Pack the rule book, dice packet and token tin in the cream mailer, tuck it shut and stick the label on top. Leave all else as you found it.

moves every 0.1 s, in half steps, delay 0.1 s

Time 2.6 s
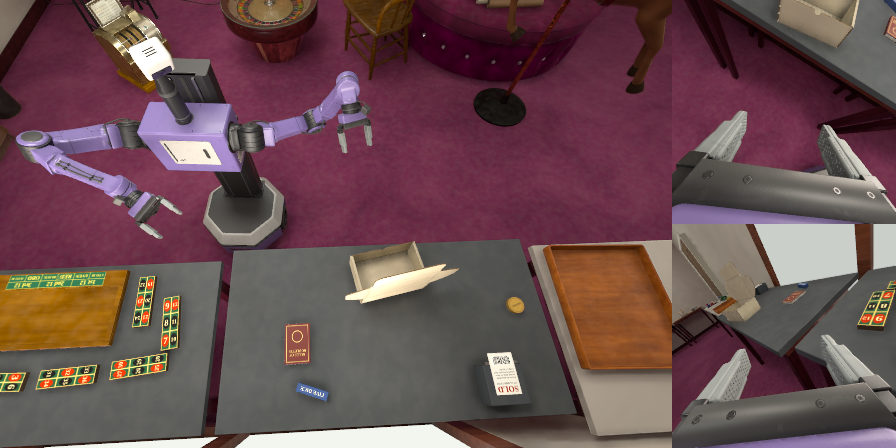C565 R353742361581521445441524423094e234717426 L518731436519579442408493461094e473759498

hold
R500498500 L500498500
R500492500e500492500 L500490500e500492500
R500482500e500482500 L500480500e500482500
R500470500e500470500 L500470500e500470500
R500460500e500460500 L500462500e500462500
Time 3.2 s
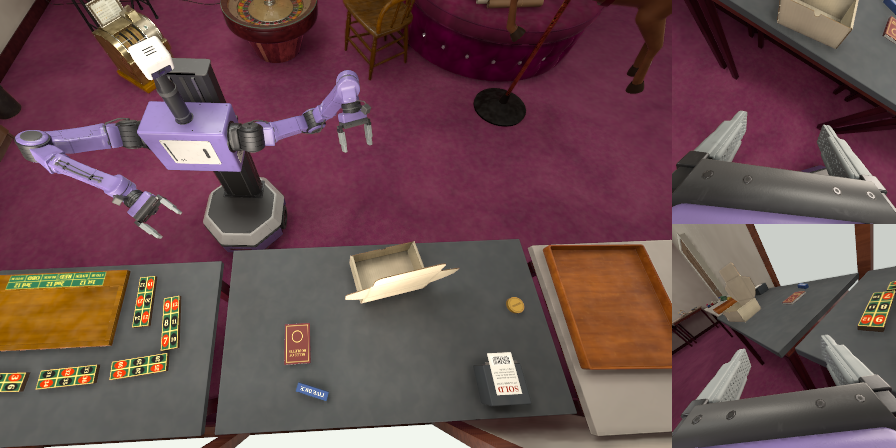C565 R354740361581521445441524423094e234714426 L518729436519579442408493461094e474756498

R500450500e499452502 L500452500e500452500
R498442499e501444504 L500442500e502444499
R498442499e501442504 L500442500e502444501
R500444500e501444502 L499444502e500446500
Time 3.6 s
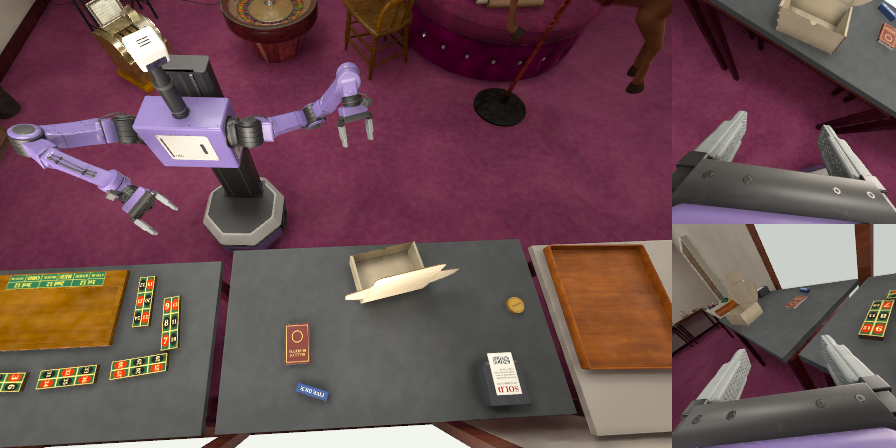C565 R354732361581521445441524423094e234708426 L518722436519579442408492461094e474749498

R500450500e500448500 L500448500e500450500
R500450500e500450500 L500450500e500450500
R499452502e498452499 L498452499e500452500
R499448502e500450500 L498448499e500450500
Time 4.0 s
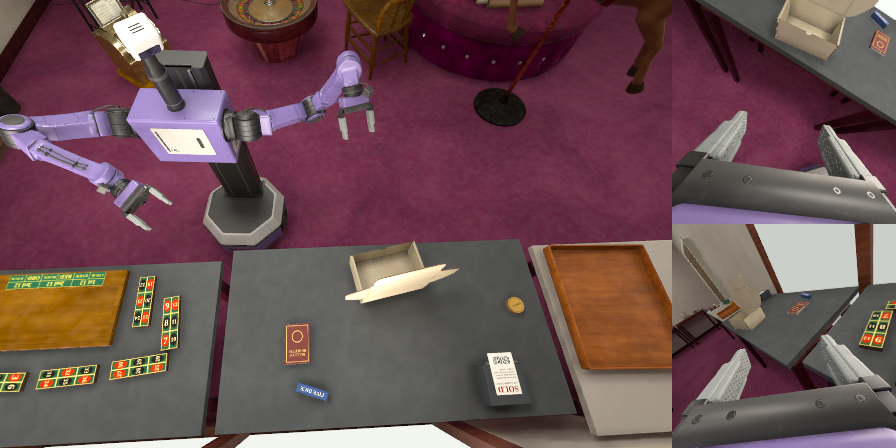C565 R353722361581521445441524423094e234698427 L518712436519579442408492461094e474739497

R500448500e500450500 L500448500e500450500
R500450500e500452500 L500450500e500450500
R500454500e500454500 L500454500e500454500
R500454500e500454500 L500454500e500454500
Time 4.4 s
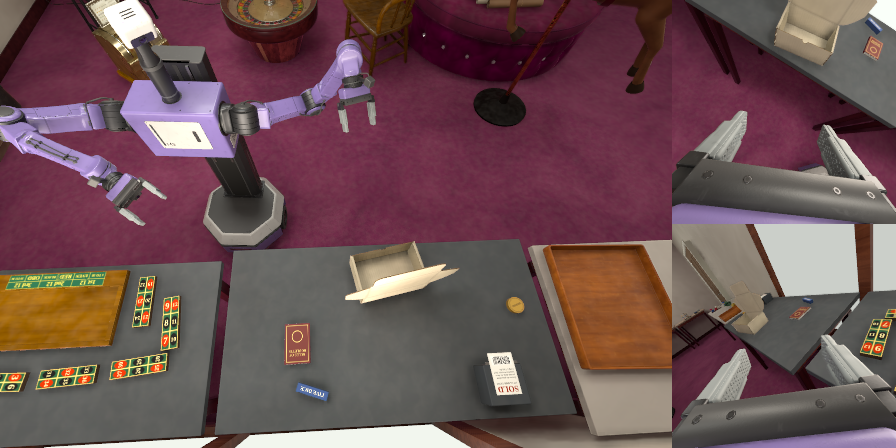C565 R354712361581521445441524423094e234687427 L518702436519579442408493461094e474728497

R500454500e500454500 L500454500e500454500
R500454500e500454500 L500454500e500454500
R500454500e500454500 L500454500e500454500
R500454500e500454500 L500454500e500454500
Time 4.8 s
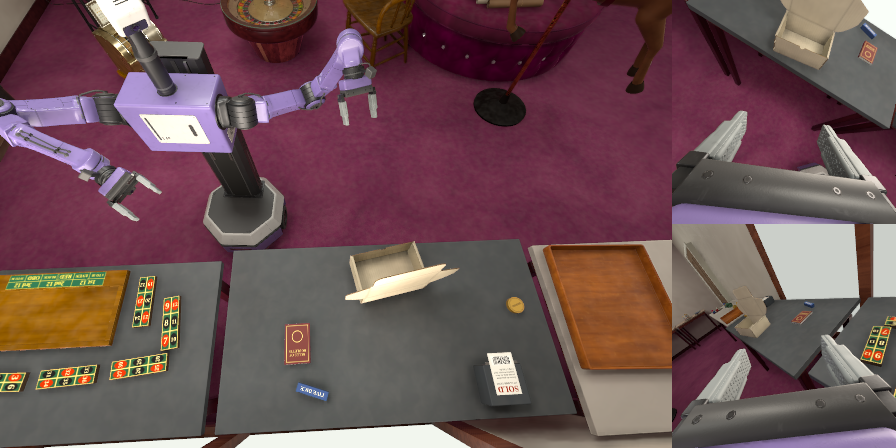C565 R354705361581521445441524423094e234681427 L518695436519579442408493461094e474722498

R500454500e500454500 L500454500e500454500
R500454500e500454500 L500454500e500456500
R498456499e498456499 L500456500e500456500
R498454499e498454499 L498454499e500454500
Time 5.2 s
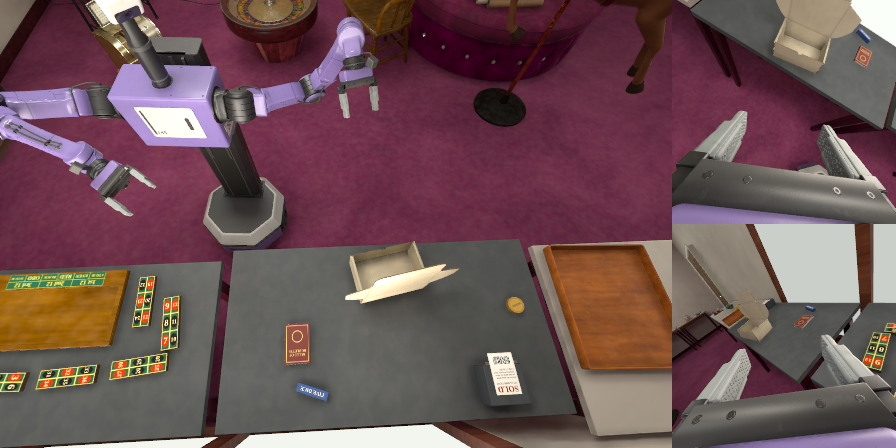C565 R354697361581521445441524423094e234673427 L518687436519579442408493461094e474714498

R500452500e498452499 L498452499e500452500
R500452500e500452500 L499452502e500452500
R499454502e500454500 L499454502e500454500
R500452500e500452500 L500452500e500452500
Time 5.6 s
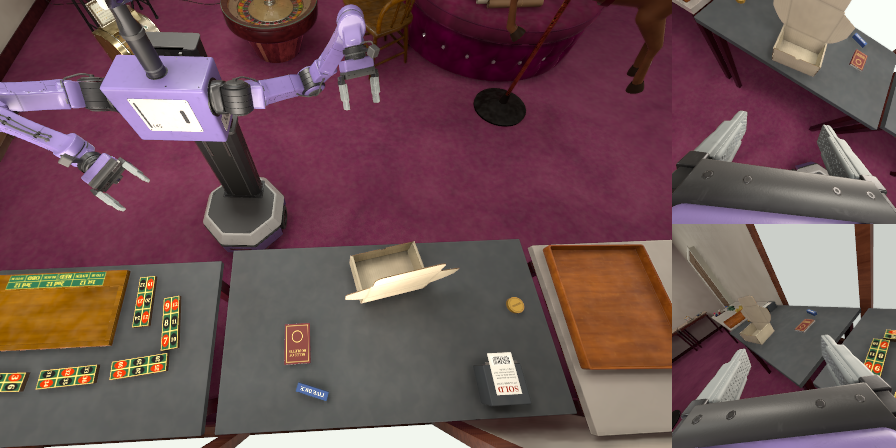C565 R353688361581521445441524423094e234662427 L518677436519579442408493461094e474704498

R500452500e500452500 L500452500e500452500
R500452500e500452500 L500450500e500450500
R500452500e500454500 L500452500e500452500
R500456500e498456499 L500456500e500456500
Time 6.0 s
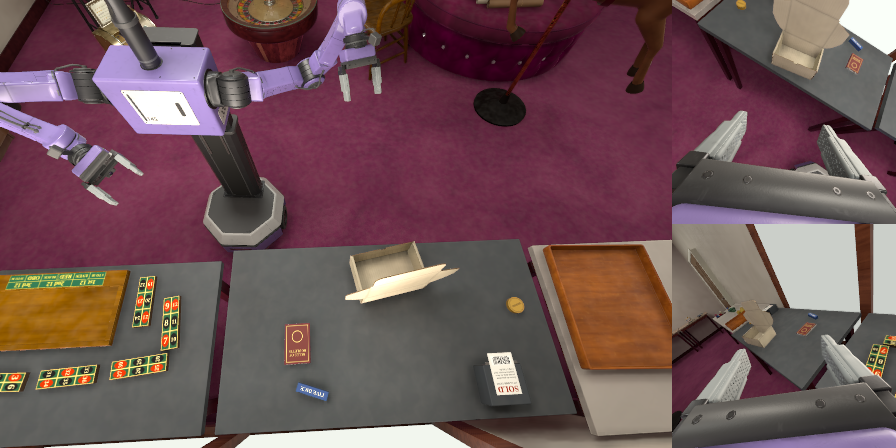C565 R354680361581521445441524423094e234656427 L518670436519579442408493461094e474697498

R500464500e497464495 L500464500e498464501
R500476500e497474495 L500476500e496474501
R500486500 L500486500
R498494499
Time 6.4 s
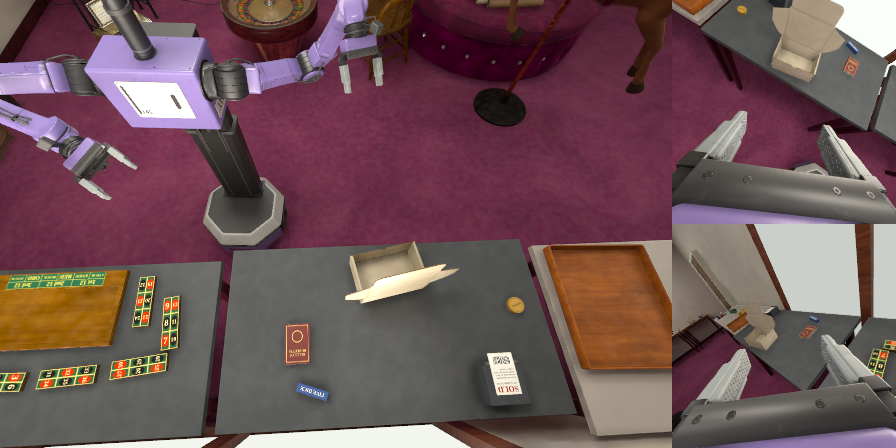C565 R354673361581521445441524423094e234648426 L518663436519579442408493461094e473690498

hold
hold
hold
L498498499
L498496493
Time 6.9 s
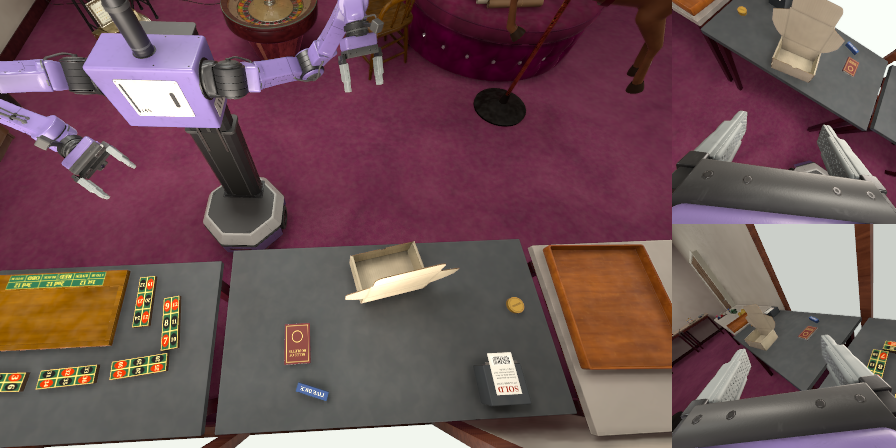C565 R353673361581521445441524423094e234648426 L518662436519579442408493461094e474690498

L497492482504500499500
L498486464507500498500e512474489
R500500500 L494482442511498497500e518458480
L490480420513498498500e524450469
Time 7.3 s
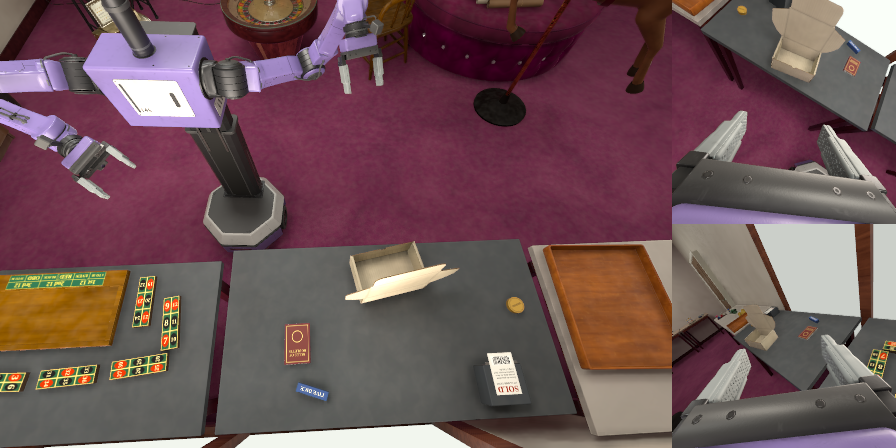C565 R353673361581521445441524423094e234648426 L518661432519580444408494461094e475688497

L482484397516498496500e527444458
L476494376518500497500e531440444
L465508356519500499500e530440427
L453530340520502502500e530446413
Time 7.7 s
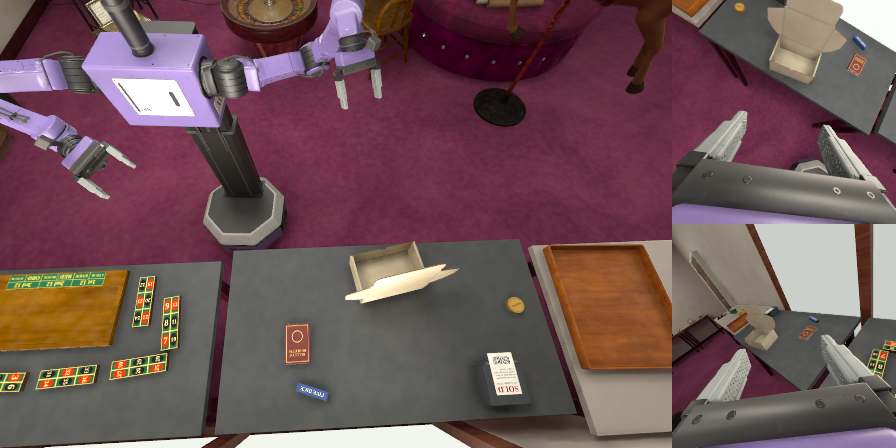C565 R353673361581521445441524423094e234648426 L514659411521586454409501459094e480675486

L439556326521502506500e525452399
L424588313522506504500e522468383
L408624296519518499500e516494373
L384656276512542487500e508520360
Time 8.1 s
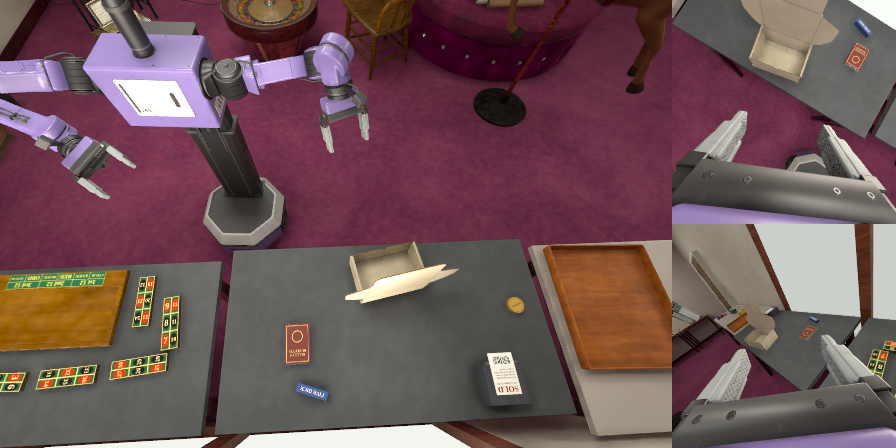C565 R353673361581521445441524423094e234648426 L503670383518592465408503461094e484669473

L358678273501562482500e498538364
L330686290491574483500e488556378
L304684322482578491500e477568393
L284676357477576500500e472582410
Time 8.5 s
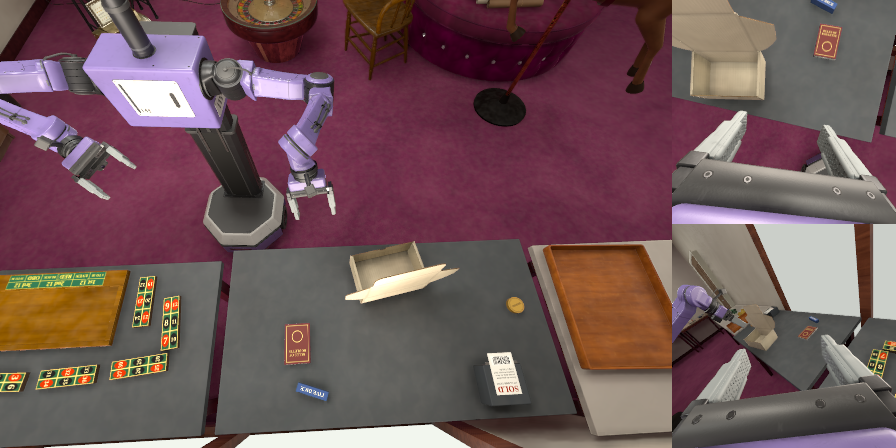C565 R354673360581521445441524423094e234648426 L474705341512590459401514502094e483678443

L274664396476570510500
L275646430476562518500
L285624458479552523500
L306600480481544523500e464574466
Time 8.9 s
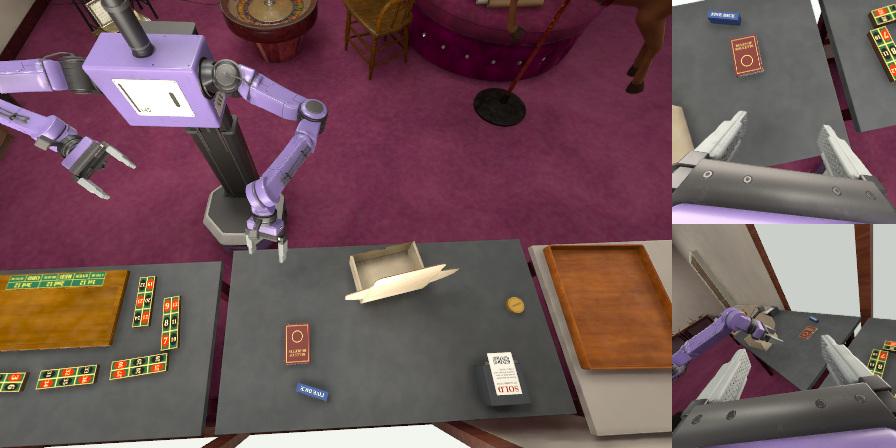C565 R353673361581521445441524423094e234648426 L435733326486584448408508538094e477692431

L334574497483534524500
L369554505486526521500
L410532507489518516500
L448516506
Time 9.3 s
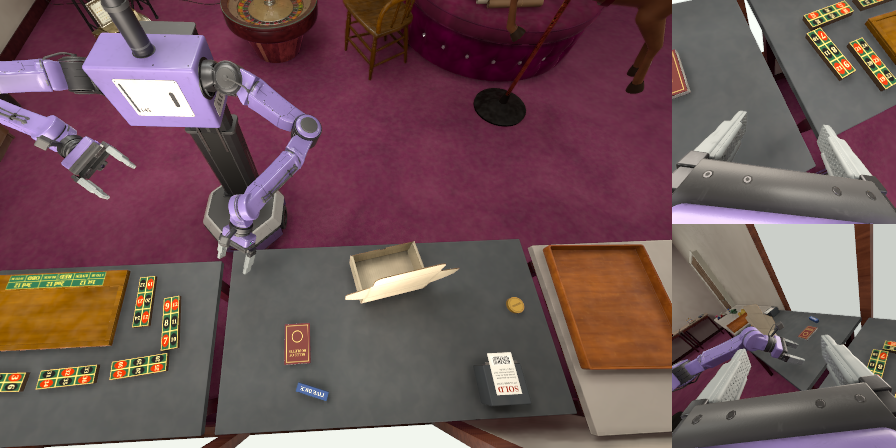C565 R353673361581521445441524423094e234648426 L411743326468578446415501552094e472700428

L479506502496506505500
hold
L500500500
L500500500500500500500
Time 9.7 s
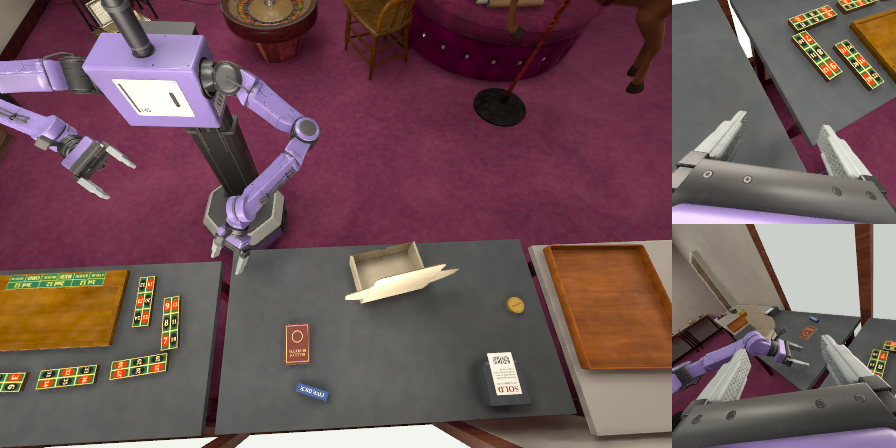C565 R353673361581521445441524423094e234648426 L407745326464575445417500555094e471702428

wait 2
R495496494501502498500 L500498500
R489488486499508498500e494514500
R476478474497514495500e487528500
R461470463495520494500e480542505
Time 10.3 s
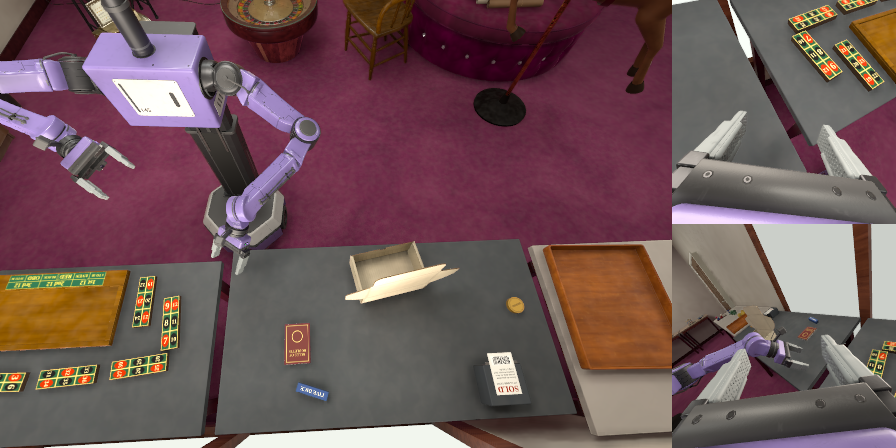C565 R353672360580521444440524424094e233649426 L407745326464575445417500555094e471702428

R439468451496528493500e474554509
R415474442499536496500e468564516
R389482436504542501500e464572525
R364496437508544507500e465572535
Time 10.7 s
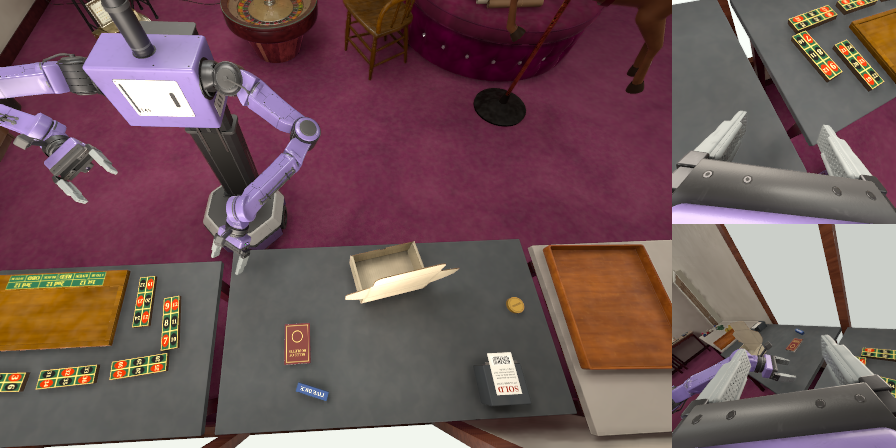C565 R341667351569517429428525436094e228661429 L407745326464575445417500555094e471702428

R343514446515546513500e463570548
R326532459521544521500e464560560
R321548479528540527500e466550567
R323558500534532533500e470538573 Le500502500
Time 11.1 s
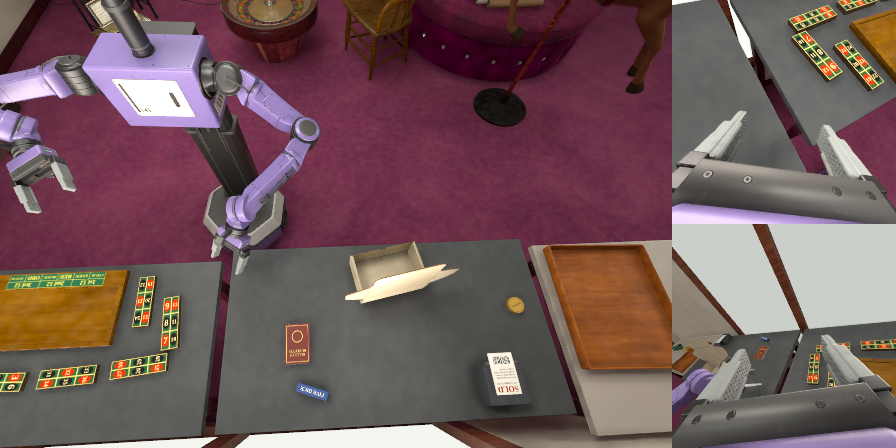C565 R317668342549527417413524457094e223670435 L407745326464575445417500555094e471702428

R335560522538524534500e475524572
R353558540538516534500e481514572 Le499504502
R376552553537510532500e483500566
R398542557535504529500e487492557
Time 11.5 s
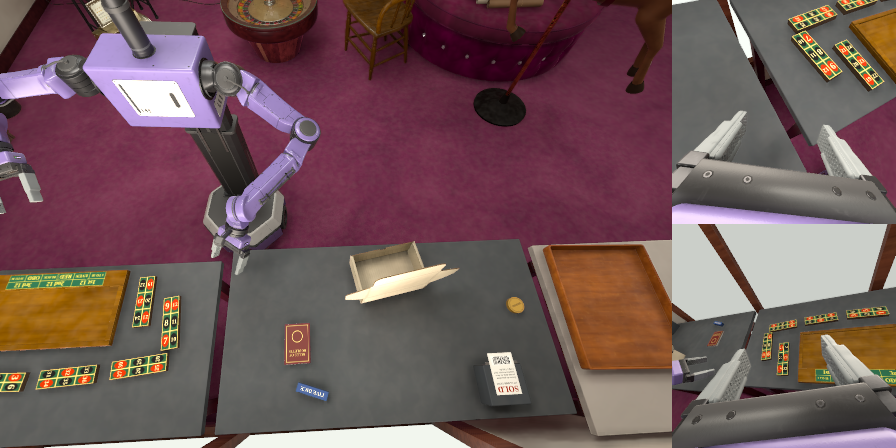C565 R284680346525555420403511477094e218675452 L407745326464575445417500555094e471703428

R421532556533500524500
R442522548526496518500
R462514537519496514500
R481508523512498508500
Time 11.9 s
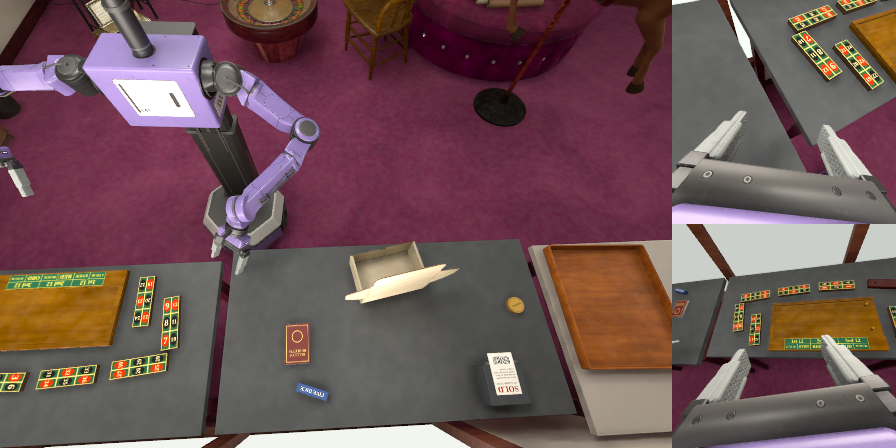C565 R271685356517571432403502478094e217673460 L407745327464575445417500555094e471703428

hold
R499502504
hold
hold
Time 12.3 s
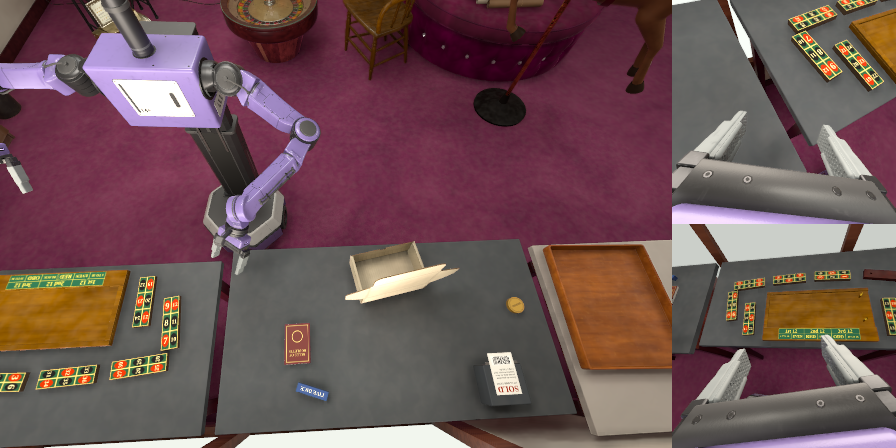C565 R269686358515574435403500478094e217673460 L407745326464575445417500555094e471703428

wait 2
B500500505
B500500512
B500500521
R502500499499498502500 L502500501 B500500529
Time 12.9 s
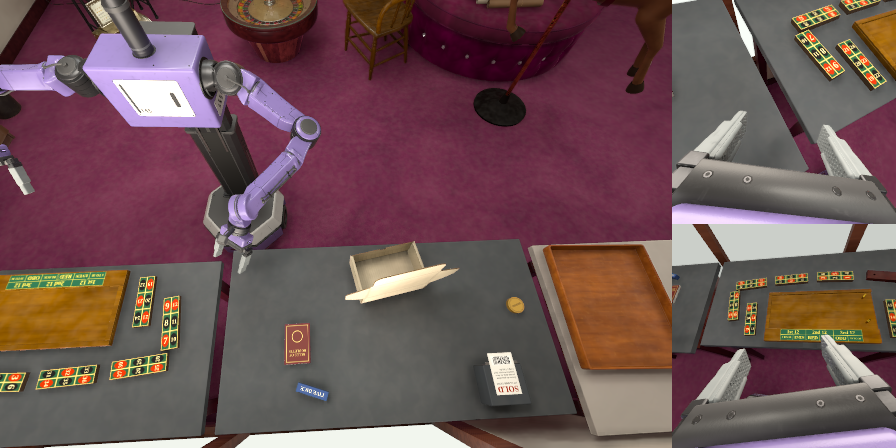C565 R272686355517574435403501475094e217673456 L411745328465576444415500553094e473703431

B500500538
R502500499 L504500501 B500500545
B500500552
R502498499 B500500558
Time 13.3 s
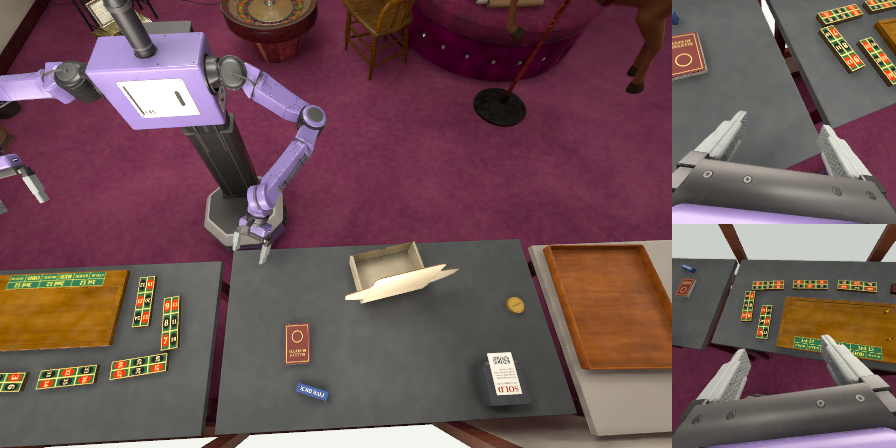C565 R289686346525574438408500462094e222673439 L430745337473576440409500542094e478703447

B500500564
L502500501500498500500 B500500569
B500500574
L501500502 B500500578
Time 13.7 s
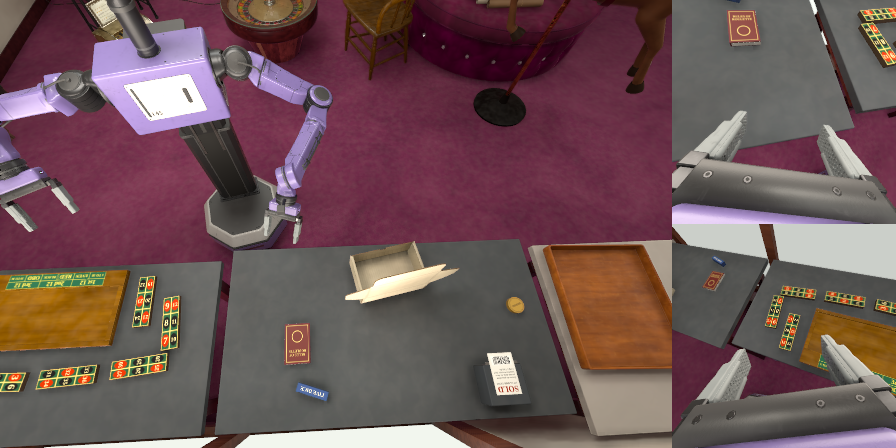C565 R317686336537574444417500444094e233673414 L457745355486576436402500522094e482703473

R501500502 B500500582
B500500584
B500500585
B500500586
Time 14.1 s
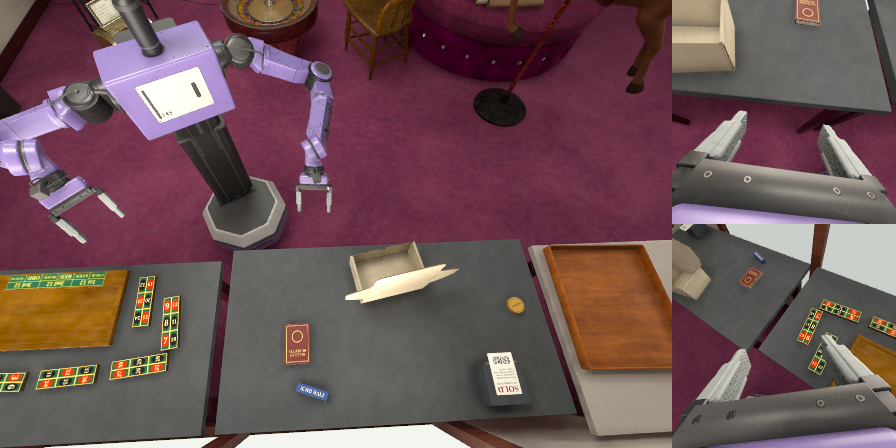C565 R348686333548574453431500428094e247673393 L481745381499576434400500501094e481703497

B500500586
B500500586
B500500584
B500500581
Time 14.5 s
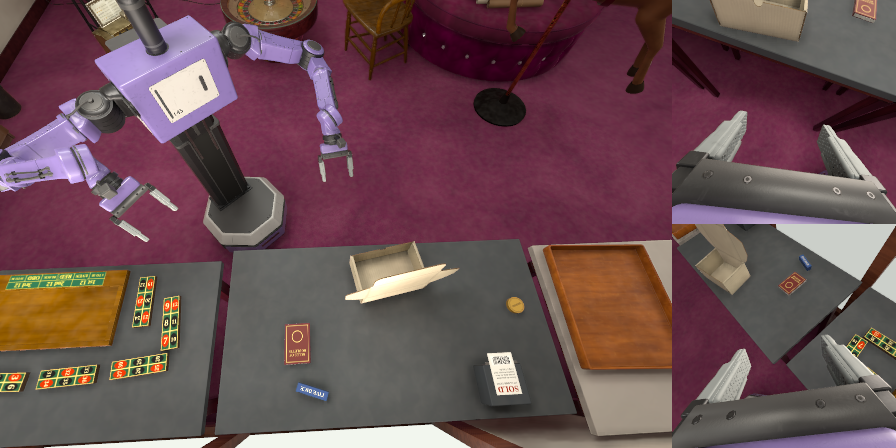C565 R390686338559574469453500411094e278673365 L504745421518576437404500473094e470703536

B500500578
B500500574
B500500569
B500500563
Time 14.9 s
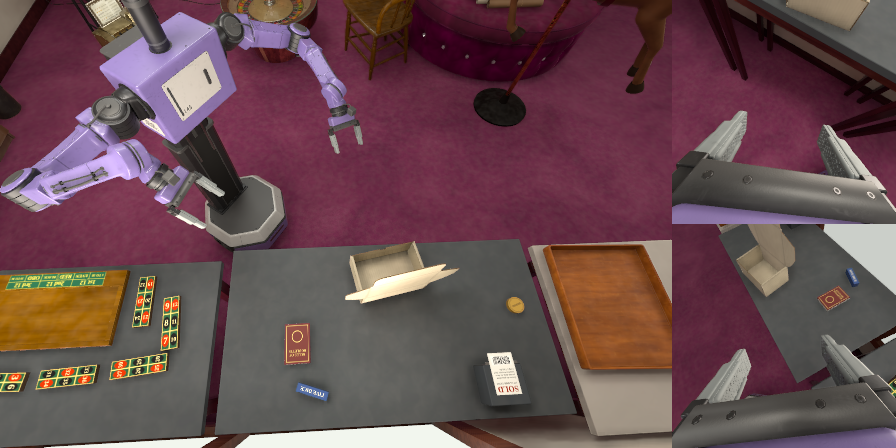C565 R417686348564574481471500404094e299673354 L512745452530575441411500455094e459703555

B500500557
R499500498 L499500498 B500500550
B500500543
B500500536
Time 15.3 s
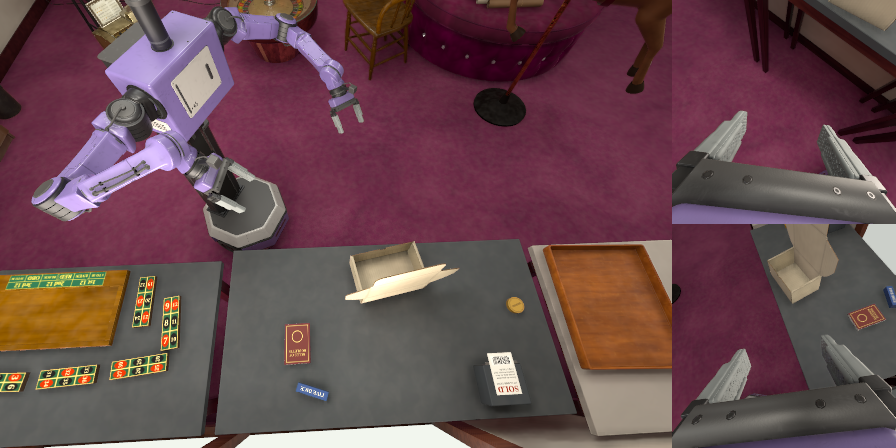C565 R439686361566574492489500401094e325673347 L515745480539575447420500440094e441703575

R498500499 B500500528
B500500520
R496500499 L501498498 B500500511
R497500497 L499498496500502500500 B501500504
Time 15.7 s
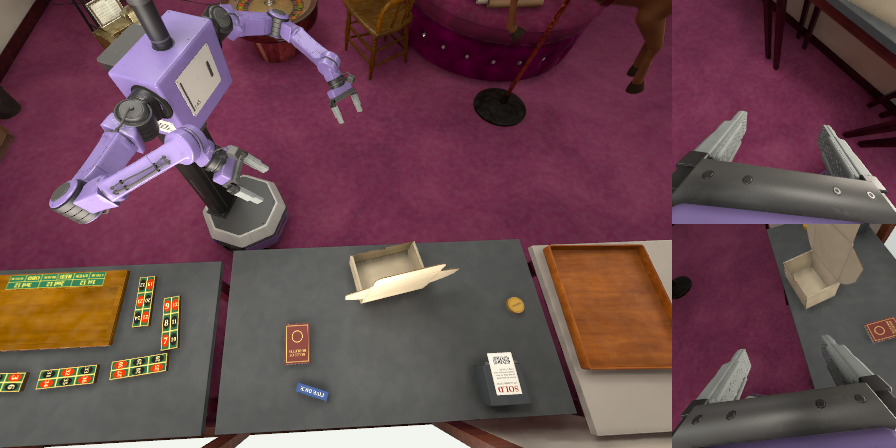C565 R446686367567574496495500400094e333673345 L514745490543575450424500435094e436703580

B505500500
B511500499
B517500499
R506502500 B524500500
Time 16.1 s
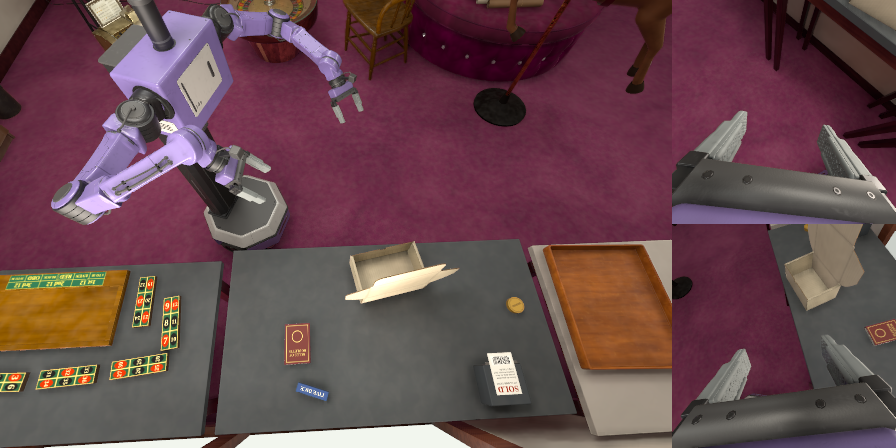C565 R449686365567574496495500400094e337673344 L518744489542575450424500436094e439703579

L504504499 B531500500
B537500500
B542500500
B547500500
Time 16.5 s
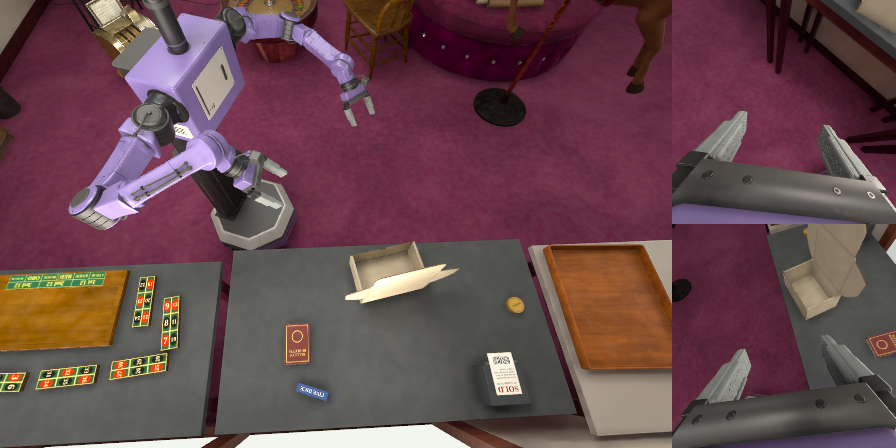C565 R463686361567574496495500400094e351673339 L532745484542575450424500435094e453703574

B552500500
B557500500
B561500500
B565500500
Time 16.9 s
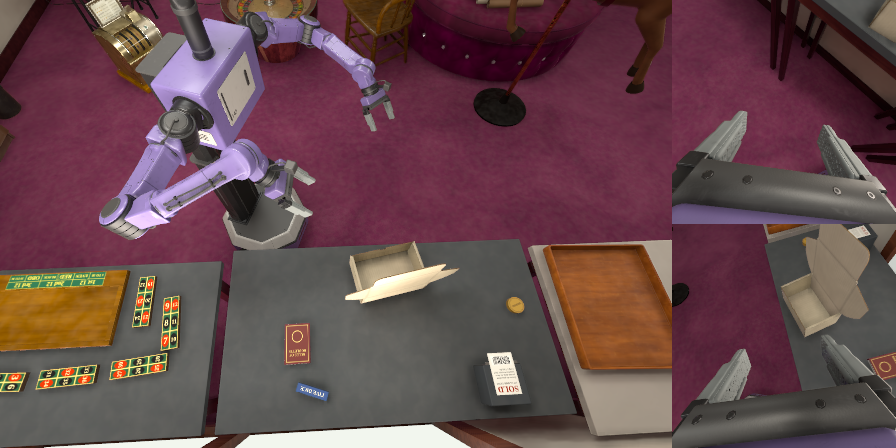C565 R486686354567574496495500400094e373673332 L554745477542575450424500436094e476703567

B568500500
B571500500
B573500500
B575500501
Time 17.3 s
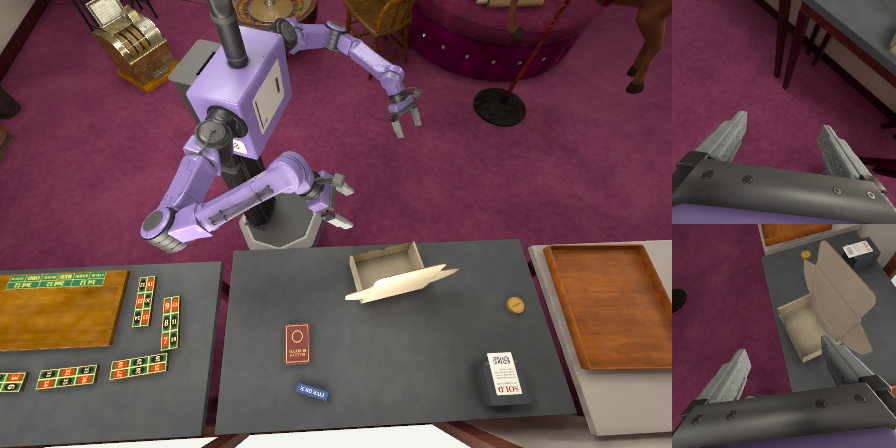C565 R514686344567574496495500400094e401673323 L583745468542575450424500436094e504703558

B576500501
B576500500
B575500500
B574500500
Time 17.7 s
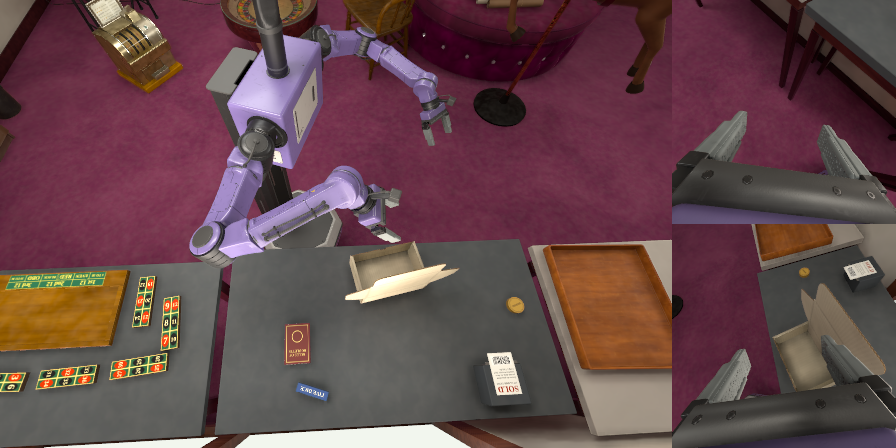C565 R545686335567574497495500400094e432673313 L613745458542576450424500435094e534703548

B573500500
B572500500
B569500500
B566500500
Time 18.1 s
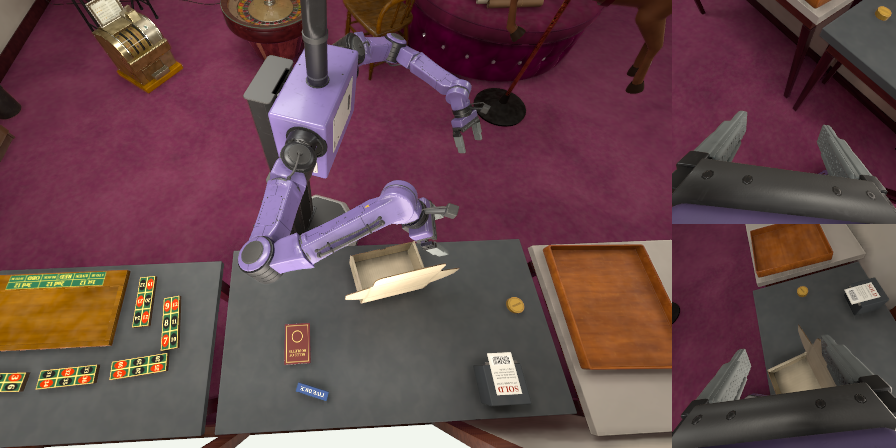C565 R570686326567574497495500400094e454673306 L639745450542576450424500435094e556703541

B562500500
B558500500
B554500500
B549500500
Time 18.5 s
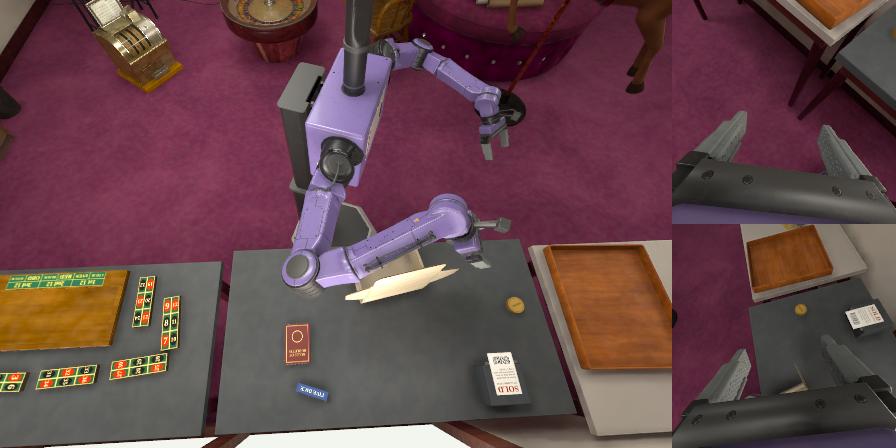C565 R597686318567574497495500400094e484673296 L666745441542576450424500435094e586703531

B544500500
B538500500
B532500500
B525500501
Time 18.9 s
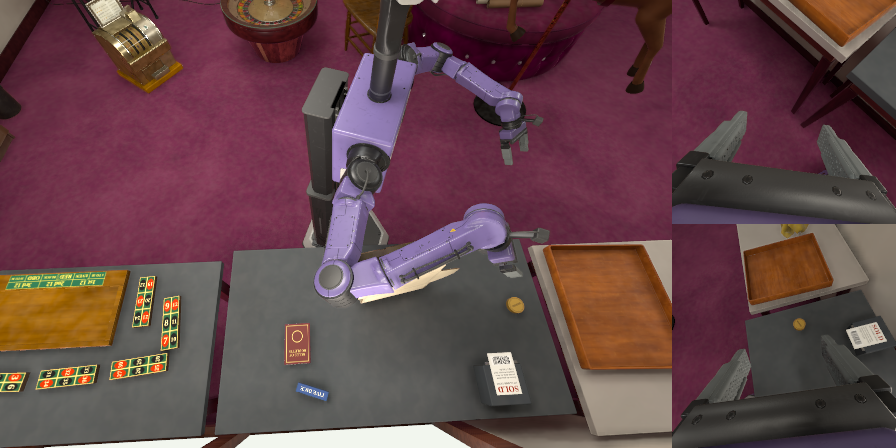C565 R612687313567574497495500400094e497673292 L680745436542576450424500435094e599703527

B519500500
B513500500
B507500500
B502500496
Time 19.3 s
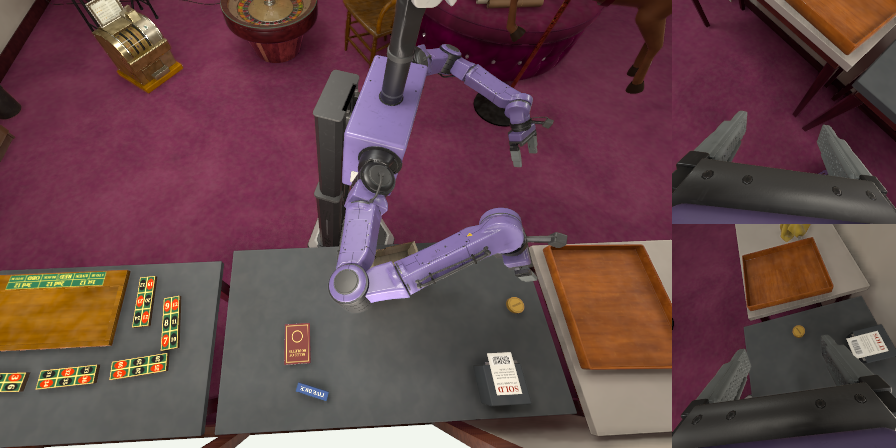C565 R619686311567574497495500400094e506673289 L687745434542576450424500435094e608703524

B500500486
B499500473
R497500497 L499498498 B500500460
R497500495502502501500 B500500448
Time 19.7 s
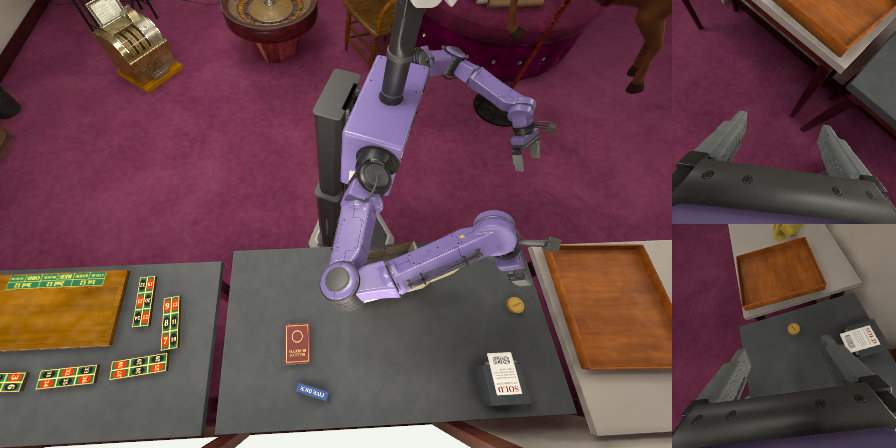C565 R613686307567574493490500400094e501673290 L687745426540575448420500439094e611703521

L499500496 B500500439
R499500498 L499500496 B500500431
B500500426
B500500422
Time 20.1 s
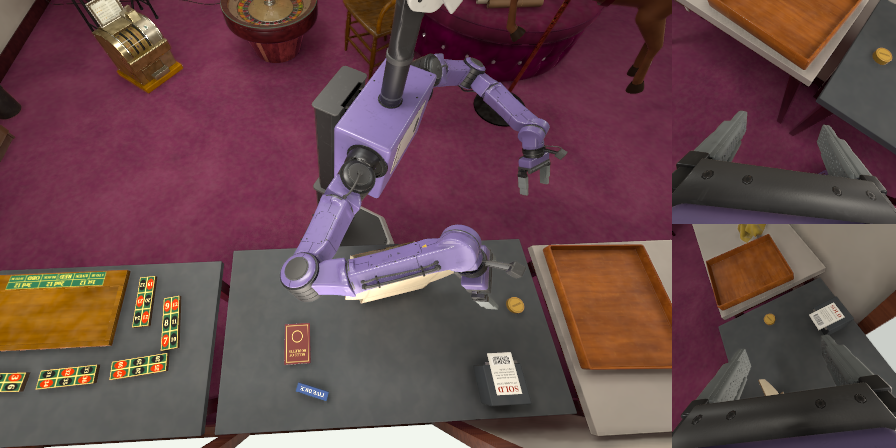C565 R589686292564575481471500404094e478673296 L685745395529575441411500455094e627703505

R498500499 B500500421
B500500422
B500500425
B500500431
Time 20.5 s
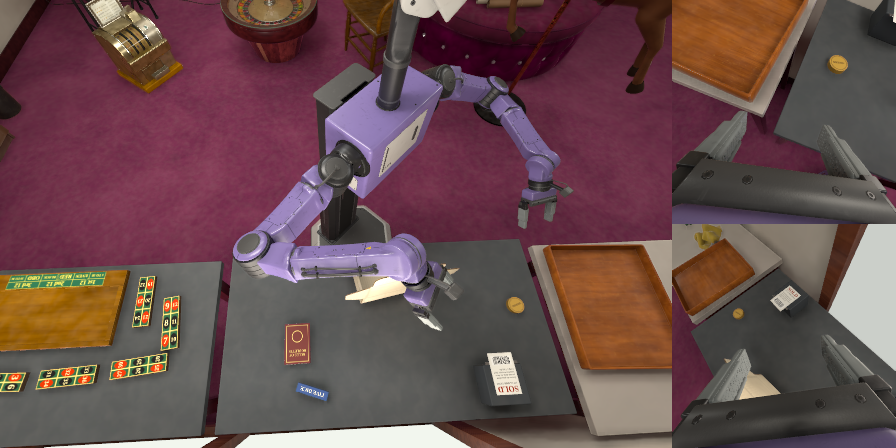C565 R553686279557575466448500415094e444673314 L672745355514576436402500479094e645703472

B500500438
B500500448
R502500501 B500500458
R504500501 L501500502 B500500471
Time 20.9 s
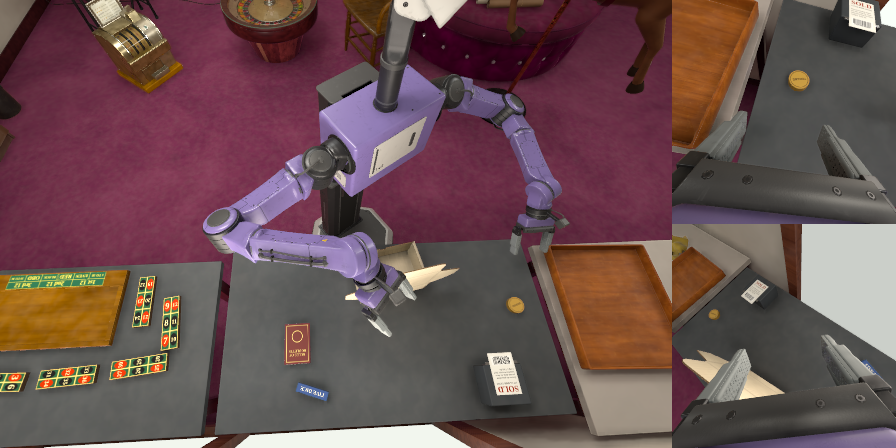C565 R530686276551574457435500424094e428673328 L659745333503576435400500495094e651703453

L503500503 B500500483
R506500502 L505500506
L503500503
hold
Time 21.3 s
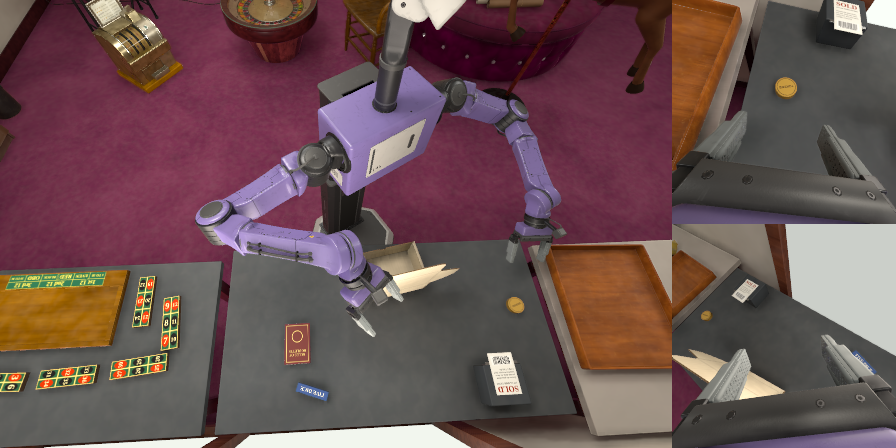C565 R526686276550574455433500426094e425673330 L657745329501576434400500498094e652703449

hold
hold
R487514496500504500500
R473530492502510501500
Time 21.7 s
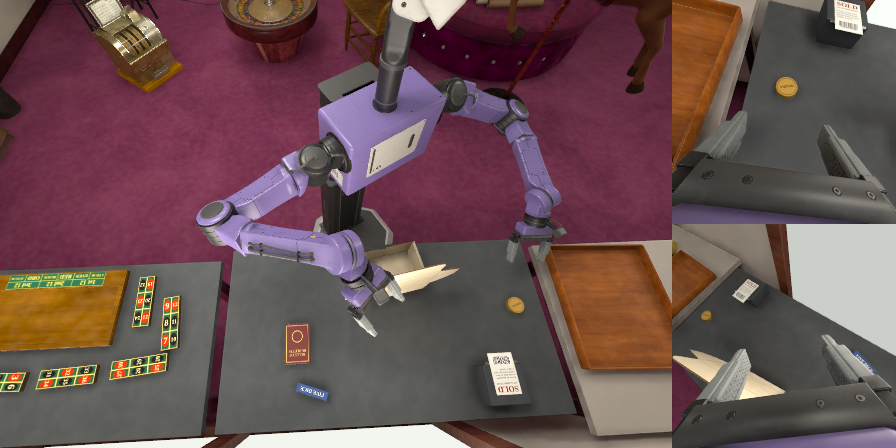C565 R526686276550574455433500426094e425673330 L657745329501575434400500498094e652703449

R450556485503516503500
R433576480503522503500
R419590476503526503500
R415596477503530503500
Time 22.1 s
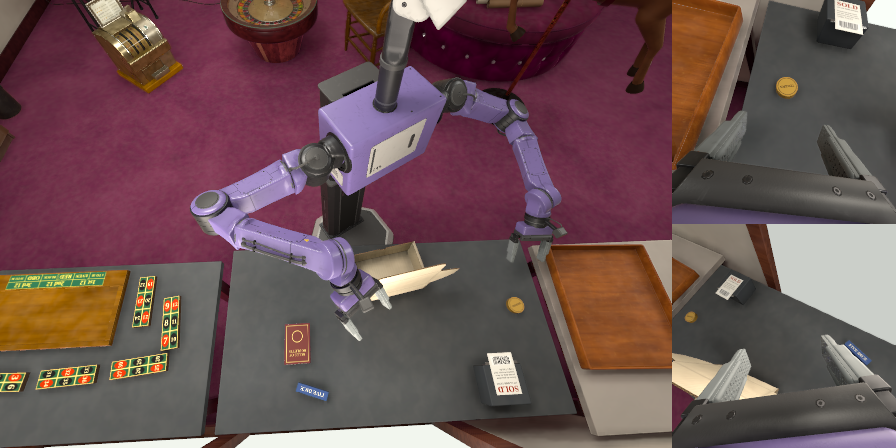C565 R517697274544576452425501433094e421671337 L657745329501575434400500498094e652703449

R413596477503530503500
R415596477503532503500
R416598475503532503500
R416598475503532503500
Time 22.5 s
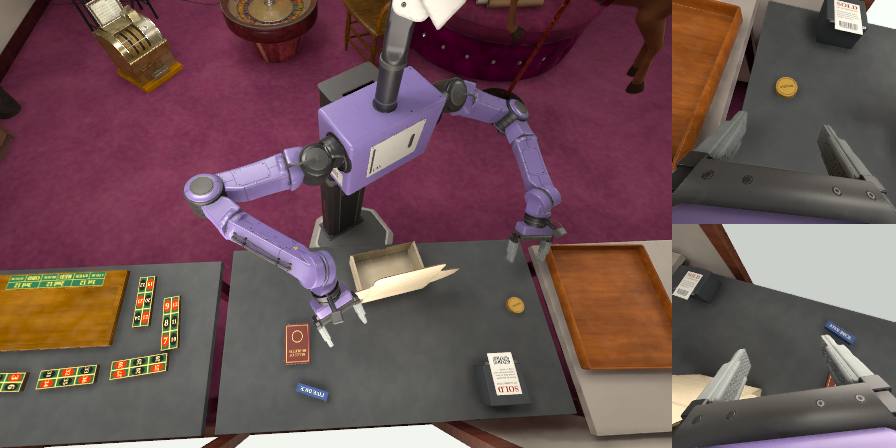C565 R502714269533577446414501448094e416668347 L657745329501575434400500498094e652703449

R414598475503532503500
R415598477501532502500
R415598477501532502500
R417598478501532502500
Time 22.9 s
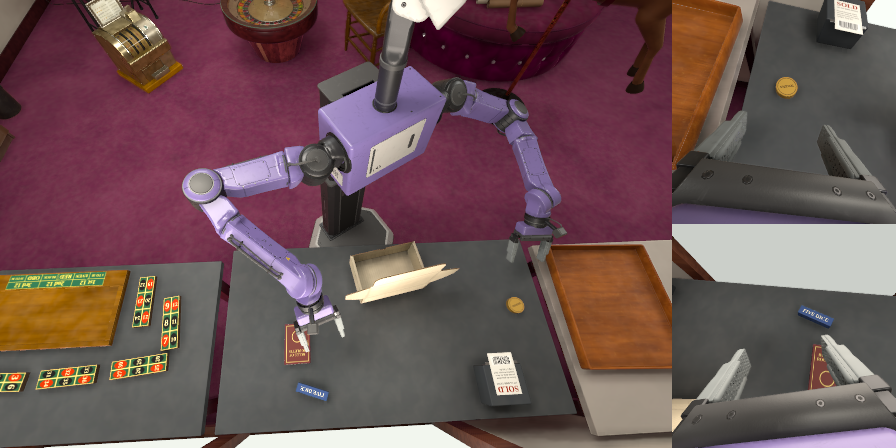C565 R485734265519579441405500469094e414668351 L657745329501575434400500498094e652703449

R417600478504532501500
R421600479502532501500
R427602479502528501500
R440598478500524500500
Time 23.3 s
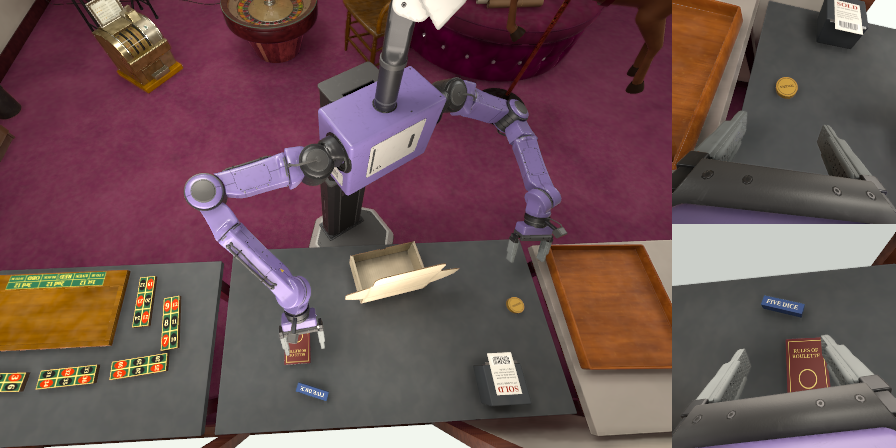C565 R472750261509580440401500485094e415669349 L657745329501575434400500498094e652703449

R462584480500516500500
R484564485
R498538493
R501516498
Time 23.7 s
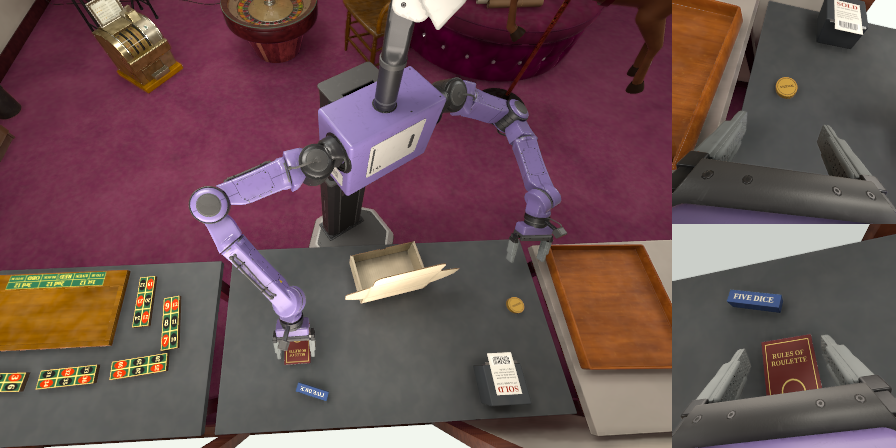C565 R466765258504580440400500494094e417674343 L657745329501576434400500498094e652703449

hold
hold
hold
hold
R493512490501500490500
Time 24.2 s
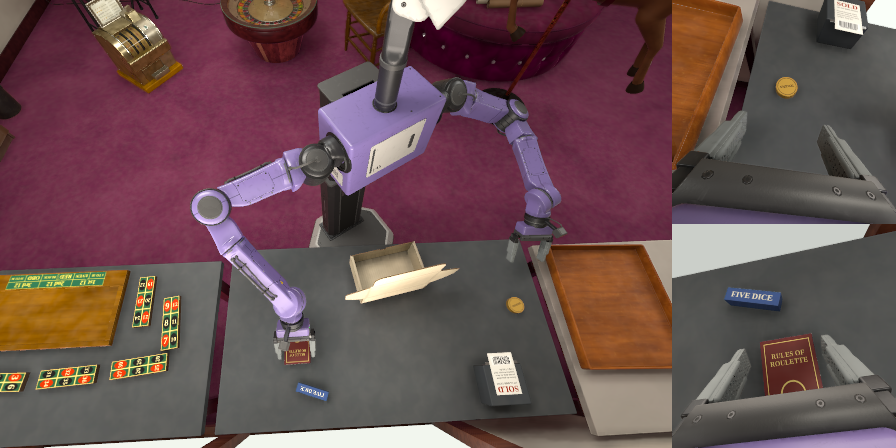C565 R466765258504580440400500494094e417674342 L657745329501575434400500498094e652703449

R487526481502500480500
R485538481502500478500
R491542489
R501532496
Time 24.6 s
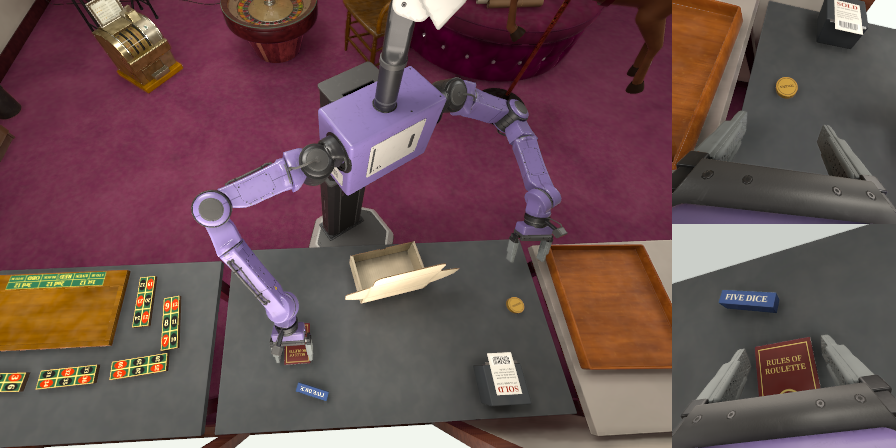C565 R464771255512580441401511494094e418675341 L657745329501575434400500498094e652703449

R509522498499500504500
R512516501498500514500
R510520501500500523500
R508524500502500521487
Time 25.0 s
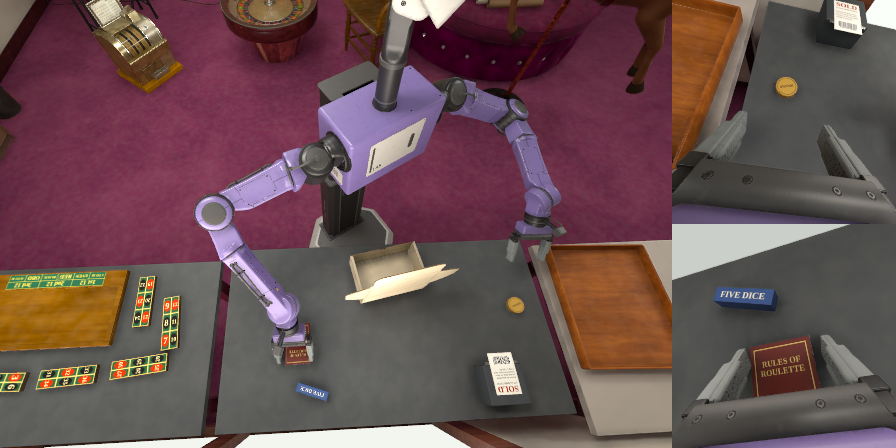C565 R464772255508579439400506495093e419677339 L657744330501575434400500498094e652703449

hold
hold
hold
hold
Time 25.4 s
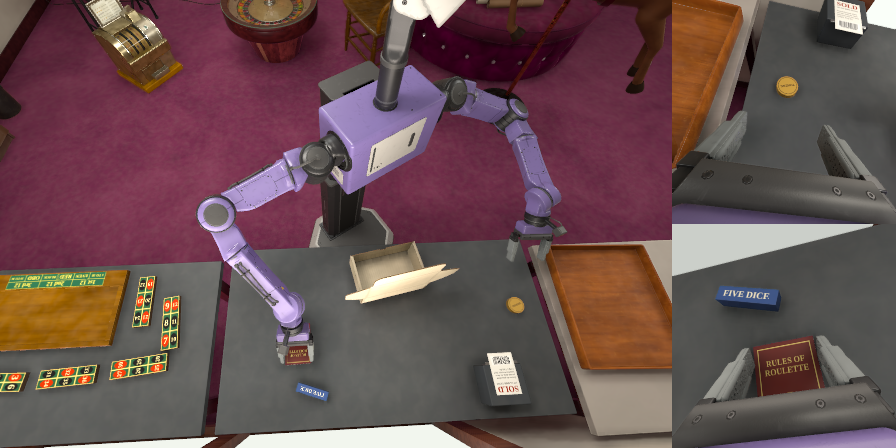C565 R466771255506579439400503495083e420677338 L657745330501575434400500498094e652703449

hold
hold
R498514499503498509503
R500500500503498509511
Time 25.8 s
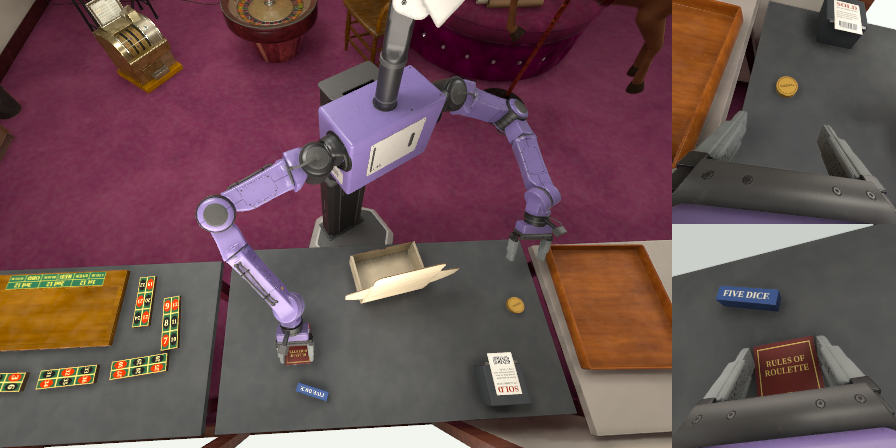C565 R466772255506579439400504495083e420677338 L657745330501575434400500498094e652703449

R502496499
R504494499
hold
R502496501501500502500
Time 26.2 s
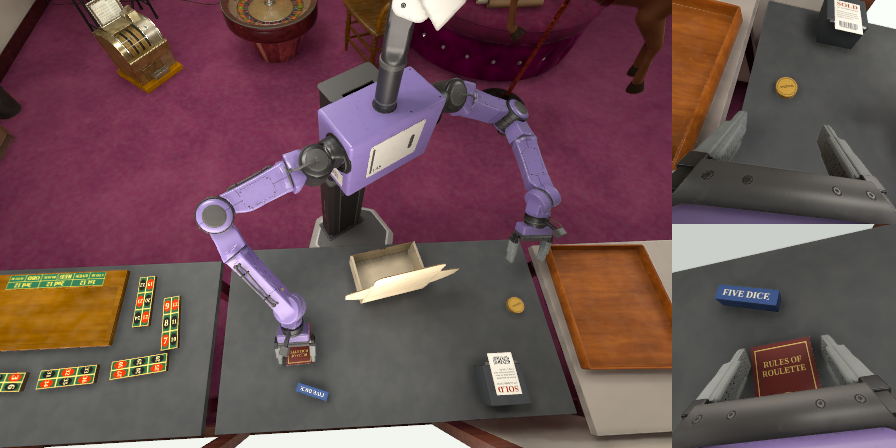C565 R466771255504580440400500494094e419677338 L657745329501576434400500498094e652703449

hold
R496500501 L498500499
hold
hold
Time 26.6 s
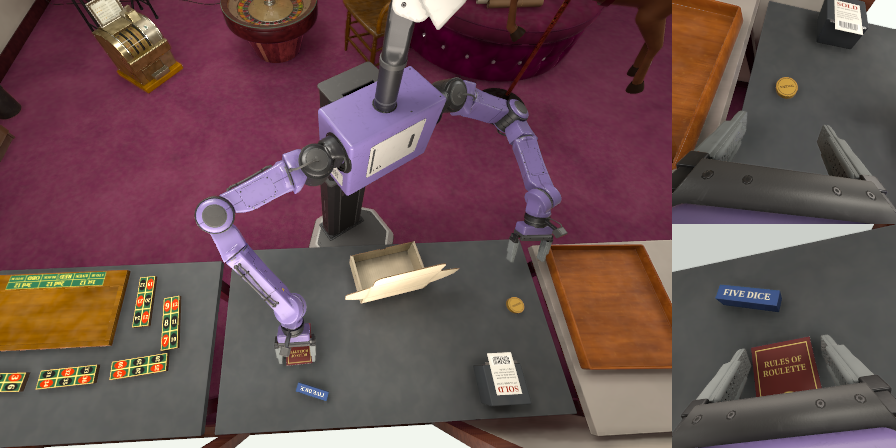C565 R466771255504580440400500494094e419677339 L657745329501575434400500498094e652703449

hold
R502500499
R504500499
R509502498500496500500
R508506500498494499500
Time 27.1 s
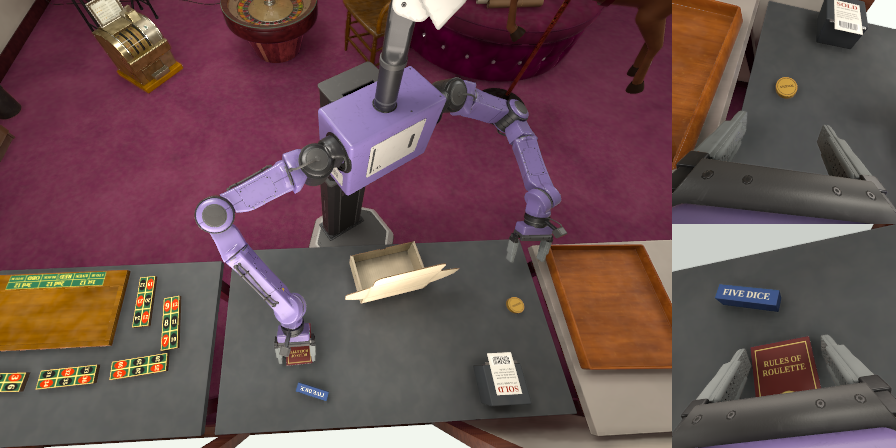C565 R466771255504580440400500494094e420677338 L657745329501575434400500498094e652703449

R506512502
R502516501
R500516500
R500512500
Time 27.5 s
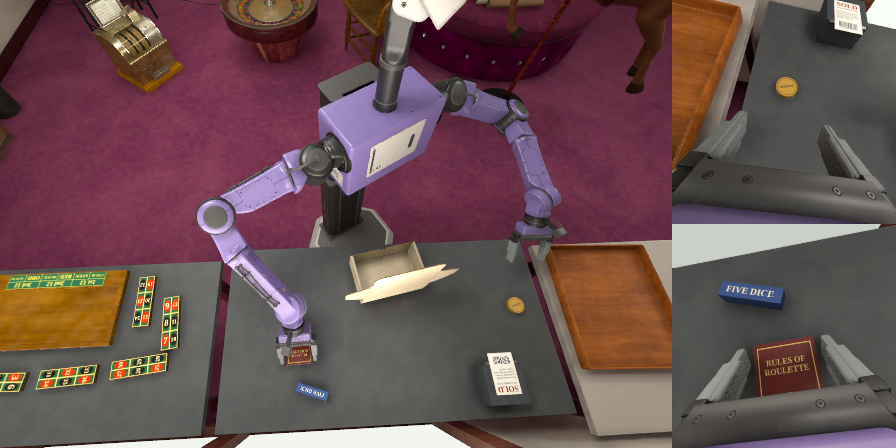C565 R467773255505580440400500491094e420677337 L657745329501575434400500498094e652703449

hold
R500502500
hold
R500500500500500500486
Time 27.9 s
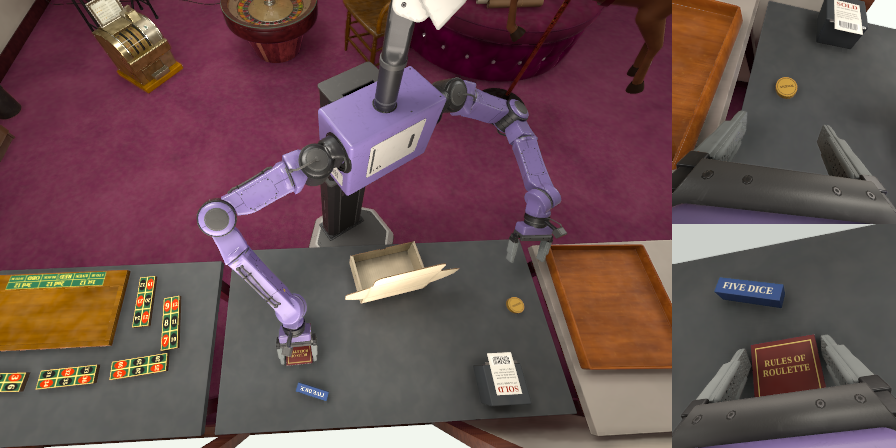C565 R467774255505580440400500491094e420678337 L657745329501575434400500498094e652703449

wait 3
R500500500500500500494
hold
hold
R500482500
R500460500501500502500
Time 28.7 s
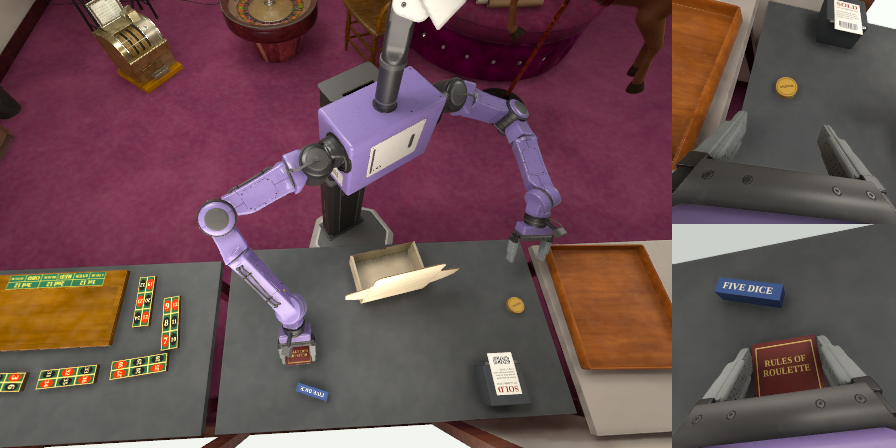C565 R467774255505580440400500491084e420678337 L657745329501575434400500498094e652703449

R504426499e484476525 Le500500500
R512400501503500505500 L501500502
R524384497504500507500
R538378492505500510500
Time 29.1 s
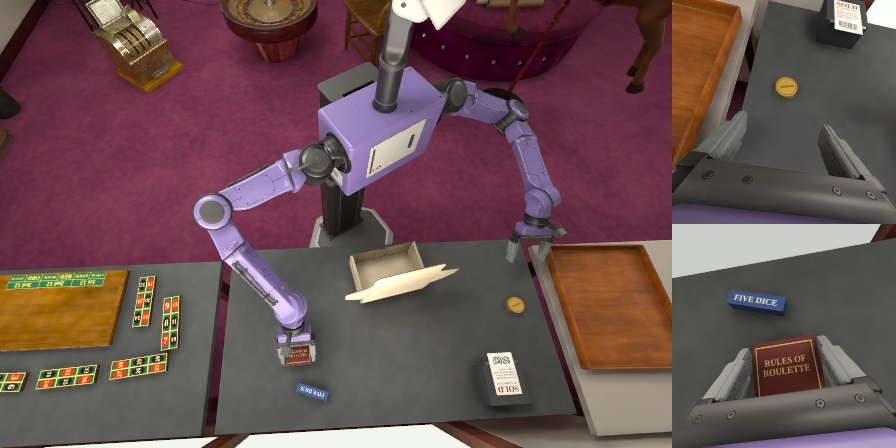C565 R468761255504580441400498491084e418674342 L657745329501575434400500498094e652703449

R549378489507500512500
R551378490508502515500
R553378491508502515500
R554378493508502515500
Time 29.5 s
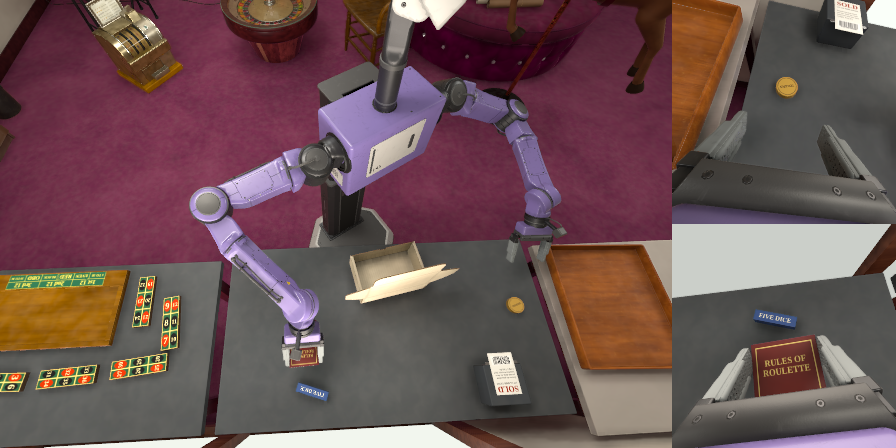C565 R475742253498582443401492492084e418673341 L657745329501575434400500498094e652703449

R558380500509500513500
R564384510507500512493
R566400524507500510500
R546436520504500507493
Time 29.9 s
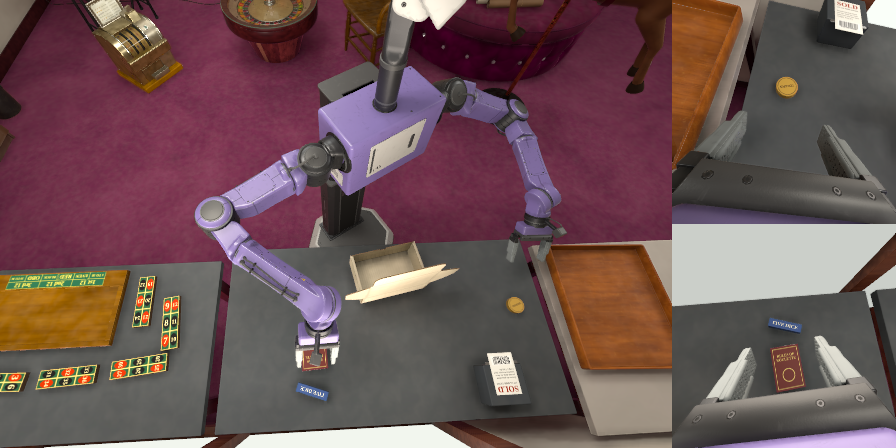C565 R485721253491585448402484491073e423675333 L657745329501575434400500498094e652703449

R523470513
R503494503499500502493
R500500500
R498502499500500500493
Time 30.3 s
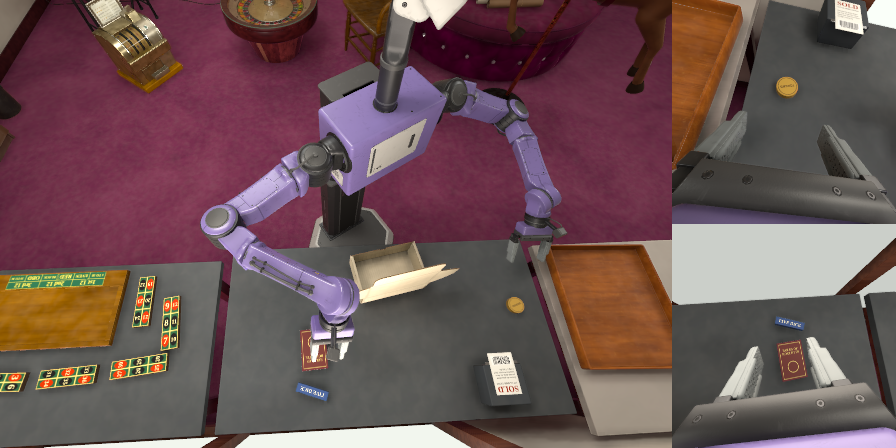C565 R491712256488585449402481491059e427675328 L657745329501575434400500498094e652703449

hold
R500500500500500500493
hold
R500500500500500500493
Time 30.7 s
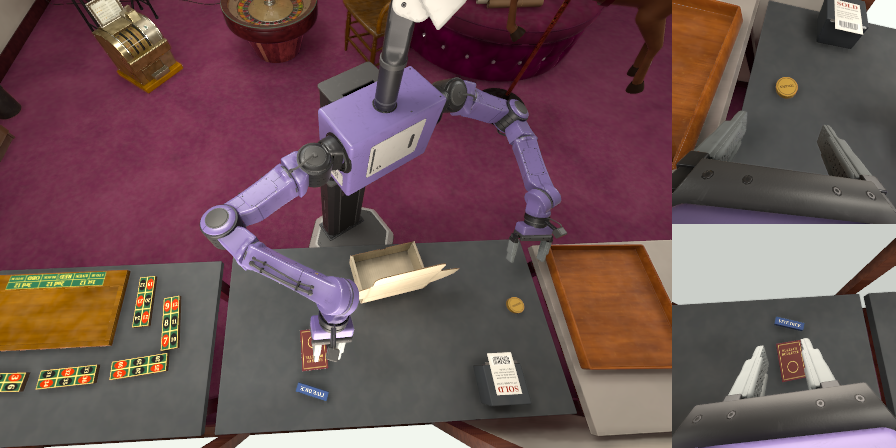C565 R491713255488585449402481491045e427675328 L657745329501575434400500498094e652703449

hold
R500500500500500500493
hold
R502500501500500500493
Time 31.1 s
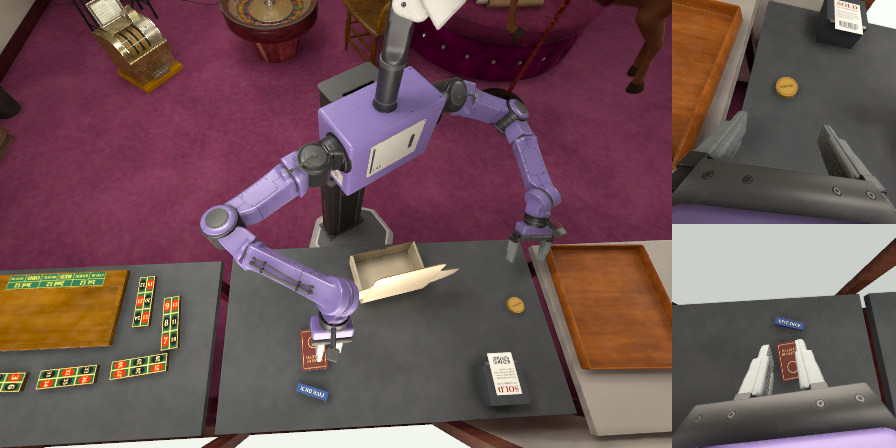C565 R491713255488585449402481491031e427675328 L657745329501575434400500498094e652703449

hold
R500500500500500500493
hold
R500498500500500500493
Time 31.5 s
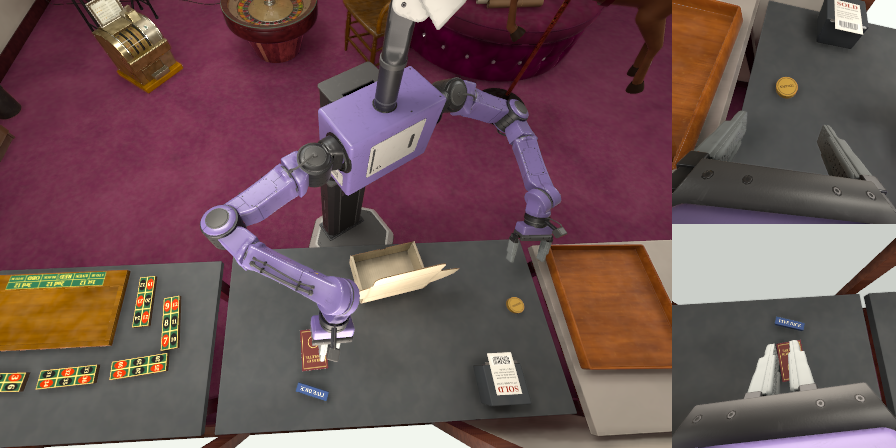C565 R491713255488585449402481491017e427675328 L657745329501575434400500498094e652703449

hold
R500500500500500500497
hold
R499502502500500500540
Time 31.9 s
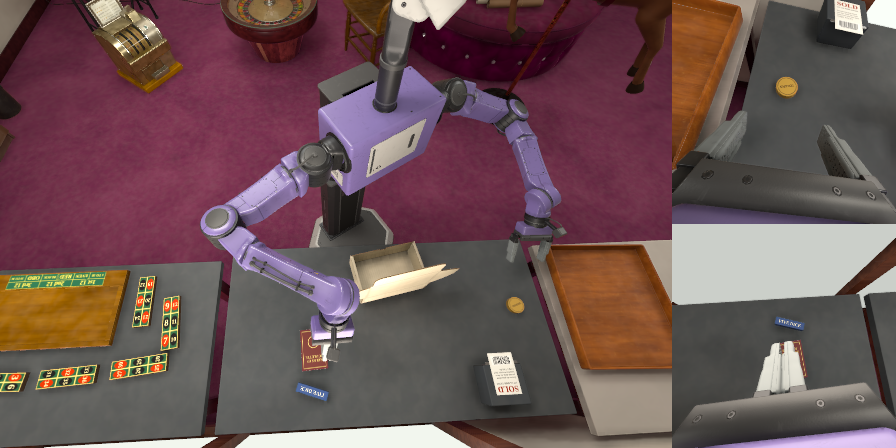C565 R491713255488585449402481491005e427675328 L657745329501575434400500498094e652703449

R496514501499500498540
R491532502497500495540
R484562499496498493540
R475588499493498488532
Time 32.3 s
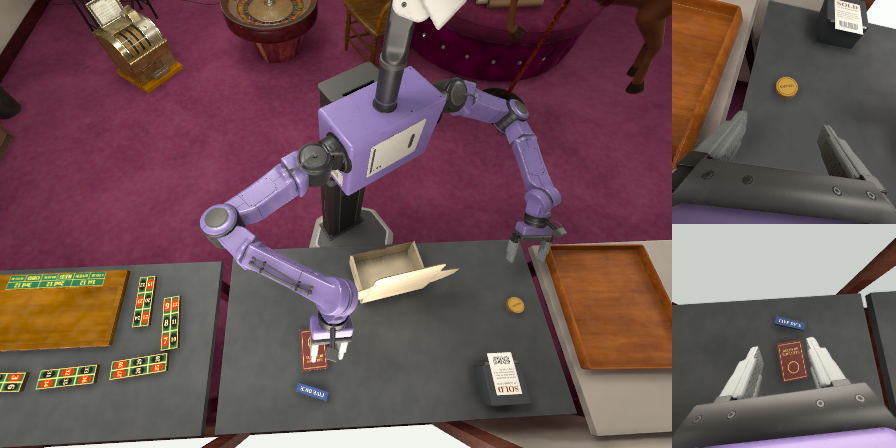C565 R490716255490585448402483491077e425675331 L657745329501575434400500498094e652703449

R471610500494498486500
R468618501492498483500
R468620501492498483500
R468620501492498483500
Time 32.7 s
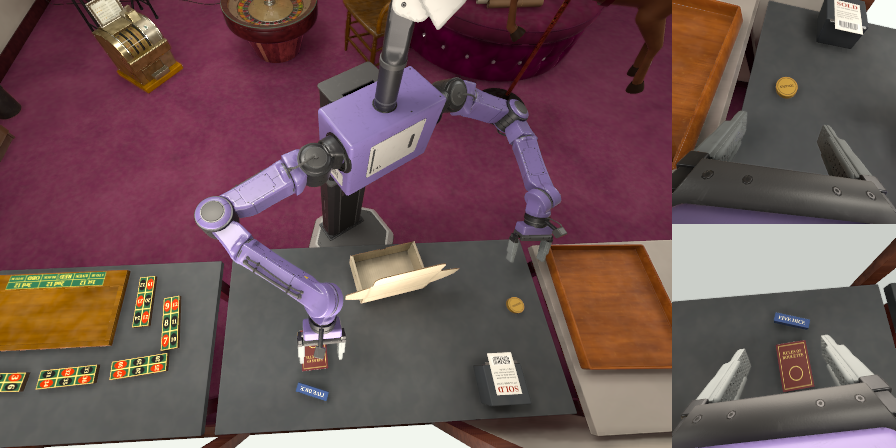C565 R486732255496583445401489491094e421675335 L657745329501575434400500498094e652703449

R471618498492498485500
R476616495491498487500
R485600494495498490500
R494576492
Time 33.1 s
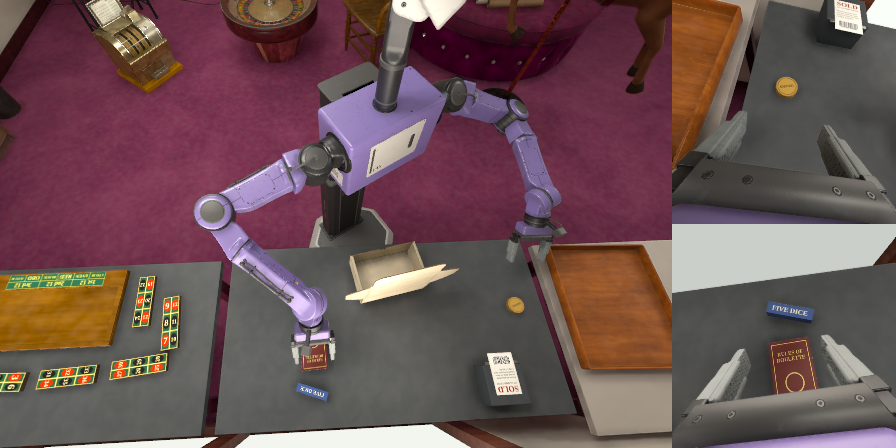C565 R480756255505580441401499490094e420677337 L657745329501575434400500498094e652703449

R498544491
hold
hold
hold
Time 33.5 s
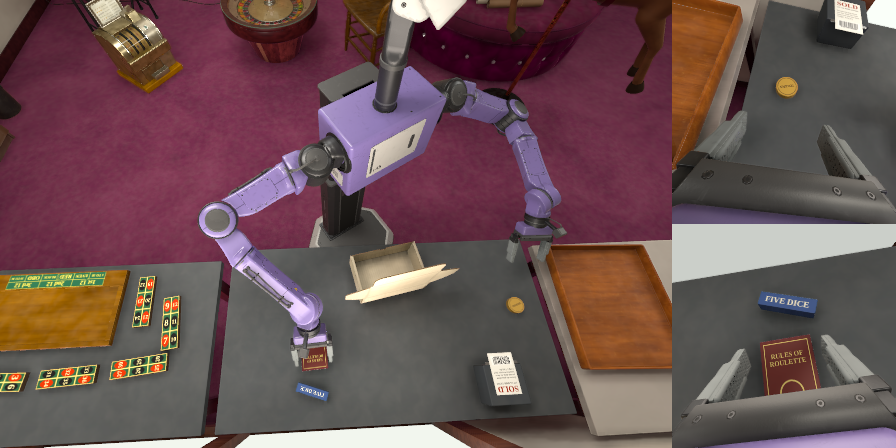C565 R480764253507580440401500489094e422678335 L657745329501576434400500498094e652703449

R501512498
R500524494
R501540490
R500544487
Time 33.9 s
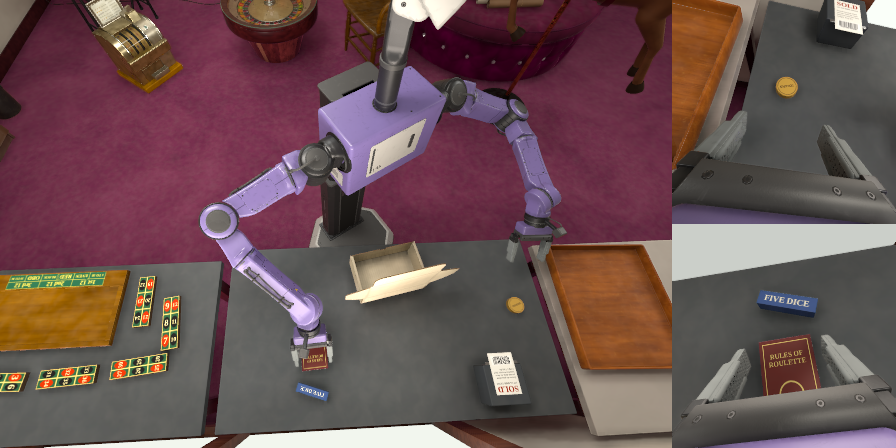C565 R480767253507580440401500489094e423679333 L657745329501575434400500498094e652703449

R501542490
R500534492
R501520496
hold
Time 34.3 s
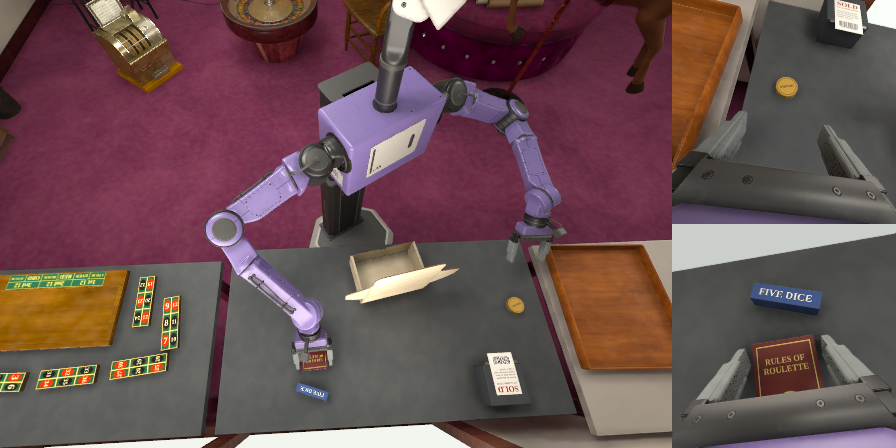C565 R480773251507580440401500489094e425681330 L657745329501575434400500498094e652703449

hold
R500500500500500500485
hold
R500500500
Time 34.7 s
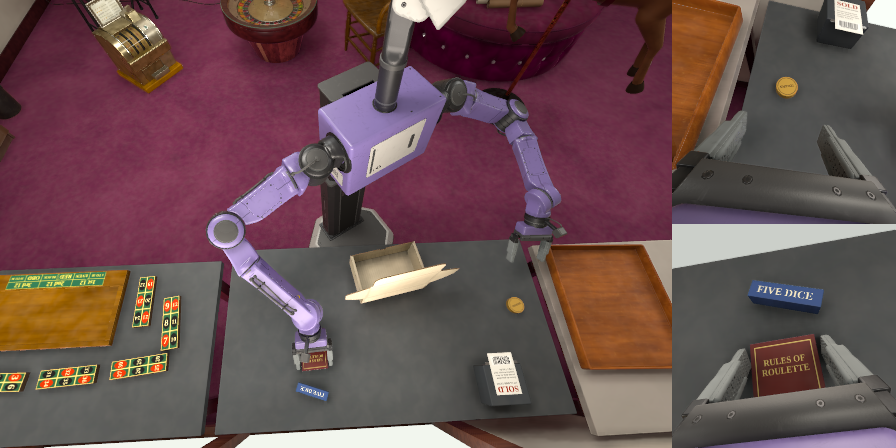C565 R480774251507580440401500489084e426681330 L657745329501575434400500498094e652703449

hold
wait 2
R500480500499502502500
R504460499501500502500
R521434498510496503500
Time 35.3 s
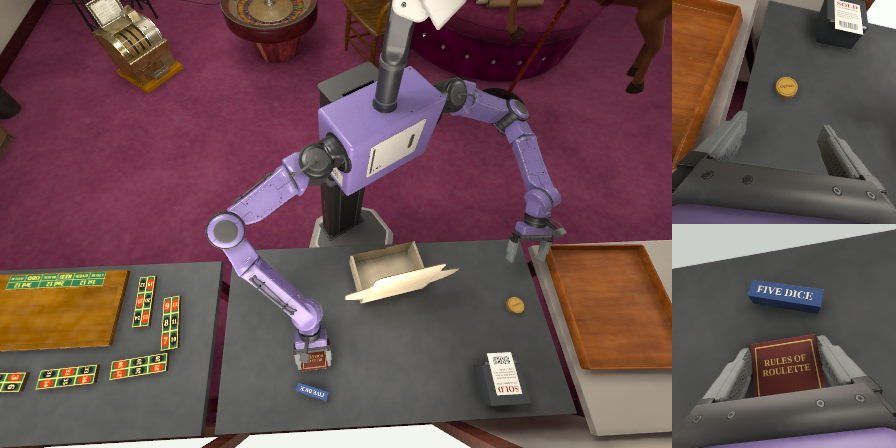C565 R480773251506580440401500490084e425680330 L657745329501576434400500498094e652703449

R540416497518492503500
R560404495528488504500
R571400492534486506500
R579400492538482507500
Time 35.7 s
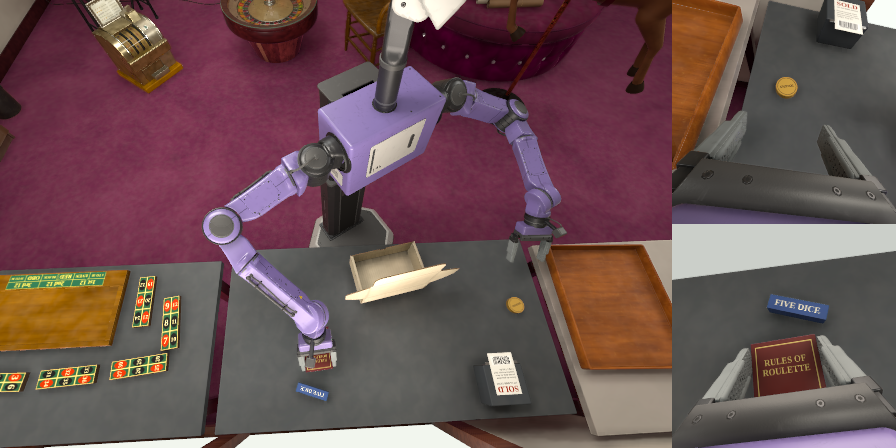C565 R485761250506585447401499486084e425679330 L657745329501575434400500498094e652703449

R581398495538482507500e553500449
R582396503538482505500e560498445
R581396514536484504500e564496446
R582398526532486503500
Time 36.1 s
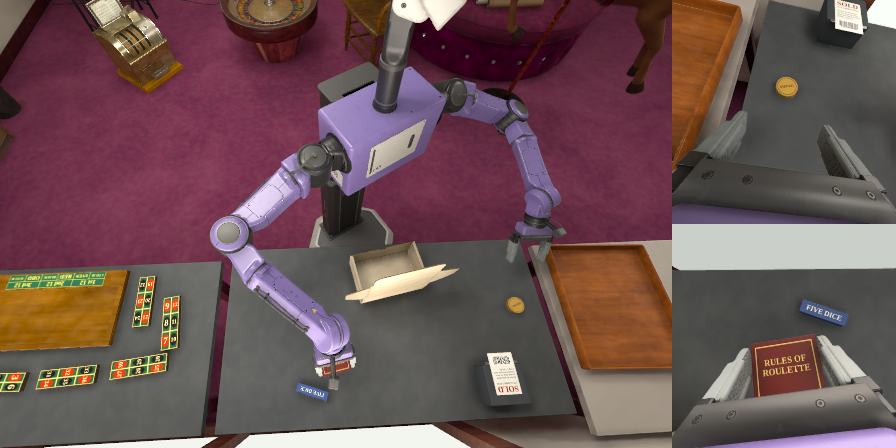C565 R499743249507595469403499476084e433679322 L657745329501576434400500498094e652703449

R580402538528486504500
R578404552524488503500
R575408564520490504500
R572412573516492503500
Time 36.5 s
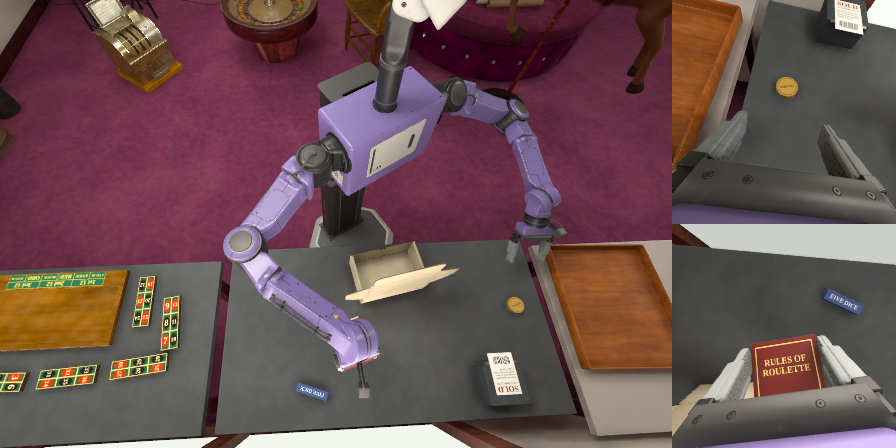C565 R515724256507599488406503467084e445675313 L657745329501576434400500498094e652703449

R570418581514494502500
R568422587512494501500
R565426592510496501500
R562428595506496500500
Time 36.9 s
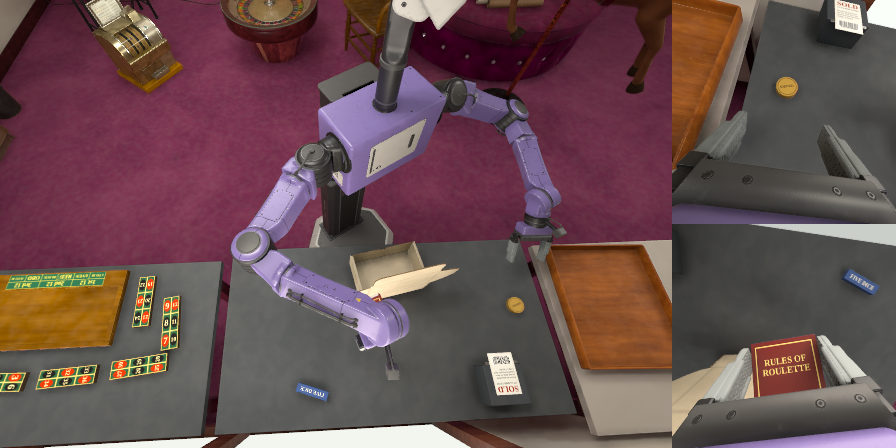C565 R527710270506600496407505463084e451670310 L657745329501576434400500498094e652703449

R561432599506496500500
R558434600
R557438602e541480487
R557440602
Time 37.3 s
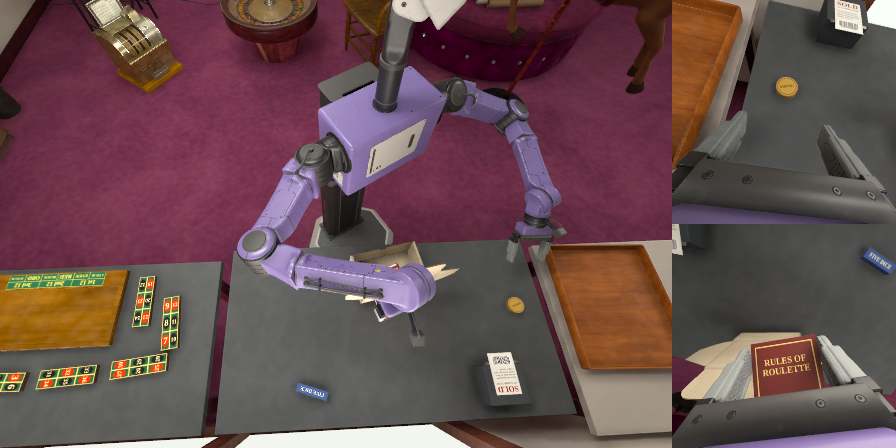C565 R538698287507600499408506461084e457665308 L657745329501576434400500498094e652703449

R557444604501498498500
R556448606
R555452610497500497500
R555464612495500496500
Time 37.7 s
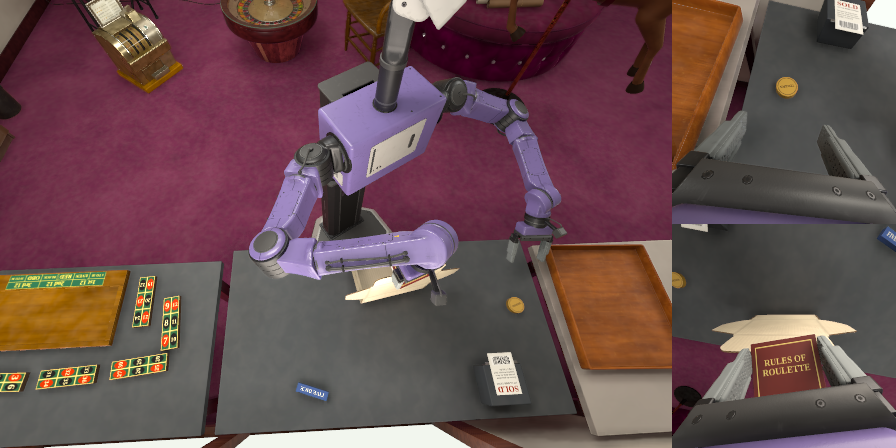C565 R548688305507600499408506461084e466661306 L657745329501576434400500498094e652703449

R553480611490502497500
R546516599483504495500
R536552582475508493500
R515588548469510491500
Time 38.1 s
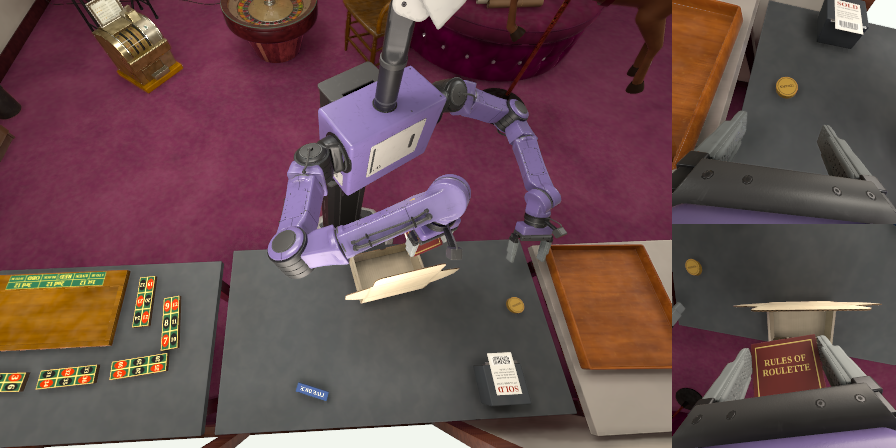C565 R557687324509599490408505462084e477659305 L657745329501575434400500498094e652703449

R497608516469510491500e507550492
R481620486471510493500e483552493
R473622471473508494500e470554495
R471620464473508494500
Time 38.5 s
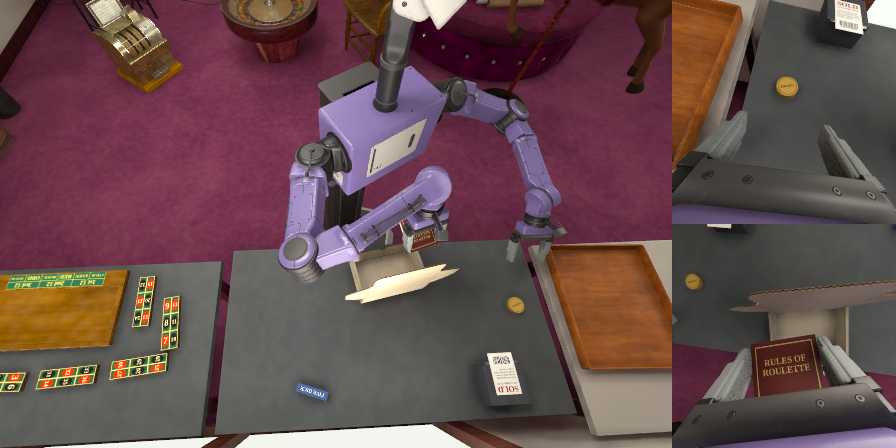C565 R557703327512595473406503467084e477666304 L657745329501575434400500498094e652703449

R469618464474508495500
R469616464474510495500
R469616464474510495500
R471614464474510495500
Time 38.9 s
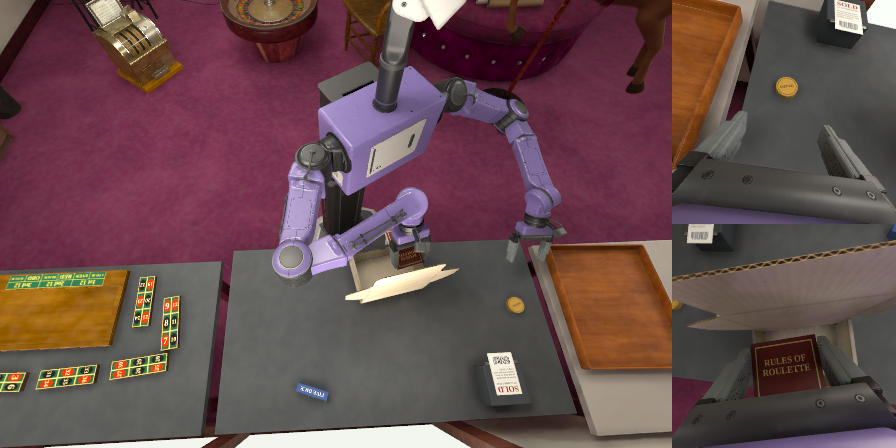C565 R552727320514588455404501473084e470676304 L657745329501575434400500498094e652703449

R472610467476508495500
R478592475482506497500
R486568483488504499500
R492538491
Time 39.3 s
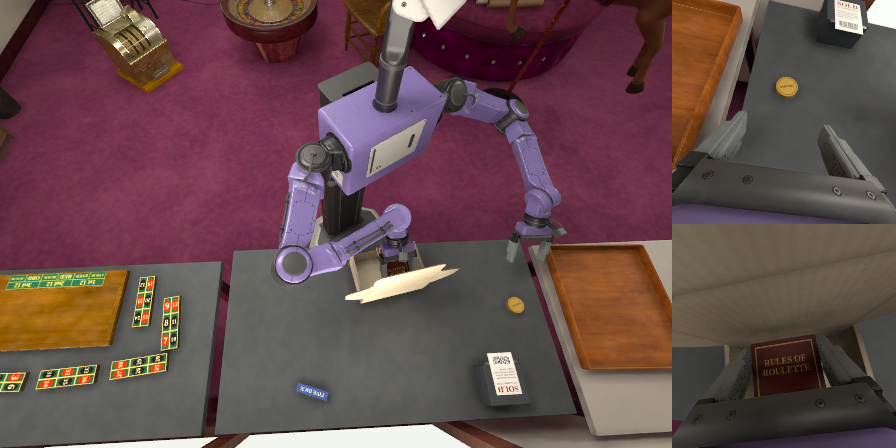C565 R547746315513581443403500477084e470683304 L657745329501576434400500498094e652703449

R497516497
hold
hold
hold
R500514500
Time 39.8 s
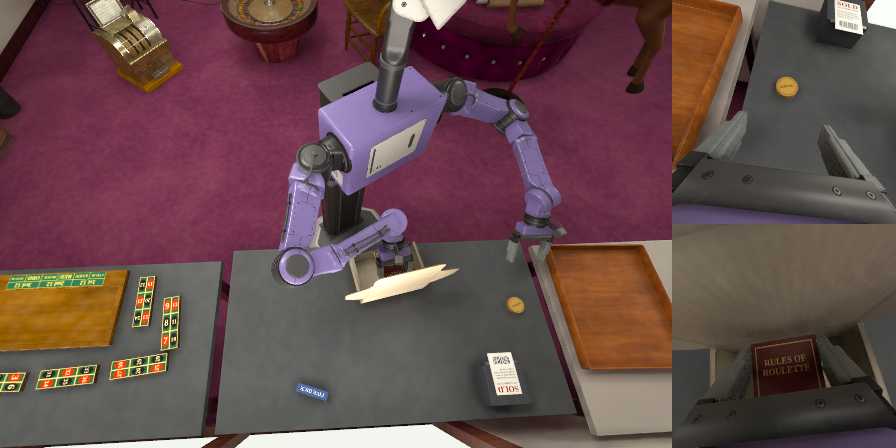C565 R547749314513580441402500478084e470684305 L657745329501575434400500498094e652703449

R500534500
R500564500500498500500
R499584502e506550508
R498592501
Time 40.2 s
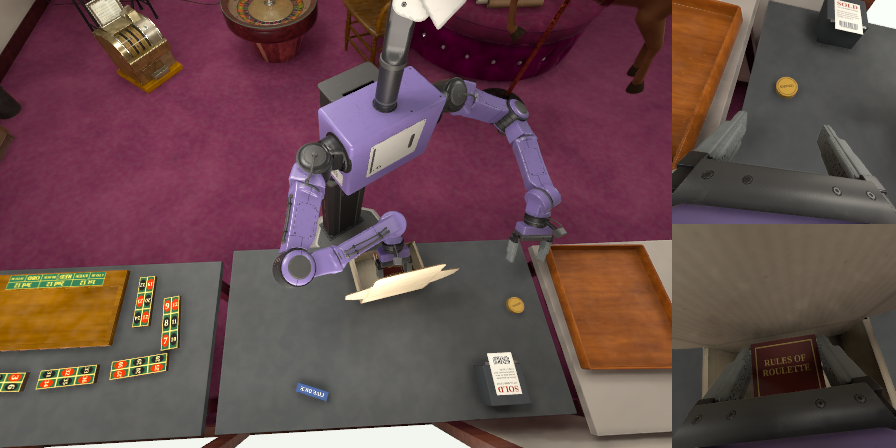C565 R547755314513580441402500478084e471686305 L657745329501575434400500498094e652703449

R498586501
R498566501
R499548502502500501510
R499526502502500501508
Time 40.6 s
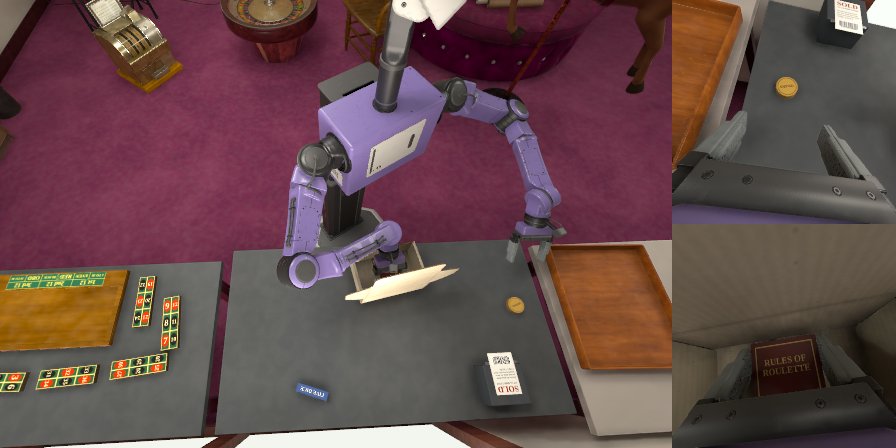C565 R546771314513580441403500477084e473696307 L657745329501576434400500498094e652703449

R499512502
hold
hold
hold
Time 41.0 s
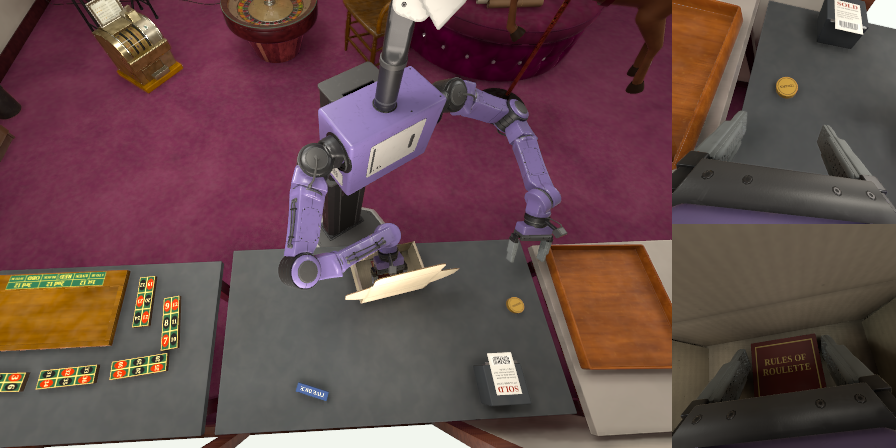C565 R546774314513580441403500477092e473696307 L657745329501575434400500498094e652703449

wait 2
R499480502
R498458506498498499500
R497424512
R497400518500500500500
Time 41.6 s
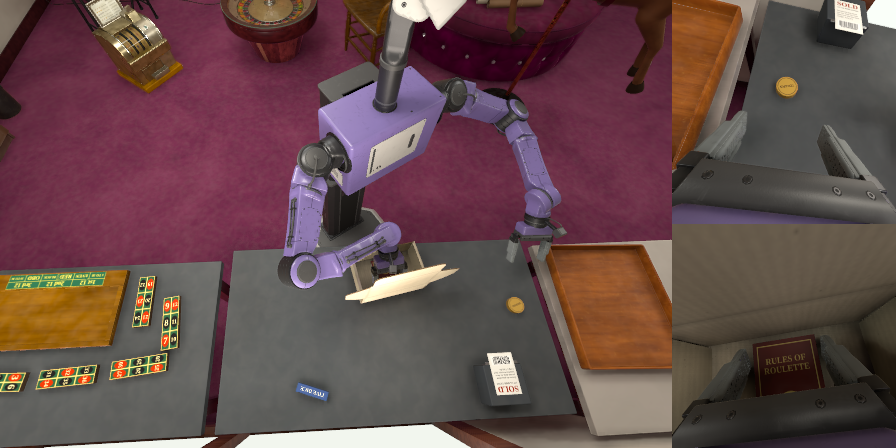C565 R546769314514580441403500477092e472693306 L657745329501575434400500498094e652703449

R501384523504504501500
R509380528506508502500
R520380533512512503500
R529382538515518505460
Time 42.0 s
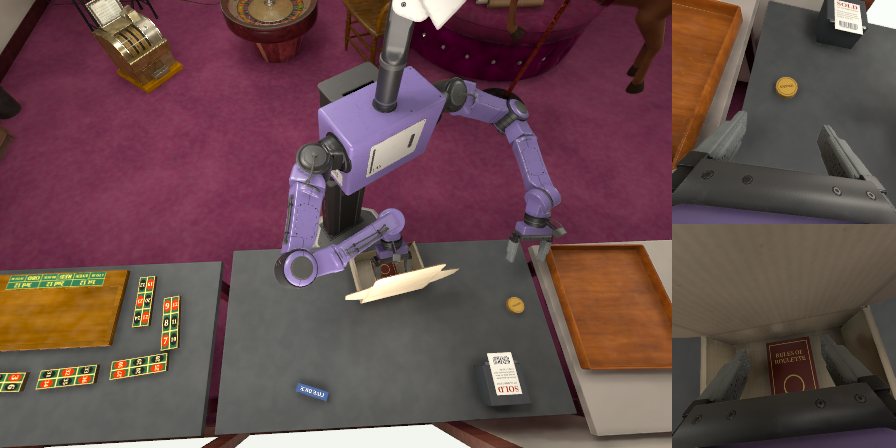C565 R547749319512581443402500479092e474683304 L657745329501575434400500498094e652703449

R536384542520520504460
R538386542522524504472
R536386542522522504500
R527384535524522505500
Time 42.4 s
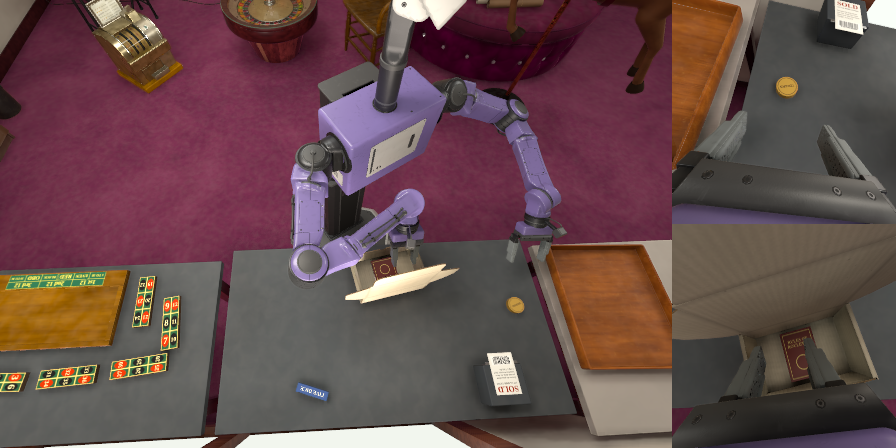C565 R553729325504587452400500491047e484674303 L657745329501575434400500498094e652703449

R506382516522516504500
R479386494520510502500e466458502
R449400468515500498500e418472503
R427418449512492495500
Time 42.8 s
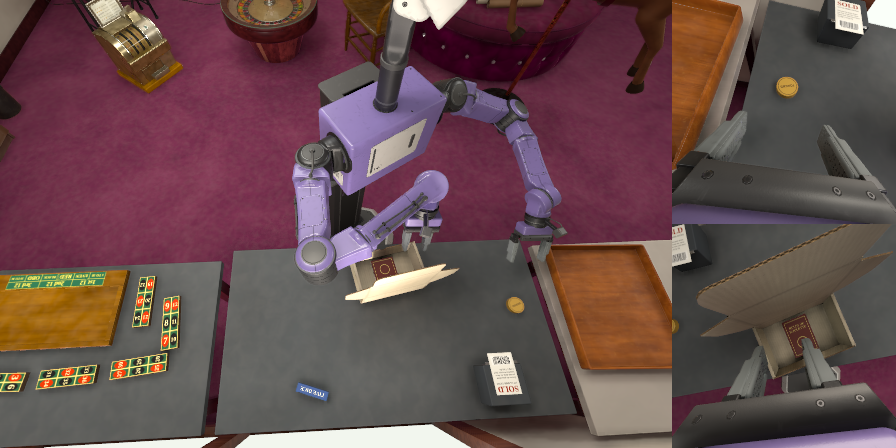C565 R553708328498593463400498500047e481666304 L657745329501575434400500498094e652703449

R413438433508488494500
R409452427504484495500
R406462424502482494500
R404468424500480494500
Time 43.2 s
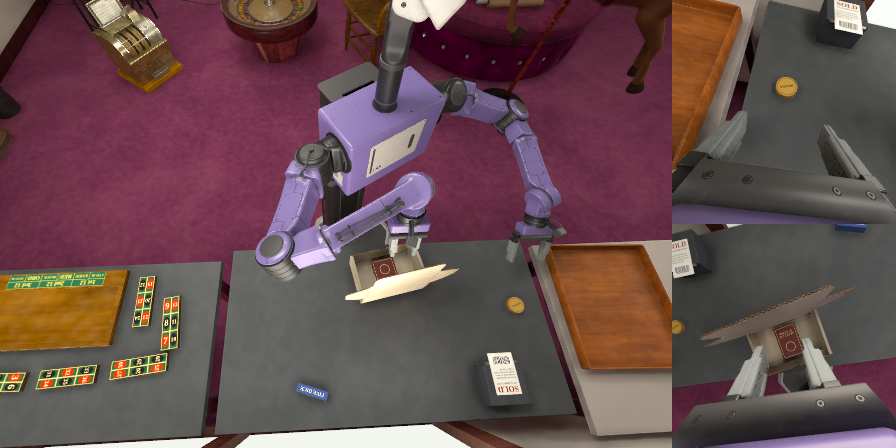C565 R538697317505595468400502492047e456666309 L657745329501575434400500498094e652703449

R402476421498478493500
R403484419498478493500
R406492416496476493500
R408500415496476493500
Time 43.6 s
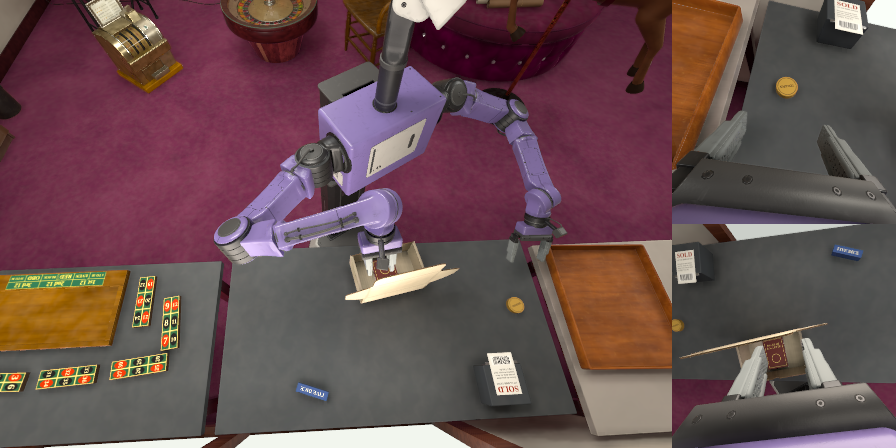C565 R521693303514594469403507479047e432670323 L657745329501575434400500498094e652703449

R411510411494474492500
R416520411494472492500
R421532408492468491500
R427542408490466491500
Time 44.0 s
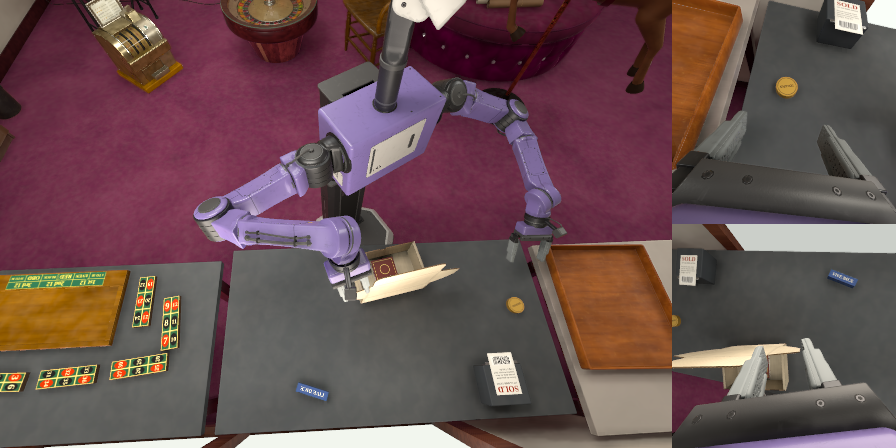C565 R507694289523592469407511465047e422673335 L657745329501575434400500498094e652703449

R435554408490466493500e475508551
R443564410488466492500e482504534
R453574413488464492500e491502518
R460584415488464492500e499504504
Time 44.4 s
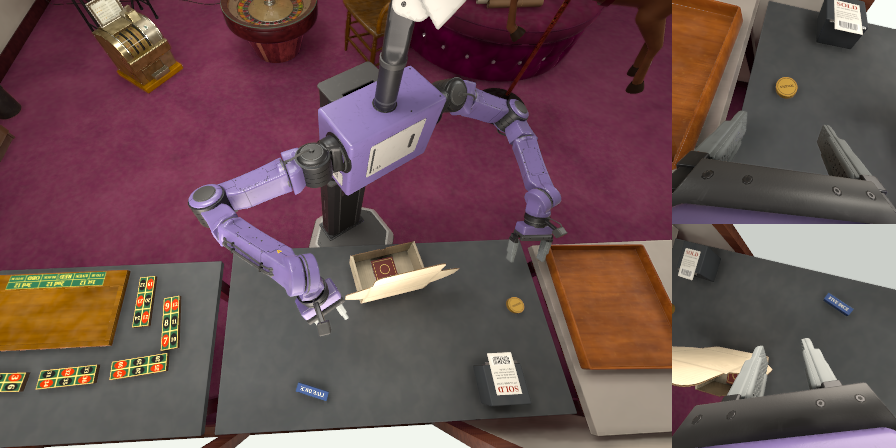C565 R495703273534589470417513445047e416675344 L657745329501575434400500498094e652703449

R467590420486464492500e505504489
R475596422485464494500
R480600425485466494500
R484602427485466494500
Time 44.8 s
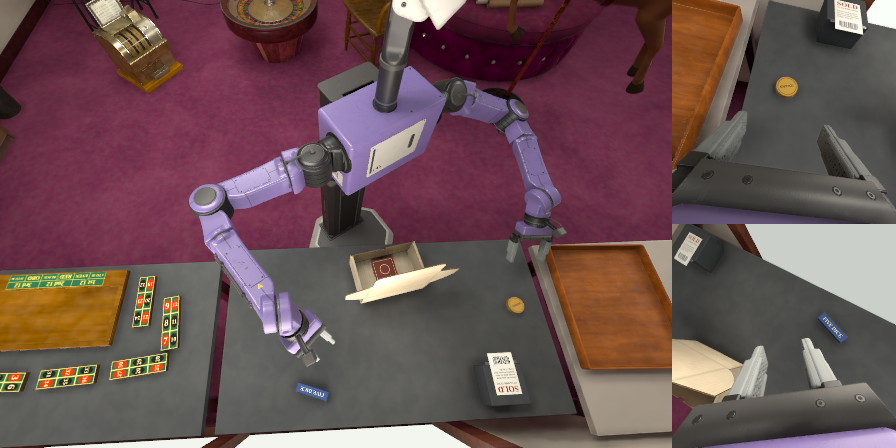C565 R488720257546584472435511425047e418676342 L657745329501575434400500498094e652703449

R486604427485466494500
R487604430485464494500
R487604430485466494500
R487604430485466494500
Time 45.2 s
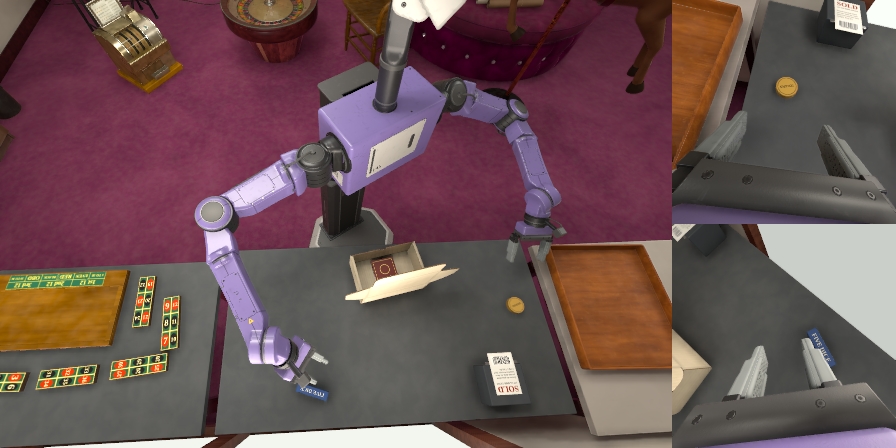C565 R484739244555580476452507412047e424677331 L657745329501575434400500498094e652703449

R489604432485468494500
R493600438487470494500
R502584457491480495500
R511566478
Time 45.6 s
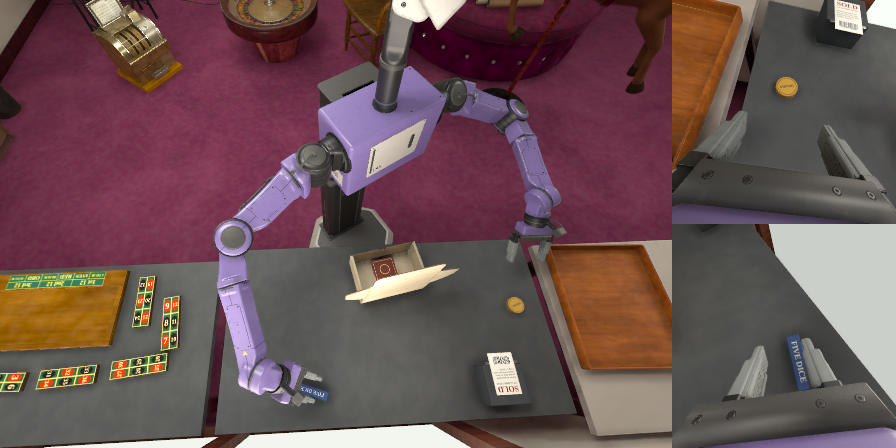C565 R482755233561576480468501405047e435681321 L657745329501575434400500498094e652703449

R514540494
hold
hold
hold
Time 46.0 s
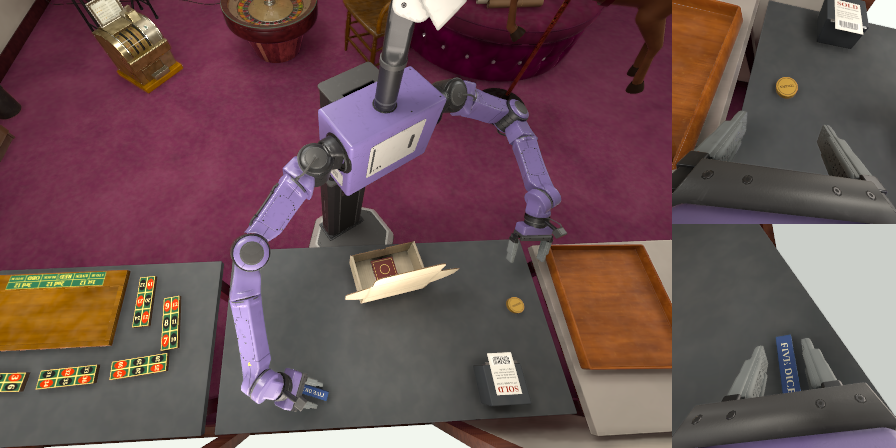C565 R483763230563575482472500404047e442685316 L657745329501575434400500498094e652703449

hold
R505512497
R509524497502498501500
R514538496
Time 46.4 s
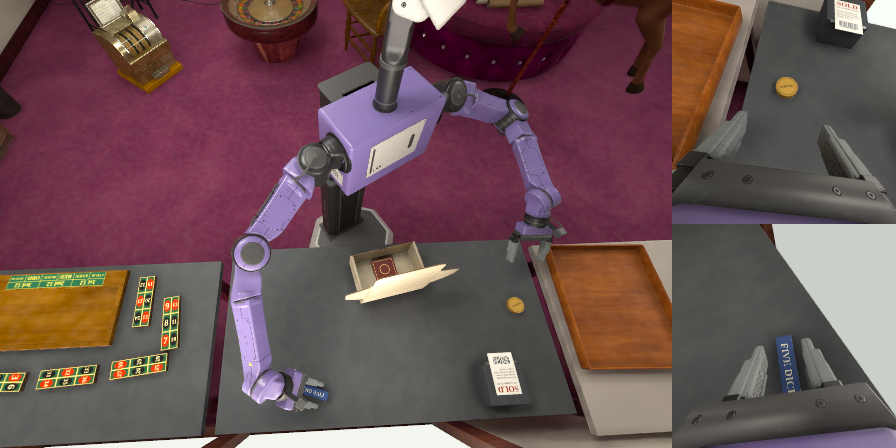C565 R483765230563575482472500404047e443686315 L657745329501575434400500498094e652703449

R514544494
R512542495
R509534497
R506520500
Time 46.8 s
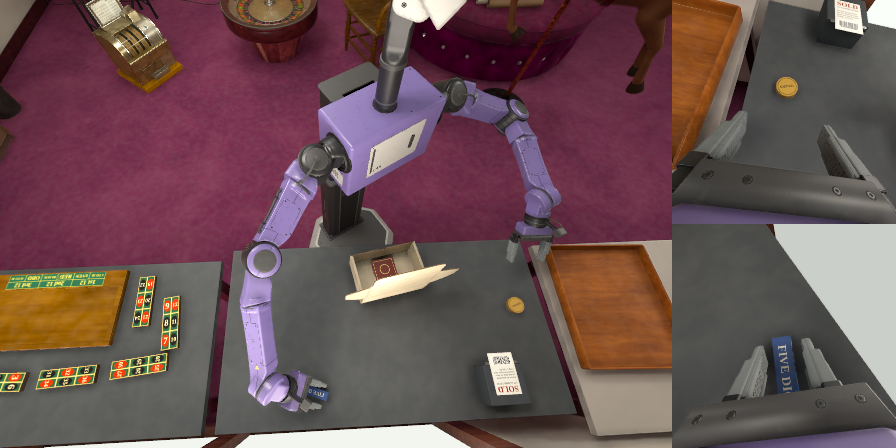C565 R486772229563576483473501404047e449691313 L657745329501576434400500498094e652703449

R502510501
hold
R500500500500500500477
hold
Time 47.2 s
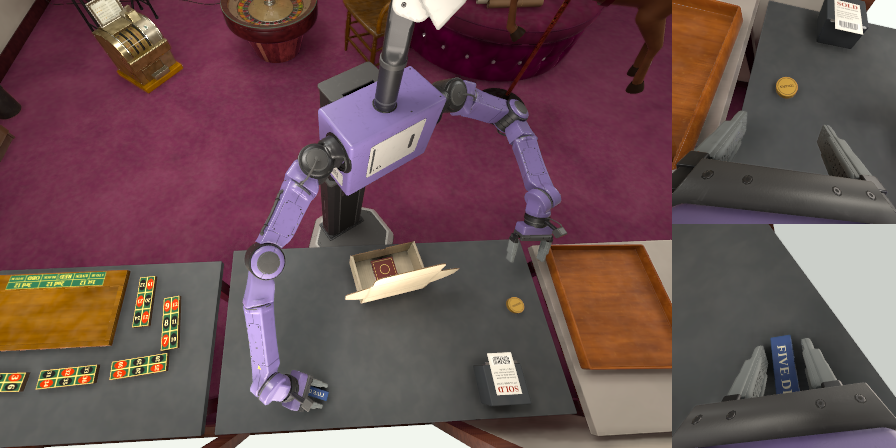C565 R486774229563576483473500404035e450692312 L657745329501575434400500498094e652703449

hold
hold
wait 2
R500482500498500499497 L500508487500500500497e502498486
R501460502499500502500 L499518468e501502469
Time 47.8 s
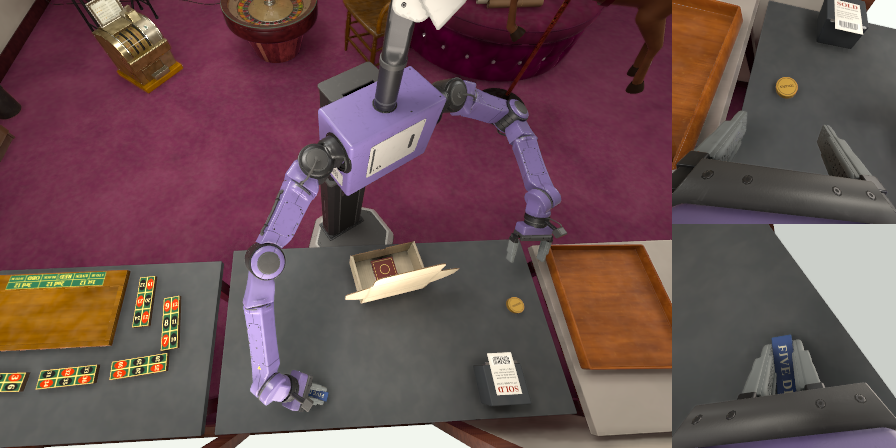C565 R486774229563576483473500404025e450692313 L657745329501575434400500498094e652703449

R508434515501504504500 L500532444
R518418532504508507500 L499542425500498500497
R530410553507514512500 L499552410
R538408568510516515500 L499554404500498500497
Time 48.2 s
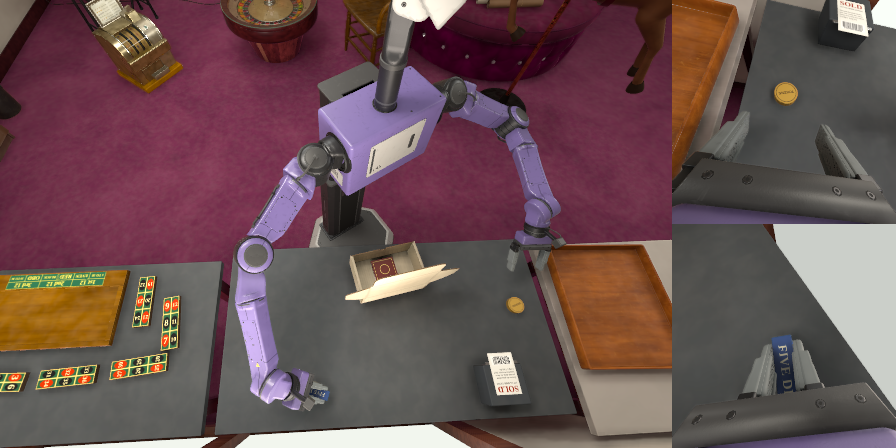C565 R488762232560578481470500405025e438681318 L657751319501576435400499497088e651707436

R544408578511518518500 L500556402
R545408580511520518500 L500552408499498498497
R545410580511520518500 L499542425
R545410580511520518500 L499530446499498498497
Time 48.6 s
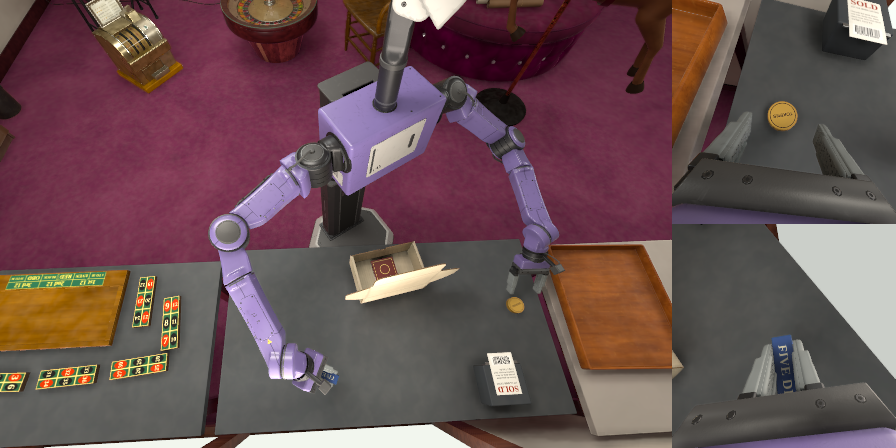C565 R496746245549585480459502409025e427677328 L657760302502576435400500497082e644711419

R547410581509520517500 L498518470
R550410579508522517500
R550410577506522514500
R550410577504522514500 L502498501
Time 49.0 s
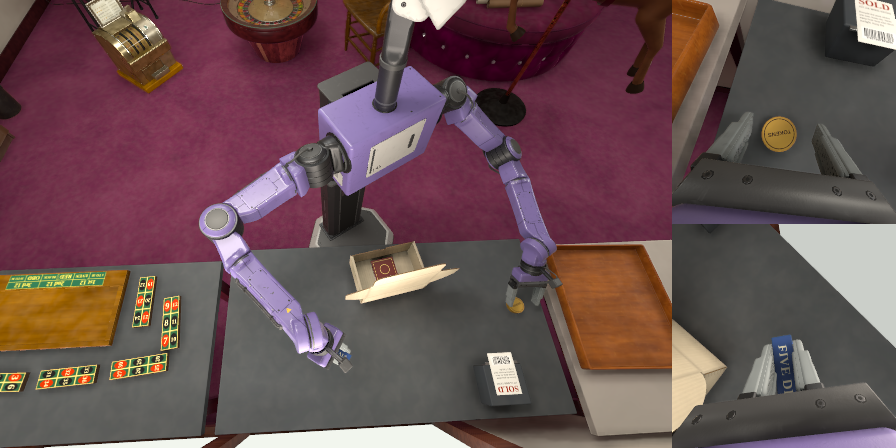C565 R504730259538590479448502415025e425676331 L656764297503576435400500496079e642711415

R551410575503520511500
R553410576503520511500 L500498500500500500497
R553410574501520511500 L500500500
R555410575501522511500e532472463
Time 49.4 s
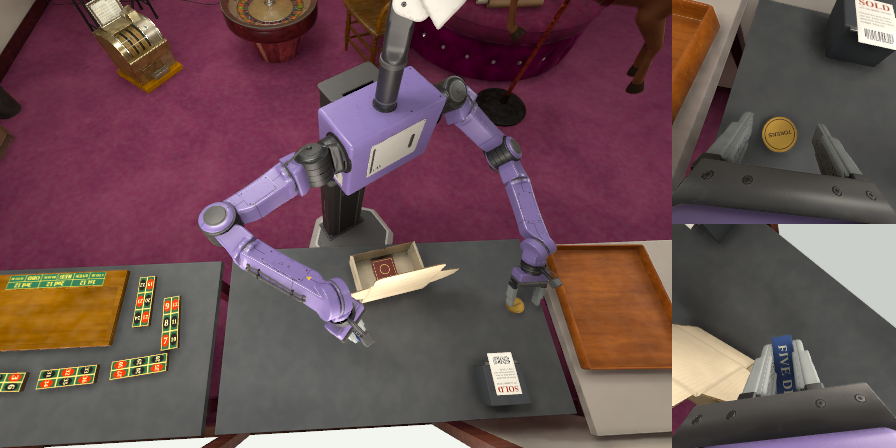C565 R512716271530592476438500421025e426674330 L656763297503575434400500496076e642711415

R555408575500522508500e541470460
R555408575498522508500
R556408573496520507500
R558410573496520507500
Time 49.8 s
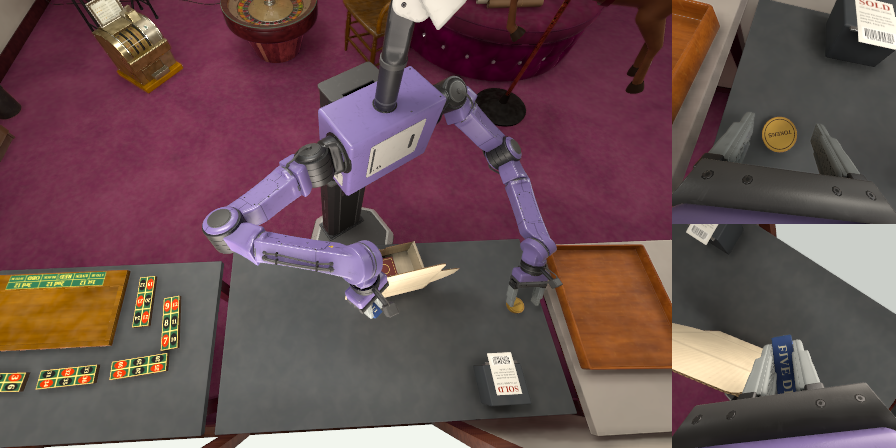C565 R522700284522593472428495430025e432669323 L656764297503575434400500496076e642711415

R558410573496522505500
R560414574494522505500
R562420579493524504500
R566432582491526503500
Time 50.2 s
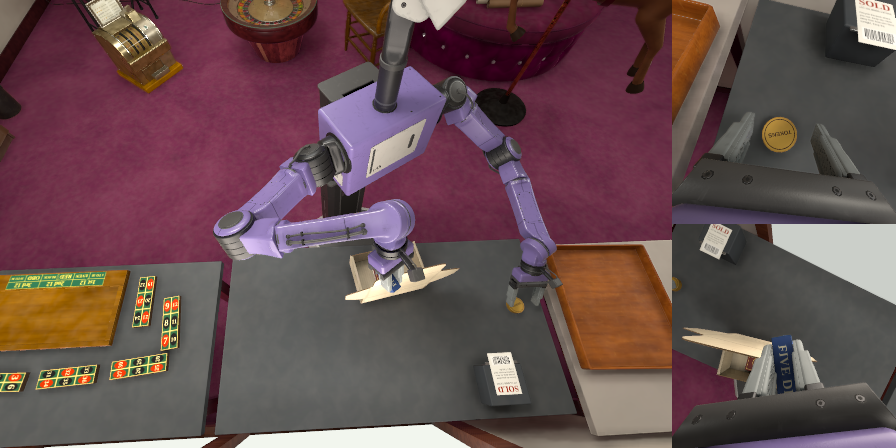C565 R532684297514593466420491441025e444658316 L656764297503575434400500496076e642711415

R570458587488528499500
R570492587487530496500e605452485
R559540576485526494500e592486479
R544582557486522490500
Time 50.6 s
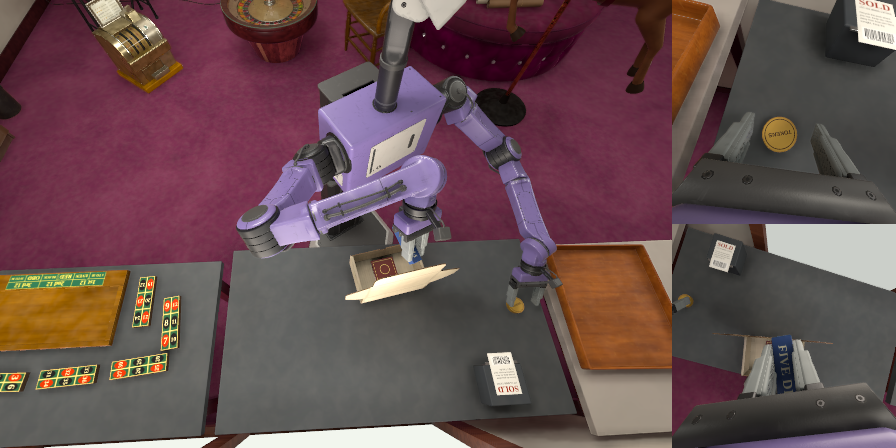C565 R546676314506590457410486458025e466645312 L656764297503575434400500496076e642711415

R528612533487516488500
R515624519487512488500
R508628509489508488500
R505628506489506488500
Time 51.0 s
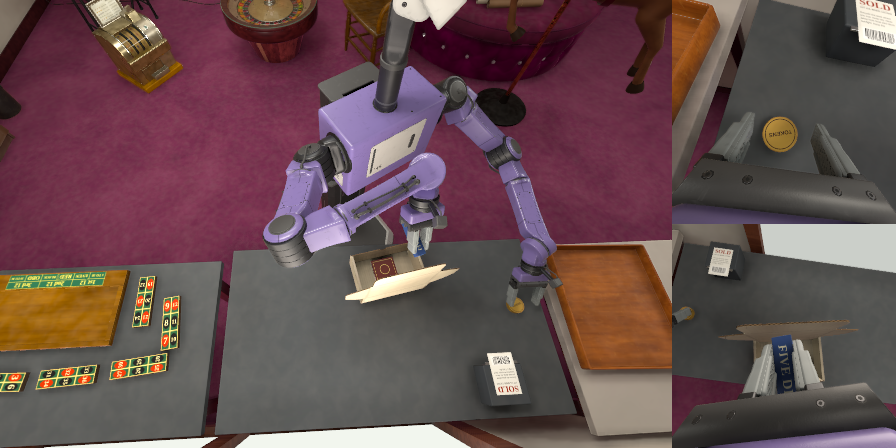C565 R551696320507585448406489469025e474652307 L656764297503576434400500496076e642711415

R503626503491504487500
R501626502491504489500
R501628502491504489500
R501628502489504488500
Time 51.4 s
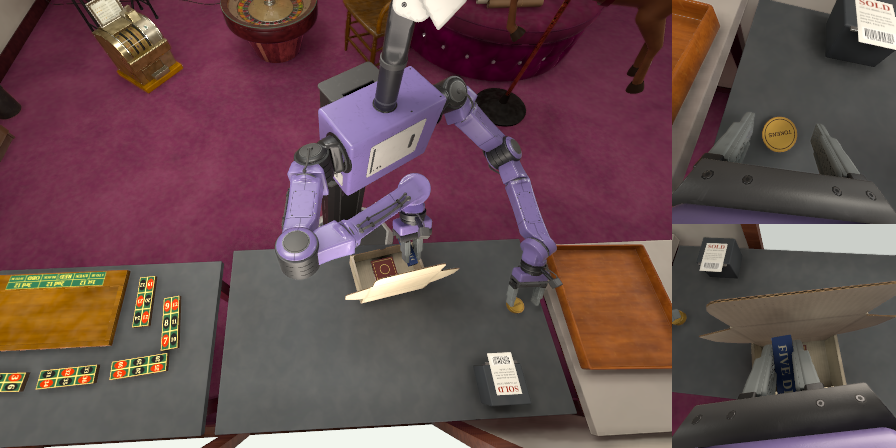C565 R552715320511582443404493472025e476660305 L656764297503575434400500496076e642711415

R501626502491504489500
R499618502491504489500
R500598500494504492500
R499572498495502494500
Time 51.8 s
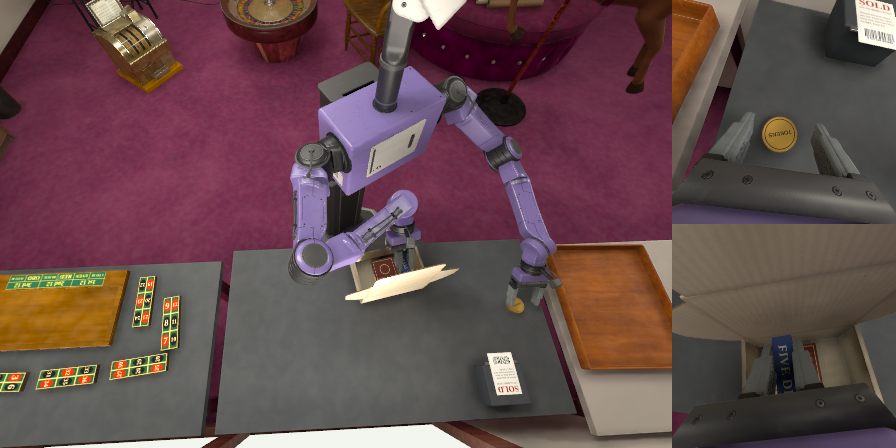C565 R552738320514577438403498475025e482671303 L656764297503575434400500496076e642711415

R501540498
hold
R500504500
hold
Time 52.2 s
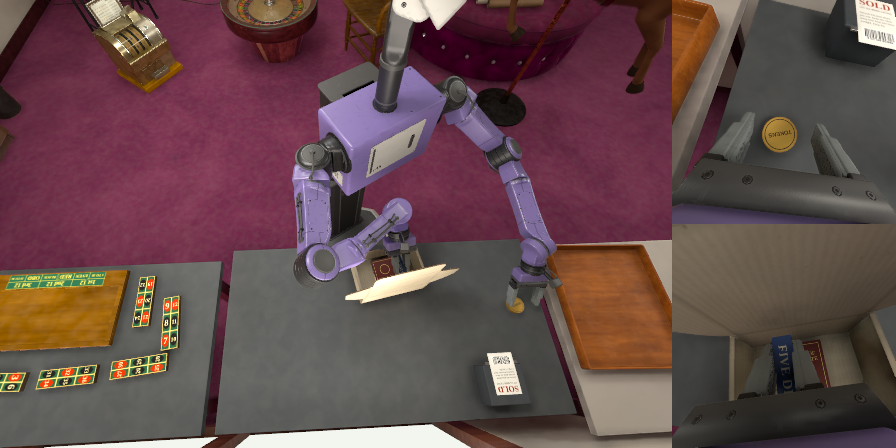C565 R552748320516575436403500476025e485676303 L656764297503575434400500496076e642711415

hold
R501512496
R502530492500502500500
R503558488
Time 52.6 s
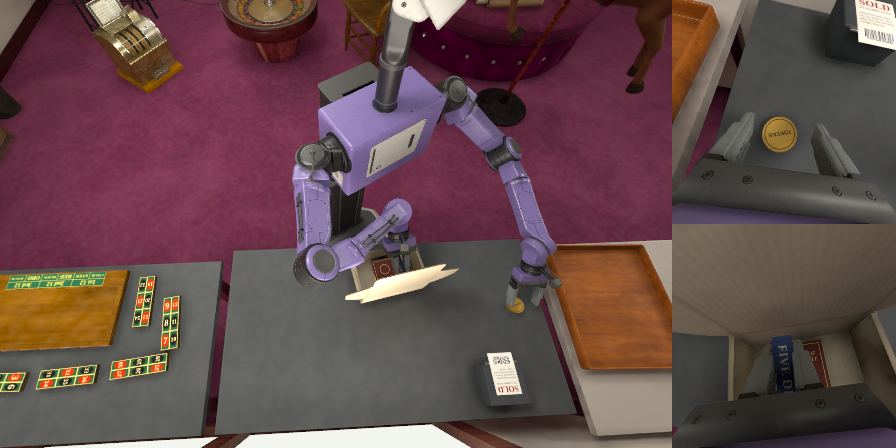C565 R552750319516575436403500476025e485677303 L656764297503575434400500496076e642711415

R504578487
R503584484e501554504
R502576486
R501560490
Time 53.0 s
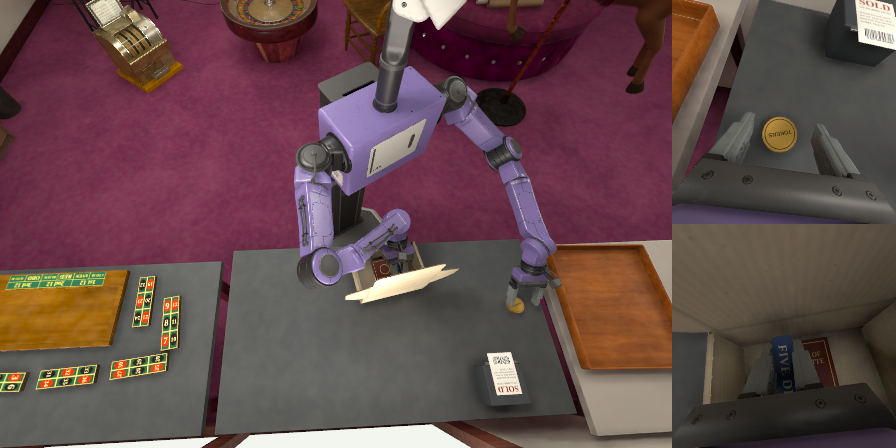C565 R553762317515575436403500477025e486683304 L656764297503575434400500496076e642711415

R502544494500500500510
R501526496
hold
hold
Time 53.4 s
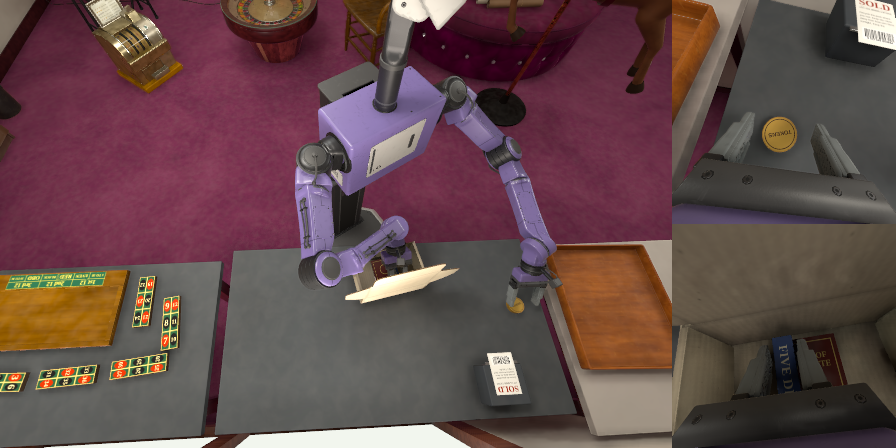C565 R553770316515575436403500477035e487689305 L656764297503575434400500496076e642711415

hold
hold
R499480504
R498456508502498501500
R498420514
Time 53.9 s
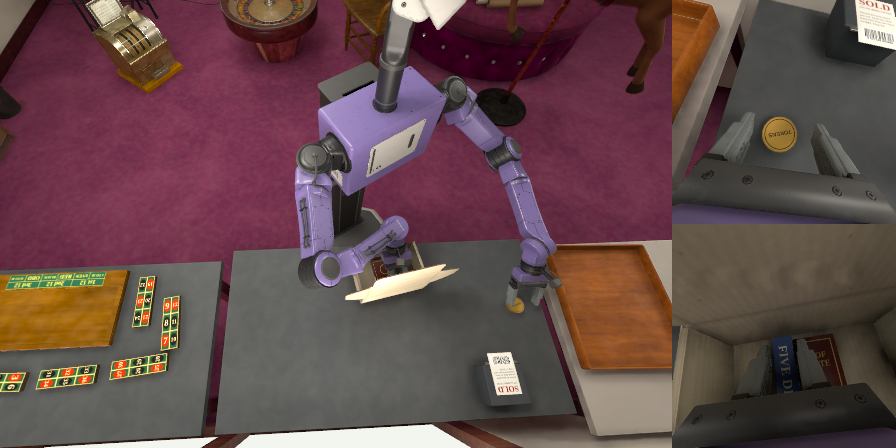C565 R553767316515575436403500477035e486688304 L656764297503575434400500496076e642711415

R499396518
R509378519502496501500
R522374519505490504500
R537374517507484504500
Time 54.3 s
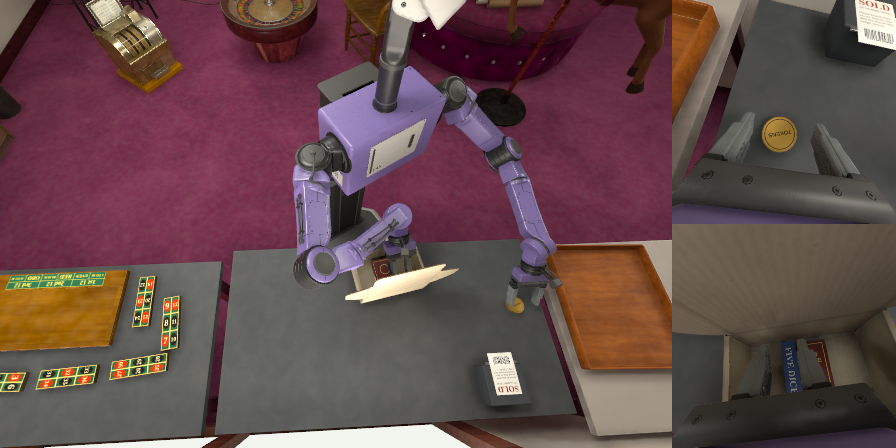C565 R554747319517577438403500474035e484677303 L656764297503575434400500496076e642711415

R545376515509480505497
R548376514511480505500
R550376515511478505500
R552378515512478503500
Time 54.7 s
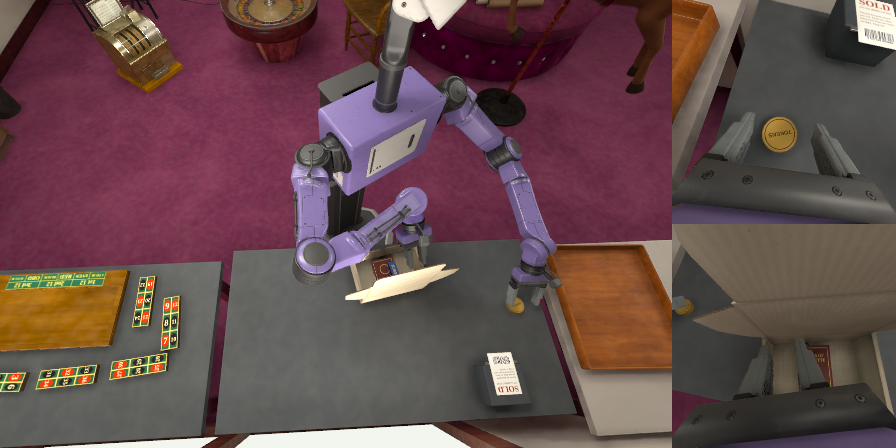C565 R563725322521581445407499462032e484666304 L656764297503575434400500496076e642711415

R552378513512476503500
R552378509512472503500
R549378502512468503500e502468507
R543386494512464501500
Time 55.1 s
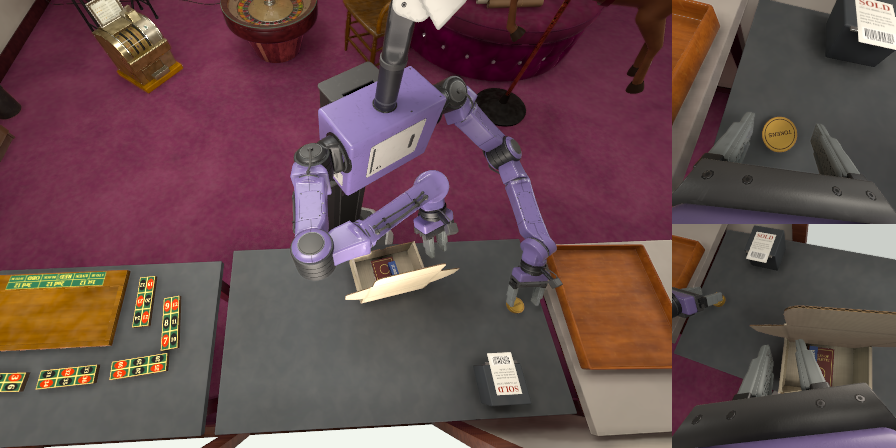C565 R572703324528585455415500447032e485658305 L656764297503575434400500496076e642711415

R536398484513460500500
R525420472511456497500
R515438463510454495500
R507458454510454493500
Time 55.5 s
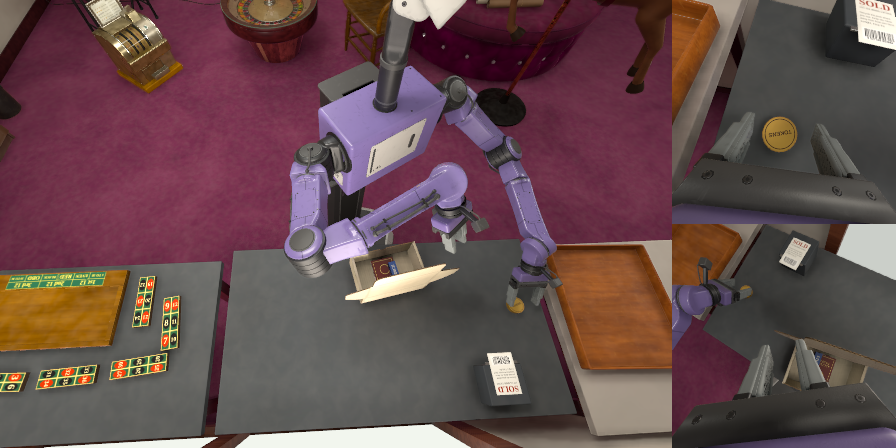C565 R577687320538588470432505427032e480658305 L656764297503575434400500496076e642711415

R500472450509456492500
R493488446509456492500
R487498444507456490500
R481508442507454490500
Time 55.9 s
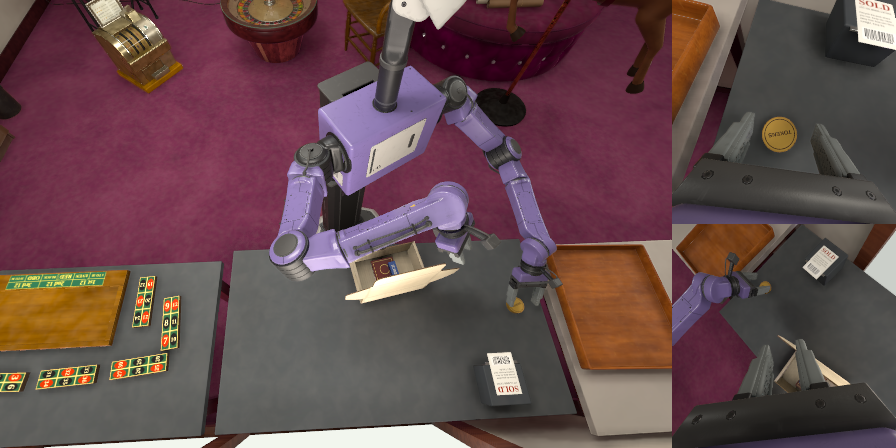C565 R576684311548587487454512412032e471663305 L656764297503575434400500496076e642711415

R480512440506454487500
R476516439505454489500
R476518439505456489500
R474522438505456489500
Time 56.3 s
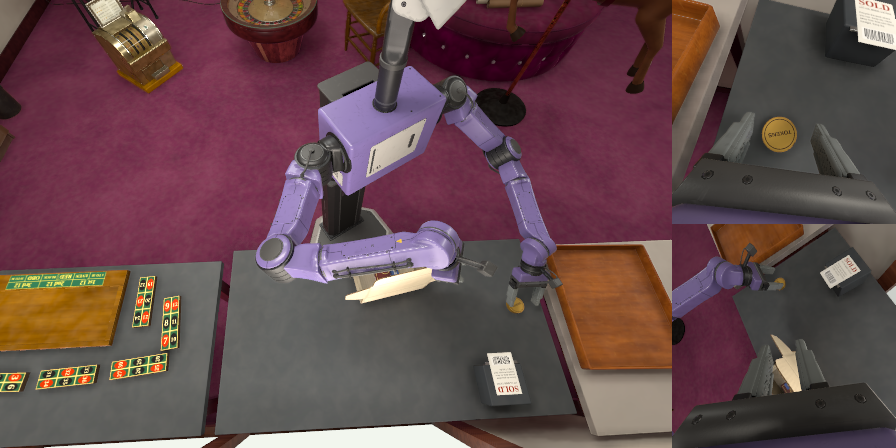C565 R573686301555584503478517404032e465668305 L656764297503575434400500496076e642711415

R473524436506456487500
R470530433504454487500
R466538430502456486500
R465558429496460484500
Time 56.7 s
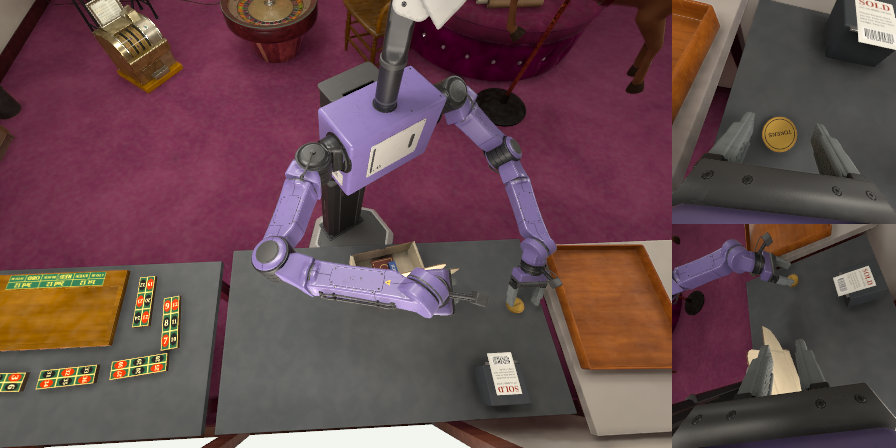C565 R567691288558578523510521403032e461673306 L656764297503575434400500496076e642711415

R460578430492464483500e491540503
R458594431486470483500
R457600433484472483500
R457602433482474482500
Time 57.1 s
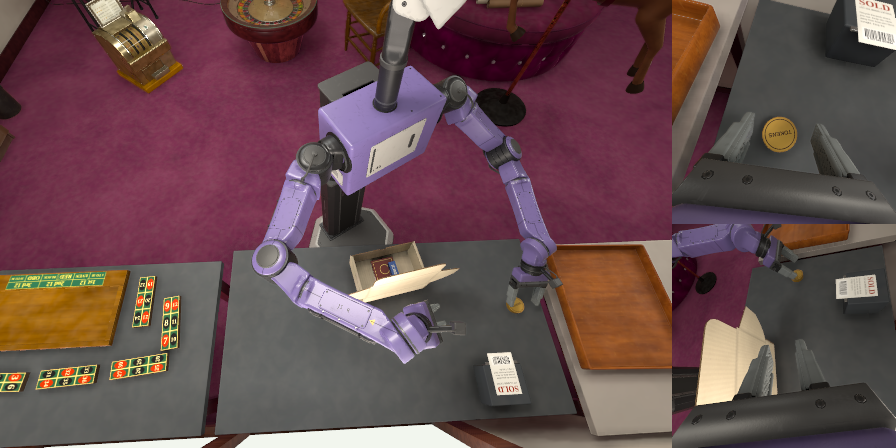C565 R560706276560574530532513406032e459680307 L656764297503575434400500496076e642711415

R460598438484476483500
R467582449487480486500
R476560462490486491500
R485534479493492494500
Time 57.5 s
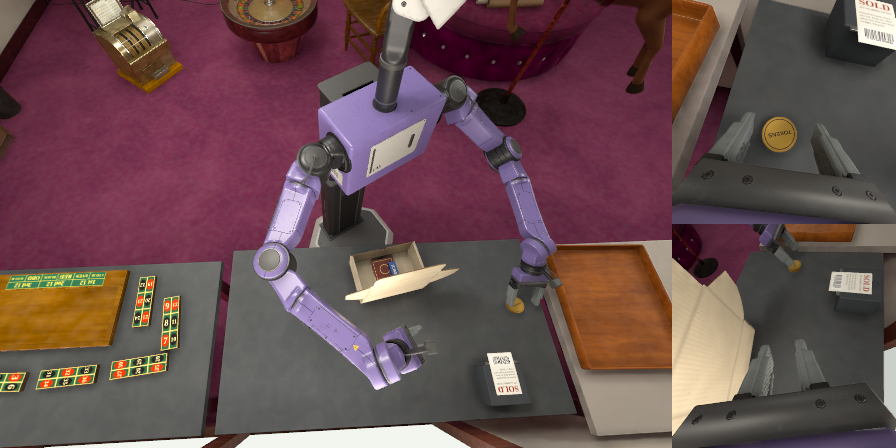C565 R554721267563571533543503410032e459684307 L656764297503575434400500496076e642711415

hold
hold
hold
hold
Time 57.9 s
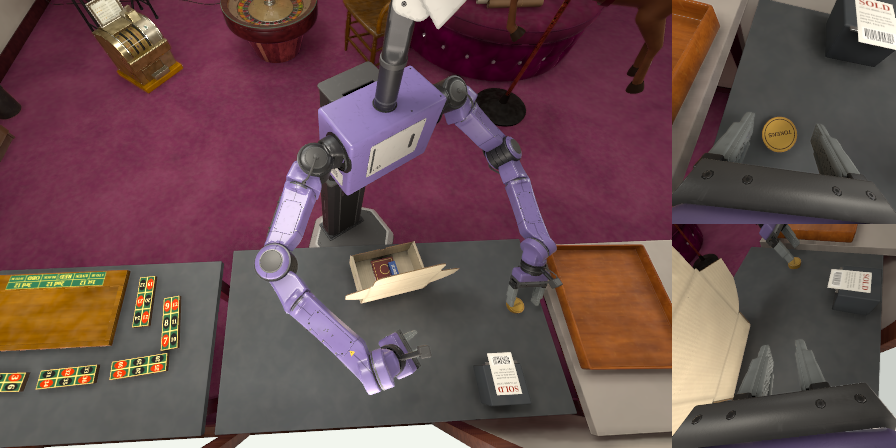C565 R552723265563570533546500411032e459686307 L656764297503575434400500496076e642711415

L502512499
L503524497
L504538495
L503544490
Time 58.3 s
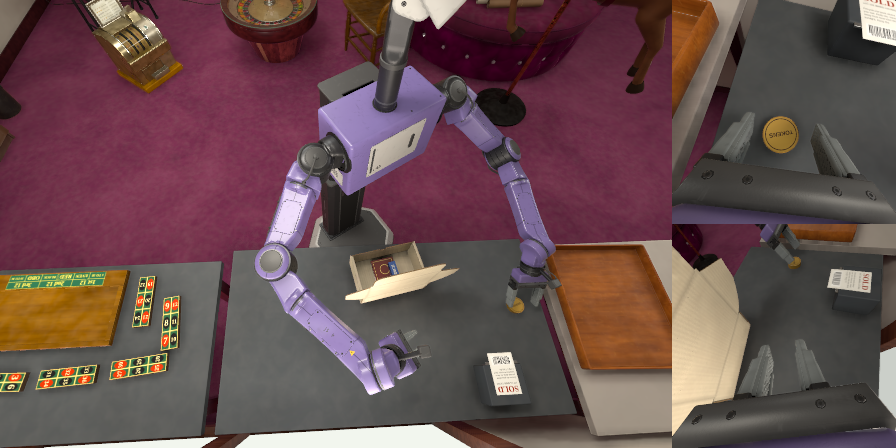C565 R553723265563570532545500411032e459686307 L657767296503575434400500496076e641712414

L503542490
L502534492
R500500500 L501520496e488514492
hold
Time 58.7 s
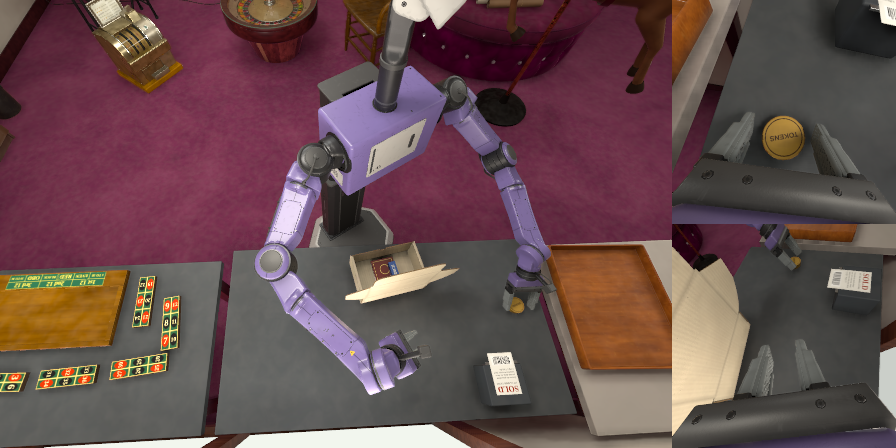C565 R553724265563570532545500411032e459686307 L657773294503575434400500496076e638714411

hold
L500500500500498500475
hold
L500500500
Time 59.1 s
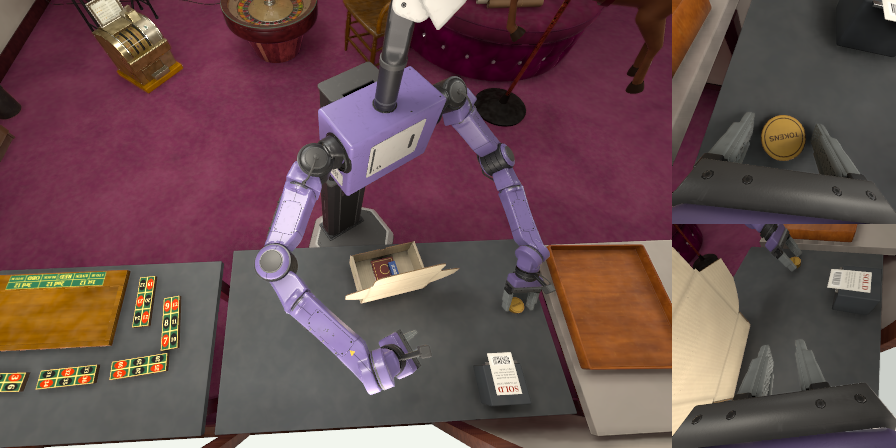C565 R553723265563570532545500411032e459686307 L657774294503575434400500496076e637715411

hold
hold
hold
hold
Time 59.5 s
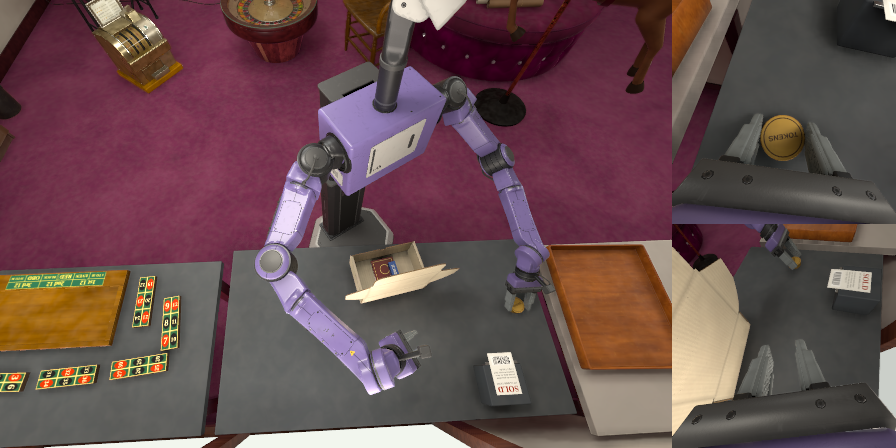C565 R553724265563570532545500411032e459686307 L657774294503576435400500496055e637715411

hold
L500500500500500500495
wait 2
L500480500
L497460503500502500500
L480438517502508501500
L456434537504516501500
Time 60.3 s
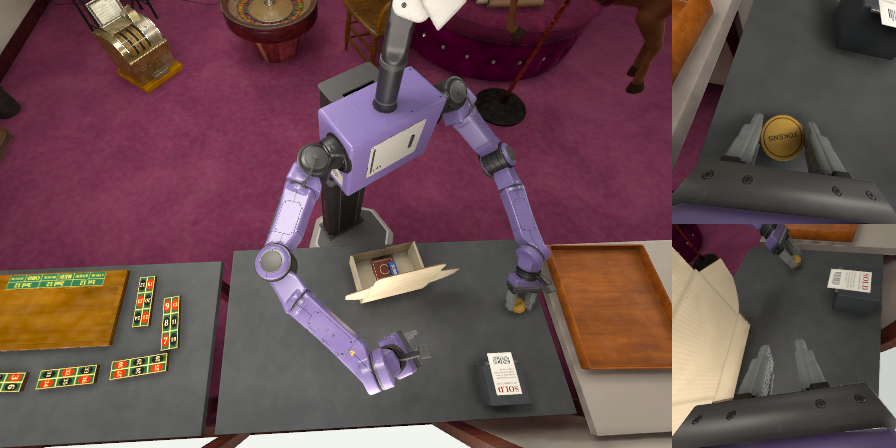C565 R553724265563570533545500411032e459686307 L657770295503576435400500496055e640713413

L430442561506526500500
L409454575509532498500
L394466584511538499500
L386470581510540501500e522488559
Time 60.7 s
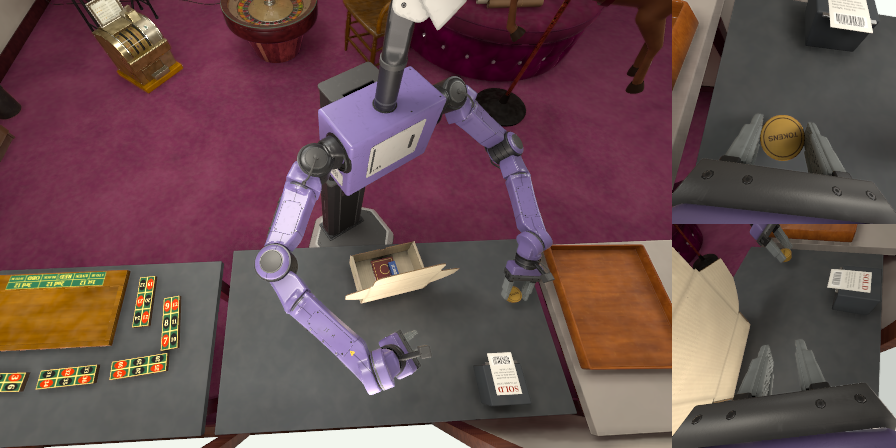C565 R553724265563570533546500411032e459686307 L647760303495577437400501508055e645710421

L382472576510542503500
L379472571508544502500
L374472565505546504500
L372470560505546504500
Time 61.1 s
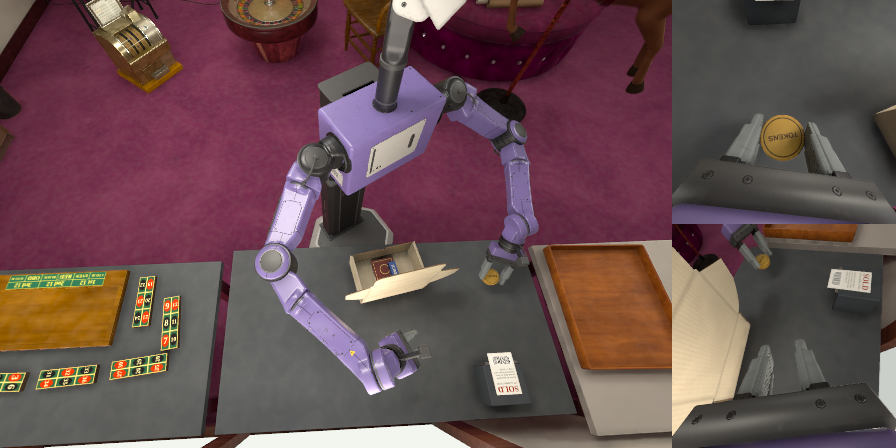C565 R553724265563570533546500411032e459686307 L624755318479581445406500535055e650707432

L371470556503548505500
L370470551503548505500e500500494
L368472545501548504500e494506484
L363474539501548504500e491508468
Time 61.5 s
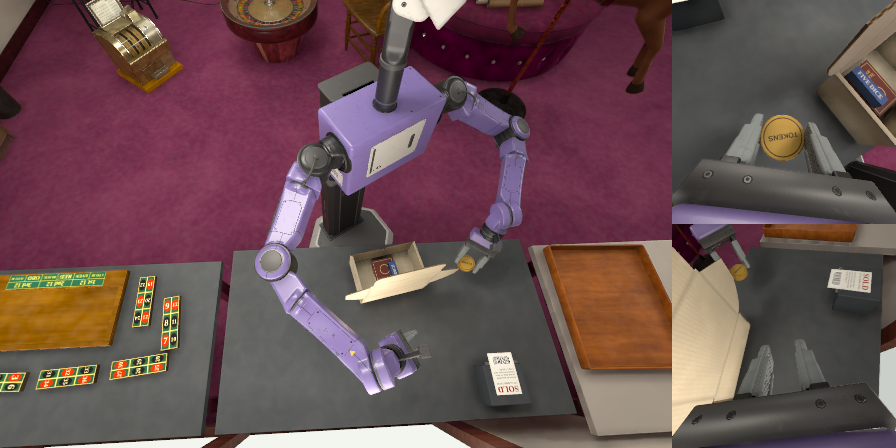C565 R553724265563570533546500411032e459686307 L602749328463581455420497560055e650706432

L362476528498548506500e484510454
L361480518498546506500e478514439
L362482503496544505500
L363488491494542505500
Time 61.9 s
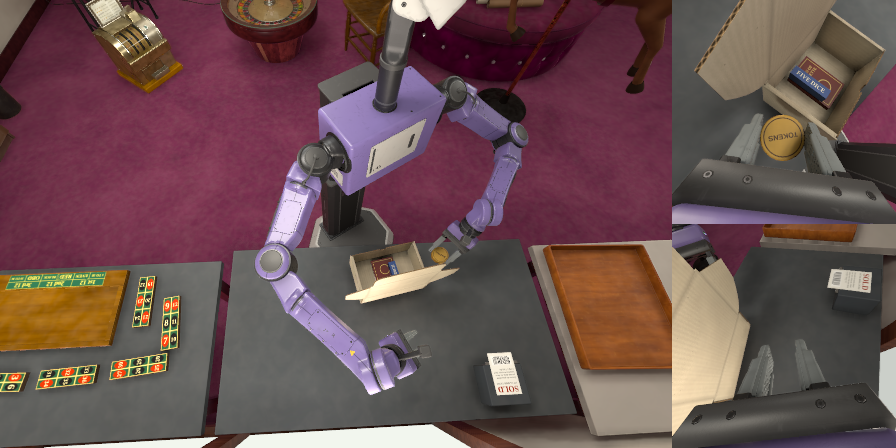C565 R553723265563570532545500411032e459686307 L581746333451580465438495578055e648708425

L367492478494540505500
L370496468493538504500
L374498461493536504500e430512404
L382502461493534504500e425512413
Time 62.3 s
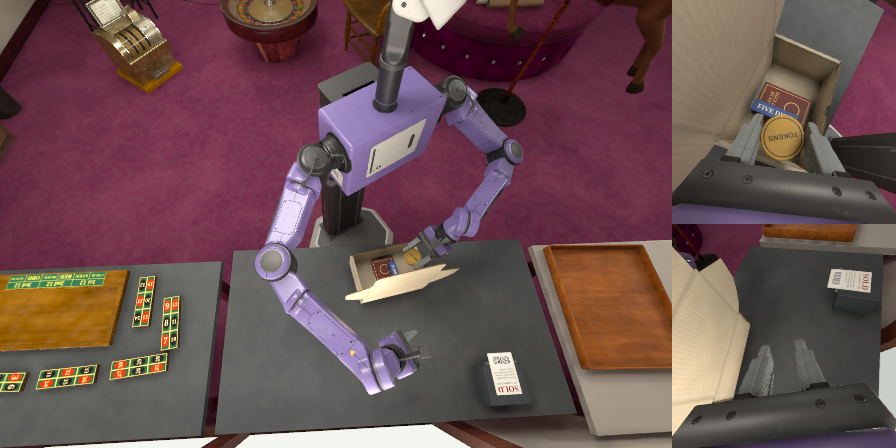C565 R553724265563571532545500411032e459686307 L554744329441577478462497593055e637710405

L409510469494526505500
L439518480495516503500
L472518490
hold
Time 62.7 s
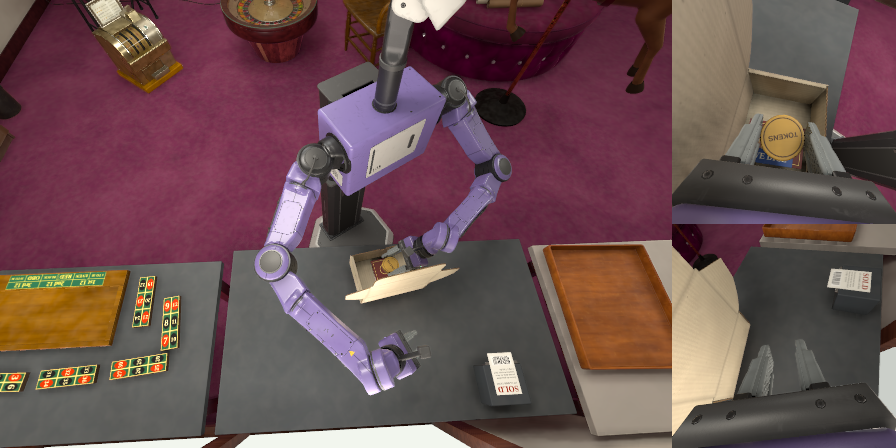C565 R552724265563570533545500411032e459686307 L539746324436576485476499597055e628712397

hold
hold
R500500500
L500502500
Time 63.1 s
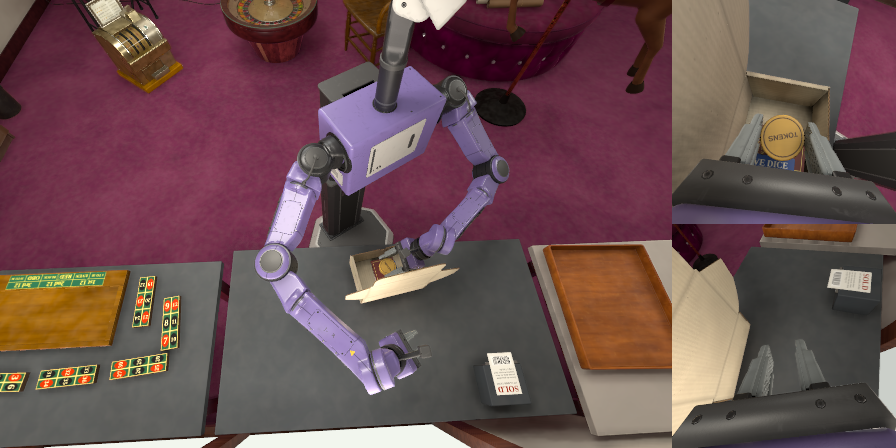C565 R553724265563570532545500411032e459686307 L538747324436575485477500597055e627712396

L498514499
L496532499
L490558497
L487576496
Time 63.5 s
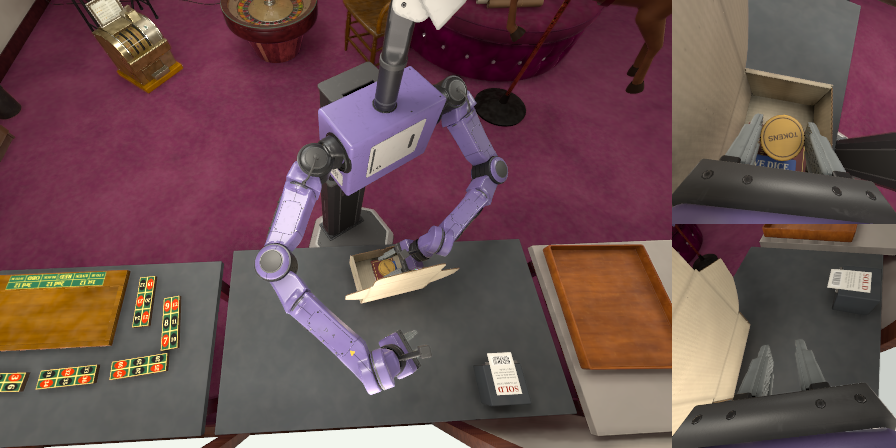C565 R553724265563570532545500411032e459686307 L537752324436575485477500597055e626714396

L485584495
L487578496
L490560497
L494544500500500500510
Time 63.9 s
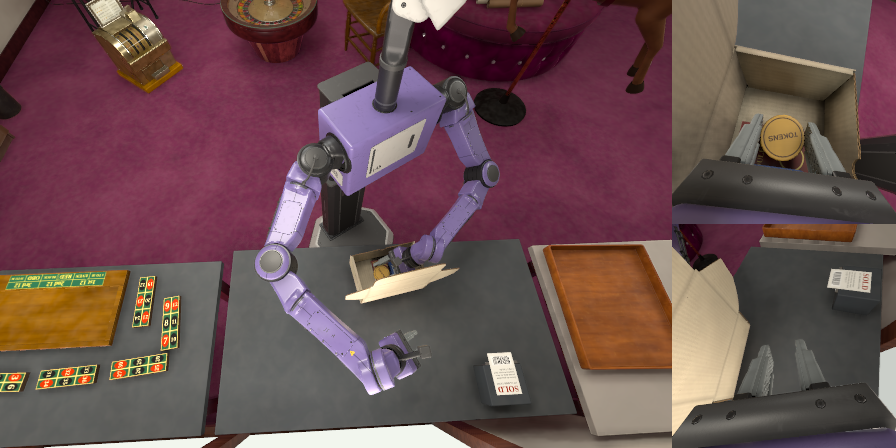C565 R553724265563570532545500411032e459686307 L535766323436575485477500597055e621719397

L498526501
hold
hold
hold
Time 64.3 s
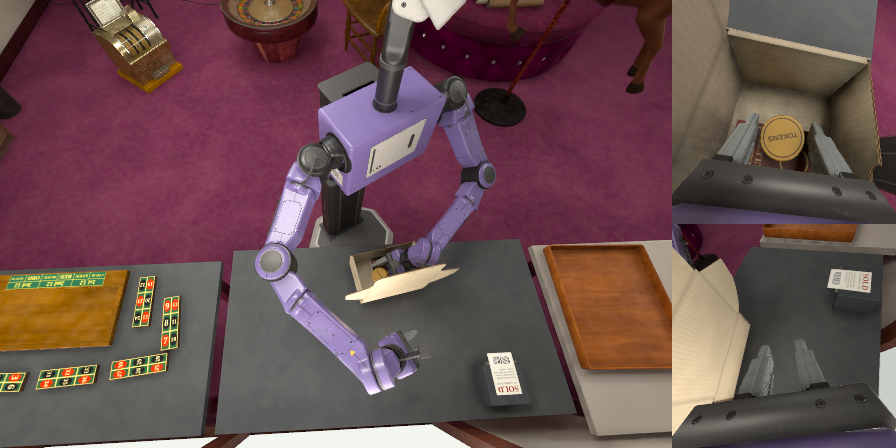C565 R553724265563570532545500411032e459686307 L534770323436575485477500597065e620720397

hold
R503484503499500502500 L502480501
R505468506 L506458502e512490501
R508456509 L512426501
R508458509 L521404506
R505470506 L536394511498498499500
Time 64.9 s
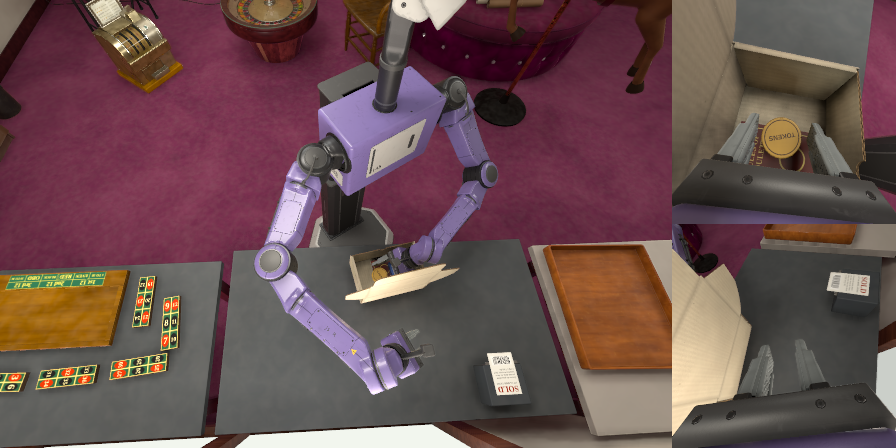C565 R553719265563571532545500411032e460684307 L535763323436575485477500597065e622718397

L556398514498498501500
L579416521496498501500
R502500501 L598432527495498503467
L612448531495498503500e566480572
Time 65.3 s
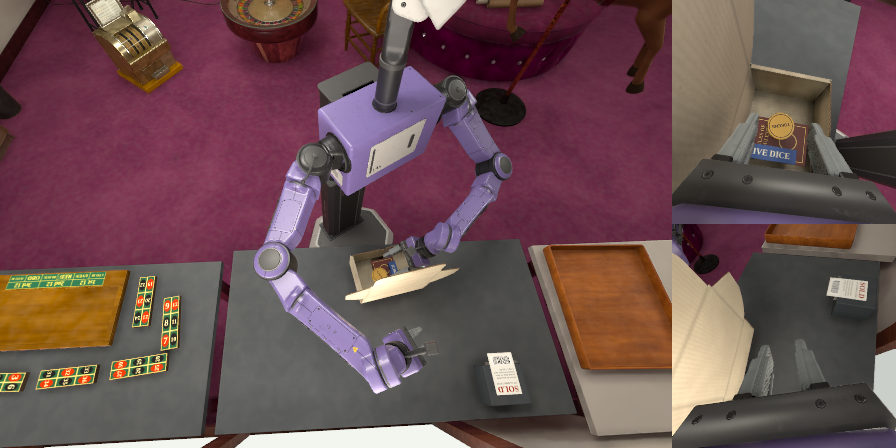C565 R554716266563571532545501411032e460683307 L544746325436575483476502597065e632711400

L618456531495496503500
L619460527495496503500
L620462518495496503500
L622464509497496503500
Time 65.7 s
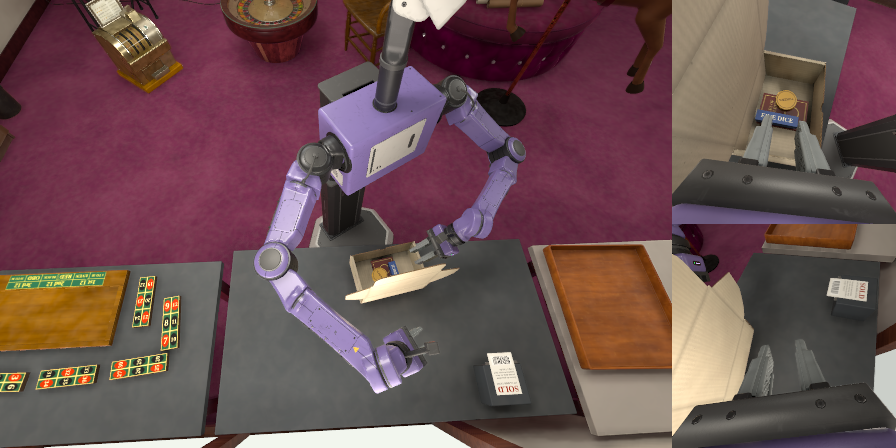C565 R554716266563571532545501411032e460683307 L567736331436573478473505596032e646706416

L623464499497494503500
L624464491497494503500
L622466482497492503500e517480528
L621466471497492503500
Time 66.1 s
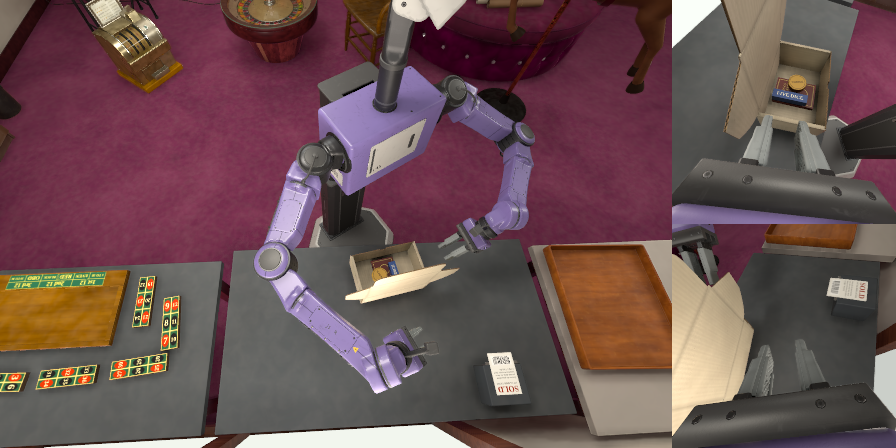C565 R554716266563571532545501411032e460683307 L586730331435572475470506595032e650702423

L619468464499492504500
L619468458499492504500
L617470455501490502500
L617470455501490502500
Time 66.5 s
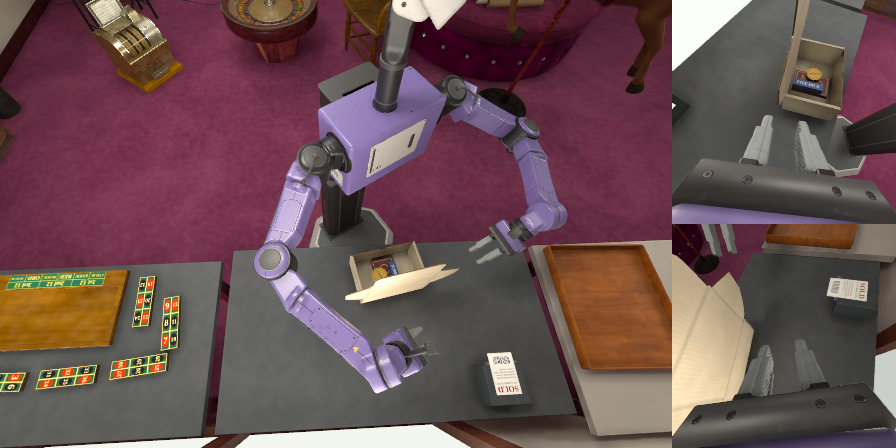C565 R554716266563571532545500411032e460683307 L607724325434569471465507594032e652698424

L615470455501490502500
L615472457506488502500
L608474459508488500500
L589478466509490498500
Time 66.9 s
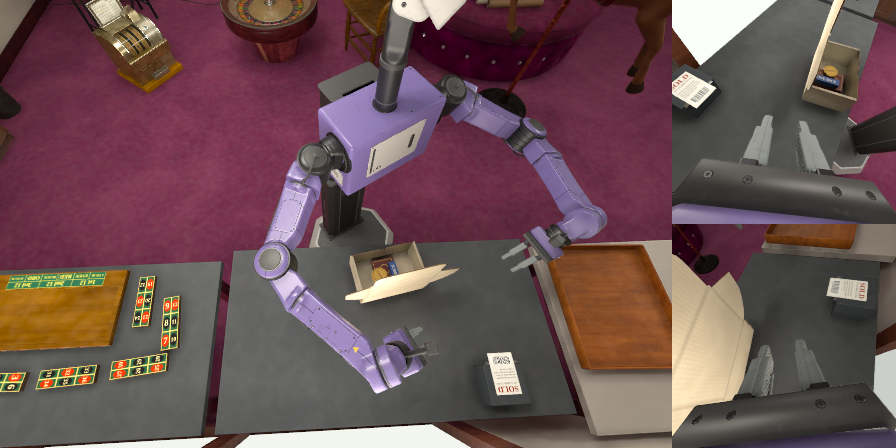C565 R554716266562571532545500411032e460683307 L628719317435569468459504591032e651692417

L564484473507492498500
L536490485
L514496494502496499500
hold
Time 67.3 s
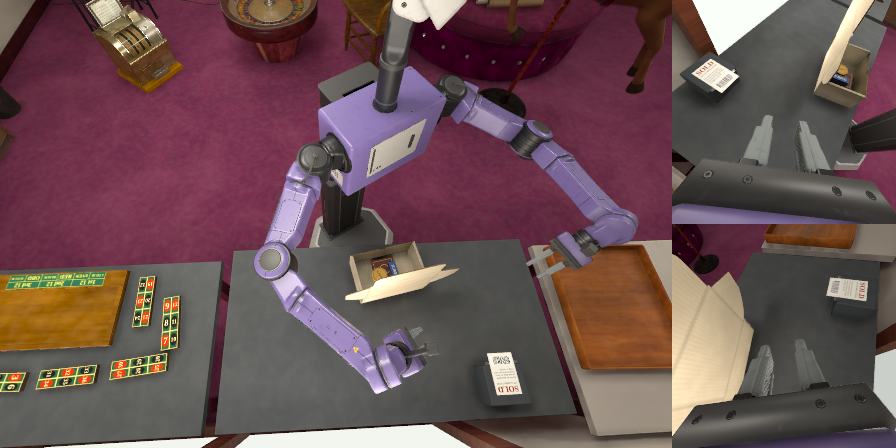C565 R554716266562571532545501411032e460683307 L641715311437570468455500589032e648685408

hold
hold
B499500499
B491500491
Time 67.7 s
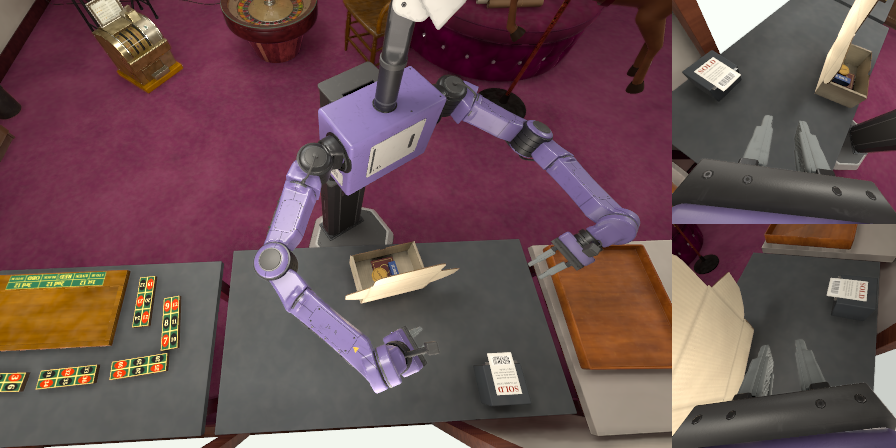C565 R554716266562571532545501411032e460683307 L642715311437571467454500589032e648685408

B477500477
R493496504 B461501460
R485492508499500498500 L487490509 B450502448
L485488510499502498500 B444503443
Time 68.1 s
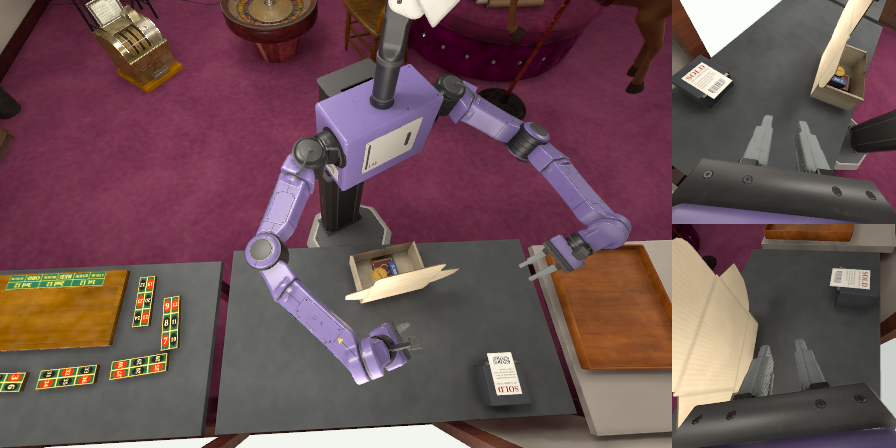C565 R537717273564571528539501408032e441683326 L628717311434570473461499592032e639685408

B445503446
L502500501 B453502454
B466501468
R513506491 B483500484
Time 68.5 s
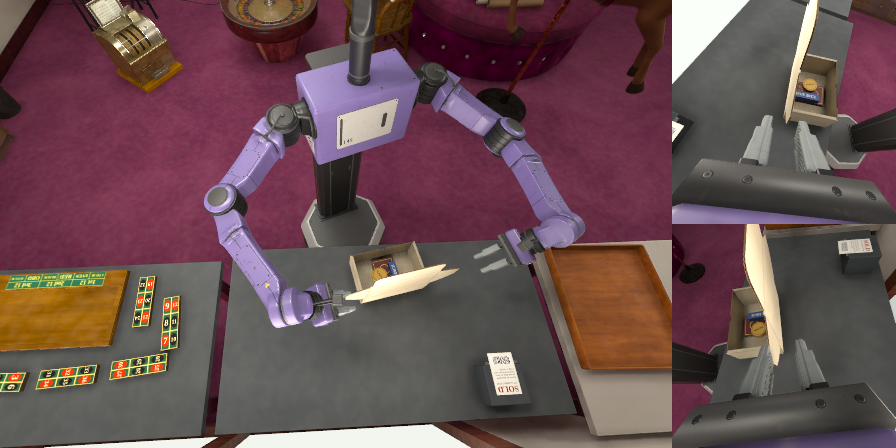C565 R501715294569570517524500403032e418683356 L597714318432571483476501597032e625685409

R510506493 L510508495
hold
hold
hold
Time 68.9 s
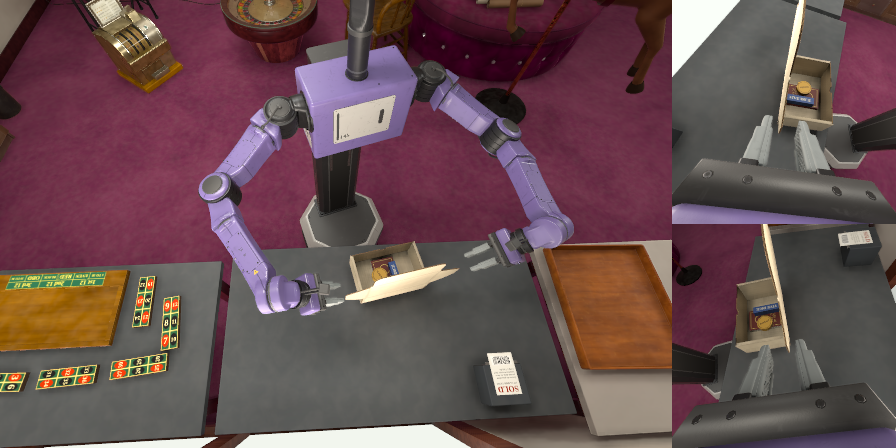C565 R499716295569571516523500403032e418683358 L595716317431571484478500598032e625685409

hold
hold
Le496512499
hold
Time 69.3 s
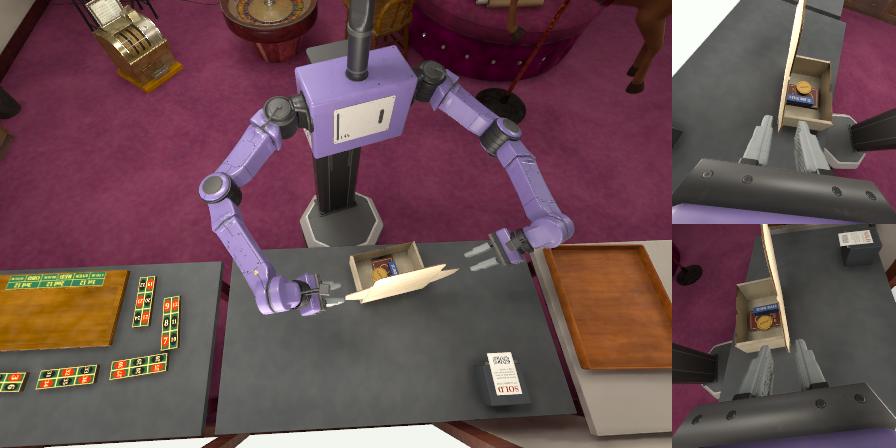C565 R499715295569571516523500403032e418683358 L595715318431571484478500598032e625685409

Le494516498
hold
hold
hold
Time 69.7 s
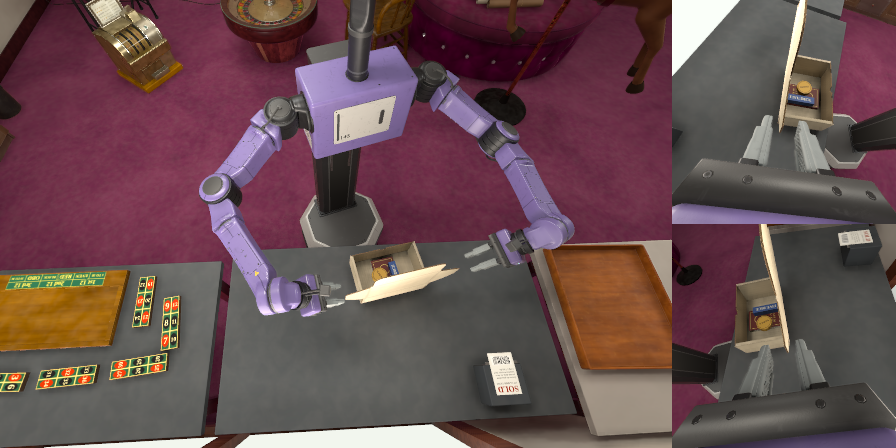C565 R499716295569571516523500403032e418683358 L595716318431571484478500598032e624687409

hold
R506514500 L498514499
R514528502 L492528498
R526546505 L484548497500498500500
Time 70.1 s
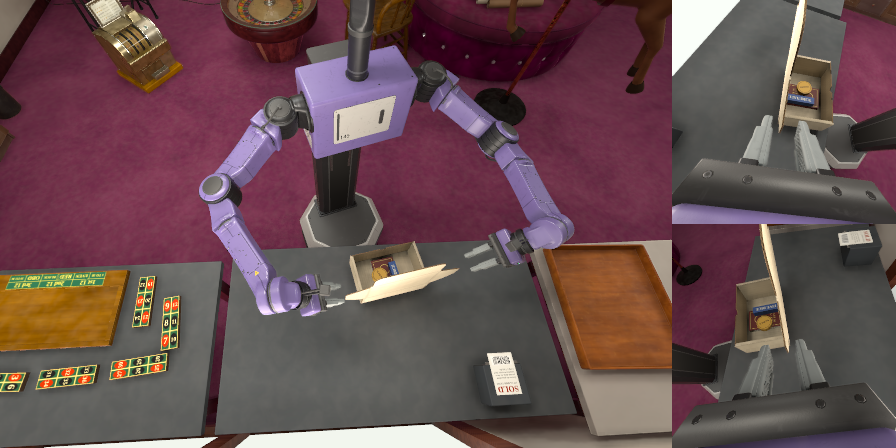C565 R499716295569571516523500403032e418683358 L595716318431571484478500598032e624687409

R537558509 L475560493
R549560512 L461562491
R554554514 L451554488
R550540513 L451540488
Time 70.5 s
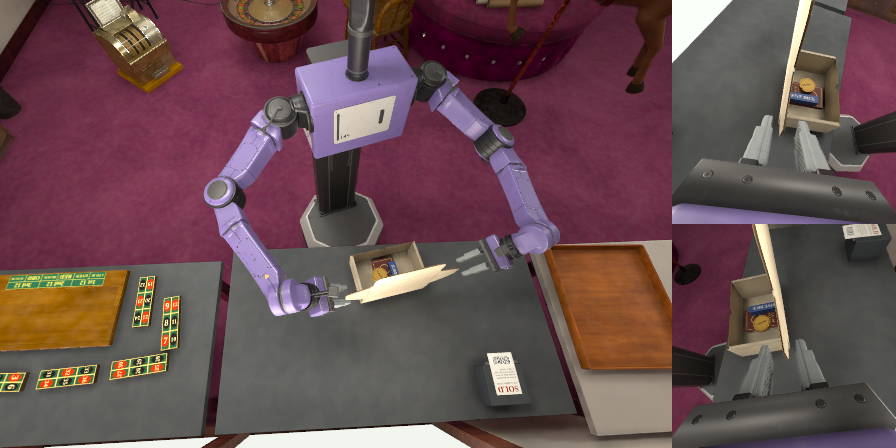C565 R505725296569571516523501403032e420687357 L591725317431571484477500597032e623692409

R539528509498500499468 L463526491500498500468
R523516507498502499500 L478514498500496500500
R509506505500506500500 L489506501500494500500
R505502506500510500500 L493504504500492500500
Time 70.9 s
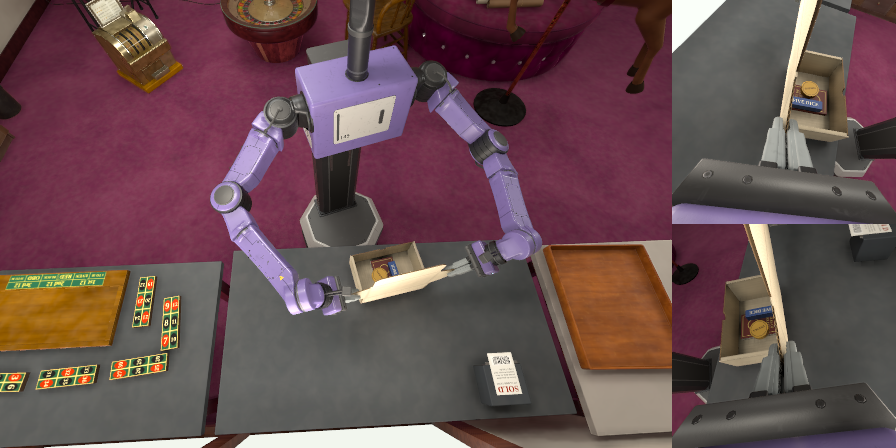C565 R512731298569571515522500402006e423689356 L584731315432571482475500597006e621696409

R505502506500514500500 L493504504502488501500
R503502509500524500500 L492506506502476501500
R504504514500536500500 L491504510500464500500e528538552
R503504518500544500500 L488504513500456500500
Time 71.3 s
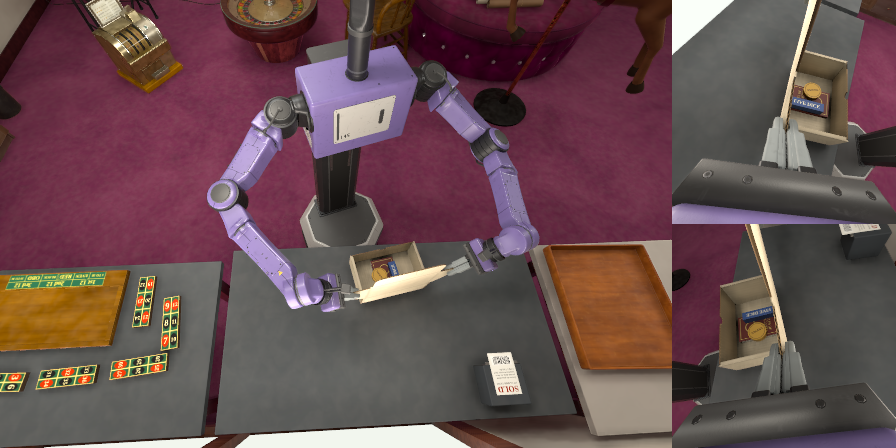C565 R512731299570571508511500401006e418690359 L584731316434571476465500594006e625699414

R505504518500546500500 L487504515499452502500
R508504517502548501500 L486504513499452502500e530516555
R508504517502548501500 L485504510501452502500e528506548
R508504517502548501500 L485504510501454502500
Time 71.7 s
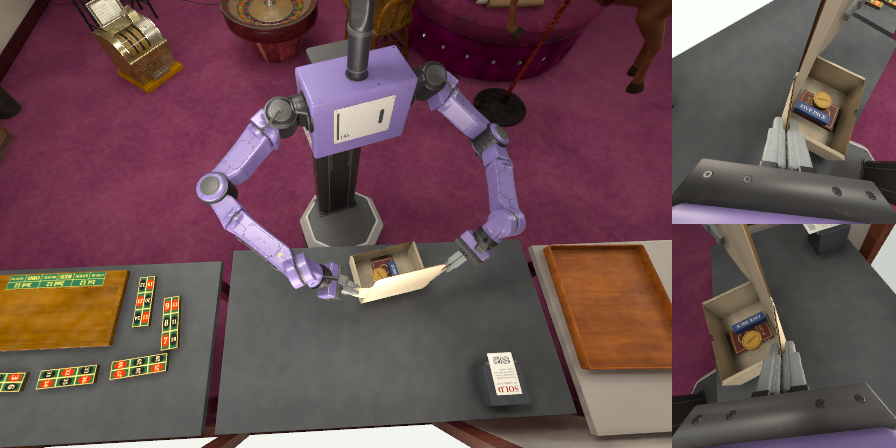C565 R512731302570570487482499402006e410689364 L583731319444571457440501580006e630703425

R509504517502546501500 L485504510502454501500
R510504515502546501500 L483504508500454500500
R511504514502546501500 L483504508500452500500
R511504514501546502500e505508497 L483504508499452502500
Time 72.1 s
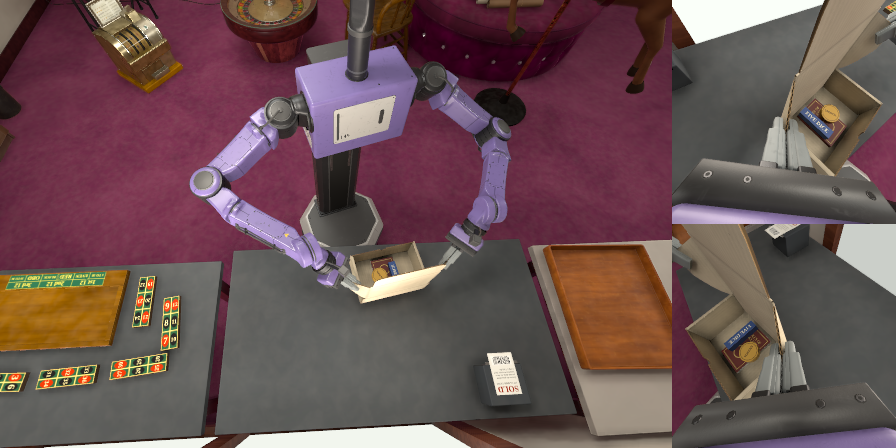C565 R513731304564570470457500410006e407688366 L581731320456571445422500562006e633704429

R513504514501544502500 L484504506499452502500
R513504512502546501500 L484504504500452500500
R514504510502546501500 L482504503500452500500e485516487
R516504511502546501500 L483504501502452501500
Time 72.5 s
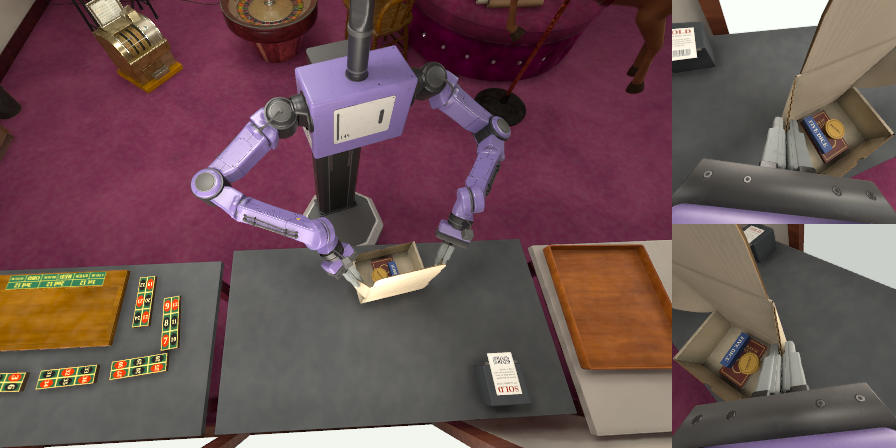C565 R515731307551570450431500428006e410690365 L578731322477571433406501534006e632705430

R516504509502546501500 L484504499501452502500
R516504509502546501500 L484504499500452500500
R517504507500546500500 L484504499500452500500
R516504509498544499500 L484504499496454499500
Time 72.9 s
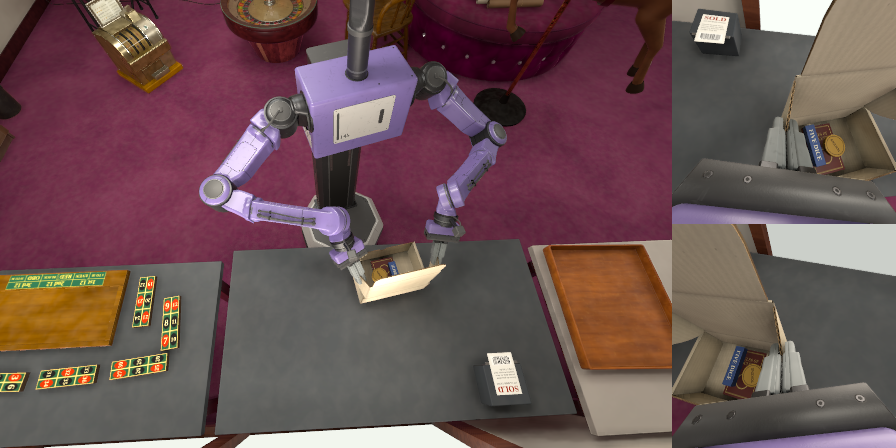C565 R517731309535570438413500451006e417691359 L575731323497571429400500505006e628707425

R516506511496544499500 L485506500494454500500
R513508514490540497500e555512475 L484508506488458499500
R509512517483538495500e549520481 L484512512480462498500
R505516524473528492500e536522490 L486518519470470495500
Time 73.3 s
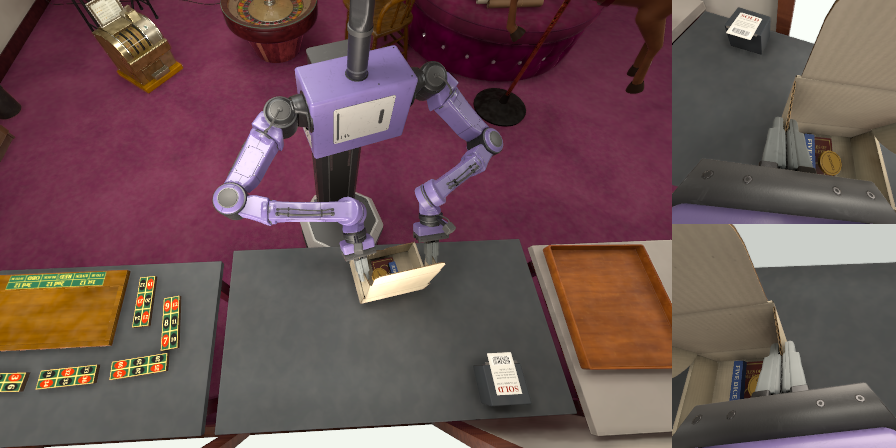C565 R519732311518566427403500476006e427693355 L572732323516567428402500478006e624708419

R502522530466518488500 L488522526462480493500
R497526532460508488500 L489526530459490492500e496540534
R495528532458504488500 L491528531455496489500
R493532531457500490500 L493530529455498489500
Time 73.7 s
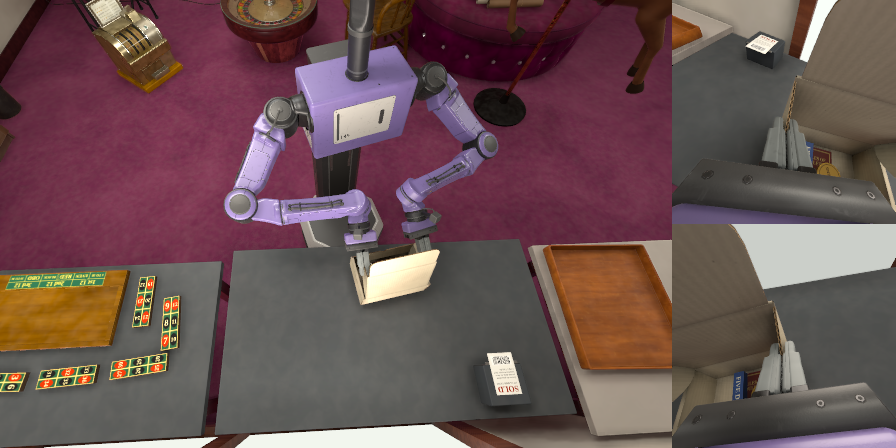C565 R519735316513546412401503487006e430698355 L570735328527547416405497468006e623714424

R493534529457500490500 L493532529455498489500
R492536527457500490500 L494534527455500489500
R495540524457500490500 L493536525453500488500
R496542522457500490500 L494538521453500488500
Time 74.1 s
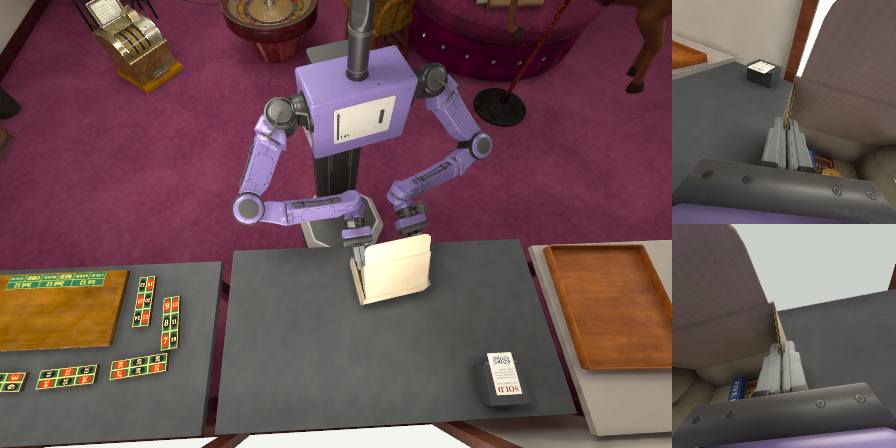C565 R518740321515518403401506485006e433704356 L569741333530520407405494468006e622720430

R496540520460500488500 L494536519457500490500e476536518
R496528513473500492500 L495526511471502492500e481526513
L496512505
R499506502 L498502501498500499500
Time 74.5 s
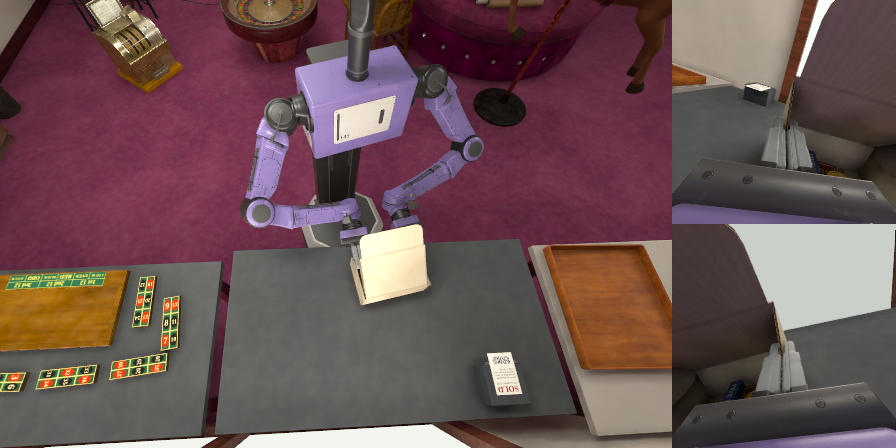C565 R518746324516496401402508484006e437710358 L568746336530496405405492470006e619725432

hold
hold
L500500500
L500500500500500500516
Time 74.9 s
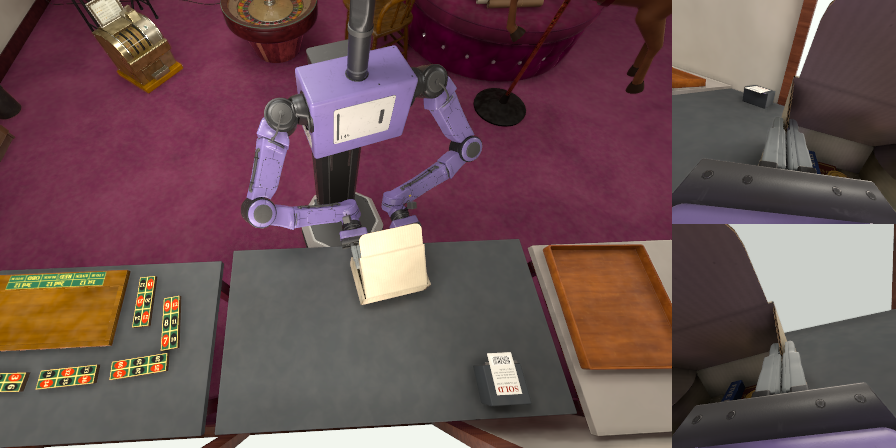C565 R518746324516494401402508484006e437711358 L568746336531495405405492470006e618725433

hold
L499500502
L492498519
L486496540
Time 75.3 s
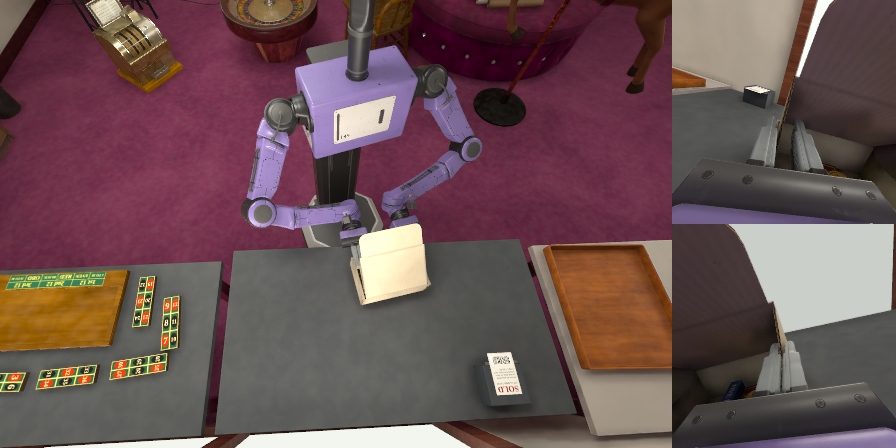C565 R518746324516494401402508484006e437711358 L568746336531495405405492470022e618725433

L478496569502502501500
L478494583503504497500
L491492572509514490500
L510488551515524484500
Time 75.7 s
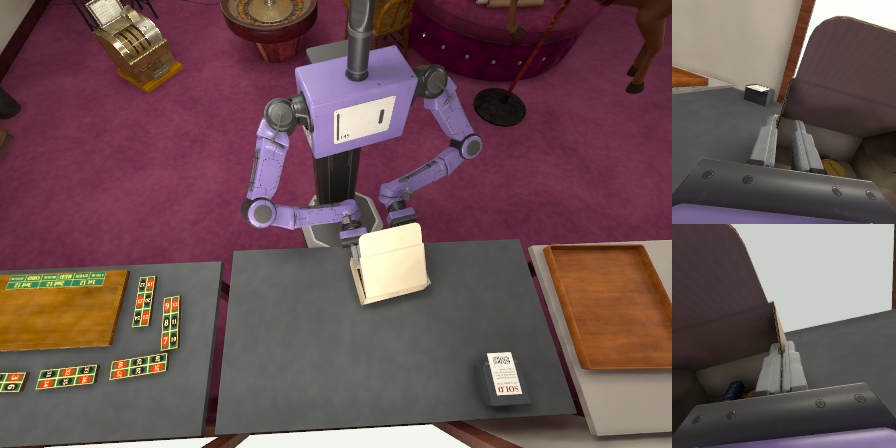C565 R518746324516495401402508483006e437711358 L565746346529496404405493471022e620726437

L527486529521532479500e574430547
L532488518521534477540
L535488510521534477540
L533488508521534477531
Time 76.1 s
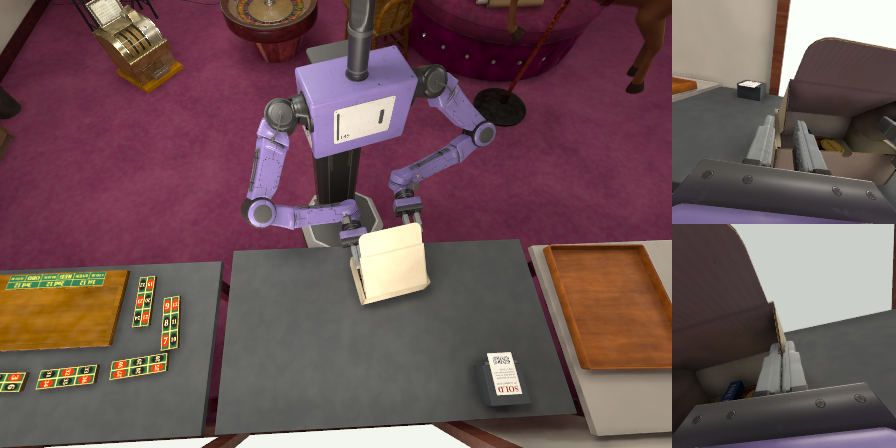C565 R518746324516495401402508483006e437711358 L568743353513504401401506487043e631716445

L529484507523536478500
L524480505523536478500
L516476503523536478500
L510472503523534478500
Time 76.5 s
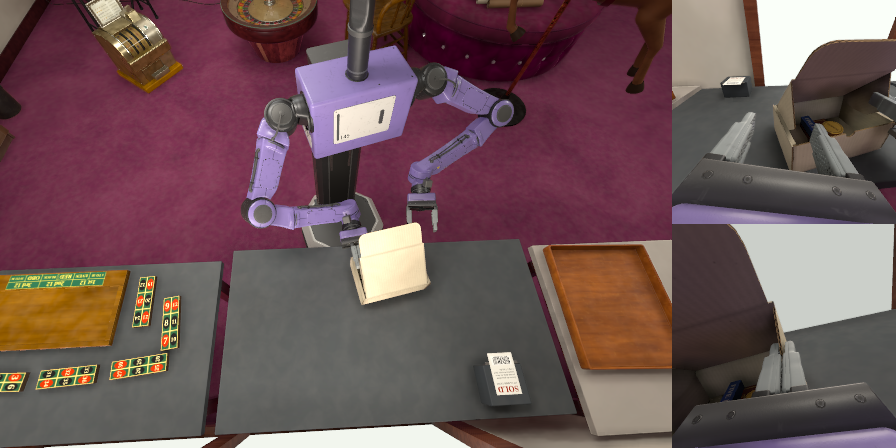C565 R518746324516495401402508483006e437711358 L573740355491519402403522514074e642697455

L502466501525534480500
L496460501525534480500
L488454499525536480500
L482450499525536480500
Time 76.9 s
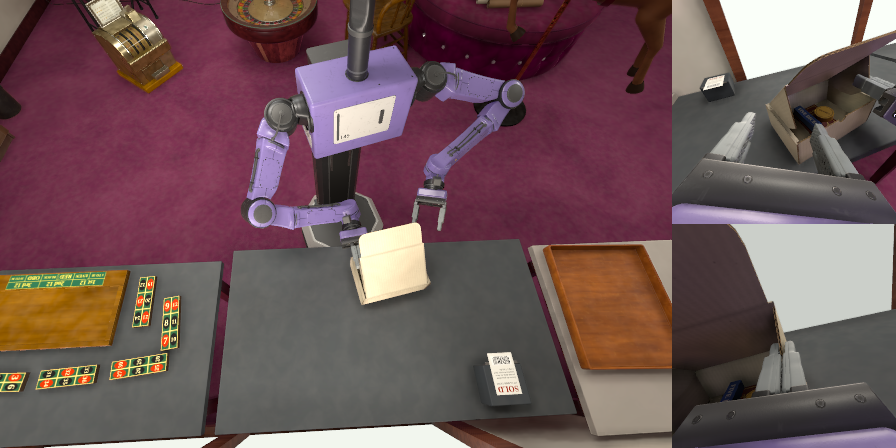C565 R518746324516495401402508483006e437711358 L574735355476533409411530534074e644689460

L473444498527536481500
L468440497527534481500
L460438494526534483500
L457440491526534483500e496444443
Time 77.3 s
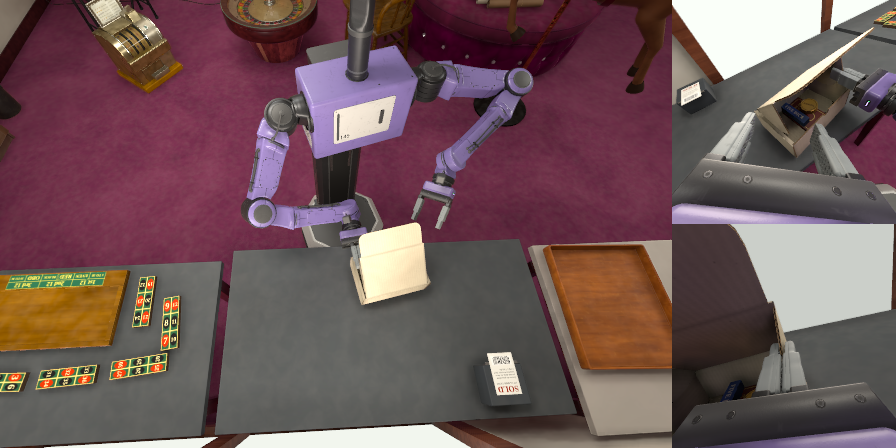C565 R518746324516495401402508484006e437711358 L570725355463550421425534557074e645679458

L456442487528536481500e490446428
L452444480528536481500e483442416
L446450472528536483500
L441456460529536486500
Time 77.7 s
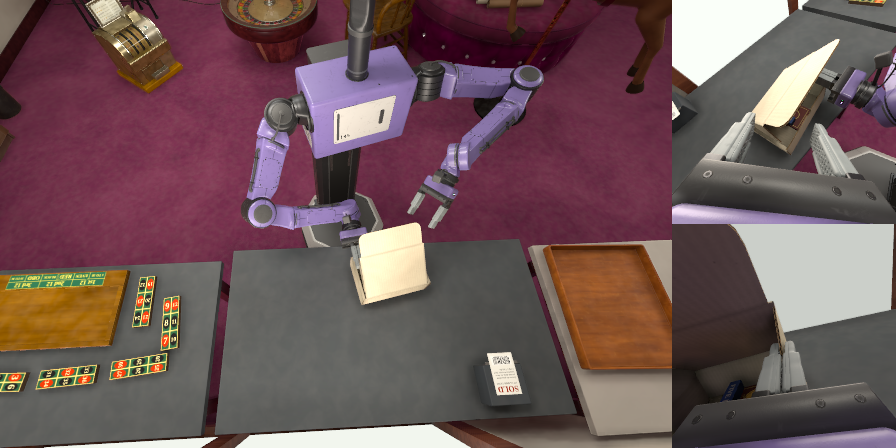C565 R518746324516495401402508484006e437711358 L563715352455566440443531576074e644669447

L431468442529536488500
L426480426528536490500
L421494414525534493500
L425506415524530495500
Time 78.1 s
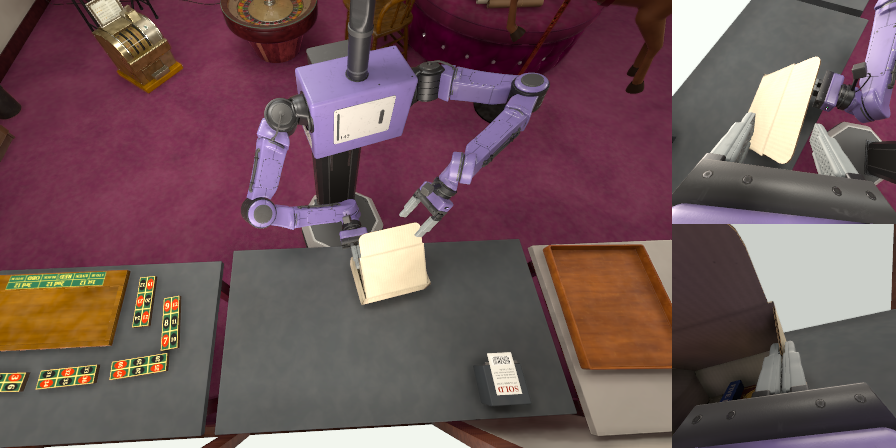C565 R518746324516495401402508484006e437711358 L551709343451579463463520591074e635660425

L447526441516520496500
L473542471
L494554498
L500556513
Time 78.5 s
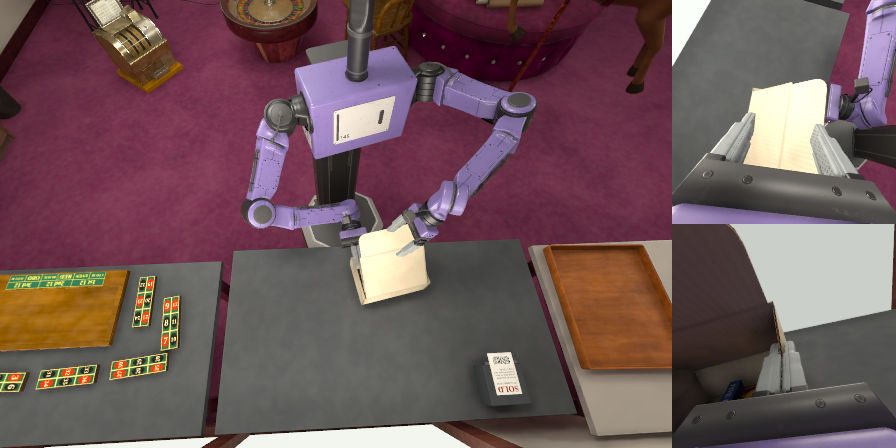C565 R518746324516495401402508483006e437711358 L540712332449584480477510597074e622660408

L498558520
L495560524
L497564518
L500562508500500500500
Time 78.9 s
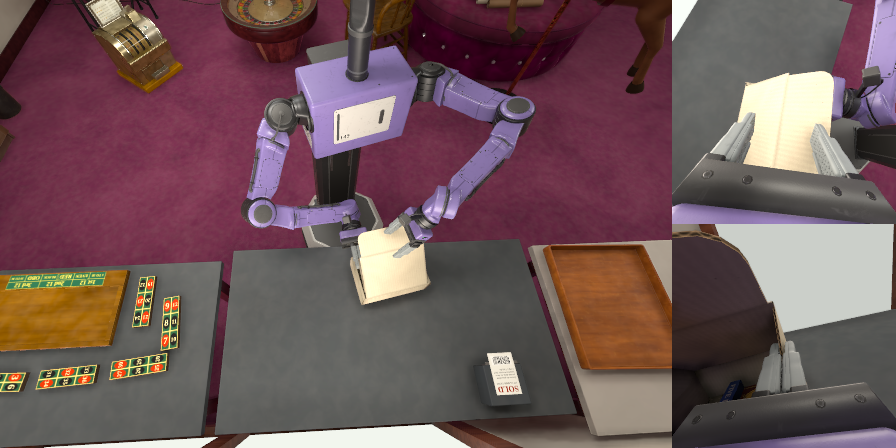C565 R518746324516494401402508484006e437711358 L540721335449583479477510597074e623664408

L502554499
L503544490
L503528490
hold
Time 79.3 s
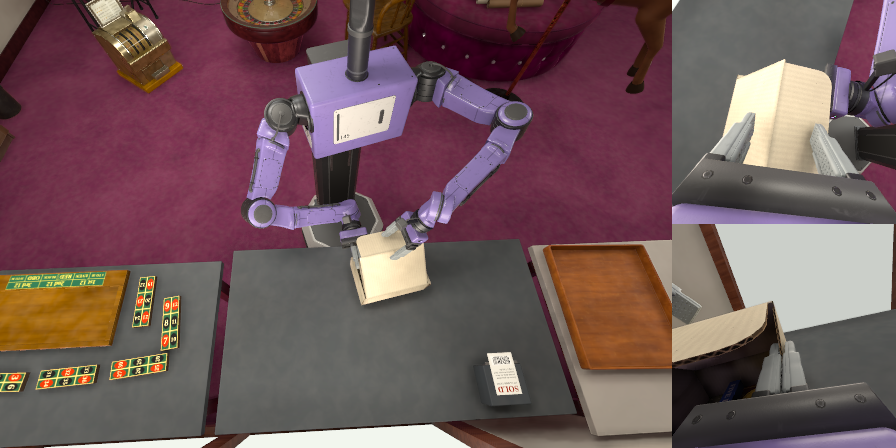C565 R518746324516494401402508484006e437711358 L540730336448583480477509597074e623668408

hold
hold
R498500499502500501516
R498500501
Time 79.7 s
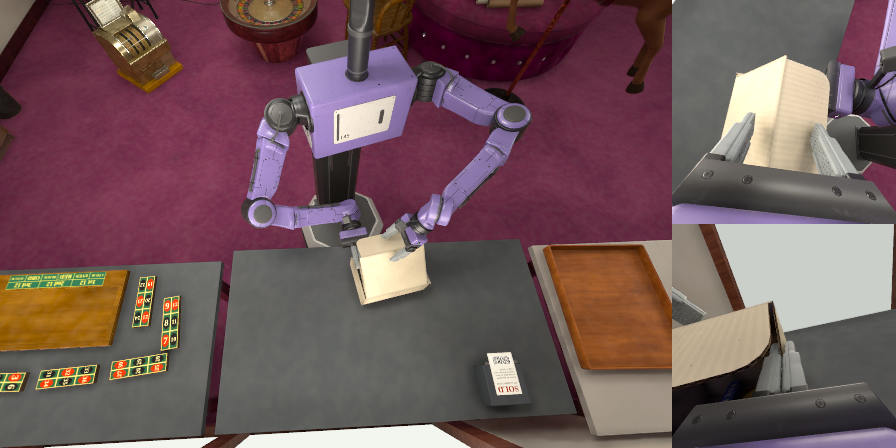C565 R518746324516495401402508484006e437711358 L540732335449583480477509597074e623669407

R495500517
R493498538
R488496569e489530524
R478496589500502500500
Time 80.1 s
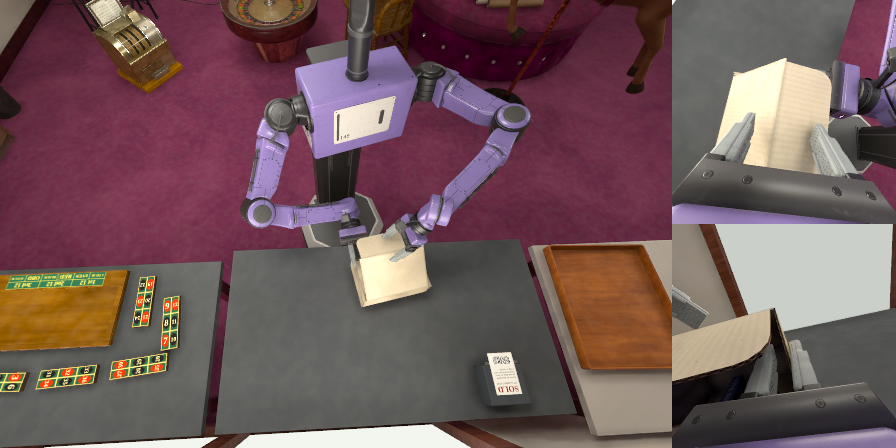C565 R517746328516496401402508484022e436713359 L540732335449583480477510597074e623669407

R444504575506504500500
R410512542513508500540
R384520504516510501540
R376524482518512501540
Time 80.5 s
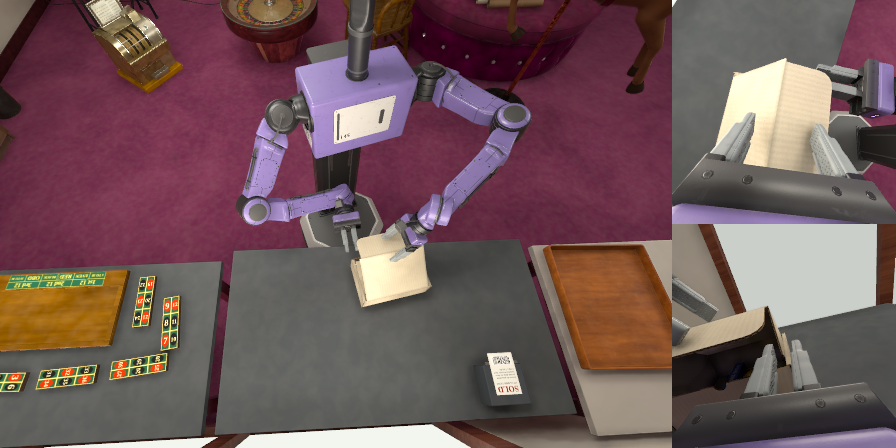C565 R509746340514499401401508486034e430715364 L540732335449583479477510597074e623669407

R381524459522512502528 L501502498
R393522439529510502500e413416518
R423518415536508504500e426416518
R453514397543506504500e443424517
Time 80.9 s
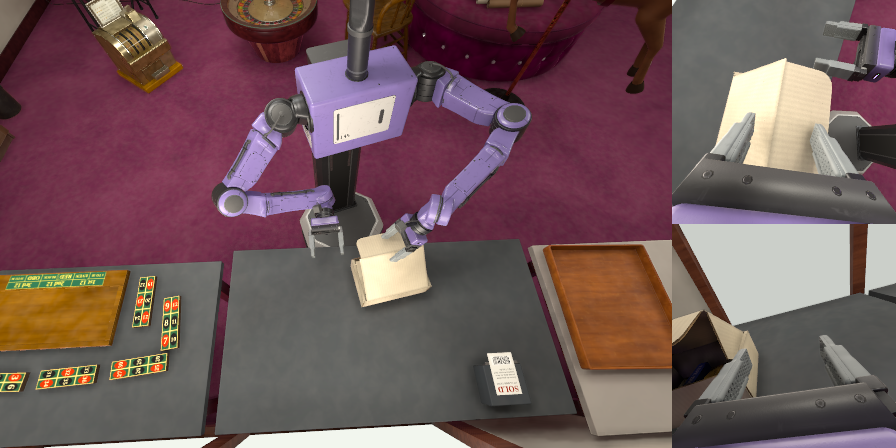C565 R488750334508512401401508493090e414703366 L540732335449583479477510597074e623669407

R488506384543502504500
R512502383543500504500
R532498384543498504500
R543496388543498504500
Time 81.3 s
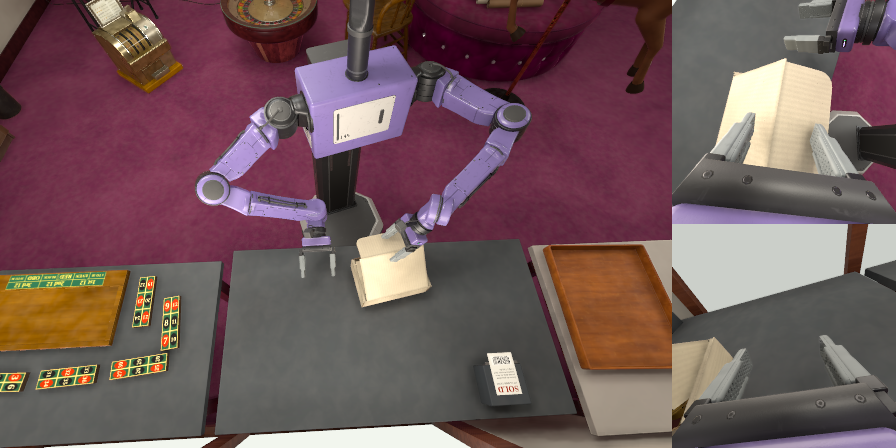C565 R484752312505539408400507497090e408689366 L540732335449583479477510597074e623669407

R555494391541496504500
R563492398540494506500
R575492409542492506500e569484451
R584492420544492507500e584490450
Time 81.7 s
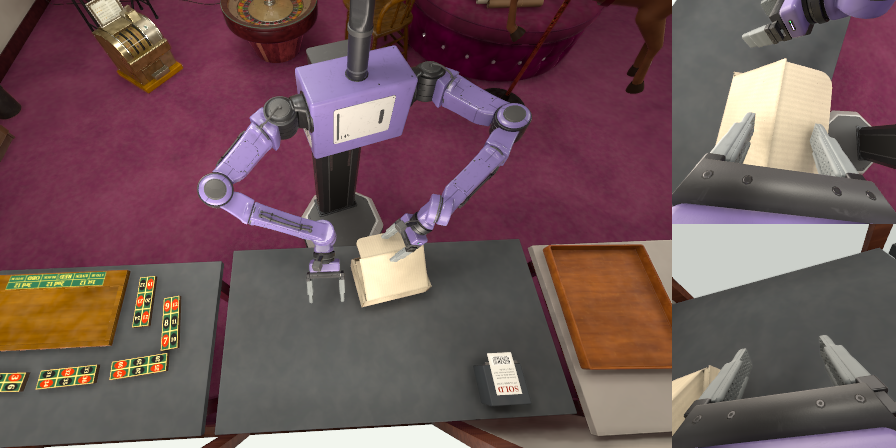C565 R493751293506561421400505496090e417685358 L540732335449583479477510597074e623669407

R595494438544490507500
R604496458544490507500
R613498483544488507500
R620498504543488509500
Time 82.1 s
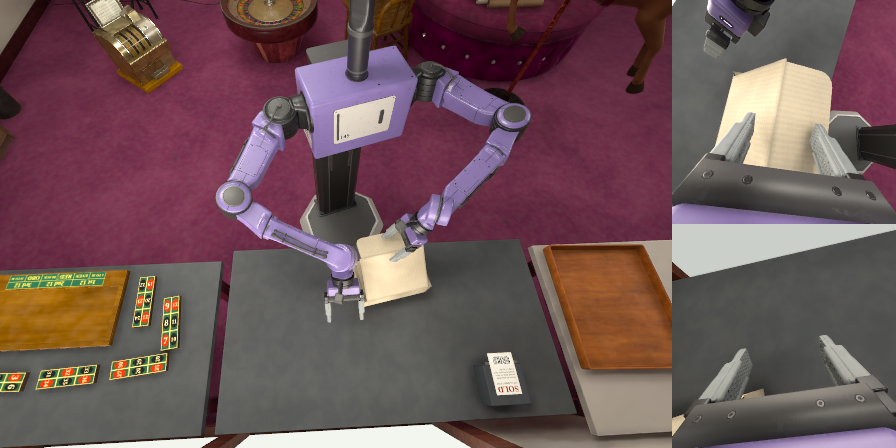C565 R509750282507579440400502492090e436684350 L540732335449583479477510597074e623669407

R622498525540486507500
R622498538537486509500
R619502548535486508500
R617506547533488508500
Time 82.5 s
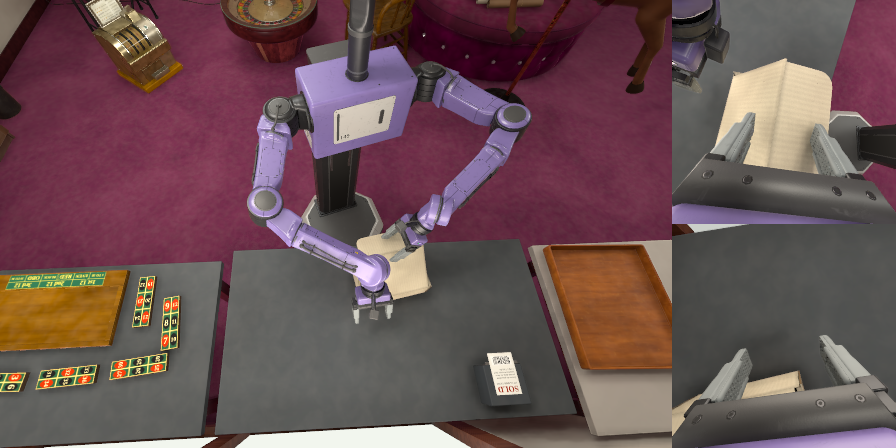C565 R531750286506592462401500484090e458682347 L540732335449583479477510597074e623669407

R604524543529488507500
R584542533524492505500
R548554520514494502500
R521550508
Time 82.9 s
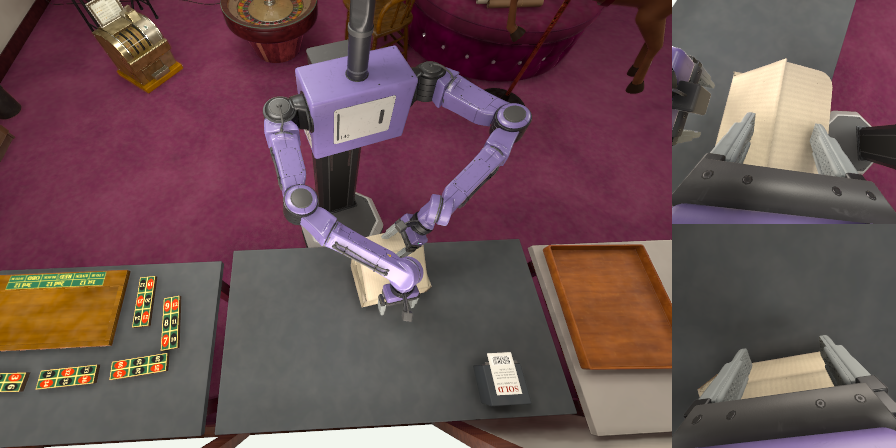C565 R547753293505597477402500478090e475684349 L540732335449583479477510597074e623669407

R502536501
hold
hold
hold
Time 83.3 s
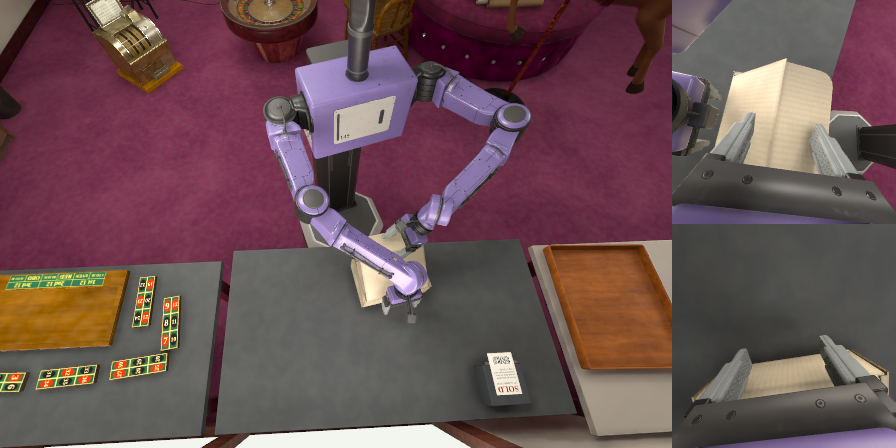C565 R550760294505598480403500477090e480688351 L540732335449583479477510597074e623669407

R497500510
R496500520
R494500527
R492500529 L501502498498500499496
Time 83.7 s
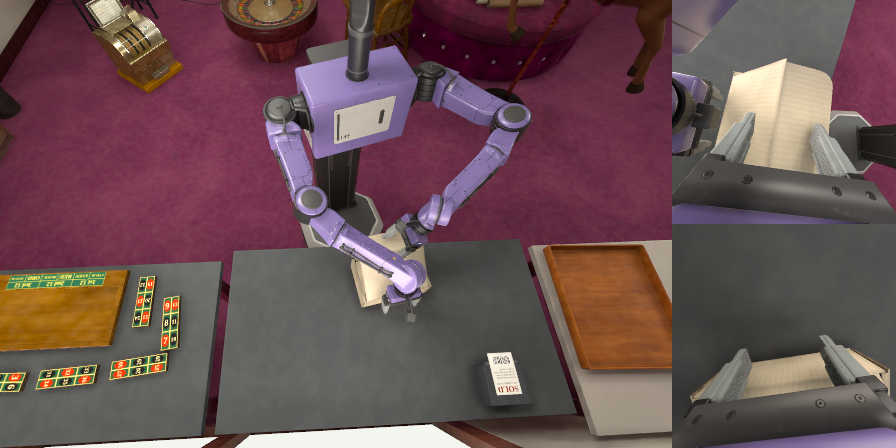C565 R550760296505598480403500477090e477688350 L540732335449583479477510597074e623669407

R492500529 L501506498496500499500
R493500525 L501510496490500497496
R496502522502500501500 L502516494481500494500
R497502518 L502516494471498492493
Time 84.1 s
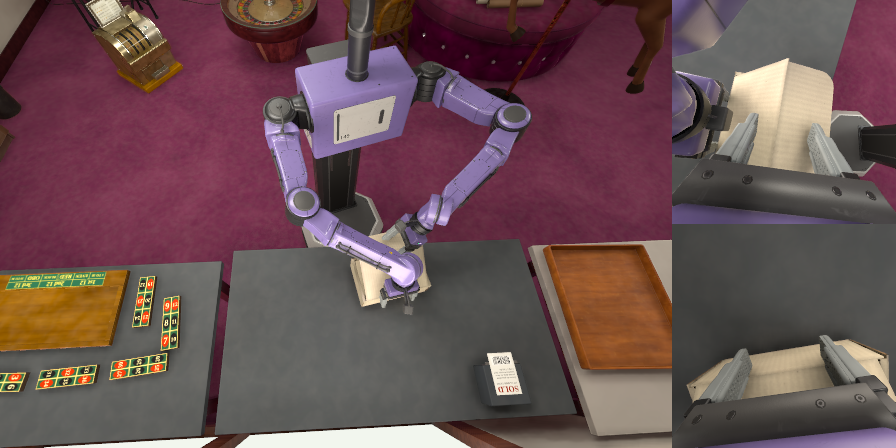C565 R548760300505598479403500477090e473687349 L540733335449583477477513597067e624669408

L504516493465498492500
L502516494463500491493
L502516494461500491500
L501518496461500491496
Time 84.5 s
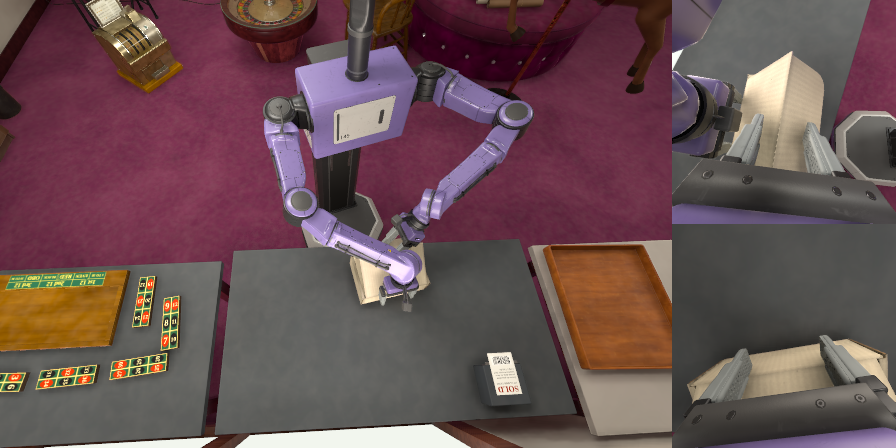C565 R548760301505598479403500478090e472687349 L540736334454579461478533592054e625667410

L501518498461500491500
L499522502461500491500
L498526506463500491500
L499528510467500492500
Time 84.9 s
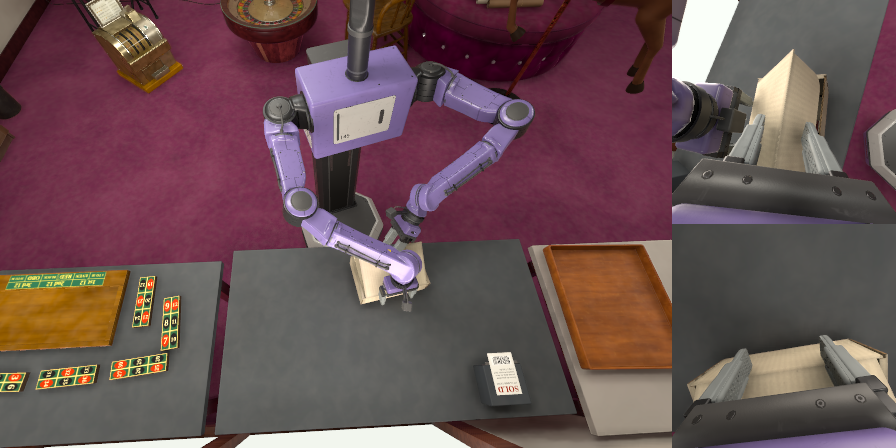C565 R548760301505598480403500477090e472687349 L540739335458571443481554582050e627672412

L499528510473500494500
L499528510476500495500
L498526508482498497500
L498524508488498497520
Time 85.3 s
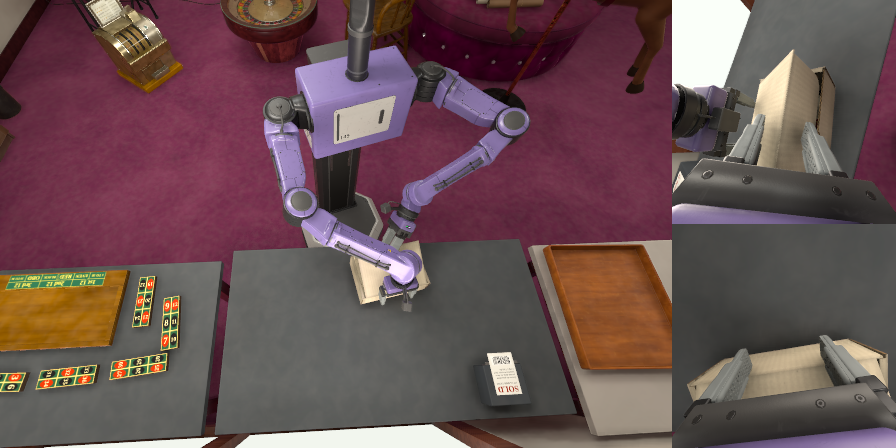C565 R548760301505598480403500477090e472687349 L539743337459563434483566573050e629679413

L496526513500500500500
L496526520510500503500
L496524522515500505500
L497522518518500503500
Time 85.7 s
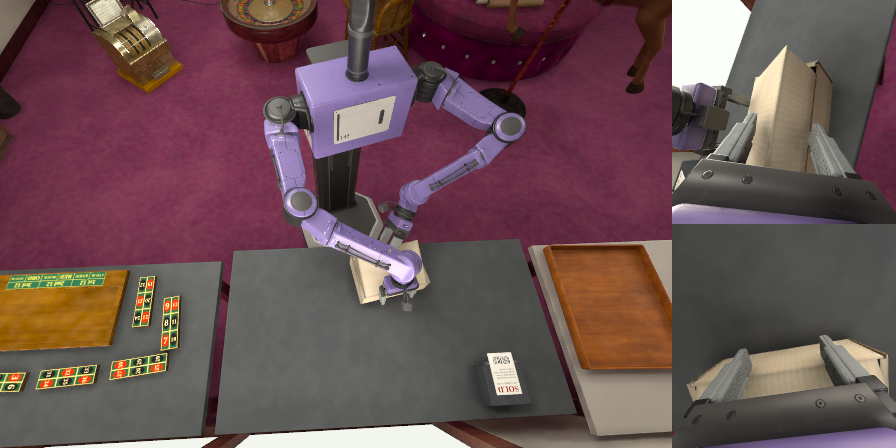C565 R548760302505598480403500477090e472687349 L539748339460562433483567573070e629683414

L495526515516500503500
L497528512514500502500
L497532510512500503500
L498532508
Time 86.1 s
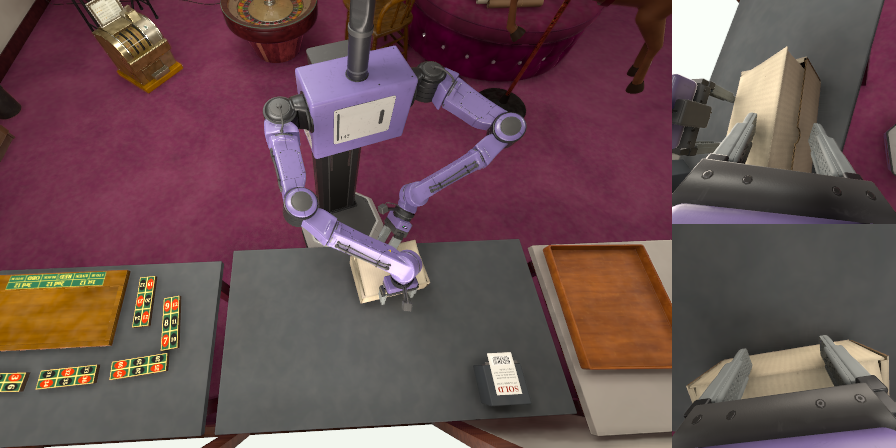C565 R548760302505598480403500477090e472687349 L538753342459568439482559578070e628683413

L499530504
L499526502502500501500
L499522502
L500518500
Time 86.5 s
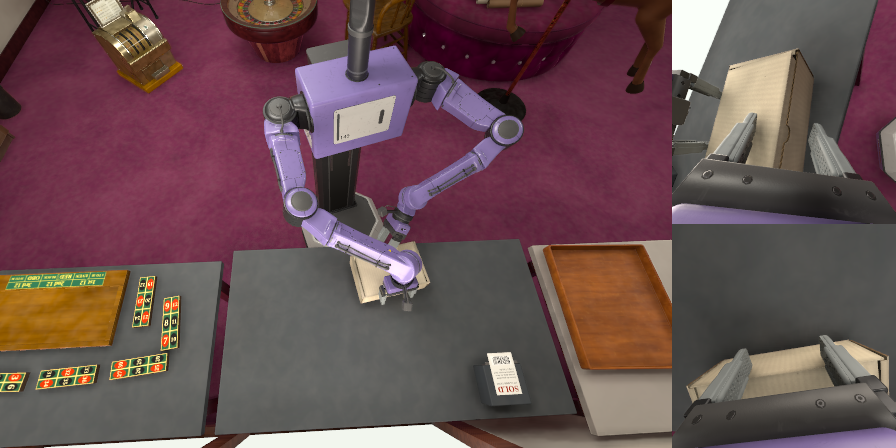C565 R548760302505598480403500477090e472687349 L538758342458568441481558580070e628686413

L500512500
L500508500
hold
hold
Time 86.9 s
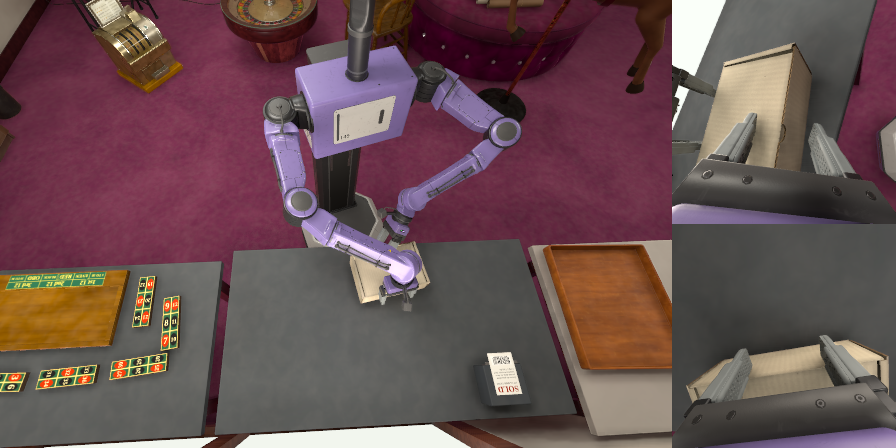C565 R548760302505598480403500477090e472687349 L538760342458568441481558580070e628687413

hold
R501482496 L500484500
R502462492500498500500 L502462501502500499500
R503438488499494498500 L517434505502502494500e516446511
R498428491495488496460 L538420513501504490460e528428527
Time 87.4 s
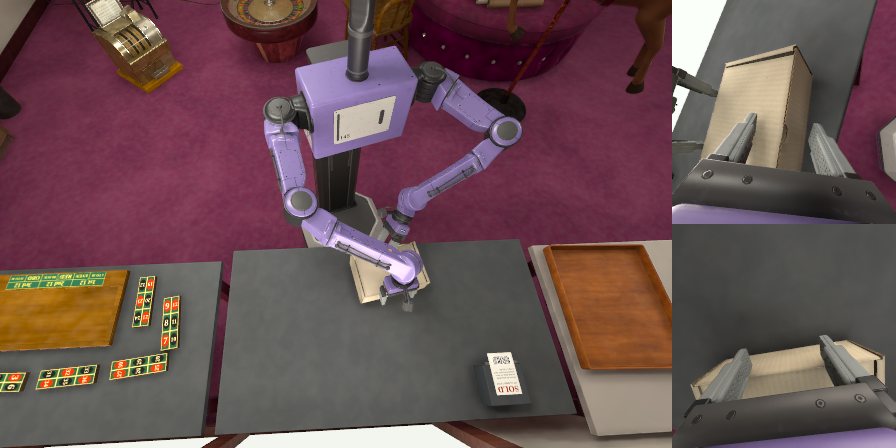C565 R548757301505598480403500477090e472686349 L538757342458569441481557580070e628685413

R495432494492478493460e457476490 L570424516498504485460e536418546
R491444502488468490460 L596438514495504480464e538422561
R486460506487462488460 L616464495490500476500e534442562
R482470511486462485460 L624486474486496475500e531472559
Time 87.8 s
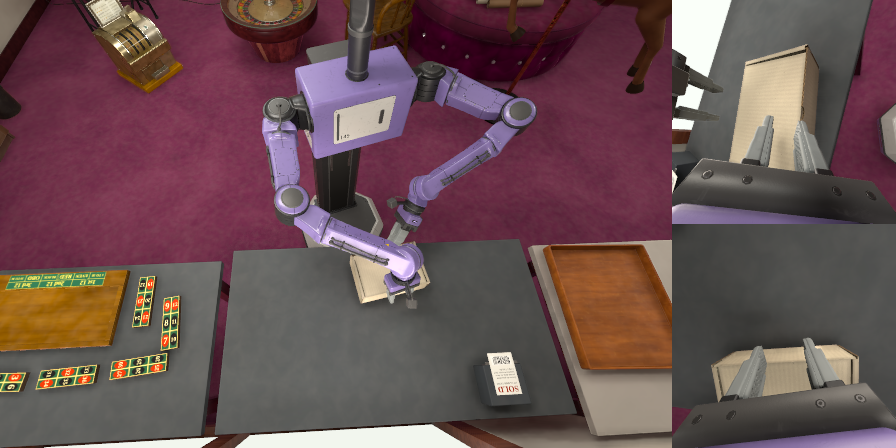C565 R548746300511597477406502466048e466681347 L549744345462571441488559580029e633671420

R475480515486462485481 L626504456483492474500e522496544
R472484519486462485500 L623512444480490475500
R469486522486460485500 L620516439478488475500
R465492525486460485500 L618520439478488477500
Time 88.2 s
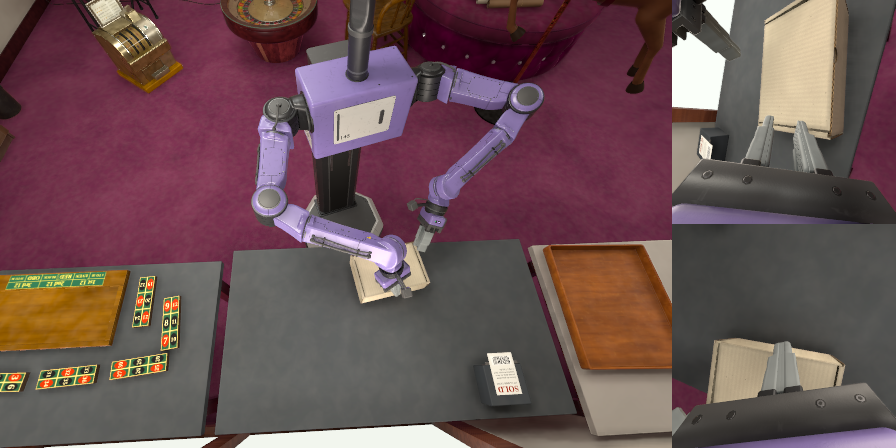C565 R543741303527592471419506441000e448681347 L573744337477569432495569572029e639669429

R463492527486462485500 L617522436477486479500
R463492527484462485500 L613524433478484483500
R463492527484462485500 L607528427477484487500
R465494527484462485500 L602532422478482489500
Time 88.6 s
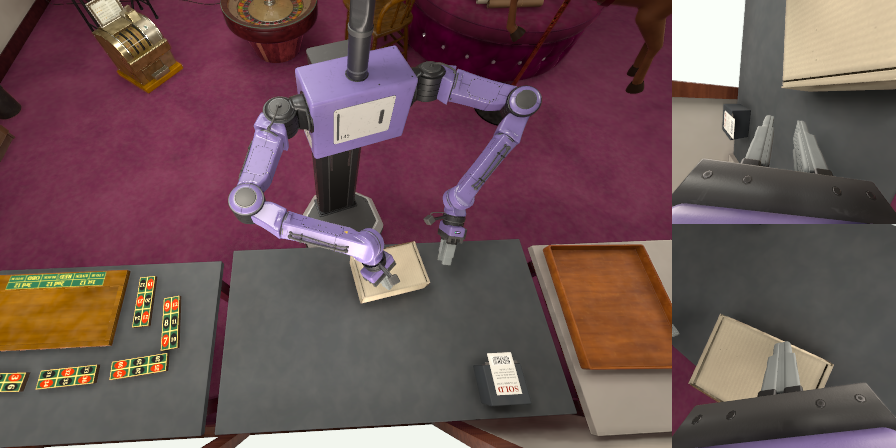C565 R537739307540587471434506425000e436682349 L591747327490562422499578563029e639674430

R462494529486462485500 L598534422479482492500
R464492529486464483500 L591532425481482492500
R467490526486466483500 L574526438483486493500
R472492523487470486500 L555520456487490496500
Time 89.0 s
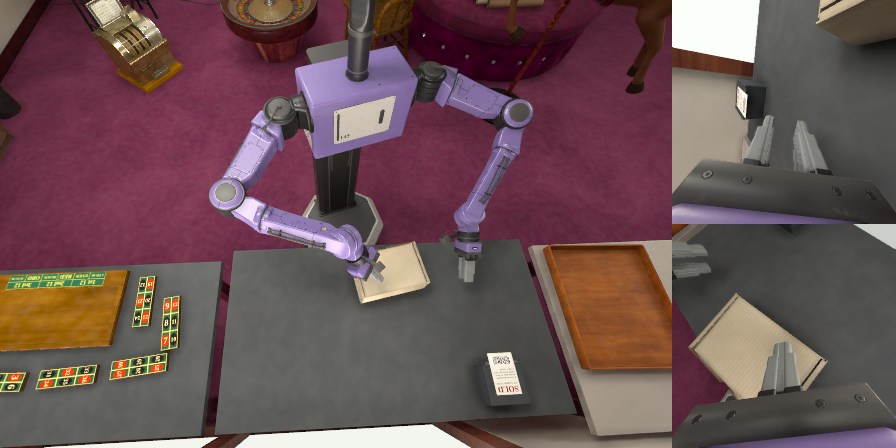C565 R530738313557578474456502410000e420684357 L611754311503551414497586551029e636685426

R481494515 L530510476492494498500
L514504489
R499500502500498500500
hold
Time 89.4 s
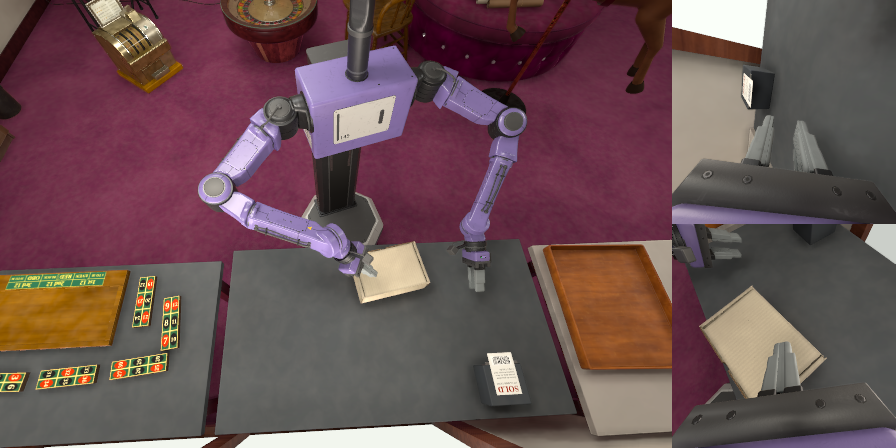C565 R527737315563574477466500406000e416684359 L616755307506548412497588547029e635688425

hold
hold
hold
B504500499
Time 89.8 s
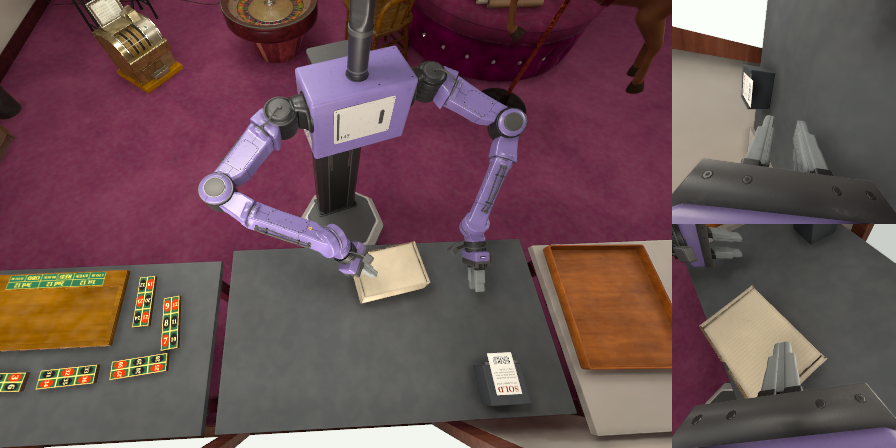C565 R527737315563574477466500406000e416684359 L616755307507547412497588547029e635688424

B516500498
B532500496
R500506492 B545500497
B553500497
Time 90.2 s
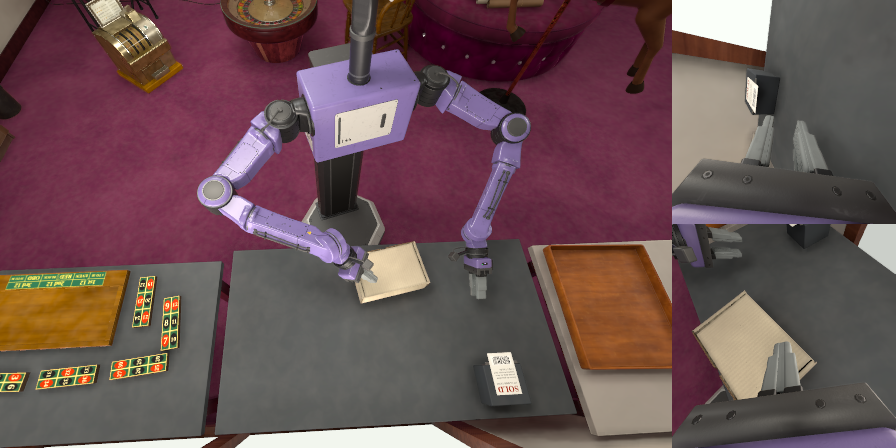C565 R528736305562574476464500407000e418684350 L617755295505547412498588547029e638688411

B554500496
B549500495
B537500495
B521500497
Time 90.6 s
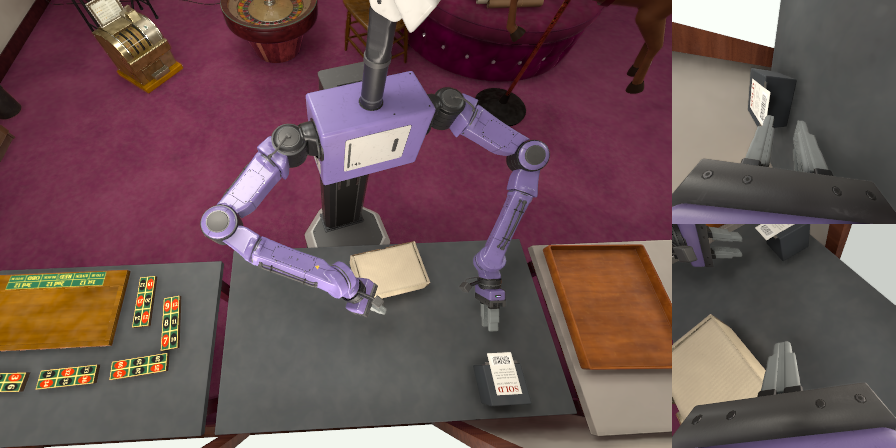C565 R533738283562575475463500407000e422684332 L621756272504548412498588548029e644688390

hold
hold
R500494508
hold
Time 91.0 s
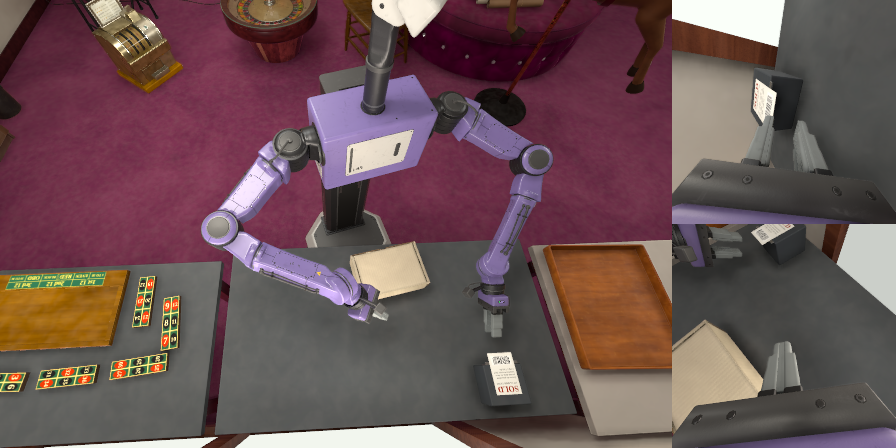C565 R533736284562574475463500407000e423684330 L622755272504547412498588547029e644688389

hold
hold
hold
hold
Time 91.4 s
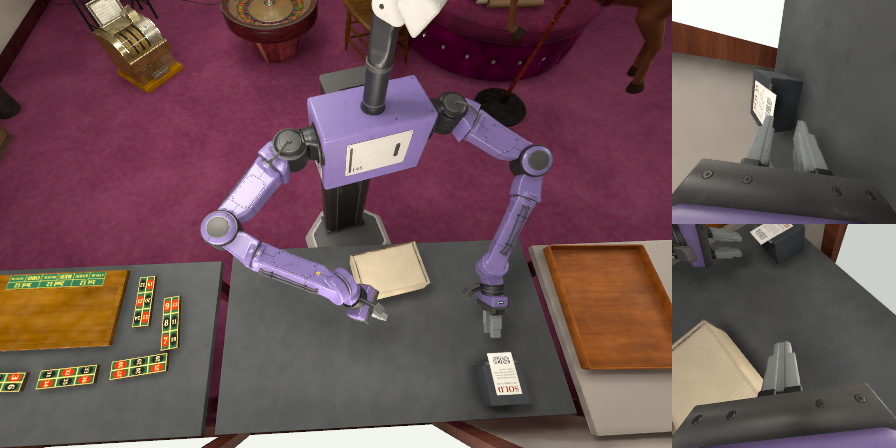C565 R533737282562575475463500407000e423684331 L621756271504548412498588548029e644688388

hold
hold
hold
L503500488
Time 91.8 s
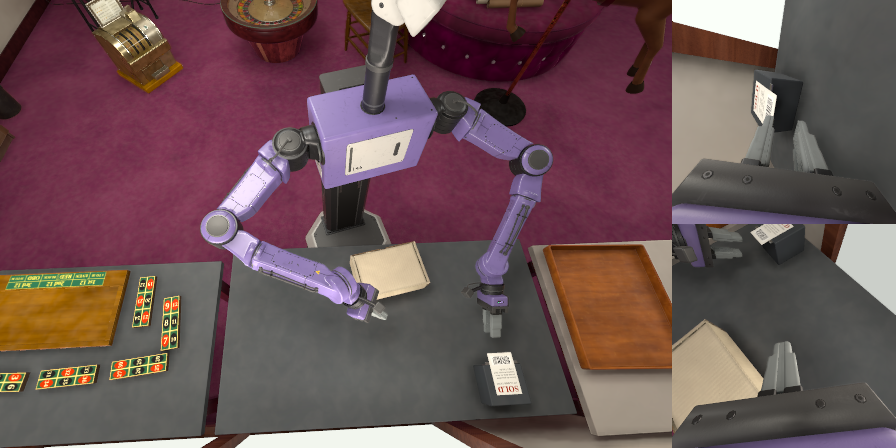C565 R533737283562574475462500407000e423684331 L621755271504547412498588547029e644688388

L508500479498500499500
L513498464
L515500455
L514498454
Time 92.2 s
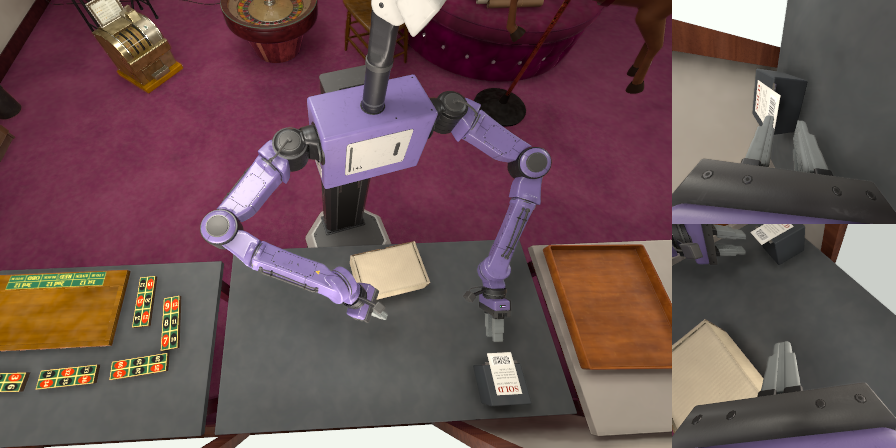C565 R533737283562575475462500407000e423684331 L623755266504547412499588547029e642689385

L509500463
L506498479
hold
hold
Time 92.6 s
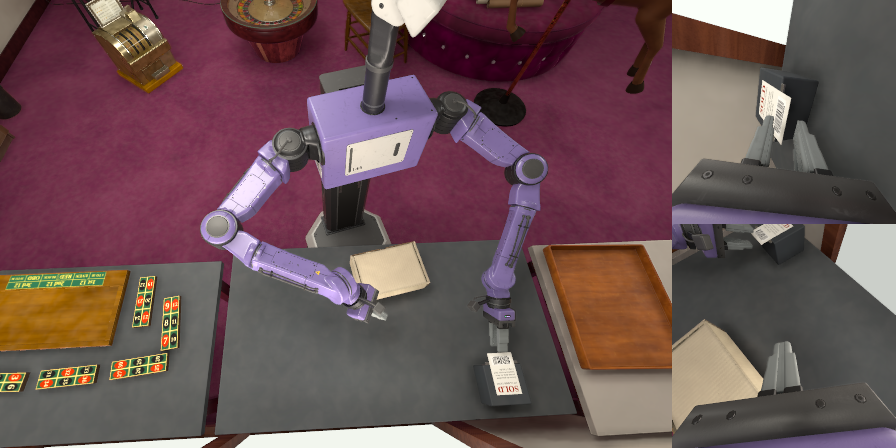C565 R532737283562575475462500407000e423684331 L624755261504547412499588547029e639689381

hold
hold
L500506485
L500512471501500502500
L501514463
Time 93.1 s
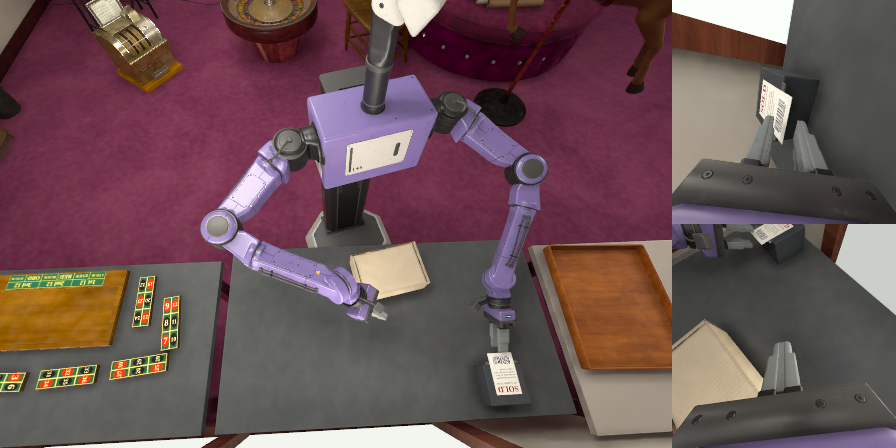C565 R533737283562574475462500407000e423684331 L624756260504547412499588547029e639689381

L502510463
L501504475
hold
hold
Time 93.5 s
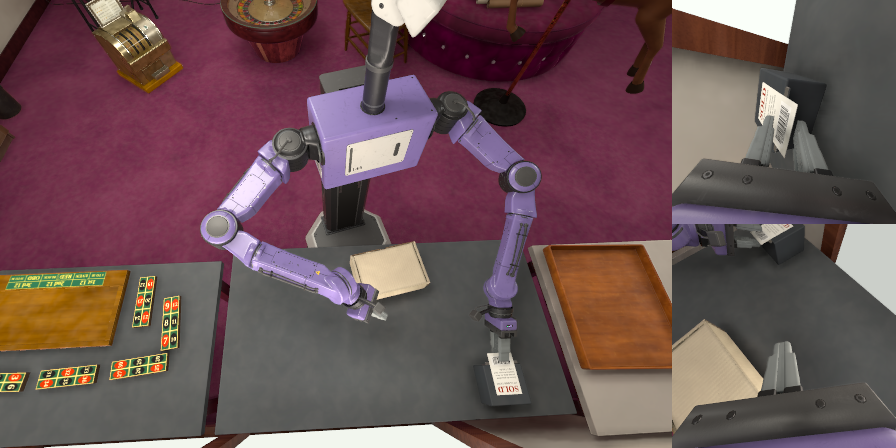C565 R533737283562575475462500407000e423684331 L624758254503547412498588547029e634691375

L502500501498500499472
L502500501
hold
hold
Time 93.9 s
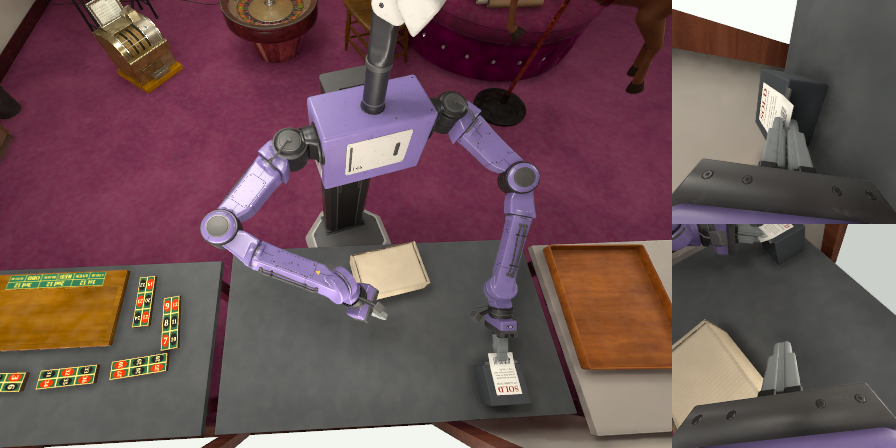C565 R532737283562574475462500407000e423684331 L624755253503545411498589545000e633692375

hold
hold
L499514504506500500500
hold
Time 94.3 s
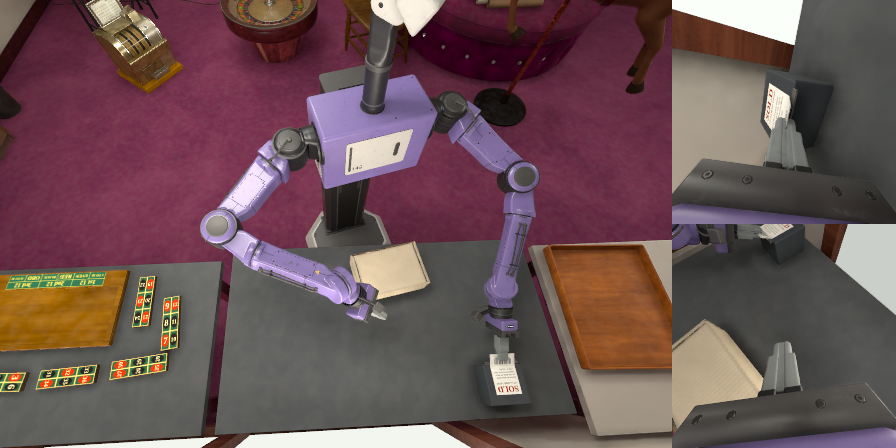C565 R532737283562574475462500407000e423684331 L624756253503545411498590545000e634692376

hold
hold
L499498502
L500476500
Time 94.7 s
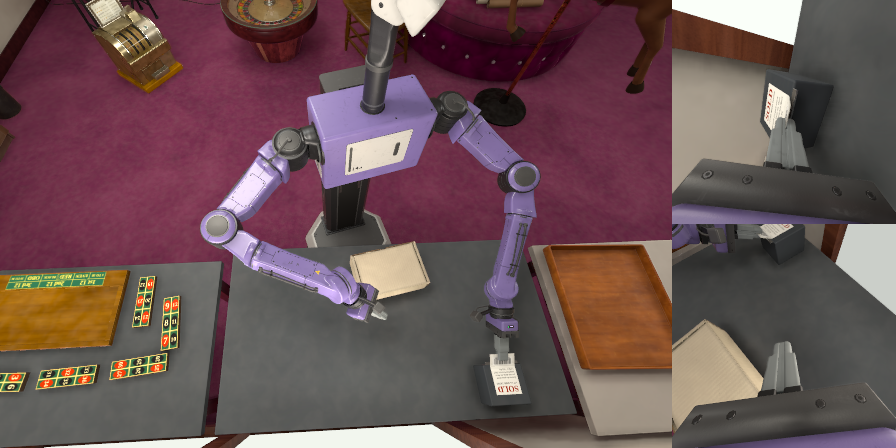C565 R532737283562574475462500407000e423684331 L624756253503545411498589545000e634691375

L501442496
L498406491
L488388499500498500500
L469390507
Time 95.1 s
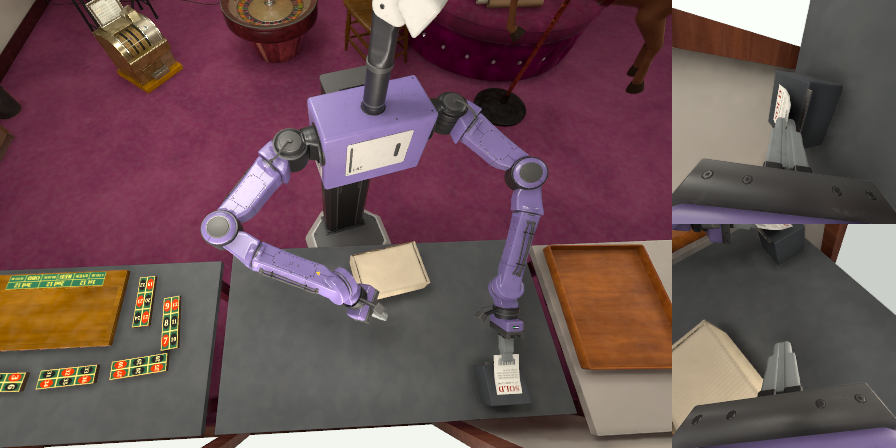C565 R533737283562575475463500407000e423684331 L624745252503547412498588547000e635678375

L442418529500496500500
L415448548500494500500
L397472566500494500500
L392480570500492500500e505478510
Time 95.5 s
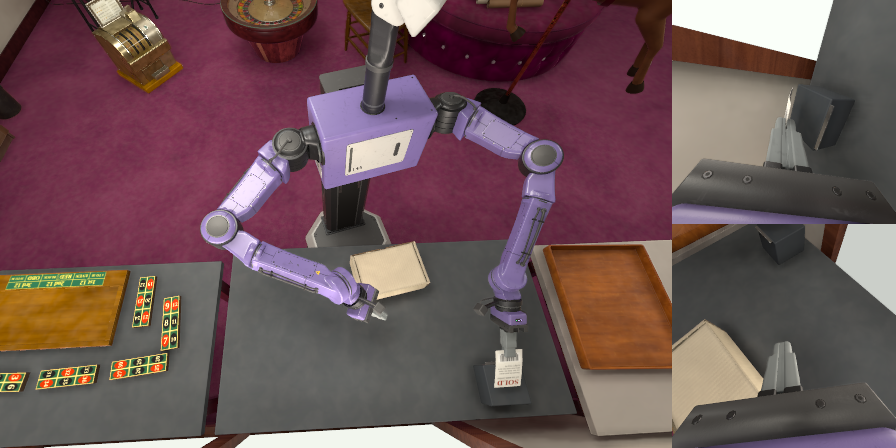C565 R533737283562575475463500407000e423684331 L614731258506547412497588547000e637667377

L391486572500492500500
L389488572500492500500
L389490572500492500500
L389490572500492500500
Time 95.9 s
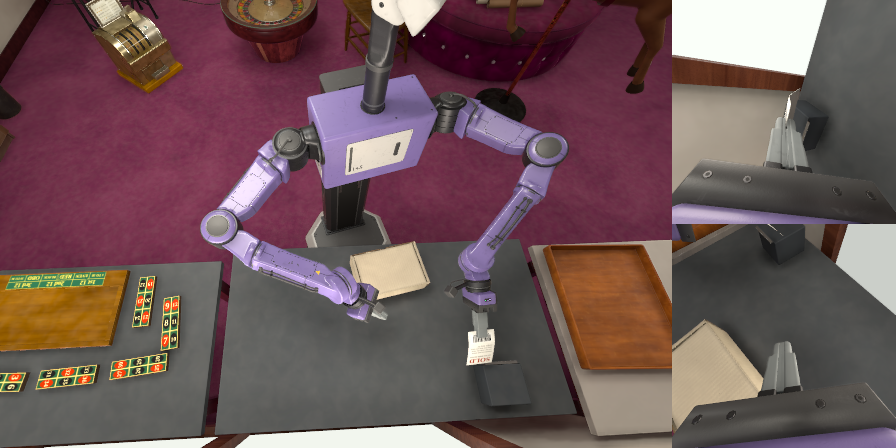C565 R533737283562575475463500407000e423684331 L595729271510547412495588547000e636663377

L389490572500492500500
L389490572500492500500
L389490572500492500500
L391490572500492500500
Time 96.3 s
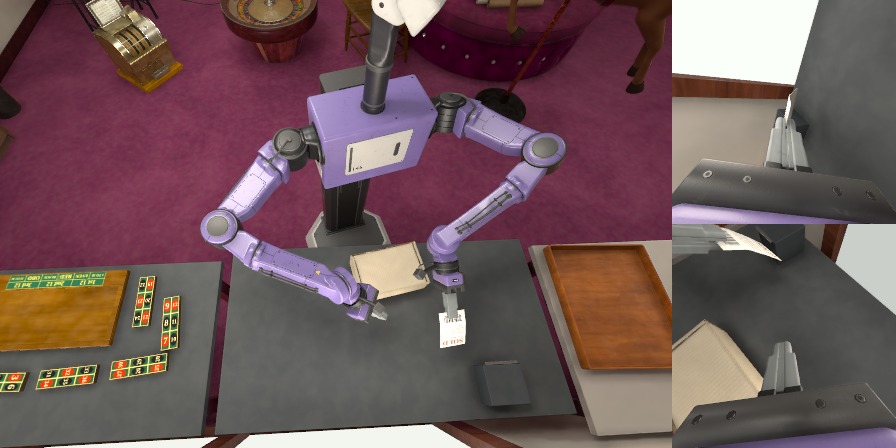C565 R533737283562575475462500407000e423684331 L576727284514547413493588546000e628659370

L393492573500492500500
L401494569500492500500
L417494557500494500500e433490466
L438496542
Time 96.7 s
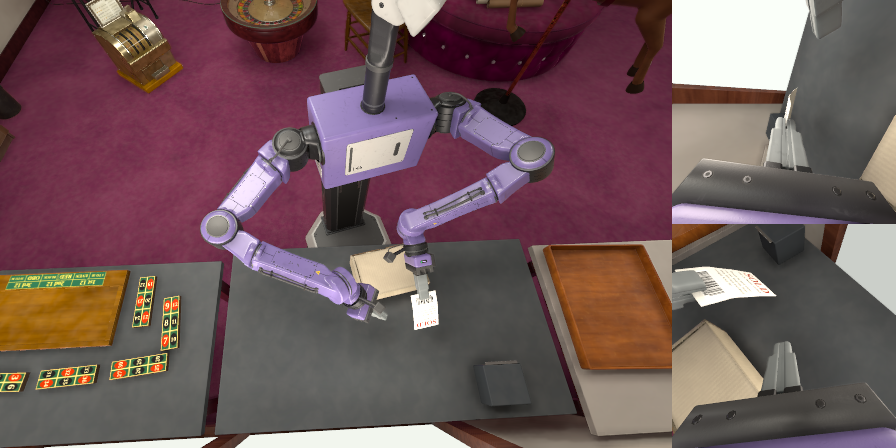C565 R533737283562575475462500407000e423684331 L559726295518547414491588546000e617655364

L466498523500496500500
hold
hold
L500500500
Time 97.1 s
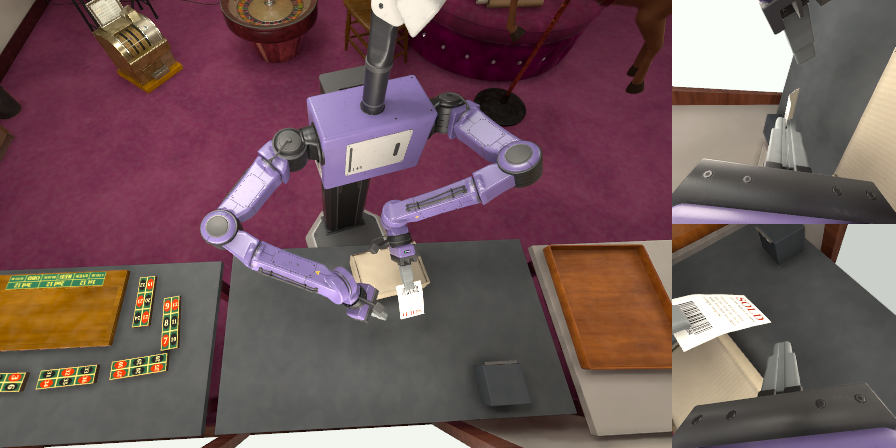C565 R532737283562574475462500407000e423684331 L551725301520547414489588546000e610654361

hold
B499500500
B491500500
B476500500
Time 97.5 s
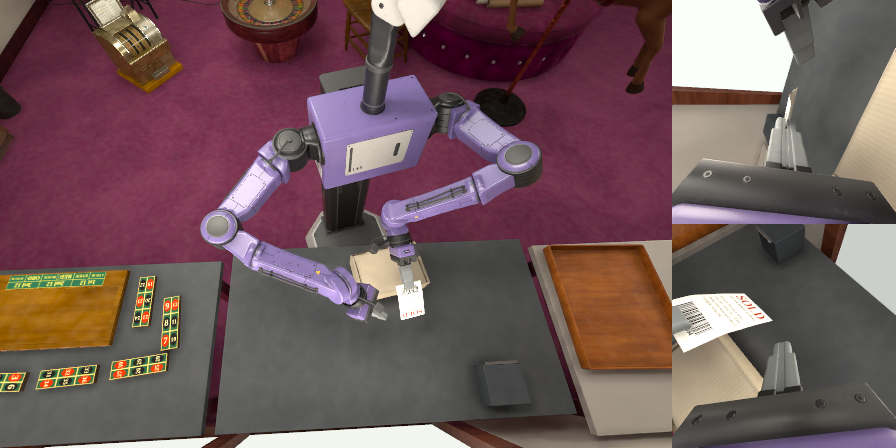C565 R532737283562575475462500407000e422684332 L551725301520547414489588546000e609654362

B460500500
B450500501
B448500501
B453500501
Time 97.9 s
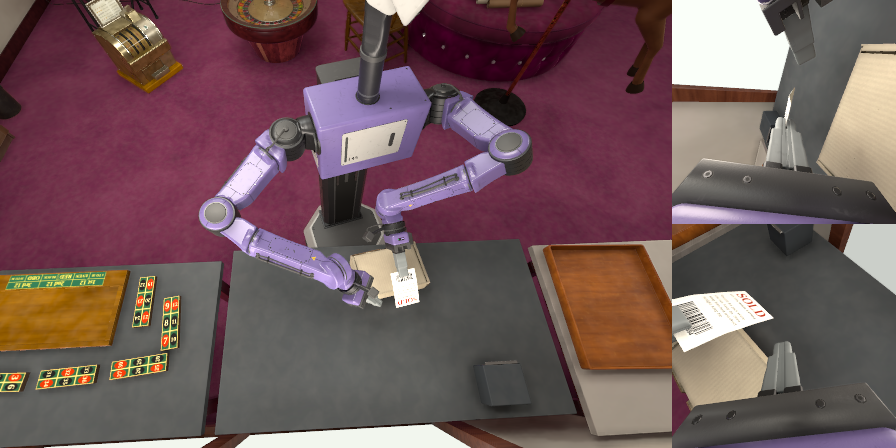C565 R529737296562575475463500407000e418684344 L547725314520547414489588546000e606655375

B465500501
B482500500
hold
hold
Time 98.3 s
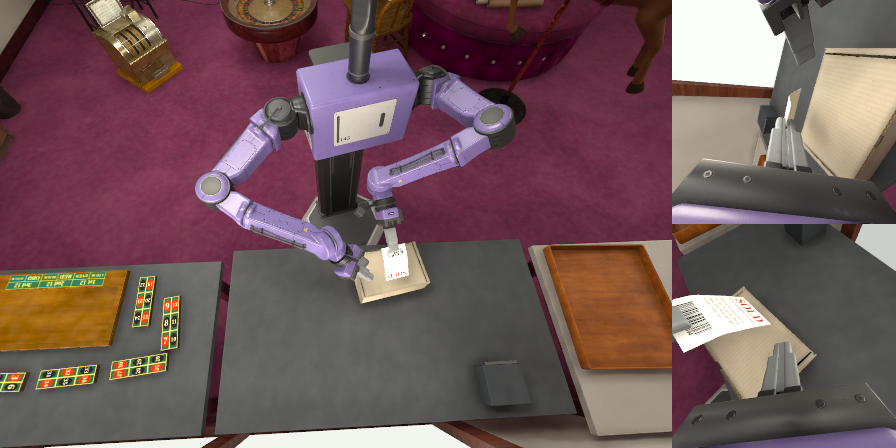C565 R524736312562574475463500407000e414684359 L542724331521546414489589545000e601654390

hold
hold
hold
R509500505 L499512504
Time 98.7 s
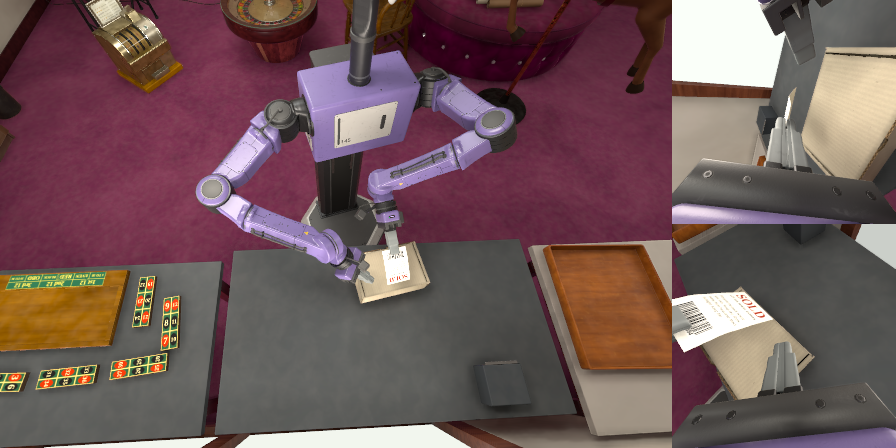C565 R524737311562575475463500407000e414684358 L543725329521547414489588546000e601654389

R522508502 L499534502
R543514504 L501560502
R556516508 L500576508
R569518514 L497580518
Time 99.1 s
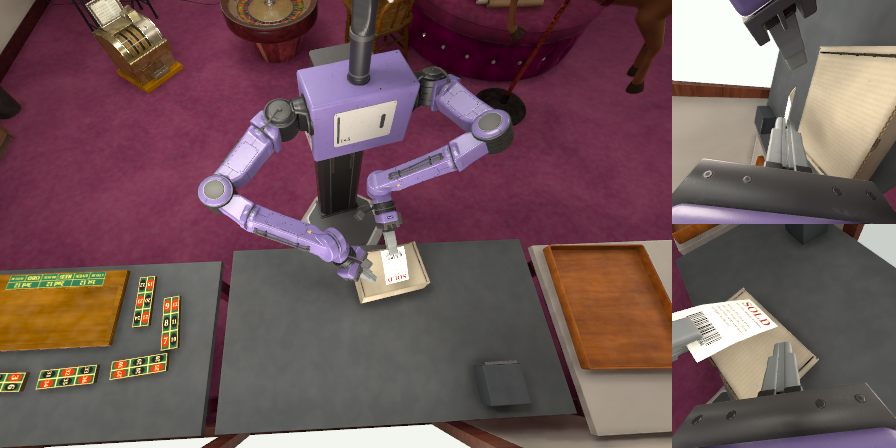C565 R529738311562575475463500407000e419685356 L543732329521547414489588546000e599659387

R578520517498500499500 L495574524
R578522517 L495564526
R573526515 L495558524
R553534509 L496550520
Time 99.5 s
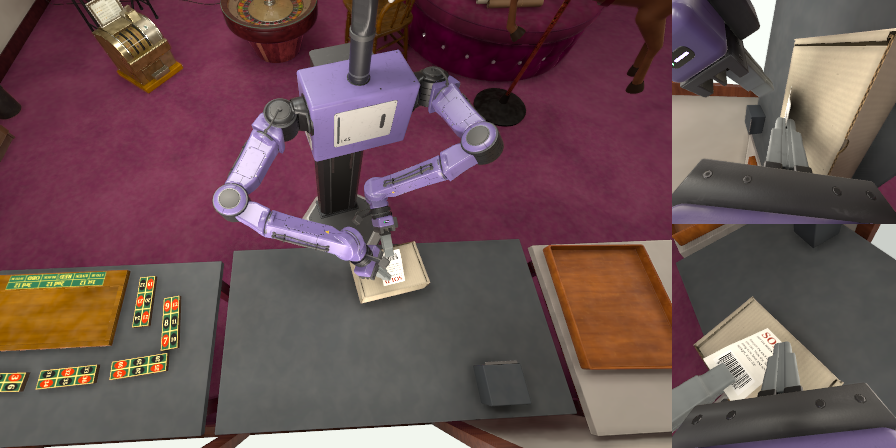C565 R542742314562574475463500407000e430688350 L542745333521547414489588545000e594666384

R536542506 L496542513
R516540503 L498526508
R505534504
R500530500
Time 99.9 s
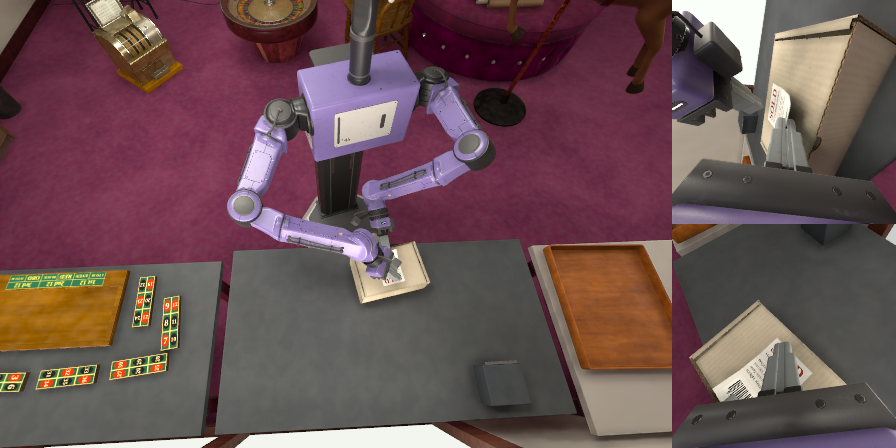C565 R548749315562574475463500407000e435691349 L541751335521547414489588545000e592669383

R499526502 L498500501500500500514
R500516500 L498496499
L499492502
L499490504
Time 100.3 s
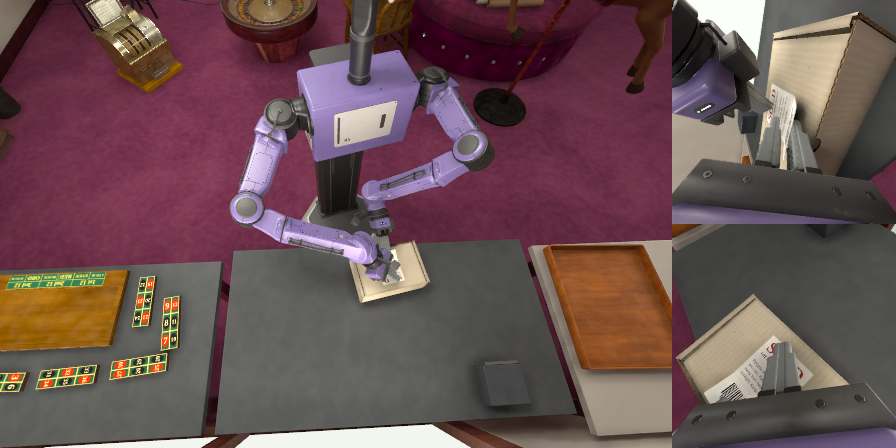C565 R548753315562574475463500407000e435693350 L541751335521547414489588545014e592669383

L500492508
R500502500 L496490522
R500500500e497508503 L498484535
R499492504 L526482545
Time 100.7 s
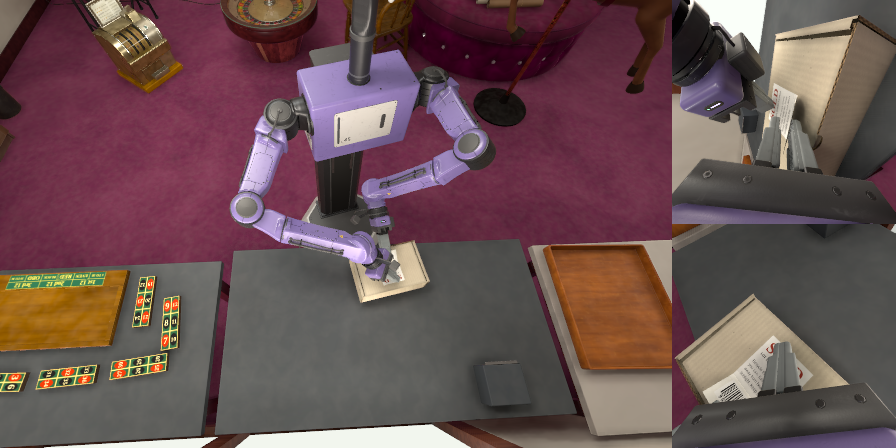C565 R548753315562574475463500407000e435693350 L541749338520547414489588546014e592667383

R497482512 L565482548
R492480535 L601484540e582464534
R489490559 L619486529
R490508555 L625484514
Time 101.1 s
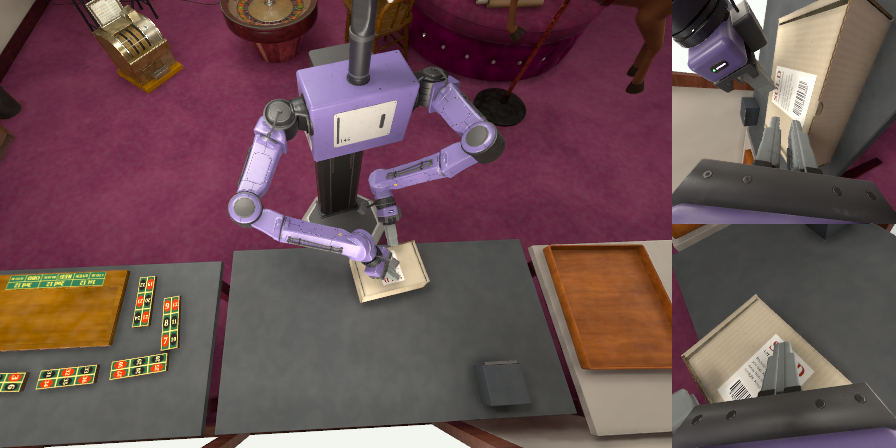C565 R547751317562574475463500407000e434693350 L550747345520547414489588546014e598662386

R492520535 L625480501
R497518512 L621474486
R497510503 L613472477
R499494504 L594476478
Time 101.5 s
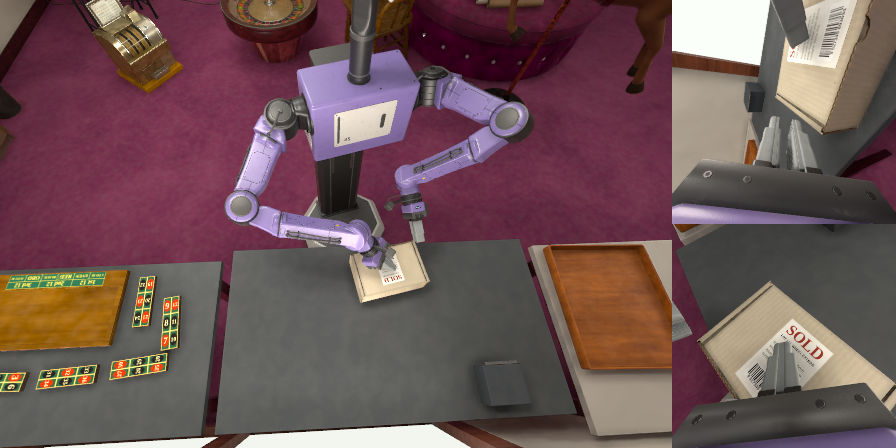C565 R546753325562574475463499407000e431694352 L572743346520547414489588545014e617656398

R497482512 L567480484
R491482537 L538488492
R485492558
R486508554
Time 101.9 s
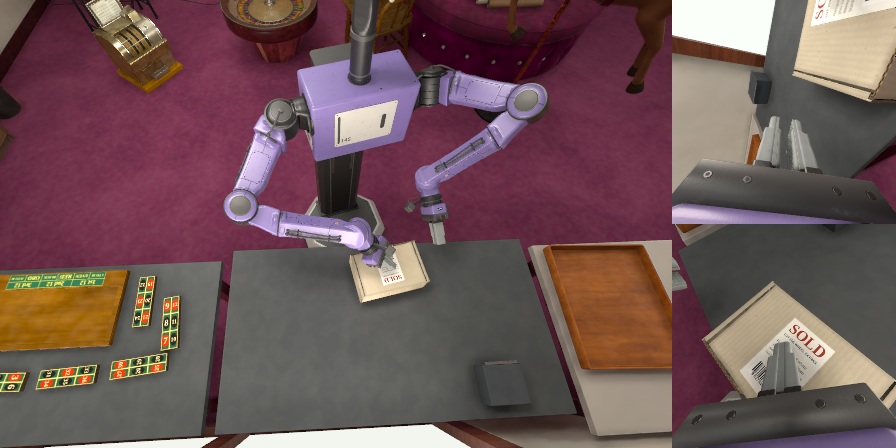C565 R546751327562574475463499407000e430693352 L586740342520547414489588545014e627652410

R490518533
R499518512 L501500498
R501510504500498500500
R502504501
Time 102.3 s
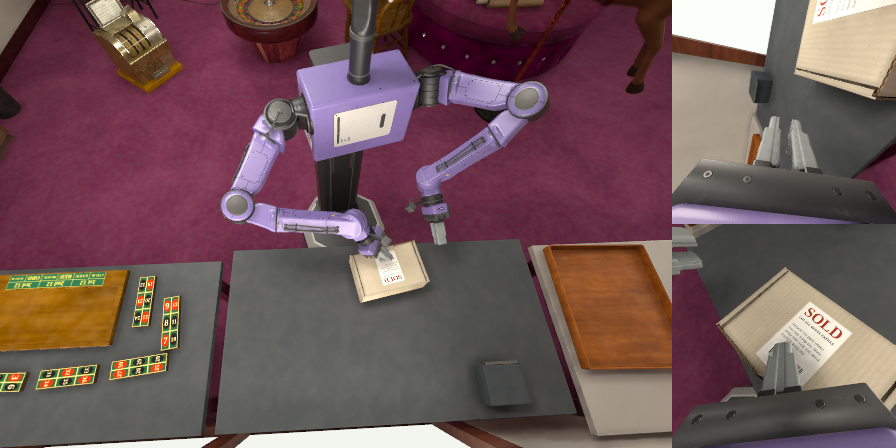C565 R544753334562574475463500407000e428695353 L586739342521547414489588545014e628652410

hold
hold
hold
R500482500 L502498501500500500540
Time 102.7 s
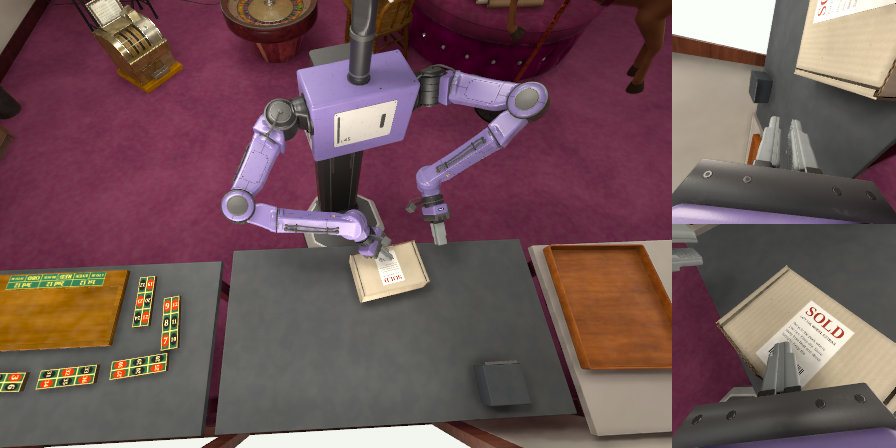C565 R544753334562574475463500407000e428695353 L586739342521547414489588545014e628652410

R496464499 L504496501500500500540
R481440494 L506494502500500500540
R457430490500500500540 L507492504500500500540
R427438480500500500540e428464531 L509490505
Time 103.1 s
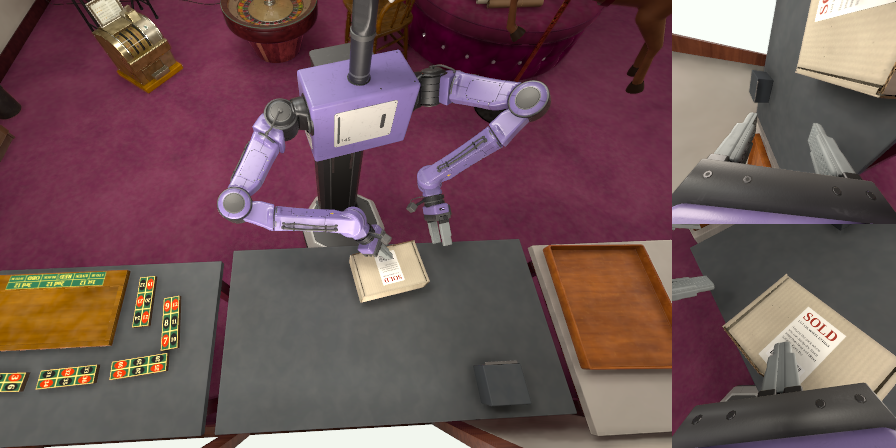C565 R541745333562574475463499407003e424690354 L587739342521547414489588545094e628651411

R403456474500500500540 L511488505
R388470469500500500540 L512486503
R386474469500500500540 L512486503
R388476469500500500522 L512488503
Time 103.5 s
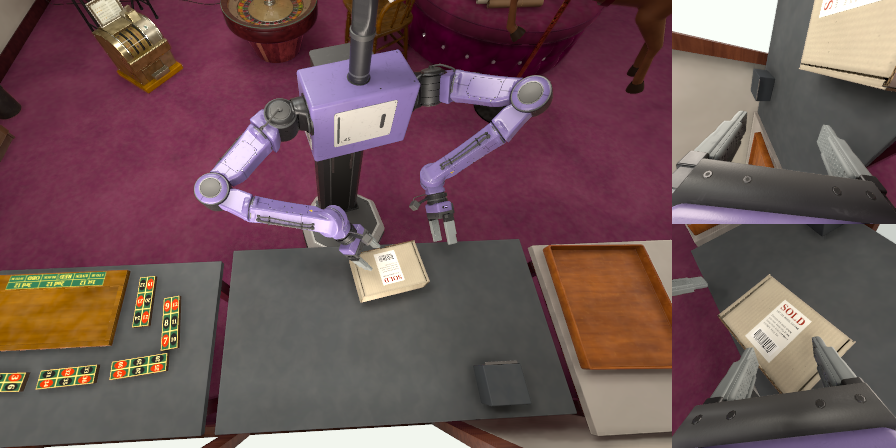C565 R525738329562574475463499407083e412686360 L589737343521547414489588545094e630650414

R396478471 L510488503
R414482475 L510492503
R436486483 L506494502
R464492489 L504496499
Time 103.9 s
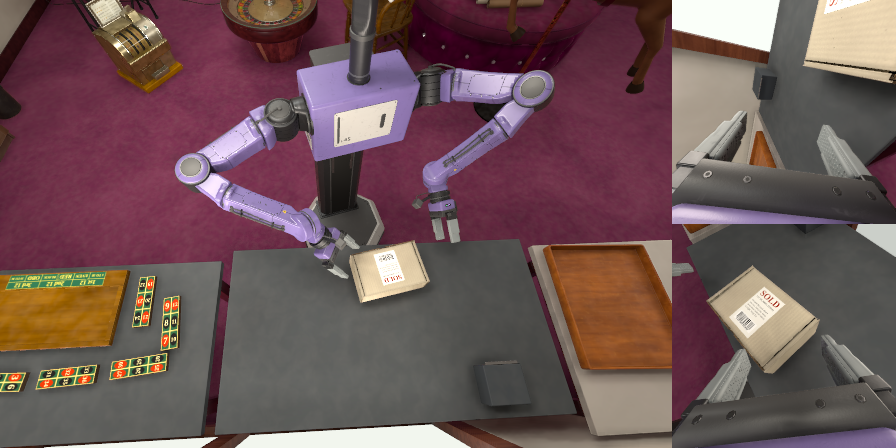C565 R508735325562574475463499407094e399681372 L590735343521547414489588545094e631649417

hold
hold
hold
hold
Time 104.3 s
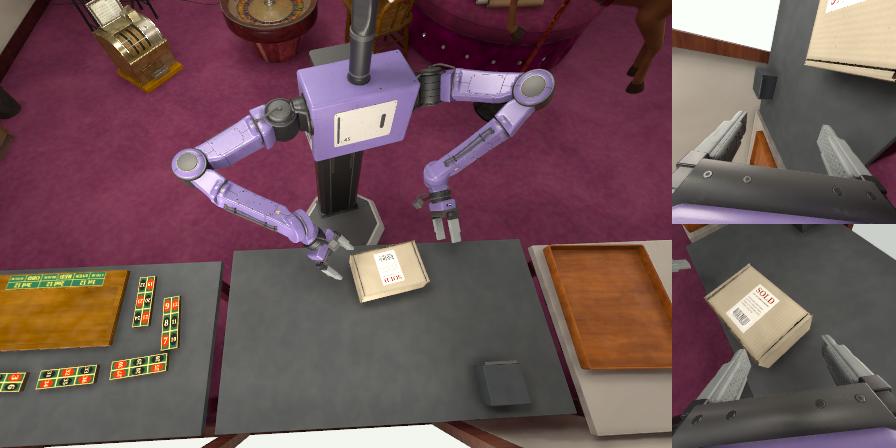C565 R505734324562574475463499407094e397680376 L591734343521547414489588545094e632649418

hold
hold
hold
hold
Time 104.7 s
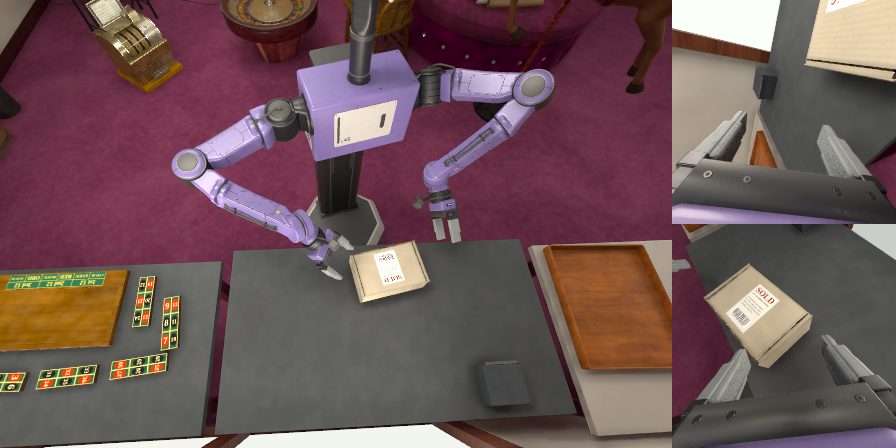C565 R505734324562574475463499407094e397680376 L591734343521547414489588545094e632649418

hold
hold
hold
hold
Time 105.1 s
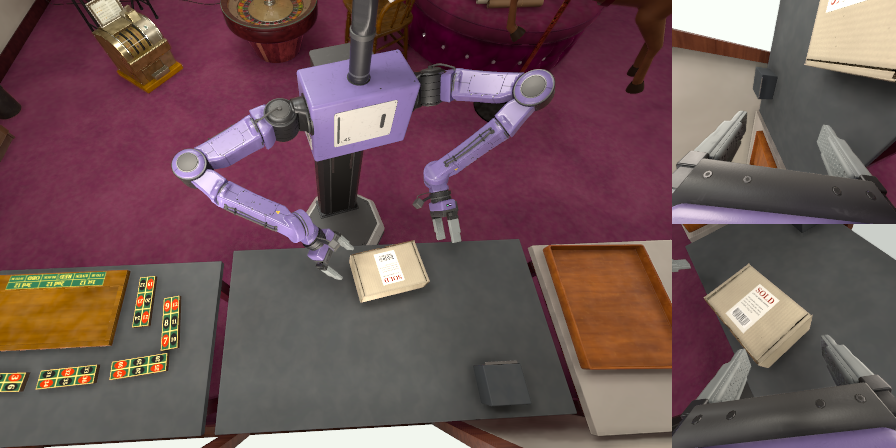C565 R505734324562574475463499407094e397680376 L591734343521547414489588545094e632649418

done
